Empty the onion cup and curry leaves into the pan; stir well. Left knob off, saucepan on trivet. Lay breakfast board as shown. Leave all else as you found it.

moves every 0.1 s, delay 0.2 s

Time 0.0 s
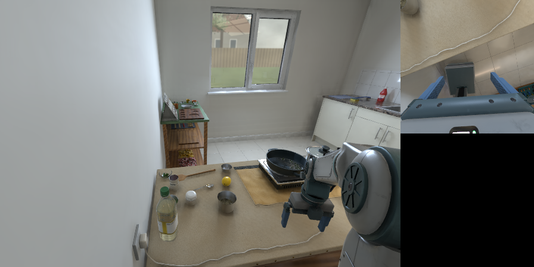C524 R586633351500600500599500487110e552533282 E507524

hold
E493500
E476501
E449502
E419503
E389504
E364505
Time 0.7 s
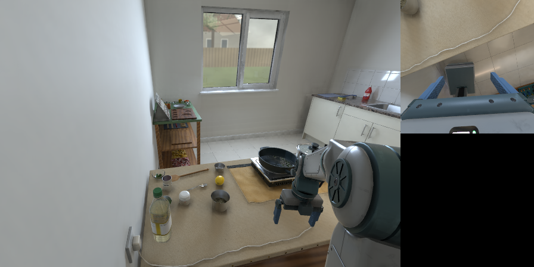C525 R572633360500600500600500498110e545533288 E501524

E343506
E330506
E323506
E324506
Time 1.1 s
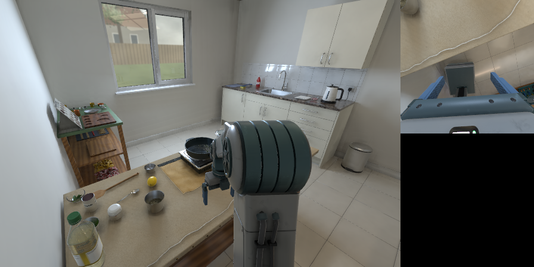C526 R492633379500600500586500551110e507532303 E470526

E333506
E348506
E370505
E397504
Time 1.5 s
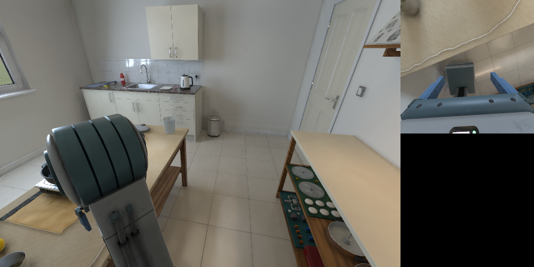C527 R394632337500600500532500595110e455532291 E429527

E429503
hold
hold
hold
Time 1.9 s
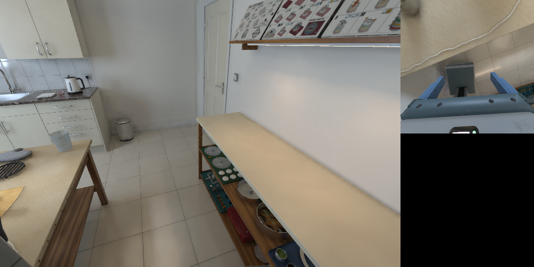C528 R358632285500600500490500599110e433531267 E404528

hold
hold
hold
hold
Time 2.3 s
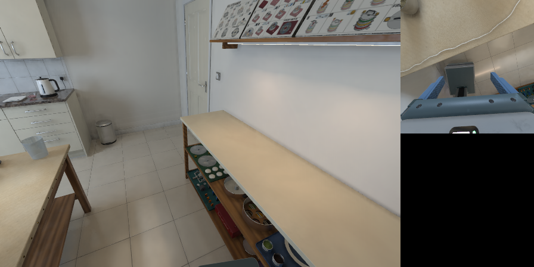C528 R356632280500600500486500599110e432531265 E402528

E502500
E514500
E534501
E561501
E588502
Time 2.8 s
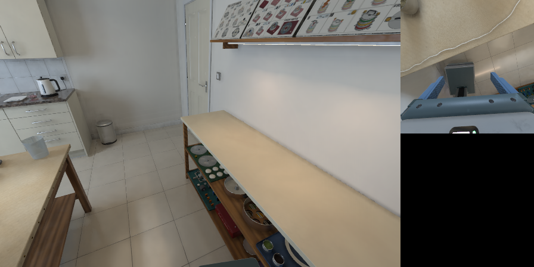C528 R357632283500600500488500599110e433531266 E403528

E613503
E636504
E655505
E671505
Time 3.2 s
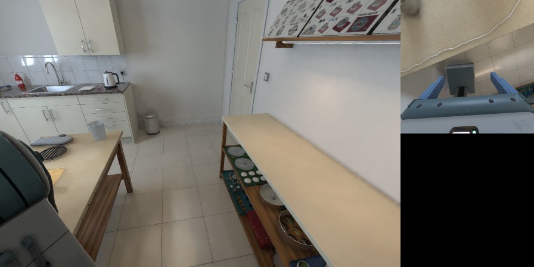C529 R385631328500600500523500597110e450531287 E424529

E682505
E689505
E690505
E687505
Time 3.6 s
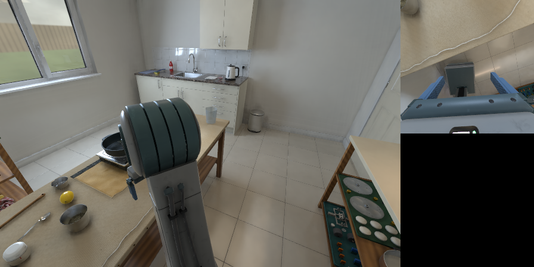C530 R476631378500600500580500560110e499530304 E464530

E679505
E666505
E649504
E628504
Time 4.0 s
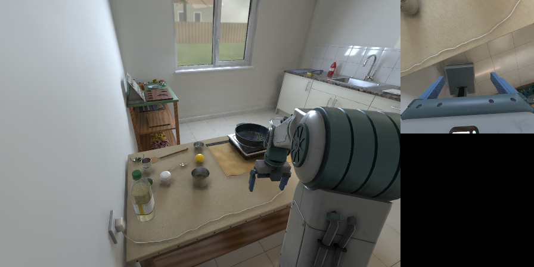C531 R586631352500600500599500487110e552530283 E507531

E604503
E578502
E549501
hold
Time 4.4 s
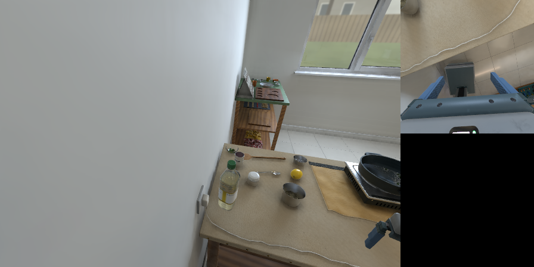C532 R636630291500600500579500439110e572530248 E538532

hold
hold
hold
hold
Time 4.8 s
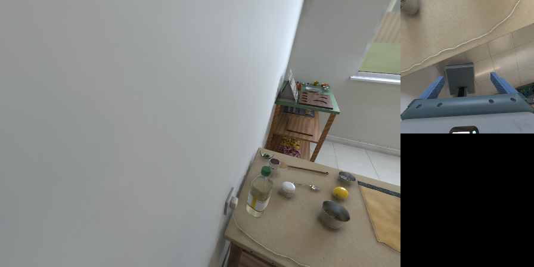C532 R643630273500600500571500430110e574530239 E545532

hold
hold
B506500495
B520500484
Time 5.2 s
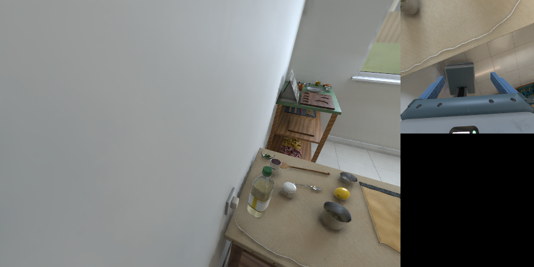C532 R643630273500600500571500430110e574530239 E545532

B537499469
R503502501 B549498458
R502501500 B553498455
B549498461
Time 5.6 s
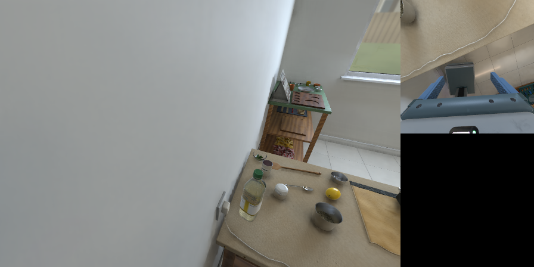C532 R643630273500600500571500430110e574530239 E545532

B537499471
B520500484
R498499499 B506500494
B500500492
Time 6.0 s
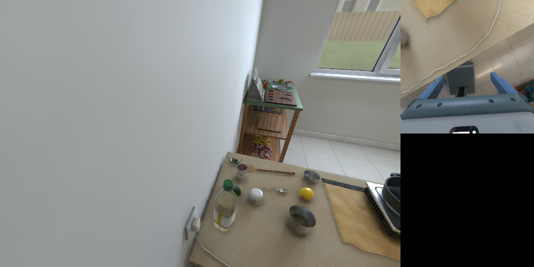C532 R643630273500600500571500430110e573530239 E545532

B500500482
B502500470
B504500460
R500500499 B505500452
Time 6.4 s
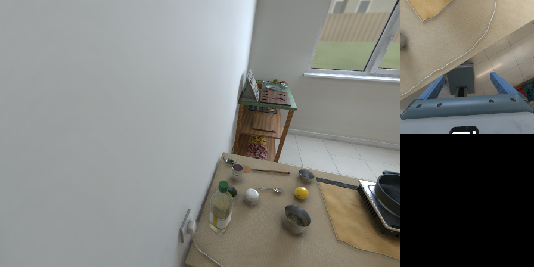C532 R643630273500600500571500430110e574530239 E545532

B506500445
R501500499 B507499438
B507499431
B507499425
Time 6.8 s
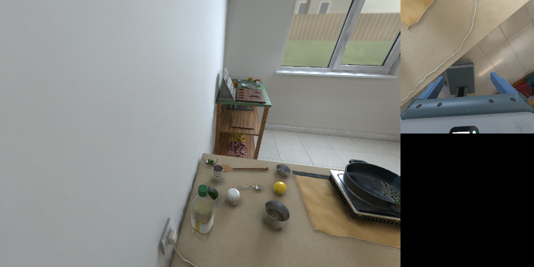C532 R643630273500600500571500430110e574530239 E545532

B508499421
B509499417
B509499414
R500500499 B509499412
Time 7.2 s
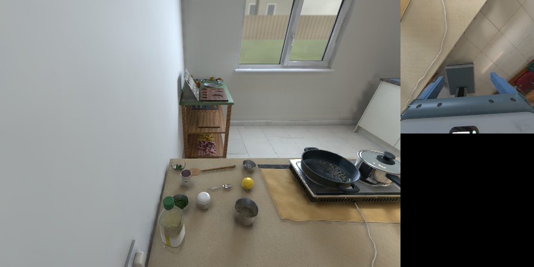C532 R643630273500600500571500430110e574530239 E545532

B509499410
B509499410
B509499411
B509499413
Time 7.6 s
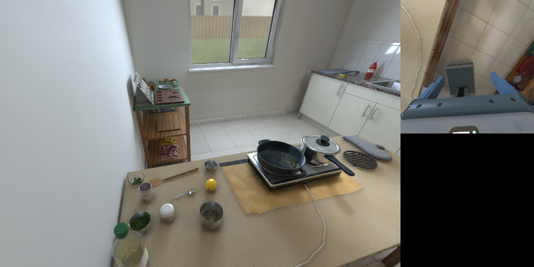C532 R643630273500600500571500430110e574530239 E545532

B509499416
B508499420
B507499425
B507499430
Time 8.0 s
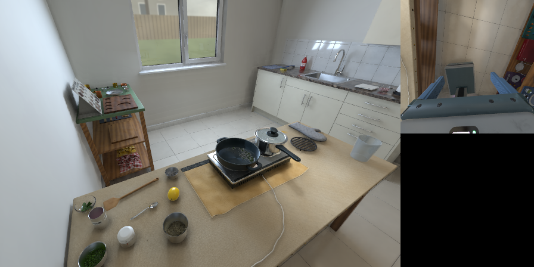C532 R643630273500600500571500430110e574530239 E545532

B507499437
R500500501 B506499444
B505499452
B504499460
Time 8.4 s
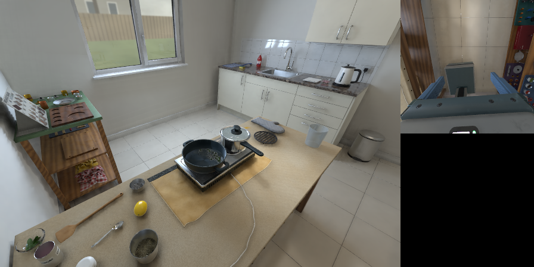C532 R643630273500600500571500430110e574530239 E545532

B503499469
B502499478
B501499487
R499500501
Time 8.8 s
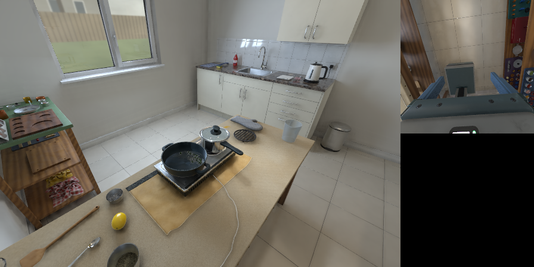C532 R643630273500600500571500430110e574530239 E545532

B502499499
B506499500
B511499500
B515499501
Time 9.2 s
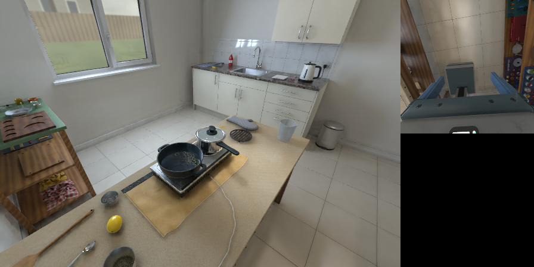C532 R643630273500600500571500430110e574530239 E545532

B519500503
B522500504
B526500504
B530500503
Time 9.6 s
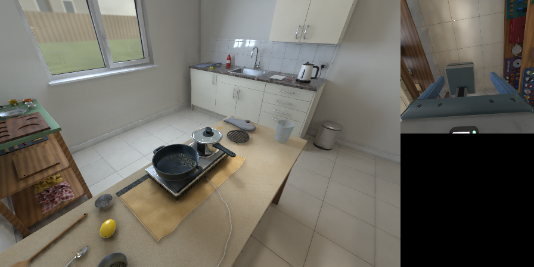C532 R643630273500600500571500430110e574530239 E545532

B534500503
B538500503
B541500504
B545500504
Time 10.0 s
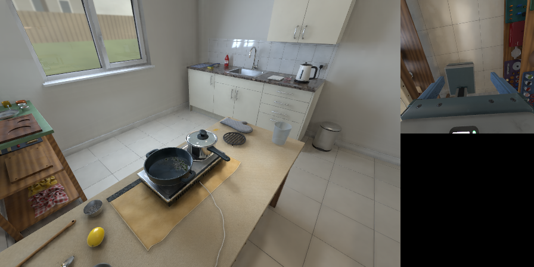C532 R643630273500600500571500430110e574530239 E545532

B548500504
B552501503
B554501503
B557501502
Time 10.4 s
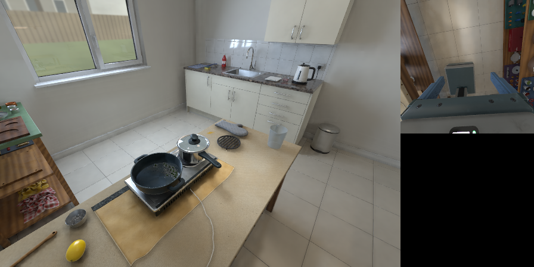C532 R643630273500600500571500430110e574530239 E545532

B560501500
B563501500
B566501499
B568501498
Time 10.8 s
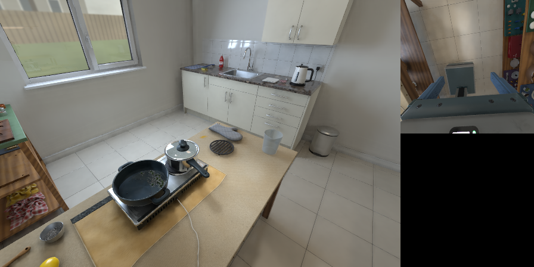C532 R643630273500600500571500430110e574530239 E545532

B570500497
B572500497
B575500497
B576500498
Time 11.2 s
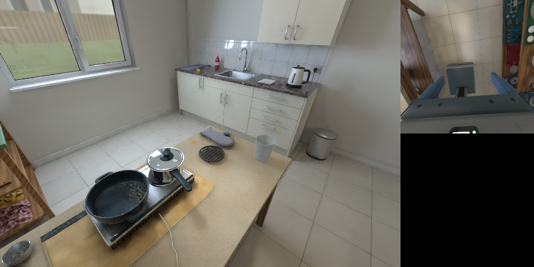C532 R643630273500600500571500430110e574530239 E545532

B577500498
B579500498
B580500498
B581500498
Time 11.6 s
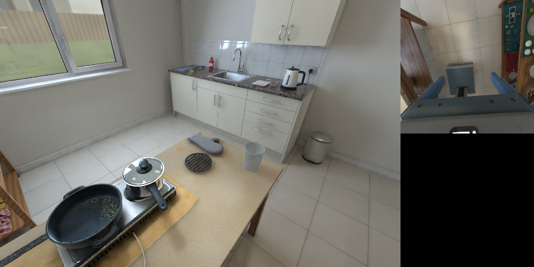C532 R643630273500600500571500430110e574530239 E545532

B581500498
B582500498
B583500497
B583500497
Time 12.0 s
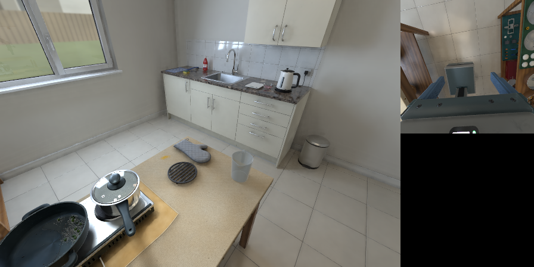C532 R643630273500600500571500430110e574530239 E545532

B583500498
B582500498
B582500498
B582500498
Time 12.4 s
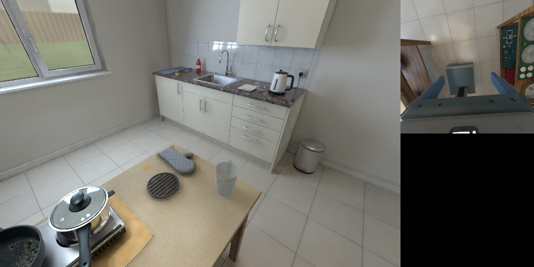C532 R643630273500600500571500430110e574530239 E545532

B581500498
B580500498
B578500498
B577500498
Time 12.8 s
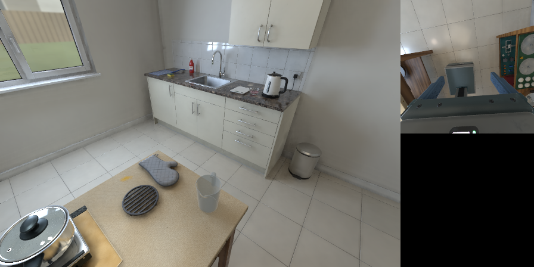C532 R643630273500600500571500430110e574530239 E545532

B575500498
B574500498
B572500498
B570500498
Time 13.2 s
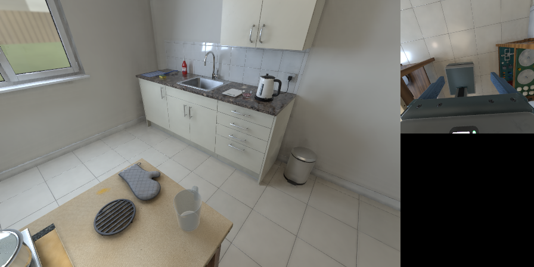C532 R643630273500600500571500430110e574530239 E545532

B567500499
B565500499
B563500499
B560500498
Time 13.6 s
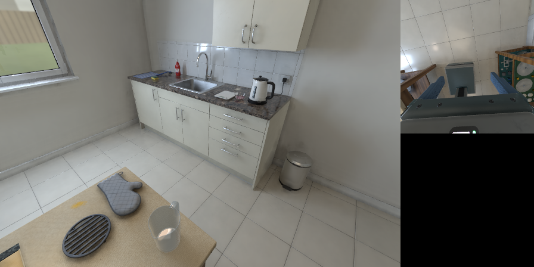C532 R643630273500600500571500430110e574530239 E545532

B557500498
B553500499
B550500499
B547500499
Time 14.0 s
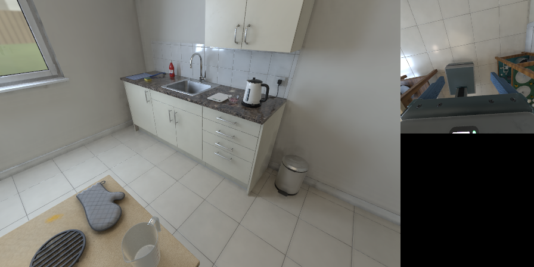C532 R643630273500600500571500430110e574530239 E545532

B544500499
B541500499
B537500499
B533500499
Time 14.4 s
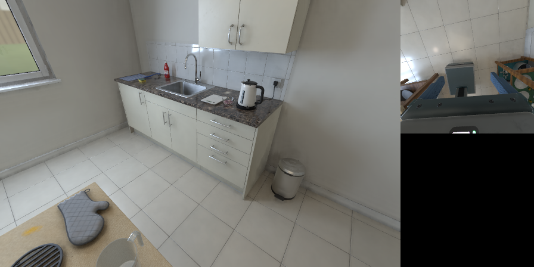C532 R643630273500600500571500430110e574530239 E545532

B529500499
B526500500
B522500500
B518500500
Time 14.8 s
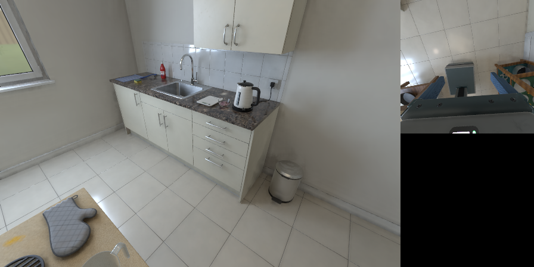C532 R643630273500600500571500430110e574530239 E545532

B513500500
B510500500
hold
B503500501
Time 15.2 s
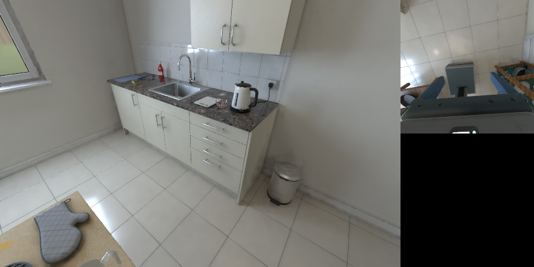C532 R643630273500600500571500430110e574530239 E545532

B504500505
B509500512
B515500520
R500500501 B522501528
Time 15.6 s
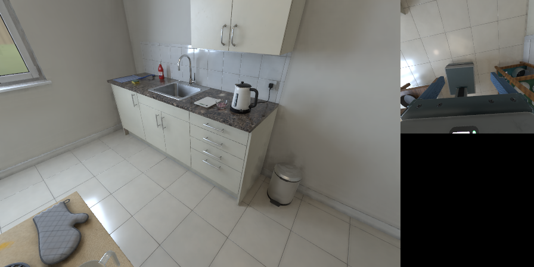C532 R643630273500600500571500430110e574530239 E545532

R500500501 B528501535
B533501541
B538502546
B543502554
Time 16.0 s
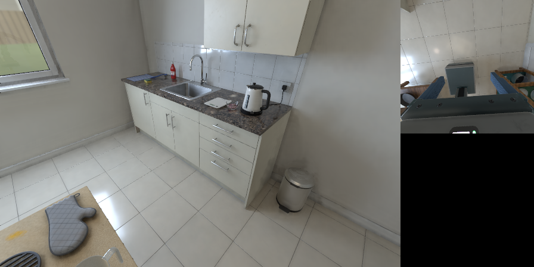C532 R643630273500600500571500430110e574530239 E545532

R500500501 B547503560
B552503564
B556504569
R500500501 B560504573
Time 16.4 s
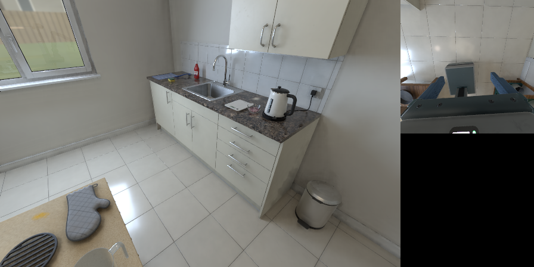C532 R643630273500600500571500430110e574530239 E545532

B563505578
B566505581
B568505585
B570506586
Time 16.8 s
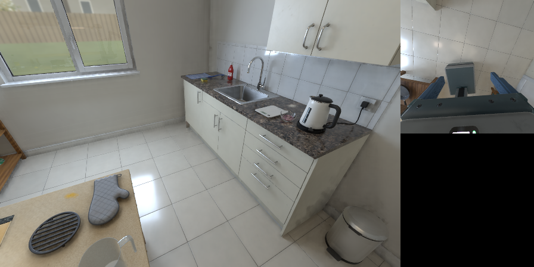C532 R643630274500600500571500430110e574530239 E545532

B572506590
R499500501 B573506591
B573506590
B573507591
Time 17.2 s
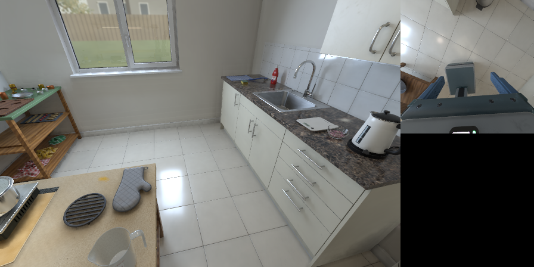C532 R643630273500600500571500430110e574530239 E545532

B573507590
B572507588
B571506585
B569506584
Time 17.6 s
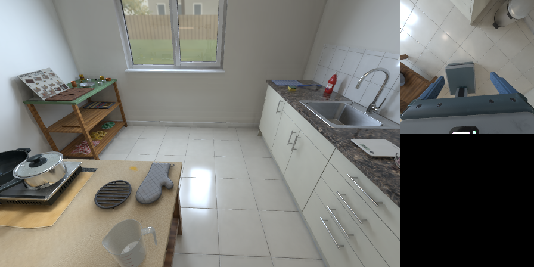C532 R643630274500600500571500430110e574530239 E545532

B567506581
R500500500 B564506579
B560505573
B556504568
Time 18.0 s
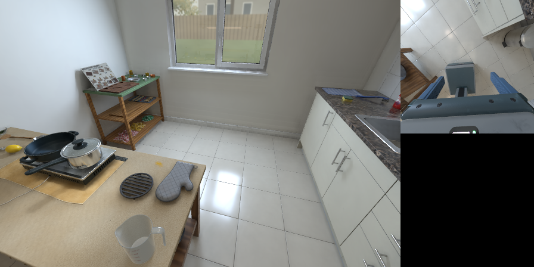C532 R643630274500600500571500430110e574530239 E545532

B553504563
B549504559
B544503553
B538503545
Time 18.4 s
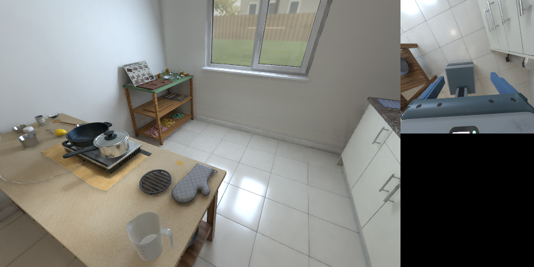C532 R643630273500600500571500430110e574530239 E545532

B533502537
R500500499 B528502531
B523501522
B517501516
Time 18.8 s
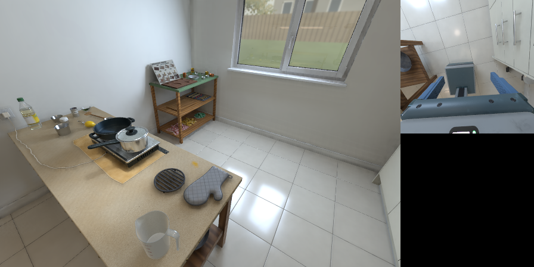C532 R643630273500600500571500430110e574530239 E545532

R500499498 B511501509
B505501505
B503501502
R500500500 B506501502
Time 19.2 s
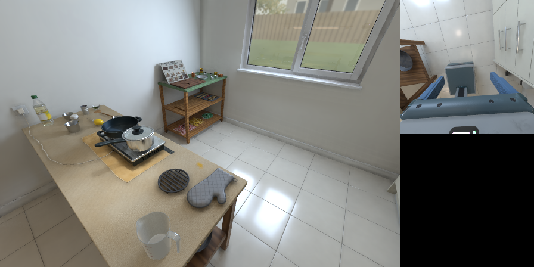C532 R643630273500600500571500430110e574530239 E545532

B512501503
B518501503
B524501501
B530501499
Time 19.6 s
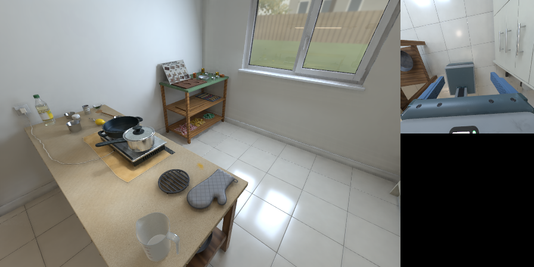C532 R643630273500600500571500430110e574530239 E545532

B536500497
B541500496
B545500497
B550500500
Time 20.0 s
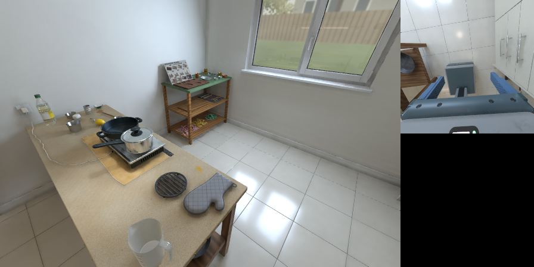C532 R643630273500600500571500430110e574530239 E545532

B555499500
B559499501
B563499503
B566499507
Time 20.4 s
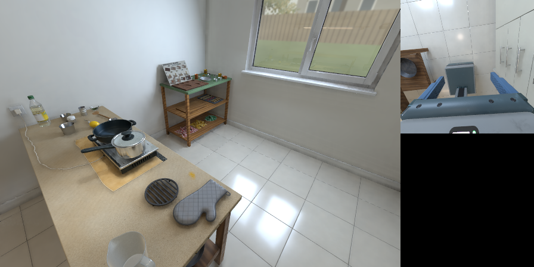C532 R643630273500600500571500430110e574530239 E545532

B570499508
B572499509
B575499511
B577499512
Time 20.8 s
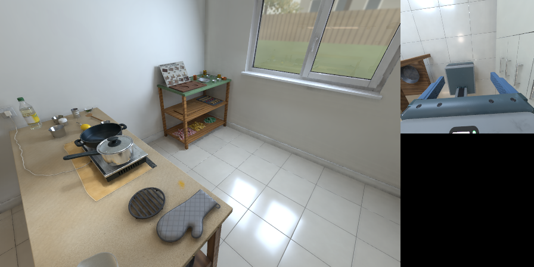C532 R643630273500600500571500430110e574530239 E545532

B579500514
B580500515
B580500515
B580500513
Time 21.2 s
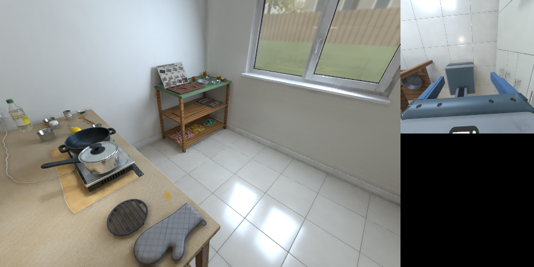C532 R643630273500600500571500430110e574530239 E545532

B580500514
B580500515
B579500514
B578501515
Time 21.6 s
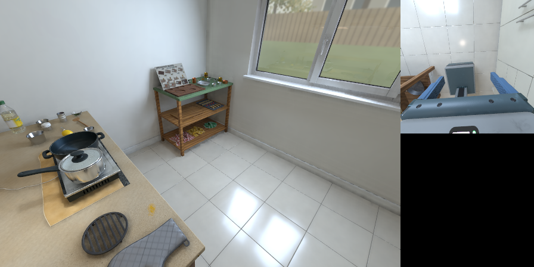C532 R643630273500600500571500430110e574530239 E545532

B576501514
B573501513
B570500510
B567500511
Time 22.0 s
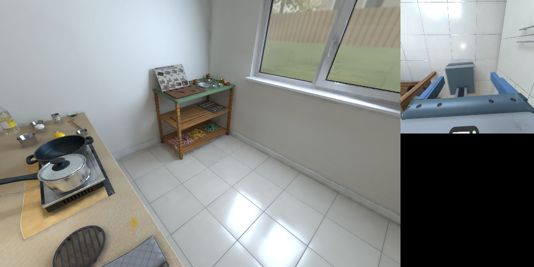C532 R643630273500600500571500430110e574530239 E545532

B564500510
B561501511
B557500510
B552500509
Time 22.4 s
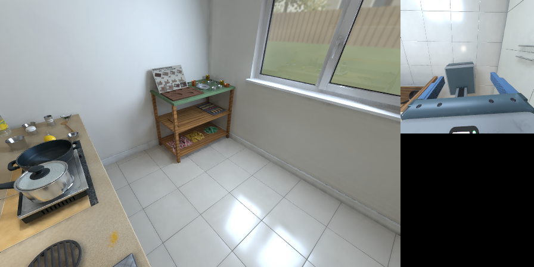C532 R643630273500600500571500430110e574530239 E545532

B546500507
B542500508
B537500506
B532500505
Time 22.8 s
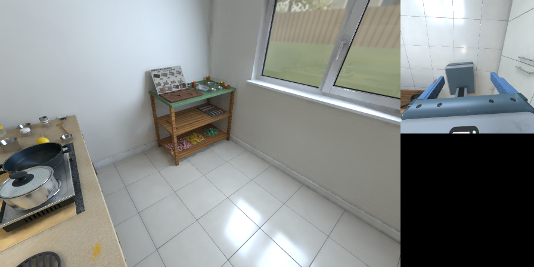C532 R643630273500600500571500430110e574530239 E545532

B525500505
B520500504
B514500502
B508500500
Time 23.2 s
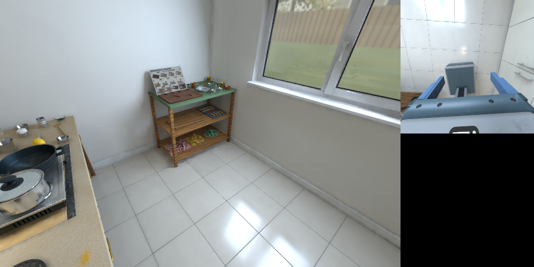C532 R643630273500600500571500430110e574530239 E545532

hold
hold
hold
hold
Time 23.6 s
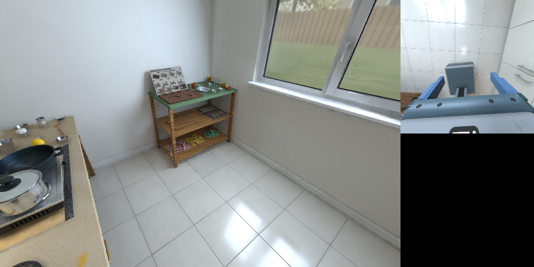C532 R643630273500600500571500430110e574530239 E545532

B501500502
B504500509
B508500521
R500500501 B513500535
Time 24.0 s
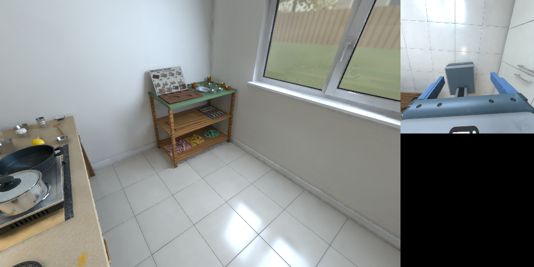C532 R643630273500600500571500430110e574530239 E545532

B518501547
B522501558
R500500501 B526502567
R500500501 B529502574
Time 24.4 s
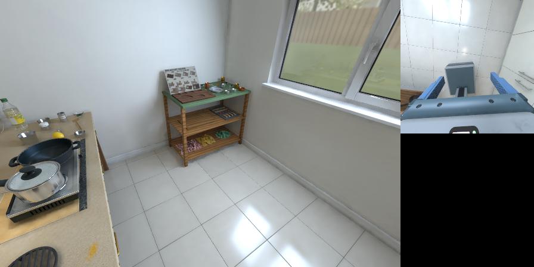C532 R643630273500600500571500430110e574530239 E545532

B531502580
B533503583
R499500500 B534503586
B534503586
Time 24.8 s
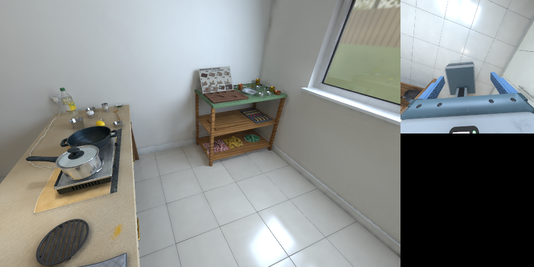C532 R643630273500600500571500430110e574530239 E545532

B532503582
B531503579
B528503572
B525502562
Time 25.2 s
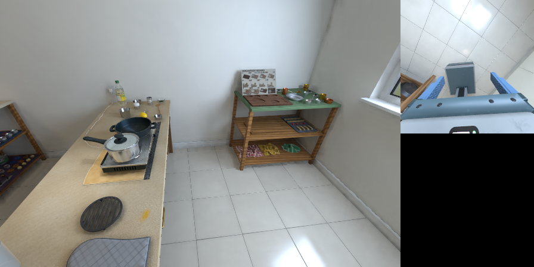C532 R643630274500600500571500430110e574530239 E545532

B522502552
B518501542
R501500499 B513501532
B507501519
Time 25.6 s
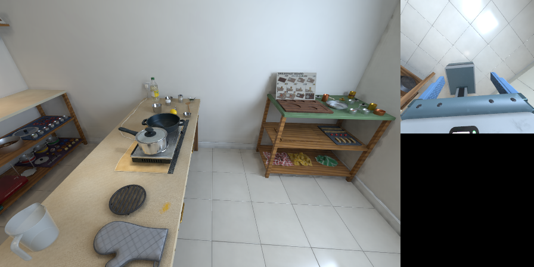C532 R643630273500600500571500430110e574530239 E545532

hold
R500500499 B503501502
B506501502
B510501504
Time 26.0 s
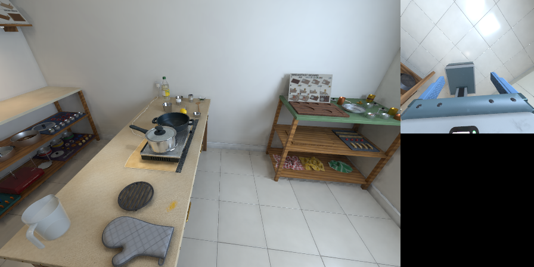C532 R643630273500600500571500430110e574530239 E545532

B514501506
B518501507
B522501508
B525501508
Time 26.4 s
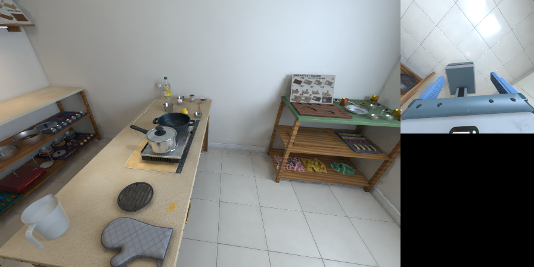C532 R643630273500600500571500430110e574530239 E545532

B529501509
B533501510
B537501511
B541501513
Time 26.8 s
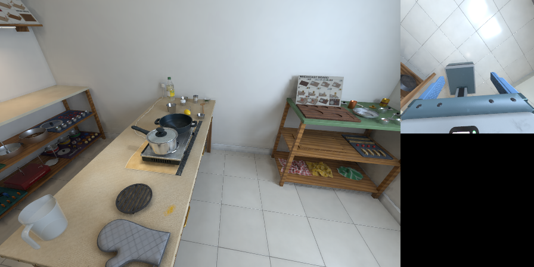C532 R643630273500600500571500430110e574530239 E545532

B544501514
B547501516
B550501517
B553501519
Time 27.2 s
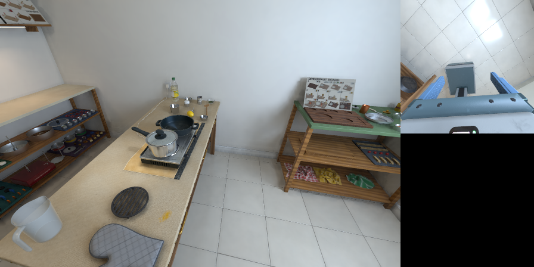C532 R643630273500600500571500430110e574530239 E545532

B556501520
B559501522
B562501523
B565501525
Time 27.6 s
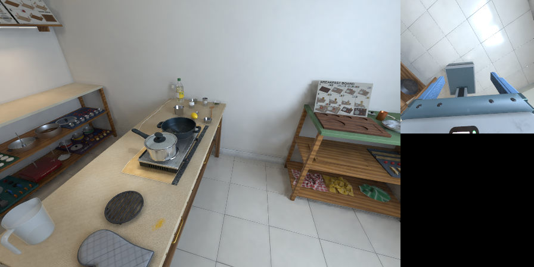C532 R643630273500600500571500430110e574530239 E545532

B567501526
B569501528
B571501529
B573502531
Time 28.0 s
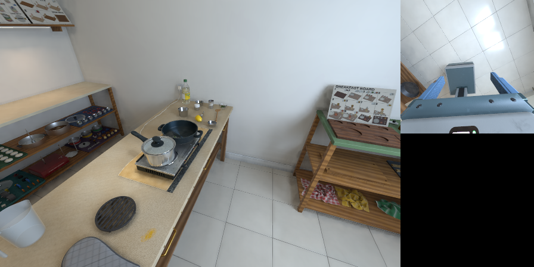C532 R643630273500600500571500430110e574530239 E545532

R500500501 B575502532
B576502533
B578502532
B579502534
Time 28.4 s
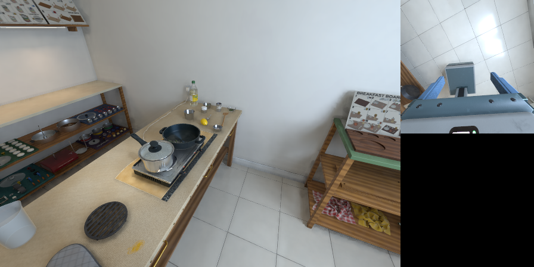C532 R643630273500600500571500430110e574530239 E545532

B581502534
B581503534
B582503535
B582503535
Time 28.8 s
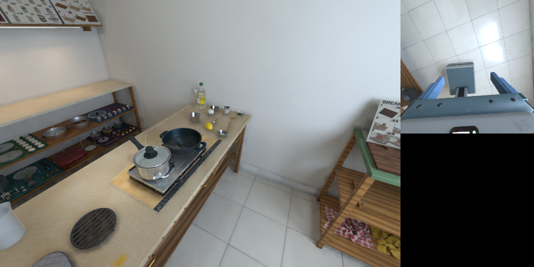C532 R643630273500600500571500430110e574530239 E545532

B583503533
B583503534
B582503534
B582503533
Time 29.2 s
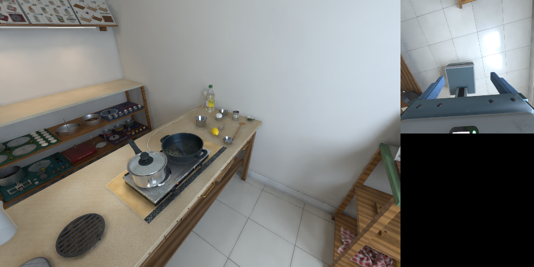C532 R643630273500600500571500430110e574530239 E545532

B582503534
B581503533
B580502532
B579502532
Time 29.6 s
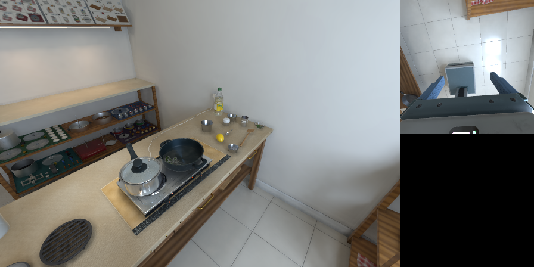C532 R643630273500600500571500430110e574530239 E545532

B578502532
B577503533
B575502531
B573502529
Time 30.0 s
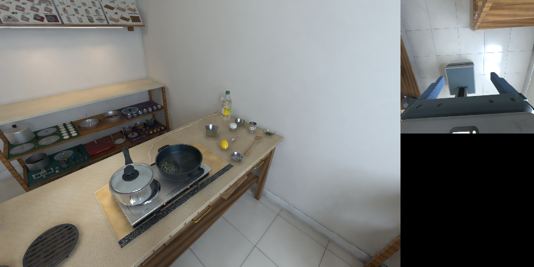C532 R643630273500600500571500430110e574530239 E545532

B571502528
B569502529
B567502528
B564502527
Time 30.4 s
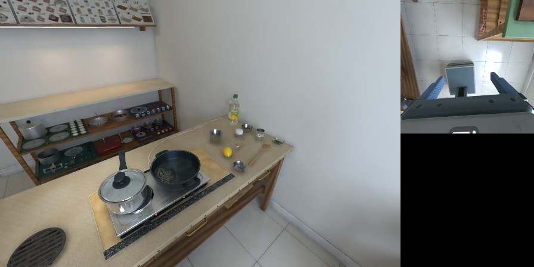C532 R643630273500600500571500430110e574530239 E545532

B562502525
B559502523
B556501522
B553501521
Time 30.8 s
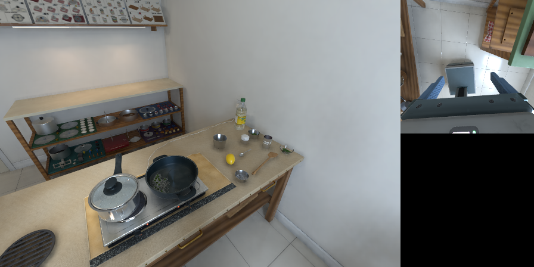C532 R643630273500600500571500430110e574530239 E545532

B550501519
B547501519
R500500499 B544501517
B540501516
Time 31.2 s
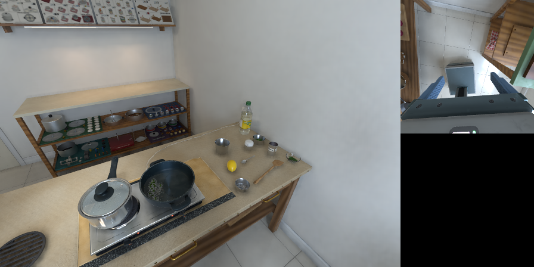C532 R643630273500600500571500430110e574530239 E545532

B536501514
B533501512
B529500510
B526500508
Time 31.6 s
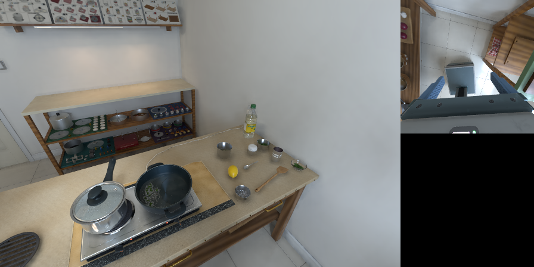C532 R643630273500600500571500430110e574530239 E545532

B522500507
B518500507
B513500506
B510500505
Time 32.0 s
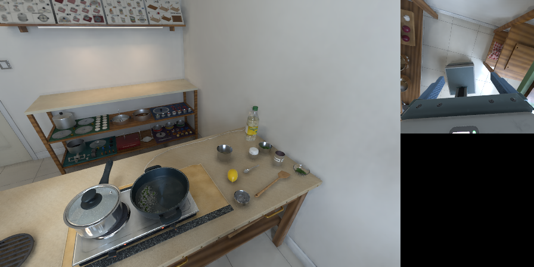C532 R643630273500600500571500430110e574530239 E545532

hold
B503500504
B503500508
B506500516
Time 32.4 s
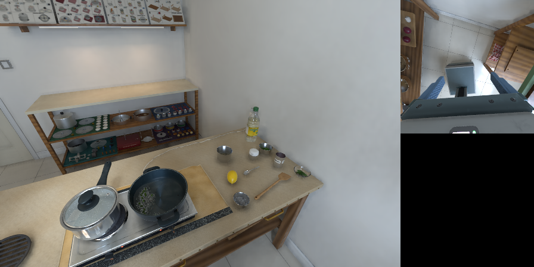C532 R643630273500600500571500430110e574530239 E545532

B511500525
R500500501 B515501533
B519501541
B523501548
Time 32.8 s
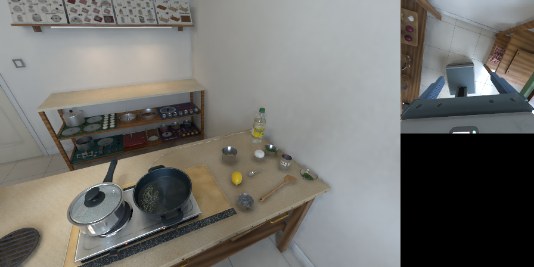C532 R643630273500600500571500430110e574530239 E545532

B527501554
R500500501 B530502562
B532502569
R499500501 B535502574
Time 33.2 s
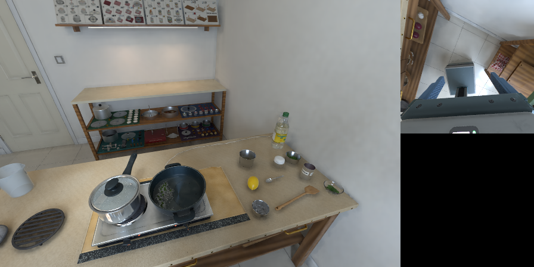C532 R643630273500600500571500430110e574530239 E545532

B537503577
B539503583
B540503587
B541503587
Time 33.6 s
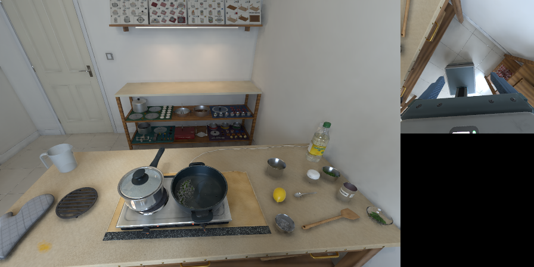C532 R643630274500600500571500430110e574530239 E545532

B542504589
B542504590
B541504588
B540503584
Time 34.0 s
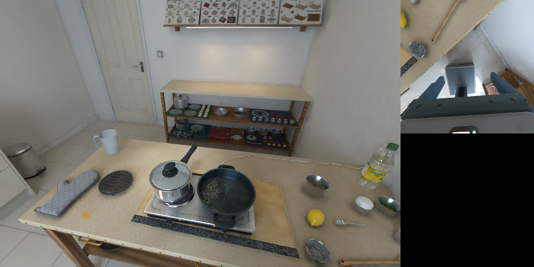C532 R643630273500600500571500430110e574530239 E545532

B538503581
B537503578
B534503575
B532503568
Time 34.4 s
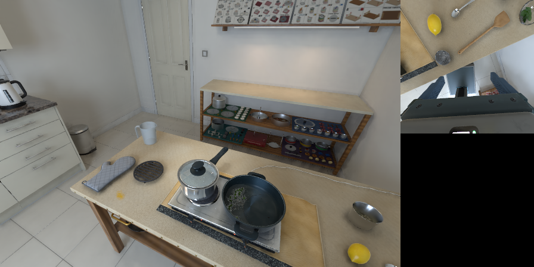C532 R643630273500600500571500430110e574530239 E545532

B528502560
B526502552
B522502545
B518502539
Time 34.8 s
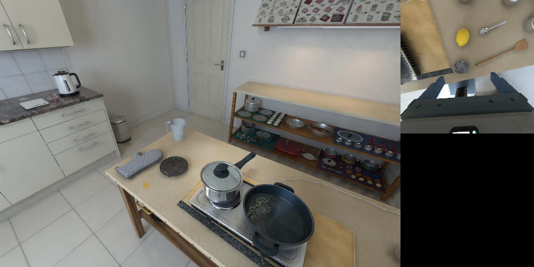C532 R643630273500600500571500430110e574530239 E545532

R500500499 B513501530
B510501521
B506501513
R501500499
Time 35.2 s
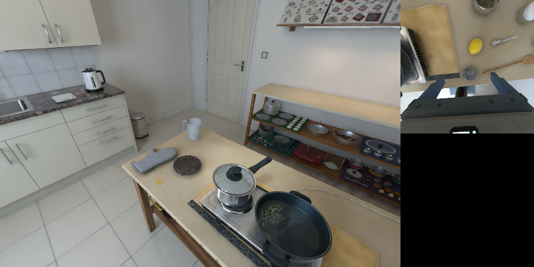C532 R643630273500600500571500430110e574530239 E545532

R500499499
R500499499
hold
hold
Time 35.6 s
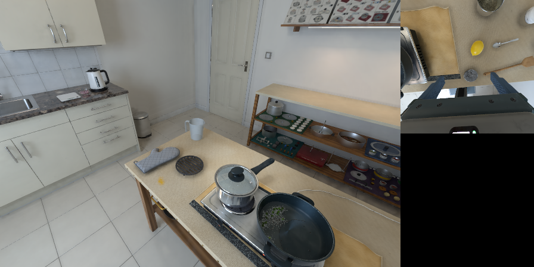C532 R643630273500600500571500430110e574530239 E545532

hold
hold
hold
hold
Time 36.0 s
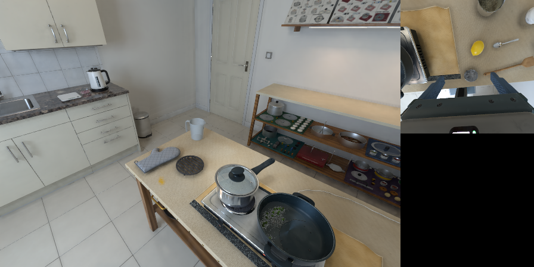C532 R643630273500600500571500430110e574530239 E545532

B500500500 E499501
E484509
E456525
E420544
E392560
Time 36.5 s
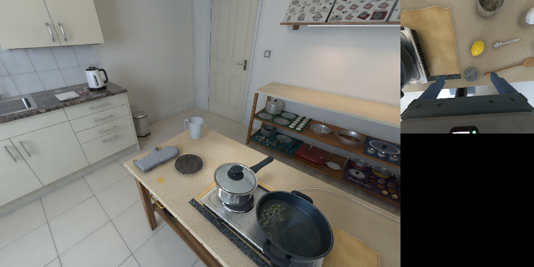C534 R641629280500600500574500433110e573529243 E542534

E379567
E385563
E411549
hold
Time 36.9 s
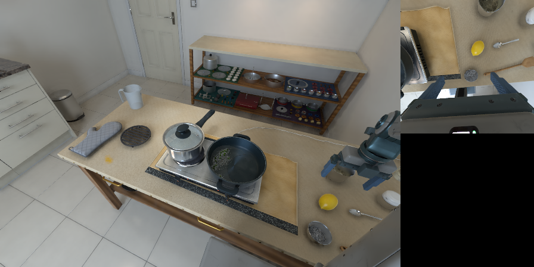C548 R604624340500600500596500472110e560524277 E516548

hold
hold
hold
hold
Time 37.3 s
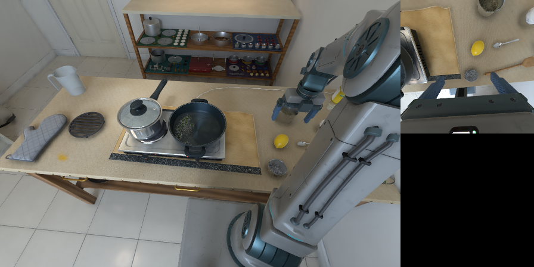C554 R582623359500600500600500490110e550522288 E506554

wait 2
R506502500499498499496
R514504500497495497487
R528508501495490493500
R541512503493486490487
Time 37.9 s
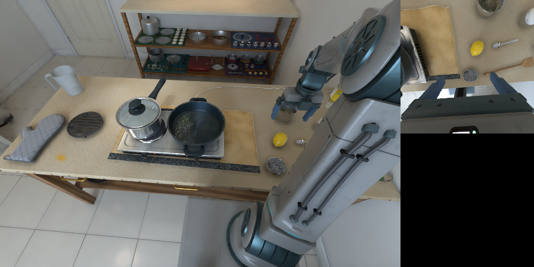C554 R584623359502600499600498494097e551523290 E506554

R553516503490482487500
R562518504487480486500
R566519503486479485500
R567519503485478485500
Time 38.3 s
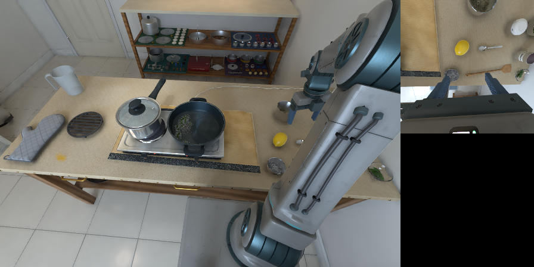C554 R604629360519597488597483518084e556527301 E506554

R568518503483479486500
R567518504481480488497
R567518504479481489497
R566518503478482490500
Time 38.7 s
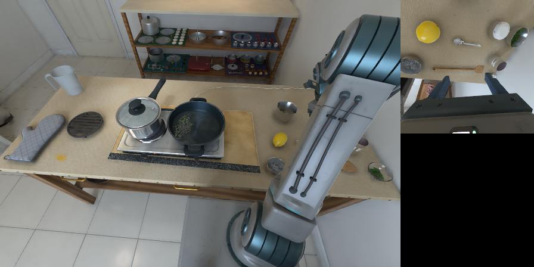C554 R631636361541588475583475549081e565538316 E506554

R565517503477483491500
R562516503477485492500
R554513503480487493500
R544511503483489494500
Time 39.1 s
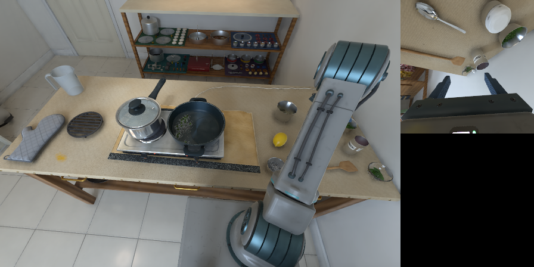C554 R656643363558572461566486573081e574555329 E506554

R533508502487492496500
R525506502491494497500
R517503501494496498500
R511502500
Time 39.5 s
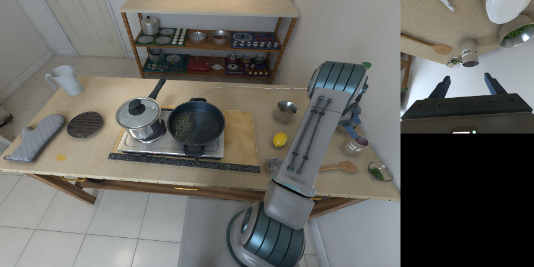C554 R671647364567560456557498582081e580567335 E506554

R506501501498499499500
hold
hold
hold
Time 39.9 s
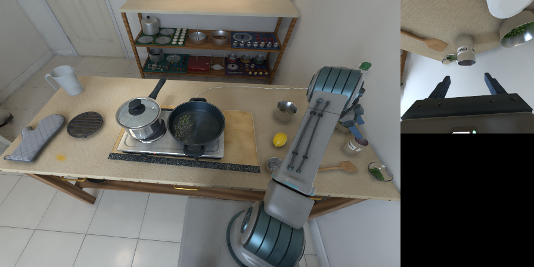C554 R674648364568557455555500584081e581570336 E506554

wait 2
R502504498
R505509496
R510518493
R514525492
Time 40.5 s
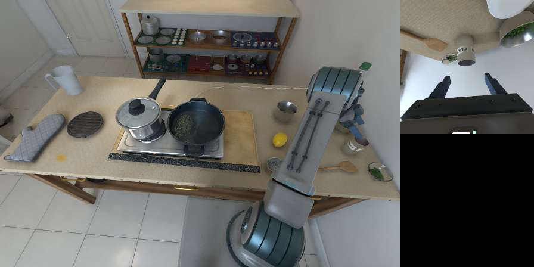C554 R674648364569557455555500584081e582571337 E506554

R516530490
R516530490
R514527490
R512523492
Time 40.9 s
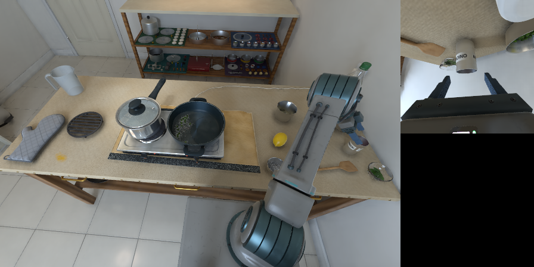C554 R680658361568557455555500584081e586578338 E506554

R508517494
R506511496
R503506498
hold
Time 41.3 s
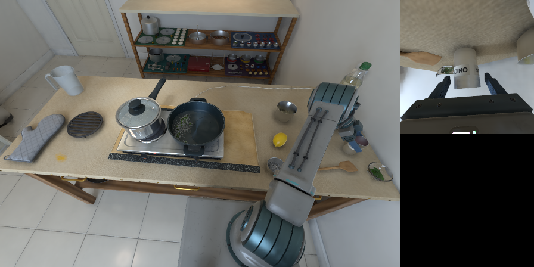C554 R684667358569557455555500584081e589583338 E506554

hold
R500499500500500500470
hold
hold
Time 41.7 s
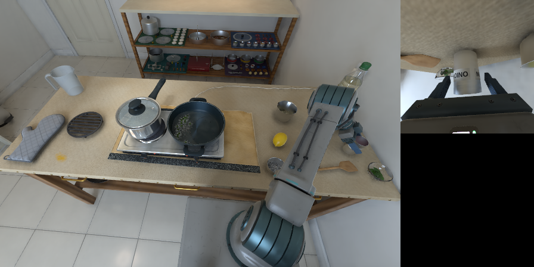C554 R685668357569557455555500584076e590584338 E506554

hold
hold
R500500500500500500492
hold
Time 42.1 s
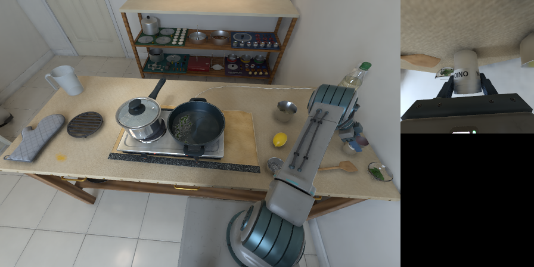C554 R685668357569557455555500584057e590584338 E506554

hold
R500493500
R500486500
R499478500
R497475500500499500500
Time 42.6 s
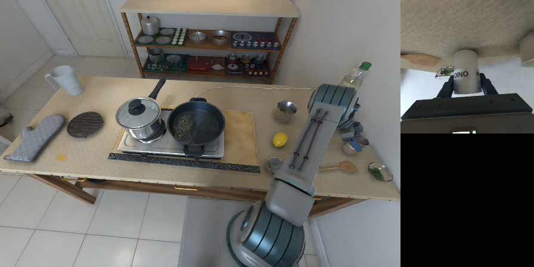C554 R685665357569557455555500584057e589582337 E506554

R492476502501496501500
R484478503501492502500
R469479505501488503500
R455477506501485504500
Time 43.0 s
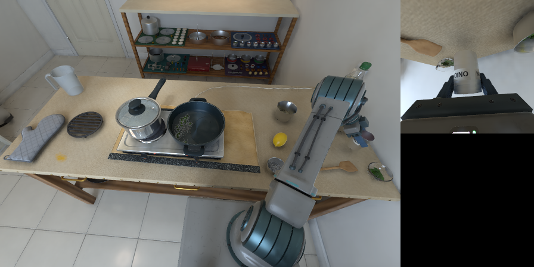C554 R682656358570559459550500586057e586572335 E506554

R443477507502484504500
R438479507502483504500e460451480
R435483508501483504500
R434485508501483505500
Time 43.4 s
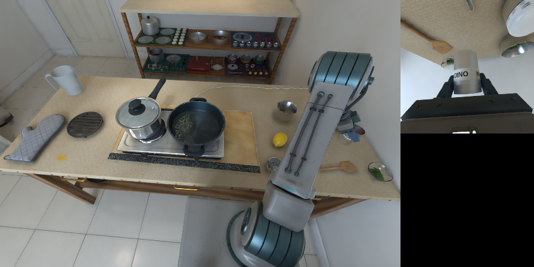C554 R661648361574563477530500596057e570552329 E506554

R433486508501484505500
R433486508500484504500
R434486508500485504500
R433487508500485504500
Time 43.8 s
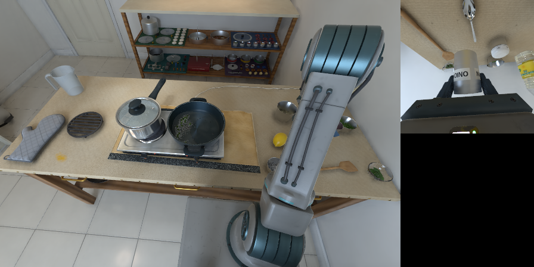C554 R634642363574567495506500600057e555538319 E506554

R434486508500486504500
R433487508500486504500
R433487508500486504500
R433487507500487503500
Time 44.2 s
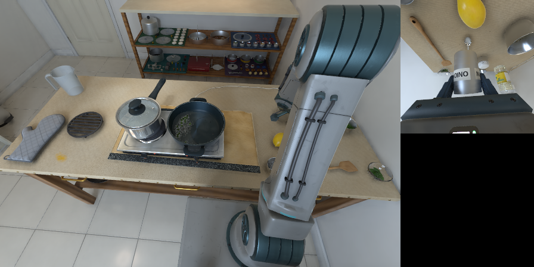C554 R608637366569571510486499599057e545529307 E506554

R432486507500486503500
R432486508499485504500
R432487507499485504500
R432487507499484504500
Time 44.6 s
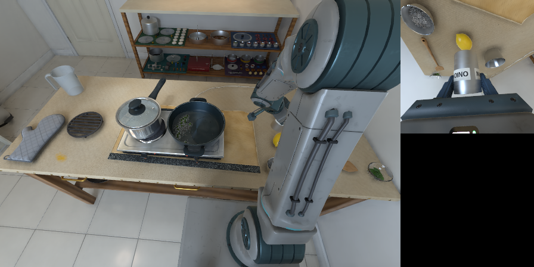C554 R580632369563574524466498594057e539524295 E506554

R431488507499484504500
R431488507499484504500
R431489506499483504500
R430491504499482504500
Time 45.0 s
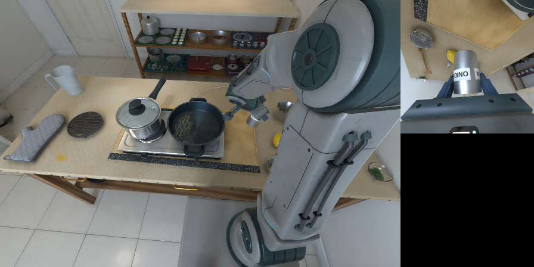C554 R553627371552578535447497585057e535521288 E506554

R430494501498482504500
R430498498498482504500
R430502494498481505500
R430503490498480505500
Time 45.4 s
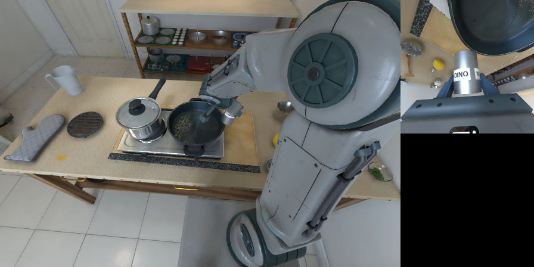C554 R525624371538581545427496569057e532521284 E506554

R430503487497480504500
R432503486497481504500
R439502485498483504500
R449501486498486503500
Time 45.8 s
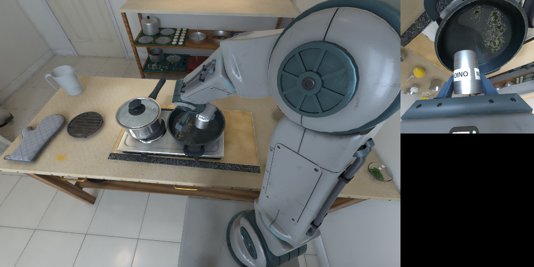C554 R497626366520584550412494547057e528521284 E506554

R464500490498490502500
R477500494499493502500
R490500497
hold
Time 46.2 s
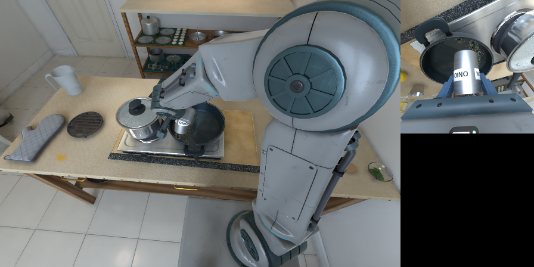C554 R481626362510586550406491533057e526521285 E506554

hold
hold
hold
R500499500
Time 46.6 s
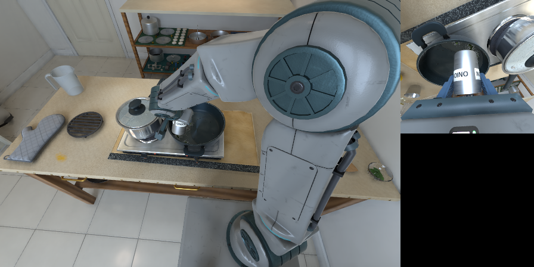C554 R480626361509586551406491532057e526521285 E506554

R499499500
R496499499499499500500
R492500498499498500500
R491501497495499502500
R493501497491500505500
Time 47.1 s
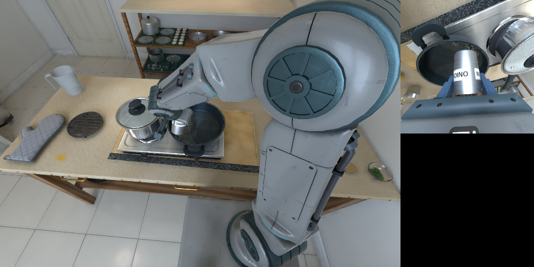C554 R478626361508586550405491531057e525522286 E506554

R496502498485503508500
R497503498481504509500
R496504499478505510500
R496503499477506511500
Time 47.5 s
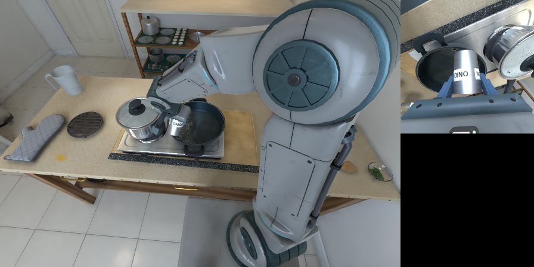C554 R476627360501594533407489535057e527522290 E506554

R497504499477506511500
R498505500477506511500
R498506501477506511500
R498507502477506511500
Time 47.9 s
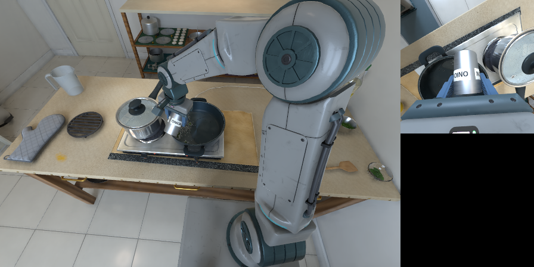C554 R475629359489599503412489546057e531526301 E506554

R499508501478506511500
R500509502479506511500
R500509502479505510500
R499509503480505509500
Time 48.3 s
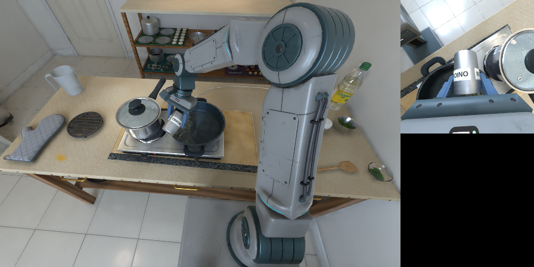C554 R474632360473593474418492556057e536533315 E506554

R499509503480505509500
R500506503481505509500
R501502504481505509500
R500497505481505509500
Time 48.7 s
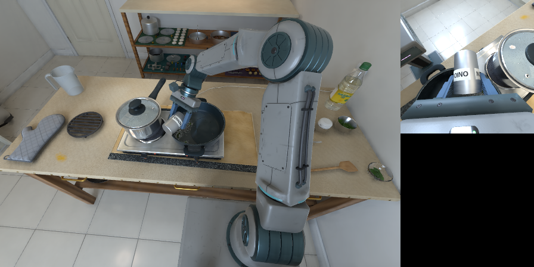C554 R474635361460578453422498563057e541544328 E506554

R500493504480505510500
R501491505481505509500e510524519
R501489505482505509500e509522516
R500487505483504508500
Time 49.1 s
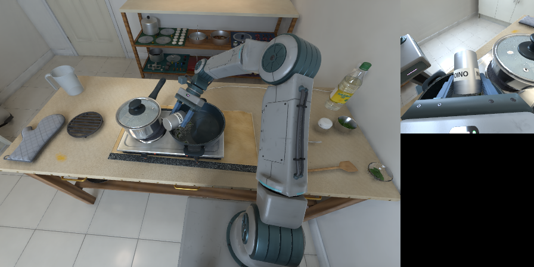C554 R474633363447557437427507568057e546554337 E506554

R501488504486503507500
R501491503489503505500
R500494501493502503500
R500496501496501502500
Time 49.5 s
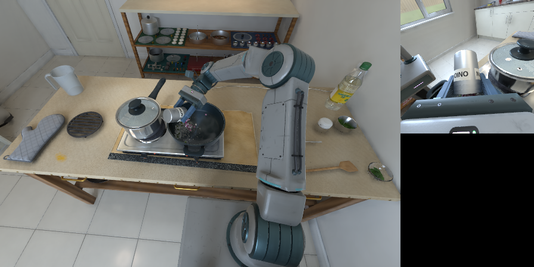C554 R474629365439539431429513569057e550561342 E506554

R500497501498501501500
hold
hold
hold
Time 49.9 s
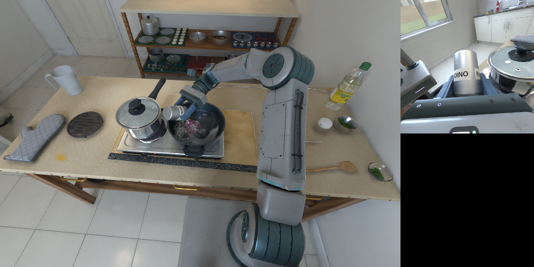C554 R474627365438535430430515570057e550562342 E506554

hold
hold
hold
hold
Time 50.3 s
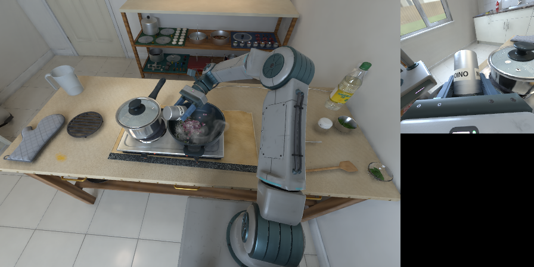C554 R474627365438535430430515570057e550562342 E506554

hold
hold
hold
R500502499502499499500
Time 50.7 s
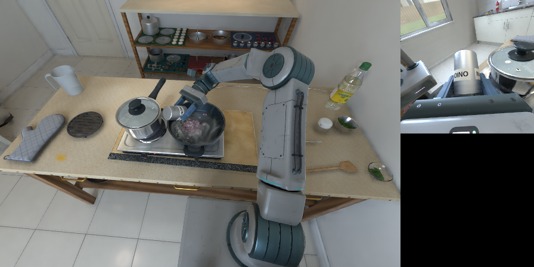C554 R474627365438535430430515570057e550562342 E506554

R500505498506498498500
R499510496512497495500
R499513495517496492500
R499515493522494489500
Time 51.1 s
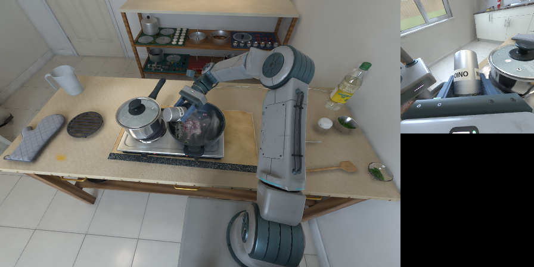C554 R474630365440543432429512569057e549560341 E506554

R500514493525493488500
R500508493527493487500
R500502494527493487500
R500494494528493487500
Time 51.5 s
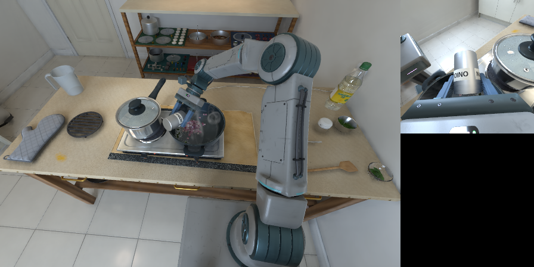C554 R474635362455571446424501565057e543548332 E506554

R501489495528493487500
R502487496527493487500
R502488498527493487500
R502490499527493487500
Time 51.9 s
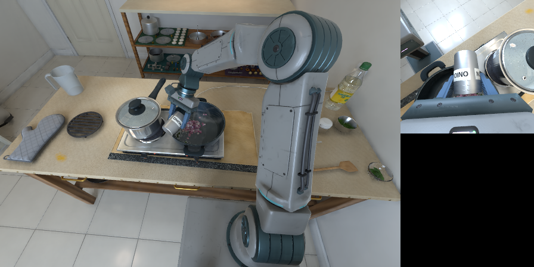C554 R474632360474593475417492556057e536533315 E506554

R502490498527493487500
R503492499527493488500
R503493501527493488500
R504495501526493487500
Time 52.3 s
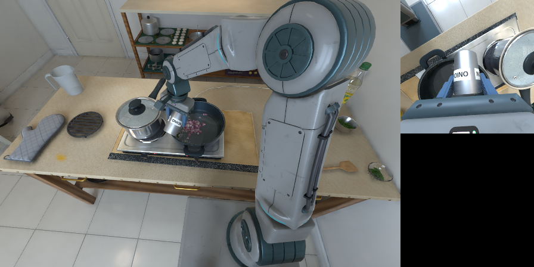C554 R475628360491599510411488543057e530525297 E506554

R504496502525494488500
R504497502521496490504
R506497502516498493500
R510498503509500495500
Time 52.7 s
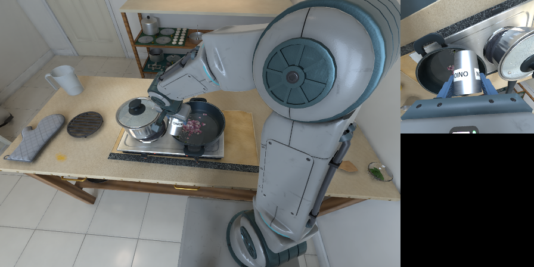C554 R477626360504590543406489532057e526522287 E506554

R517499505505503497500
R530499509502508498500
R544499512502512497500
R558498516502516497500
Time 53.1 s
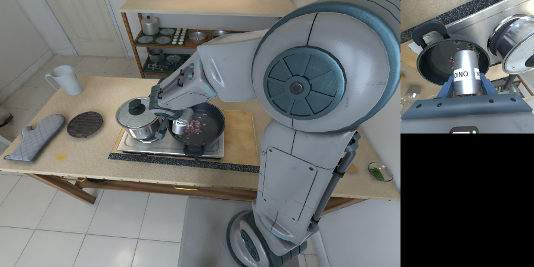C554 R483626362511585551407491535057e526521285 E506554

R566498516502519496500
R570497515502520496500
R570496513503520496500
R571496510503520496500
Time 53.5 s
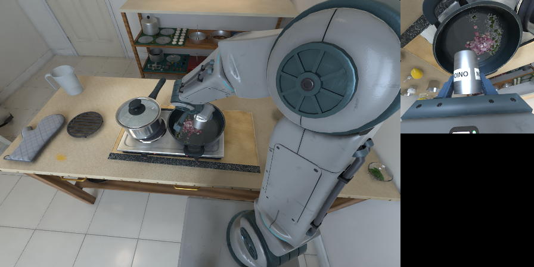C554 R508625369527583548417494556057e530521284 E506554

R572498506502520495500
R572502502501519495500
R571506499501518495500
R571509496501517496500
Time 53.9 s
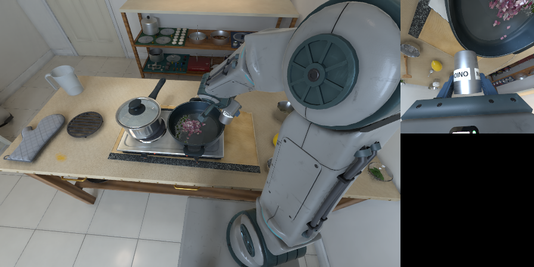C554 R537625372544580541435496576057e533521285 E506554

R570510495501517496500
R570512494501517496500
R569513494501517496500
R569513493501516496500
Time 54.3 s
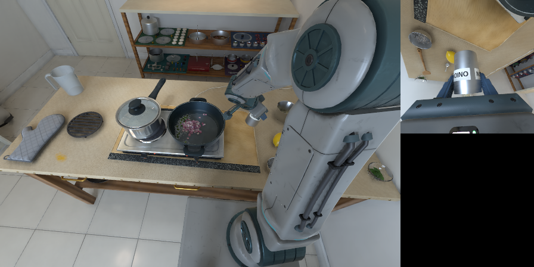C554 R565629370557577530455498589057e537522291 E506554

R569512493501515496500
R568512493500515496500
R568513494500514496500
R568514494500514496500
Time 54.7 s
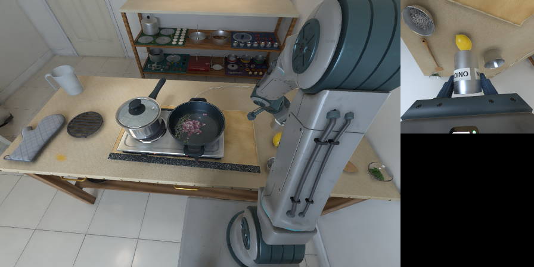C554 R593634368566573517476499597057e542526301 E506554

R568513493500514496500
R568513493500514496500
R567513493500515496500
R568513493500516496500
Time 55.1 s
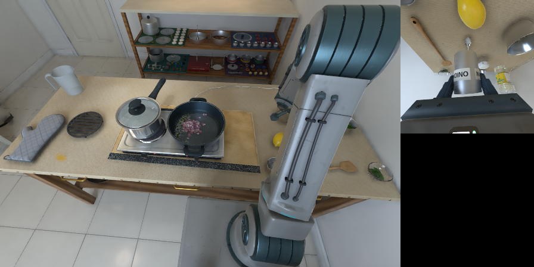C554 R621639365572570503496500600057e550533313 E506554

R567513493500516496500
R567514493499516495500
R567515493499516495500
R566516493499517495500
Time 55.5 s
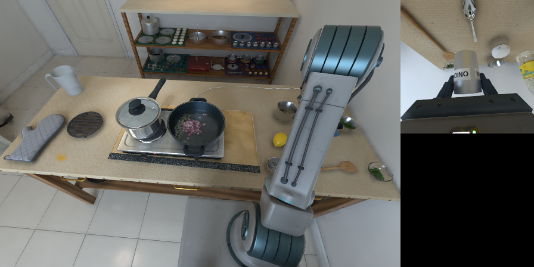C554 R648645362574565486519500598057e562545325 E506554

R565518492499518496500
R559521493499518496500
R550524494499516496500
R535523496499512496500
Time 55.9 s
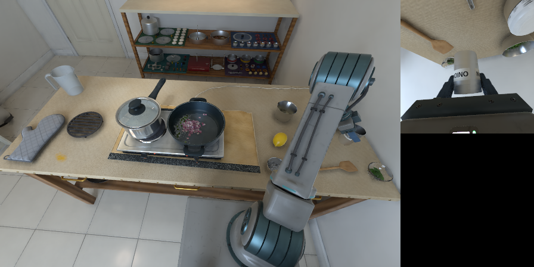C554 R674652359572561466542501591057e579563333 E506554

R521520498499509497500
R510521500
R504525500
R500523500500500500500
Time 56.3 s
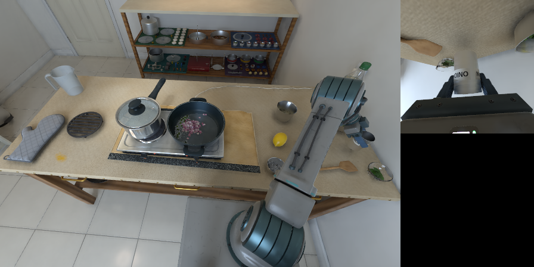C554 R685661357569557455555500584057e588579337 E506554

R499516500
R499507501
R500503500
hold
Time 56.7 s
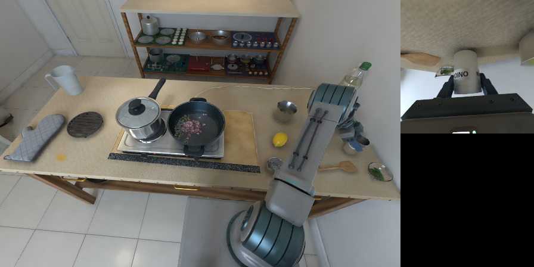C554 R685668357569557455555500584057e589584338 E506554

hold
R500499500500500500525
hold
hold
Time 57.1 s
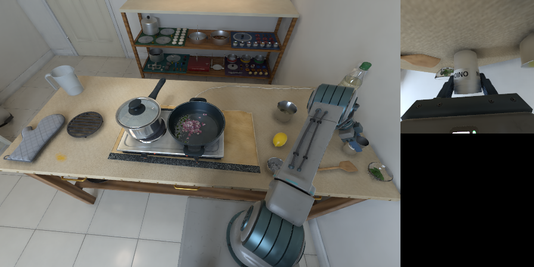C554 R685668357569557455555500584068e589584338 E506554

hold
R498497501
R496492503
R491482506
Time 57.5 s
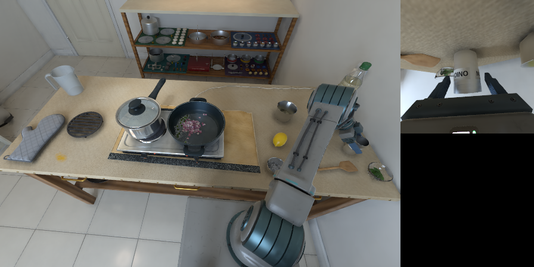C554 R685667357569557455555500584082e589583338 E506554

R485472509
R483467511
R485471510
R491479504500498502506
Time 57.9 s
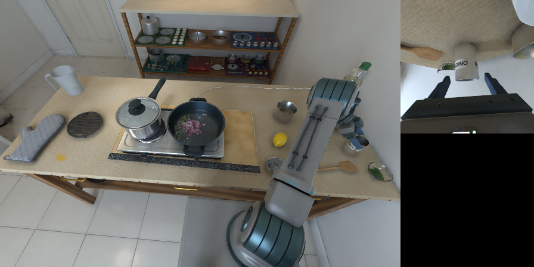C554 R680658361569557456554500584082e585576338 E506554

R495485498501494504500
R500488486502490507510
R504492473502486509500
R509496460503482510511
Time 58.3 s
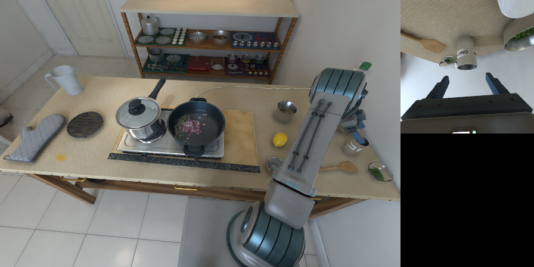C554 R677651360569561461548501588098e583567333 E506554

R513500450504480511500
R514503448504480510500
R514505454504482508500
R510505464503486505500
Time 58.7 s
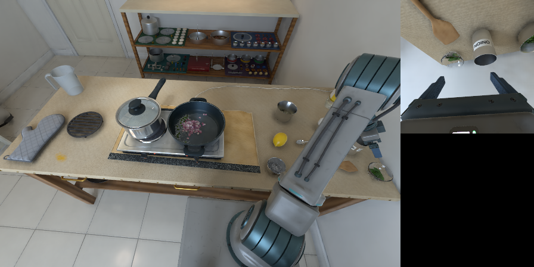C554 R682650342567572482523502597109e586551318 E506554

R508503473502490503500
R505502481501494502500
R504501488501496502500
R502501493
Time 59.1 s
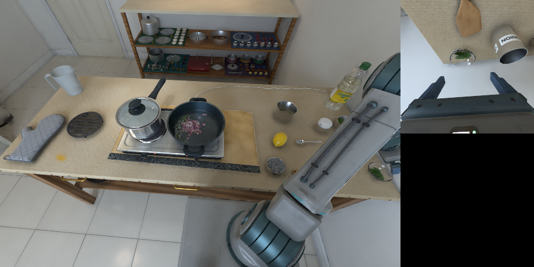C554 R686652330565576495508500600109e589547310 E506554

R501501496
hold
R500500500
hold
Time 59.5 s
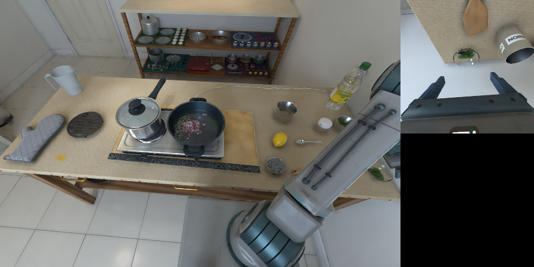C554 R686652328564577496506500600109e590546308 E506554

hold
hold
R503504500
R506511499
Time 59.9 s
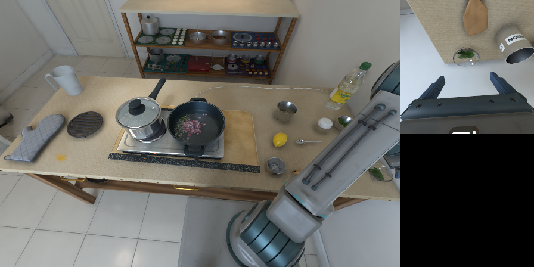C554 R686652328564577496506500600109e590546308 E506554

R510522499
R514529499
R516535499
R517536499
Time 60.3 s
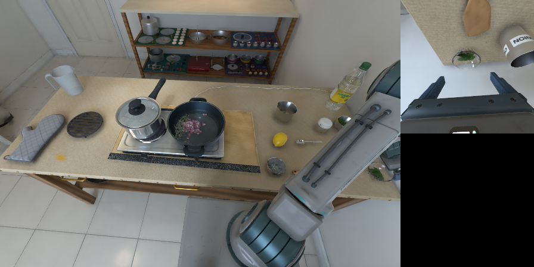C554 R690660328564577496506500600109e594553312 E506554

R514532499
R512526499
R509519499
R506514500
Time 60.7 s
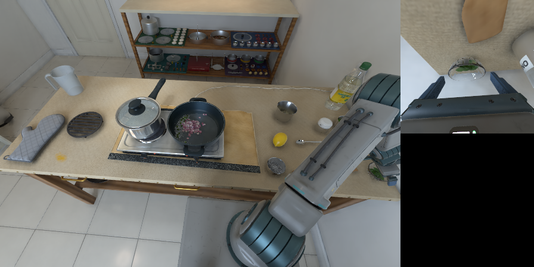C554 R696673327564577496506500600109e599565320 E506554

R503507500
hold
hold
R500500500500500500475
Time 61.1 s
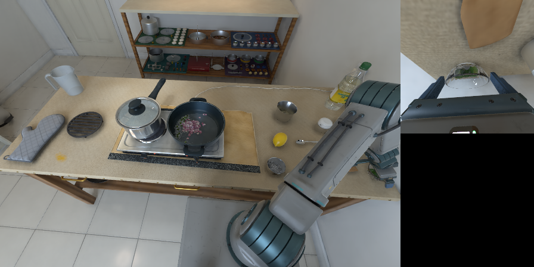C554 R698677327564577496506500600109e600569322 E506554

hold
hold
hold
hold
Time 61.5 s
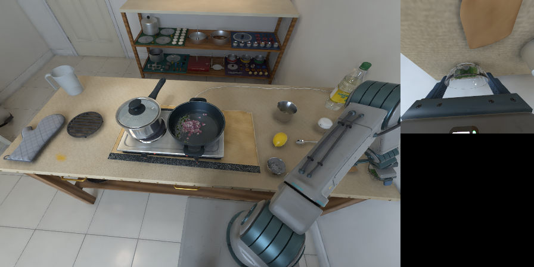C554 R698677327564577496506500600089e600569322 E506554

R500500500500500500494
hold
hold
R500492500
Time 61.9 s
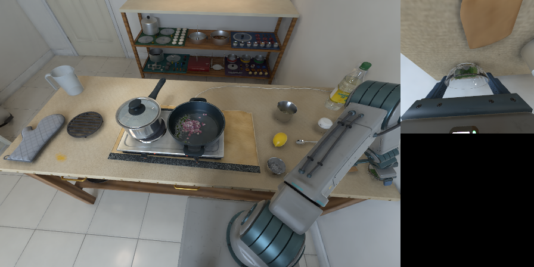C554 R698677327564577496506500600089e600569322 E506554

R500484500
R499476500500499500500
R496474501500498500500
R487473505499494500500
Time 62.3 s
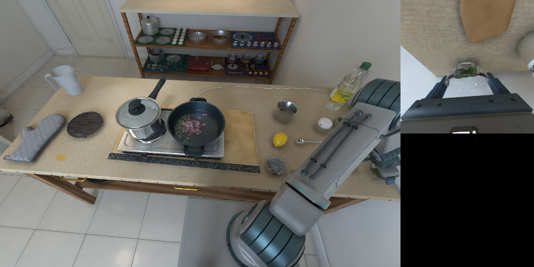C554 R698671327564577496506500600089e600564317 E506554

R476475508498491500500
R465478512497488500500
R458481515496487499500
R452482517496487499500e436496543
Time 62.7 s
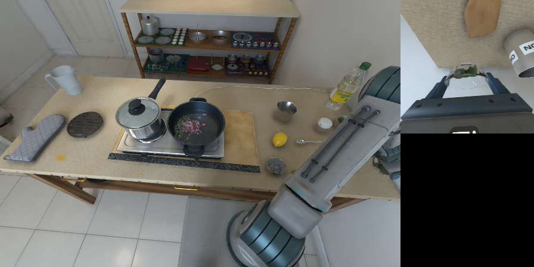C554 R689661330564576502494502600089e591555317 E506554

R443481521496485499500e431494535
R436482521496484499500e431490522
R431483524496483498500e429490515
R430484526496483498500e431488505
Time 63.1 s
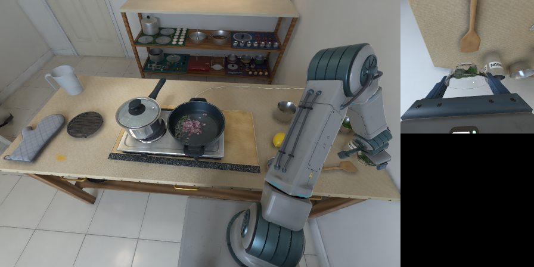C554 R667654338564576512473507596089e563552332 E506554

R431485525496483498500
R431486525496484498500
R430486525497484498500
R429486525497484498500
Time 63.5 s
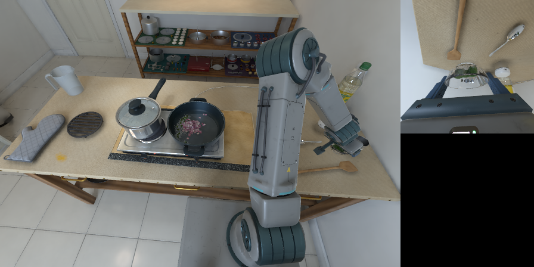C554 R639648348562575523452513587089e536547332 E506554

R430485525497484498500
R430485526497485498500
R430486525497485498500
R429486524497484497500
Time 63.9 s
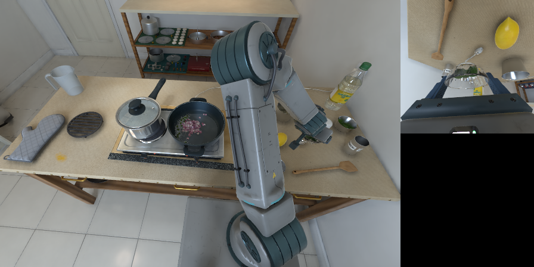C554 R611642357558574533435518574089e514541319 E506554

R429486523497482497500
R428486523497481497500
R428486520497481497500
R427487518498481496500
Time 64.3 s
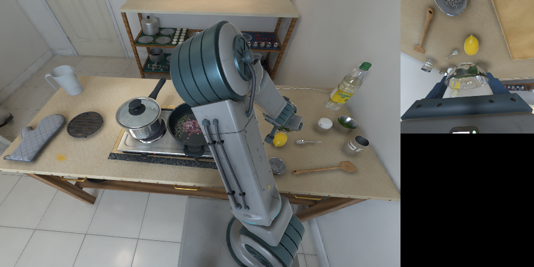C554 R582637367552574543420524556089e501534300 E506554

R426488515498482496500
R425490513498481496500
R425491512498480496500
R425494512498479496500
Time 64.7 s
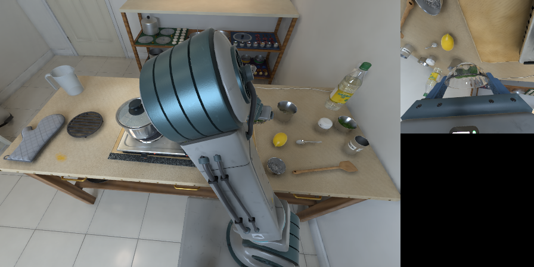C554 R552632373544573553410530533089e498530284 E506554

R426498512498480496500
R432502511499481496500
R446505508499485497500
R460505506499488497500
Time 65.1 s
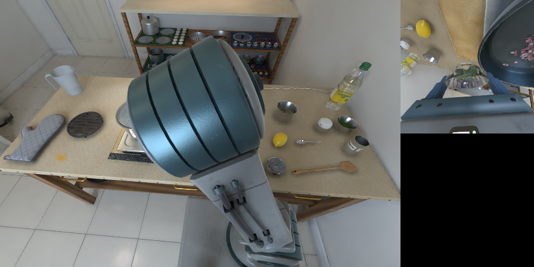C554 R523631377532572562407536506089e497529277 E506554

R477502504500493494500
R487498503500495489500
R493494501500496483500
R496491502500496477500
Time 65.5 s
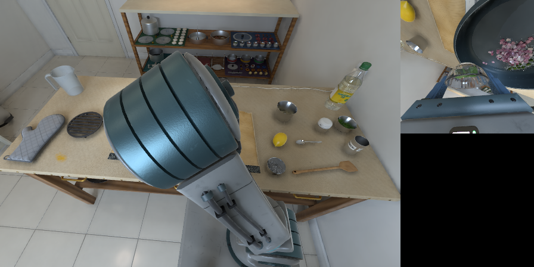C554 R511632379531569565411545495089e492532276 E506554

R496491502500497474500
R495492502500497472500e468522496
R495494501500497472500
R494495501500496472500
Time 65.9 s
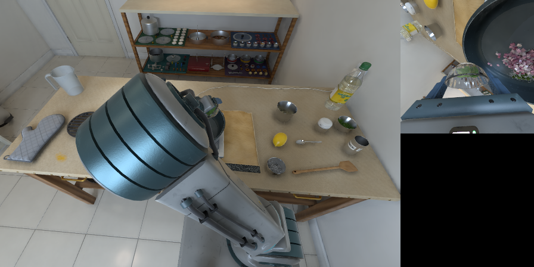C554 R509628380549556567431572491089e483537275 E506554

R493496501500497473500
R493496502500497474500
R493496501500497475500
R492496501500497475500e472532494
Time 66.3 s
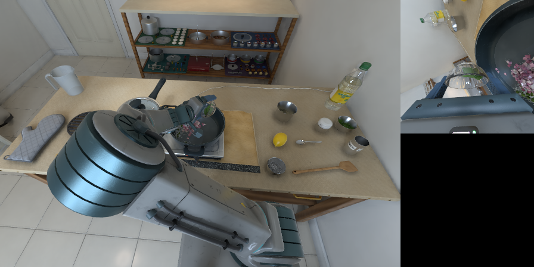C554 R506626380563534570464592488089e470548274 E506554

R492494501500497476500
R491492501500497477500
R492490500500497477500
R492489501500497477500
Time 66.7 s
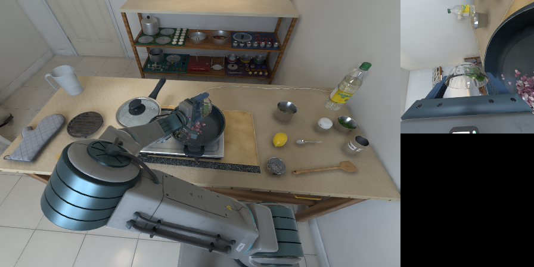C554 R503624380568512572497599487089e461560272 E506554

R491487501501497477500
R492487500501497479500
R493488500500497482500e490519492
R495491500500498487500e493514494
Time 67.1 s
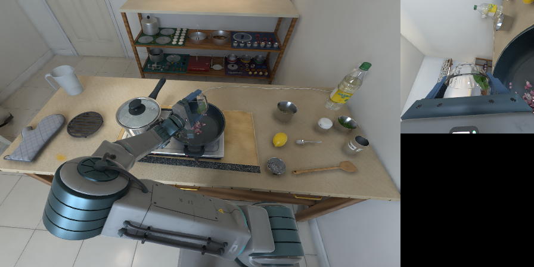C554 R499619381565490575528595488089e455569270 E506554

R497494500500499491500e495509496
R498496500500499494500e497505498
R499497500e498504498
R500499500500500499500e500500500
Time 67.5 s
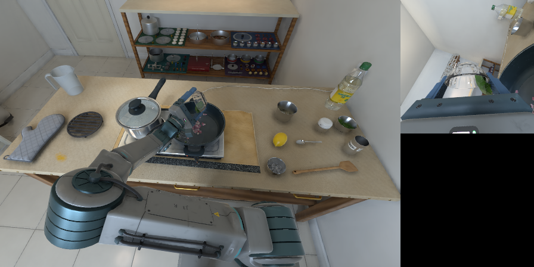C554 R498617381562481576542590489089e453573268 E506554

R500499500
hold
hold
R500500500
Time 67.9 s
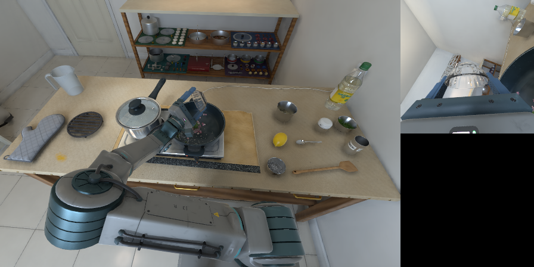C554 R497616381561480576543590489089e453573268 E506554

hold
hold
hold
hold
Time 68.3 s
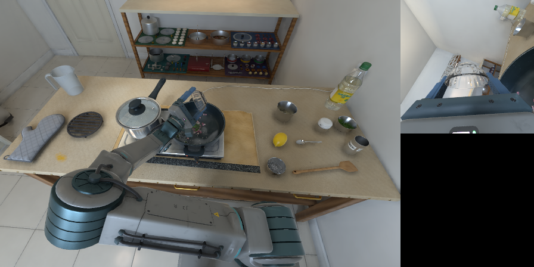C554 R497616381561480576543590489089e453573268 E506554

hold
hold
hold
hold
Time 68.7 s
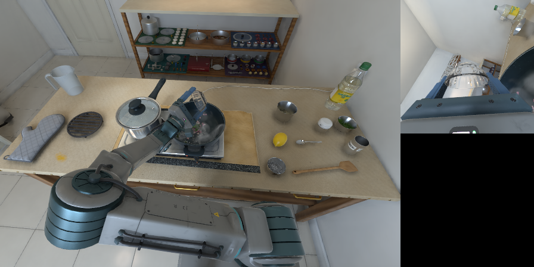C554 R497616381561480576543590489089e453573268 E506554

hold
hold
hold
hold
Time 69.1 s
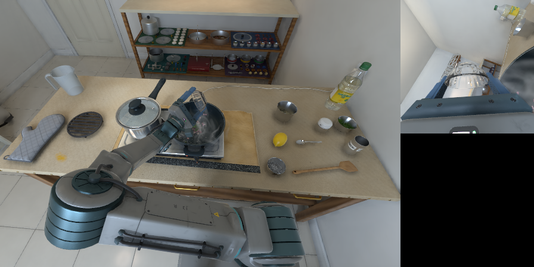C554 R497616381561480576543590489089e453573268 E506554

hold
R501502500500500503500
R503504500500501506500
R506508500500502513500
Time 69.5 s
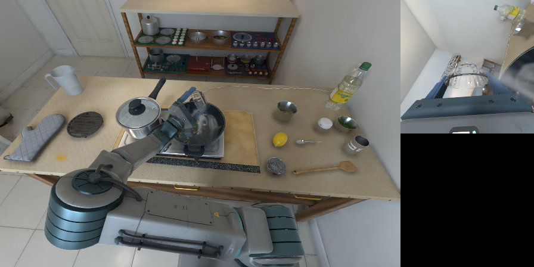C554 R497616381562481576542590489089e453573268 E506554

R509512499500503519500
R511515499500503525500e513478506
R512515499500503528500e516474506
R512513499500504530500e520469506
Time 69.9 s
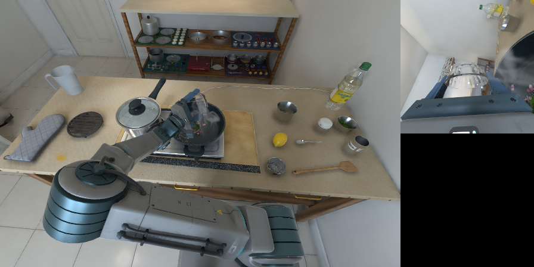C554 R500621381567497574518598488089e456567270 E506554

R512510499500504530500
R511508499500504530500
R510506498500504531500
R509504498500504531500
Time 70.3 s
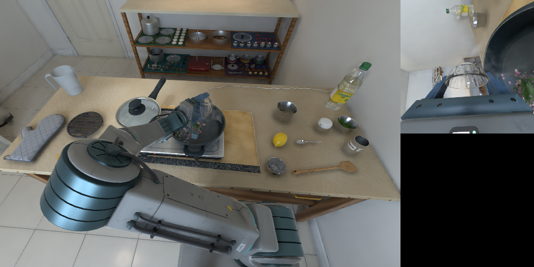C554 R505626380566525571477596488089e465554273 E506554

R509503498500504530500
R508504499500504530500e535470503
R507506499500504530500e534473503
R505508498500503530500e532477503
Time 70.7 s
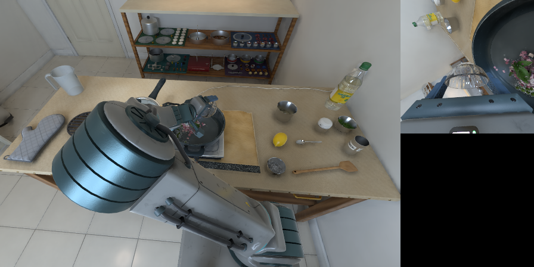C554 R509628380553551568438578490089e480540275 E506554

R504509498500503528500e529481504
R505507498500503524500e523486504
R506505498500504519500e518490503
R511502497500504512500
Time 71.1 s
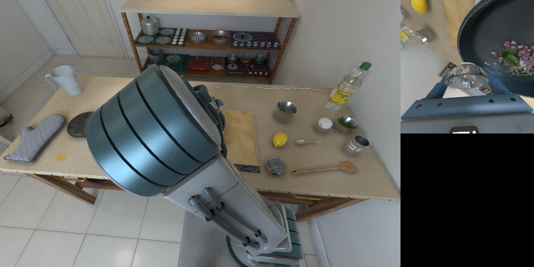C554 R510631379533568566413548494089e491532276 E506554

R517499497500505506500
R530496496500508503500
R544495494501512503500
R558496491501516503500
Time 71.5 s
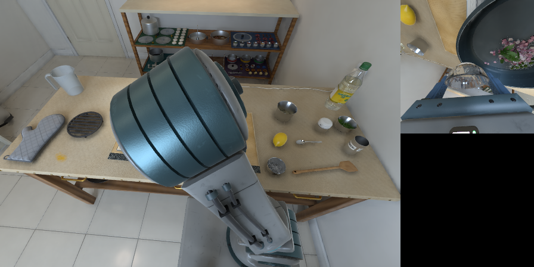C554 R517631378529572563407537501089e496529277 E506554

R565499489501518504500
R570502489502519504500
R570506489502519504500
R569508489502519503500
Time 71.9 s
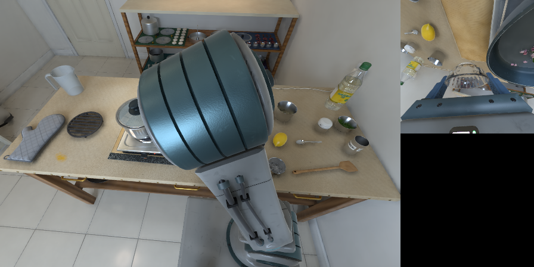C554 R542631374539573557408531523089e500528280 E506554

R569509488502518503500
R569510486502517503500
R568511484502517503500
R567512482502517503500e514513543
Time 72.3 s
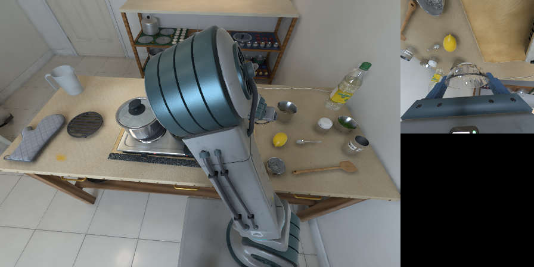C554 R570634370549573548415526547089e498532293 E506554

R566513480502517503500e521513544
R566513478503517503500e525514544
R565513478503516503500e530516543
R564513478503515502500
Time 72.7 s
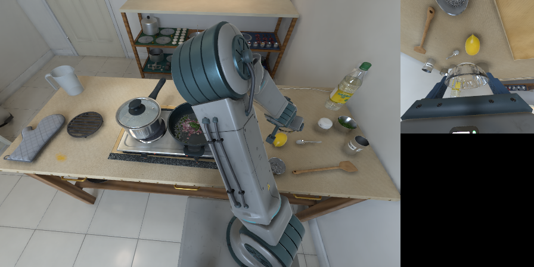C554 R597640362556574537428521566089e506538311 E506554

R564513477502514502500
R564513477502514502500
R565513477503514502500
R564513476503514502500
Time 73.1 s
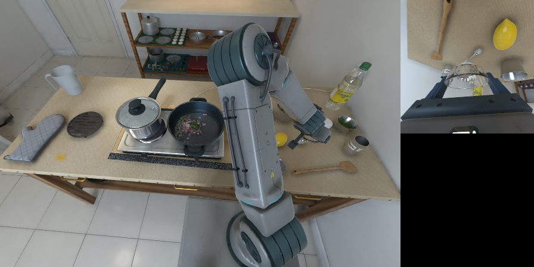C554 R623645353560575528442516580089e522545327 E506554

R564513476503514501500
R564512476503515501500
R563513477503516501500
R563513477504516502500
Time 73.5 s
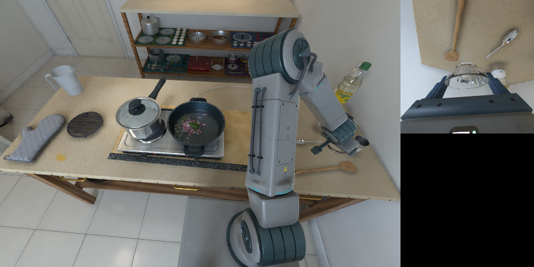C554 R649651344563575519459511591089e545551335 E506554

R563514477504516501500
R559514479504515501500
R554515481503514501500e559508478
R548515484503513501500e551512480
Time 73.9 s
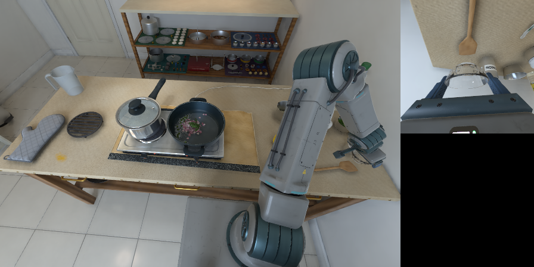C554 R675657335564576508480506598089e571555331 E506554

R543517486503513500500e533528502
R536518489503512500500
R527518493502510500500
R519517494501508500500
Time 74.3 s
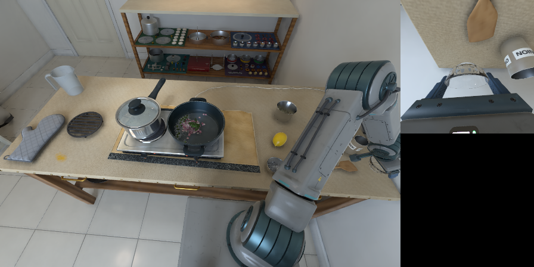C554 R693664329564577500498501600089e586565330 E506554

R510520497501505499500
R503524499
R500522499
R500515500
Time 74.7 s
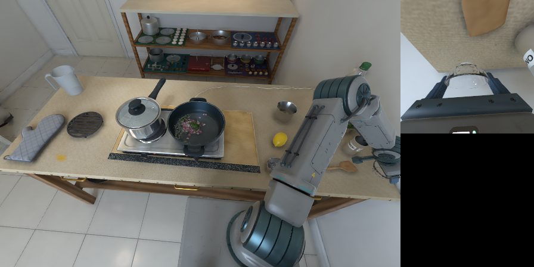C554 R698672327565576496506500600089e590576334 E506554

R499507501
hold
hold
R500500500500500501500
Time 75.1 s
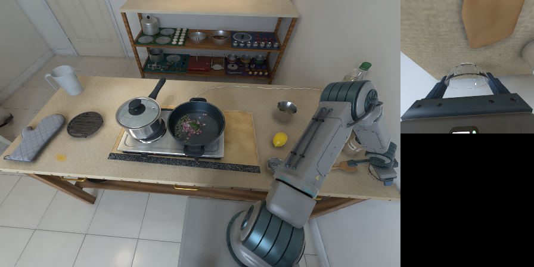C554 R698676327565576496506500600089e593576332 E506554

hold
hold
R500500500
R500500500500500500521
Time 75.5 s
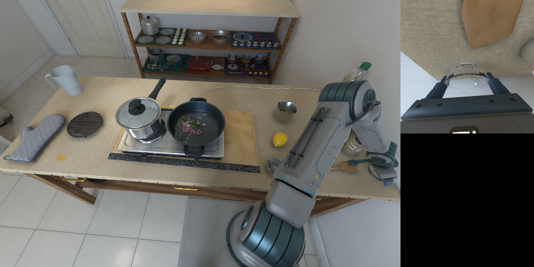C554 R698676327564577496506500600089e592577333 E506554

hold
hold
hold
R499497500
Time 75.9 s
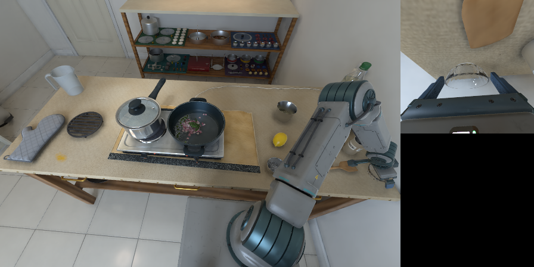C554 R698677327564577496506500600110e592577333 E506554

R497492500
R493482500
R488471500
R486466501
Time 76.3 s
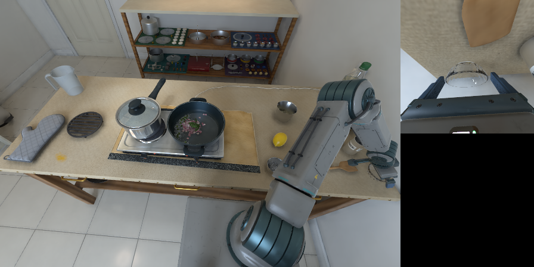C554 R697673327564577496506500600110e590575334 E506554

R486468501
R486476501500499502488
R485483501500498506500
R476487502499498511464
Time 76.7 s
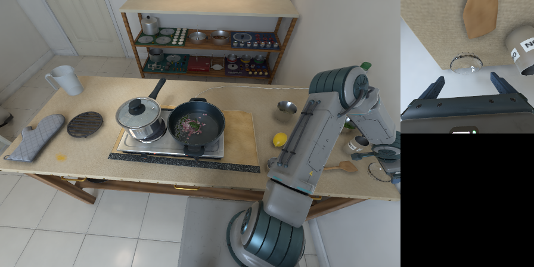C554 R691661328563577497505500600108e581567335 E506554

R463487504499497516500
R448488506499495520468
R438490505499495524500
R433494506499494525492
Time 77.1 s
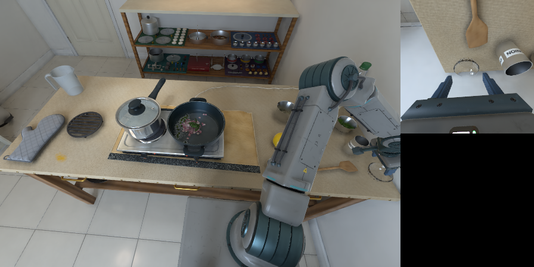C554 R677656329547588499500501600042e573563336 E506554

R433496507499495524500
R439497506499495522500
R449498505499496518500
R461499504500497514500
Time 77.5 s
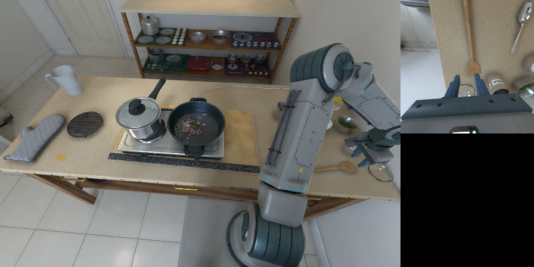C554 R651654331517598500492501600034e564555335 E506554

R471499503500498510500
R480499503500498507500
R487500502500499504500
R492500501500499503500
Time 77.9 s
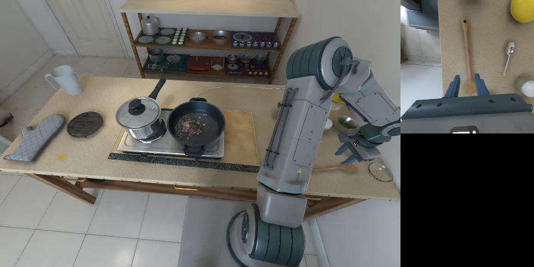C554 R638653333503600500489500599034e560552333 E506554

hold
R499500500
hold
hold
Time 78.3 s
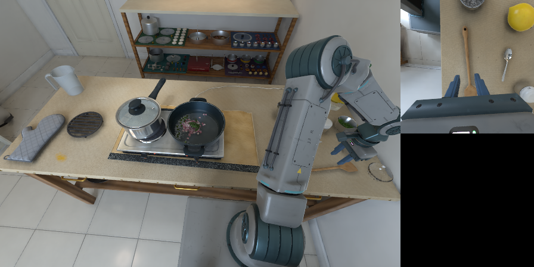C554 R636653333500600500488500599034e560552333 E506554

R500507500
R500515501
R500529501
R500539501
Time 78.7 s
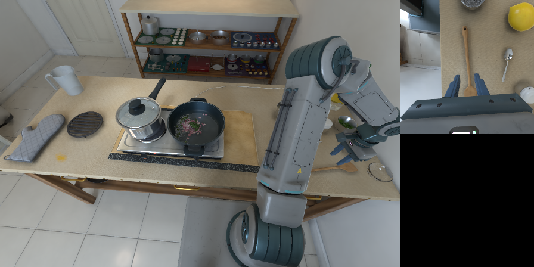C554 R636656333500600500488500599034e561553334 E506554

R499545502
R499544502
R499536501
R500527500
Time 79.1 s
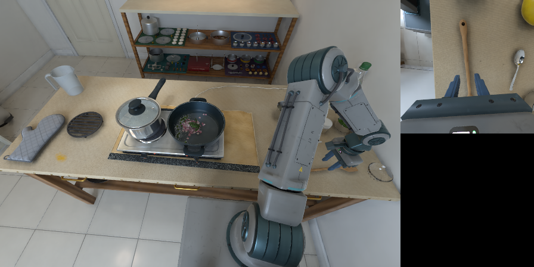C554 R636673334500600500488500599034e567561338 E506554

R500519500
R500514500500499500466
R500507500
R500504499500500500500
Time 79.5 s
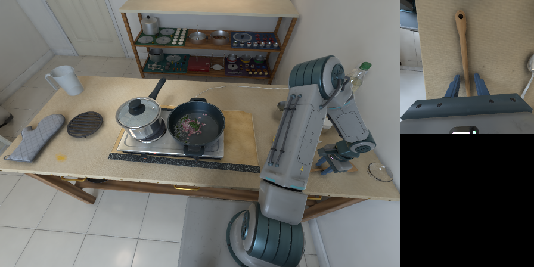C554 R636682334500600500488500599017e570566340 E506554

hold
R500502499
R500497499
R500490499
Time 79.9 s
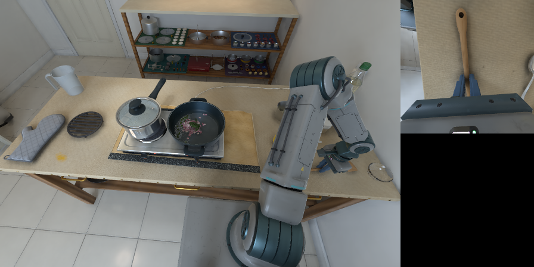C554 R636682334500600500487500599010e570566340 E506554

R499478500
R498471501
R494472503502501501500
R488476505504501502500
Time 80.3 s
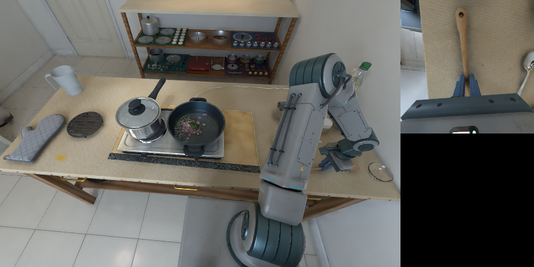C554 R636674334500600500488500599010e567562338 E506554

R476474511507502504500
R465469516510503505500
R453467521512504507500
R446467524512504508500
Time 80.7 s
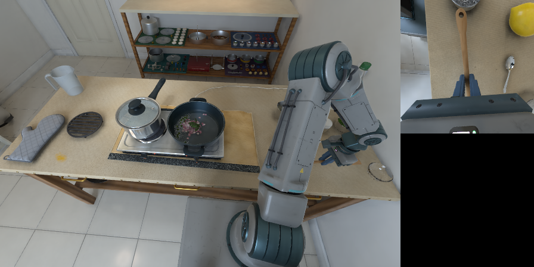C554 R629665337497600507490492599010e563555334 E506554

R442469526511504508500
R441471526511504509500
R440472526510503510500
R440472526509503510500
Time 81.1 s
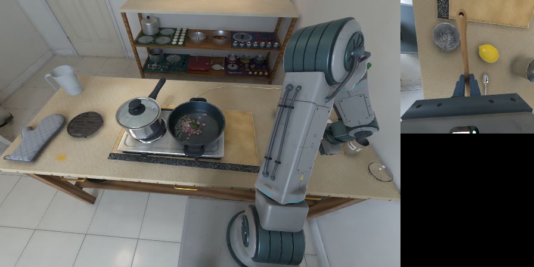C554 R605651348486596526498474596010e548537320 E506554

R439472526508503511500e477479467
R439473525508502512500e481482468
R440473525507502513500
R440472524507502514500
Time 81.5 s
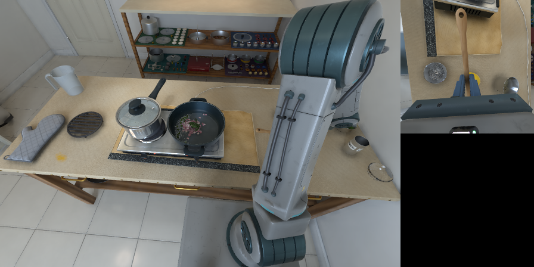C554 R580640358474589538507463593010e539528306 E506554

R439471524506502515500
R439471523505501515500
R439471523503500516500
R438471521503500516500
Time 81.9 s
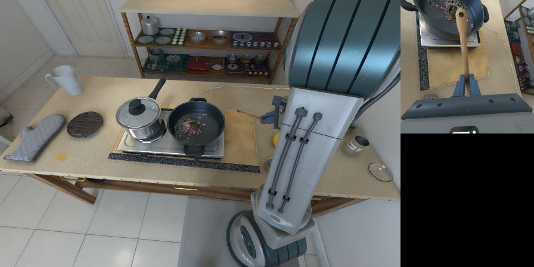C554 R555629367458579545517458589010e536523294 E506554

R438470520502500517500
R438469517501499518500
R438468515500499518500
R437469513499498518500
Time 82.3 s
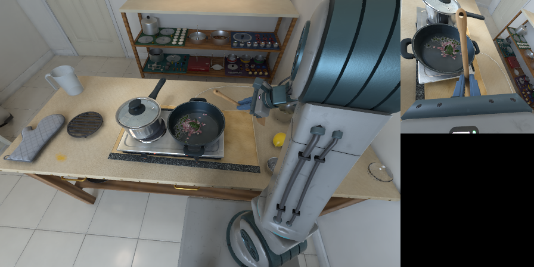C554 R530617375441566547526461588010e535521288 E506554

R436470510497497518500
R435473507496497519500e487502505
R434478506495496520500
R432484505494495521500
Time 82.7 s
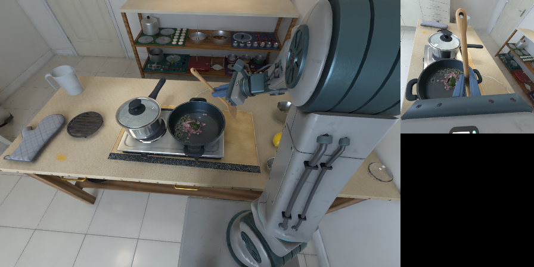C554 R504605379425551542532472591010e532521287 E506554

R433490506492494522500
R437494505492494521500
R448497503493495518500
R461499502495497513500
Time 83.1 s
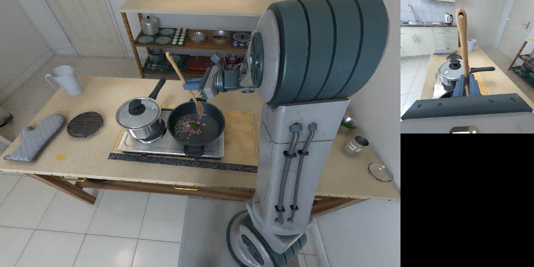C554 R477600381410530531530491595010e523525296 E506554

R476504502497498508500e485510514
R487511502498499504500
R493522501
R495529501500500501500
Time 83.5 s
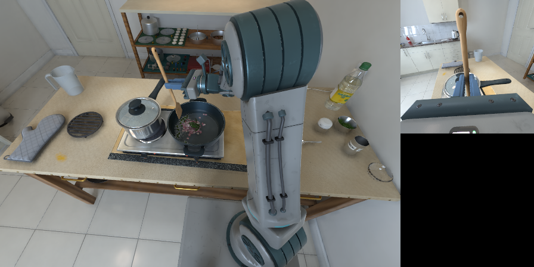C554 R465601382406520527527500596010e517529303 E506554

R496530501
R497525501
R499516500
R500510500
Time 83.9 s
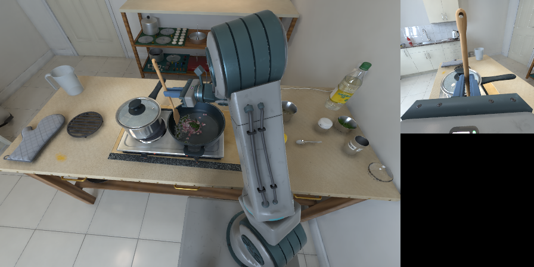C554 R464612382405519526527500596010e513535310 E506554

R499505500
hold
R500500500
hold
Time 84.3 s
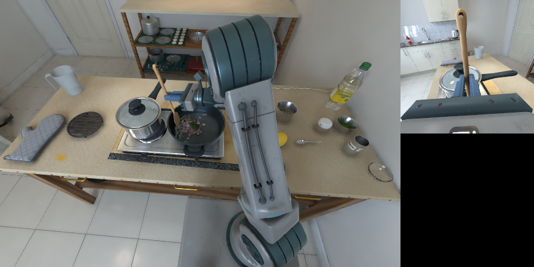C554 R463615382406519527527500596010e512536312 E506554

hold
R496502502
R493504504
R492509505
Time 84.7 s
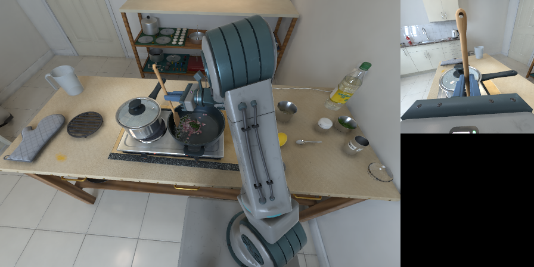C554 R463615383406519527527500596010e512536312 E506554

R495512504
R498511502
R500508500
R500505499
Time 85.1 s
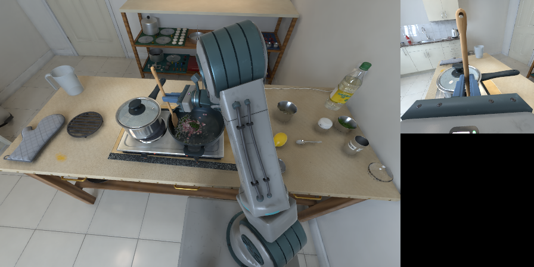C554 R460619384405519526527500596010e510539315 E506554

hold
hold
R501505500
hold
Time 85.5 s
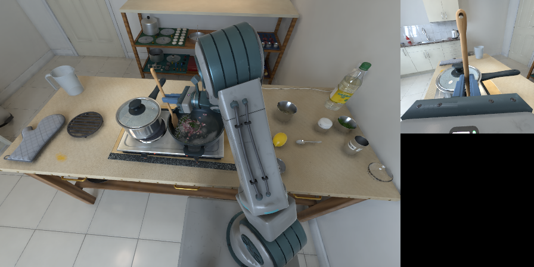C554 R460620384405518527527500596010e510540316 E506554

hold
hold
hold
hold
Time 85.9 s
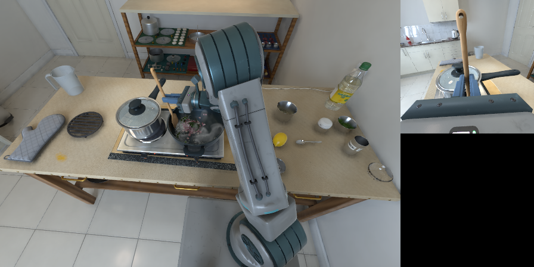C554 R460620384405518527527500596010e510540316 E506554

hold
hold
hold
hold
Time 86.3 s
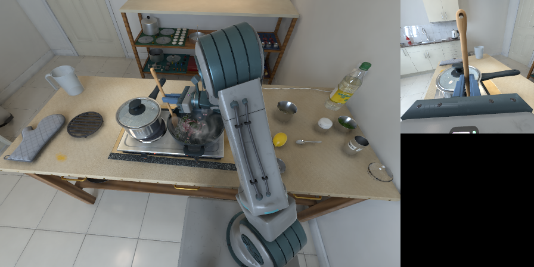C554 R460620384405518527527500596010e510540316 E506554

R503502499
R506500498e499498497
R516499495
R526499491
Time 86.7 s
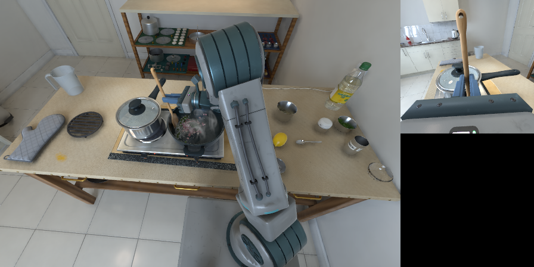C554 R461619384405518527527500596010e510539315 E506554

R537499488
R542500485
R544500485
R541498486e515497501
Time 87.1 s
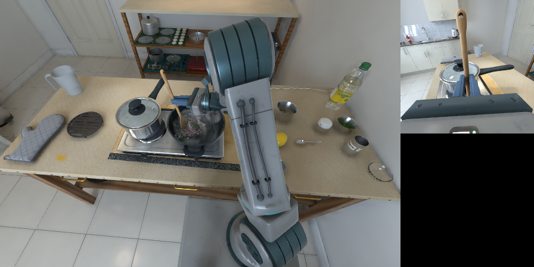C554 R474619379406519527527500596010e515537315 E506554

R531494490
R517489493
R503481498
R490477503
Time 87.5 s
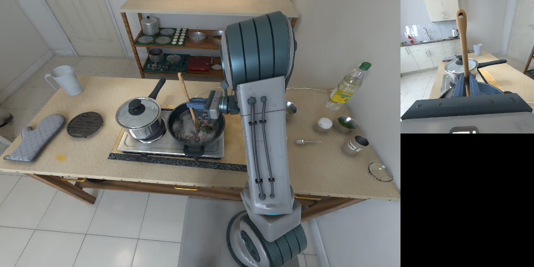C554 R487617375406519527527500596010e521535313 E506554

R473482508
R459492512
R449500514
R448504515e477508503
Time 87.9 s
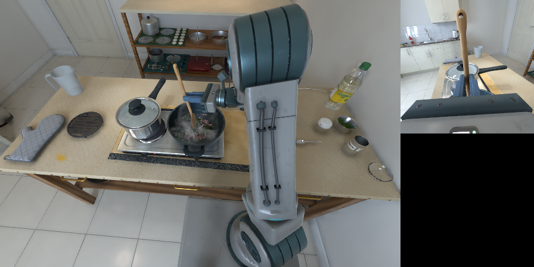C554 R478611378405519526527500596010e519532308 E506554

R458512512e476512508
R471520508
R486522504500500500500
R496517501500498500500
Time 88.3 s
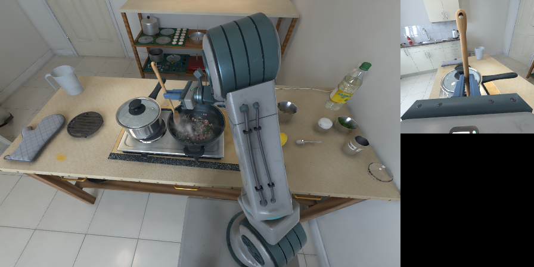C554 R461615382405519526527500596010e511536311 E506554

R502509498500494500500
R503503496500489500500
R503500495500486500500
R503500494500485500500
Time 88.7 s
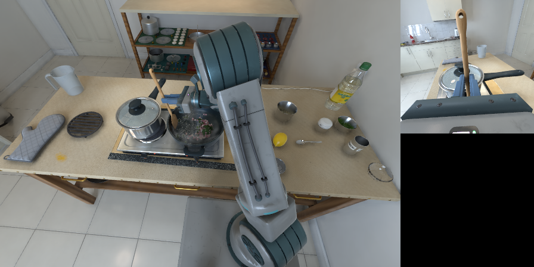C554 R460619382404519519519500598010e509540316 E506554

R504500494500485500500
R504500495500486501500
R504500497500489501500
R503500500500493500500
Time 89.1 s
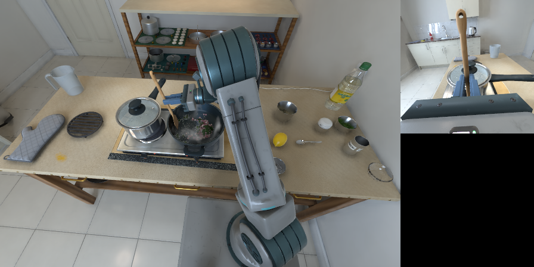C554 R461619380402519499499500600010e510544322 E506554

R504500505500500500500
R504500509500507500500
R504500513500513500500
R504499514500515500500e498494491
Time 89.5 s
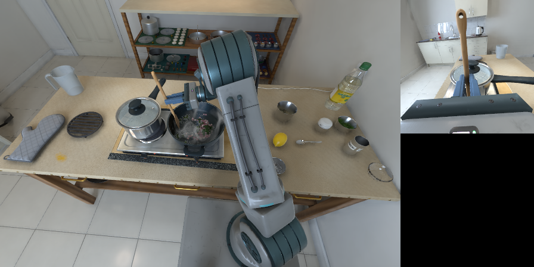C554 R463620381402519497497500600010e511545323 E506554

R506500515500515500500
R506500515500515500500
R508500514500515500500
R508500513500515500500
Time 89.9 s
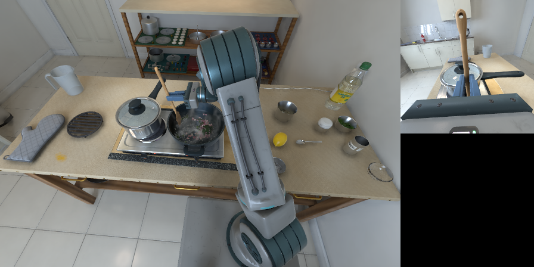C554 R465619387403519517518500598010e511543320 E506554

R509500513500515499500
R509499513500515499500
R511500511500515500500
R513500507500515500500
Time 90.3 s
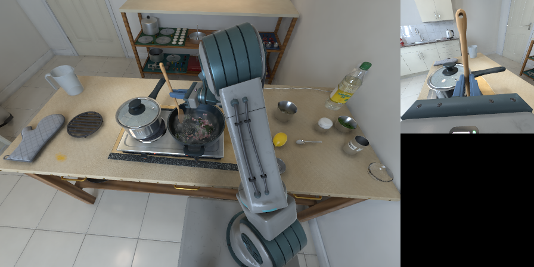C554 R468619393409519537537500593010e511540317 E506554

R518500495500514500500
R523499482500513500500
R527499473500513500500e506484478
R527499471500513500500
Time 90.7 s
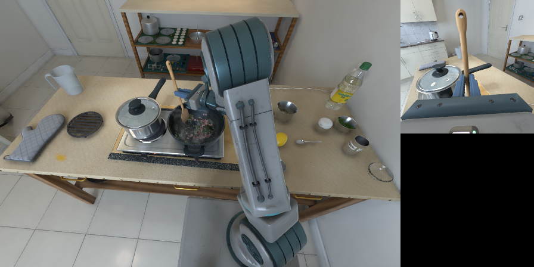C554 R475619391418519554555501583010e513536312 E506554

R521500476500510500500
R514500485500507500500
R507501494
R502500498
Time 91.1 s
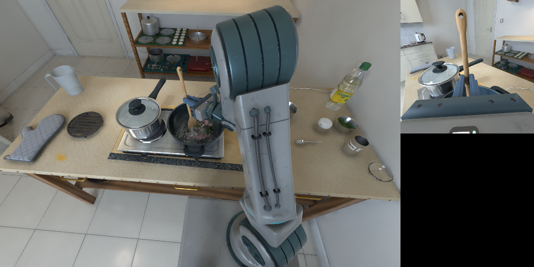C554 R484619382427519565567501575010e516531304 E506554

hold
hold
hold
hold
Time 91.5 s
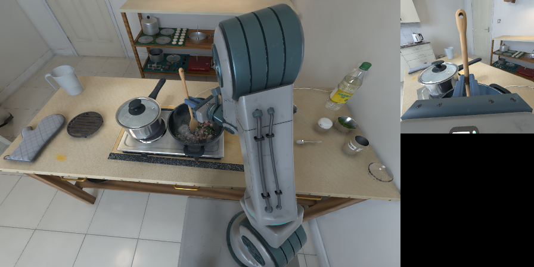C554 R485619381427519566567501574010e516530304 E506554

hold
hold
hold
R496500505
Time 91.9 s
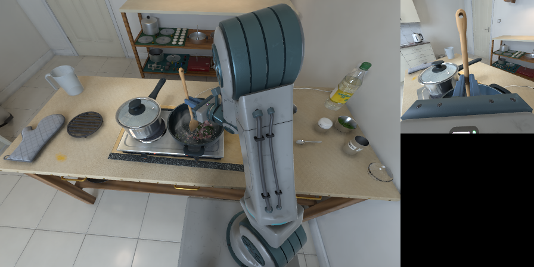C554 R485619381427519566567501574010e516530304 E506554

R492500511500501500500
R484500521
R478500528
R474500531
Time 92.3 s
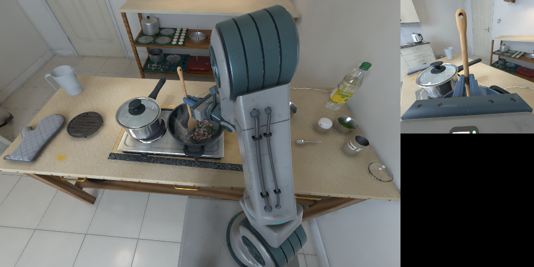C554 R481619386428519566568501574010e514532305 E506554

R474500529
R476500516
R477500501
R480499482501498500500e492497489
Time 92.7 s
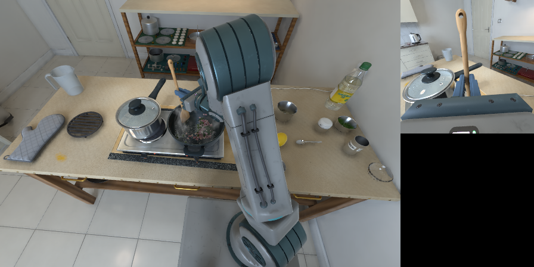C554 R471619396428519566568501574010e509535309 E506554

R484499470501495500500e496494486
R489500467500490500500e502494492
R492500471500485500500e506497500
R494500477500481500500e506500506
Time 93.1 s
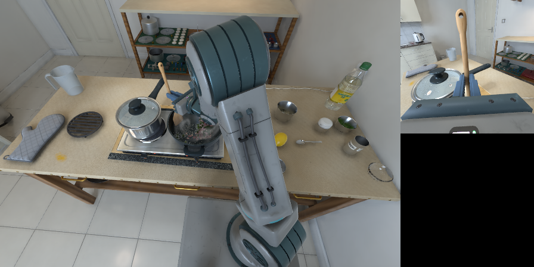C554 R464619387424519562563500578010e508534305 E506554

R495500479500480500500
R496499479500480500500
R498500479500480500500
R500500479499480500500
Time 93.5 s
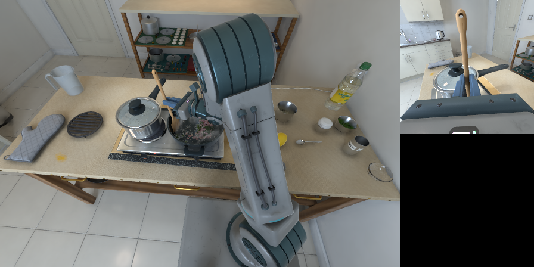C554 R462619378410519540541500591010e510534307 E506554

R501500480499480500500
R502500479500480500500
R503500479500480501500
R505500479500481501500
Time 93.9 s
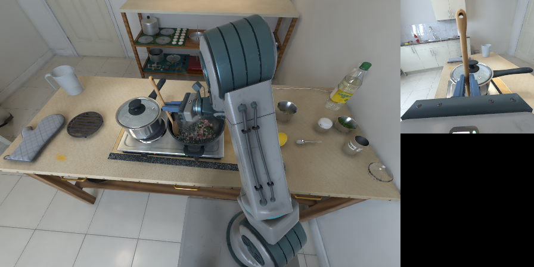C554 R462619369403520514514500599010e512536312 E506554

R507500480500481500500
R510499480500482500500e499507509
R514499483500484500500
R518500493500488500500
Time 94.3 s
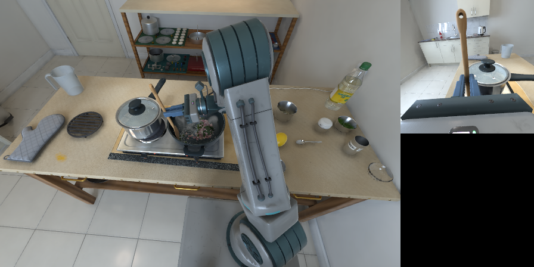C554 R465619361403519488488500599010e512538316 E506554

R522500506500493500500
R528500519
R532500526
R530500526500501501500
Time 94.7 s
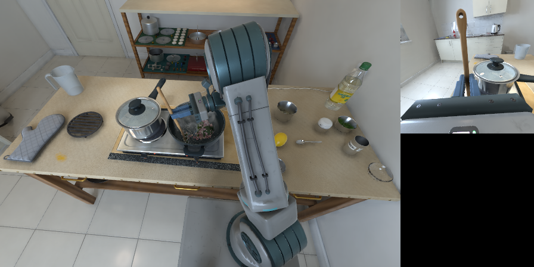C554 R473619362405520477477500597010e515541321 E506554

R524500521500503501500e518506513
R514500516500508500500e516498503
R508499513500513500500
R503500511500518500500
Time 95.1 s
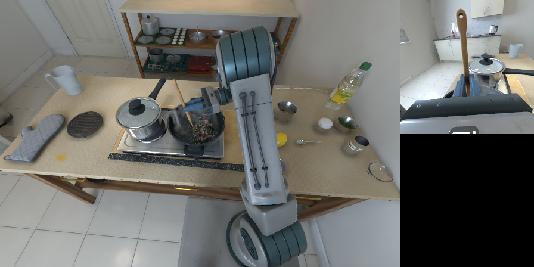C554 R483619371404519482481500598010e521544326 E506554

R502500512500521500500
R503500513500523499500
R503499514500523499500
R503500513500523500500
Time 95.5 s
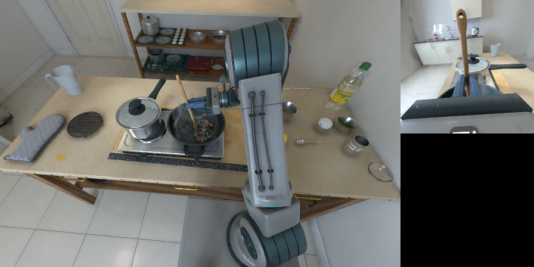C554 R484619376402519508509500600010e522539321 E506554

R504500513500523500500
R505500512500522500500
R505500511500520499500
R505500508500515499500
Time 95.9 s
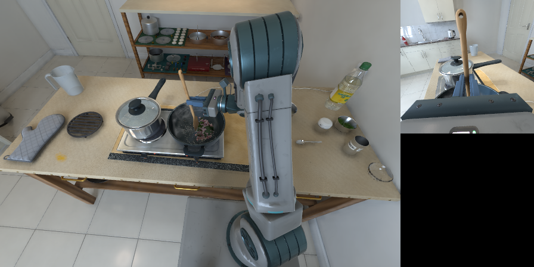C554 R486619382410519538539500592010e523535314 E506554

R505500505500510500500
R503500502500505500500
hold
hold
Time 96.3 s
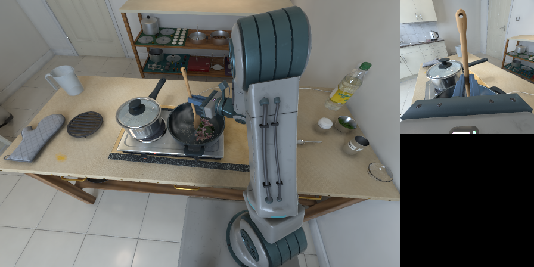C554 R488619384417519552553500585010e522533311 E506554

hold
hold
hold
hold
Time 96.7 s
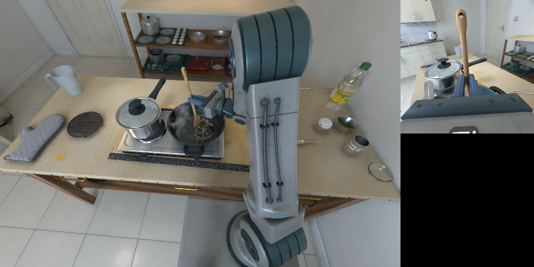C554 R488619384417519552553500585010e522533311 E506554

hold
R502500494500498500500e498500499
R503499486500495500500
R498499472500489500500
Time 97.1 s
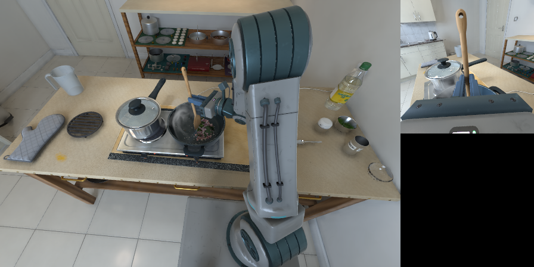C554 R488619383417519552553500585010e522533311 E506554

R491499463500484501500
R484500465500480501500
R480500476500478500500
R482501496500477500500
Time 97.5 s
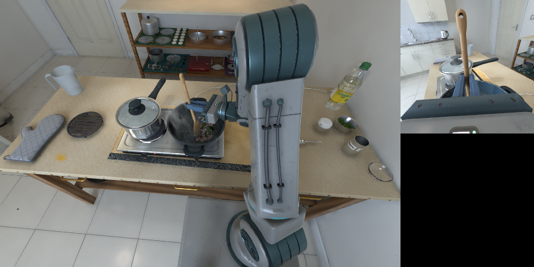C554 R485619371408519535535500593010e523532310 E506554

R489500514500477500500
R501501530499480500500e494527536
R511500536499484500500
R518500530500489500500
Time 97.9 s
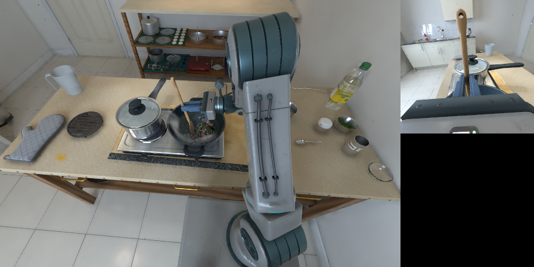C554 R480619374402519505505500600010e521539320 E506554

R522500518
R519500496500501501500
R512499477500506501500
R501499463500510500500
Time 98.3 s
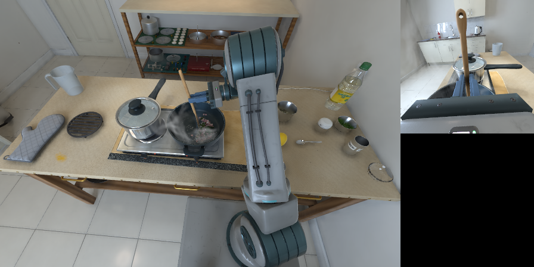C554 R488620381402519496496501600010e524545327 E506554

R491499458500512499500
R481499463500515499500
R477499473500517500500
R478500494500518500500
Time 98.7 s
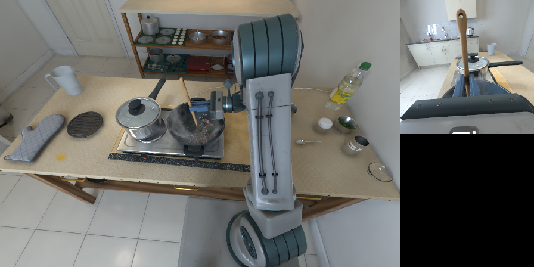C554 R485619367403519513513500599010e524535315 E506554

R483501514500518500500e489494485
R491501534500518499500e488500496
R500500546500517500500e491505505
R511500551500514500500e496508512
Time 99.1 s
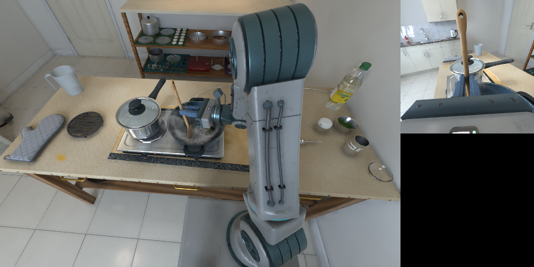C554 R479619370409519536537500593010e521531308 E506554

R519501549500511500500e499510515
R525499536500508500500
R527499519500505500500
R525499495500501500500
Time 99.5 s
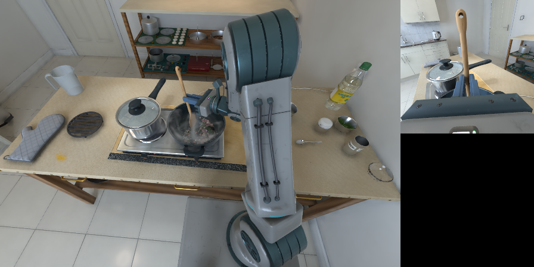C554 R484619388416519550551501586010e520535313 E506554

R517500474501497500500
R506499458501493500500
R495499451500489500500
R484500452499486500500
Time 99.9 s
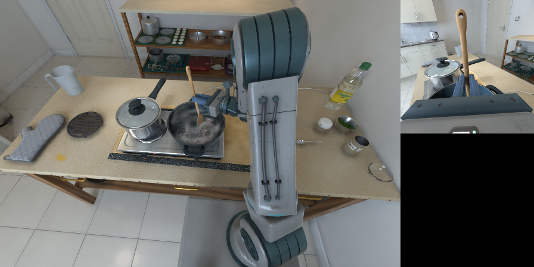C554 R492619381415519549549500587010e524533312 E506554

R475500457500483500500e495497493
R470500473500481500500
R470500491500480500500
R477500515500481500500
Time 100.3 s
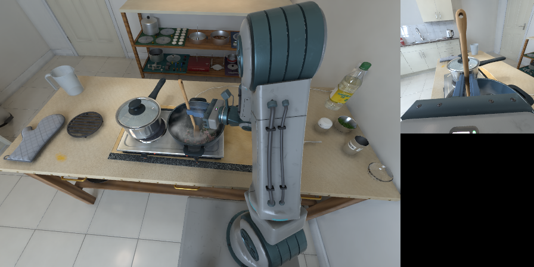C554 R483619364406519529530500595010e523531309 E506554

R486500531500482500500
R499500542500485501500
R510501543500488501500
R521500536500491501500e504526531
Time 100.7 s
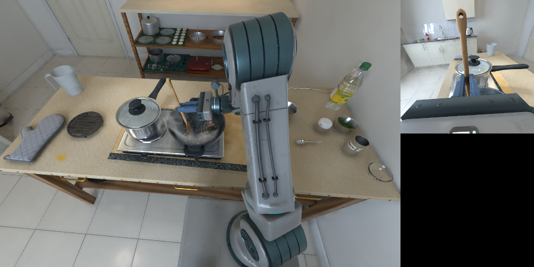C554 R477619374402519505505500600010e520539319 E506554

R527499527500493500500
R523497515
R515492506500499500500
R505481497
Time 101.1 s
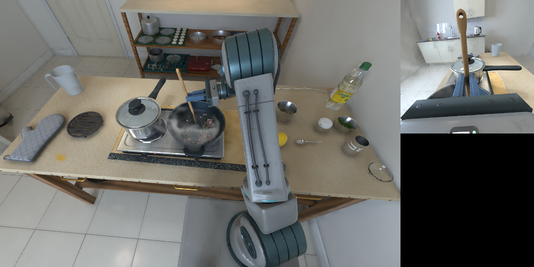C554 R486619386402519495494500600010e523547329 E506554

R500469492
R496463484
R495465479
R495473480
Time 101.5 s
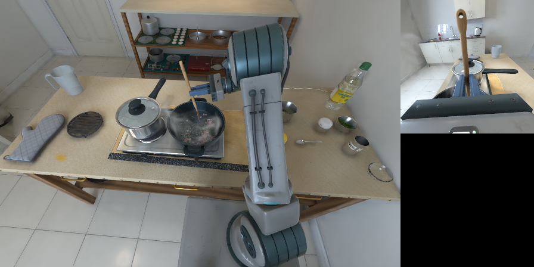C554 R487609383402519495495500600010e525540322 E506554

R496482486
hold
R499497498500499500500
hold
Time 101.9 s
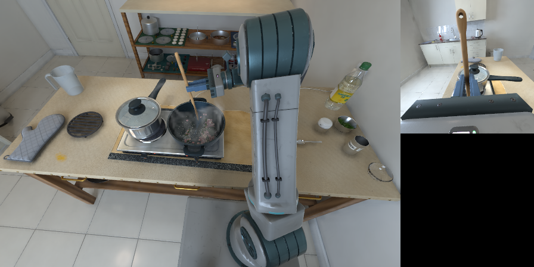C554 R485600377402519495495500600010e526534314 E506554

hold
hold
hold
hold
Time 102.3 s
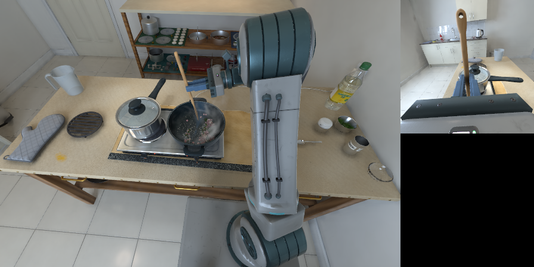C554 R485600377402519494494500600010e526534314 E506554

hold
hold
hold
hold
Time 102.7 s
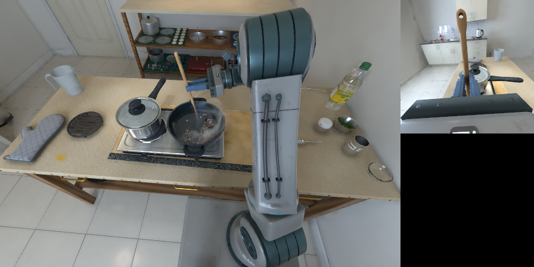C554 R485600377402519494494500600010e526534314 E506554

R505503496500499500500
R511507492500497501500
R522514484500494501500
R532521478500491501500
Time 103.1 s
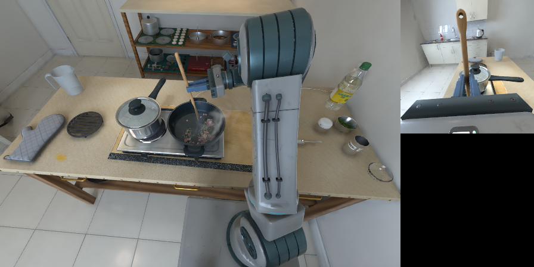C554 R487602375402519493492500600010e526535315 E506554

R538527473499490501500e518511519
R537530473499490501500e528511519
R526529481500493501500e524512518
R512526492
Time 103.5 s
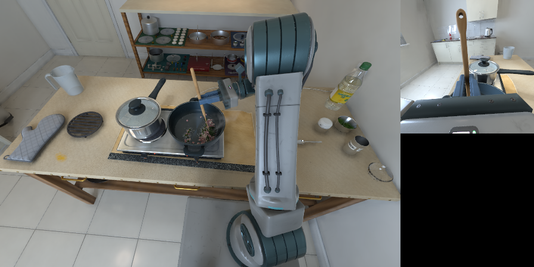C554 R500612366404518480480501598010e533538322 E506554

R494517502
R482508509
R470502515
R461501520
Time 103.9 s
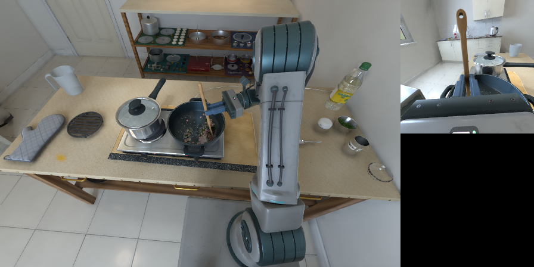C554 R500619365404518478477500597010e535542326 E506554

R456501522
R457500522
R459500521
R464499519
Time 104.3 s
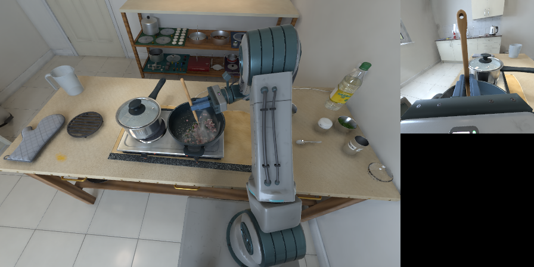C554 R484619374404518477477500597010e528545329 E506554

R476492512
R489485506
R505479501500500500500
R519479500
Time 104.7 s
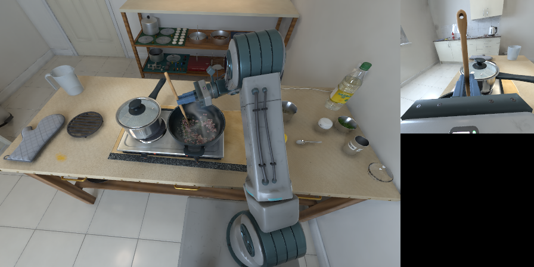C554 R474617379404517478477500597010e525546329 E506554

R538486501e512495497
R552495502
R560502503
R560504504e536507510
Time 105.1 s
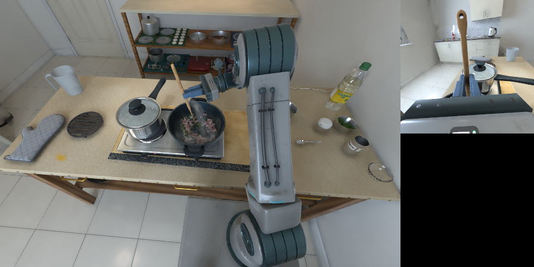C554 R486611379404518478477500597010e530544327 E506554

R549510504e539509510
R534517504e531512511
R516519502
R503516500
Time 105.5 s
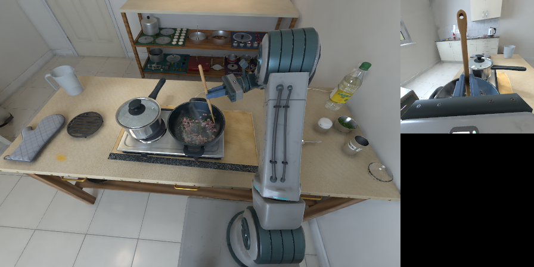C554 R506615381404518477477500597010e543547331 E506554

R499509498
R499504499500500500500
hold
hold
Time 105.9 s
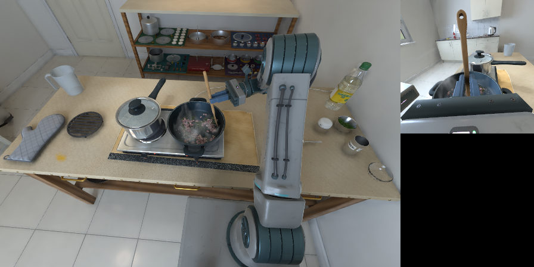C554 R507619381404518477477500597010e544549333 E506554

hold
hold
hold
hold
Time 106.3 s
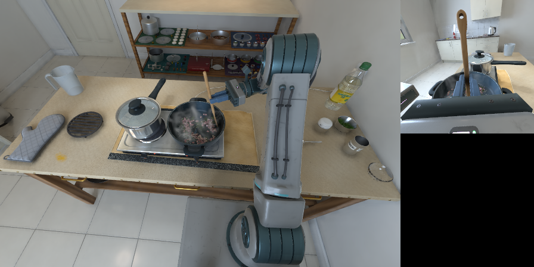C554 R507619381404518477477500597010e544549333 E506554

hold
R495500496
R488500492
R476499485
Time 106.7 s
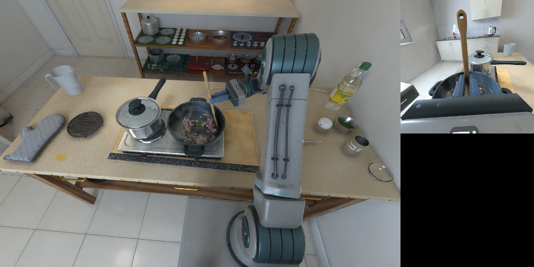C554 R507619380404518477477500597010e544549333 E506554

R467499480
R462499477
R462499477
R469497481
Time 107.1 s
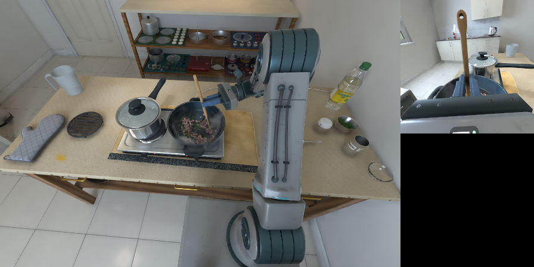C554 R495619373404517477477500597010e539544329 E506554

R478492486
R487484494500501500500
R491477499500503500500
R487481502500508500500
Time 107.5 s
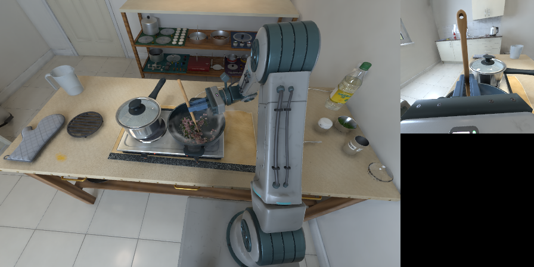C554 R485616368404517478478500597010e535540323 E506554

R479490503500513500500
R472499504500518500500
R470503504500519500500
R475511502500515500500
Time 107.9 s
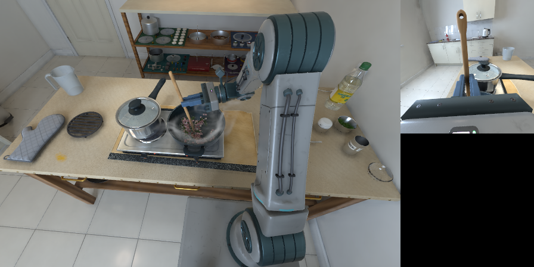C554 R477611369402517493493500600010e533534316 E506554

R483518501500510500500
R494519501
R504515499
R519508497
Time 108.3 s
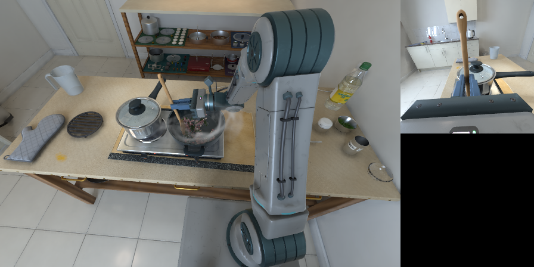C554 R470617369402517509509500600010e530534315 E506554

R532503495
R539501494
R537498495
R525490498500500500500e506494492
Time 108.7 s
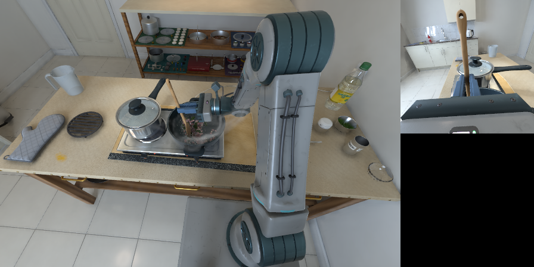C554 R480619368402517509509500600010e534535317 E506554

R513482500500501500500
R504479500500503500500
R504482499500507500500
R508489497500514500500
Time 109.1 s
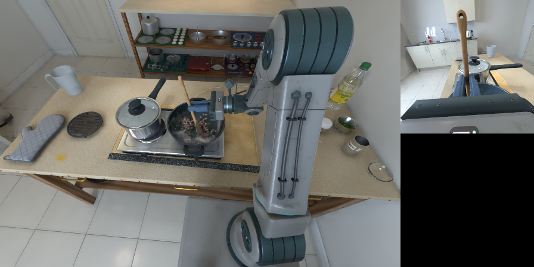C554 R487613367402517511511500599010e536531312 E506554

R512496494500520500500
R515500492500525500500
R517501492500528500500
R515501494500523499500
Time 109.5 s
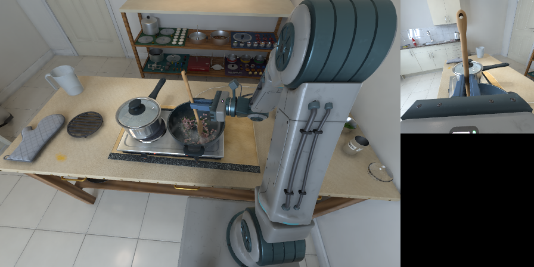C554 R492611365408517535536500593010e538526301 E506554

R509501497500513499500
R503501500
hold
hold
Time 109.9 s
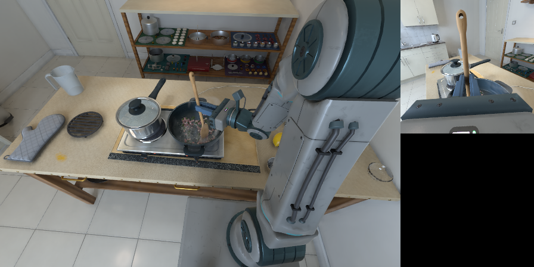C554 R496611364418518554555500584010e538523293 E506554

hold
hold
hold
hold
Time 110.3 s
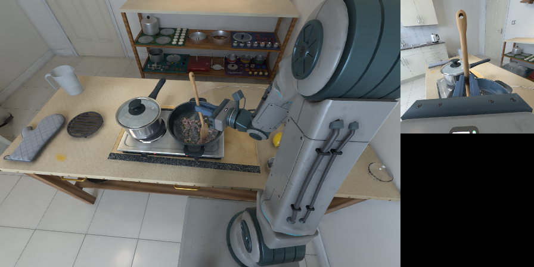C554 R496611364418518554555500584010e538523293 E506554

hold
hold
hold
hold
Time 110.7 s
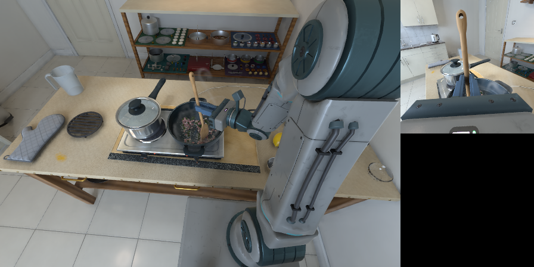C554 R496611364418517554555500584010e538523293 E506554

hold
hold
hold
hold
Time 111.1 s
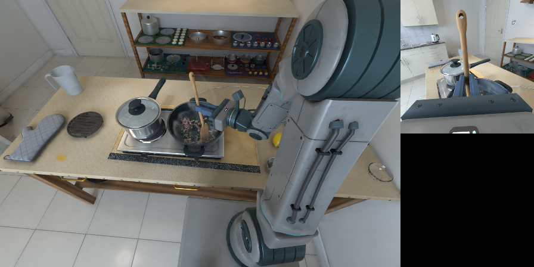C554 R496611364418517554555500584010e538523293 E506554

hold
hold
hold
hold
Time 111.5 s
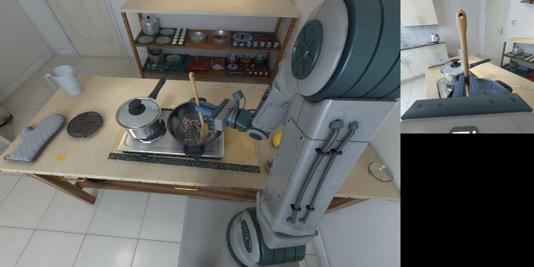C554 R496611364418517554555500584010e538523293 E506554

R495500503500498500500
R487500506500494500500
R474500512500489501500
R462500516500484501500
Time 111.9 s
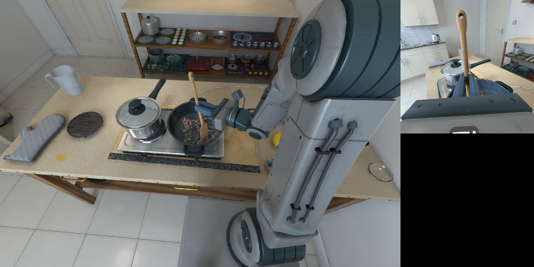C554 R493611365416518551552500586010e537523295 E506554

R450501521500479501500
R445501524500477501500
R448503523501478501500
R456505519501482501500
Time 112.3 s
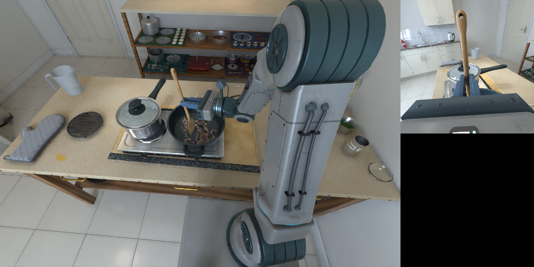C554 R475611373405516527527501596010e532529308 E506554

R469512511500489501500e484520527
R483518506500495500500
R498517502
R511511502500500500500
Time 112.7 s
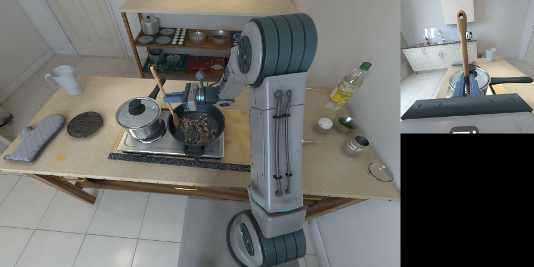C554 R461616378402516509509500600010e527538319 E506554

R526505502
R537502503
R544500503
R546500503
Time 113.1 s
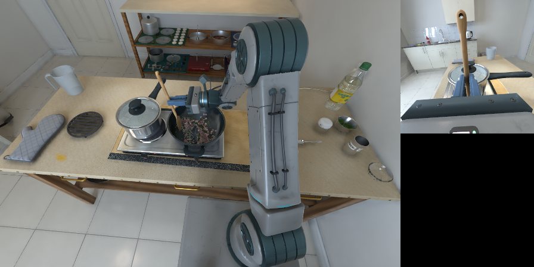C554 R470619379402516509509500600010e530539322 E506554

R546500503
R544499503
R535496502
R523492501
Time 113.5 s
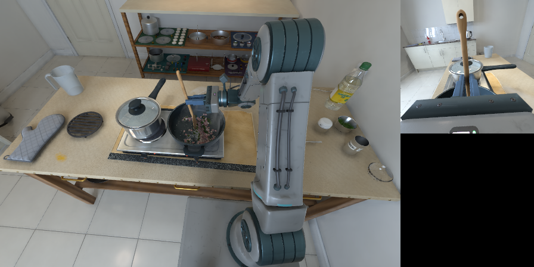C554 R488619380402516509509500600010e537540323 E506554

R509484500500501500500
R498478499500503500500
R486481499500508500500
R478490500500513500500
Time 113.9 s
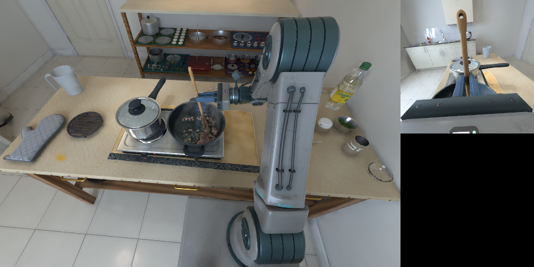C554 R493613380402516511511500599010e539537320 E506554

R473498501500517500500
R472503501500519500500
R477511501500515500500e485495491
R485517501500510500500
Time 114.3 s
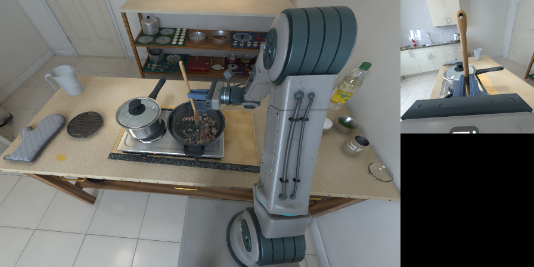C554 R484611381406515531532500595010e535531311 E506554

R494519501500505500500
R499515500
R501509499
hold
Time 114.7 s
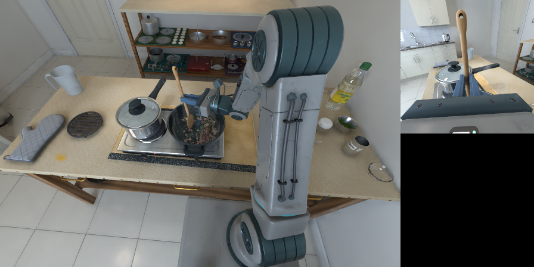C554 R480618381410515540541500591010e532533314 E506554

hold
hold
R500500500
hold
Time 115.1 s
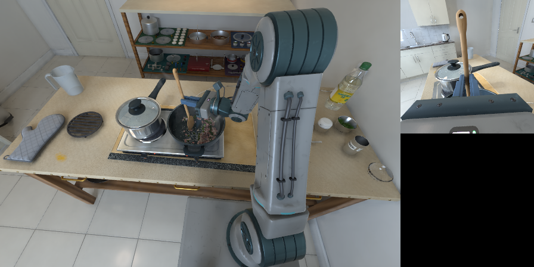C554 R480619381410515540540500591010e532533315 E506554

hold
R503500494
R507500487
R514500475
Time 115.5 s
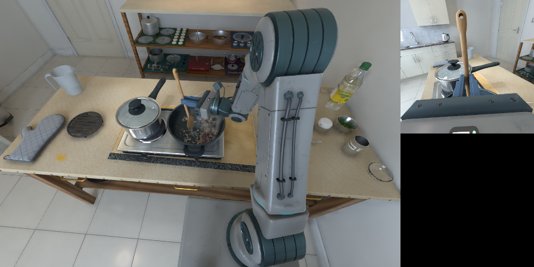C554 R480619380410515540540500591010e532533314 E506554

R518499467
R520499463
R518497467
R512491479
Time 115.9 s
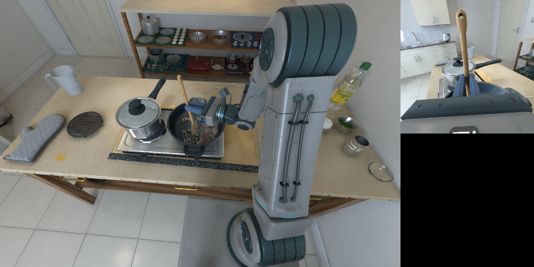C554 R487619368410515540541500591010e535530309 E506554

R507483491
R510480499
R518482502
R530493502
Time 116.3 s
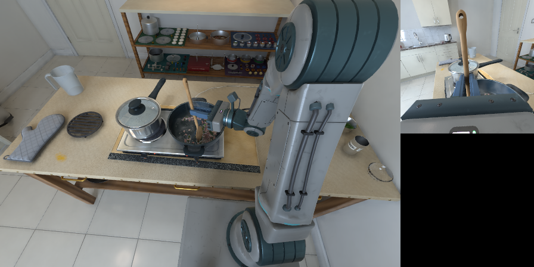C554 R491613363410515540540500591010e538526301 E506554

R537504500
R530516498
R515521497
R497518497
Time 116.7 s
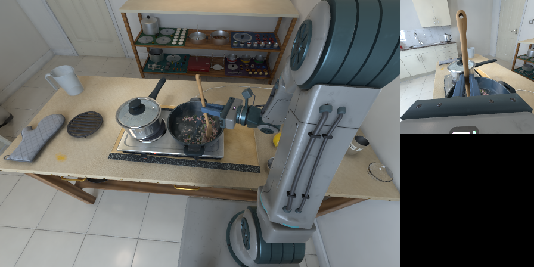C554 R504614363410515540541500591010e542527303 E506554

R484510499
R469503499e485500501
R459501499e480498497
R457499499e481498496
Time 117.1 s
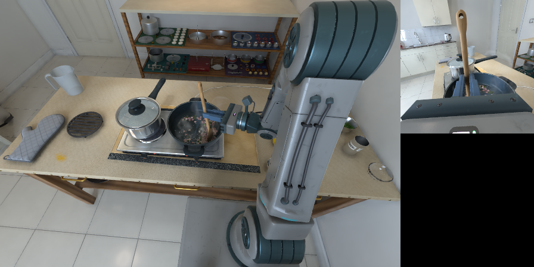C554 R498619362410515540540500591010e540529308 E506554

R464497499
R478488501
R490480503500499500500
R497478502500496500500
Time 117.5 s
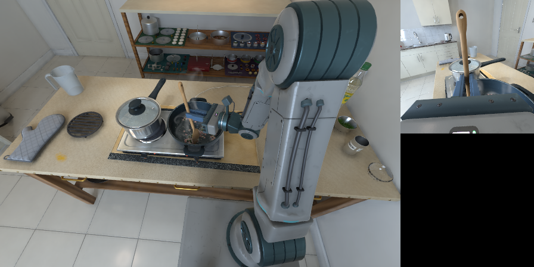C554 R484618362410515540540501592010e534528305 E506554

R497483500500491500500
R494491498500484500500
R492498495500478500500
R491502492500473501500
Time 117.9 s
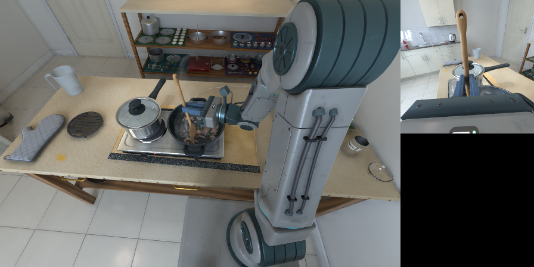C554 R482611362406516529529500596010e535526301 E506554

R491503491500471501500
R492502491500473500500
R493503492500478500500
R494510492500485500500
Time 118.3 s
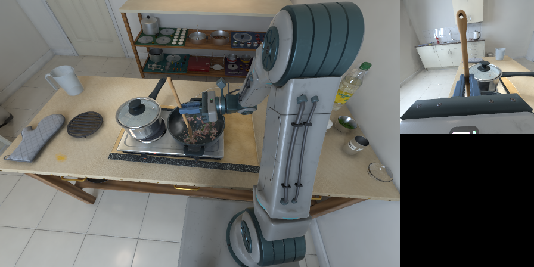C554 R479612359402516492492500600010e534532312 E506554

R495518494500491501500
R499518498
R505514504500499500500
R516508515
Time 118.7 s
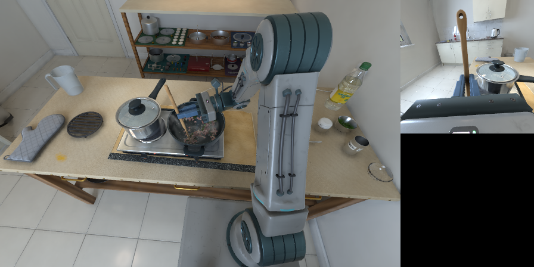C554 R477617357404515477477500597010e533537320 E506554

R525504524
R531501531
R532500533
R528498529e508513515
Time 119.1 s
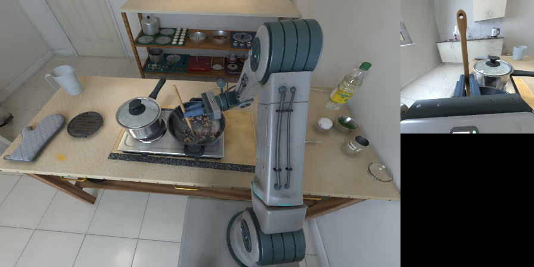C554 R485619365404516477477500597010e536541325 E506554

R522495522
R511484512
R501473504
R491463497
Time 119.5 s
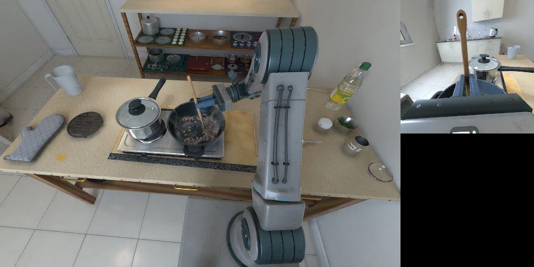C554 R494617374404516477477500597010e539544329 E506554

R485462494
R486470495
R490480497
R495490499
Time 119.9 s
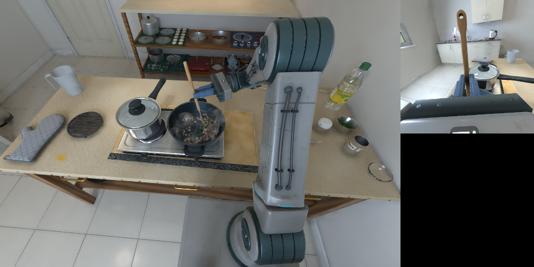C554 R490603373404516477477500597010e538537321 E506554

R498496499
hold
hold
hold
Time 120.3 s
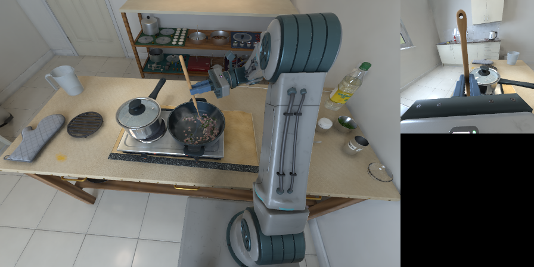C554 R488600373404515477477500597010e537536319 E506554

hold
hold
hold
hold
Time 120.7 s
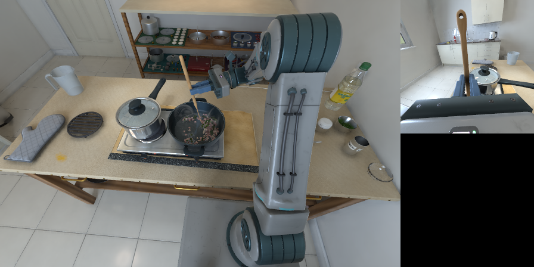C554 R488601373404515477477500597010e537536319 E506554

hold
hold
hold
hold
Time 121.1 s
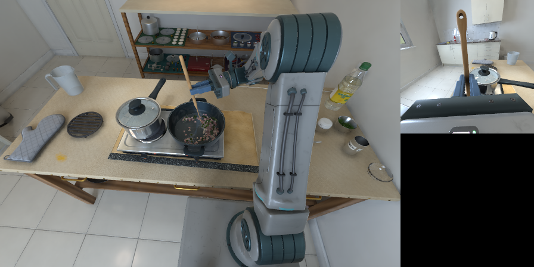C554 R488601373404515477477500597010e537536319 E506554

hold
hold
hold
hold
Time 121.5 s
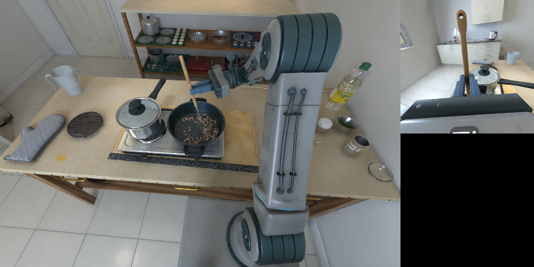C554 R488601373404515477477500597010e537536319 E506554

hold
hold
hold
hold
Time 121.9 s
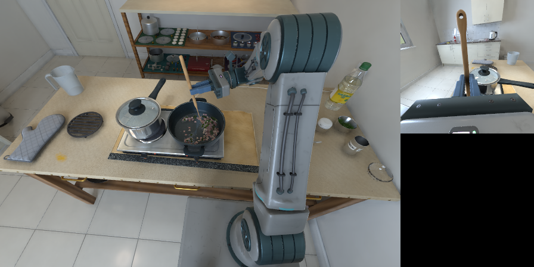C554 R488601373404515477477500597010e537536319 E506554

hold
hold
R504502500500503500500
R509505499500506500500
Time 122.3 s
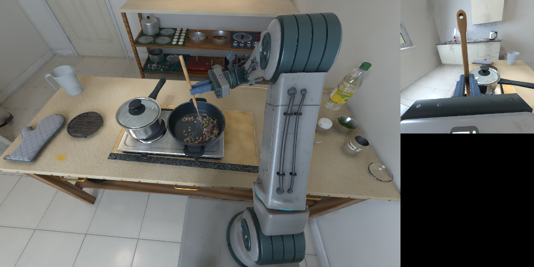C554 R488601373404515477477500597010e537536319 E506554

R518510498500513500500
R525515497500519500500
R533519496500524500500
R536521496500525500500
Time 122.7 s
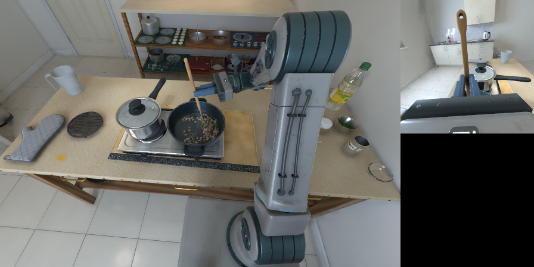C554 R495604372401515493493500600010e540534315 E506554

R533523496500521500500
R526523497500515500500
R515523498500508500500
R504522498
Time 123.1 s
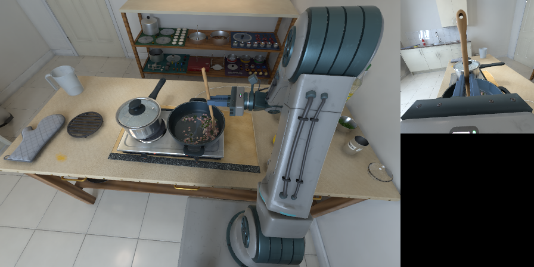C554 R508613371404515522522500598010e544532313 E506554

R489514497
R476506495
R463500493
R455500491e479495492
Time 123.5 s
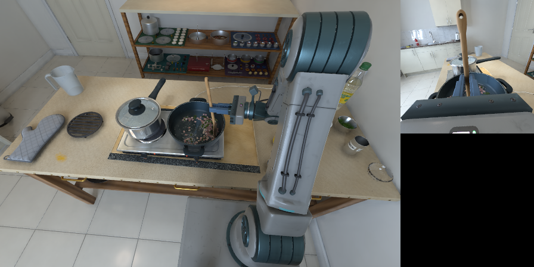C554 R505619369404515524525500597010e544534316 E506554

R452500492
R453500491
R461498493
R470496494
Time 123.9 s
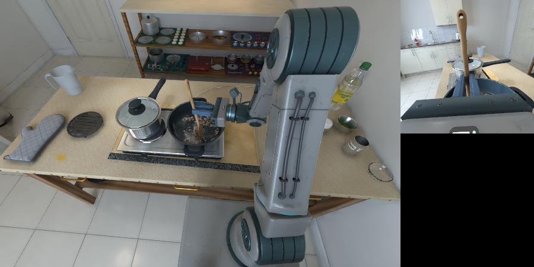C554 R486619366404515524525500597010e536532313 E506554

R484486499
R496478503500499500500
R510478511500494500500
R520486518500489500500
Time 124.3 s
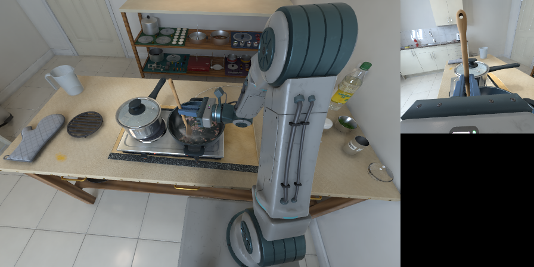C554 R478614365404515524524500597010e534529308 E506554

R532495527500482500500
R541499532500476500500
R546503534500474500500
R543506532499477501500
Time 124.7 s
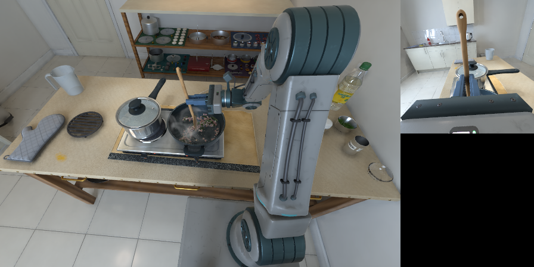C554 R490610375401515502502500600010e538535318 E506554

R531512523500484501500
R519518514500491501500
R505518506
R493514500
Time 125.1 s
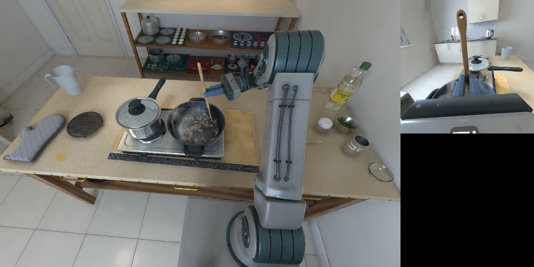C554 R503615385404515477477500597010e544549333 E506554

R478507495e487499500
R466503491
R457500490
R456499490
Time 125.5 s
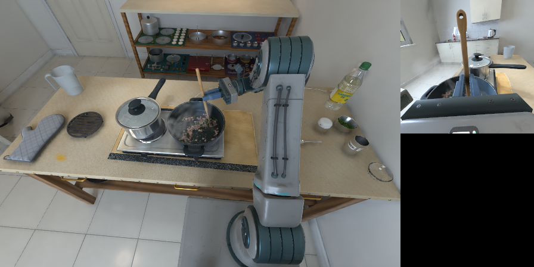C554 R496619383404515477477500597010e540551335 E506554

R463497491
R472494493
R485484493
R493476490
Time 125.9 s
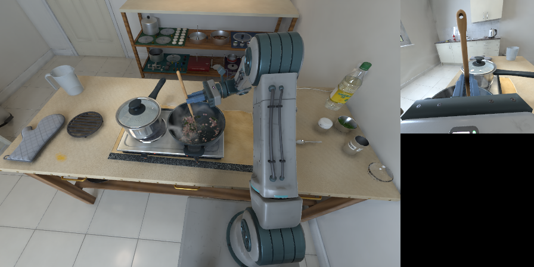C554 R481618380404515477477500597010e534548332 E506554

R492480481
R484489471
R477499460
R474504456
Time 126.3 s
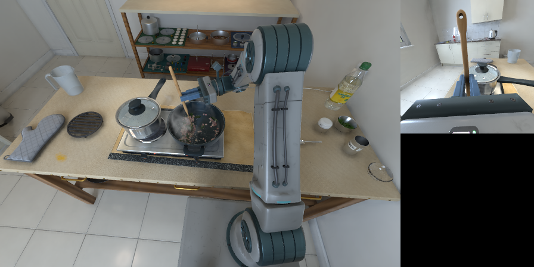C554 R476611373404515477477500597010e533541324 E506554

R479513465
R486519479
R498519493
R509513499
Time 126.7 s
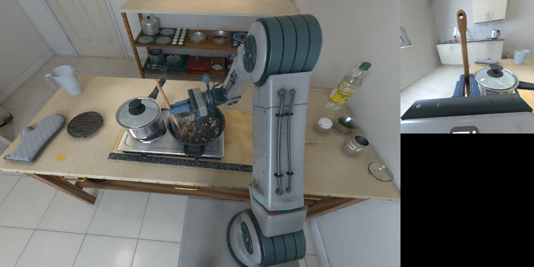C554 R468616359404515477477500597010e530537320 E506554

R524506505
R535502508
R537499509e511502504
R531495508
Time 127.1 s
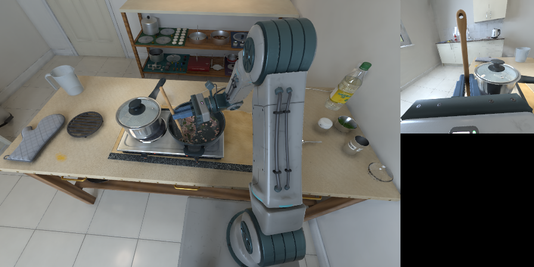C554 R476619360404515477477500597010e533539323 E506554

R518484507
R508472507
R503463510
R502463514
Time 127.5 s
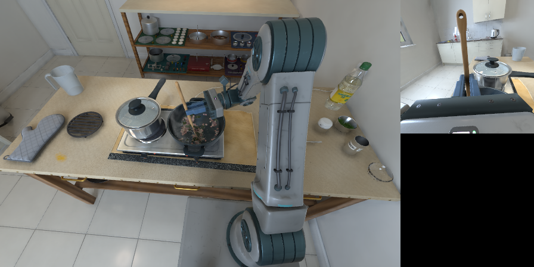C554 R484613363404515477477500597010e535538321 E506554

R502470515500500500500
R501480511
R500490506
hold
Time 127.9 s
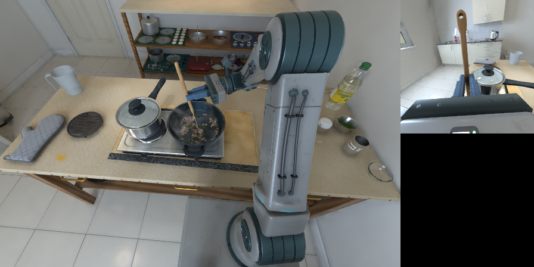C554 R485601368404515477477500597010e536534316 E506554

hold
hold
hold
hold
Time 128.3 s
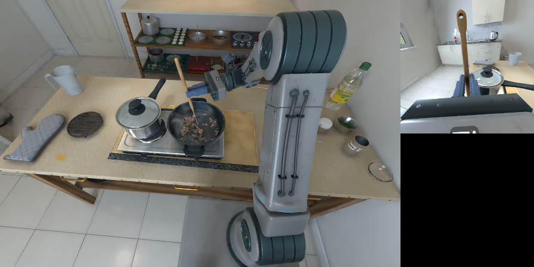C554 R485600369404515477477500597010e536534316 E506554

R495503503500502500500
R489506508500505500500
R477513516500511500500
R468518523500516500500
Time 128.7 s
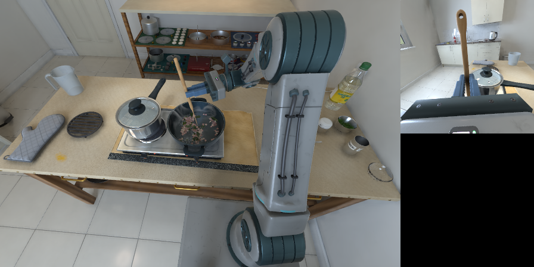C554 R483601370403515480480500598010e536535317 E506554

R461524527500519500500
R461527528500519499500
R470529522500514499500
R482528513500508500500
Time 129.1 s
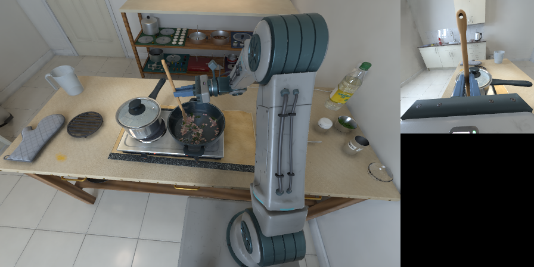C554 R469610380401515502502500600010e531537320 E506554

R498521505
R510512500
R525505497e505500501
R537502496
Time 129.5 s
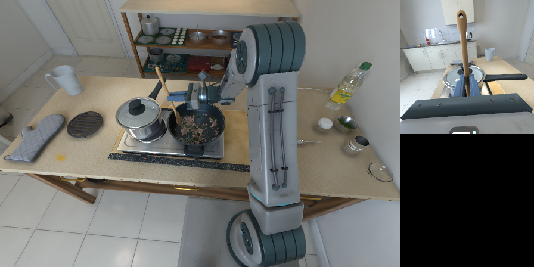C554 R466619383401515509509500600010e529541324 E506554

R544500496
R547499495
R545500495
R542499495
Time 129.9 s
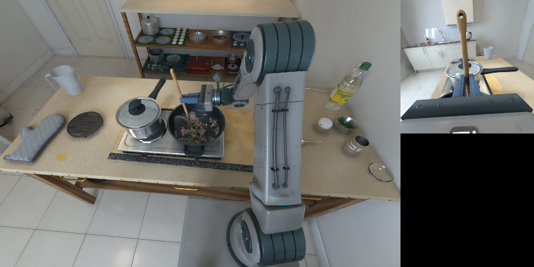C554 R482619382402515509510500600010e534540324 E506554

R530494497
R518488497
R508482497500498500500
R505479497500496500500
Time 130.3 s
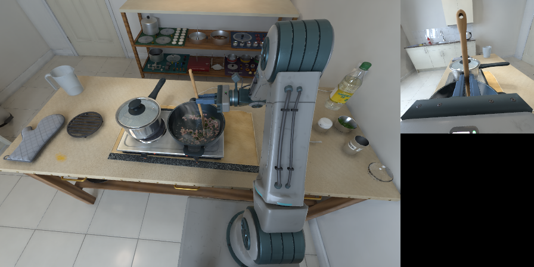C554 R495617380402515509509500600010e540539323 E506554

R510484498500490500500
R517493497500485500500
R524501498500482500500
R525505497500482501500
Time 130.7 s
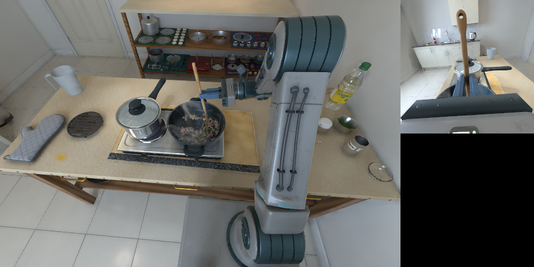C554 R500611379401515497497500600010e542539323 E506554

R522511498500486501500
R516518500500491501500
R507518499500496500500e511512511
R496514495e508504504
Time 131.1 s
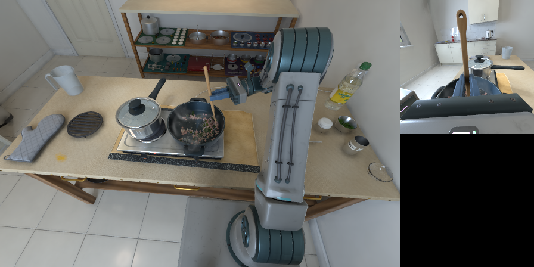C554 R508615379404515478478500597010e546547331 E506554

R484507487e499495495
R474503479e489489490
R466500474
R464499471
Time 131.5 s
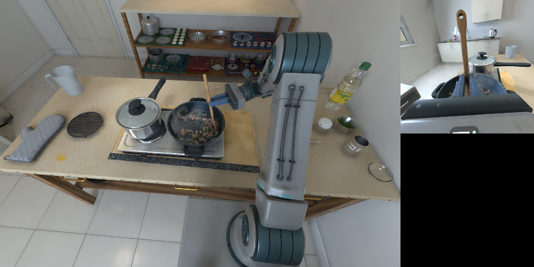C554 R503619374404515477477500597010e546546330 E506554

R464500471
R465499473
R472496478
R481492486
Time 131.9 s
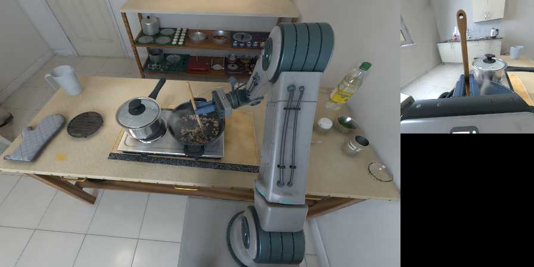C554 R489619363404515477477500597010e540540324 E506554

R492481497
R498470506
R502464515
R503465520
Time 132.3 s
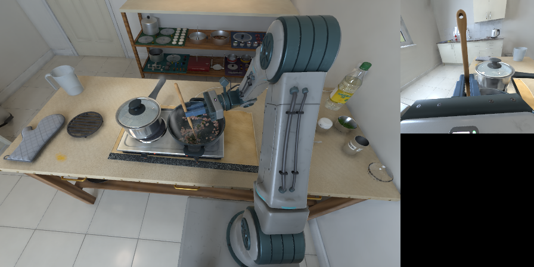C554 R484612360404515477477500597010e538536318 E506554

R503473519
R502482513
R501492506
hold
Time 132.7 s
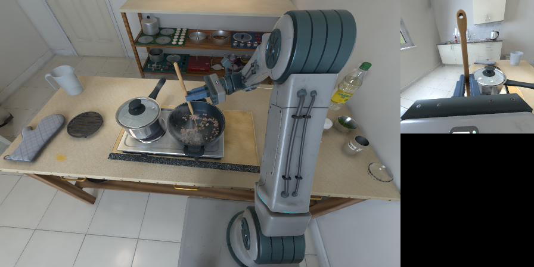C554 R485601367404515477477500597010e539534316 E506554

hold
R500500500
hold
hold
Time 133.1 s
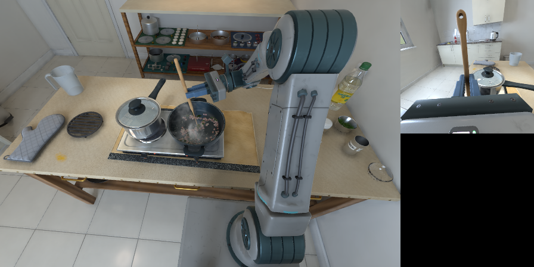C554 R485600368404515477477500597010e539534316 E506554

hold
hold
hold
hold
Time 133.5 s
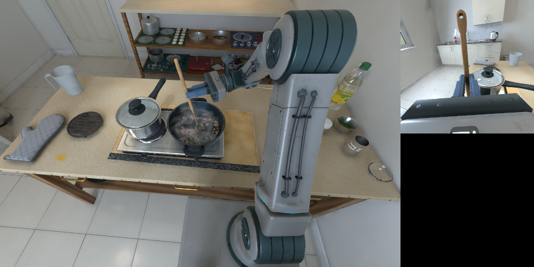C554 R485600368404515477477500597010e539534316 E506554

hold
hold
hold
hold
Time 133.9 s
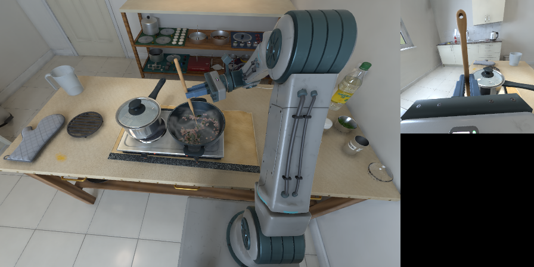C554 R485600368404515477477500597010e539534316 E506554

R500499500
R500494500
R501488500
R502484500501500499500
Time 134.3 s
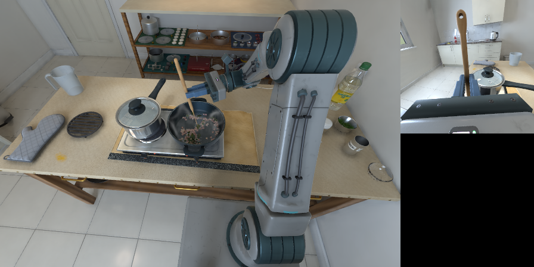C554 R485600368404515477477500597010e539534315 E506554

R504485499502501498500
R512490498504503495500
R523498495506504491500
R536507493508505488500
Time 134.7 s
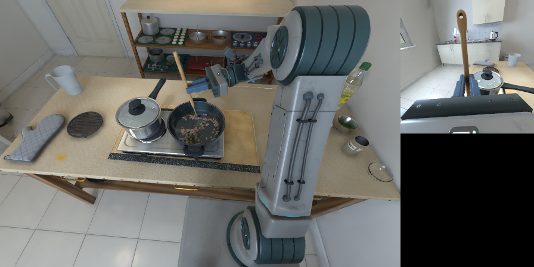C554 R487594367404518479478498598010e539530310 E506554

R546516491509506486500
R554524489510507485500
R558529488510506485500
R560533487509506484500
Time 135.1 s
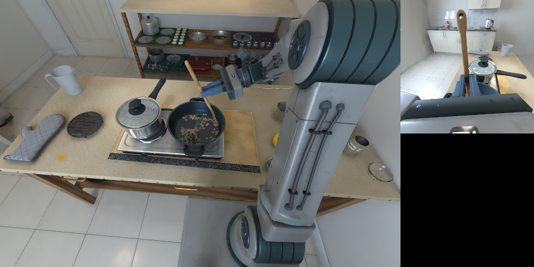C554 R504600364408538491486489598010e543526301 E506554

R560534488508505484500
R560534487507505484500
R560534487506504483500
R560534487505504483500
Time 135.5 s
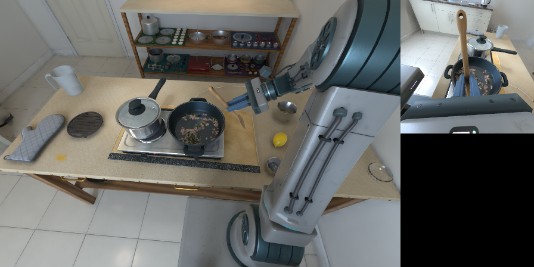C554 R528613359418556503490480598010e547524297 E506554

R560534487504504484500
R561535487503503484500
R561535487502503483500
R561534486501503483500
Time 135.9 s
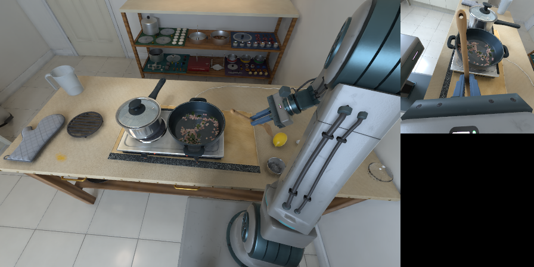C554 R553627354432573512491476597010e551525298 E506554

R561534486500503484500
R561534486499502484500
R561534487498502484500
R561533486497502484500
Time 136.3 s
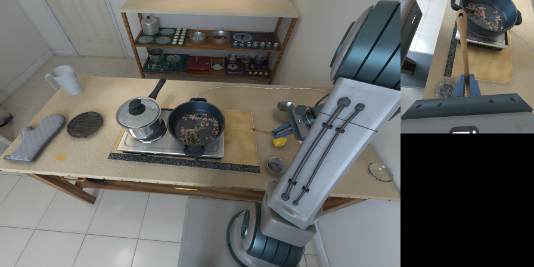C554 R577641348450586514489478597010e557528303 E506554

R561533485496502484500
R562533485496501485500
R562533485495501485500
R562533485494501485500
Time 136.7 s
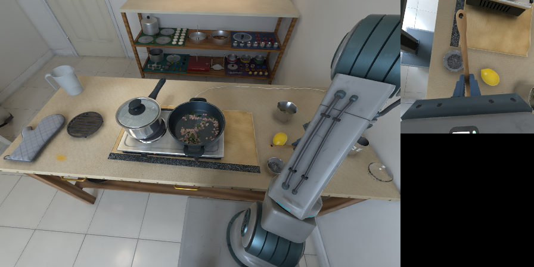C554 R602654343470595511487485598010e565535311 E506554

R559533486494501486500
R554529487494501488500
R546525489495501489500
R533520492496501492500
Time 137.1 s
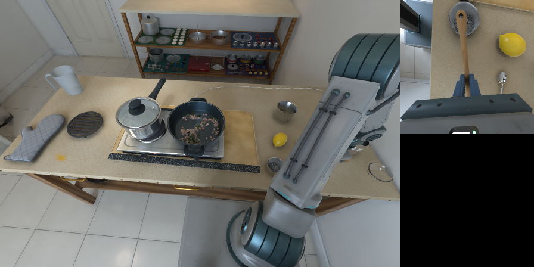C554 R626666336488599503487495599010e574545320 E506554

R520517496498500495500
R510521499
R503525500500500499500
R500523500
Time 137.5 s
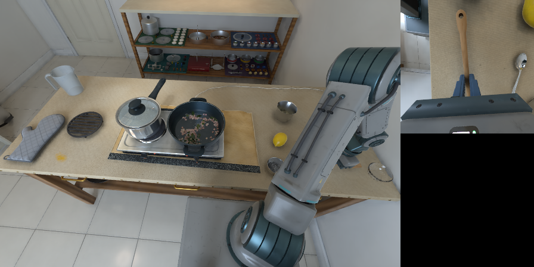C554 R636674334495600499487500599010e579552324 E506554

R500516500
R500508500
hold
hold
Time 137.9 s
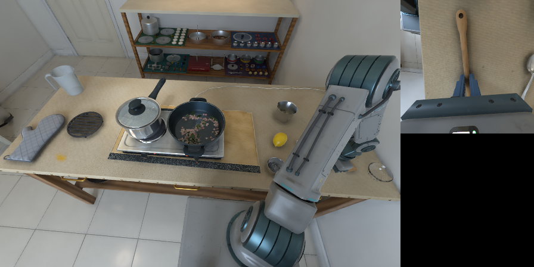C554 R636681334496600499487500599010e582556326 E506554

hold
R500500500
hold
hold
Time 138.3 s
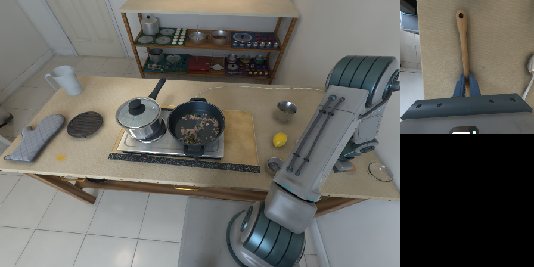C554 R636681334496600499487500599010e582556326 E506554

hold
R500500500500500500516
hold
hold
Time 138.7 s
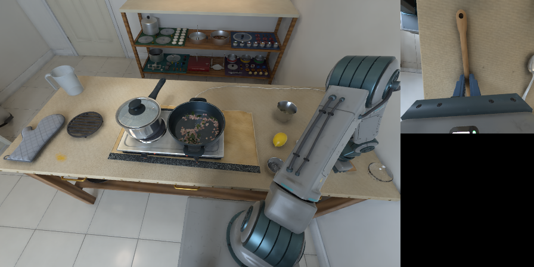C554 R636681334496600499487500599026e582556326 E506554

hold
R500496500
R500490500
R500481501
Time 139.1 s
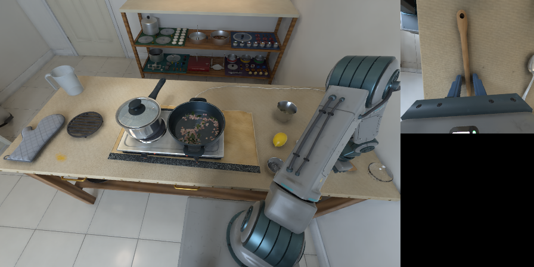C554 R636681334496600499487500599026e582556326 E506554

R499474502500501499500
R498474508502502498500
R495480517504504496500
R491484529507507493500
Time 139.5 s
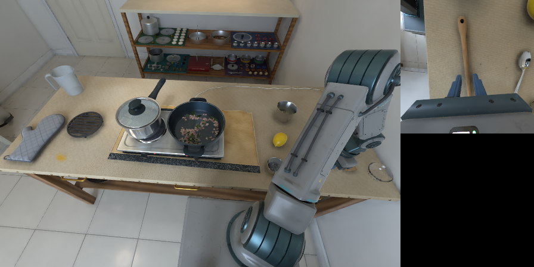C554 R636672335497600500488499599026e577551324 E506554

R486482543511510490500
R479476551514511489500
R472471555515510490500e465476487
R466467553516509492500
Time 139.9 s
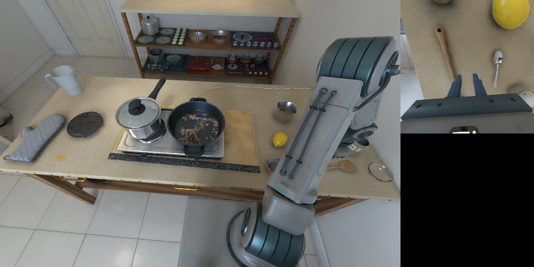C554 R630664351510599514500486599026e567544322 E506554

R461463549516508494500
R458460543517508495500
R456458539517507497500
R455456533517506498500
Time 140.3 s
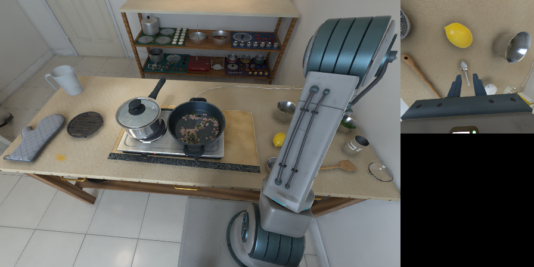C554 R615650370522592533509464593026e552534314 E506554

R454454529517505500500
R452452524518504501500
R452449520518504502500
R453447515518504503500
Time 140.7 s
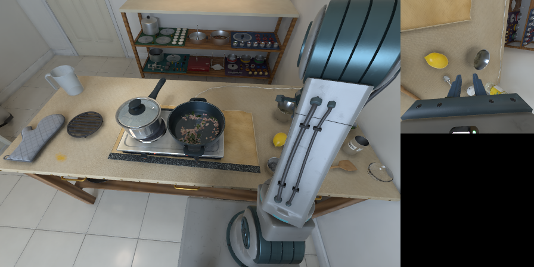C554 R596632382526581553516443580026e543525299 E506554

R452446511518503504500
R453445505518502505500
R454444501519502507500
R454443497519502508500e504495445
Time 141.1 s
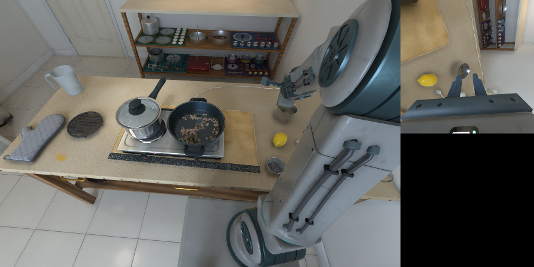C554 R577610386525567570523426563026e541519278 E506554

R455443492519501509500e504498446
R457442487519501510500e505501445
R456443483518500512500e510505445
R457445479518500513500e514509446
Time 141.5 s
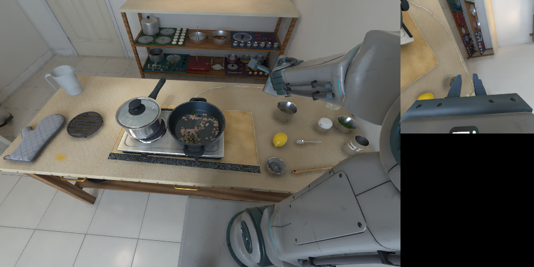C554 R559587383519549585534415541026e543518256 E506554

R459445475518500515500e516512448
R458447471518499517500e518514451
R457450469517498519500e519516455
R456458471514497519500
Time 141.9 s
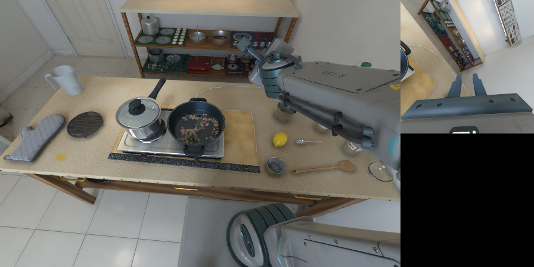C554 R542565373511529595552417520026e548522235 E506554

R456468476510497517500
R462479483507497514500
R472489490504498509500
R484495496501499505500
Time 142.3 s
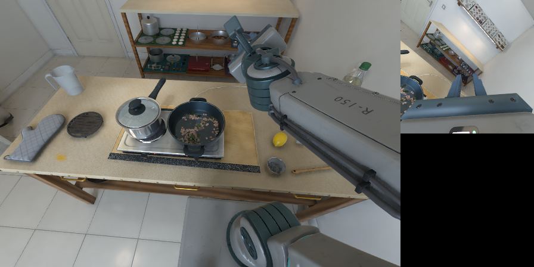C554 R525552363502516599570429510026e554527224 E506554

hold
R498500500
hold
hold
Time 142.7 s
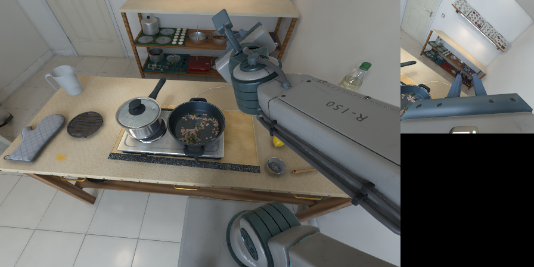C554 R521551362501515599573432510026e554527224 E506554

R493500500500499501500
R485500499500499502500
R471503498500498504500
R459507498498498505500
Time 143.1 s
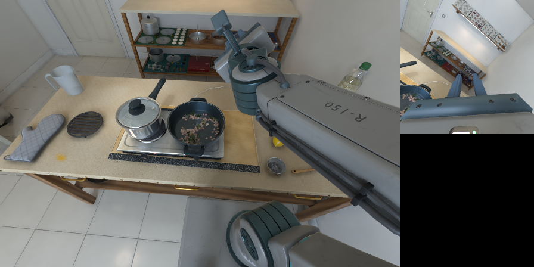C554 R518551361500515599574433510026e554527225 E506554

R447515499497498504500
R440522500495498501500
R438529500495497499500
R440533499494497497500
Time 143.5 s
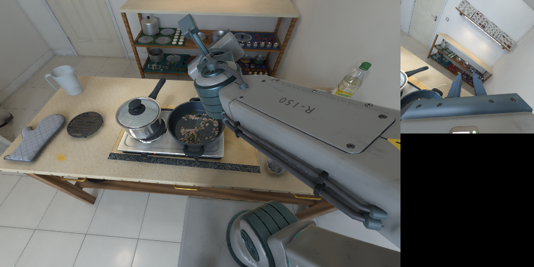C554 R499556361497519598577437515026e550523234 E506554

R443538498494498496500
R445541496494498495500
R448544494495498494500
R451546492496498493500
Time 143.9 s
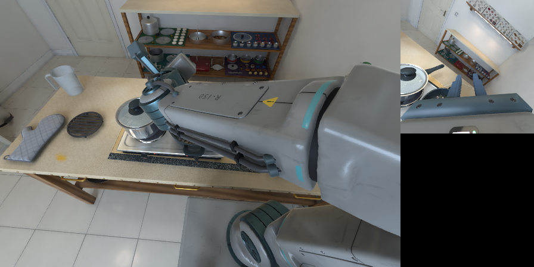C554 R475571360495527596573435522026e540518253 E506554

R454549490496498493500
R457551488496498492500
R461553486496498492500
R464555485496498492500
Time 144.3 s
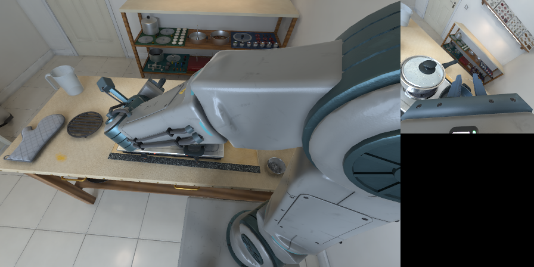C554 R457590356496533594565429527026e525520274 E506554

R467557483496498491500
R470558481497498491500
R475560479498498491500
R479561478498499491500
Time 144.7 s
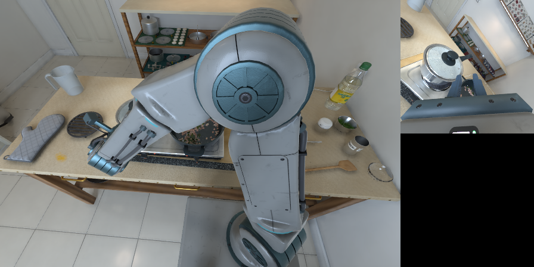C554 R443613349498538593555423532026e506529292 E506554

R484561477498499490500
R488561476498498490500
R491561476498498490500
R492558476499499491500
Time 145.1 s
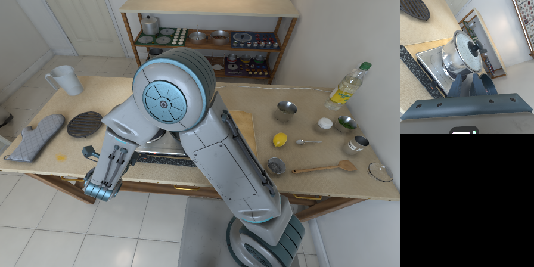C554 R436637340502540592544417535026e486544300 E506554

R494550479499499492500
R496542482499499493500
R498531488499499495500
R498523491499499496500
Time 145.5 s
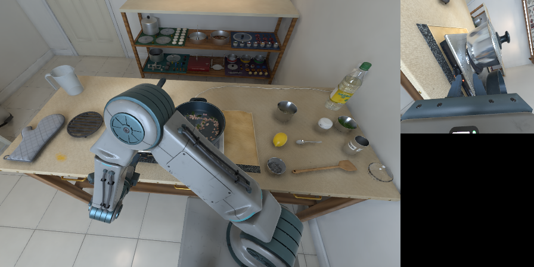C554 R433658332505541591533413537026e470560301 E506554

R499514494
R500509495
R500505498500500499500
hold
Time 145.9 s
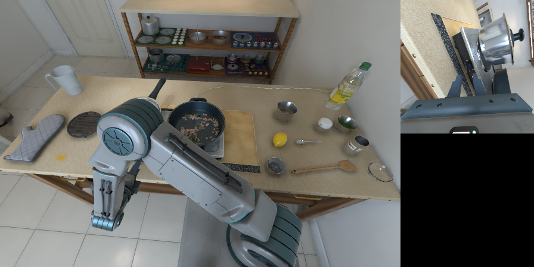C554 R432665329506541591530412538026e466565301 E506554

hold
hold
hold
hold
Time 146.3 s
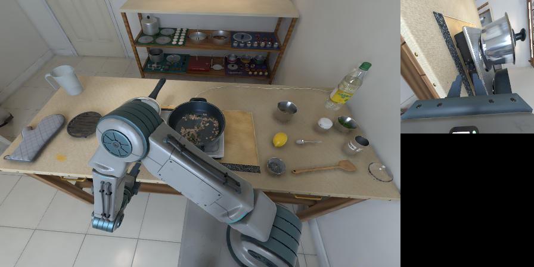C554 R432666329506541591529412538026e465566301 E506554

hold
R501502505
R502505511500500501500
R503509522
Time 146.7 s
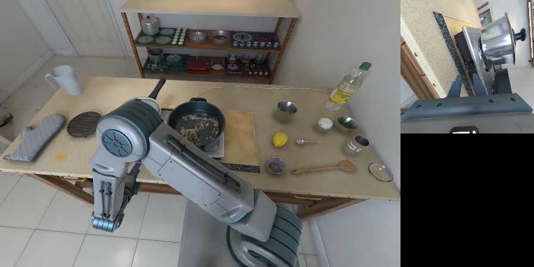C554 R432666329506541591529412538026e465566301 E506554

R503511528500500501500
R502511528
R502510524
R501508517
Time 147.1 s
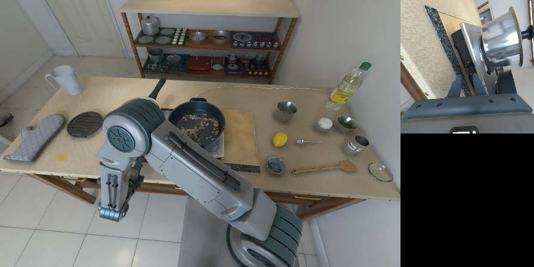C554 R433670339506541591530412537026e466569305 E506554

R502505513500500500497
hold
R501502504500500500497
hold
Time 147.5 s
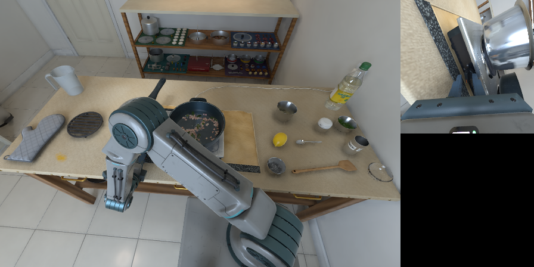C554 R433672344506541591530412537023e467570308 E506554

R500501500500500500497
hold
R500500499500500500497
hold
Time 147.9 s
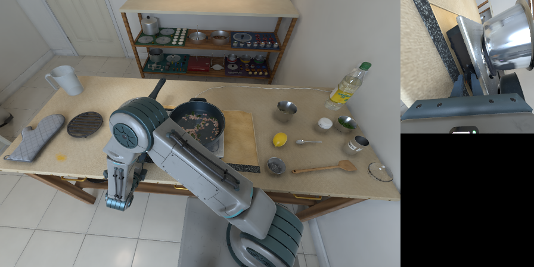C554 R434672345506540591530412537017e467571308 E506554

R500500500500500500497
R500500500
R500500500499500500497
hold
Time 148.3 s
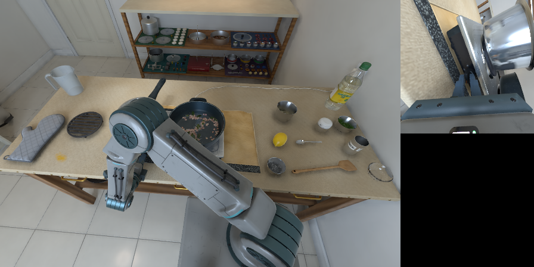C554 R434672345506540591530412537012e467571308 E506554

hold
R500500500500497495500
R500500500499495489500
R500500500499492484500e500500500
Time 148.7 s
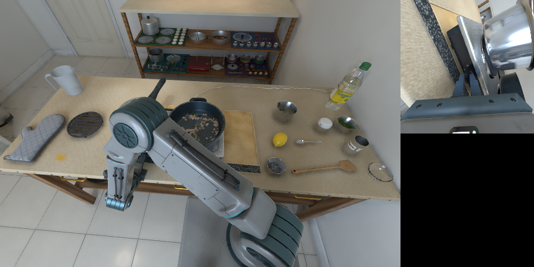C554 R434672345506541591528412538012e467570308 E506554

R500500500498491481500
R500500500498490479500
R500500499498489477500
R500500500498488475500
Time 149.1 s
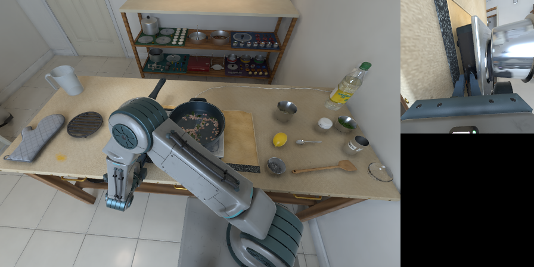C554 R434672345506541591500409541012e466570307 E506554

R500501500497488473500
R500501500497487471500
R500501501497486470500
R500501501497486469500
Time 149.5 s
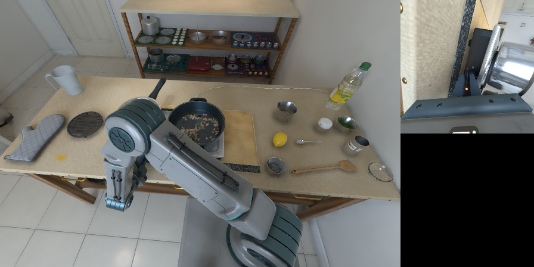C554 R434672344506541591461417540011e466569305 E506554

R500501502497486469500
R501501502497486469500e500500499
R501501502498486469500
R501501503498486470497
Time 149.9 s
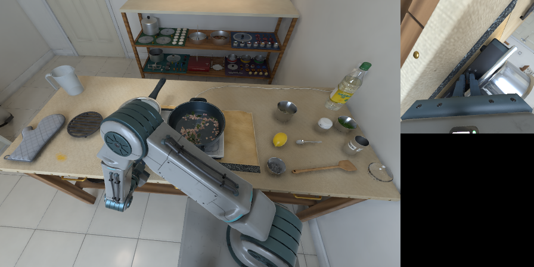C554 R433672344506541591423444530010e465569303 E506554

R501501503497487471500
R501502503497488473500
R501502503498489476500
R502502503498491479500
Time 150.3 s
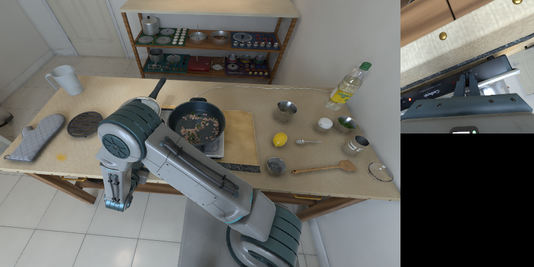C554 R433672344506541591403481515009e464568301 E506554

R502502502498493483500
R502502502499496489500
hold
hold
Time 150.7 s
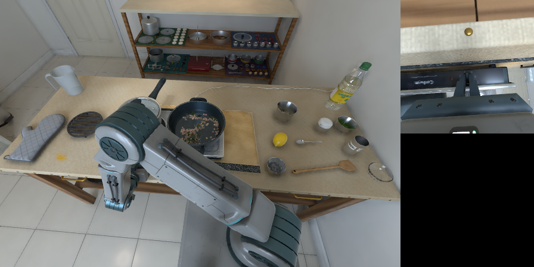C554 R433672344506540591400504505009e464568300 E506554

hold
R502501503499500500517
hold
hold
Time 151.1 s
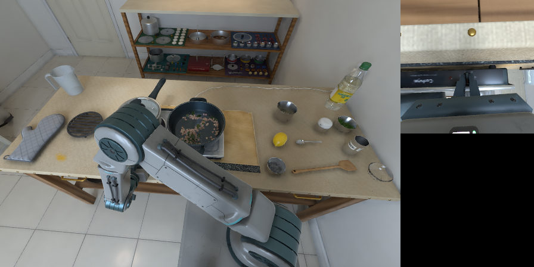C554 R434672344506541591400505505026e464568300 E506554

hold
R500498497
R500494492
R499486484
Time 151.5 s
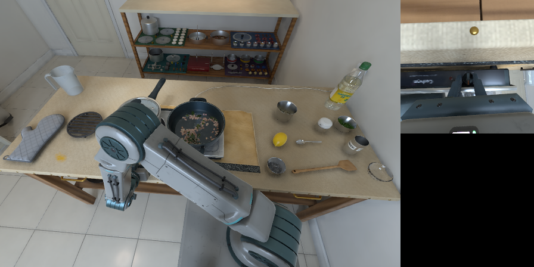C554 R434672344506541591400505505026e464568300 E506554

R498478476
R499476475501501500503
R501479480
R506480489501505501519
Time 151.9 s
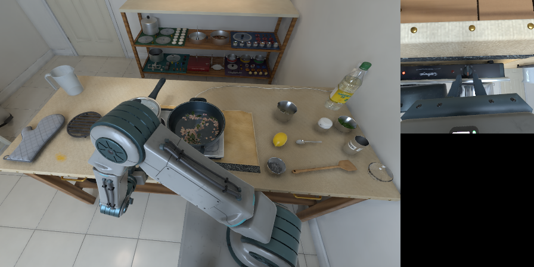C554 R433665336506541591400505505029e466562296 E506554

R515475497502509502500
R525467506504513503528
R536460513505516503500e524474504
R545457520505519504527
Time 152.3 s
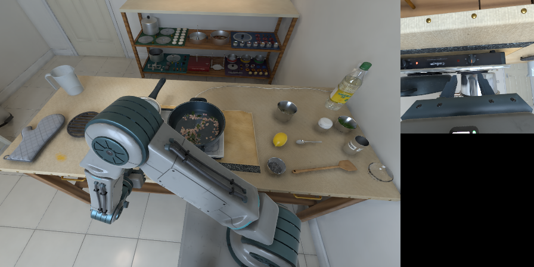C554 R439655334515538591401502515076e470555293 E506554

R552458525505520504500
R556464528506520504507
R560472530507520504500
R563481530507521503500
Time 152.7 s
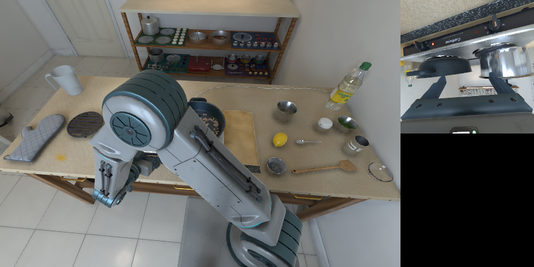C554 R458638343536534587409495540110e483544295 E506554

R565489529507521503500
R566494526507521503500
R568495524508522503500
R569492521508522502500
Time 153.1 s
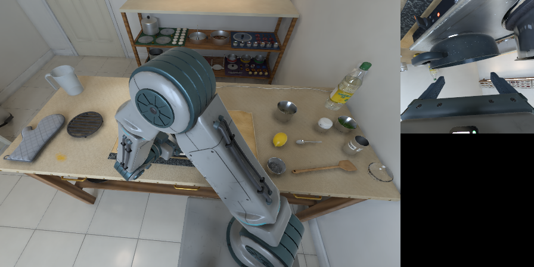C554 R484633355558528576424485564110e491540300 E506554

R569489519509522502500
R568485516509522501500
R567482515509522500500
R567481515509522500500
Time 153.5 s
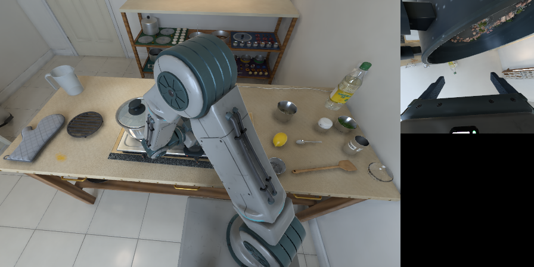C554 R512629363578522558447474581110e499538306 E506554

R567480514509522500500
R567480513509522499500
R566479513509521498500
R566479513509521497500
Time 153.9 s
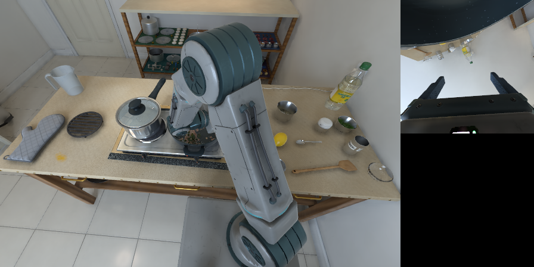C554 R539621369593516534474464590110e508537310 E506554

R565479513509521496500
R564479513509520495500
R564480513509520495500
R564479512509520495500
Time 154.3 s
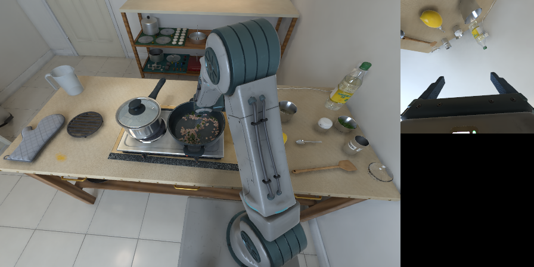C554 R565613374599509507499453588110e516538317 E506554

R564479512509520494500
R560480512508519494500
R553483511507517495500
R541487508505513496500
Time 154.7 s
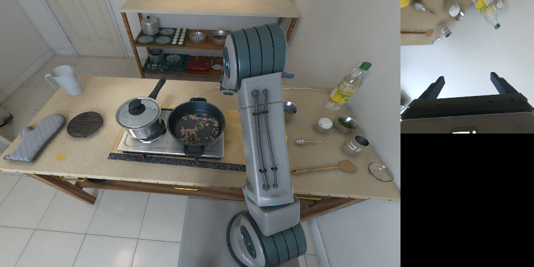C554 R590604379598503479519442579110e525544327 E506554

R527491505503508497500
R515495503502504498500
hold
hold
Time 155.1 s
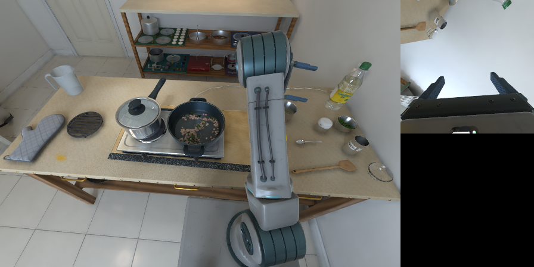C554 R603600382594500465527437573110e530549333 E506554

hold
hold
hold
B499500503
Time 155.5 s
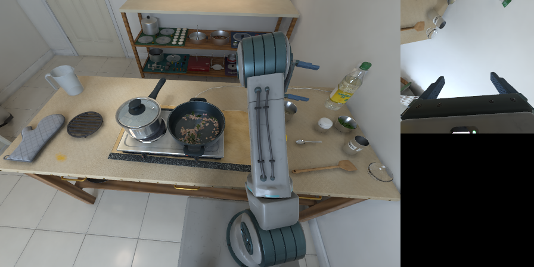C554 R603600382594500466527437573110e530549333 E506554

B497500510
B495500518
B492500527
R499500500 B490500534
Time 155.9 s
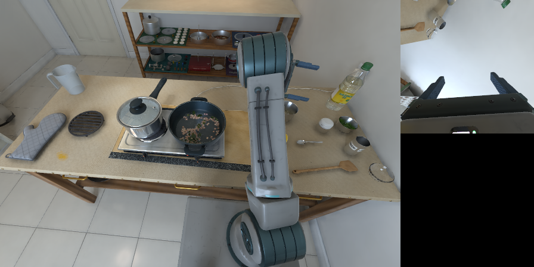C554 R603600382594500466527437573110e530549333 E506554

B487500542
R499499500 B486499548
B484499555
B482499560
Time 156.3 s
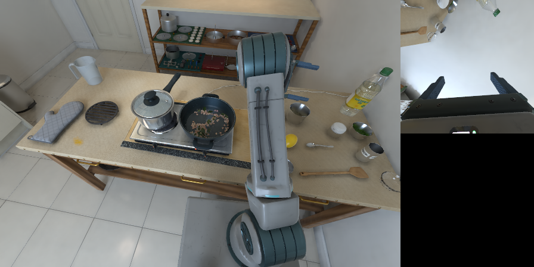C554 R603600382594500466527437573110e530549333 E506554

R499500500 B480499566
B478499571
B477498577
B476498581
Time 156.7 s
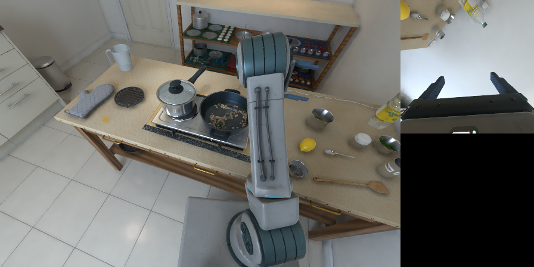C554 R603600382594500466527437573110e530549333 E506554

B475498585
R500500500 B474498587
B473497590
B472497592
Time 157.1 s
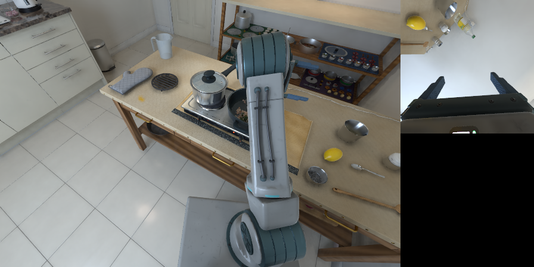C554 R603600382594500466527437573110e530549333 E506554

B472497592
B472497591
B472497591
R500500500 B473497590
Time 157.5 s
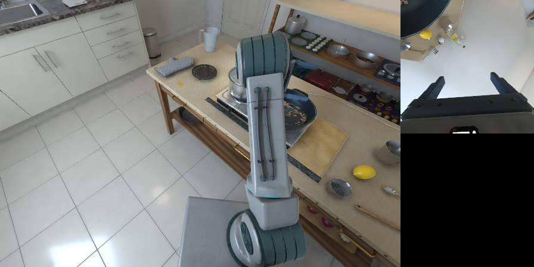C554 R603600382594500466527437573110e530550333 E506554

B473497587
B474497585
B474498582
B476498579
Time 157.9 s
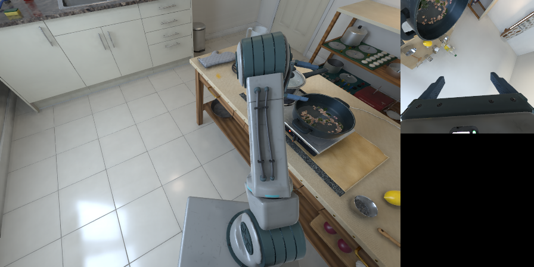C554 R603600382594500466527437573110e530550333 E506554

R501500500 B477498575
B478498572
B479498567
B481498561
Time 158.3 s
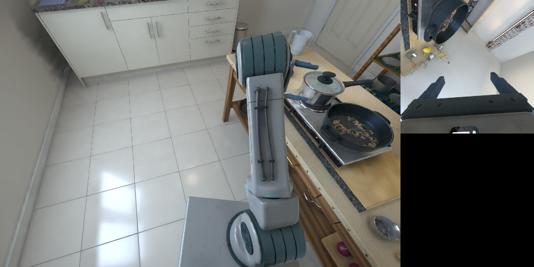C554 R603600382594500466527437573110e530550333 E506554

R501500500 B484498555
B486498548
B487499542
R501500499 B489499535
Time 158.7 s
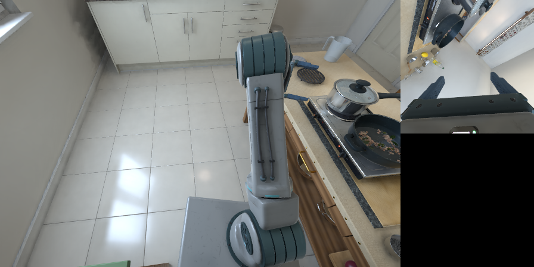C554 R603600382594500466527437573110e530549333 E506554

R501500499 B492499528
B494499521
B496499515
R501500499
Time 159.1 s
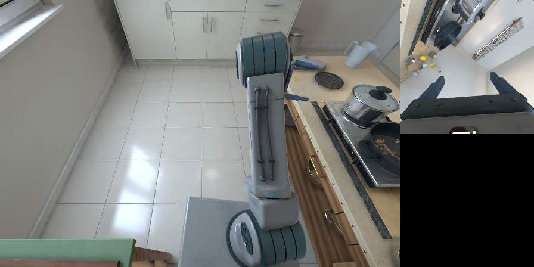C554 R603600382594500466527437573110e530549333 E506554

B504499504
B512499505
B521499511
B530500518
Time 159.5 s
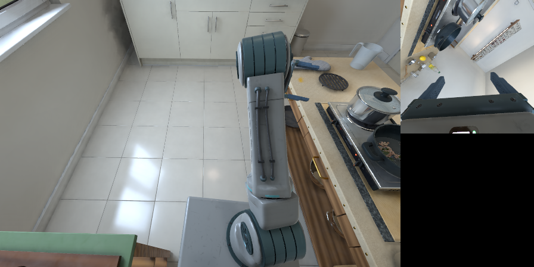C554 R603600382594500466527437573110e530549333 E506554

B538500525
R499500502 B545501529
B552501531
B558502534
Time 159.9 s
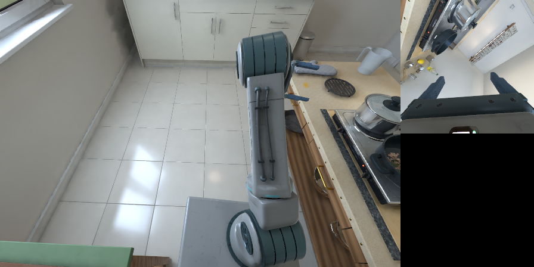C554 R603600382594500466527437573110e530549333 E506554

B564503535
B569503537
B572504537
B575504536
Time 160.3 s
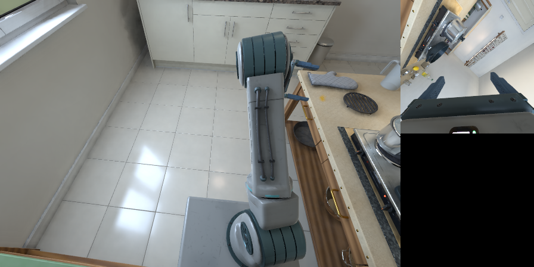C554 R603600382594500466527437573110e530549333 E506554

B576504537
R499500500 B577504534
B576504534
B575504532
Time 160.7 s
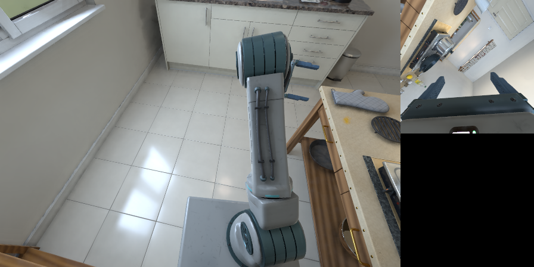C554 R603600382594500466527437573110e530549333 E506554

B572503529
B569503526
B564503524
B559503523
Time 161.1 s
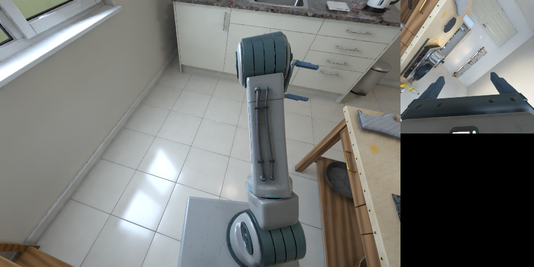C554 R603600382594500466527437573110e530549333 E506554

B552502520
B545502516
R502500498 B537502513
R501499498 B529501510
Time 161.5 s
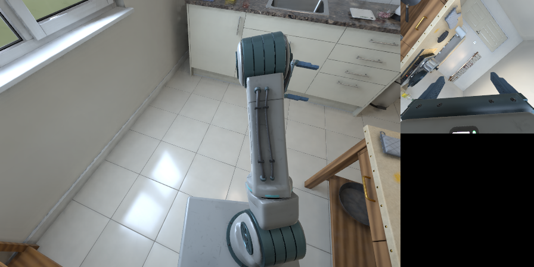C554 R603600382594500466527437573110e530549333 E506554

B520501505
B511501502
B504501500
B502501497
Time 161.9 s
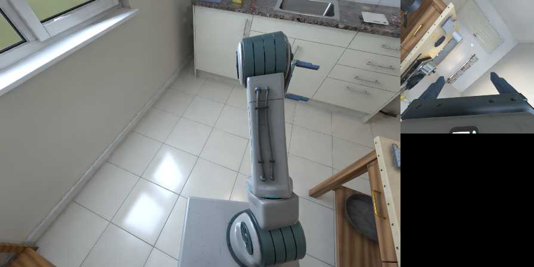C554 R603600382594500466527437573110e530549333 E506554

B504501491
B508501484
B511501475
R501501500500501500500 B514501467
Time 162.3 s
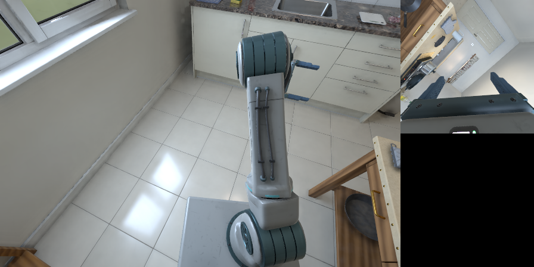C554 R603600382594500466527437573110e530549333 E506554

B517500460
R501500500 B520500452
B522500445
B524499439
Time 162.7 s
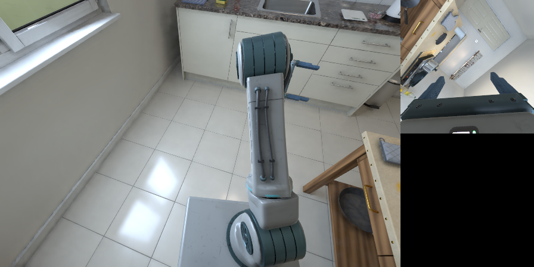C554 R603600382594500465527437572110e530550333 E506554

R501500500 B527499432
B529498426
R502500500 B531498421
B533497416
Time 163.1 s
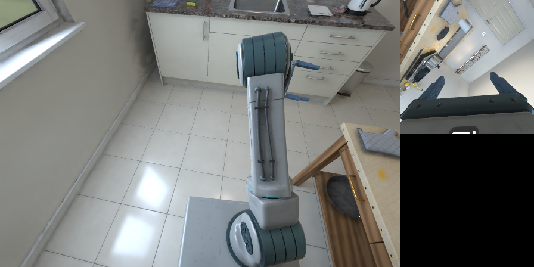C554 R604600382594500465527437572110e530550333 E506554

B535497414
B537496410
B538496409
B539496406
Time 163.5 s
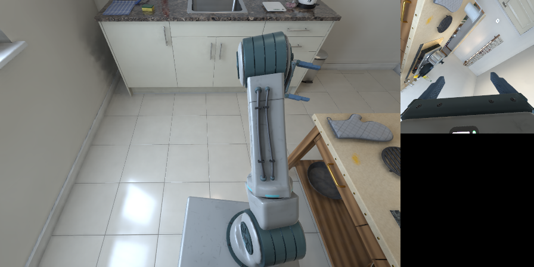C554 R604600382594500465527437572110e531550333 E506554

B540495406
B541495404
R501501500 B542495404
B542495406
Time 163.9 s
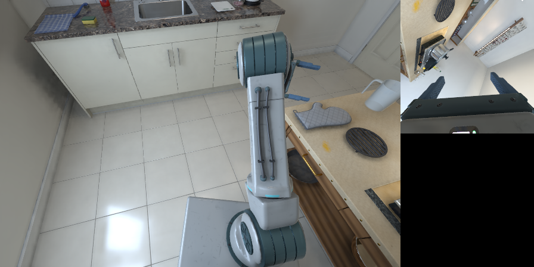C554 R604600381594500465527437572110e531550333 E506554

B543495406
B542495407
B542495408
B541495410
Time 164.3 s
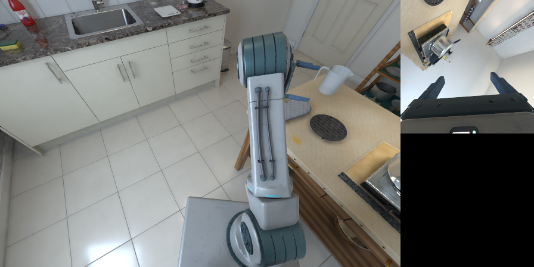C554 R604600381594500465527437572110e531550333 E506554

B541495413
B540496415
B539496418
B537496420
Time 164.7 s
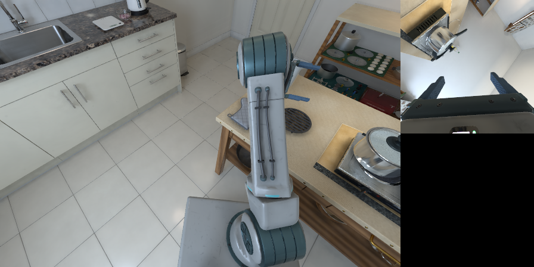C554 R604600381594500465527437572110e531550333 E506554

B535496422
B534496426
B532496431
B530497436
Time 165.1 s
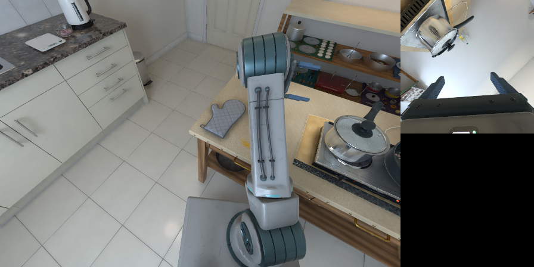C554 R604600381594500465527437572110e530550333 E506554

B528497442
R499499499 B526497447
B524498452
B521498458
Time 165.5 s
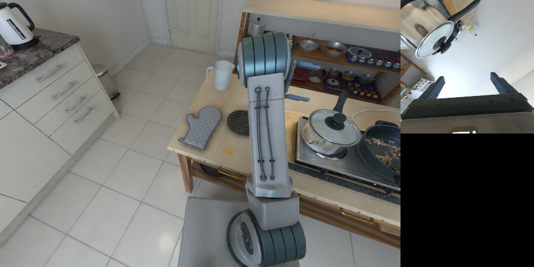C554 R604600381594500465527437572110e530550333 E506554

R499500500 B518498464
B515498468
B513498474
B510498479
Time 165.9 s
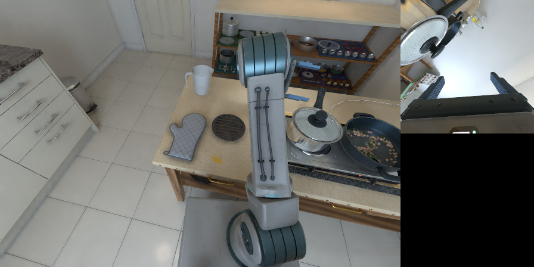C554 R603600382594500465527437572110e530550333 E506554

B507498485
R499499500 B504499491
hold
hold
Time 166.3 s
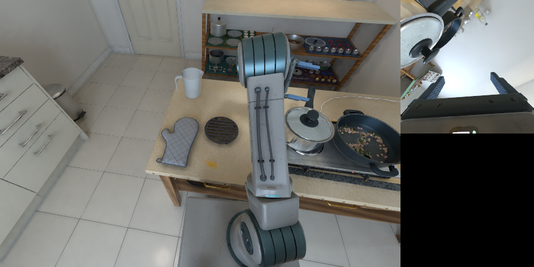C554 R603600382594500465527437572110e530550333 E506554

hold
hold
hold
hold
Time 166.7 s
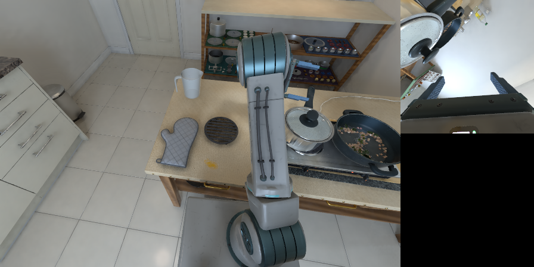C554 R603600382594500465527437572110e530550333 E506554

hold
hold
hold
hold
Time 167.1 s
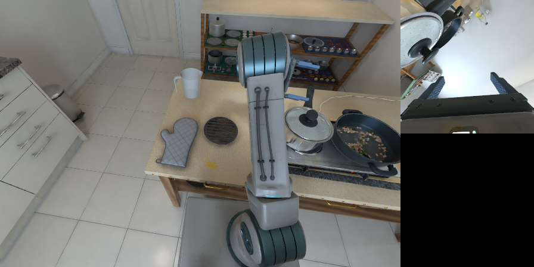C554 R603600382594500465527437572110e530550333 E506554

B500500500 E496499
E478495
E449490
E420484
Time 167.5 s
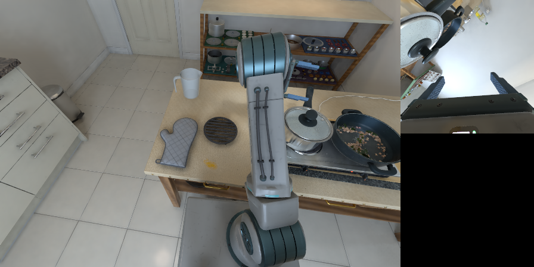C554 R601600383594500466526437573110e528550334 E505554

E406481
E415483
E443489
hold
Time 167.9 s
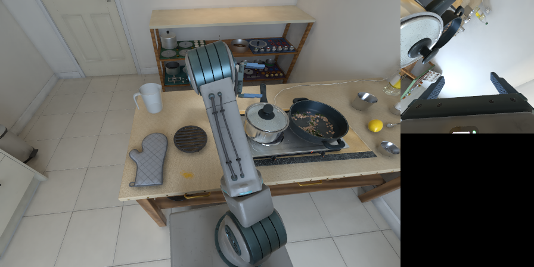C550 R546601408600500499501437577110e494551337 E486550

hold
hold
hold
hold
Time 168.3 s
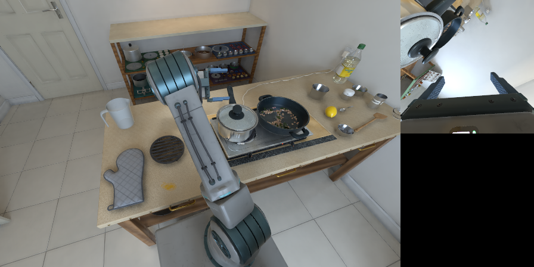C549 R528602411600500509493437577110e483551336 E480549

hold
R499504505
R496508511
R492517522500501500500
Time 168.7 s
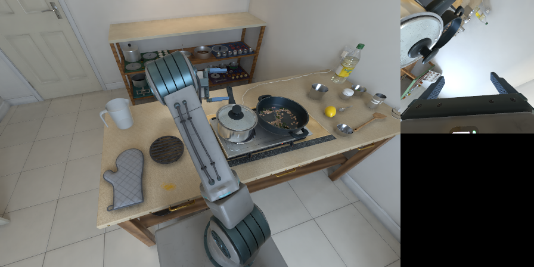C549 R527602412600500509493437577110e483552336 E480549

R490525531
R488535540500502500500
R487541545
R491548543499501500500
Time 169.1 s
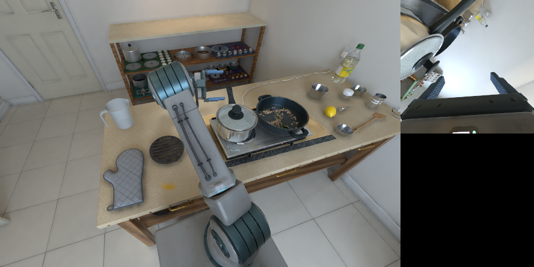C549 R523611423600500507494436577110e480565346 E480549

R497551537499501500500
R505547524
R510541512500501500500
R511531503
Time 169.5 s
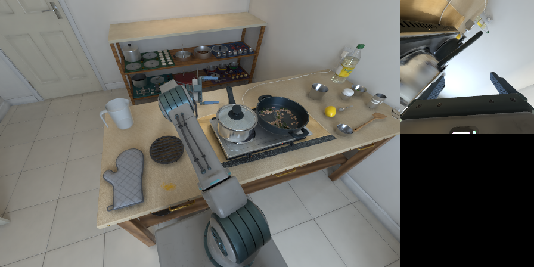C549 R521630438600500505496437578110e481591358 E480549

R510523500
R507514500500500500500
R504509499
R502505500
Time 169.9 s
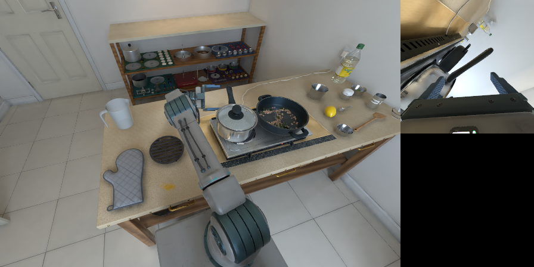C549 R525640439600500504497437578110e482598361 E480549

R501502500
R501500500
hold
hold
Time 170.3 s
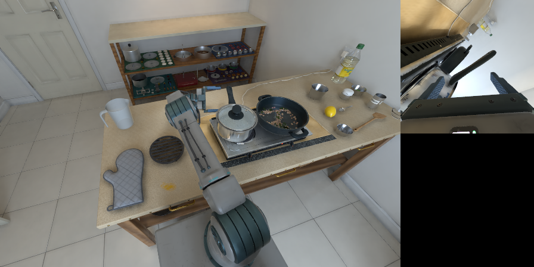C549 R526642439600500504497437578110e482599362 E480549

hold
hold
R504500501
R510499502500501500500
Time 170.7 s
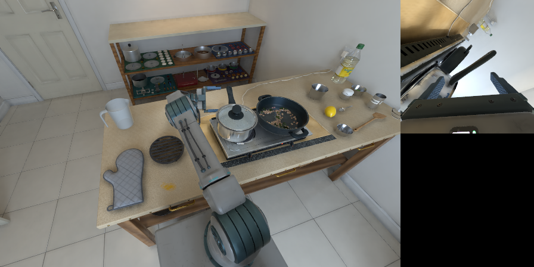C549 R526642439600500504497437578110e482599361 E480549

R520499504500502500500
R528499505500502500500
R533499504
R535498502500501500500
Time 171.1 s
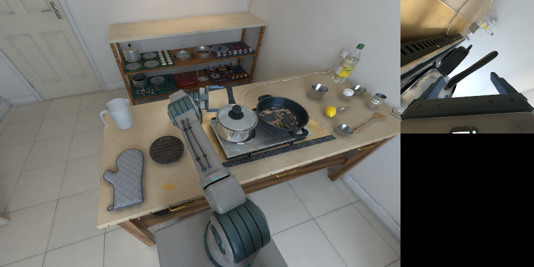C549 R533642440600500502498437578110e486599363 E480549

R533499501
R530500501
R522500500
R515499500e510495502
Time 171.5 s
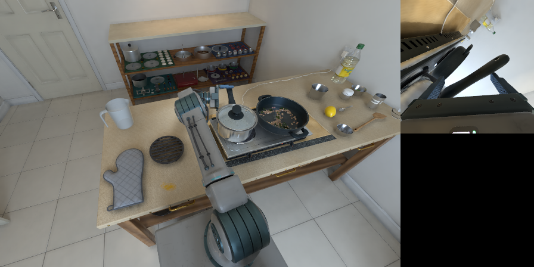C549 R546641441600500501499437578110e491597365 E480549

R507499500
hold
hold
R500500500500500500493
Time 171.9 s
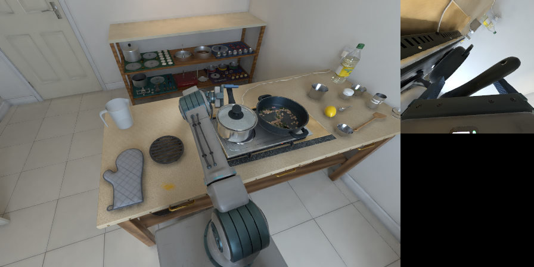C549 R550641441600500501499437578110e494596365 E480549

hold
hold
R500500500500500500493
hold
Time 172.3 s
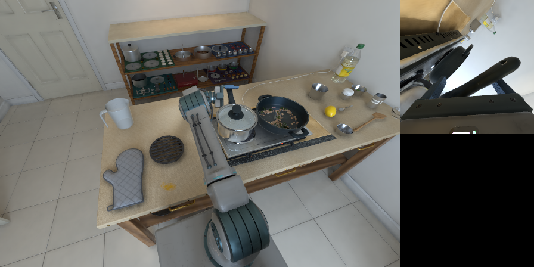C549 R550641441600500501499437578103e494596365 E480549

R500500500500500500493
hold
R500500500500500500493
hold
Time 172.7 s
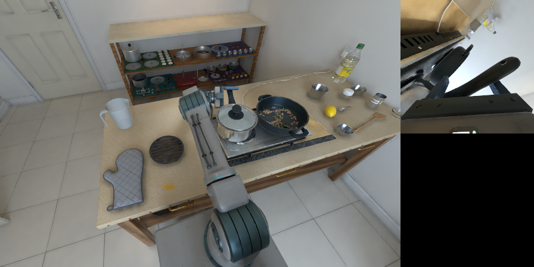C549 R550641441600500501499437578089e494596365 E480549

R500500500500500500493
hold
R500500500500500500493
hold
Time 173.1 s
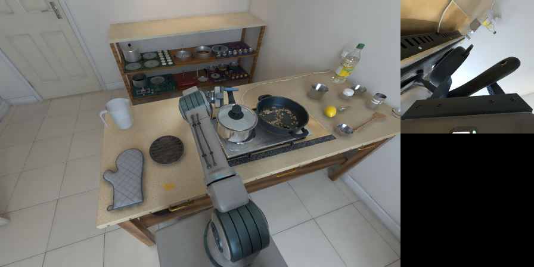C549 R550641441600500501499437578075e494596365 E480549

R500500499500500500493
hold
R500501499499500500493
hold
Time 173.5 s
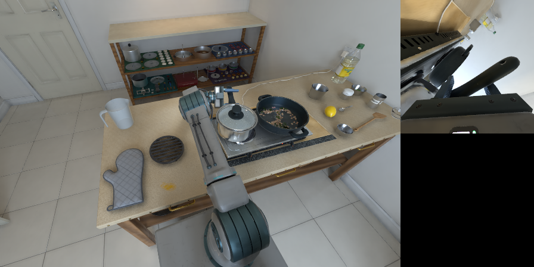C549 R550641441600500501499436577063e494596365 E480549

hold
R500500499497500500493
R500500500497500500493
hold
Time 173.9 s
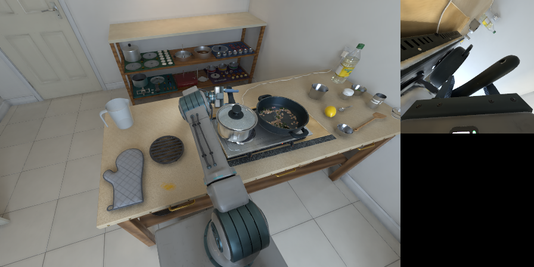C549 R550641441600500501499435576059e494596365 E480549

hold
R500499499496500500493
hold
hold
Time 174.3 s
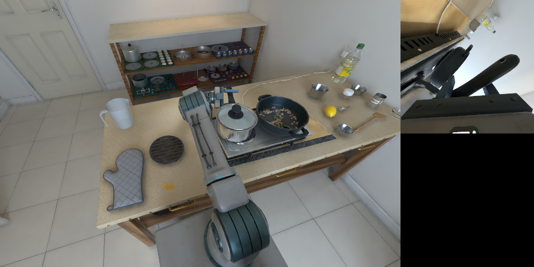C549 R550641441600500501499434576059e494596365 E480549

hold
hold
hold
hold
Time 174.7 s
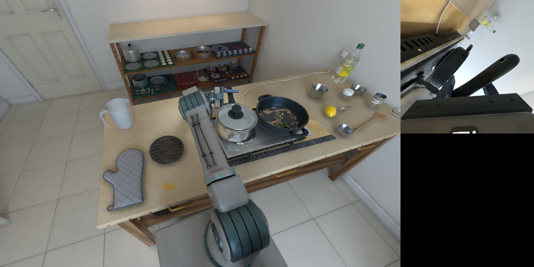C549 R550641441600500501499434575059e494596365 E480549

hold
hold
hold
hold
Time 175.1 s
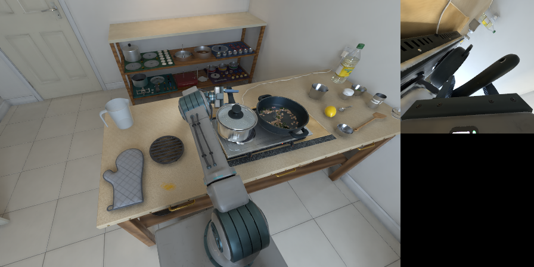C549 R550641441600500501499434575059e494596365 E480549

hold
hold
hold
hold
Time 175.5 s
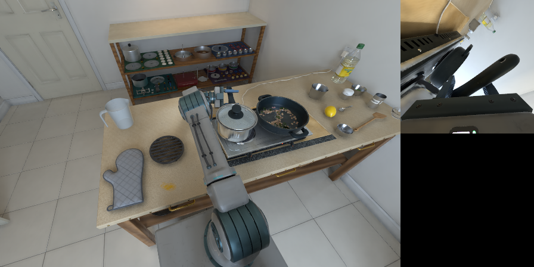C549 R550641441600500501499434575059e494596365 E480549

hold
hold
hold
hold
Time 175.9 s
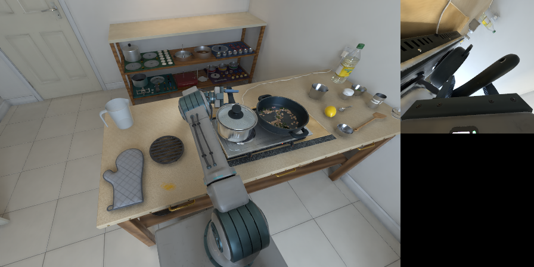C549 R550641441600500501499434575059e494596365 E480549

hold
hold
hold
hold
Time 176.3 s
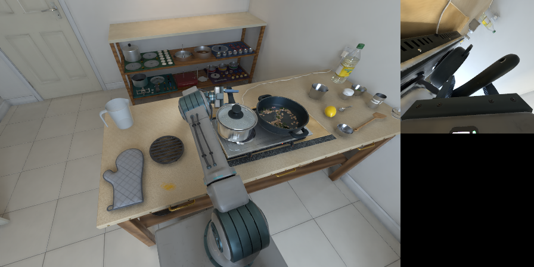C549 R550641441600500501499434575059e494596365 E480549

hold
hold
hold
hold
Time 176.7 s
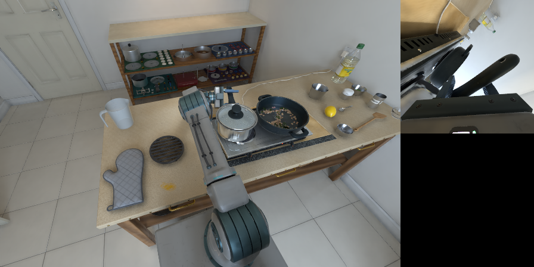C549 R550641441600500501499434575059e494596365 E480549

hold
hold
hold
hold
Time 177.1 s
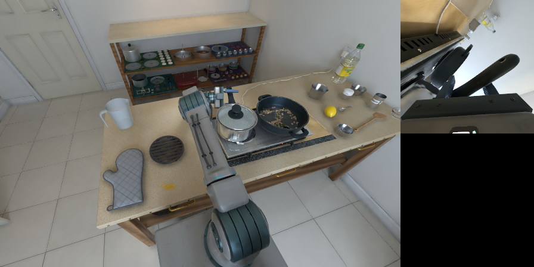C549 R550641441600500501499434575059e494596365 E480549

hold
hold
hold
hold
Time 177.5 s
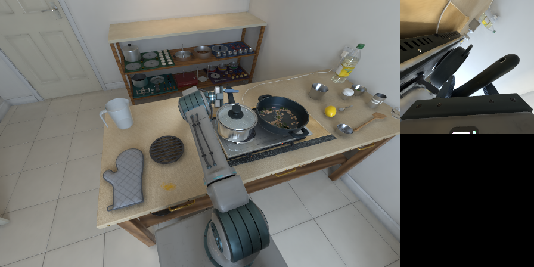C549 R550641441600500501499434575059e494596365 E480549

hold
hold
hold
hold
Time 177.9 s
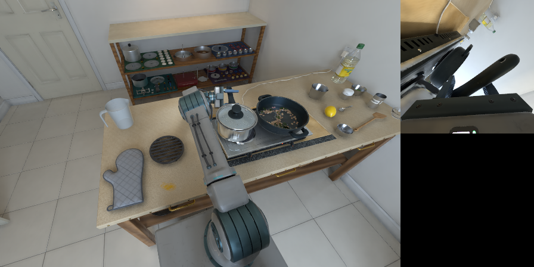C549 R550641441600500501499434575059e494596365 E480549

hold
hold
hold
hold
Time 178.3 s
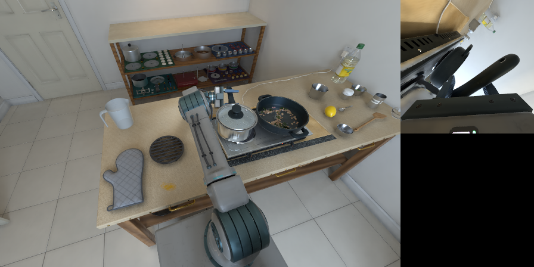C549 R550641441600500501499434575059e494596365 E480549

hold
hold
hold
hold
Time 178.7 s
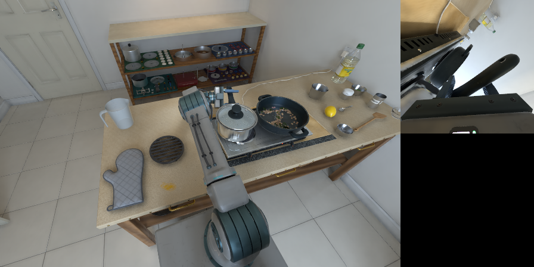C549 R550641441600500501499434575059e494596365 E480549

hold
hold
hold
hold
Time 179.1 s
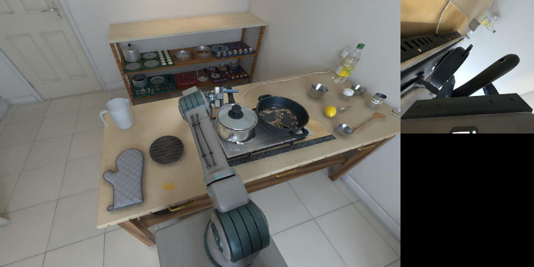C549 R550641441600500501499434575059e494596365 E480549

hold
hold
hold
hold
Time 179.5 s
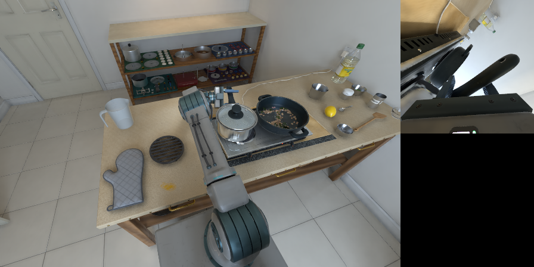C549 R550641441600500501499434575059e494596365 E480549

hold
hold
hold
hold
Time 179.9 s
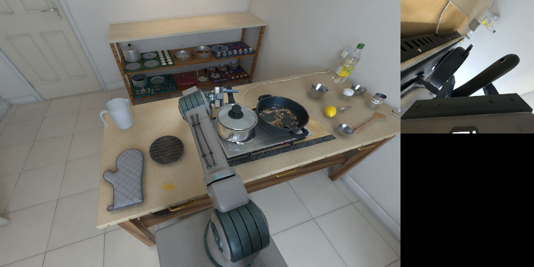C549 R550641441600500501499434575059e494596365 E480549

hold
hold
hold
hold
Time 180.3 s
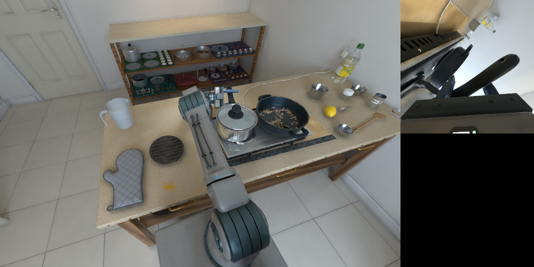C549 R550641441600500501499434575059e494596365 E480549

hold
hold
hold
hold
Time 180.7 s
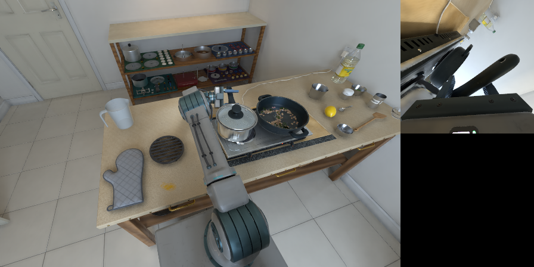C549 R550641441600500501499434575059e494596365 E480549

hold
hold
hold
hold
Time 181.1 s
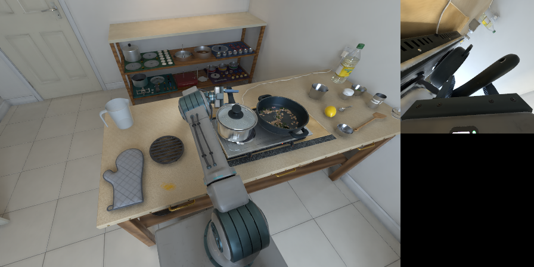C549 R550641441600500501499434575059e494596365 E480549

hold
hold
hold
R500493500
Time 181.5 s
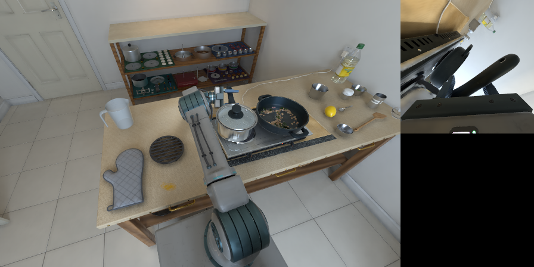C549 R550641441600500501499434575059e494596365 E480549

R500487500
R498480500
R495478498493498500500
R485478496492495500500
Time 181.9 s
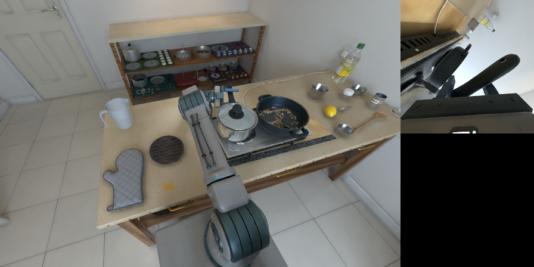C549 R550638441600500501499432573059e493594364 E480549

R474482494492492500500
R463486491492491500500
R457491490492491499500
R455495490493491499500
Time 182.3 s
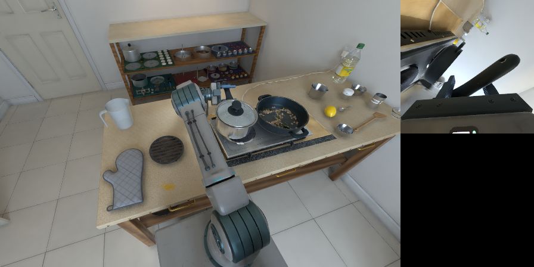C549 R541632439599500513491432573059e487584359 E480549

R455497490493492499500
R456499490492492499500
R456500489492492498500
R456501489492491498500
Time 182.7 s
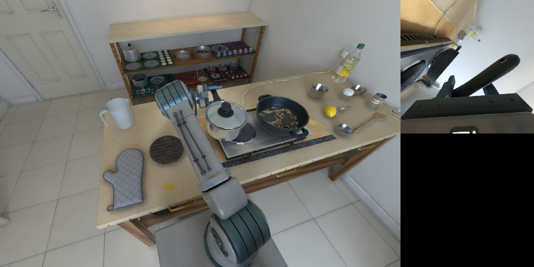C549 R523632436597500525482432571059e477579352 E480549

R456502489493491498500
R457502490492492498500e486494487
R456502490492492498500
R457502490493492497500
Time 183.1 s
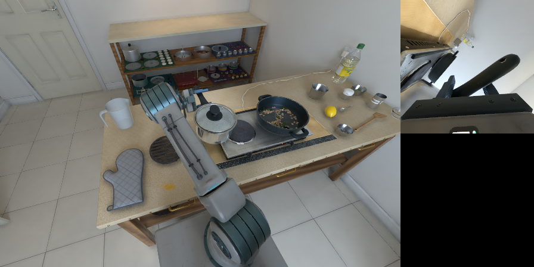C549 R505634432593500537473432568059e469577346 E480549

R456502489493491497500
R457502489492491497500
R456502490493491497500
R456502490494491496500
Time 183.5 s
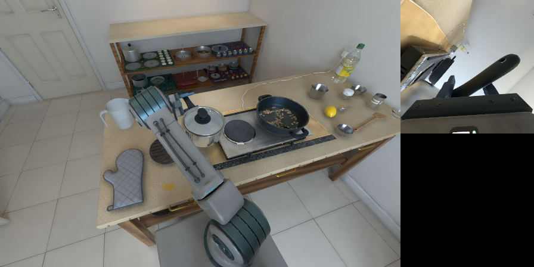C549 R487636428588500548465432565059e463577340 E480549

R456503490493491496500
R457503489493491496500
R457503489493491496500
R456503490494491496500
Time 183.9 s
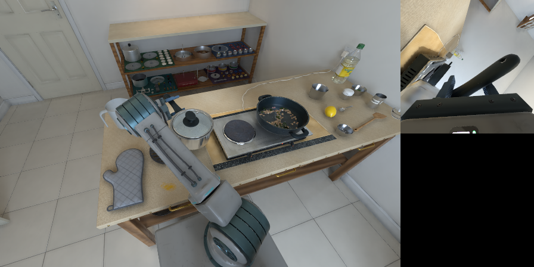C549 R469638424581500558457432560059e456579335 E480549

R456503490494491496500
R457504490494491495500e489507490
R456505490494491495500e489509491
R456506490494491495500e489509490
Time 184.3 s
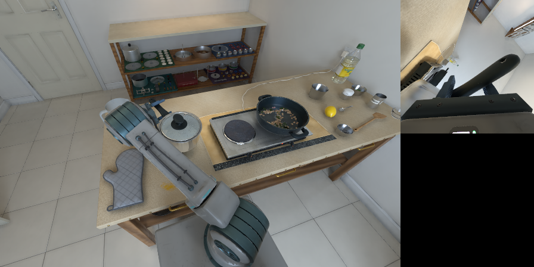C549 R451640420574500568450432554059e450582330 E480549

R457508490494490495500
R459511490495489494500
R462514491495489494500
R470515492495492494500
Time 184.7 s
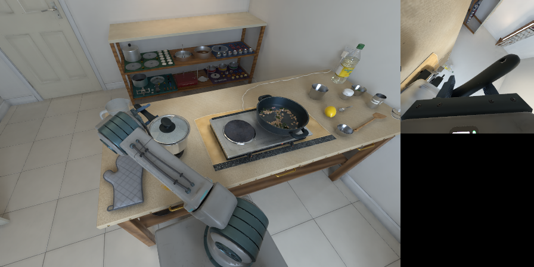C549 R434645416564500577444432547059e445588325 E480549

R481514495495494494500
R491517497
R498520499
R501517499
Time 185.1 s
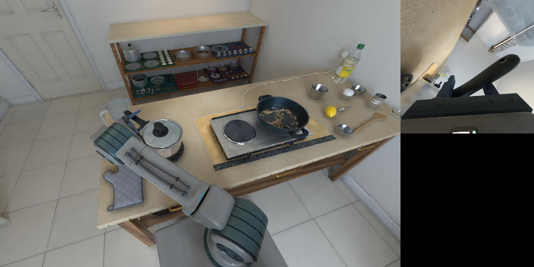C549 R424652414556499583440432541059e441595323 E480549

R502511500495500494500
R502504499
hold
hold
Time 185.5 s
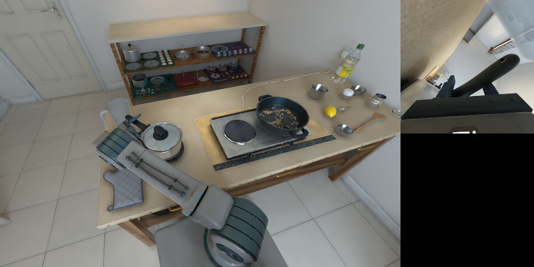C549 R424658414557499582438433542058e441600324 E480549

R502502499
hold
hold
hold
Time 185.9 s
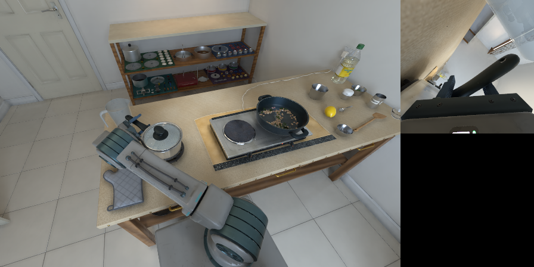C549 R424658414556500583438433542058e441600324 E480549

hold
hold
hold
hold
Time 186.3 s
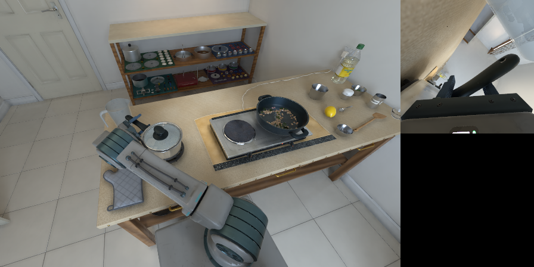C549 R424658414556500583438434542058e441599324 E480549

hold
hold
hold
hold
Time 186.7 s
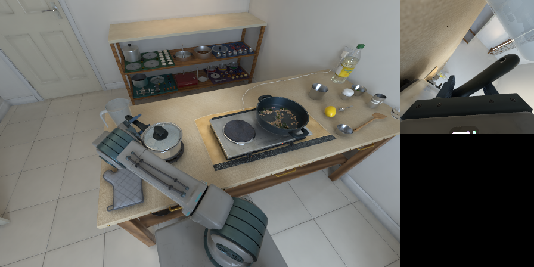C549 R424658414556500583438433542058e441599324 E480549

hold
hold
hold
hold
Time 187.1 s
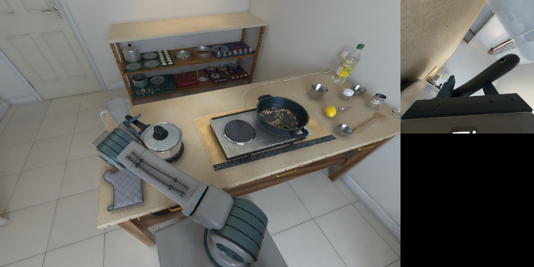C549 R424658414556500583438433542058e441599324 E480549

hold
hold
hold
hold
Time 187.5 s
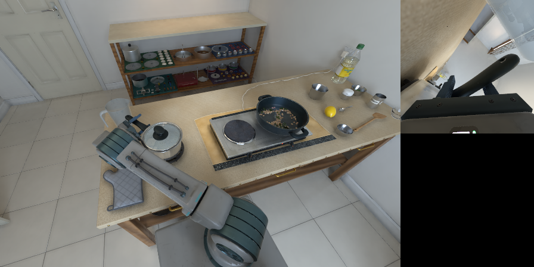C549 R424658414556500583438434542058e441599324 E480549

hold
hold
hold
hold
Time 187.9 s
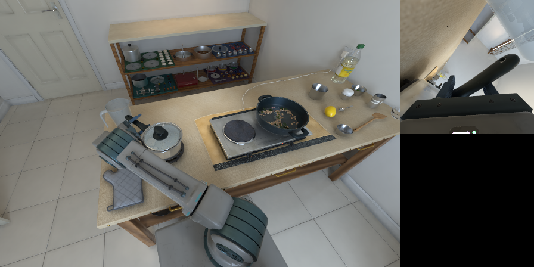C549 R424658414556500583438434542058e441599324 E480549

hold
hold
hold
hold
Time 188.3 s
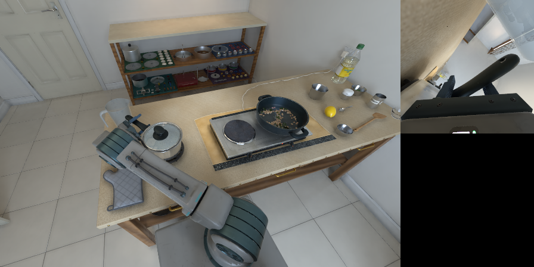C549 R424658414556500583438434542058e441599324 E480549

hold
hold
hold
hold
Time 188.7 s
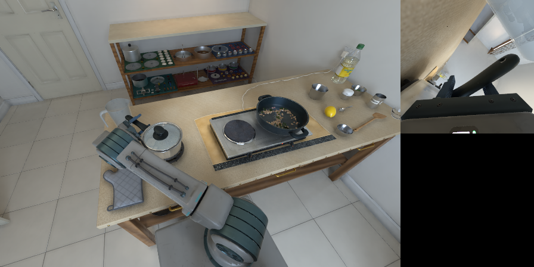C549 R424658414556500583438434542058e441599324 E480549

hold
hold
hold
hold
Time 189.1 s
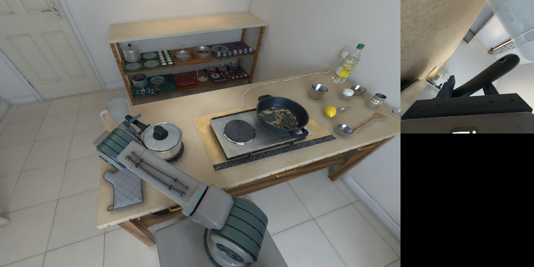C549 R424658414556500583438434542058e441599324 E480549

hold
hold
hold
hold
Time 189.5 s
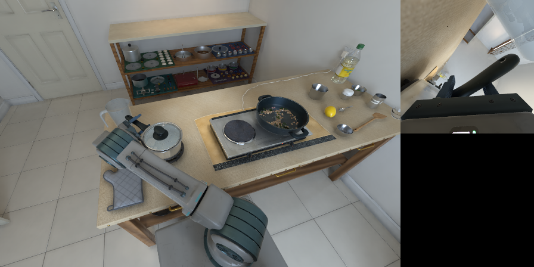C549 R424658414556500583438434542058e441599324 E480549

hold
hold
hold
hold
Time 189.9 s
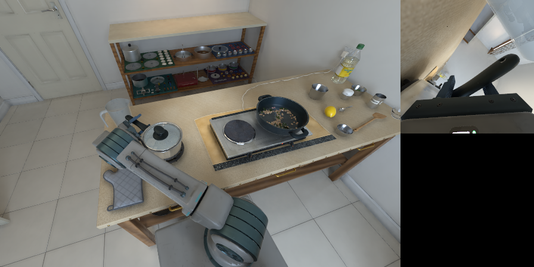C549 R424658414556500583438434542058e441599324 E480549

hold
hold
hold
hold
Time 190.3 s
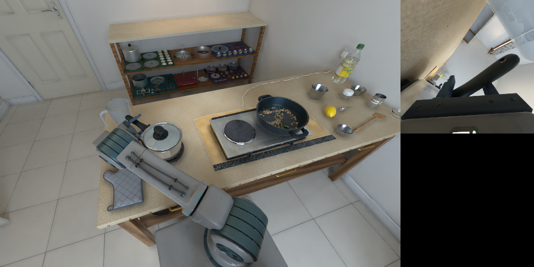C549 R424658414556500583438434542058e441599324 E480549

R502502499496500496537
hold
hold
hold
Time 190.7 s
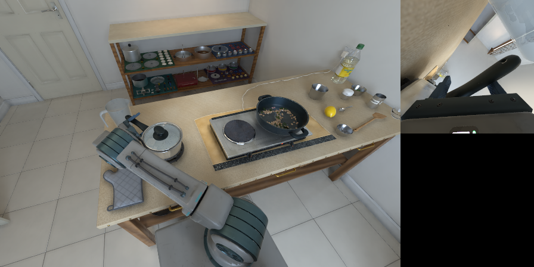C549 R424658414556500583437436543095e441599324 E480549

R499501498
R495500493
R490500485
R483500475
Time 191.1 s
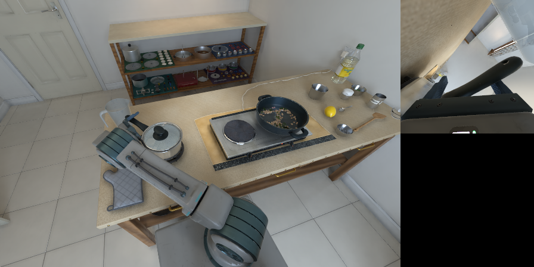C549 R423658413556500583436437544095e440599323 E480549

R480500470500500500496
R483499474499501501500
R489496480497502503481
R494490482493503507500
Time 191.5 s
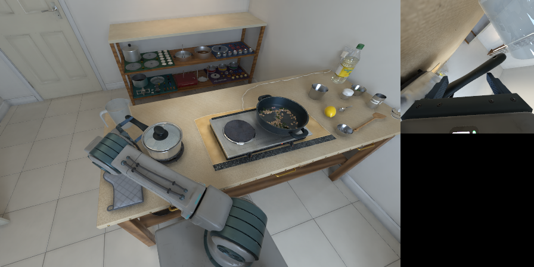C549 R417658403557501582436437545091e438599318 E480549

R497483479489505511469
R503475477484508515500e518449504
R513470478481510518485
R526467479480510520500
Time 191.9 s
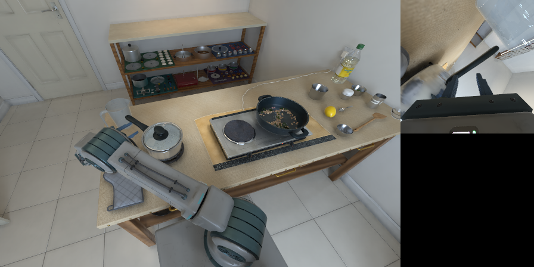C549 R415652395560520577448437558041e441586317 E480549

R538470478479510522500
R546476477479511522500
R551482477479511523500
R551485474480512523500
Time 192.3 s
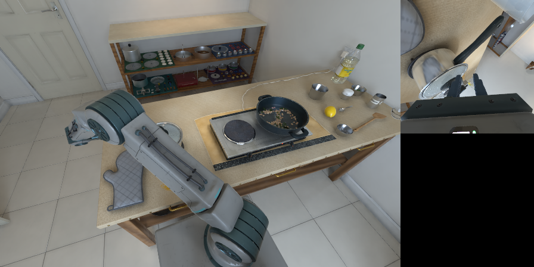C549 R429641386558557558475445580028e459557319 E480549

R550484472481512524500
R547484471482512525500
R545485471483511525500
R545485471484512525500
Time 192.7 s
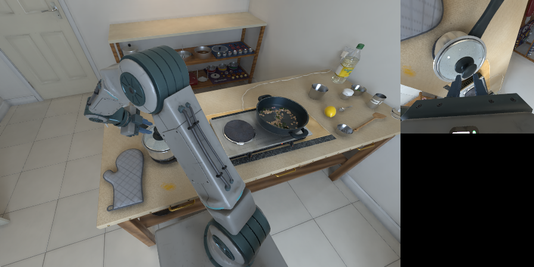C549 R448635375541586532503464593028e485536316 E480549

R543485472485511525500
R540485475486510523500
R532487479488508519500
R523491486491506513500
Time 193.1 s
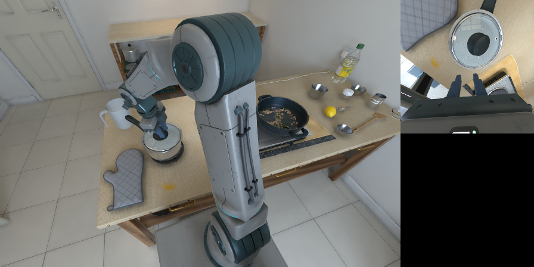C549 R465629364512599509524488596028e507525304 E480549

R514495492495504507500
R507498497498502503500
hold
R500500500
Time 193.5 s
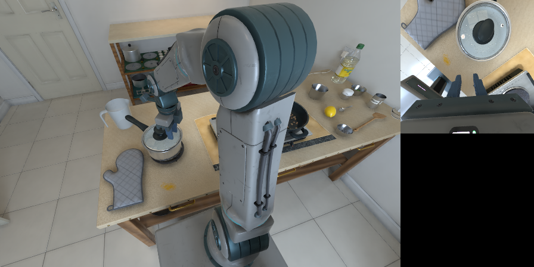C549 R472626360500600500531500595028e513522297 E480549

hold
hold
B499500498
B498500494
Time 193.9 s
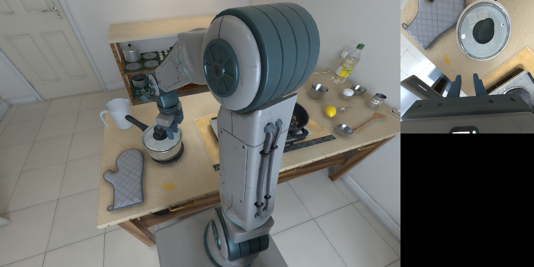C549 R472626360500600500531500595028e513522297 E480549

B496500487
B494500480
R501500500 B492500473
R501500500 B490500468
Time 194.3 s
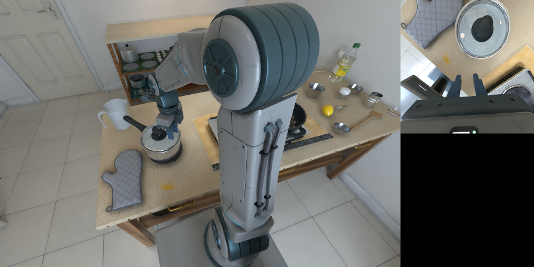C549 R472626360500600500531500595028e513522297 E480549

B488500463
B486501458
B484501452
B483501447
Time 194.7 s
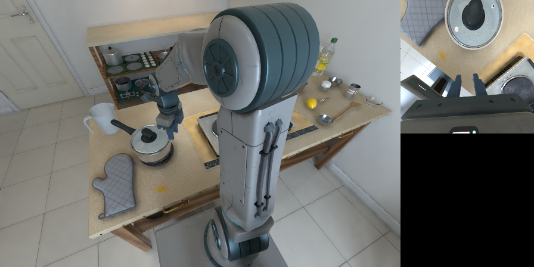C549 R472626360500600500531500595028e514522297 E480549

R501500500 B481501443
B480501439
B478501434
B477502429
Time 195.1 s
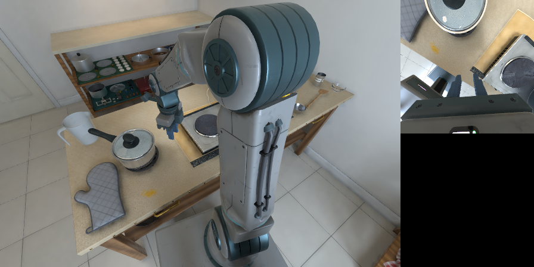C549 R472626360500600500531500595028e514522297 E480549

B476502425
B475502422
B473502420
B472502416
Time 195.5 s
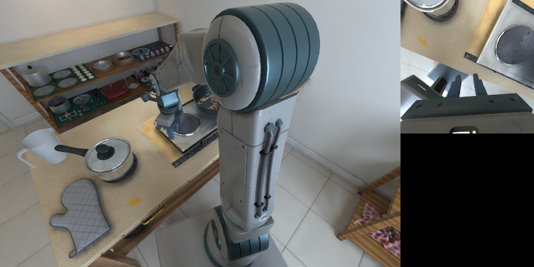C549 R472626360500600500531500595028e513522297 E480549

R501499500500501500500 B472502413
B471503412
B471503410
B470503409
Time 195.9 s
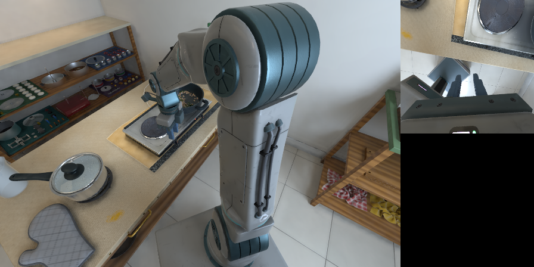C549 R472626360500600500532500595028e514522297 E480549

B470503409
B469503408
B470503407
B470503408
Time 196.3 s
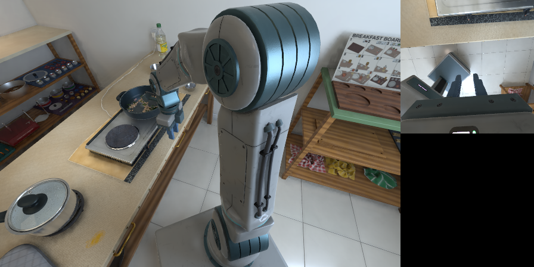C549 R472626360500600500532500595028e513522297 E480549

B470503409
B470503410
B471503411
B471503413
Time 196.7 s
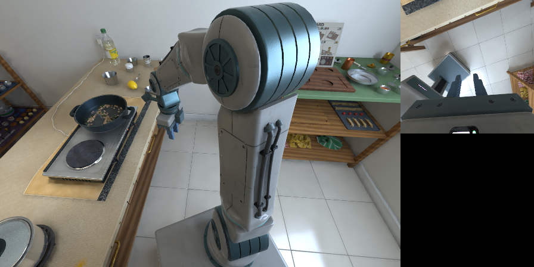C549 R472626360500600500532500595028e513522297 E480549

B472503416
B473503418
B474503421
B475503424
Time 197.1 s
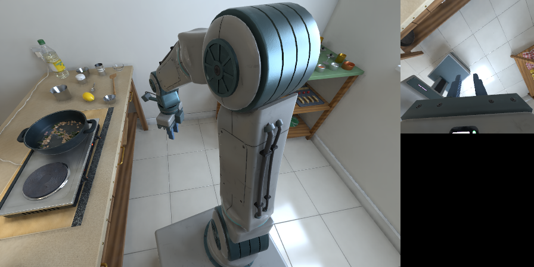C549 R472626360500600500532500595028e513522297 E480549

B476502428
B477502432
R499501500 B479502436
B480502439
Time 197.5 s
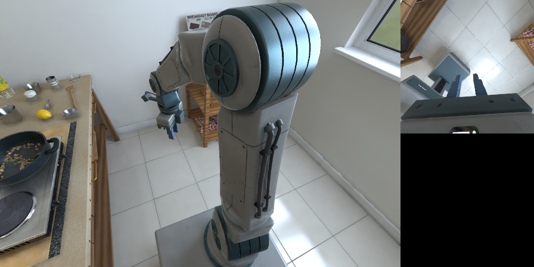C549 R472626360500600500532500595028e514522297 E480549

B482502443
B484502448
B486502454
B487502459
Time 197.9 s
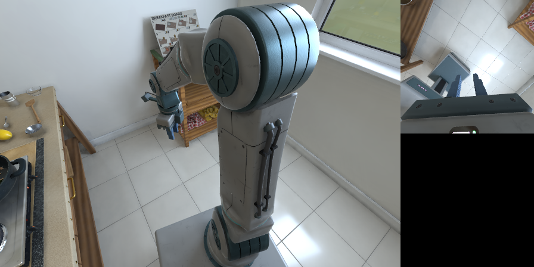C549 R472626360500600500532500595028e513522298 E480549

B488502464
R500499500500499500500 B490501470
R499500500 B493501477
R499500500 B495501482
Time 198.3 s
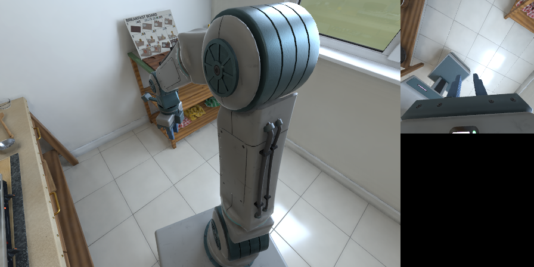C549 R472626360500600500531500595028e513522297 E480549

B496501486
hold
B502501495
R499500500 B507501494
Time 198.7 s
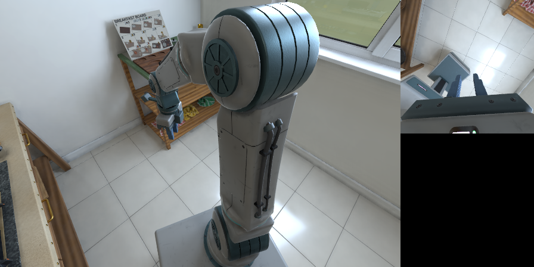C549 R472626360500600500531500595028e513522298 E480549

B513501487
B519501479
B526500471
B532500464
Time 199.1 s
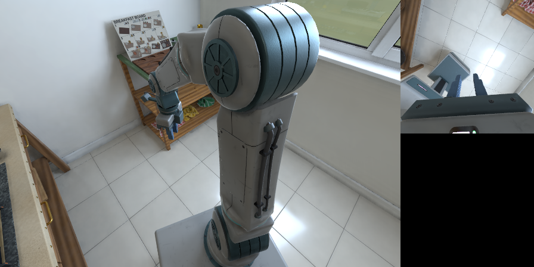C549 R472626360500600500531500595028e513522298 E480549

R501500501 B537499457
B543498451
B548497446
B554496444
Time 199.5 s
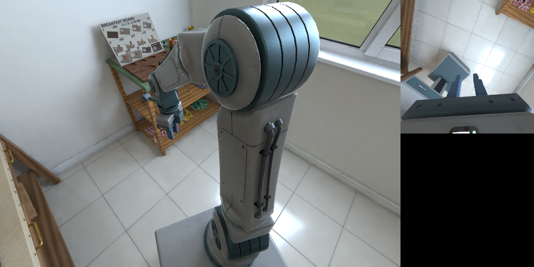C549 R472626360500600500531500595028e513522298 E480549

B558496443
B562495441
B566494439
B570494437
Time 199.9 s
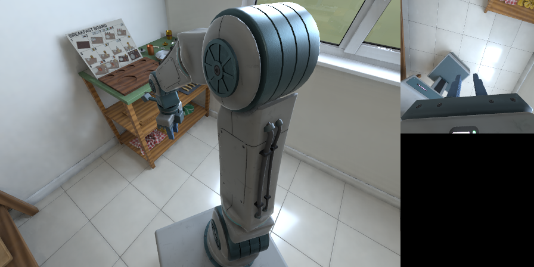C549 R472626360500600500531500595028e514522297 E480549

B573493438
B576493438
B578493437
B579493440
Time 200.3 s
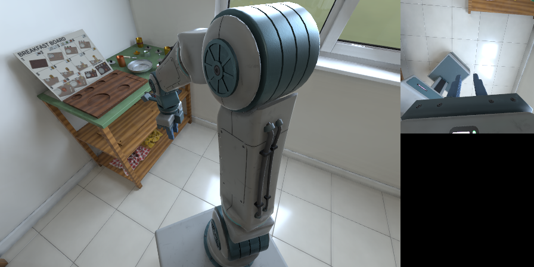C549 R472626360500600500531500595028e514522298 E480549

B579493439
R501500500 B580493439
B580494441
B580494441
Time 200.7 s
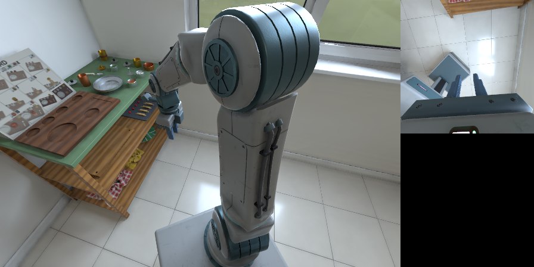C549 R472626360500600500531500595028e514522297 E480549

B579494441
B577494440
B575495444
B572495447
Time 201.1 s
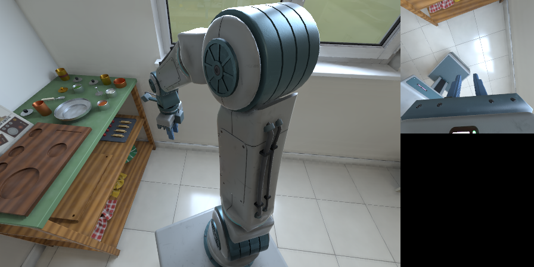C549 R472626360500600500531500595028e514522297 E480549

B569496450
B565496451
B562497456
B558497459
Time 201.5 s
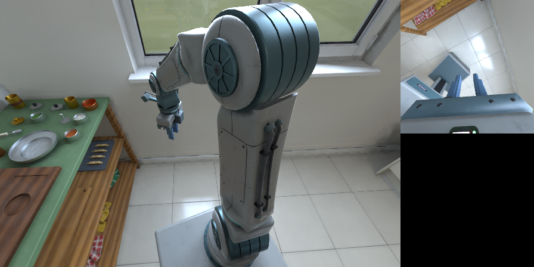C549 R472626360500600500531500595028e514522297 E480549

B553498464
B548498467
R500499499 B543499471
B537499475
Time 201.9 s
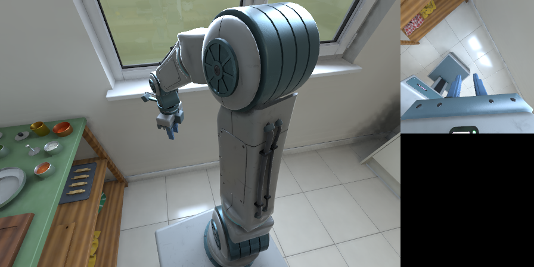C549 R472626360500600500531500595028e514522297 E480549

B531499480
B525500485
R500500499 B519500490
B513500494
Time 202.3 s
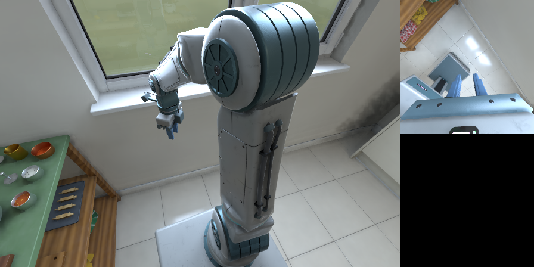C549 R472626360500600500531500595028e513522297 E480549

B507500495
B503500500
B504500505
B507500513
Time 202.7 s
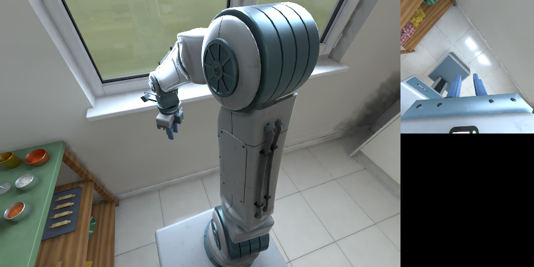C549 R472626360500600500531500595028e513522297 E480549

B512500522
R499500500 B516501531
B520501539
B523501548
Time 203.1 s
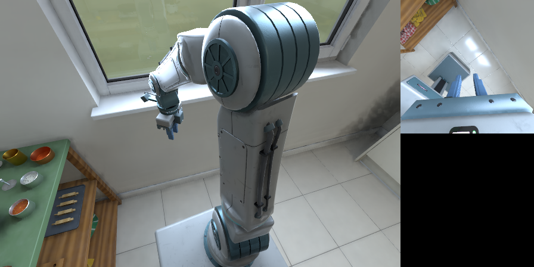C549 R472626360500600500531500595028e513522297 E480549

B527502555
R499500500 B530502562
B533503568
B536503573
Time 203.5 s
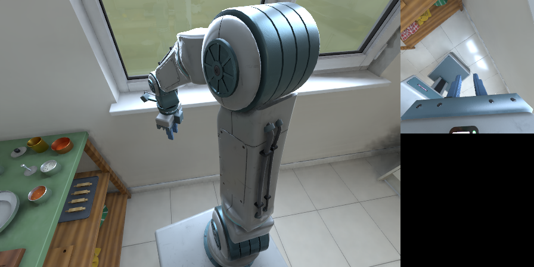C549 R471626360500600500531500595028e513522297 E480549

B539504578
B542504581
B544504584
B545504586
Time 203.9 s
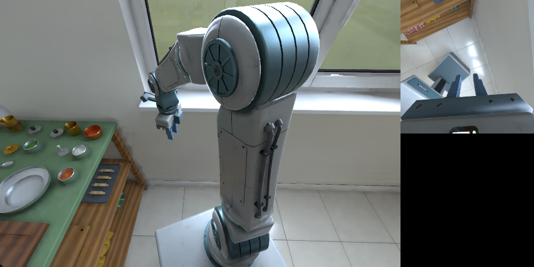C549 R471626360500600500531500595028e513522297 E480549

B546505588
B547505591
B548505591
B549505590
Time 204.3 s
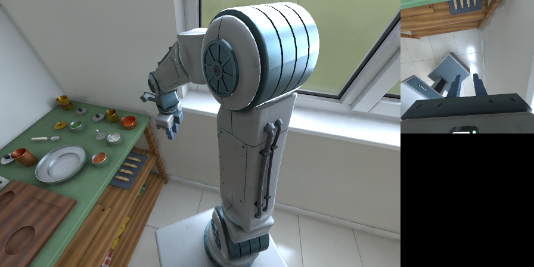C549 R471626360500600500531500595028e513522297 E480549

B549505590
B548505589
B547505587
R500500499 B547505585
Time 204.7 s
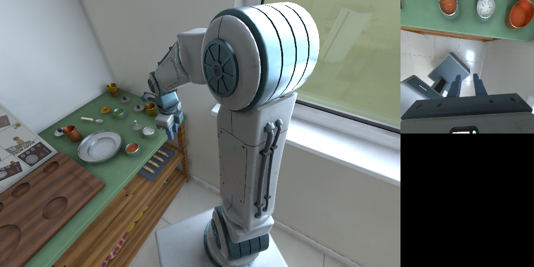C549 R471626360500600500531500595028e513522297 E480549

B545505582
B543504579
B541504575
B539504571
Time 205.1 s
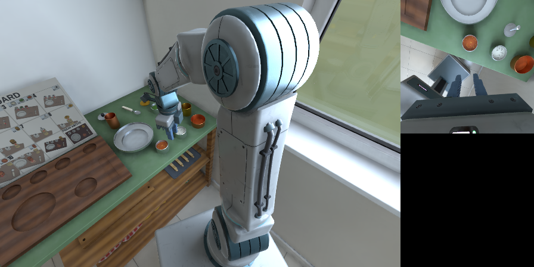C549 R471626359500600500531500595028e513522297 E480549

B537504568
B534503561
B531503554
B527502548
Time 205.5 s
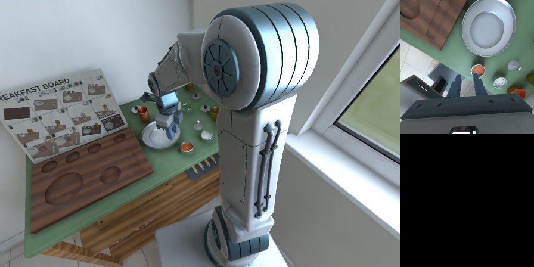C549 R471626359500600500531500595028e513522297 E480549

R501500500 B524502542
B520502534
B516502528
B512501520
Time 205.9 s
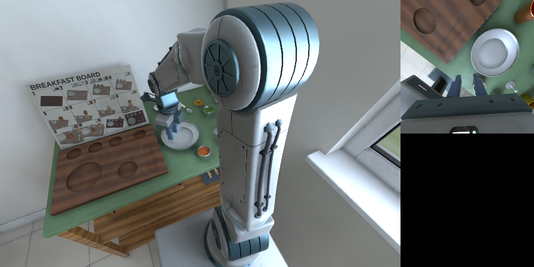C549 R472626360500600500531500595028e513522297 E480549

B508501514
R501499501 B505501508
hold
hold
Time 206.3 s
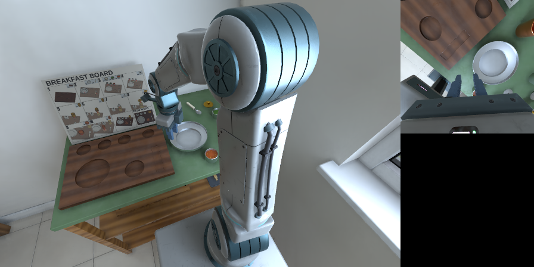C549 R472626360500600500531500595028e513522297 E480549

hold
hold
hold
hold
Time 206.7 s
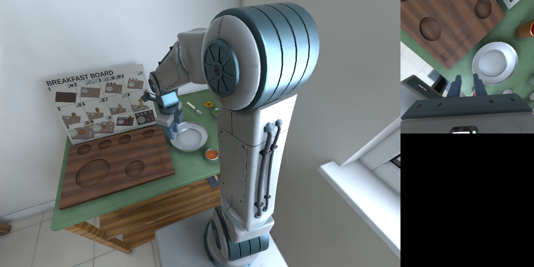C549 R472626360500600500531500595028e513522297 E480549

hold
hold
hold
B500500500 E503499
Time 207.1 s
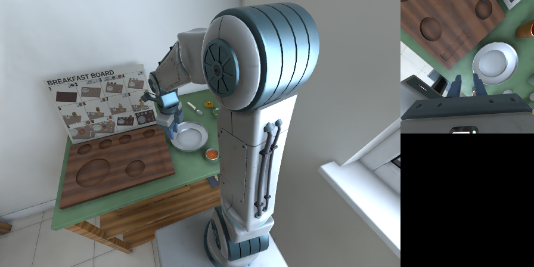C549 R472626360500600500531500595028e513522297 E480549

E519499
E549499
E581499
E602498
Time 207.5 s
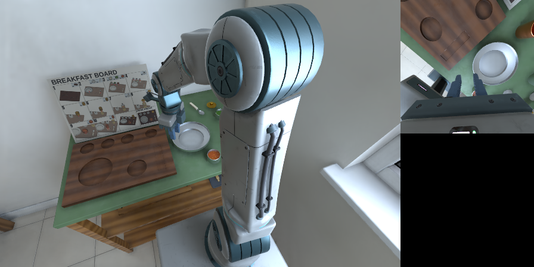C549 R479626361500600500536500593028e517522296 E483548

E603498
E582498
hold
hold
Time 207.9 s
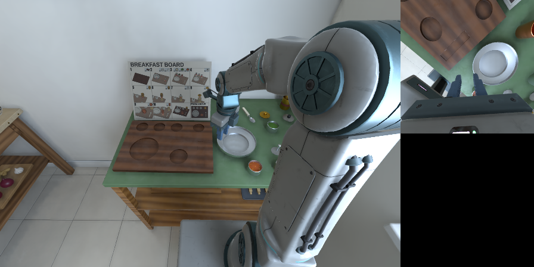C548 R532626358500600500570500572028e541522284 E506548

hold
hold
hold
hold
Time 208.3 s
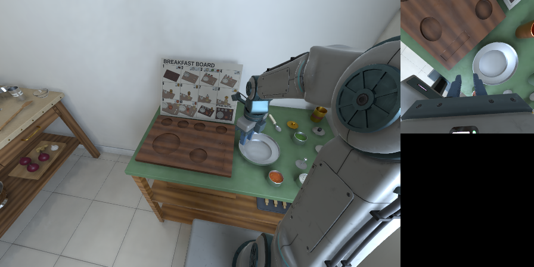C548 R542626355500600500575500566028e545522280 E511548

hold
R505503503
R512506507500501500500
R523513515500502500500
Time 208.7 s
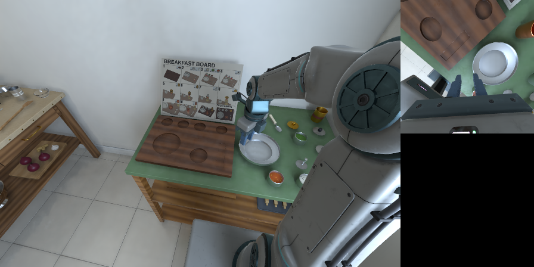C548 R542627356500600500575500566028e546522281 E511548

R533518522500503500500
R543524528500504500500
R550527532500504500500
R553528533500504500500
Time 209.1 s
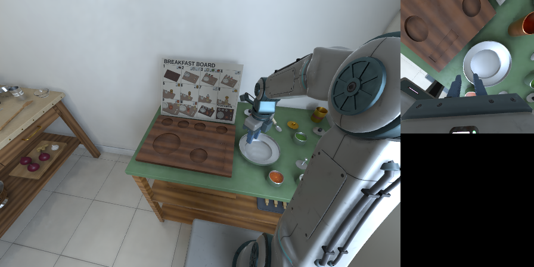C548 R555633364500600500578500563028e551526291 E511548

R552527532500504500500
R545524528501504500500
R537520524501503499500
R528515518501502499500
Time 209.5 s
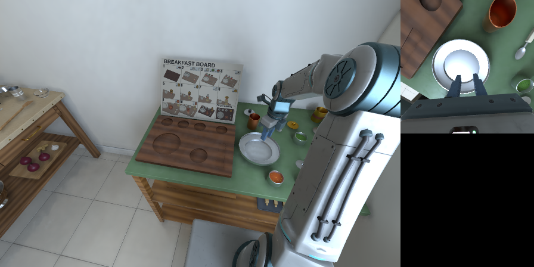C548 R574644376499600499581501558028e562535306 E511548

R520511513
R513507509500501500500
R508504506
R504502503
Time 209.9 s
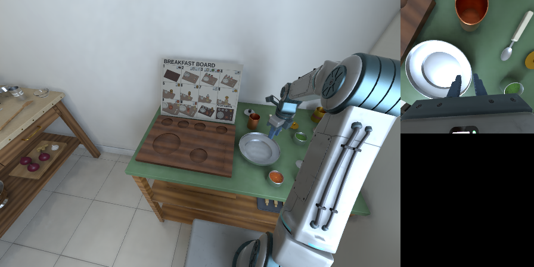C548 R584649382500600500582500557028e566541312 E511548

R502501501
R501500500
hold
hold
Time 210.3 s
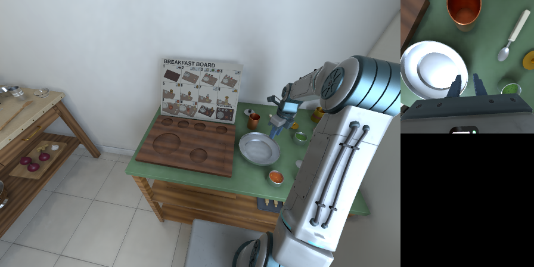C548 R585650383500600500583500556028e567542313 E511548

hold
R500503500
R500507500
R500513500
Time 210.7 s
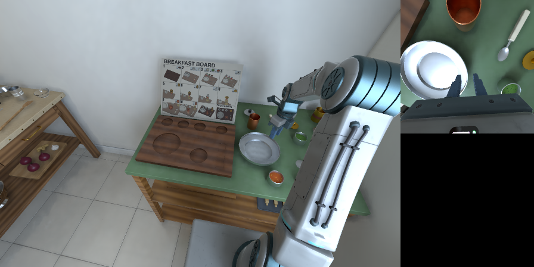C548 R585650383500600500583500556028e567542313 E511548

R500517501
R500516500
R500511500501501500472
R500505500
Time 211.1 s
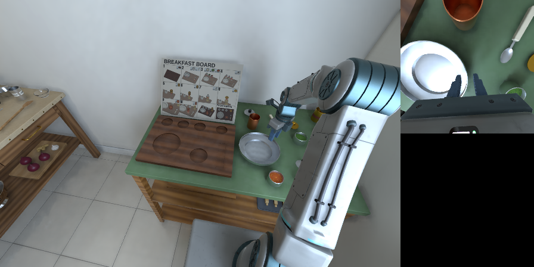C548 R585656383500600500583500556028e568544316 E511548

R500502500500500500500
hold
R500500500
R500495500
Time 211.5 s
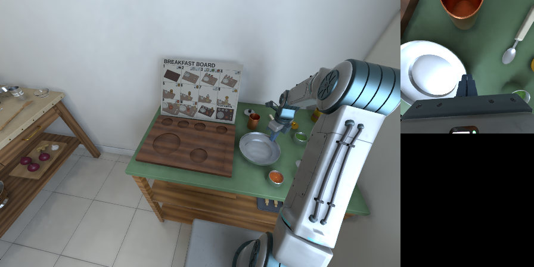C548 R585657383500600500583500556001e569545316 E511548

R500488500
R499481500
R497478500
R488479501
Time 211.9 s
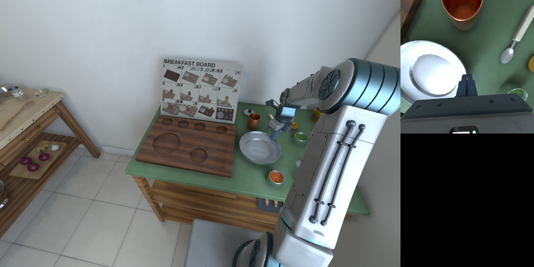C548 R585653383500600500583500556001e568543314 E511548

R476484502
R461490503
R451495504
R442497505
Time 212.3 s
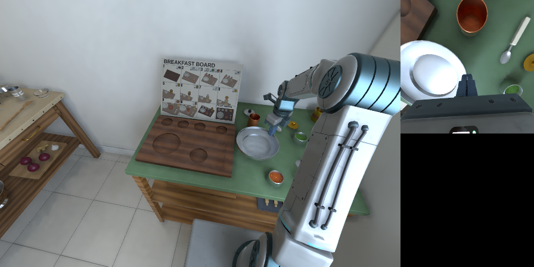C548 R576647384500600500583500556001e563540312 E511548

R437499505
R434500505
R434499506
R434499506
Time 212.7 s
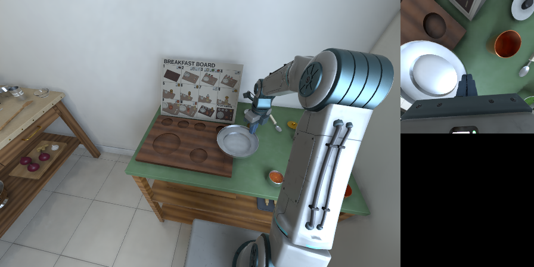C548 R552646386500600500583500556001e553538313 E511548

R434499505
R434500505
R434499505
R435499506
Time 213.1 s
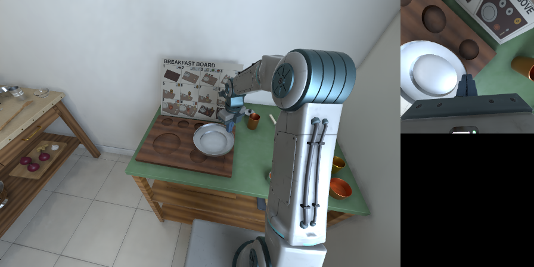C548 R525646388500600500583500556001e541540316 E511548

R435500505
R437501505
R439501505
R448500504
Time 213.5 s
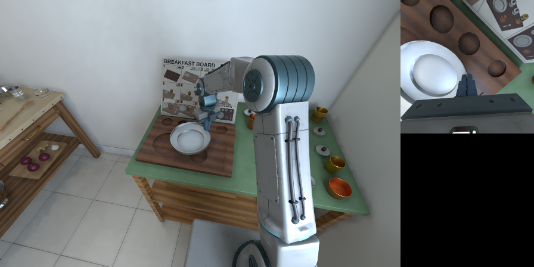C548 R499646390500600500583500556001e530544320 E511548

R458501503
R470501503
R478501502
R486500501
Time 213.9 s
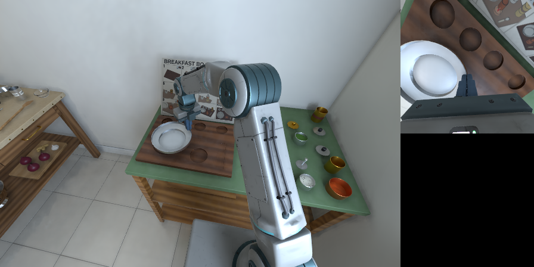C548 R481647392500600500583500556001e521549323 E511548

R491499501
R495499501
R497500500
hold
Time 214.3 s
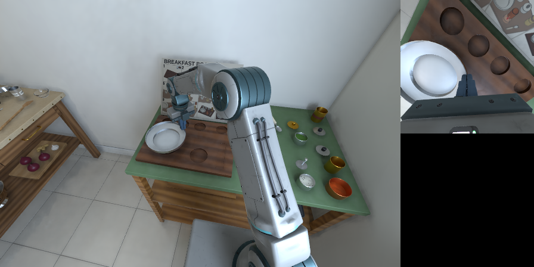C548 R477647392500600500583500556001e518551324 E511548

hold
hold
hold
hold
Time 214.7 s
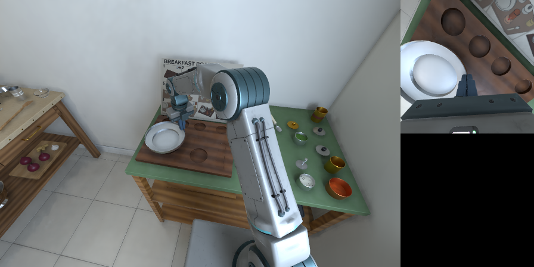C548 R476647392500600500583500556001e518551324 E511548

R500504499
R500509499
R499513499
R500514499
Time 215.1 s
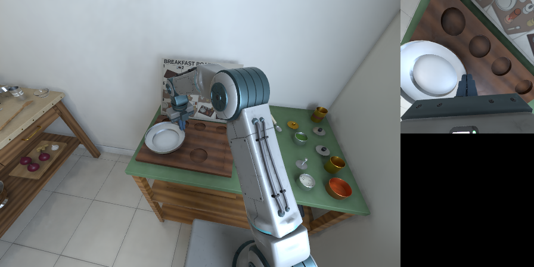C548 R476649392500600500583500556001e518552325 E511548

R500513499
R500510500
R500506500
hold
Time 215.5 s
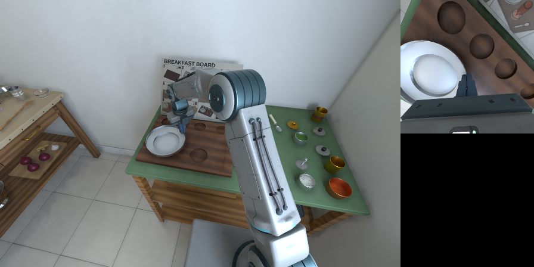C548 R476654392500600500583500556001e517554326 E511548

hold
hold
R500500500500500500523
hold
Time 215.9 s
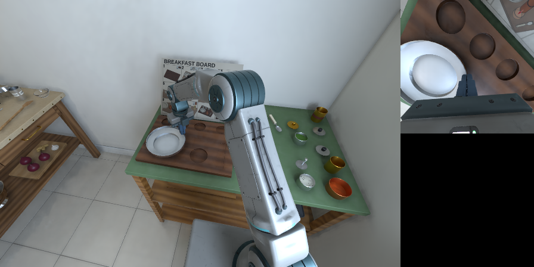C548 R476655392500600500583500556001e517554326 E511548

hold
hold
R500496499
R500491499
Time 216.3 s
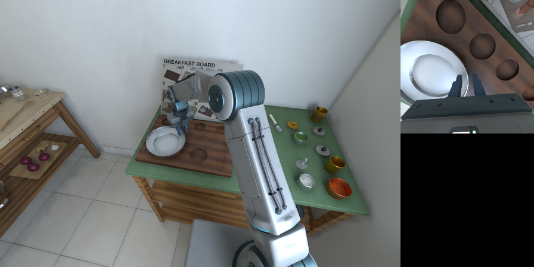C548 R476655392500600500583500556024e517554326 E511548

R503486500
R508485502500501500500
R518484504501503501506
R530482507501504501500
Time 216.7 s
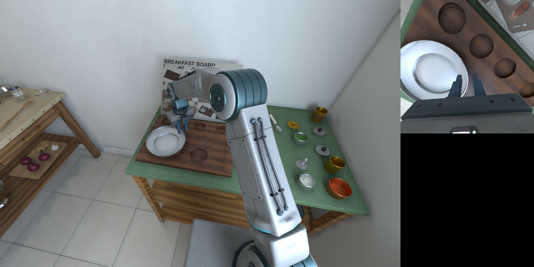C548 R477650392500600500583500556024e518552325 E511548

R545482510501505501506
R556485512501506502500
R563489513502506502504
R565491514502506501500
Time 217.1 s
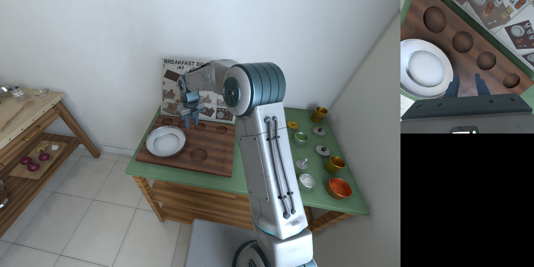C548 R493644395498600502587501550036e527547322 E511548

R565493514502506501500
R565494514502506501500
R566495514502506501500
R566495514502506501500
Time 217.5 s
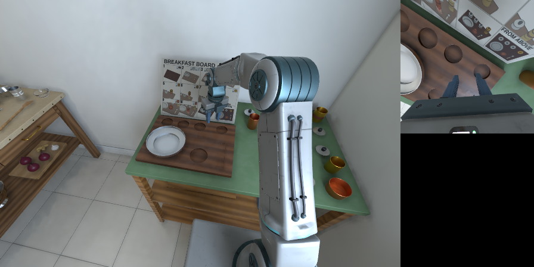C548 R519640401496600505591501542040e539544321 E511548

R566497515502506501500
R566497515502505501500
R566498514502505500500
R565498514502506500500
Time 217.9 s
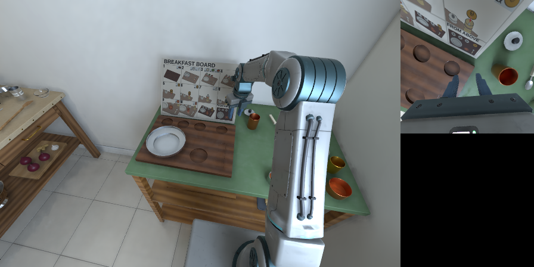C548 R546639407495600508594502535040e551545322 E511548

R565500515502506500500
R566503516503506500500
R564509516503507500500
R560516516503507500500
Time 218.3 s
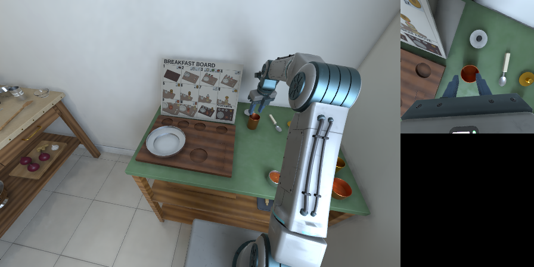C548 R572639413496599511596501528040e562551325 E511548

R550524515503507500500
R538527513503506500500
R526525510502505500500
R518520508502503499500
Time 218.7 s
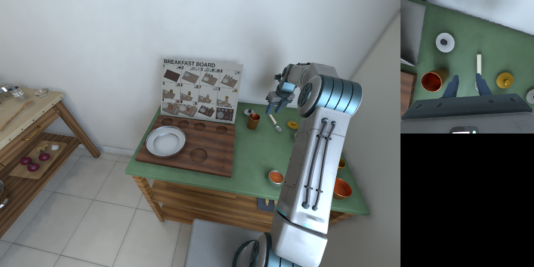C548 R593647419496599515598501518040e571561330 E511548

R512515506501502499500
R508509504501501500500
R505506502501501500500
hold
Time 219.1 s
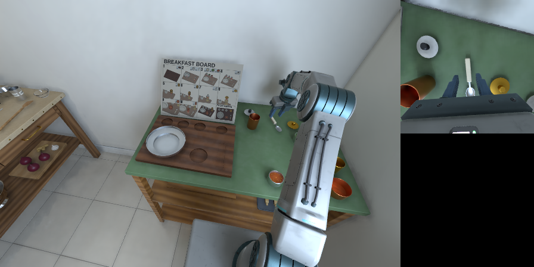C548 R599654422497599517599500515040e575567333 E511548

hold
hold
hold
R499507500
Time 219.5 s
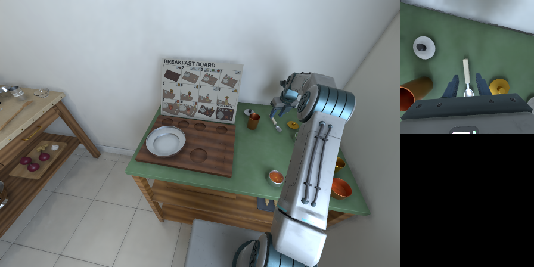C548 R599654422498598517599500515040e575568333 E511548

R499514500
R499518500
R500516500500499500469
R500510500
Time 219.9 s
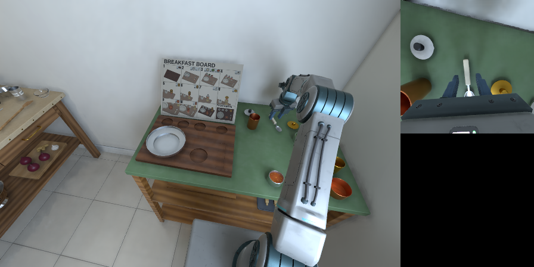C548 R599659422498598517599500515040e575569334 E511548

hold
hold
R500499500
R500494500500500500496
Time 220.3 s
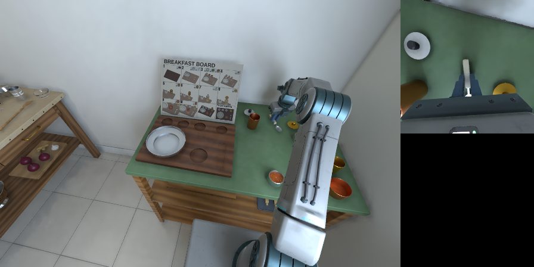C548 R599661422497598517599500516013e575570335 E511548

R500488500
R500481500
R499479499500499500500
R498480496500494500500
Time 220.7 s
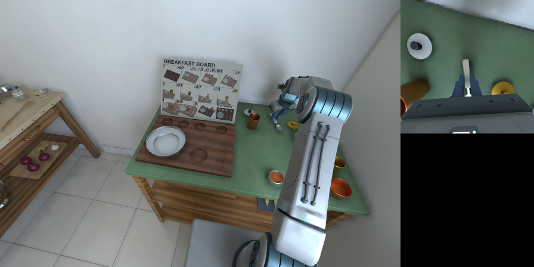C548 R599657422498598517599500516013e575569334 E511548

R496484491500489500500
R493485483500482500500
R488487476500477500500
R485490469500473500500
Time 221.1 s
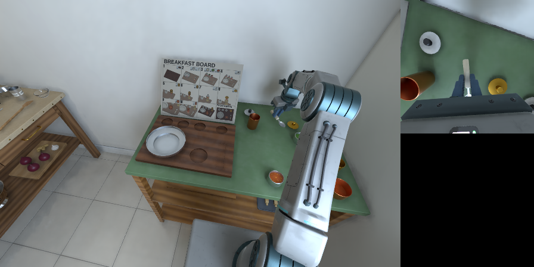C548 R597650419495598517596500529013e576563330 E511548

R483494465499471501500
R482497463499470501500
R481499464499470500500
R478500466500470500500
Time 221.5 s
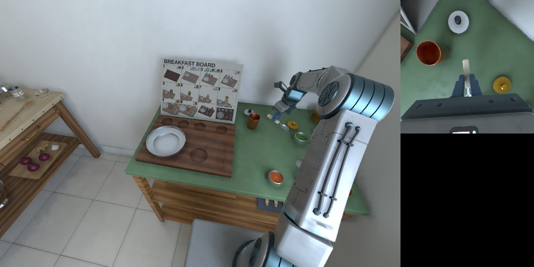C548 R591648405489598514577500564013e578553320 E511548

R475501468500470500500
R472501472500470501500
R469501475500470501500
R467501478499470500500
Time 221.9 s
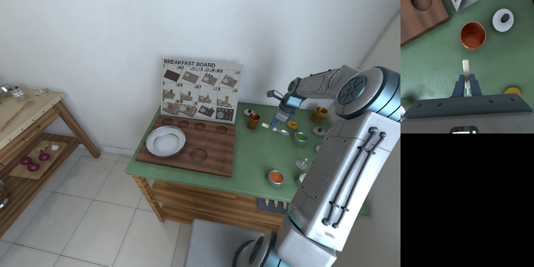C548 R581648393484598508544499590013e579546313 E511548

R465501479500470500500
R465501480500471500500
R466502480500471500500
R466501480500470500500
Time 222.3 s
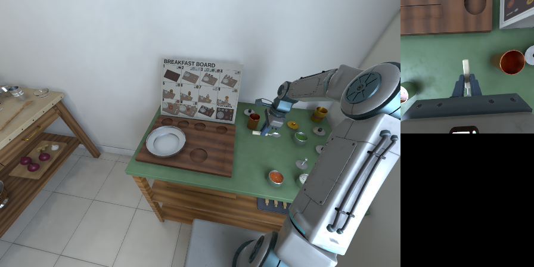C548 R568649384483598501504500600013e577543309 E511548

R465501480500470500500
R465501479500470500500
R465501480500470500500
R465501480500470500500
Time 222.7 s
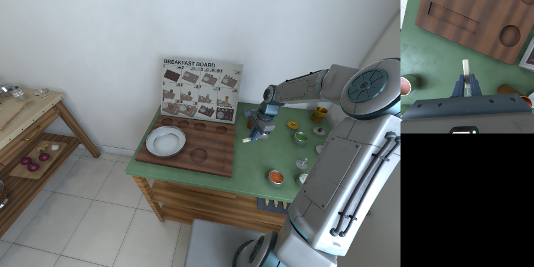C548 R554649375484599494463500593013e574541308 E511548

R465501480499471500500
R465501480499471501500
R467501481500471501500
R467502481500471500500
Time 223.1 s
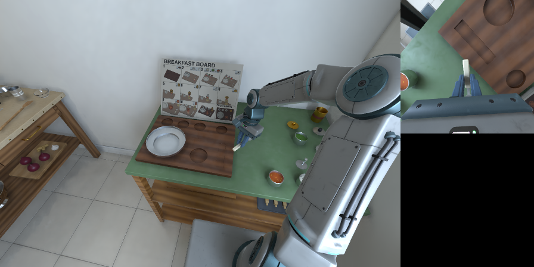C548 R540650367488598487428500570013e571540308 E511548

R468502482500472500500
R472501485500476500500
R478501487500480500500
R483500490500485500500
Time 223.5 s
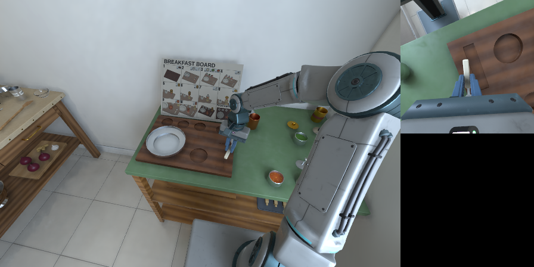C548 R527651360494598484407500537013e567539310 E511548

R487500492500489501500
R491500495500494501500
R495500496500496500500
R496500498
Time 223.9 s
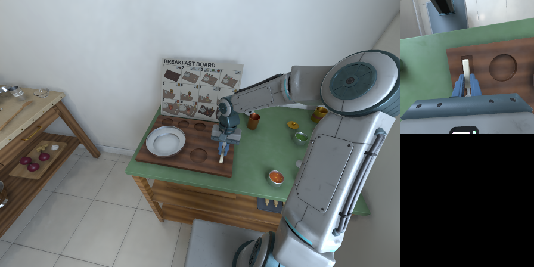C548 R522651357496598483402500522013e565539311 E511548

R498500499500499500500
hold
hold
hold
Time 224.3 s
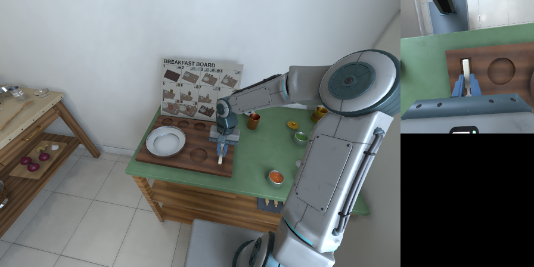C548 R521651356496598483402500519013e565539311 E511548

hold
hold
R500505501
R501510501500499500500
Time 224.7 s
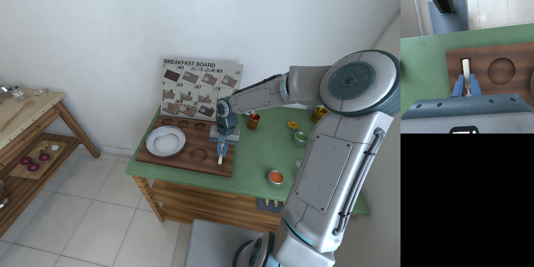C548 R521651356496598483402500520013e565539311 E511548

R501514501
R501515501
R500514500
R500511500
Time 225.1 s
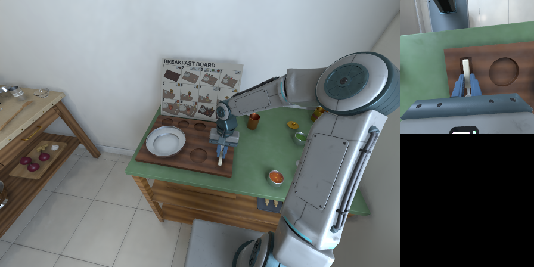C548 R521656357496598483402500519013e565542314 E511548

R500506500
hold
hold
R500502500500500500517
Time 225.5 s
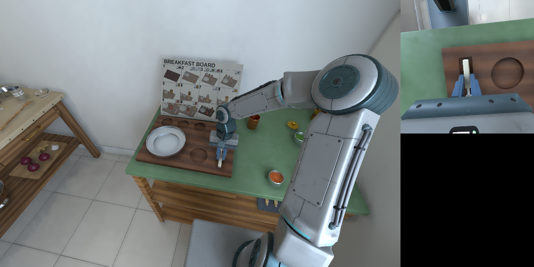C548 R521658357496598483402500519013e565543316 E511548

hold
hold
hold
R500497500
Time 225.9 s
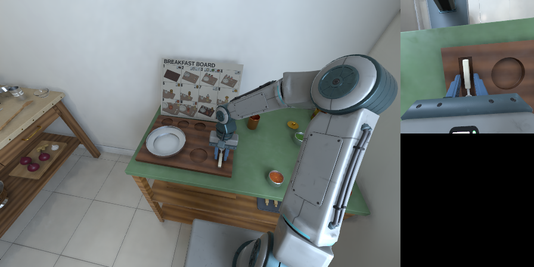C548 R521659357496598483402500519030e565543316 E511548

R500492500
R503488499500501500505
R506489498500504500500
R514490495499509501518
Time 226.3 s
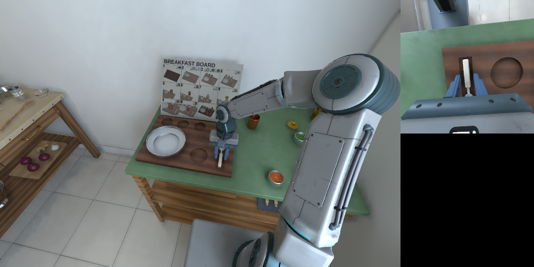C548 R521656357496598483402500519035e565542314 E511548

R525489491498515501500
R539488486498521502522
R550488482497525502500
R558489479497527502505
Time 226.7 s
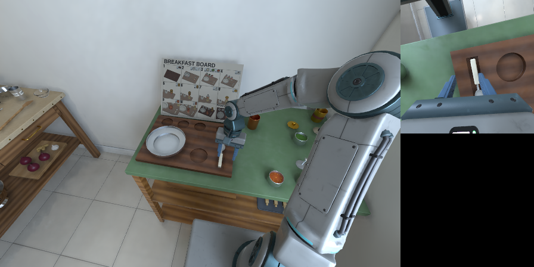C548 R530652353492598482407499537075e569538306 E511548

R561491478497527502500
R561492478497527502500
R560494478497527503500
R560496479497527503500
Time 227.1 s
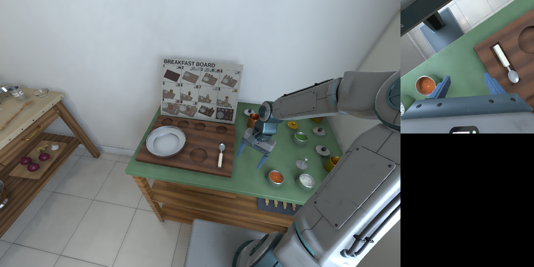C548 R554648345482597484428498569080e576532290 E511548

R561498479497526503500
R560500480497526503500
R559501480498526503500
R553502482498523502500
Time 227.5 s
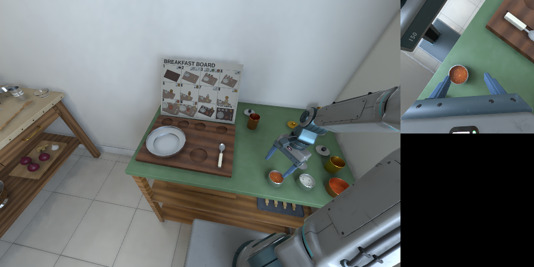C548 R578647337472595489458498591080e582531280 E511548

R545502485498519502500
R534502490499514501500
R525502492499510501500
R517502494499507500500
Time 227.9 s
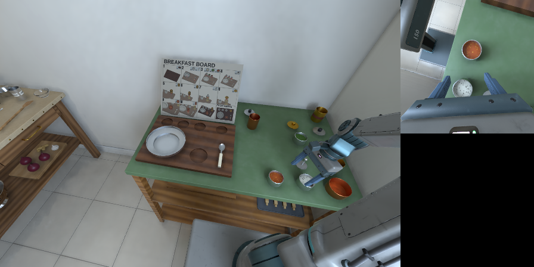C548 R597648331467594496485499599080e588533275 E511548

R512502496499505500500
R507501498500503500500
R503500499
R501500500
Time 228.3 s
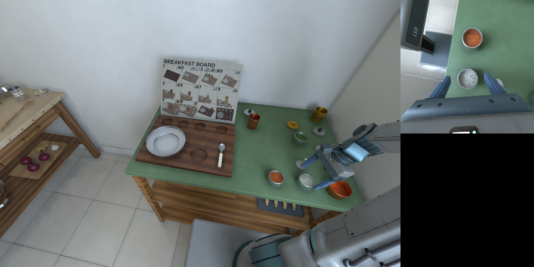C548 R602648329466594498493500600080e590534273 E511548

hold
hold
R500505501
R501511501
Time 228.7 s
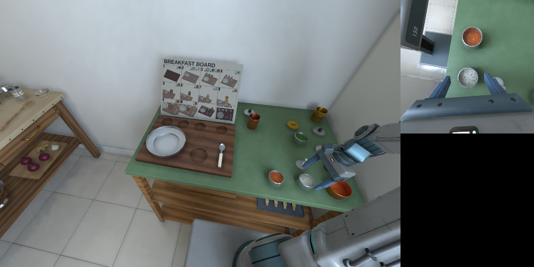C548 R603648329466594498493500600080e590534273 E511548

R501519501
R501524501
R500522501
R500516501500500500475
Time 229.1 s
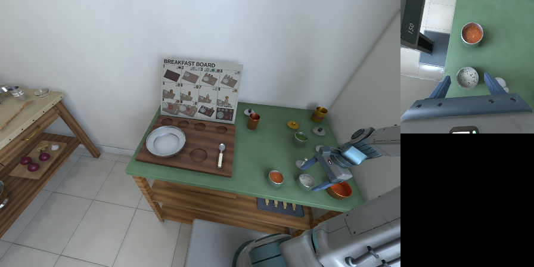C548 R603655329466594498493500600080e595538276 E511548

R500507500
hold
R500501500
R500500500
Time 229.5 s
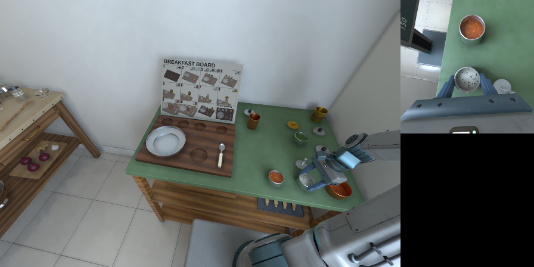C548 R603659329466594497493500600057e597540277 E511548

R500494500500500500497
R500487500
R499481501
R497478502500502499500
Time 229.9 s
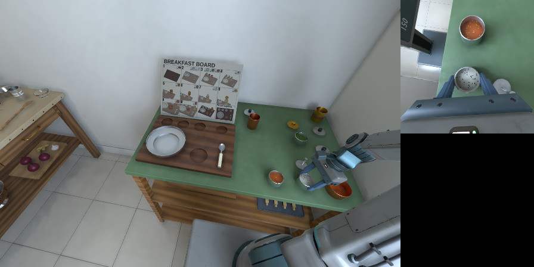C548 R603657329465594497493500600057e596539276 E511548

R489477508500504500500
R478478515500507500500
R463481525500510500500
R452484532500512500500
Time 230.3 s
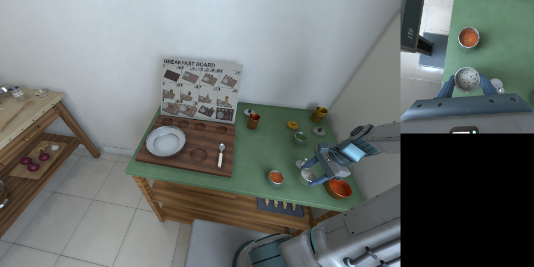C548 R600649331466594499497500600057e591535275 E511548

R445489536500512500500
R443493538500511500500
R441497538500511501500
R440499537500512501500
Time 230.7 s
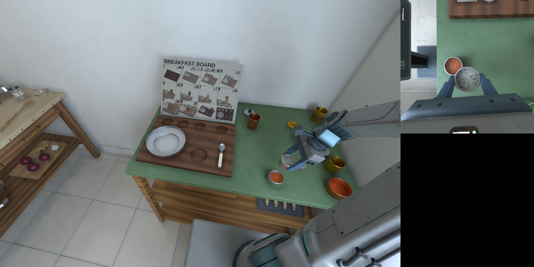C548 R578643346467594505514500599057e579530280 E511548

R441500537500512500500
R441500537500511500500
R441501538501511500500
R441502538501511501500
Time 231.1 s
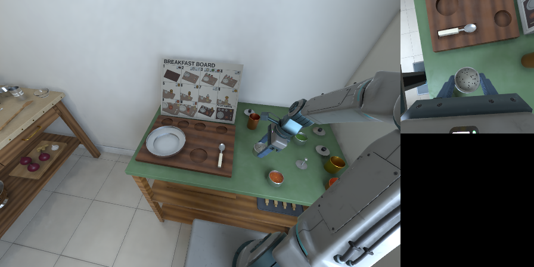C548 R554643361468594510530500595057e572530289 E511548

R441502537500511501500
R441502538500511500500
R442502537500512500500
R442501538501512500500
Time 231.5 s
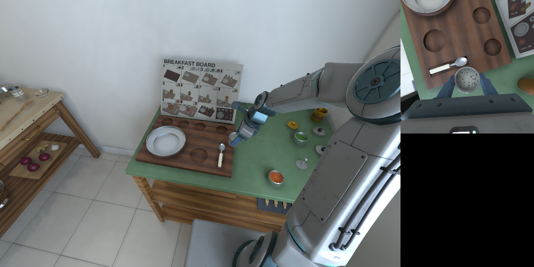C548 R530644376469594515544501590057e563533301 E511548

R442501537501511500500
R441502537501511500500
R441502537500511500500
R442502538500511500500
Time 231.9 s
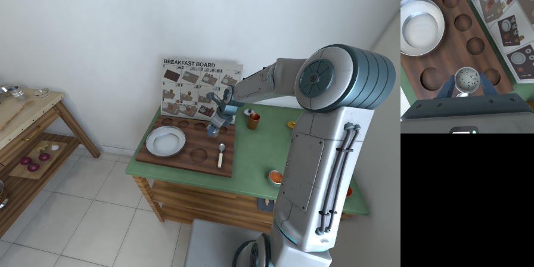C548 R506645391472594520558500581057e549538313 E511548

R443502538500511500500
R442502537501512500500
R443502535501512500500
R443502532501512500500
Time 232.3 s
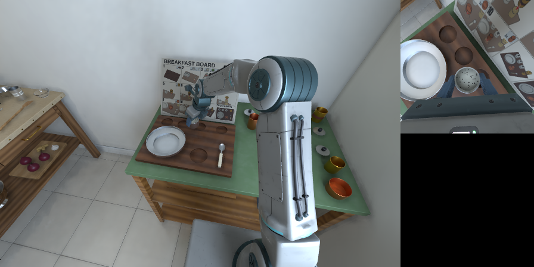C548 R483645406475594523570501571057e531547324 E511548

R449504524500510500500
R456505515500509500500
R467505508501507500500
R475504504501505500500
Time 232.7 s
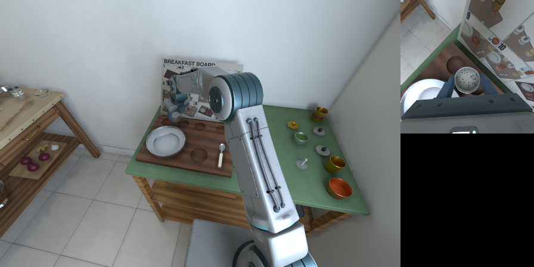C548 R461647415479594526580501560057e514559329 E511548

R484503502
R490502501500502500500
R495501501
hold
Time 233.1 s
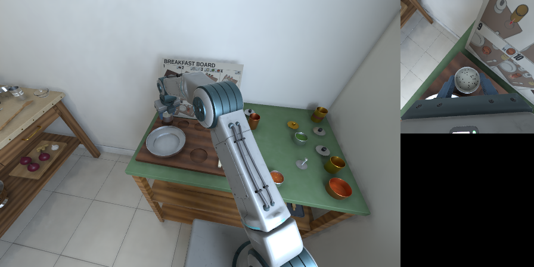C548 R453648416481594528583500556057e508563330 E511548

hold
hold
R500499500
hold
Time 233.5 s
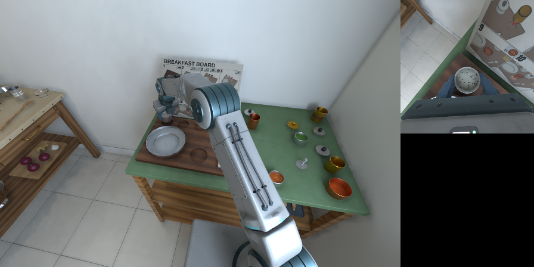C548 R453649417481594528583500556057e507563330 E511548

hold
hold
R500504498
R500509497
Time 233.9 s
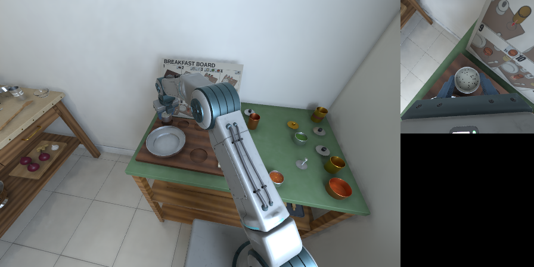C548 R453649417481594528583500556057e507564330 E511548

R500513498
R501514499
R501513500
R501511500
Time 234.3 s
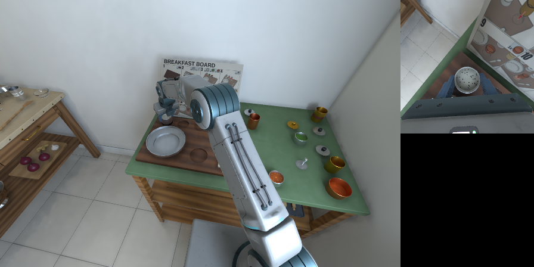C548 R453653416481594528583500556057e507565331 E511548

R500506500
hold
hold
R500500500500500500513
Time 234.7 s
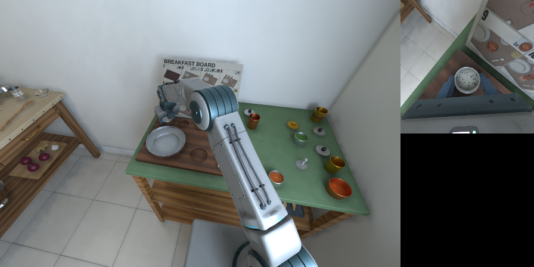C548 R453656416481594528583500556057e506566331 E511548

hold
hold
hold
R500499499
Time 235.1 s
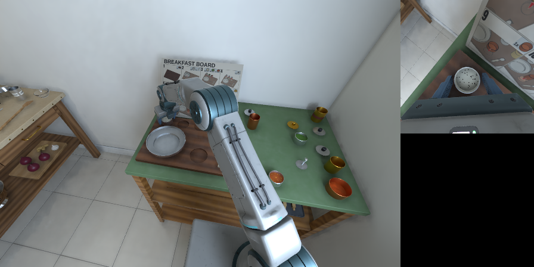C548 R453656416481594528583500556070e506566331 E511548

R500494500
R500487500
R502482500
R505480499500500500503
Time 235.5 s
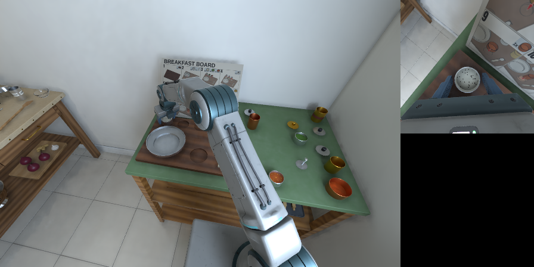C548 R453654416481594528583500556070e506565331 E511548

R515479497500501499500
R527481495499502498507
R544483492499503498500
R556486490498503498503
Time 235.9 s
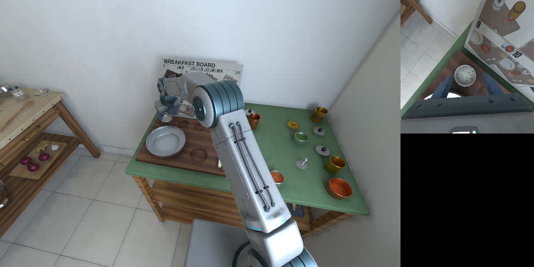C548 R458646415482594528584499555077e510559328 E511548

R564489488498503498500
R566493488498503497500
R567496488498503497500
R567496487498503498500
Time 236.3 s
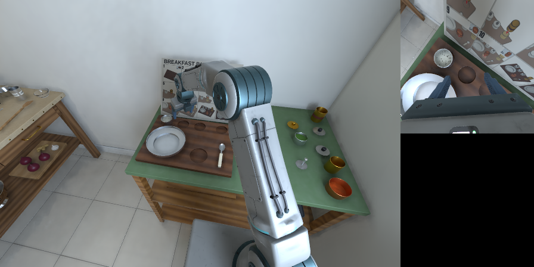C548 R482642411486595527586498551080e522548323 E511548

R568497487498503498500
R568498487498503498500
R567498488497503498500
R567498488497503499500
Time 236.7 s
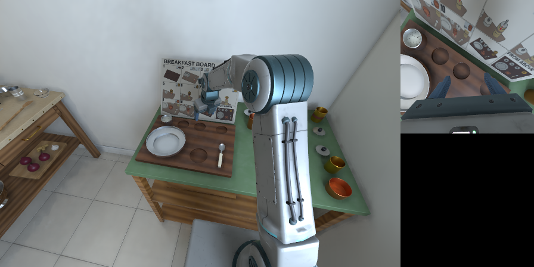C548 R509641406490596525588497548080e535541317 E511548

R567498487498503499500
R567499487498503499500
R567499488498503499500
R567501488498503499500
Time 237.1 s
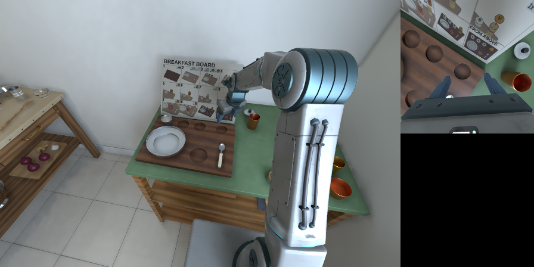C548 R536640401492597523590497544080e546537313 E511548

R568503488498503499500
R567505488498503500500
R567507489498503500500
R567508489498503500500
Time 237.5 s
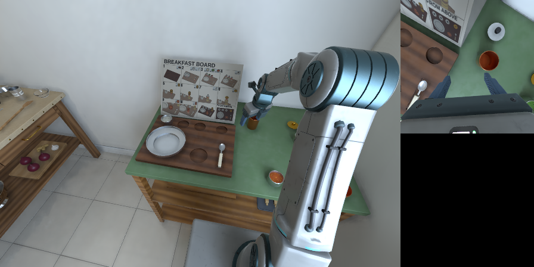C548 R564641396494598521591497540080e557537311 E511548

R566508489498503500500
R566509489498503500500
R565510489499503500500
R562509489499503500500
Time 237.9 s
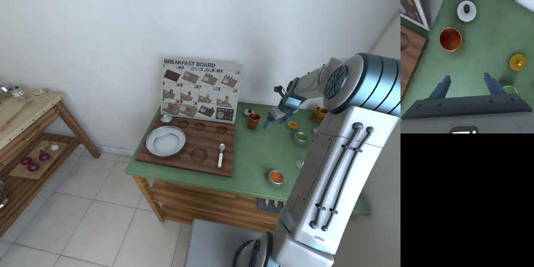C548 R590644392494598518593499537080e569541311 E511548

R553508491499503500500
R544507493
R533505495499501500500
R525503496
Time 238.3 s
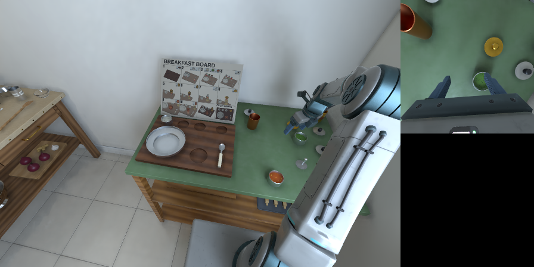C548 R612648388494598517594500534080e580546311 E511548

R516502497500501500500
R509502498
R505500499
hold
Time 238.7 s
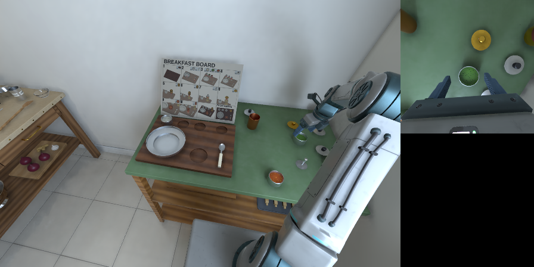C548 R620649387494598516595500532080e584549311 E511548

R501500500
hold
hold
R500504500
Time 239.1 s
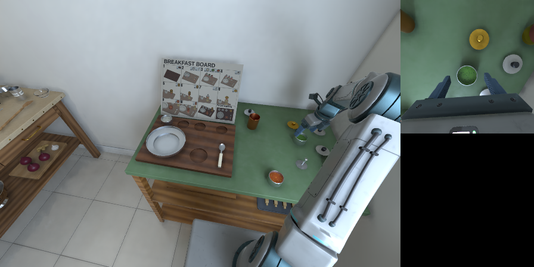C548 R621649387494598517595500532080e584549311 E511548

R499510500
R499519500
R500524500
R500521500
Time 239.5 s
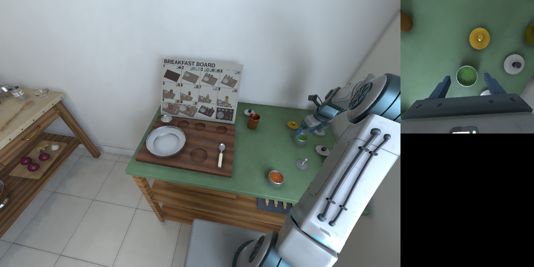C548 R620653387494598516595500532080e585550313 E511548

R500515500500500500475
hold
R500502500
hold
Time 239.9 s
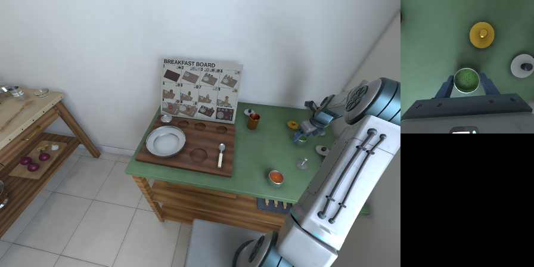C548 R621659387494598517595500533058e587553314 E511548

R500500500
R500495500500500500496
R500488500
R498481500
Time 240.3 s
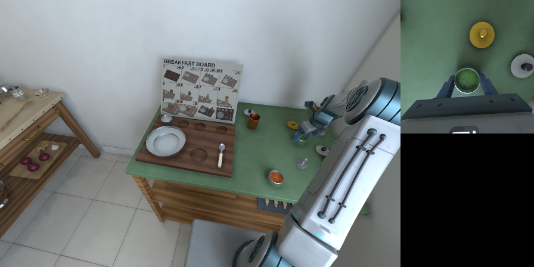C548 R620658387494598516595500533058e587553314 E511548

R495477500
R485478502
R472481503
R454486505
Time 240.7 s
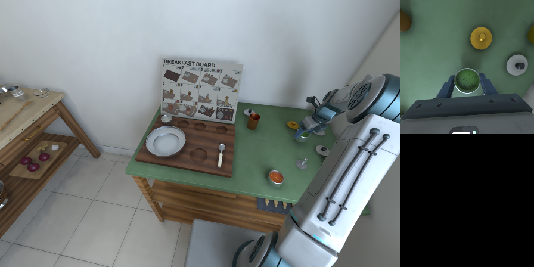C548 R618650387494598517595500533058e583549312 E511548

R442489506
R434493506
R432496507
R430499507
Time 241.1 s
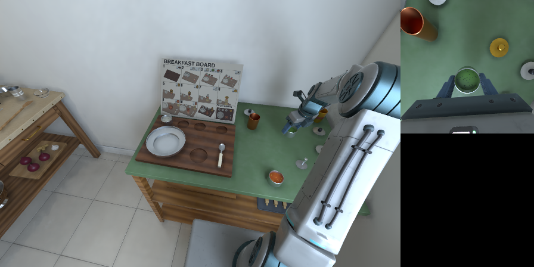C548 R597646389495598517595500532058e572542311 E511548

R430500508
R431500509
R432501510
R432501511
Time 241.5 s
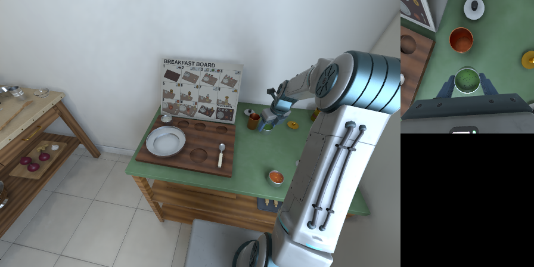C548 R569646392495598517595500532058e559538312 E511548

R431501512
R432501514
R432502515
R432502515
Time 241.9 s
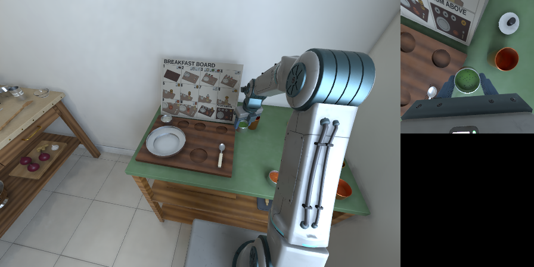C548 R541646397495598517595500532058e547539315 E511548

R432501515
R433502515
R433502516
R433502515
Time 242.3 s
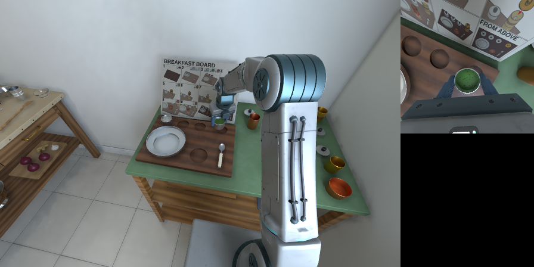C548 R514647403495599516595500532058e534544321 E511548

R436501514
R443502512
R453501511
R465501509
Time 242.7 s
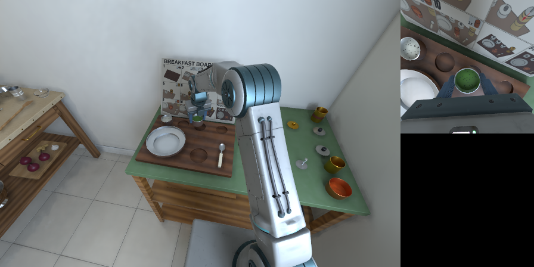C548 R488648409495599516595500532058e521552326 E511548

R474500506
R483500504
R489500502
R496500501
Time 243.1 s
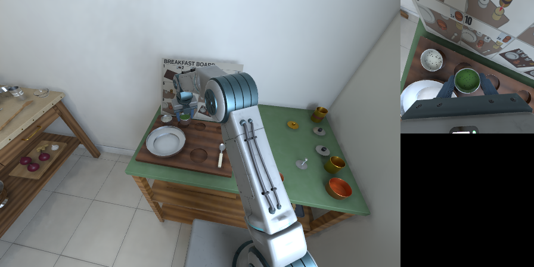C548 R476648411494598516595500533058e514557328 E511548

R498500501
hold
hold
hold
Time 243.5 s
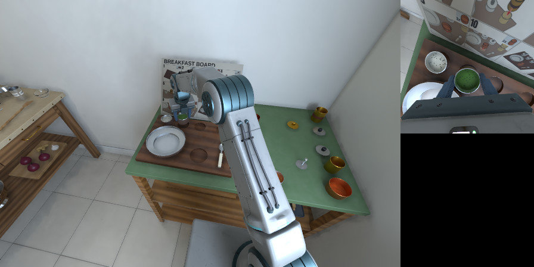C548 R475648412494598517595500532058e513558329 E511548

hold
hold
R501505499
R501510498
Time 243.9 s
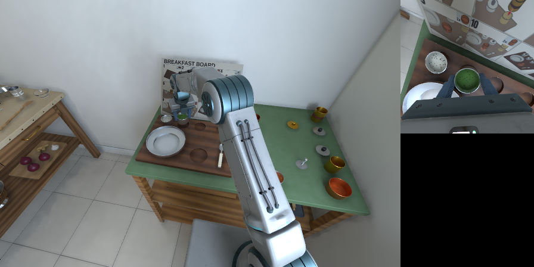C548 R475648412494598517595500533058e513558329 E511548

R501515499
R500515500
R500514499
R500511499
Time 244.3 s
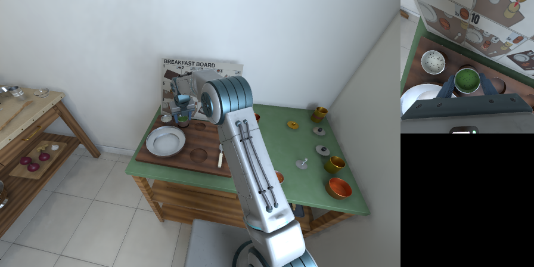C548 R475654412494598516595500533058e513560330 E511548

R500507500
hold
hold
R500501500500500500512
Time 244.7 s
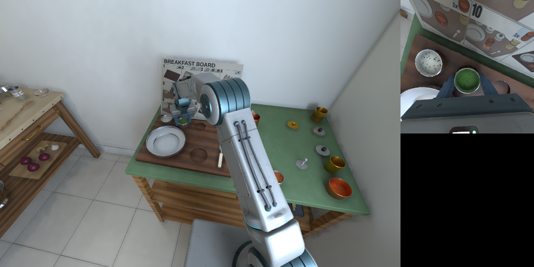C548 R475657412494598517595500533058e512561331 E511548

hold
hold
hold
R500498500
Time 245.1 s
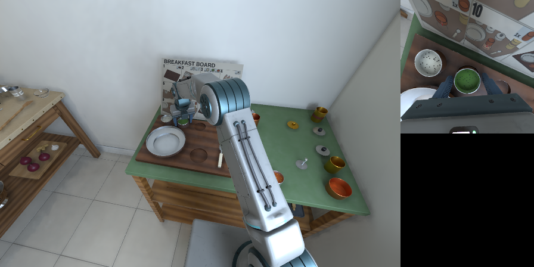C548 R475657412494598517595500533070e512561331 E511548

R500493500
R501487500
R502482499
R504481498499500500503
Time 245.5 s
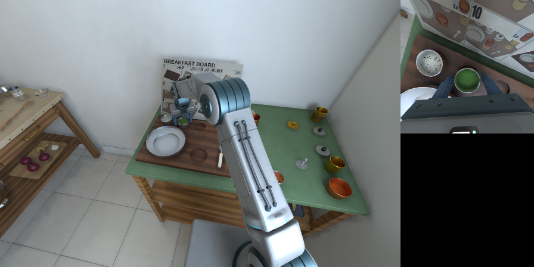C548 R475654412494598517595500533070e513560330 E511548

R512483493499500499500
R523487487499500498504
R536491477498500498500
R545493468498500498503
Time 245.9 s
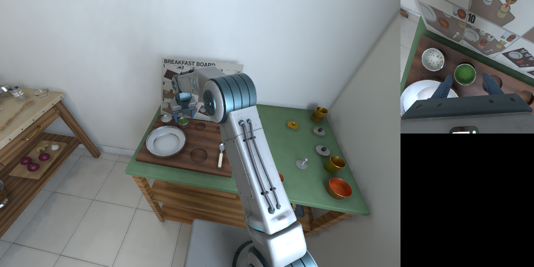C548 R480648409495599516595499533077e516555327 E511548

R551495462497500498500
R553497459497500498500
R553499458497500498500
R552501457497500498500
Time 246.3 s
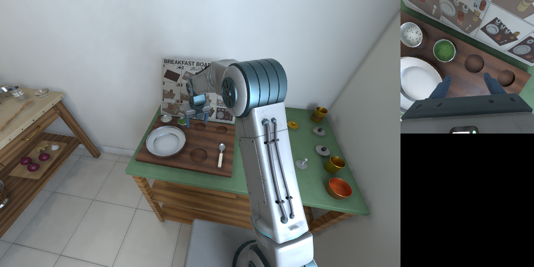C548 R499646395498599513595498533080e525542317 E511548

R552501456497500498500
R552501457497501498500
R552501457497501499500
R552501457497500499500
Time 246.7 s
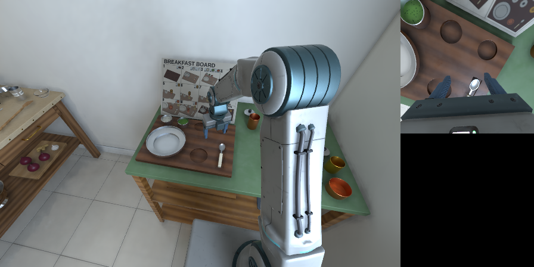C548 R520647378500600510595497532080e535533306 E511548

R552501457497500499500
R552501456497500499500
R552502457497500500500
R552502457497500500500
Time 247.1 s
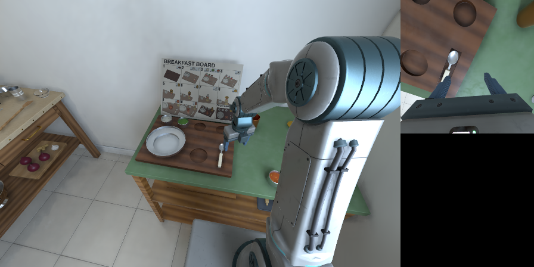C548 R541647360501600506595497532080e542527294 E511548

R550502458497500500500
R547502460497500500500
R541503465
R533503472498500500500
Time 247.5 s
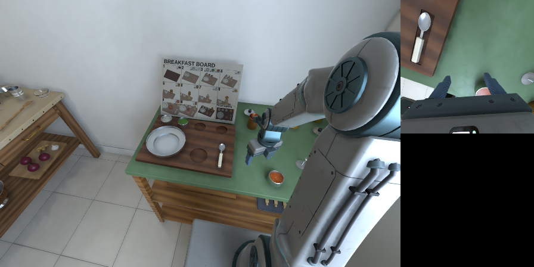C548 R561648344501600503595499533080e548524285 E511548

R525502479498500500500
R519501485
R513501490
R508501493
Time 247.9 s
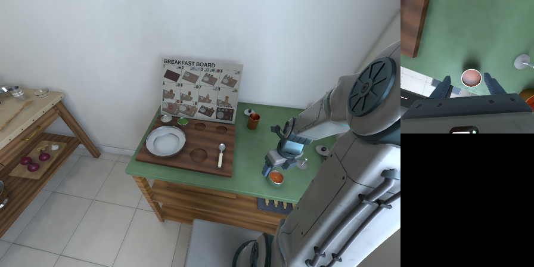C548 R572649334500600501595500533080e551523282 E511548

hold
R502500499
hold
R500500500
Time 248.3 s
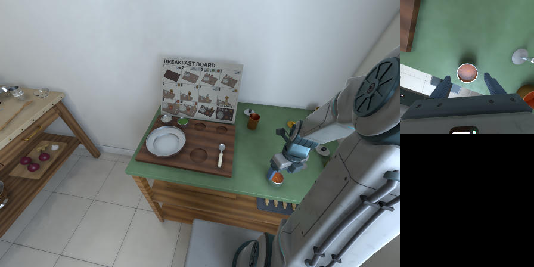C548 R575649333500600500595500533080e551523281 E511548

hold
hold
R500505500
R500510500
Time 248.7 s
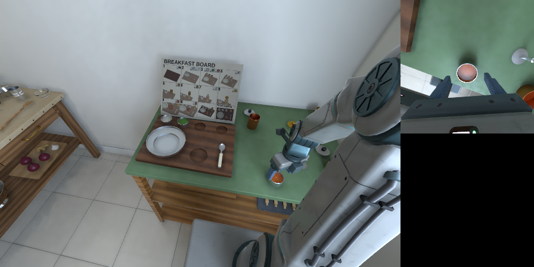C548 R575649333500600500595500533080e551523281 E511548

R500519501
R500524501
R500522500e505508522
R500515500500500500475
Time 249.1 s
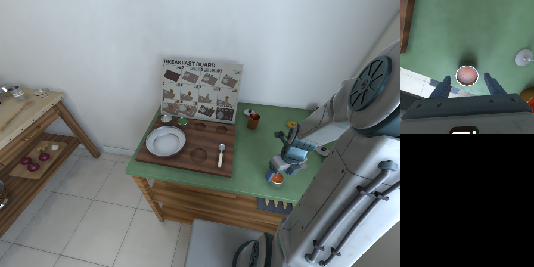C548 R575656333500600500595500533080e554525287 E511548

R499507500
hold
hold
R500499500
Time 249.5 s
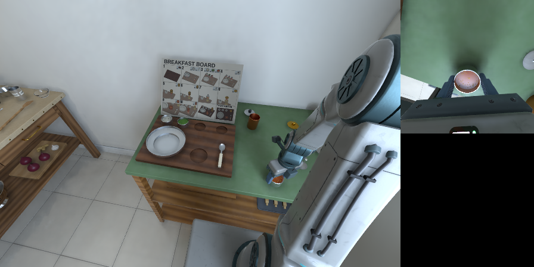C548 R574660333500600500595500533058e554527291 E511548

R500494500500500500497
R500487500
R499480501
R497478504
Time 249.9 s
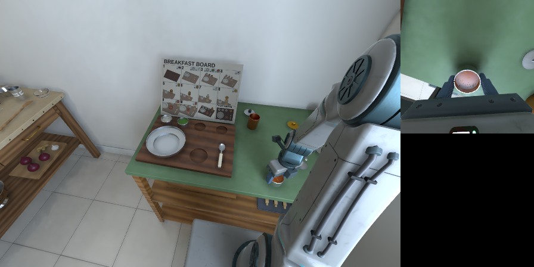C548 R574658333500600500595500533058e553526289 E511548

R489479512
R479482521
R467486532
R458490541
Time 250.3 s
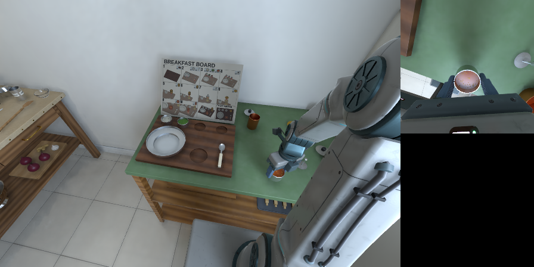C548 R570649337500600500595500533058e550524284 E511548

R452494547
R450497549
R449499549
R450500549
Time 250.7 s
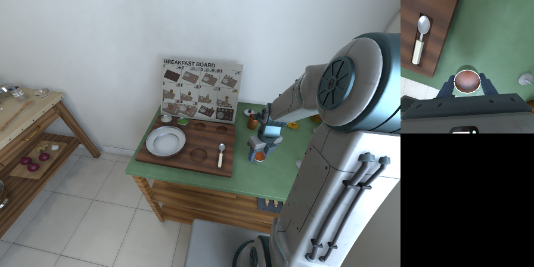C548 R552646355501600500595499533058e545526293 E511548

R450501549
R450502549
R450503548
R450503548
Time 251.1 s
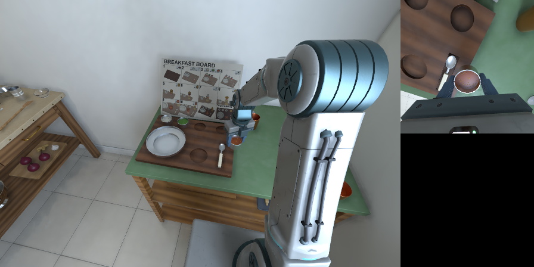C548 R532647374501600500595500533058e538533307 E511548

R450503548
R452503547
R458503541
R465503534
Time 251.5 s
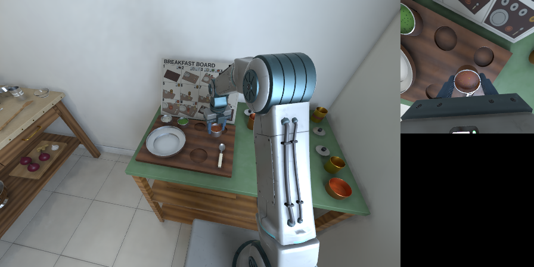C548 R511648393501600500595500533058e529545321 E511548

R474502526
R481502519
R488501513
R492500508
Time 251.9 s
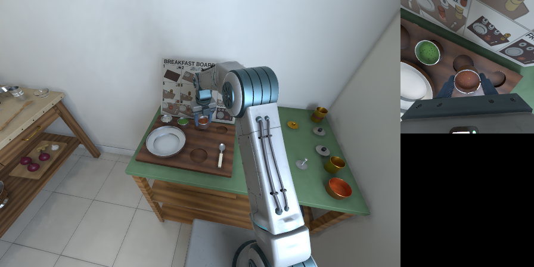C548 R500649405500600500595500533058e523554329 E511548

R496499504
R498500501
hold
hold
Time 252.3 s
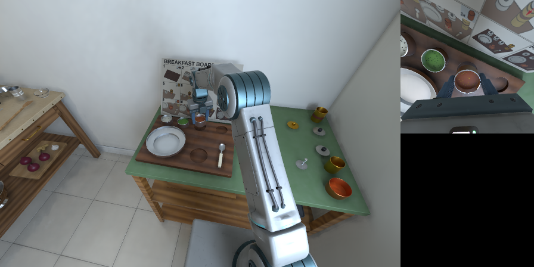C548 R497649407500600500594500533058e522556330 E511548

hold
hold
hold
R501505500
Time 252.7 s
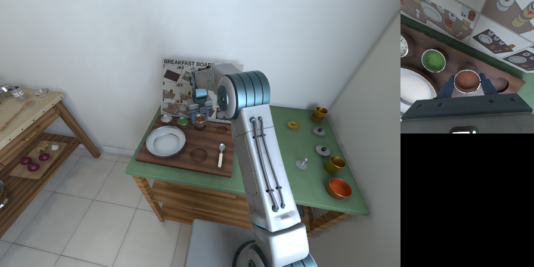C548 R497649407500600500594500533058e522556330 E511548

R500510500
R500515500
R500515500
R500514499
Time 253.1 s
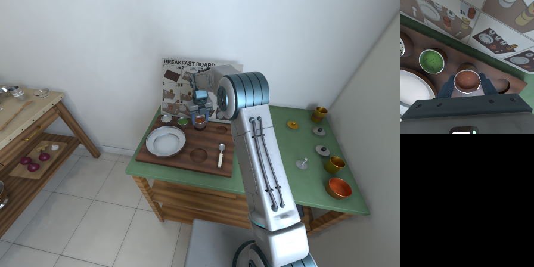C548 R497653407500600500594500533058e522558331 E511548

R500512499
R500507499
hold
R501499500500500500506
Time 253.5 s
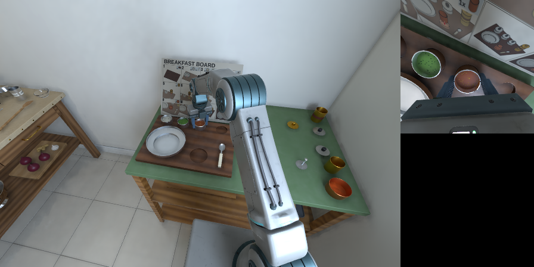C548 R497658407500600500594500533058e521559332 E511548

hold
hold
R500500500
hold
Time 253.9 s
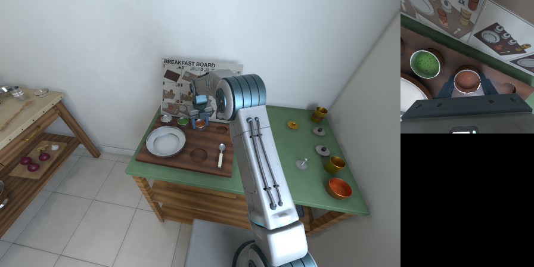C548 R497657407500600500594500533058e521559332 E511548

hold
R500500500500500500512
hold
hold
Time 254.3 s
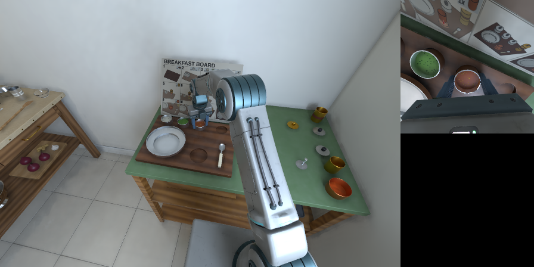C548 R497658407500600500594500533070e521560332 E511548

hold
R500499500
R500494500
R500487500
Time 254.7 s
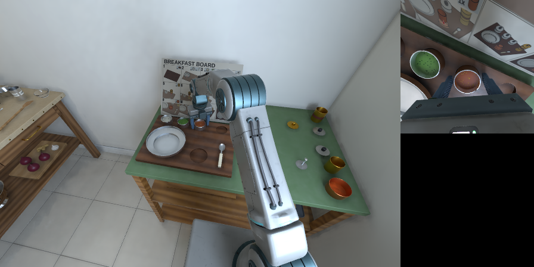C548 R497658407500600500594500533070e521560332 E511548

R501482500
R504481500501500501493
R513484502502500502500
R524487504503500502491
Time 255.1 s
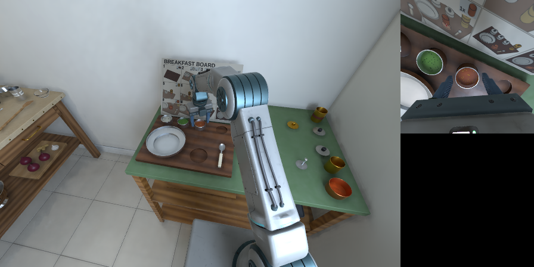C548 R498651407500600501594500533063e522557331 E511548

R539488506504500503500
R551488508505500504492
R560486510505501504500
R562486512505500503494
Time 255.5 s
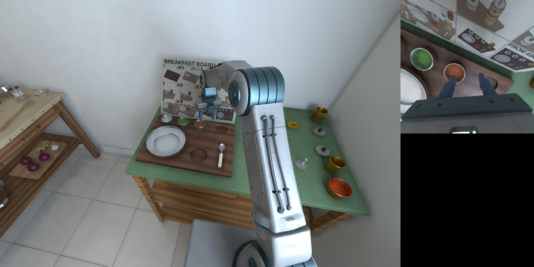C548 R512646409496600506594502533046e532551328 E511548

R562488514506500503500
R563491516506500503500
R564496521506500502500
R561503525506500502500
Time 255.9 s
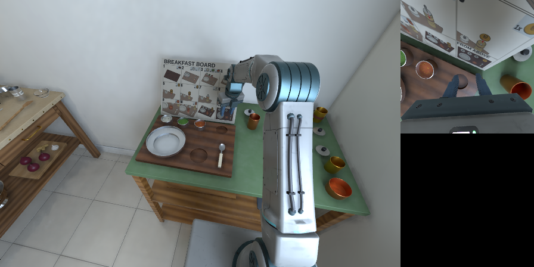C548 R537641415491599514594504533040e545549327 E511548

R555510529507501501500
R549516531507501501500
R537519531507500500500
R526519529506500500500
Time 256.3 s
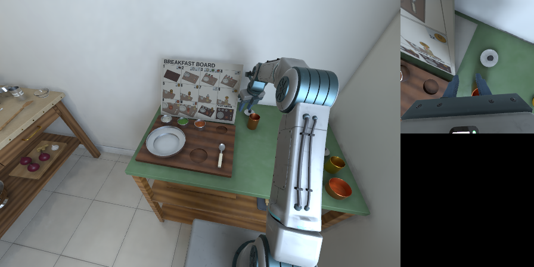C548 R559644426489597522594503533040e557557332 E511548

R515514524506500500500
R510508520506501500500
R507503514
R505501509503500500500
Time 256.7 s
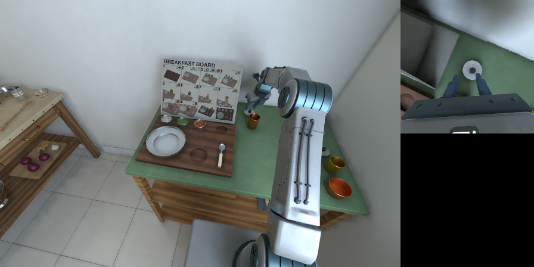C548 R567650436489595530594500533040e562566337 E511548

hold
R501500502
hold
hold
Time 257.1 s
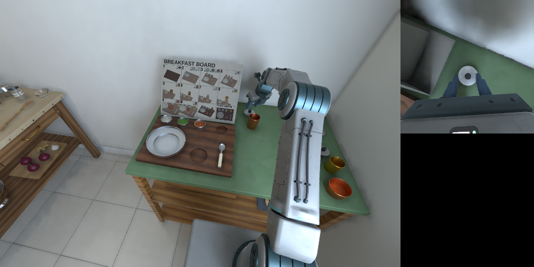C548 R569651439489594532594500533040e563568338 E511548

hold
hold
R500504500
R500509501
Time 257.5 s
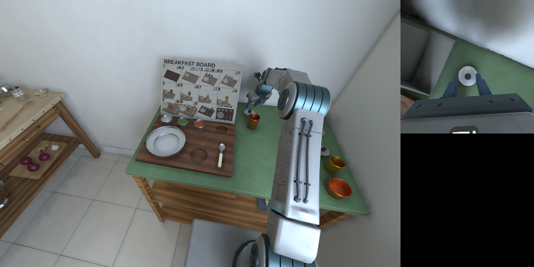C548 R569651439489594532594500533040e563568338 E511548

R500516502
R500519502
R500517501
R501512500500500500476
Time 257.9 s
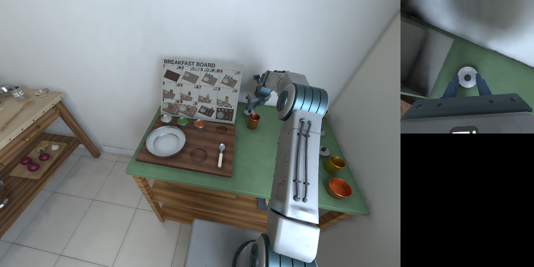C548 R569656440489594532594500533040e564571339 E511548

R501506500
hold
hold
R500499500500500500497
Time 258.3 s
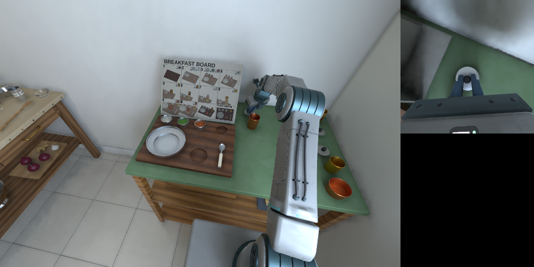C548 R569659440489594532594500533017e564572340 E511548

R500493500
R500486500
R499476499
R497470496
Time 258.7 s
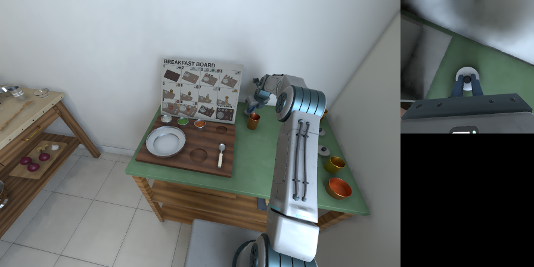C548 R569657440489594532594500533017e564571339 E511548

R493462489
R488457480
R479459466
R471467456
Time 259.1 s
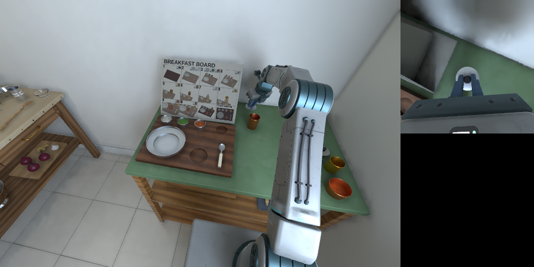C548 R566643436489594533595500533017e562561333 E511548

R460480455
R451492461
R442503472
R437508482
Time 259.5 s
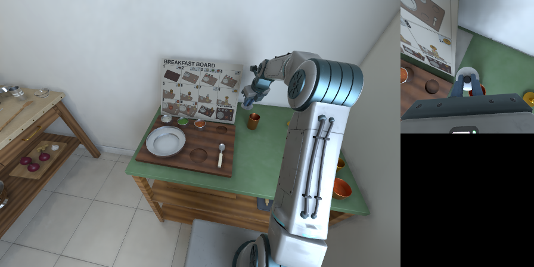C548 R551634419489594533595500533017e554543320 E511548

R434511491
R432513495
R432513498
R433512499
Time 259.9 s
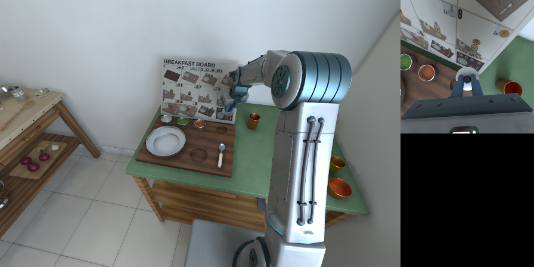C548 R526638414489594532595500533017e542541318 E511548

R433509501
R432507502
R432504503
R432501503
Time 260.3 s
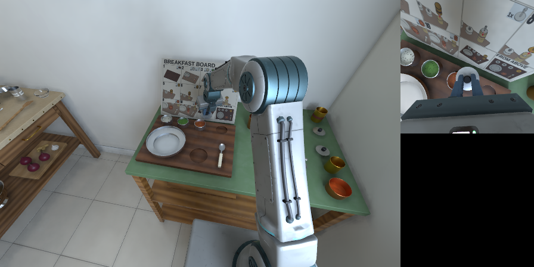C548 R498642414489594532595500532017e527545321 E511548

R433499504
R435498504
R444498503
R454498502
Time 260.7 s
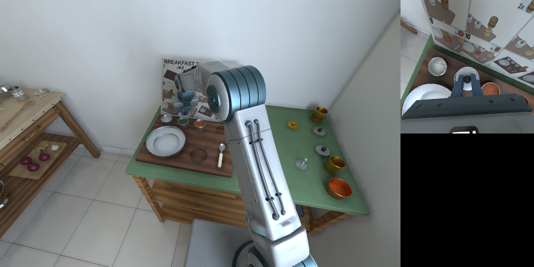C548 R471642415489594532595500533017e512552323 E511548

R466498502
R475499502
R484499502
R490499501
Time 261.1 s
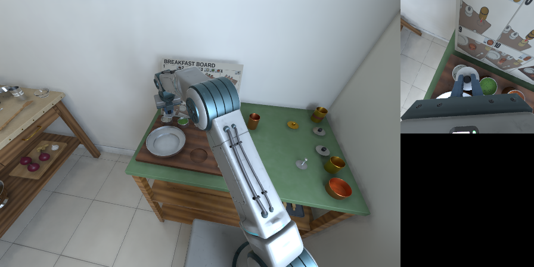C548 R456641416489594532595500533017e504559324 E511548

R495499501
hold
hold
hold
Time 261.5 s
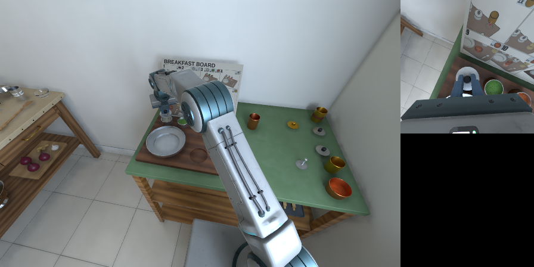C548 R453641416489594532595500533017e502560325 E511548

hold
hold
hold
R500505500
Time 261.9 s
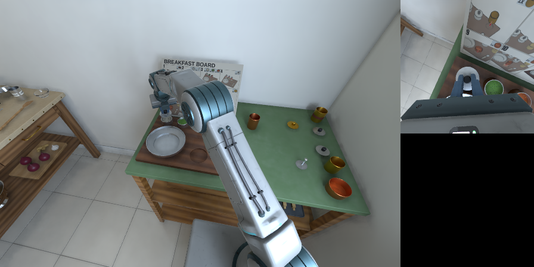C548 R453641416489594532595500533017e502560325 E511548

R499511500
R499517500
R500518500
R501516500
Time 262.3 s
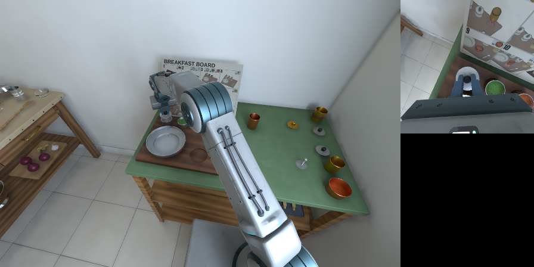C548 R453645416489594532595500533017e502562326 E511548

R501512500
R500507500
hold
hold
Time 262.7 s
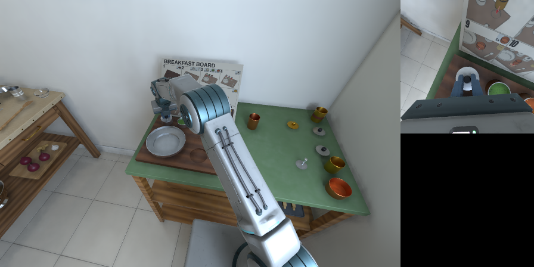C548 R453650416489594532595500533017e501563327 E511548

R500500500500500500515
hold
R500500500
hold
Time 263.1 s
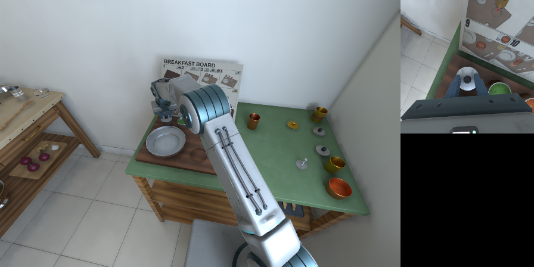C548 R453650416489594532595500533032e501563327 E511548

R500499500
R500494500
R501488500
R504484500
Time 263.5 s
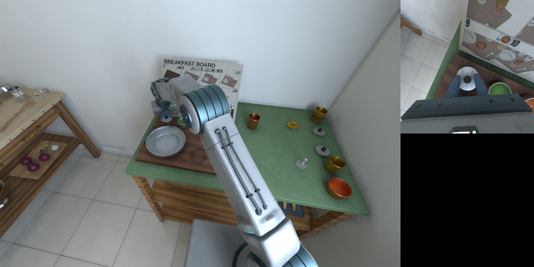C548 R453649416489594532595500533032e501563326 E511548

R510484500500501500503e504490494
R523486499e511484493
R536487497500502501504e519479492
R552490496499502501500
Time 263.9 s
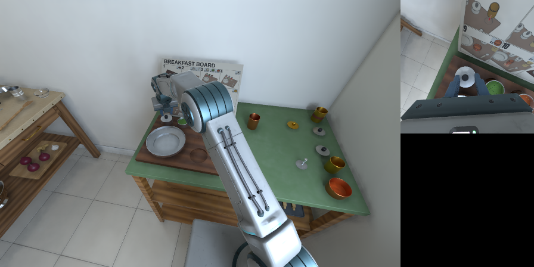C548 R457643416489594533595500532035e503559324 E511548

R562491495499503501500
R567494494500503501500
R567495493500502501500
R567497493500502501500
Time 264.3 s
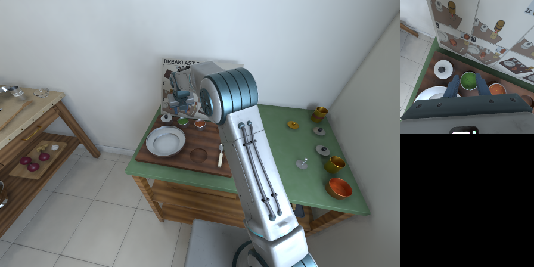C548 R480640414489594533596502528038e516549321 E511548

R567497493500502501500
R567498493500503501500
R568498493
R568498493500502501500
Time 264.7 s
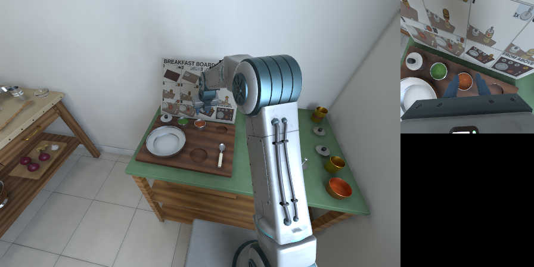C548 R507639412488594533597503526038e531541317 E511548

R568498493501502501500
R567498494501503501500
R567499494501503500500
R567500494501503500500
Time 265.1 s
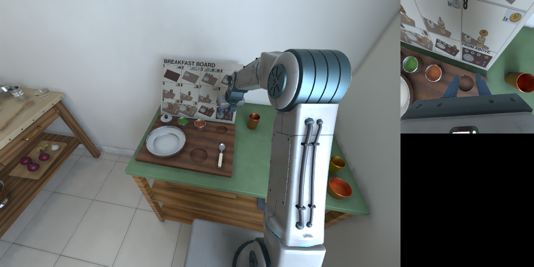C548 R534638409488593535597504523038e545538314 E511548

R568500494502502500500
R568502494502502501500
R568504495502503501500
R567505496502503500500
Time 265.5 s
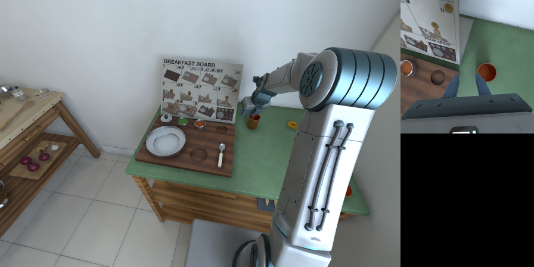C548 R561638407489592537598504520038e559538311 E511548

R567507496502503500500
R566509496502502500500
R568509497503503500500
R568509497503503499500
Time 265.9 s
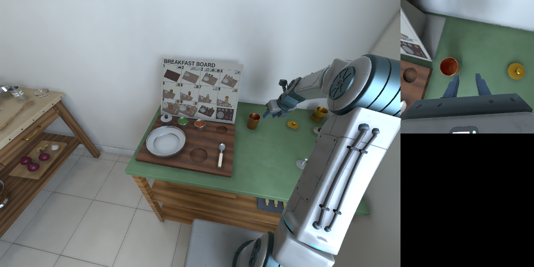C548 R588641405490591540599504516038e572542310 E511548

R567510497503503499500
R567510497503503499500
R567510497503503499500
R566510497503503499500
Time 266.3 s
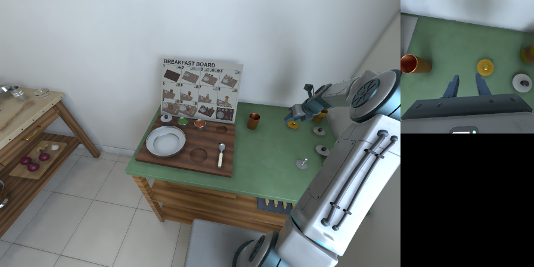C548 R615645404492589544599503512038e587549310 E511548

R563510497503503499500
R555508498503502499500
R545506498503502499500
R533505498
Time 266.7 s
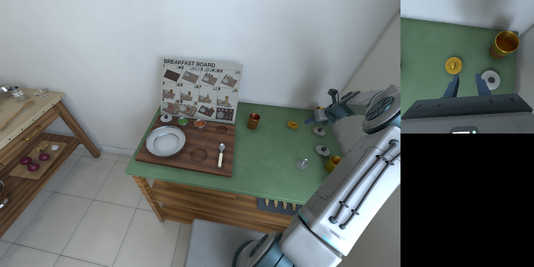C548 R640648403495588548600501509038e599560309 E511548

R524504499501501499500
R516503499501501499500
R510501500
R505500500
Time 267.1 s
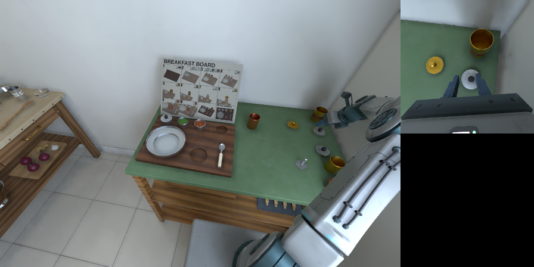C548 R651650403496587549600500507038e605565309 E511548

R502500500
hold
hold
hold
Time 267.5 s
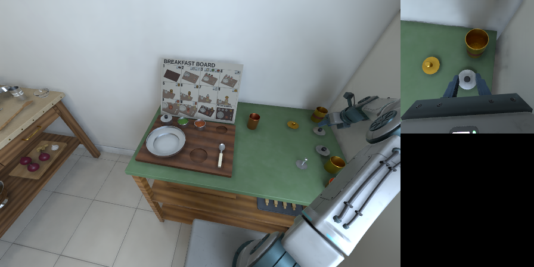C548 R653650403497587550600500507038e605566309 E511548

R500504500
R499508500
R499515500
R499519501
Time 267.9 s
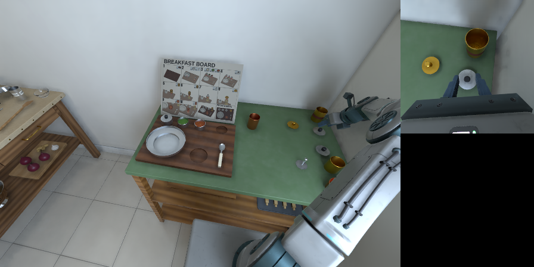C548 R653652403497587550600500507038e606567309 E511548

R500518500
R500513500500500500477
hold
R500502500
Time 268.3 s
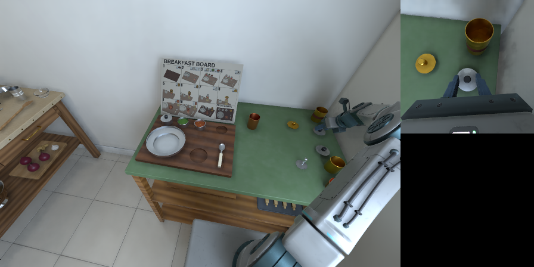C548 R653658403496587550600500507024e607570310 E511548

R500501500
R500500500
R500494500
R500487500
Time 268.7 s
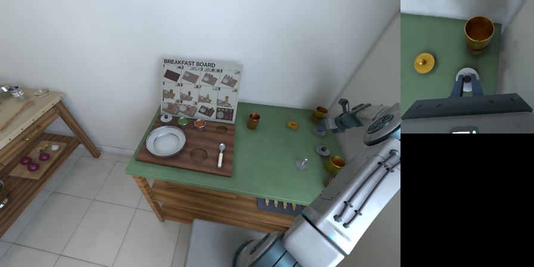C548 R653659403497587550600500507017e607570310 E511548

R498480500e492488500
R495477500
R483476501500499500500
R471476502500498500500
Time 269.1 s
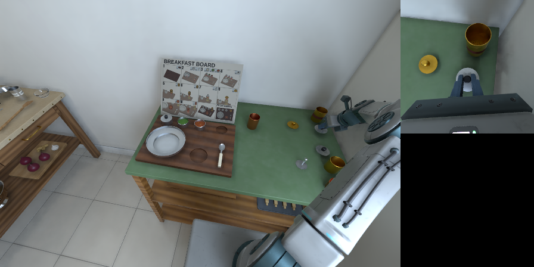C548 R652652403497587550600500507017e605566310 E511548

R454478503500498500500
R442479503500497500500
R433482504500497500500
R431485503500497500500
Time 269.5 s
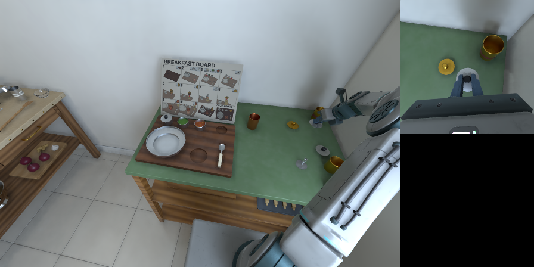C548 R635643404495586550599500510017e596554308 E511548

R430488504499497501500
R431488503499497501500
R431489503500497500500
R430491503500497500500
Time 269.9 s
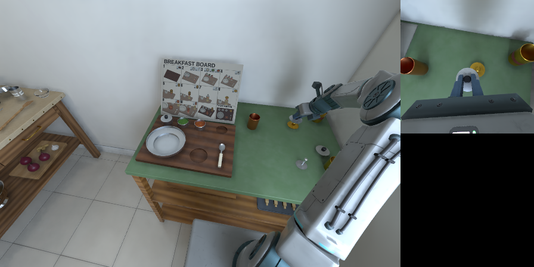C548 R608638405493587549599500514017e582543306 E511548

R429493504500497500500
R430495504500497500500
R430497503500496500500
R430499503
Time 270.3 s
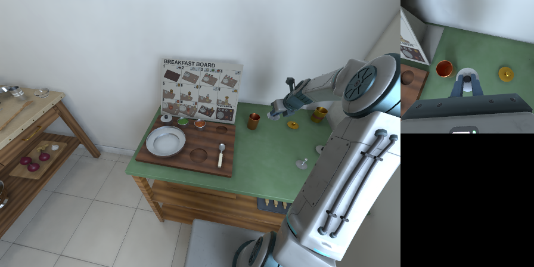C548 R579635406492586550598500518017e568537305 E511548

R429500504500497501500
R429501504499497500500
R430502504500497500500
R430503504500497500500
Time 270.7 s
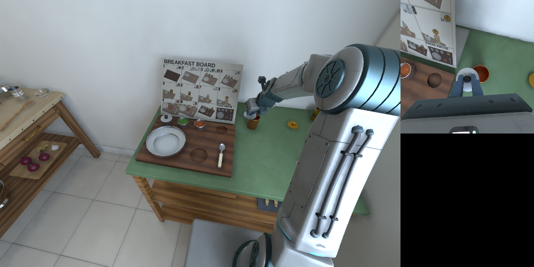C548 R551635407489587549598500522017e555534307 E511548

R430505504500497500500
R430505505500497500500
R429505505500497500500
R430505504500497500500
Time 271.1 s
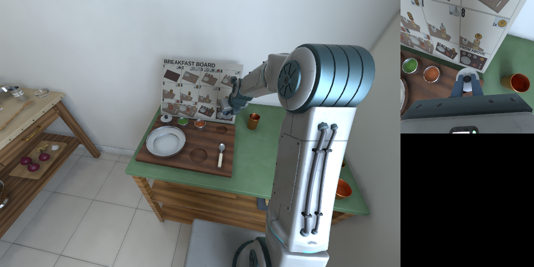C548 R523637409487587548597500526017e540535310 E511548

R431506504500497500500
R433506504500497500500
R441505503500497500500
R451504503
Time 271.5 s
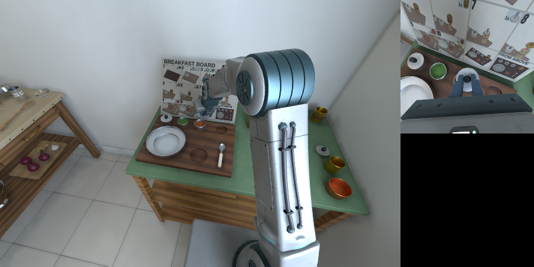C548 R495639411485587547596500530017e524539313 E511548

R463503502501498500500
R472502502
R482501501
R489500501
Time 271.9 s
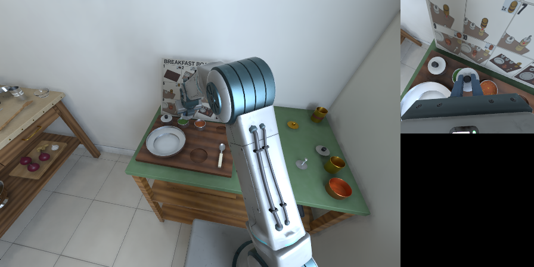C548 R478640412484587547595500532017e514543314 E511548

R495500500
R498500500
R499500500
hold
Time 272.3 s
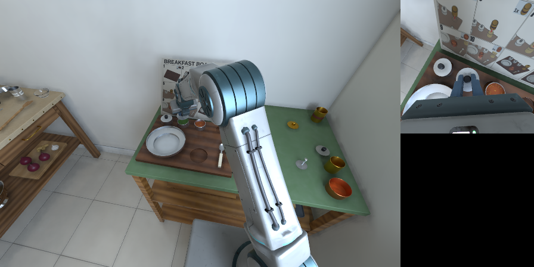C548 R475640412484587548595500532017e512544314 E511548

hold
hold
hold
R500505500
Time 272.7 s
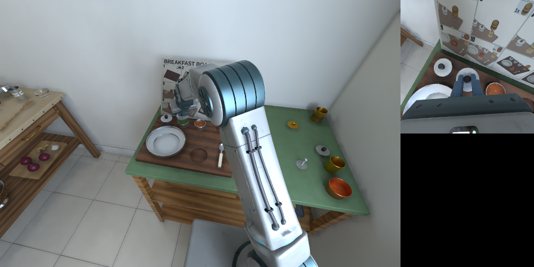C548 R475641412484587548595500532017e512544314 E511548

R500511500
R500517500
R500518500
R500516500
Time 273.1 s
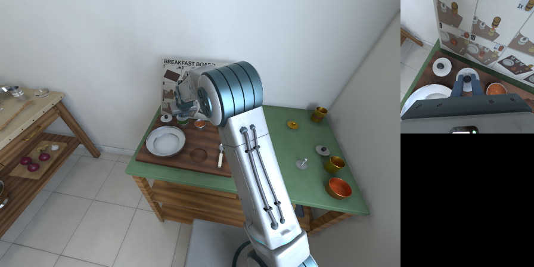C548 R475644412484587548595500532017e511546316 E511548

R500512499
R500507499
hold
hold
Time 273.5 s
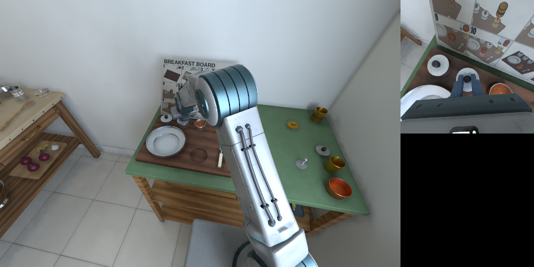C548 R475649412484586548595500532017e510548317 E511548

R500501500499500500515
hold
hold
hold
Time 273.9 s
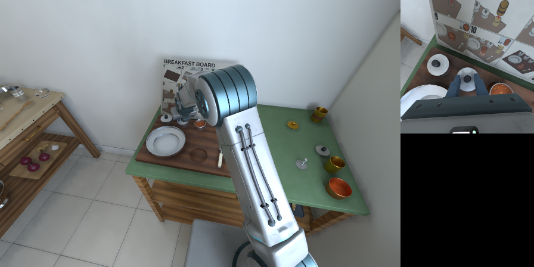C548 R475650412484587547595500532032e510548318 E511548

R501498500
R501493500
R501488500
R504485500
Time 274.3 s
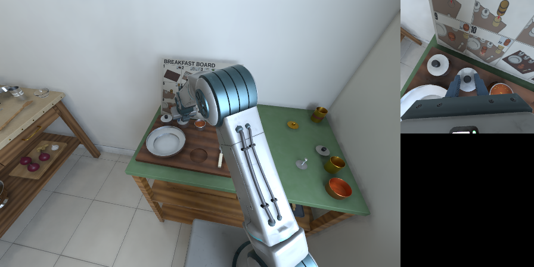C548 R475649412484587547595500532032e511548317 E511548

R509486498499500498503
R522488496498500496500
R535489493497501495503
R551493489496502494500
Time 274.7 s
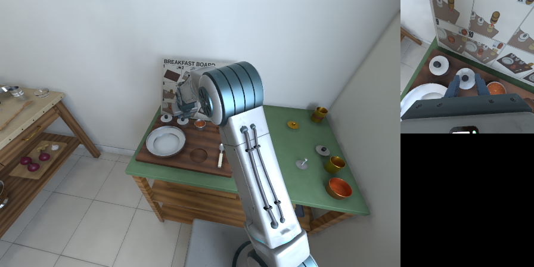C548 R479643411486588546595498532035e513545315 E511548

R561497486495502494500
R566500484494501494500
R568502484494501494500
R567503484494501494500e522491494
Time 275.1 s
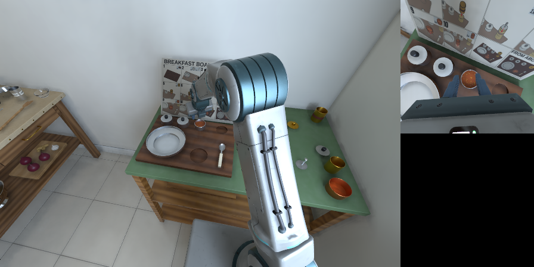C548 R502642406494591541595492531038e522539312 E511548

R566504484495501495500
R566505484494501496500
R567505483494501496500
R566505483494501496500
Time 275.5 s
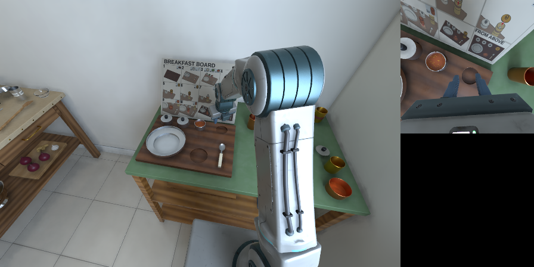C548 R528643400501594534595488530038e532536310 E511548

R565504483494500497500
R566504483493500498500
R567504484494501498500
R566505484494501498500
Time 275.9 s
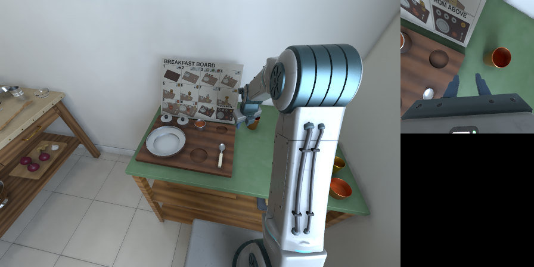C548 R555645393505597526594487531038e543535309 E511548

R565505483494500499500
R565505483494500500500
R565505483494500500500
R565505484494500500500
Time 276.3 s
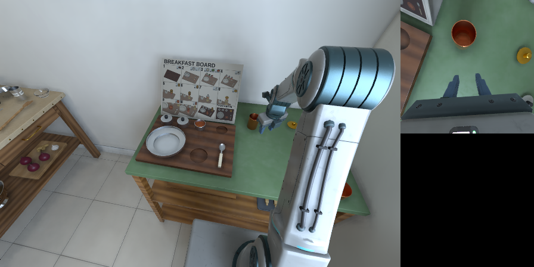C548 R581647386506598518594488532038e555537310 E511548

R565505484494501501500
R565505484495501502500e531515506
R564505483495500502500
R562505483495500502500
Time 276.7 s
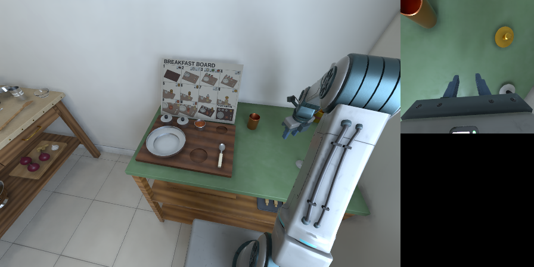C548 R607649380505599510594492532038e568541312 E511548

R560505484495500502500
R552505487496500502500
R543504490497500502500
R531502492498500501500
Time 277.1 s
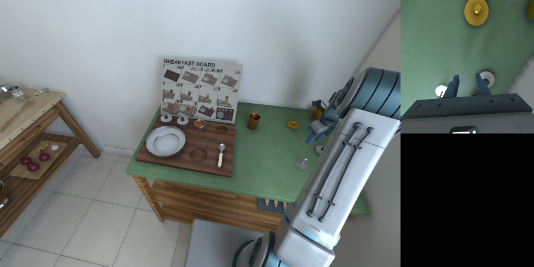C548 R631651374502600503594498533038e581549314 E511548

R523502494
R515501496499500500500
R510501498
R505501499
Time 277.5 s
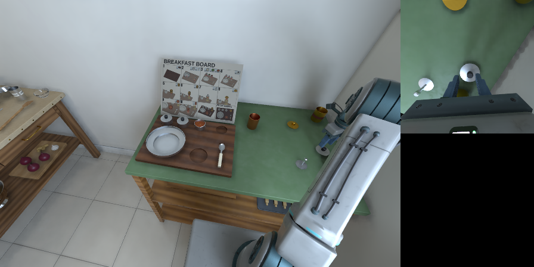C548 R642651371500600501594499533038e587554314 E511548

R502500499
hold
hold
hold
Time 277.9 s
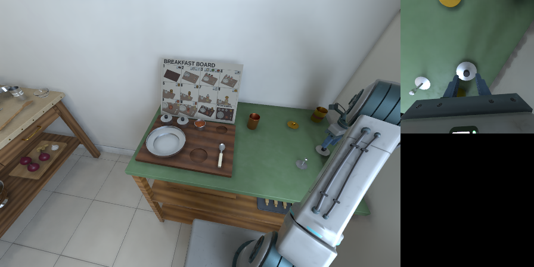C548 R643652371500600500594500533038e588554315 E511548

R500504500
R499508500
R499515500
R499518500
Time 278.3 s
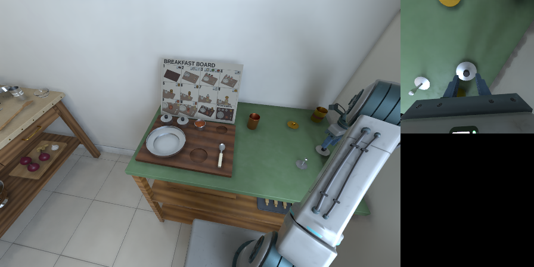C548 R643653371500600500595500533038e588555315 E511548

R499517499
R500512500500500500477
R500505500
hold
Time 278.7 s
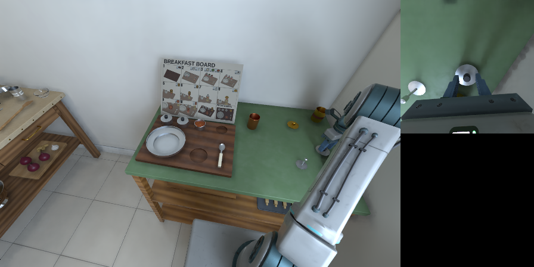C548 R643659371500600500595500533030e590557316 E511548

hold
hold
R500494500
R500487500
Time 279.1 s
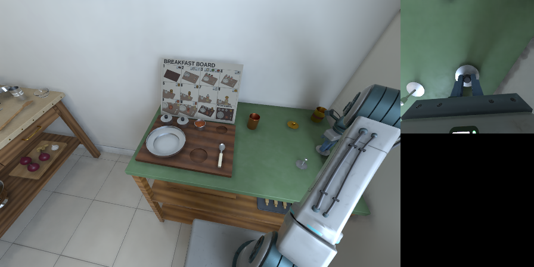C548 R643660371500600500595500533017e590557316 E511548

R499480500
R495477501
R484478504
R471480508
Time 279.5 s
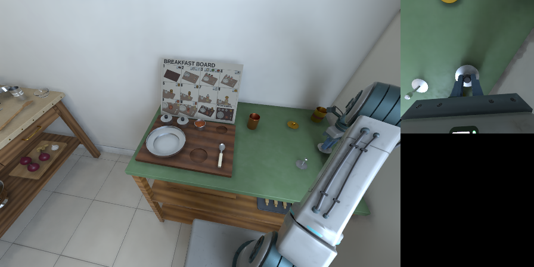C548 R642653371500600500595499533017e588554315 E511548

R455483512
R443486515
R435490517
R432494517
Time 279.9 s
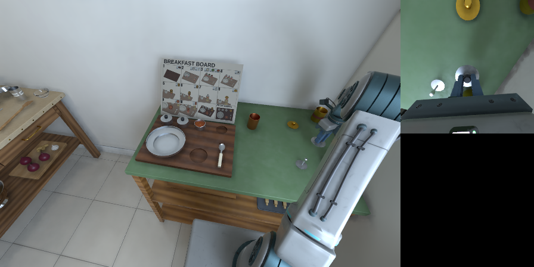C548 R626646375501600500595499533017e578547314 E511548

R432496517
R432497517
R432497517
R432497517
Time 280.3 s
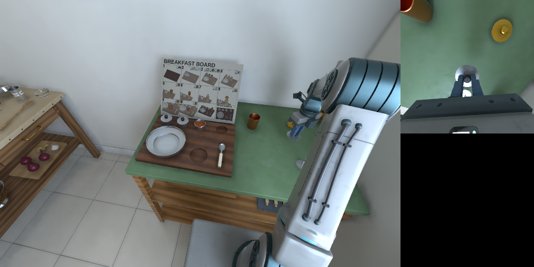C548 R599644382501600500595499533017e565542314 E511548

R432498517
R432498517
R432498518e469501508
R432498518e468503508
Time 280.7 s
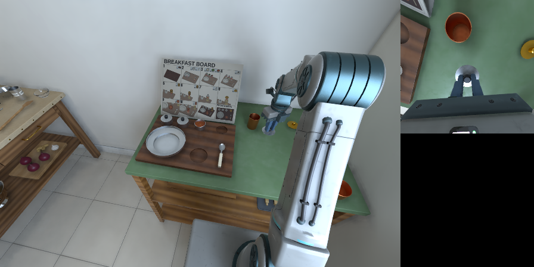C548 R571643389501600500595499533017e553540315 E511548

R432499518
R432499517
R432498517
R432498517
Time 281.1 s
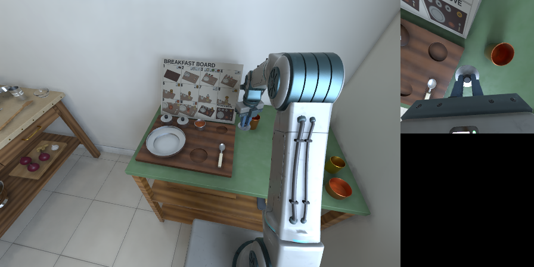C548 R544643396500600500595500533017e541542319 E511548

R433499516
R435499516
R443499514
R452499512
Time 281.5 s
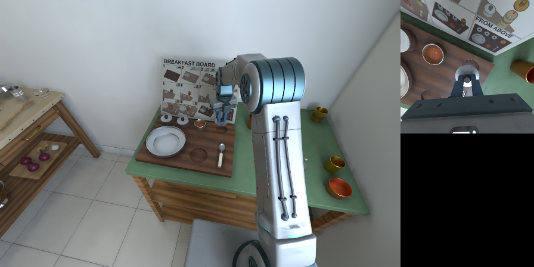C548 R517642402500600500595500533017e529547323 E511548

R464499510
R473499507
R483500505
R490499503
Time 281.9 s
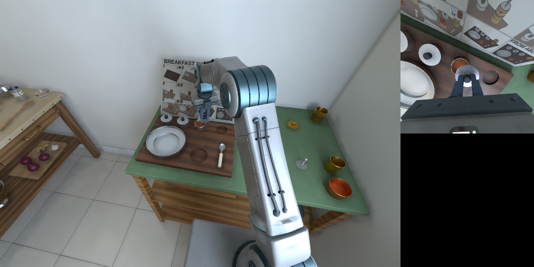C548 R501642406500600500595500533017e522553327 E511548

R495500501
R498500500
hold
hold
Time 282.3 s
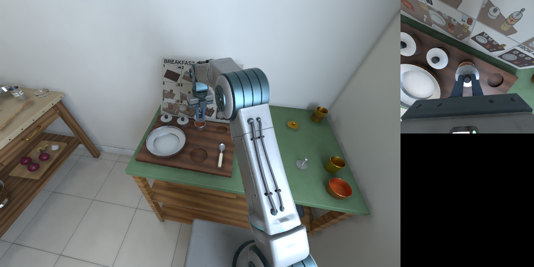C548 R497642407500600500595500533017e520554327 E511548

hold
hold
hold
R500505500
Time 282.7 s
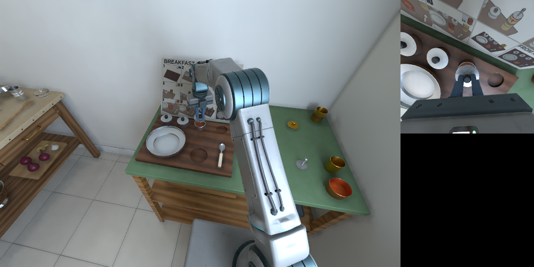C548 R497642407500600500594500533017e520554327 E511548

R500511500
R500516499
R500517499
R500515499
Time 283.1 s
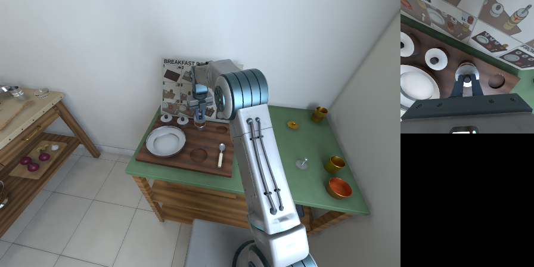C548 R497645407500600500594500533017e520555328 E511548

R500512500
R500507500
hold
hold
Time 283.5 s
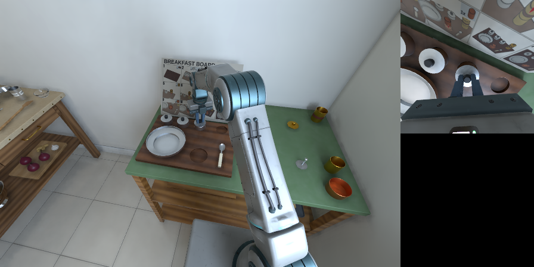C548 R497650407500600500594500533017e520556330 E511548

R500500500500500500515
hold
hold
hold
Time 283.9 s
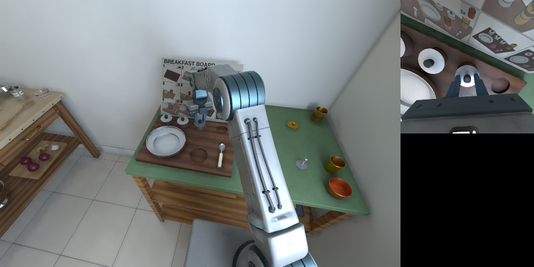C548 R497650407500600500594500533032e520557330 E511548

R500496500
R501490500
R503484499500500500506
R507483497
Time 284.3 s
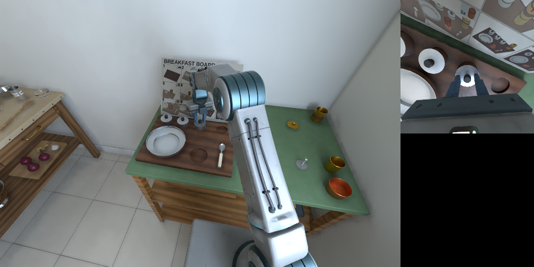C548 R497649407500600500594500533032e520556329 E511548

R518483493500500500517
R532483487
R547485481500500500518
R557490476
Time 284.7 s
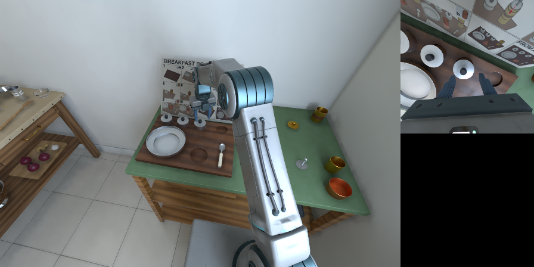C548 R504642404500600500595500533055e524550325 E511548

R563495474499500500505
R565498473
R565500473
R565501473
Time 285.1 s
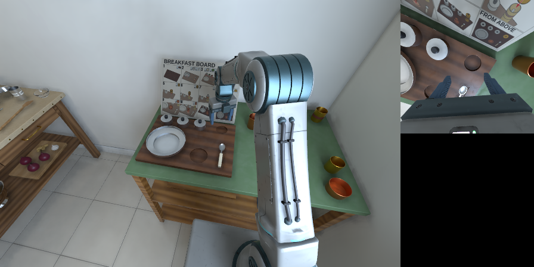C548 R528639394500600500594500533078e535541317 E511548

R565501473
R565501473
R565502473
R565502473
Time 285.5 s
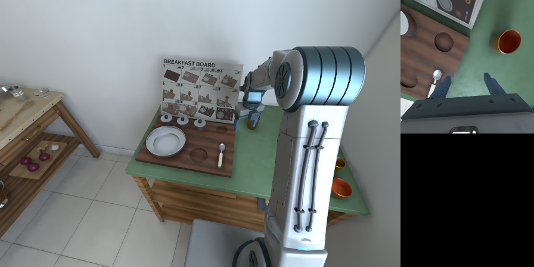C548 R555640384500600500594500533078e546535310 E511548

R565502473e520495489
R565502473
R565503473
R566503473
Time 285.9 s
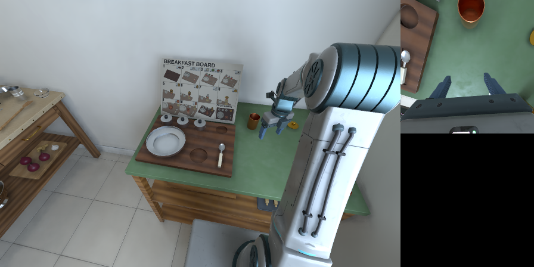C548 R581641373500600500594500533078e555533305 E511548

R565503473
R565502473
R564503473
R564503473
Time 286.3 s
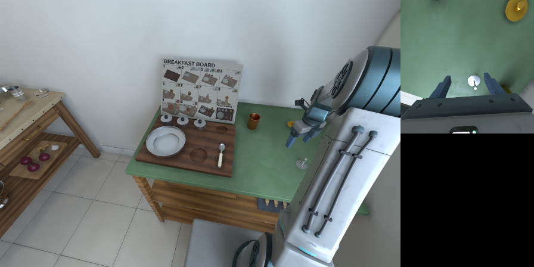C548 R607642362500600500594500533078e565534303 E511548

R559503475
R551503479
R540503484
R530503488
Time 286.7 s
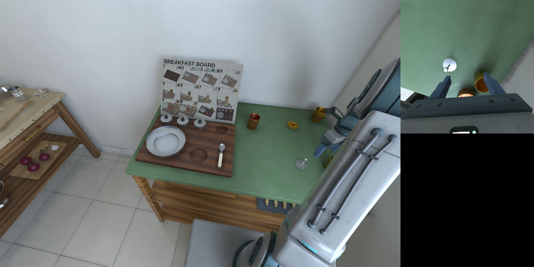C548 R631643352500600500594500533078e577538302 E511548

R521502491
R514501494
R508501497
hold
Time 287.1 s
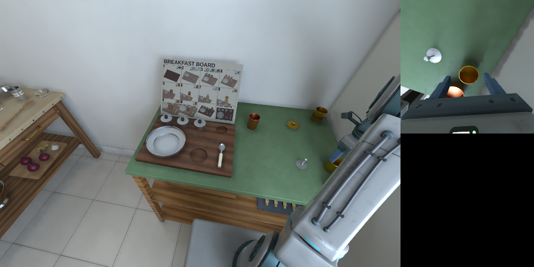C548 R641644348500600500594500533078e582540301 E511548

R501500500
hold
hold
hold
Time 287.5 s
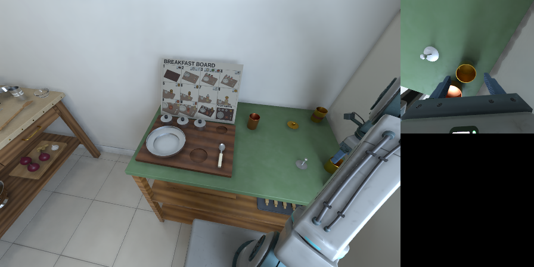C548 R642644348500600500594500533078e583541301 E511548

R499506500
R498513500
R497524500
R498529500
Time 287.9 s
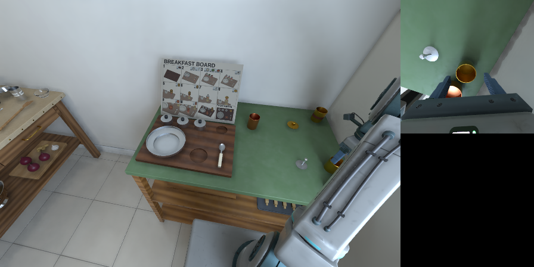C548 R641647348500600500595500533078e583541302 E511548

R499527499
R500519500501500500475
R500509500
R500503499500500500500
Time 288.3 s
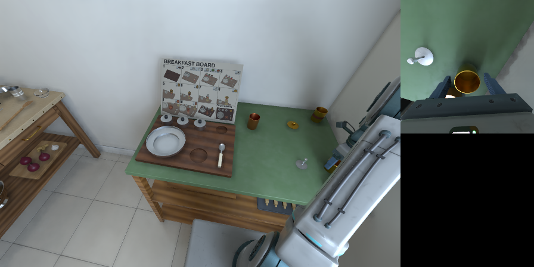C548 R641657348500600500595500533076e586545305 E511548

hold
hold
R500494500500500500496
R500488500
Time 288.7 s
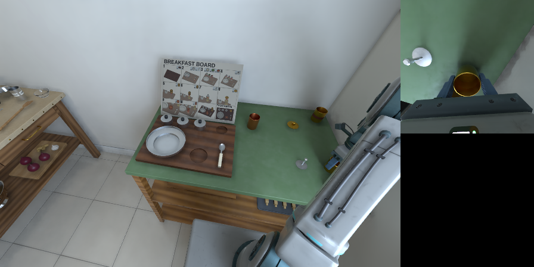C548 R641657348500600500595500533056e586545305 E511548

R499481501
R497478502
R490478509
R481481517
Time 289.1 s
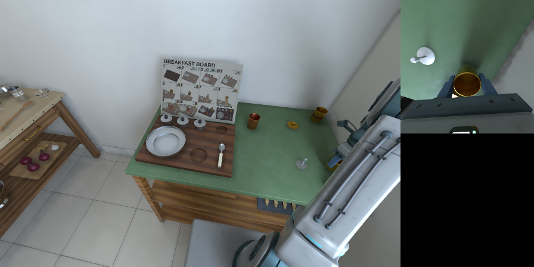C548 R640651348500600500594500533056e584543303 E511548

R467485528
R457489534e474495511
R448493537
R444496536
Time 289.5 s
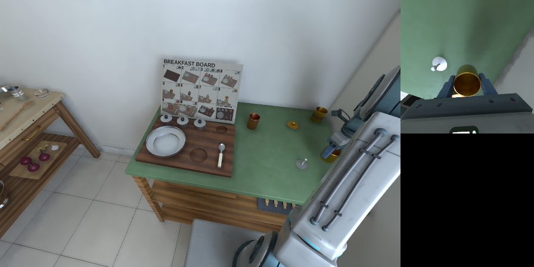C548 R629645358500600500595500533056e576540305 E511548

R441498533
R439500529
R438501528
R438501526
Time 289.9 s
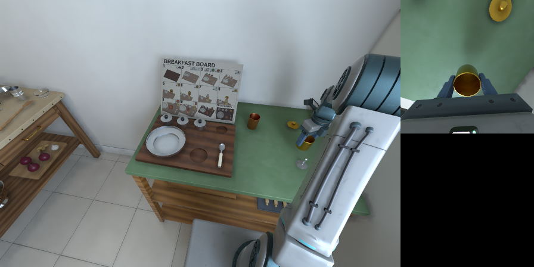C548 R605644371500600500595500533056e565538309 E511548

R438502525
R437502524
R437502524
R437502524
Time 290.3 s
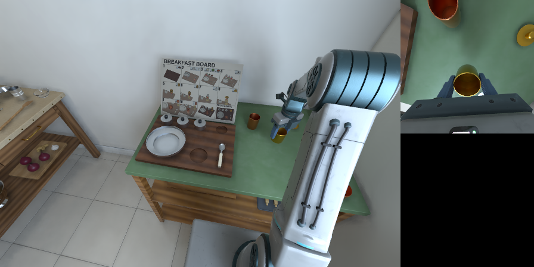C548 R580644381500600500595500533056e555538312 E511548

R437502524
R437503524
R438503524
R441502522
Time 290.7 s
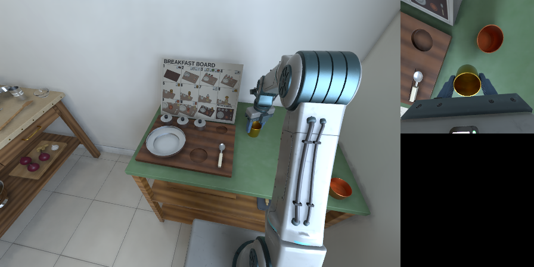C548 R555645391500600500595500533056e545541317 E511548

R449501519
R458501516
R469501512
R477501509
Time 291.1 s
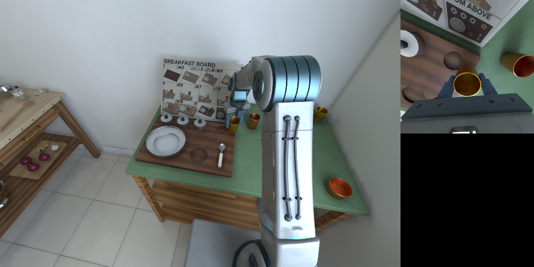C548 R535646398500600500595500533056e538544321 E511548

R485500506
R491500503
R496500502
R498500501
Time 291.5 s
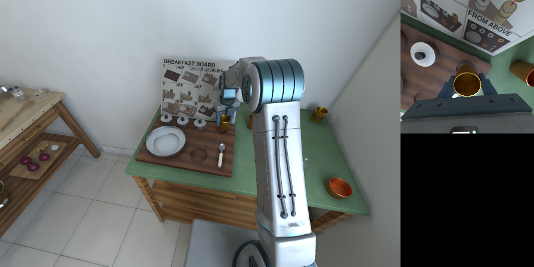C548 R526647401500600500594500533056e533547324 E511548

hold
hold
hold
hold
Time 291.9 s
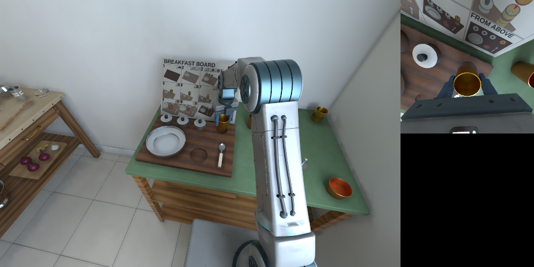C548 R526647402500600500595500533056e532547324 E511548

hold
R500505500
R500511499
R500516499
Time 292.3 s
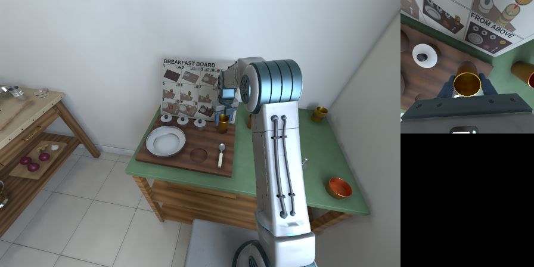C548 R526647402500600500594500533056e532548324 E511548

R500515500
R500514500
R500512500
R500507500
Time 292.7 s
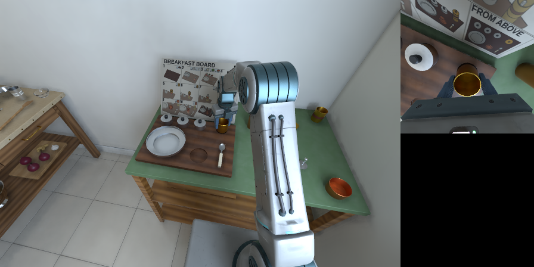C548 R526653401500600500594500533056e532550327 E511548

hold
hold
hold
R501504499
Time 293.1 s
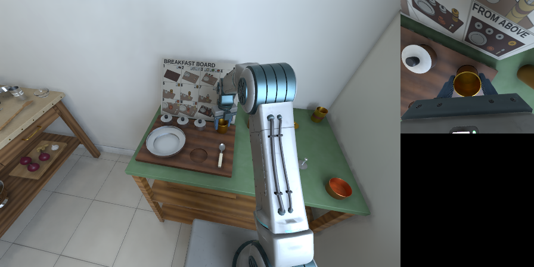C548 R525654402500600501594500533056e532550327 E511548

R501505500
hold
hold
hold
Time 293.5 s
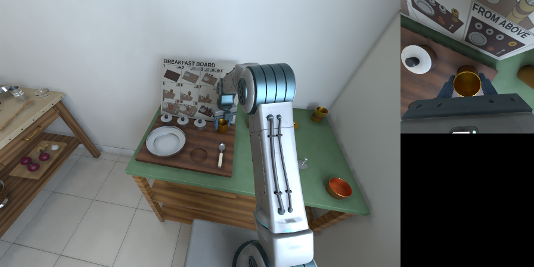C548 R525655402500600500594500533056e532551328 E511548

hold
hold
hold
hold
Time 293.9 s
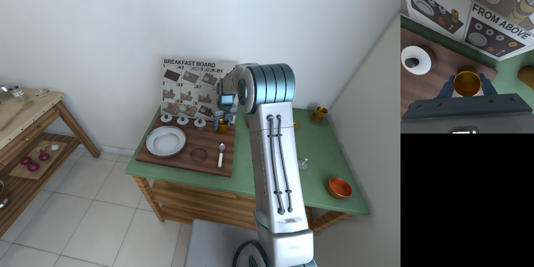C548 R525655403500600500595500533056e532551328 E511548

R501503499500500500512
hold
hold
hold
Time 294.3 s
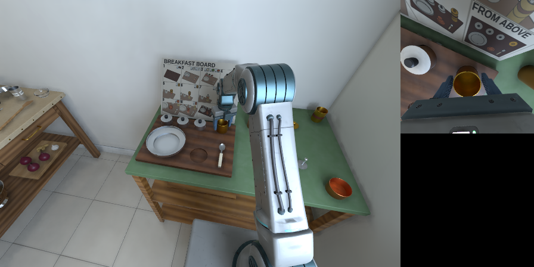C548 R526656402500600500595500533068e532551328 E511548

hold
hold
hold
hold
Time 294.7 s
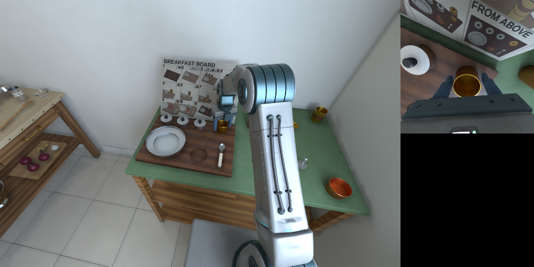C548 R526656402500600500595500533068e532551328 E511548

hold
hold
R500494499
R500487500
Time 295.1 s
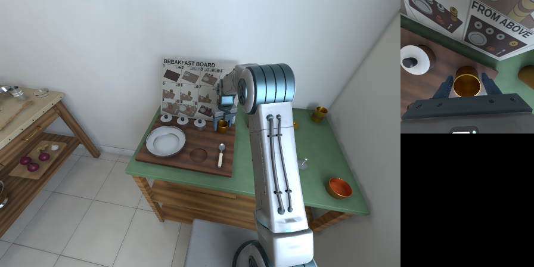C548 R526655402500600500595500533068e532551328 E511548

R500477500e497492492
R502471501
R505475501501502500500
R511483502502503500505
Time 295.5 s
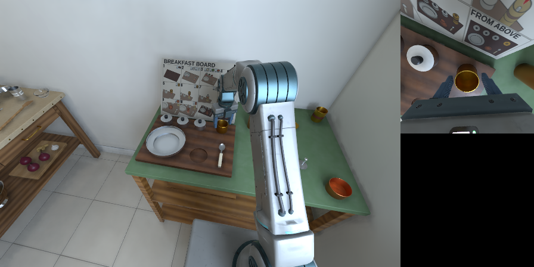C548 R526648402500600501594500533068e532548325 E511548

R524489505505506501500
R537489507507508501505
R552489509509511502500
R561490511509511502500
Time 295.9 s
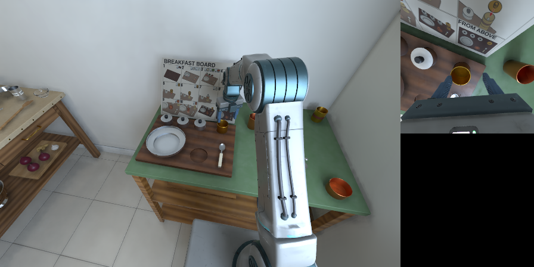C548 R534642404499600507597499525077e536545322 E511548

R566492512510511502500
R568494513510511501500
R567496513510511500500
R568498513510511500500
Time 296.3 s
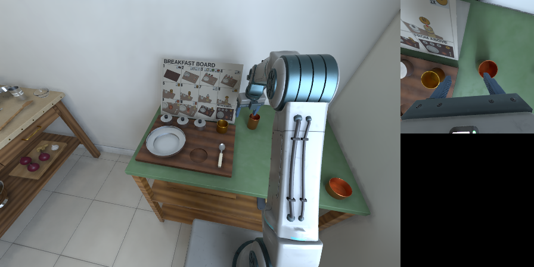C548 R560638409499598520599499510077e546543320 E511548

R568498512510511500500
R568499511510511500500
R568499512510511499500
R568500512510511499500
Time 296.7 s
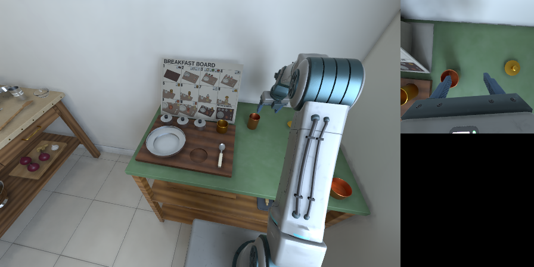C548 R587637414503594533600499495077e558545320 E511548

R569499512510511498500
R569499511510511498500
R569499512510511497500
R569500512510511497500
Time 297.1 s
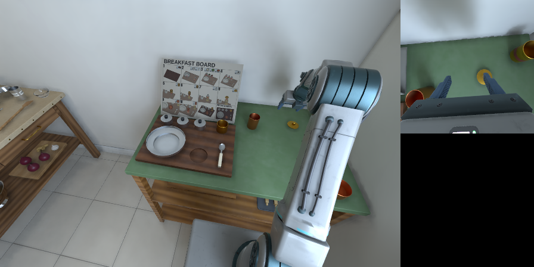C548 R615637419510589544598499479077e570551322 E511548

R567501511510511497500
R565501510509510497500
R556501509508509497500
R546501508507507498500
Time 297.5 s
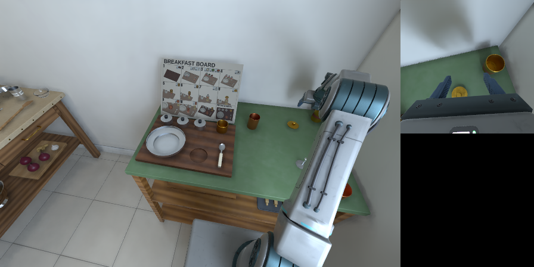C548 R642637424520582553594499465077e582560325 E511548

R534501506505505498500
R525501504504504498500
R516501503
R510501502501502499500
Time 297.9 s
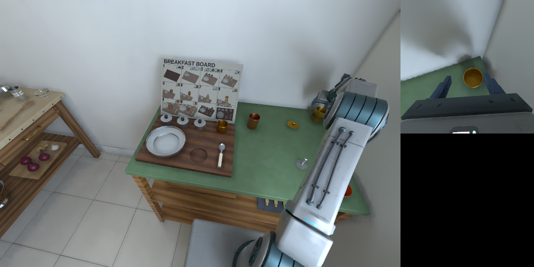C548 R657638426527578557591500458077e589569326 E511548

R506500501501501500500
hold
hold
R500500500
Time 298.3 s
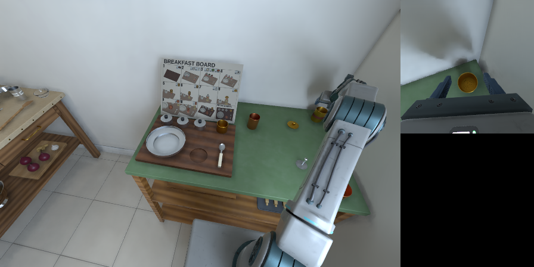C548 R660638427528577558590500456077e591571326 E511548

hold
hold
hold
R499506500
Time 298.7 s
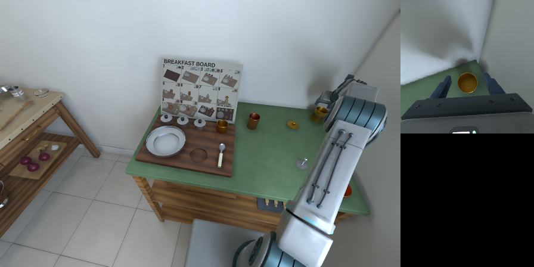C548 R660638427528577558590500456077e591571327 E511548

R499513501
R499524501
R499529501
R499527500
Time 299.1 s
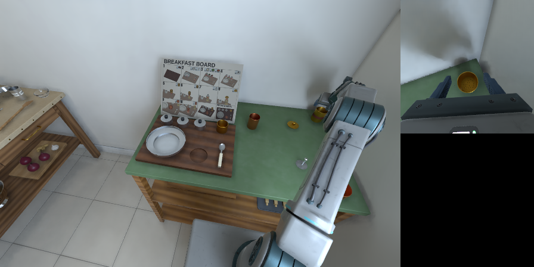C548 R660643427528577558590500456077e591573327 E511548

R499519500500500500476
R500509499
hold
hold
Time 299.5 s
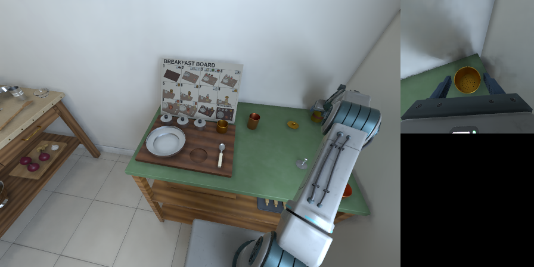C548 R660651427528577558590500456055e593576328 E511548

R500500500
R500494500
R500487500
R499479501
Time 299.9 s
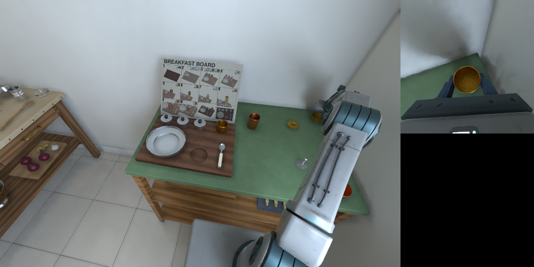C548 R660651427528577558590500456055e593576328 E511548

R495476500500499500500
R485476498500497500500e488478495
R472477495500495500500
R455478493500494499500
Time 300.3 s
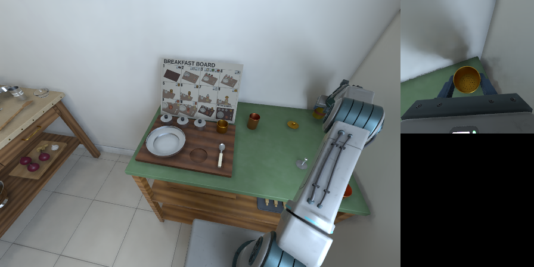C548 R657643427527577558591500458055e590571327 E511548

R442480491500493500500
R434483489500492500500
R431486488500492500500
R430489488500492500500
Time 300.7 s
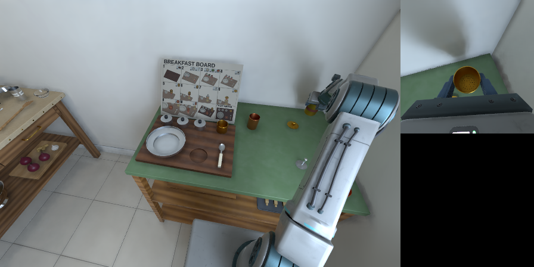C548 R636635423522576561594500466055e580554320 E511548

R430490488499492500500
R431490488499492501500
R430491488499493501500
R430492488500493500500
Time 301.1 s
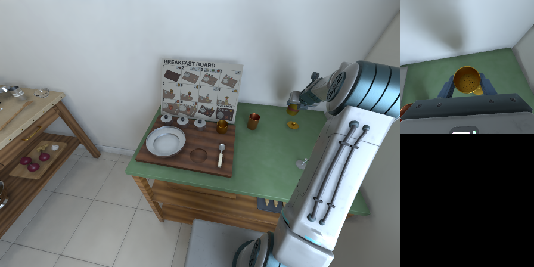C548 R608631418515577563597500477055e569542312 E511548

R430493488500492500500
R430495488500492500500
R431496488500492500500
R429498488500492500500
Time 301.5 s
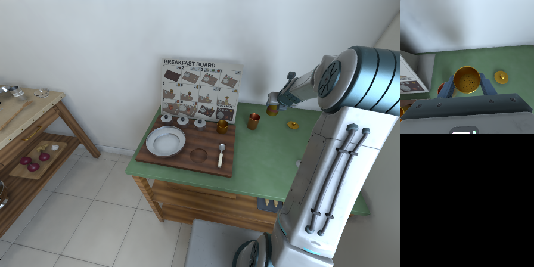C548 R580628413509576564599500487055e557534305 E511548

R430499488500493500500
R431502488499493501500
R433502488499493501500
R441502489500493500500
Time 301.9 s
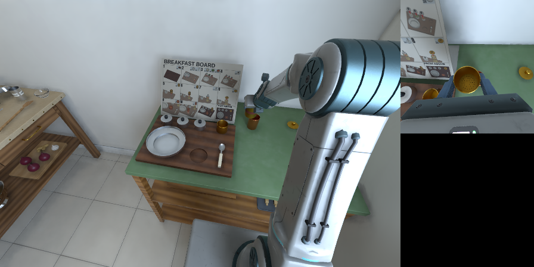C548 R552628408502576564600500497055e544530301 E511548

R451502491500494500500
R463502494500496500500
R473501495500497500500
R482501496
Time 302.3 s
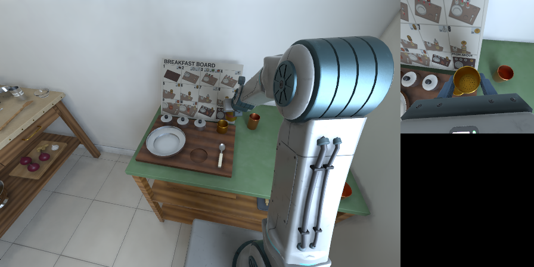C548 R533629405497577564600500504055e537529299 E511548

R489500498500499500500
R494500499
hold
hold
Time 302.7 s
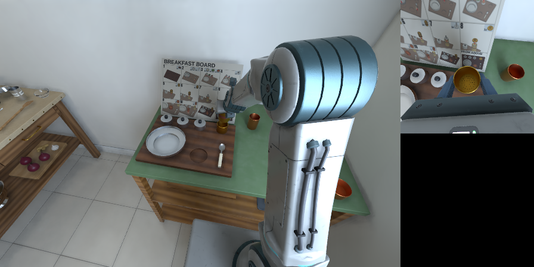C548 R526629403496577564600500507055e532529298 E511548

R500500500
hold
hold
hold
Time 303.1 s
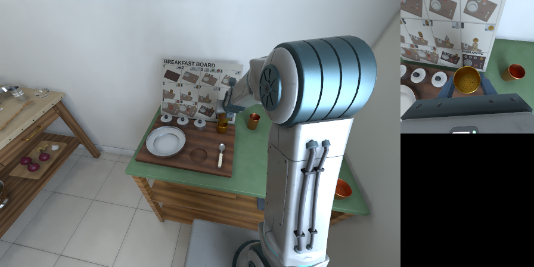C548 R526629403496577564600500507055e532529298 E511548

R500505500
R499511500
R499517500
R499518500
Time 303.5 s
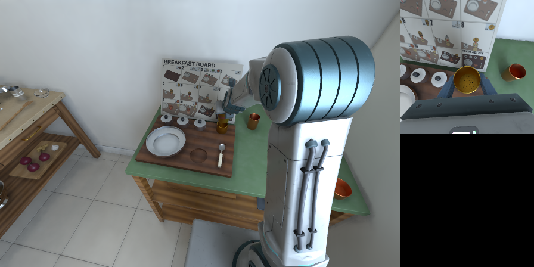C548 R526631403496577564600500507055e532530299 E511548

R500515500
R500512500
R500507500
R500503499
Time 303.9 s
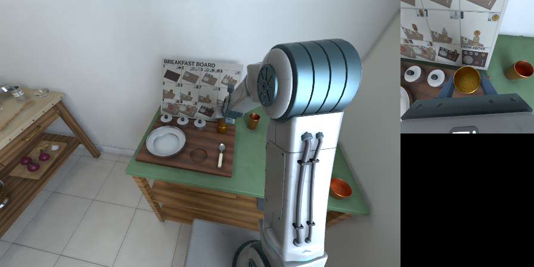C548 R525638403496577564600500507055e533532303 E511548

R501500499500500500497
hold
hold
R500500500
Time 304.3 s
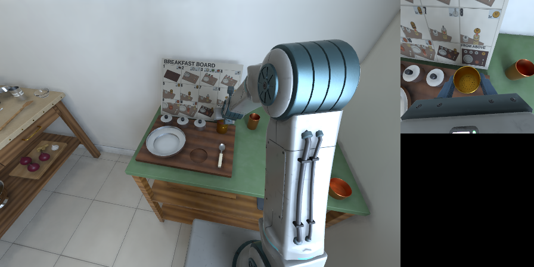C548 R525638403496576564600500507055e533532303 E511548

hold
hold
R500501500500500500513
hold
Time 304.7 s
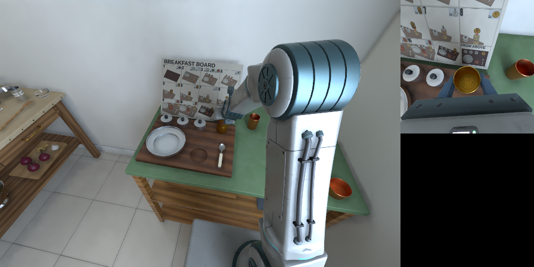C548 R525638403496576564600500507055e533532303 E511548

hold
hold
R500496500
R500490500
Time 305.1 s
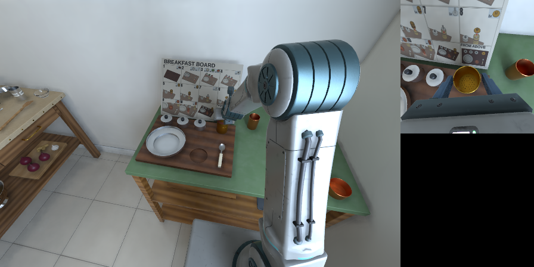C548 R525638403496576564600500507068e533532304 E511548

R500481500
R501474500
R504475497498500499494
R510481493496500498500
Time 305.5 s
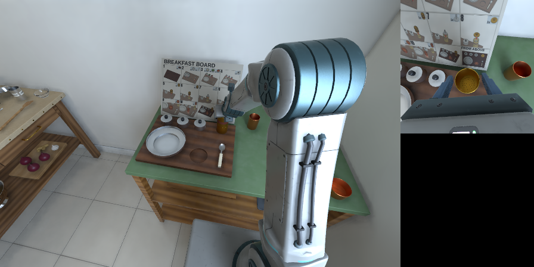C548 R525632403496576564600500507068e532530299 E511548

R521487486493501497489
R535489478490502495500
R547493470488502494487
R556500465486502494500e508495487
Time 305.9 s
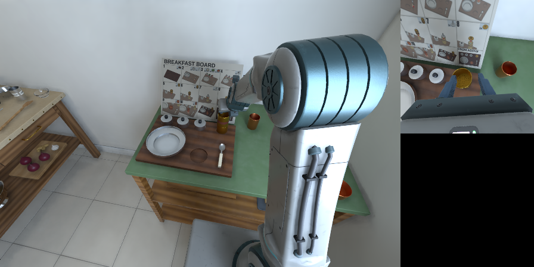C548 R533626398500582557600497506051e532527293 E511548

R561508464485502495496
R561514464485502495500
R561517465485501497500
R561519465485501498500
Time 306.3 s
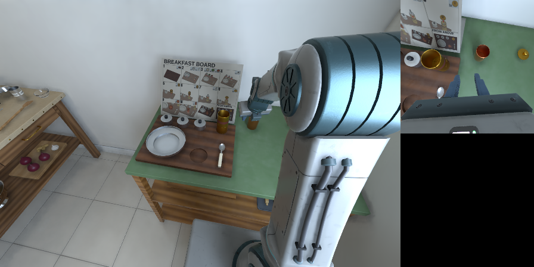C548 R556627384507591541599490505034e536525289 E511548

R561520466486501500500
R559521465487501501500
R558520466487500503500
R557519466487500504500
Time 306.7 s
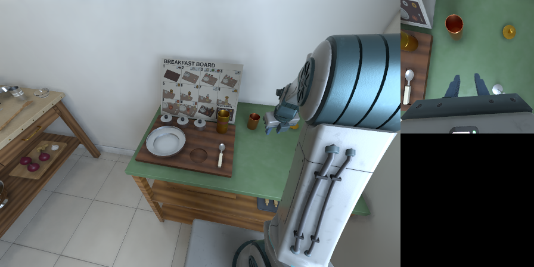C548 R581635370508597522599491506034e543527294 E511548

R552518470488500504500
R545516473491500503500
R535512479493500503500e516511516
R526509484495500502500
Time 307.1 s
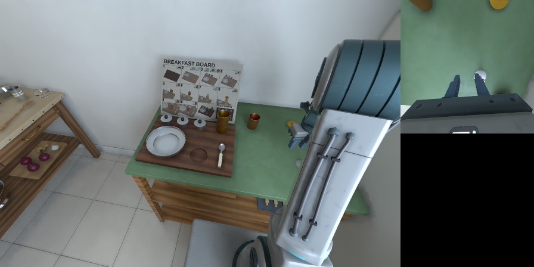C548 R602643358503600507600497507034e553531302 E511548

R518506490496500501500
R512504494497500500500
R507502496
R503501498
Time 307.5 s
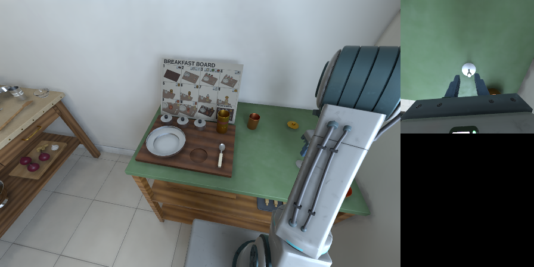C548 R610645353500600501600500507034e557534306 E511548

hold
hold
hold
R500504500
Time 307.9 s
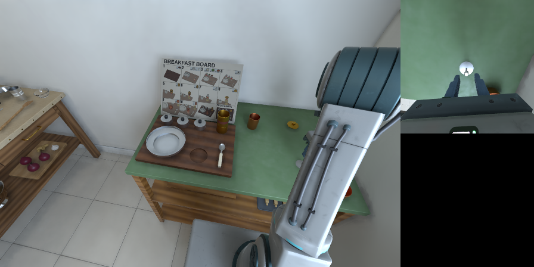C548 R611646353501600500600499507034e558535306 E511548

R500509499
R499517499
R499522500
R499520500500500501500
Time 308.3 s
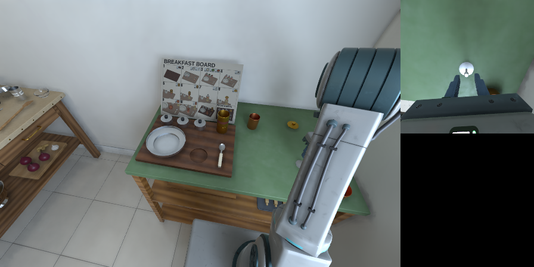C548 R611649352501600500600499507034e559536308 E511548

R500514500500500501476
R500507500
R500502500
hold
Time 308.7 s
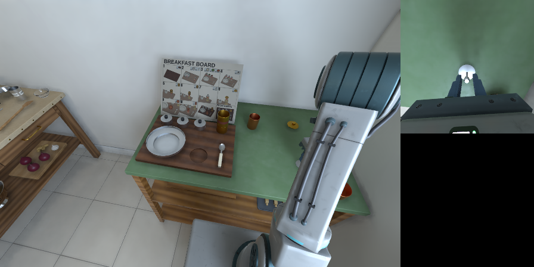C548 R611655352500600500600500507012e561538311 E511548

R500500500
R500494500
R500488500
R499480501
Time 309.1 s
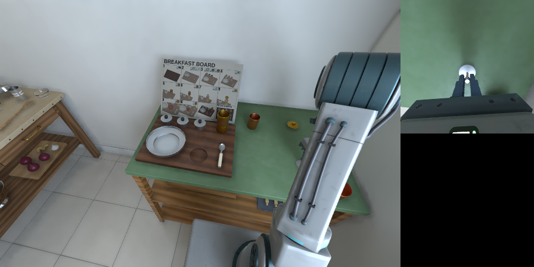C548 R611654352500600500600500507012e561538310 E511548

R496477502
R489475507
R479474513
R466473521
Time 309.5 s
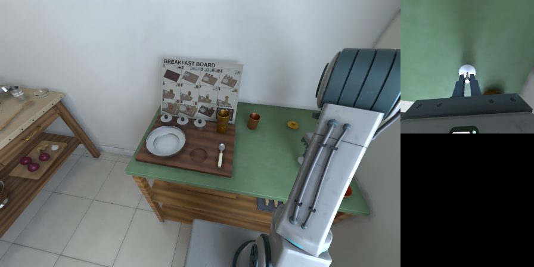C548 R609646353500600500600500507012e557534306 E511548

R455473527
R448475531
R445477532
R444478533
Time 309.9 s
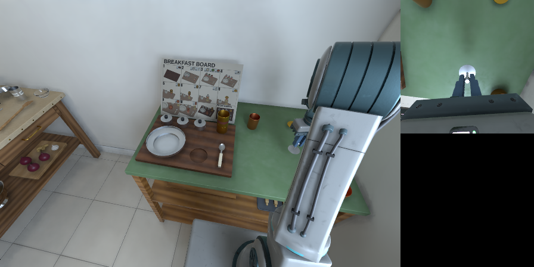C548 R592635363500600500600500507012e549531302 E511548

R443480533500500500500e476500503
R443481533
R443482533
R444482533
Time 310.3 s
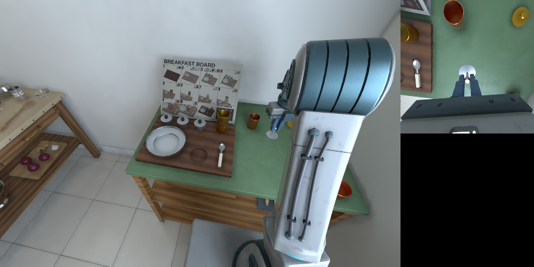C548 R569627376500600500600500507012e540531303 E511548

R444483533
R444484533
R446486532
R453489528
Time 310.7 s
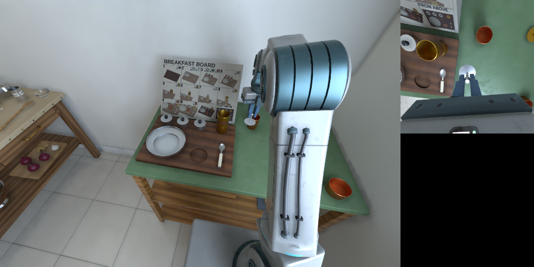C548 R547620389500600500600500507012e532534307 E511548

R461493523
R471495518
R479497513
R487498508
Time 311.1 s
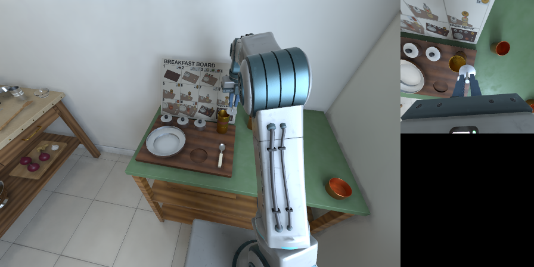C548 R530616399500600500600500507012e526539314 E511548

R492499505
R495499503
hold
hold
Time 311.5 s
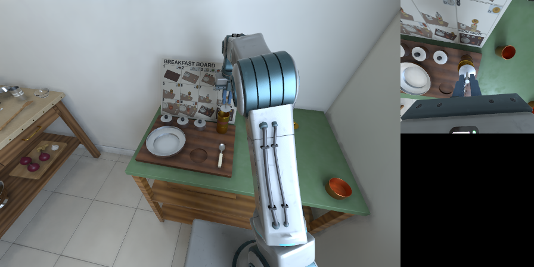C548 R526616401500600500600500507012e525541316 E511548

hold
hold
hold
hold
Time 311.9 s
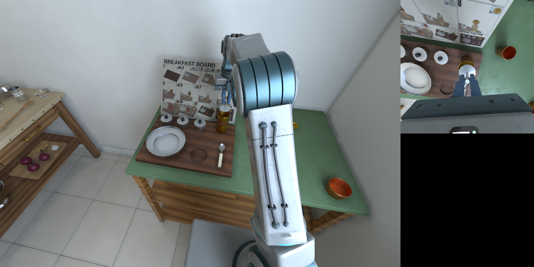C548 R526616402500600500600500507012e525541316 E511548

R499504499
R499510499
R499515498
R499517499
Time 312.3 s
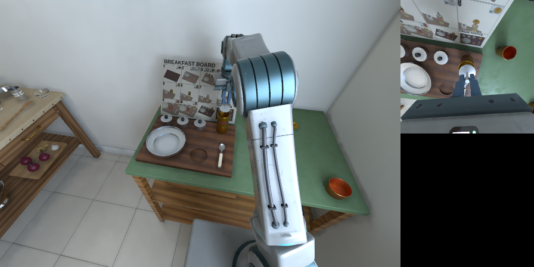C548 R526617401500600500600500507012e525541316 E511548

R499518499e494504502
R499519499
R500522500
R501524500
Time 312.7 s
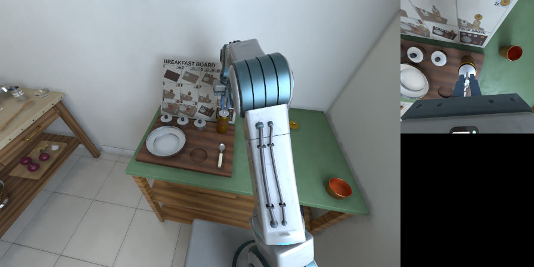C548 R525625401500600500600500507012e523543317 E511548

R501524500
R500522499
R500518499
R500513500
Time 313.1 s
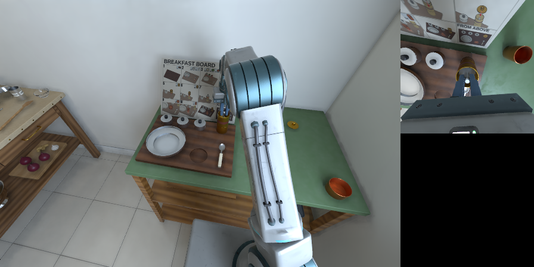C548 R525634401500600500600500507012e522545319 E511548

R500507500
hold
hold
hold
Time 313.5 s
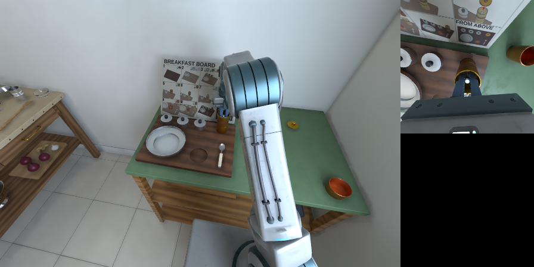C548 R525638401500600500600500507012e522546320 E511548

R500499500500501500506
hold
hold
hold
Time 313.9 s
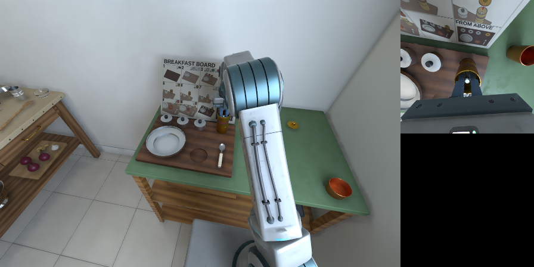C548 R525638401500600500600500507018e522546320 E511548

R501497500
R501491500
R501482500
R501476500
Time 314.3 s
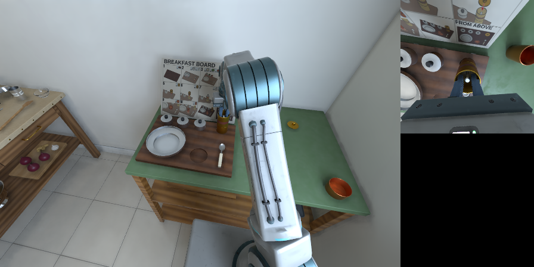C548 R525636401500600500600500507018e522545320 E511548

R506477501501500500506
R515484502
R530490504502500501509
R545494506502500501500
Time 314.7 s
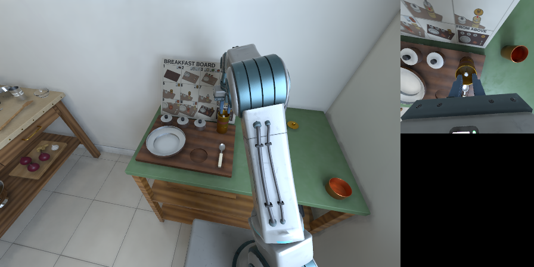C548 R528628401500600501600500507024e524543318 E511548

R558499508503500501507
R564507508503500501500
R566514508503500501500
R567518508503500501500e528512515
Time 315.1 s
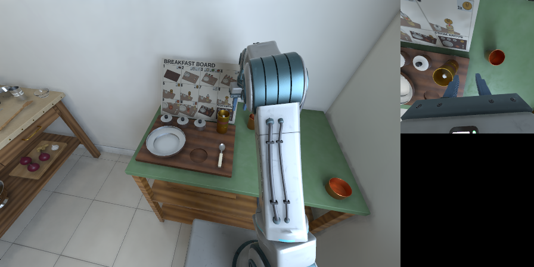C548 R549627404498600505600501507039e534543320 E511548

R566520509504500501500
R566521508503500500500
R566521508503500500500
R566522508504500500500
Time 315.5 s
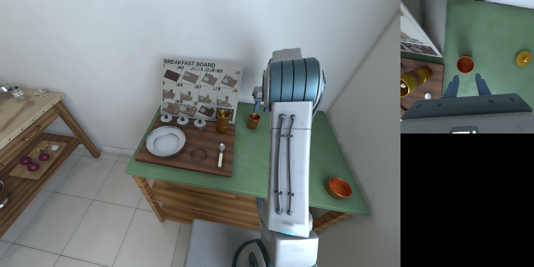C548 R575635408497600509600502507039e546549326 E511548

R565523509504500499500
R564522508504500499500
R559520508503500499500
R551517506503500499500
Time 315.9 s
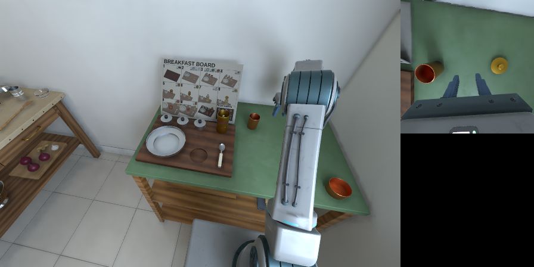C548 R602644411498599513600501507039e561558332 E511548

R540513505503500499500
R530510504
R521507503
R513505502501500499500
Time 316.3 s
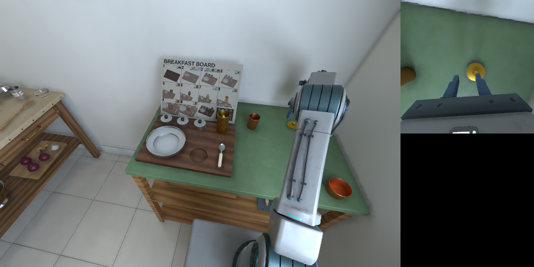C548 R619650414498599516600500507039e573568334 E511548

R507502501
R503501500
hold
hold
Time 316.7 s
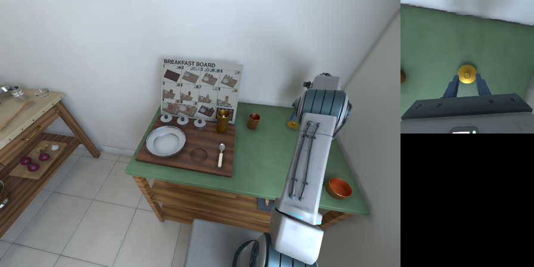C548 R623651414499599517600500507039e575570335 E511548

hold
R500503500
R500508499
R499515499
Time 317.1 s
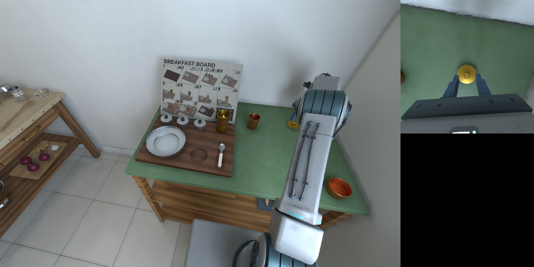C548 R623651414499598517600499507039e575570335 E511548

R499519499
R500518500e499508505
R500512500500500500477
R500505500
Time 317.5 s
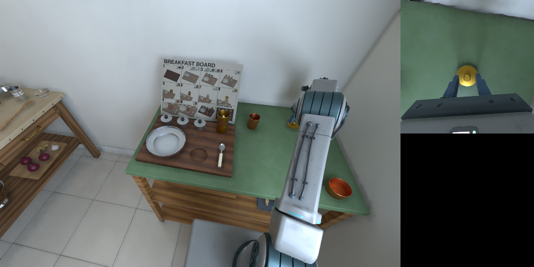C548 R623658414499599517600500507039e575573336 E511548

hold
hold
R500500500
R500495500
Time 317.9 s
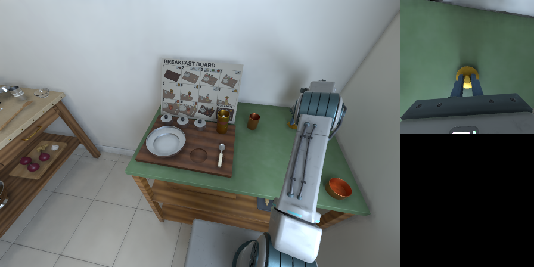C548 R623659414499599517600500507017e575573337 E511548

R500488500
R499480500
R496476499
R487474498
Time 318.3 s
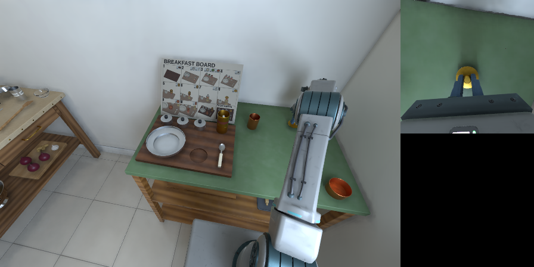C548 R623655414499599517600500507017e575572336 E511548

R476474497
R460473496
R448472495
R440473493
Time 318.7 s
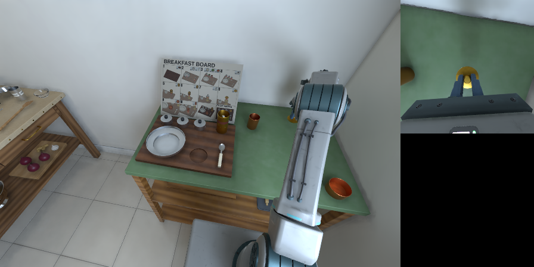C548 R614645413499598517600500507017e568562333 E511548

R437475493
R436478493
R436479493e462476482
R436480492e463479481
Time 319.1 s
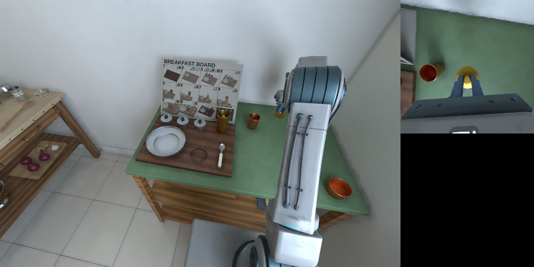C548 R589635410499598518600499507017e553549325 E511548

R435481492
R435482492
R435483492
R435484493
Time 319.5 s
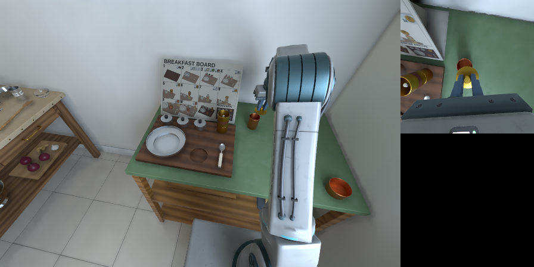C548 R563627407499598517600500507017e539541317 E511548

R438487493
R446491493
R455494494
R466496496
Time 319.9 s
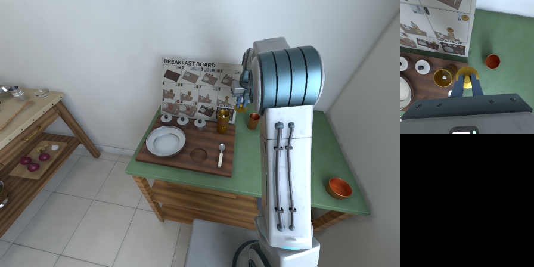C548 R539622403499598517600500507017e530537311 E511548

R475497497
R484498498
R490498499
R495499500
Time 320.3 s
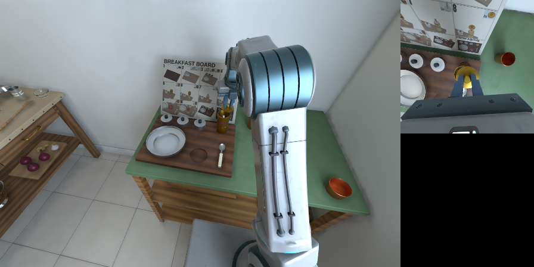C548 R527621402499599517600500507017e526536309 E511548

hold
hold
hold
hold
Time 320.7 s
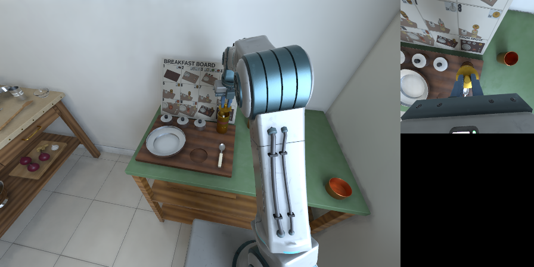C548 R526621402499599517600500507017e525536309 E511548

hold
hold
R499505499
R498511499
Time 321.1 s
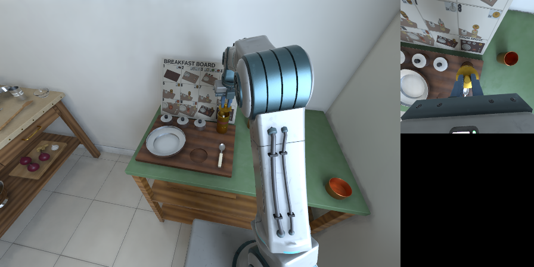C548 R526621402499599517600500507017e525536309 E511548

R498516499
R499517499
R500515499
R500512500
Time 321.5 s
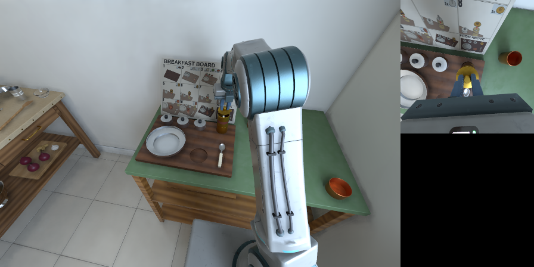C548 R525626402499599517600500507017e525537310 E511548

R500507500
hold
hold
R500500500500500500515
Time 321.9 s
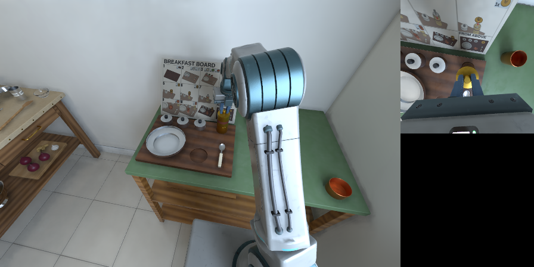C548 R525629402499599517600500507017e524538311 E511548

hold
hold
hold
R500497500
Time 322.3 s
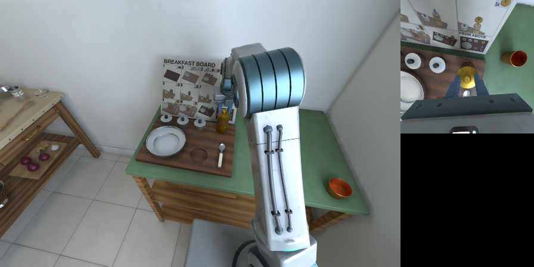C548 R525629402499599517600500507032e524538311 E511548

R500491500
R502485498500500500508e498496494
R506483496
R514486490499499499524
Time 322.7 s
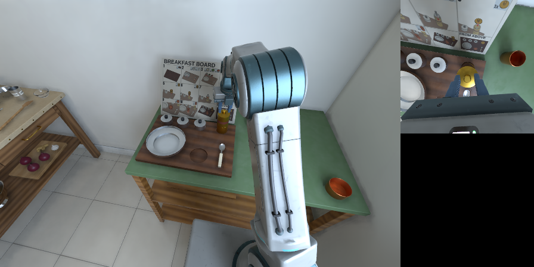C548 R525626401499599517600500507040e524537310 E511548

R526489481498497498500
R539495471498496497528
R549501464497497497500
R554508461497497498508
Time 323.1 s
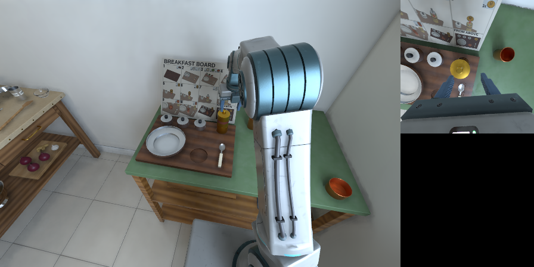C548 R535622395501599515599498510092e528533304 E511548

R555512460497496498500
R555514459497496498500
R555515459496497498500
R555516460496497499500
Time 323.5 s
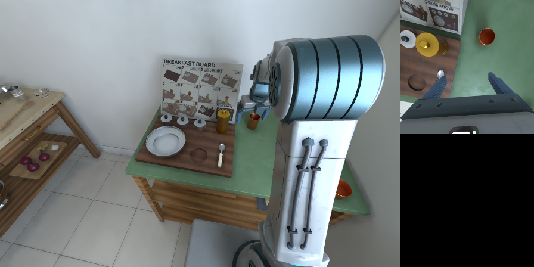C548 R557626379503599512599495516100e536528296 E511548

R554516460497497499500
R554516460497497499500
R554516460497497500500
R554517461497496500500e517502502
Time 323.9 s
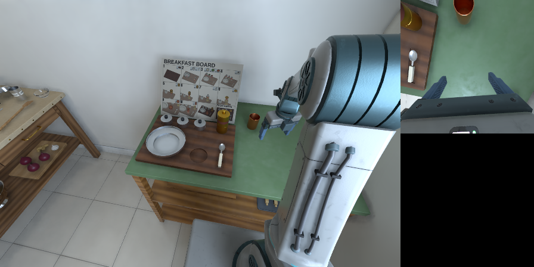C548 R579633363504600508598495520100e544526293 E511548

R554517461497496500500e518503504
R553517460497497500500e521504506
R555517460498497501500e525506507
R554517460498497501500
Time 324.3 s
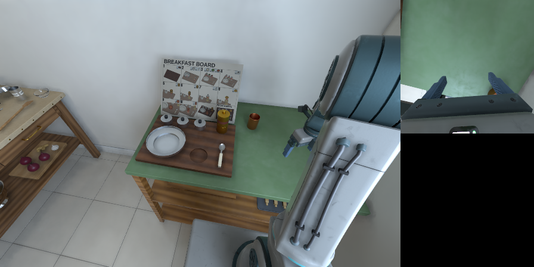C548 R600640347503600504597496525100e552527294 E511548

R552516461498496501500
R547514465498496501500
R541512470
R532510476499498500500
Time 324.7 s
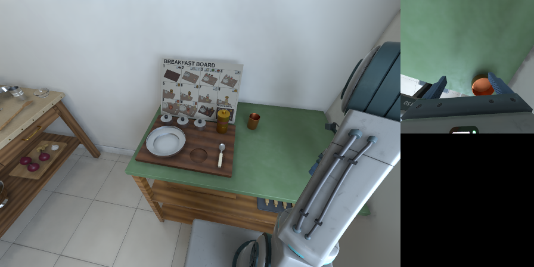C548 R621646332501600502595499530100e563531297 E511548

R524508482
R517505488499499500500
R511503493
R506502496
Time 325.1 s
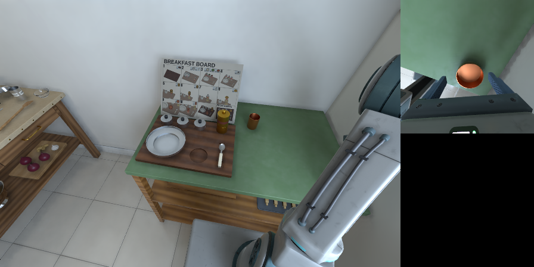C548 R632649324500600501595500532100e571534298 E511548

hold
R501500499
hold
hold
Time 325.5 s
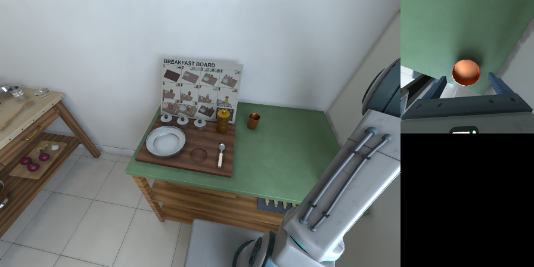C548 R634650323500600500595500532100e572534298 E511548

R499504500
R499510500
R499519500
R499524500
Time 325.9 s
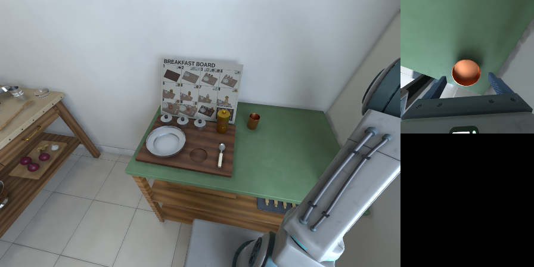C548 R634651323500600500595500532100e572534298 E511548

R499522500
R499515500500500500475
R500507500
hold
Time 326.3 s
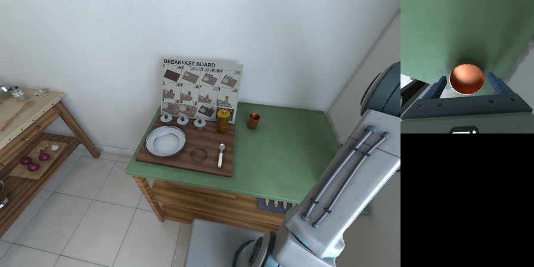C548 R633660323500600500595500532085e577538302 E511548

R500501500
R500500500
R500495500
R500488500
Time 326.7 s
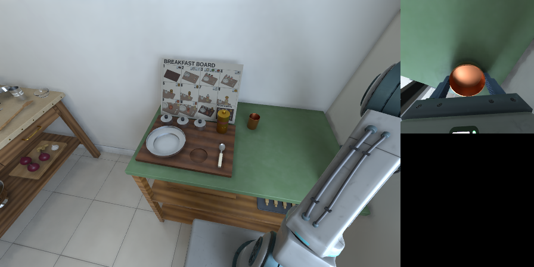C548 R633660323500600500595500532077e577538302 E511548

R499481501
R496478501
R487478504
R475480507e476487492
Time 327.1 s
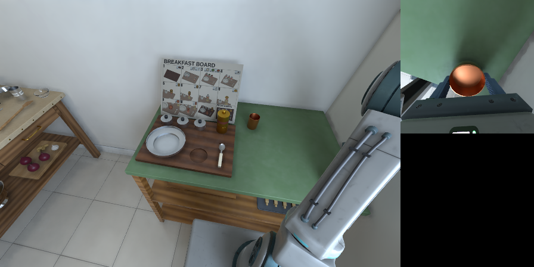C548 R633654323500600500595500532077e573535299 E511548

R459484512
R447488516
R439492518
R436495518
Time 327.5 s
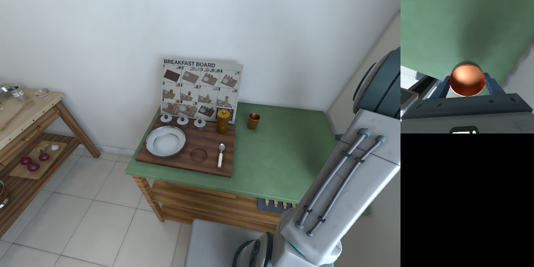C548 R618648327500600500595499532077e562530295 E511548

R435497519
R435498519
R435499519
R434499519
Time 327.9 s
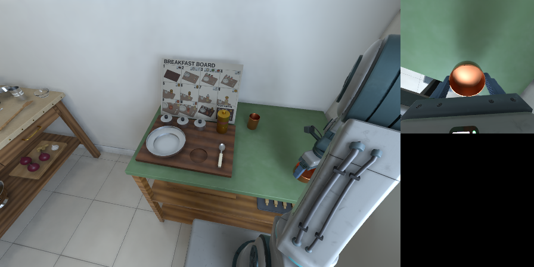C548 R592646335501600500595499532077e551525289 E511548

R434499518
R435500519
R435500519
R435500519
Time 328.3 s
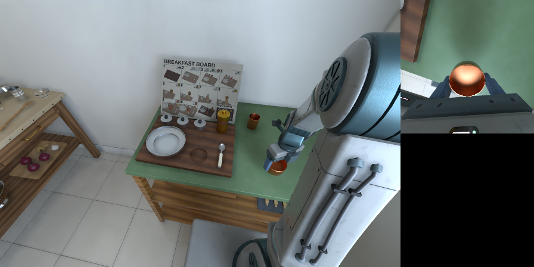C548 R566646342501600500595499532077e543524286 E511548

R435500518
R435501518e476505509
R435501519
R435502519
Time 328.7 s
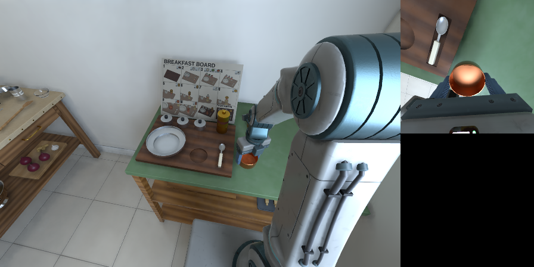C548 R539646349500600500595500532077e534525288 E511548

R437503519
R439504518
R446504515
R456504512
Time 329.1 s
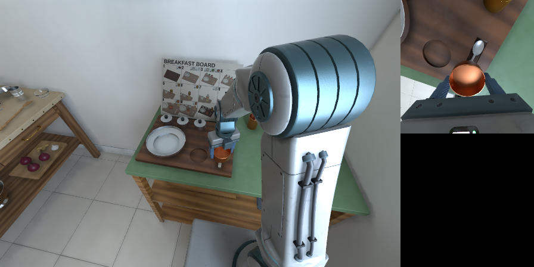C548 R514647357500600500595500532077e524529294 E511548

R469504509
R477503507
R485502505
R490501503
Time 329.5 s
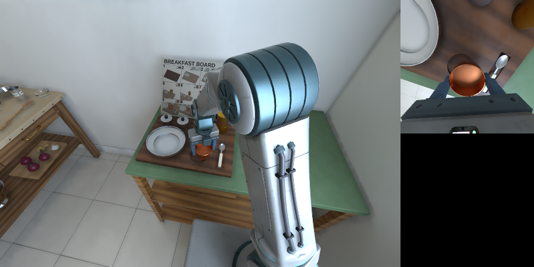C548 R499649361500600500595500532077e517532298 E511548

hold
R498500500
hold
hold
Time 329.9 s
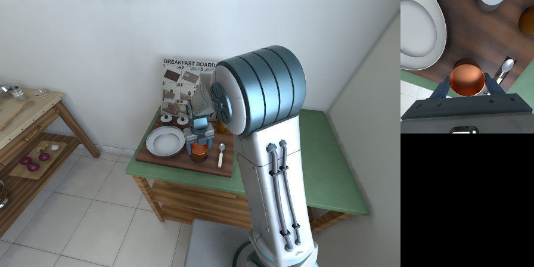C548 R497649361500600500595500532077e516533299 E511548

hold
hold
hold
R500506500
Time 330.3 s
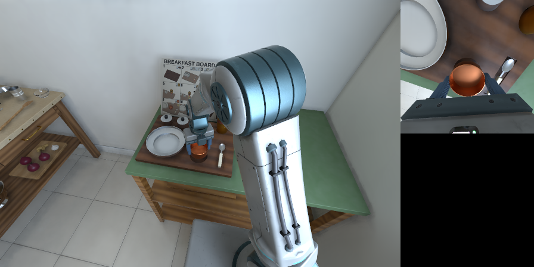C548 R496649361500600500595500532077e516533299 E511548

R499512500
R499517500
R500517500
R501516499
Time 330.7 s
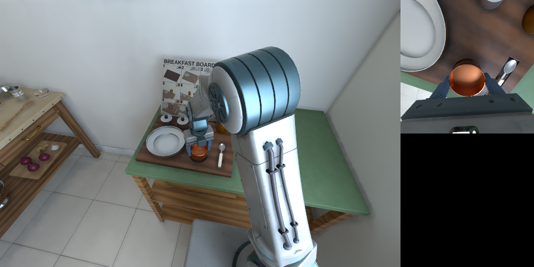C548 R496653361500600500595500532077e515534301 E511548

R500513500
R500507500
R500502500
hold
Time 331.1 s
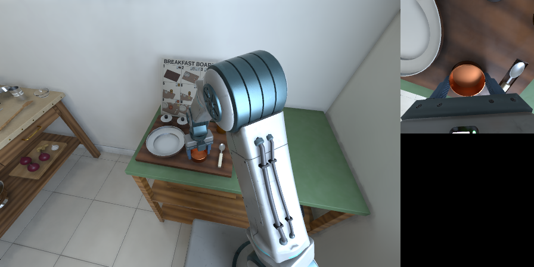C548 R496659361500600500595500532077e514536304 E511548

hold
R500501500500500500513
hold
hold
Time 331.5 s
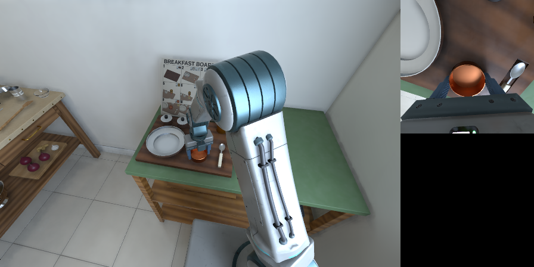C548 R496659361500600500595500532088e513536304 E511548

hold
R500496500
R500490500
R501484500
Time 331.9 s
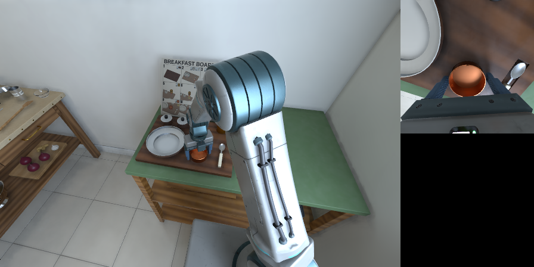C548 R496658361500600500595500532090e514536304 E511548

R503481501
R509482506500500500496
R518484513
R530486521500500500495
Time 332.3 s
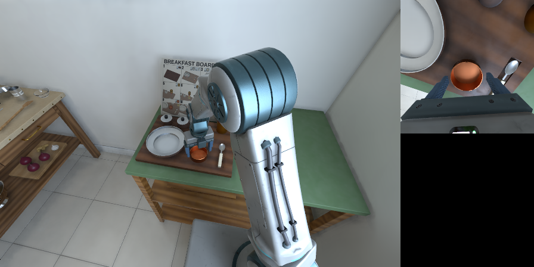C548 R498652362500600500595500532086e516534300 E511548

R542487529
R551488535500500500496e515505516
R555490537
R557491537
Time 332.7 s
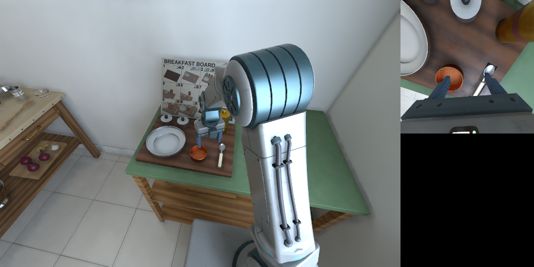C548 R513646373500600500595500532077e522534304 E511548

R558491535
R560491533
R560491531
R559492532
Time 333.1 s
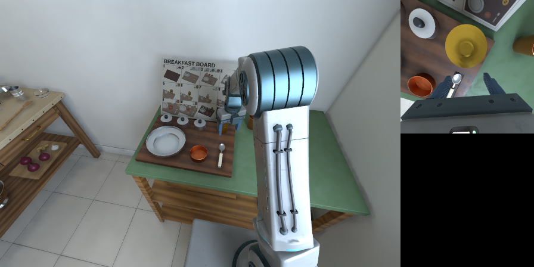C548 R536642387500600500595500533077e530538313 E511548

R554494536
R546496538
R537499536
R528501529
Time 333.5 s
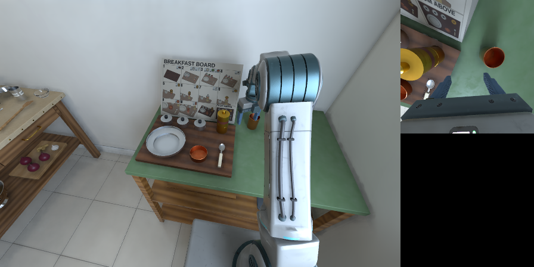C548 R558640401500600500595500533077e540546323 E511548

R520502522
R513501516
R508501510
R505501506
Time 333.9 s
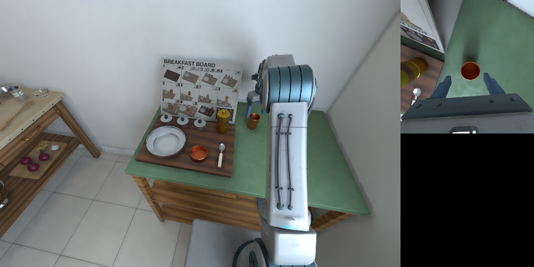C548 R567640411500600500595500532077e545554331 E511548

hold
R501500501
hold
hold
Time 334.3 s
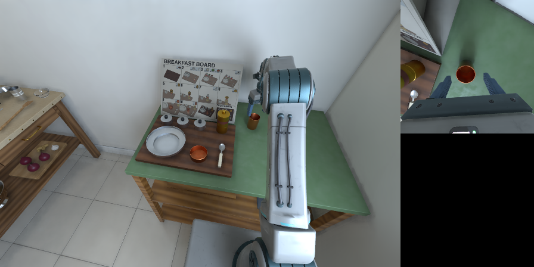C548 R568640413500600500595500532077e546555332 E511548

R500505499
R499512499
R499523499
R499529499
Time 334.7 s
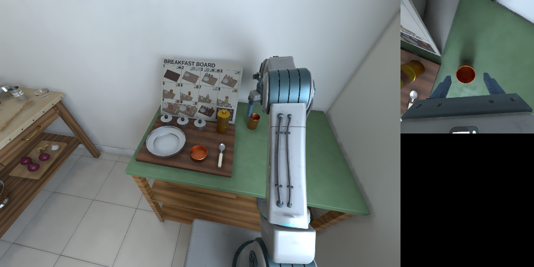C548 R568642413500600500595500532077e546556332 E511548

R500526499
R500518500500500500474
R500509500e496504503
hold
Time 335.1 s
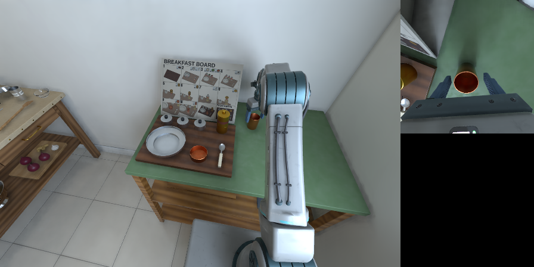C548 R568652412500600500595500532068e546559335 E511548

hold
R500500500
R500495500500500500496
R500488500
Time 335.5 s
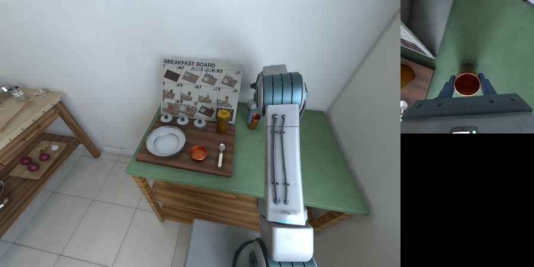C548 R568653412500600500595500533054e545560335 E511548

R499480499
R497477497
R490478491
R481481482
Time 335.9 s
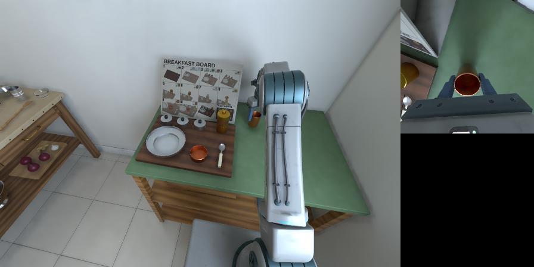C548 R567646412500600500595500533054e545557333 E511548

R468484471
R459486463
R452489458
R450491456
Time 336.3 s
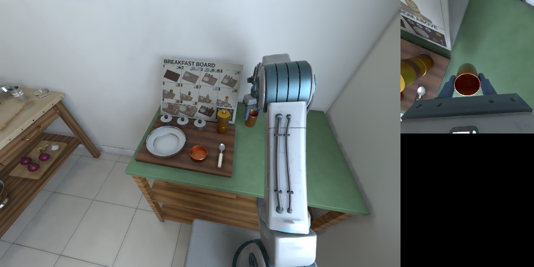C548 R556640402500600501595500532054e538546323 E511548

R448494457
R446496459
R444497461
R443498463
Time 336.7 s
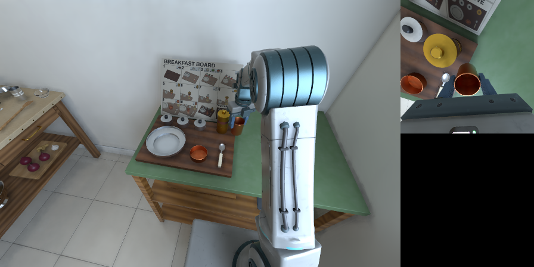C548 R535637384500600501595500532054e530535308 E511548

R443498466
R444499469
R451500473
R460501478
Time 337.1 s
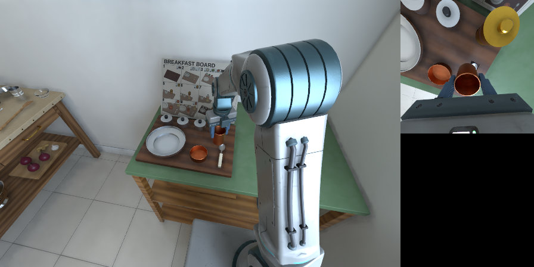C548 R512637370500600500595500532054e524530298 E511548

R471501484
R478502488
R486502492
R491501495
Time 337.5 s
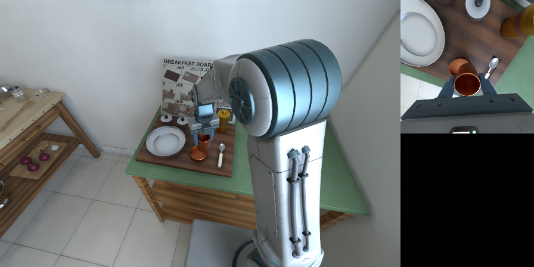C548 R499638363500600500595500532054e521529294 E511548

R495500498
R498500499
hold
R500500500
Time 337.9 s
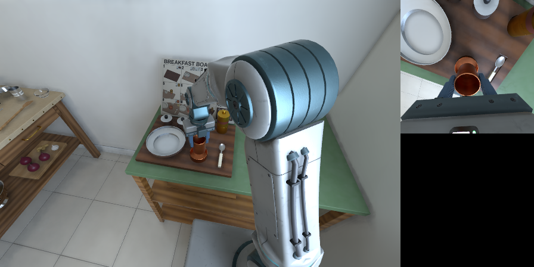C548 R497638362500600500595500532054e520529294 E511548

hold
hold
hold
R499505500
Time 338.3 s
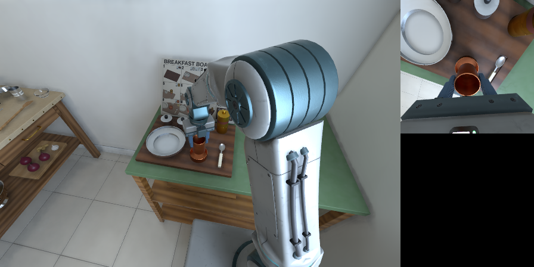C548 R496638362500600500595500532054e520529294 E511548

R499510501
R499514500
R500515500e492505505
R500518500
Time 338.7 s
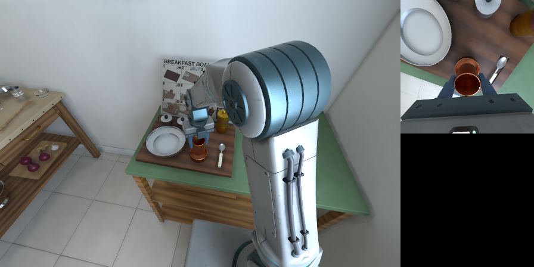C548 R496641362500600500595500532054e519530295 E511548

R500520500
R500518500
R501513499
R500507499
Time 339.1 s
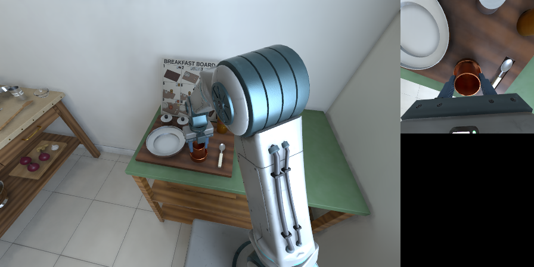C548 R496649362500600500595500532054e516533299 E511548

hold
hold
R500502500500500500512
hold
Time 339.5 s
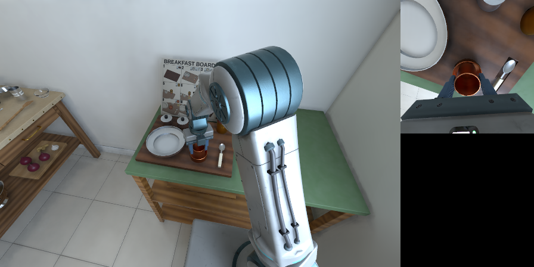C548 R496650362500600500595500532054e516533299 E511548

hold
hold
R500496500
R500490500
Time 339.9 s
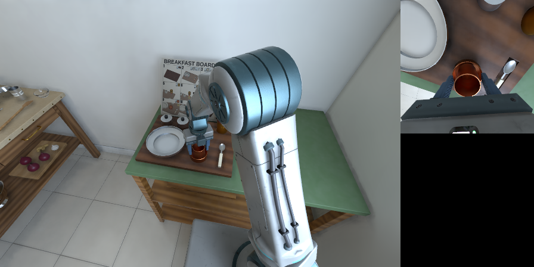C548 R496651362500600500595500532066e515534300 E511548

R500482500
R501475500
R505475500500502500500
R510479500500504500500
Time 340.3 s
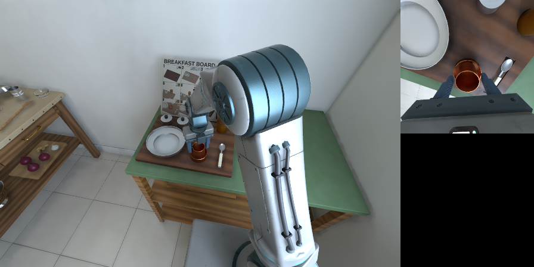C548 R496645362500600500595500532066e517531296 E511548

R522482500500508500500
R536480500500512500500
R549479500500515500500
R559481500500517500500
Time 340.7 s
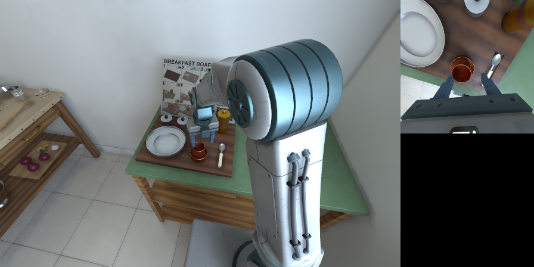C548 R504636362500600500597500522066e523528291 E511548

R564485500499517499500
R567487499499517499500
R567489499500516500500
R567489499500516500500
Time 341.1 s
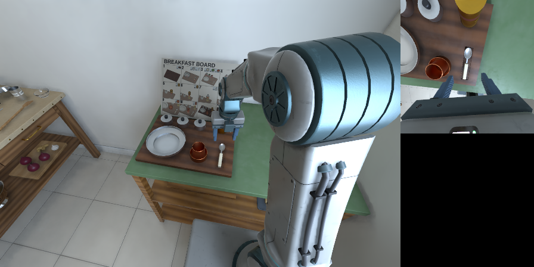C548 R529630362500600500600500499066e531525287 E511548

R567490500500516499500
R566490500500516499500
R566490499500516500500
R567490499500516500500e510504512
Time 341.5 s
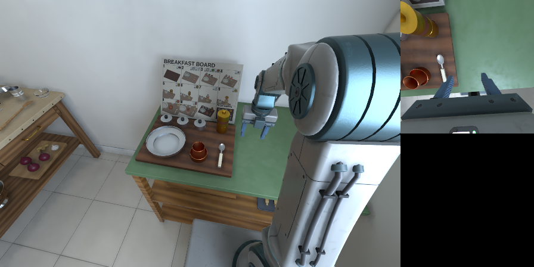C548 R556625362500600500597500477066e538524287 E511548

R563492500500515499500
R554493500500513499500
R542494499500510500500
R529496500500507500500
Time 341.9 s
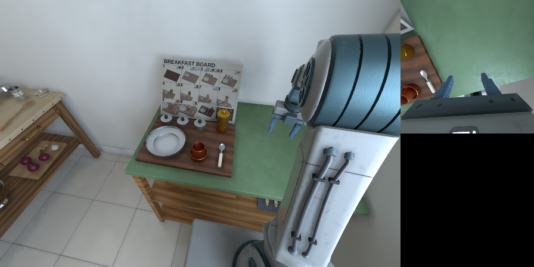C548 R581622361500600500590500457066e542526292 E511548

R516498500
hold
hold
hold
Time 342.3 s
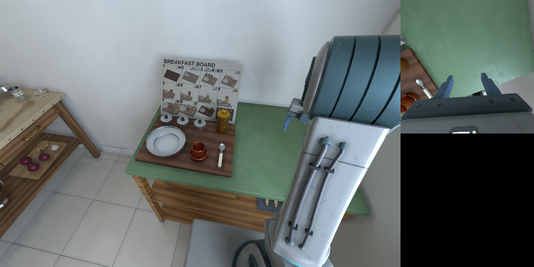C548 R589621361500600500588500452066e544527295 E511548

hold
E506499
E523495
E549488
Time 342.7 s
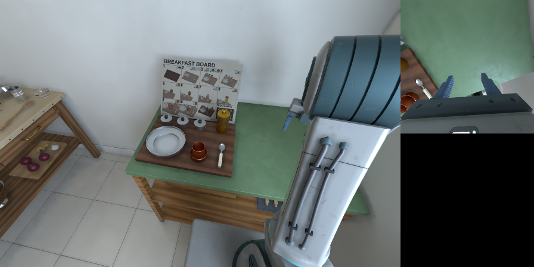C548 R589621361500600500587500452066e544527295 E511548

E580481
E610473
E636467
E657462
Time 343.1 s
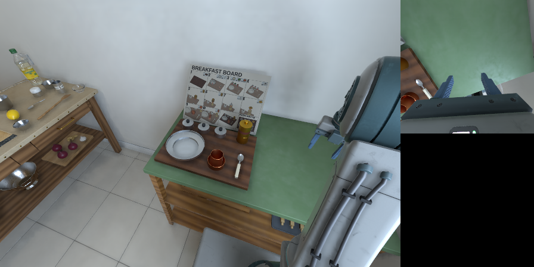C545 R620622333500600500572500431066e559528280 E526544

E670459
E676458
E673458
E663461
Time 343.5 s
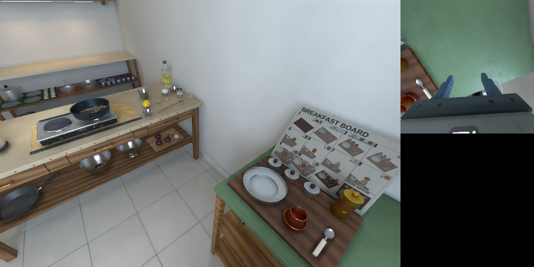C535 R657625235500600500514500401066e577532231 E564535

E646465
E622471
E593478
E559486
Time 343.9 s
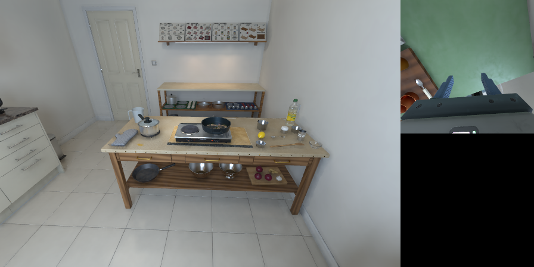C527 R630628138500600500452500412066e563535183 E600526

hold
hold
hold
hold
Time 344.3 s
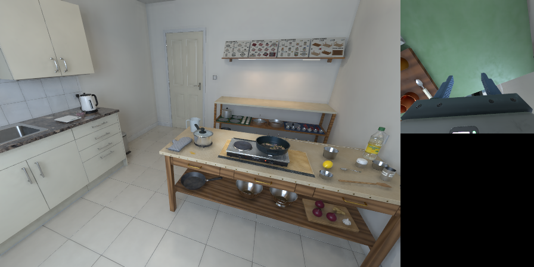C524 R609630114500600500436500423066e552536171 E612524

hold
hold
hold
hold
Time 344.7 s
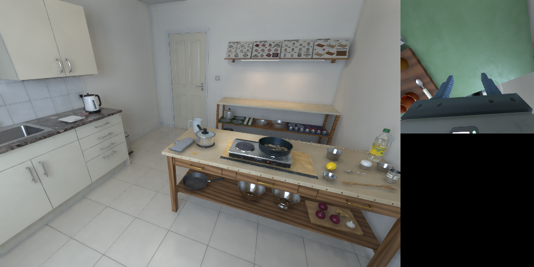C524 R609630113500600500435500424066e552536170 E612524

hold
hold
hold
hold
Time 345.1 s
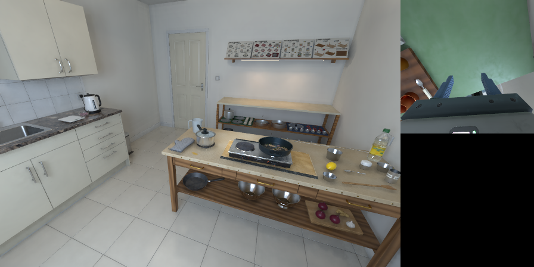C524 R609630113500600500435500424066e552536170 E612524

hold
hold
hold
hold
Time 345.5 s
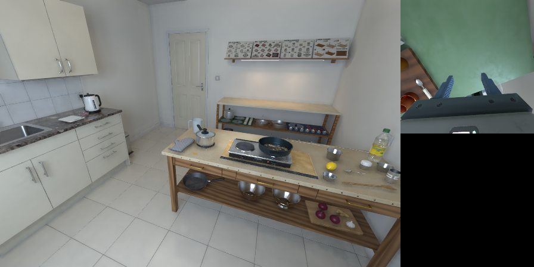C524 R609630113500600500435500424066e552536170 E612524

hold
hold
hold
hold
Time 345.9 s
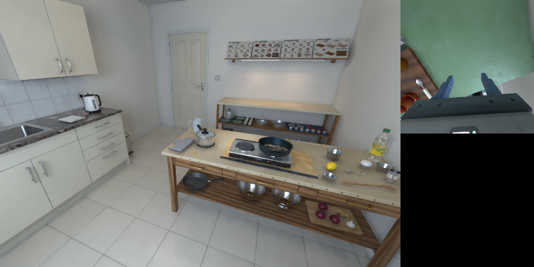C524 R609630113500600500435500424066e552536170 E612524

done
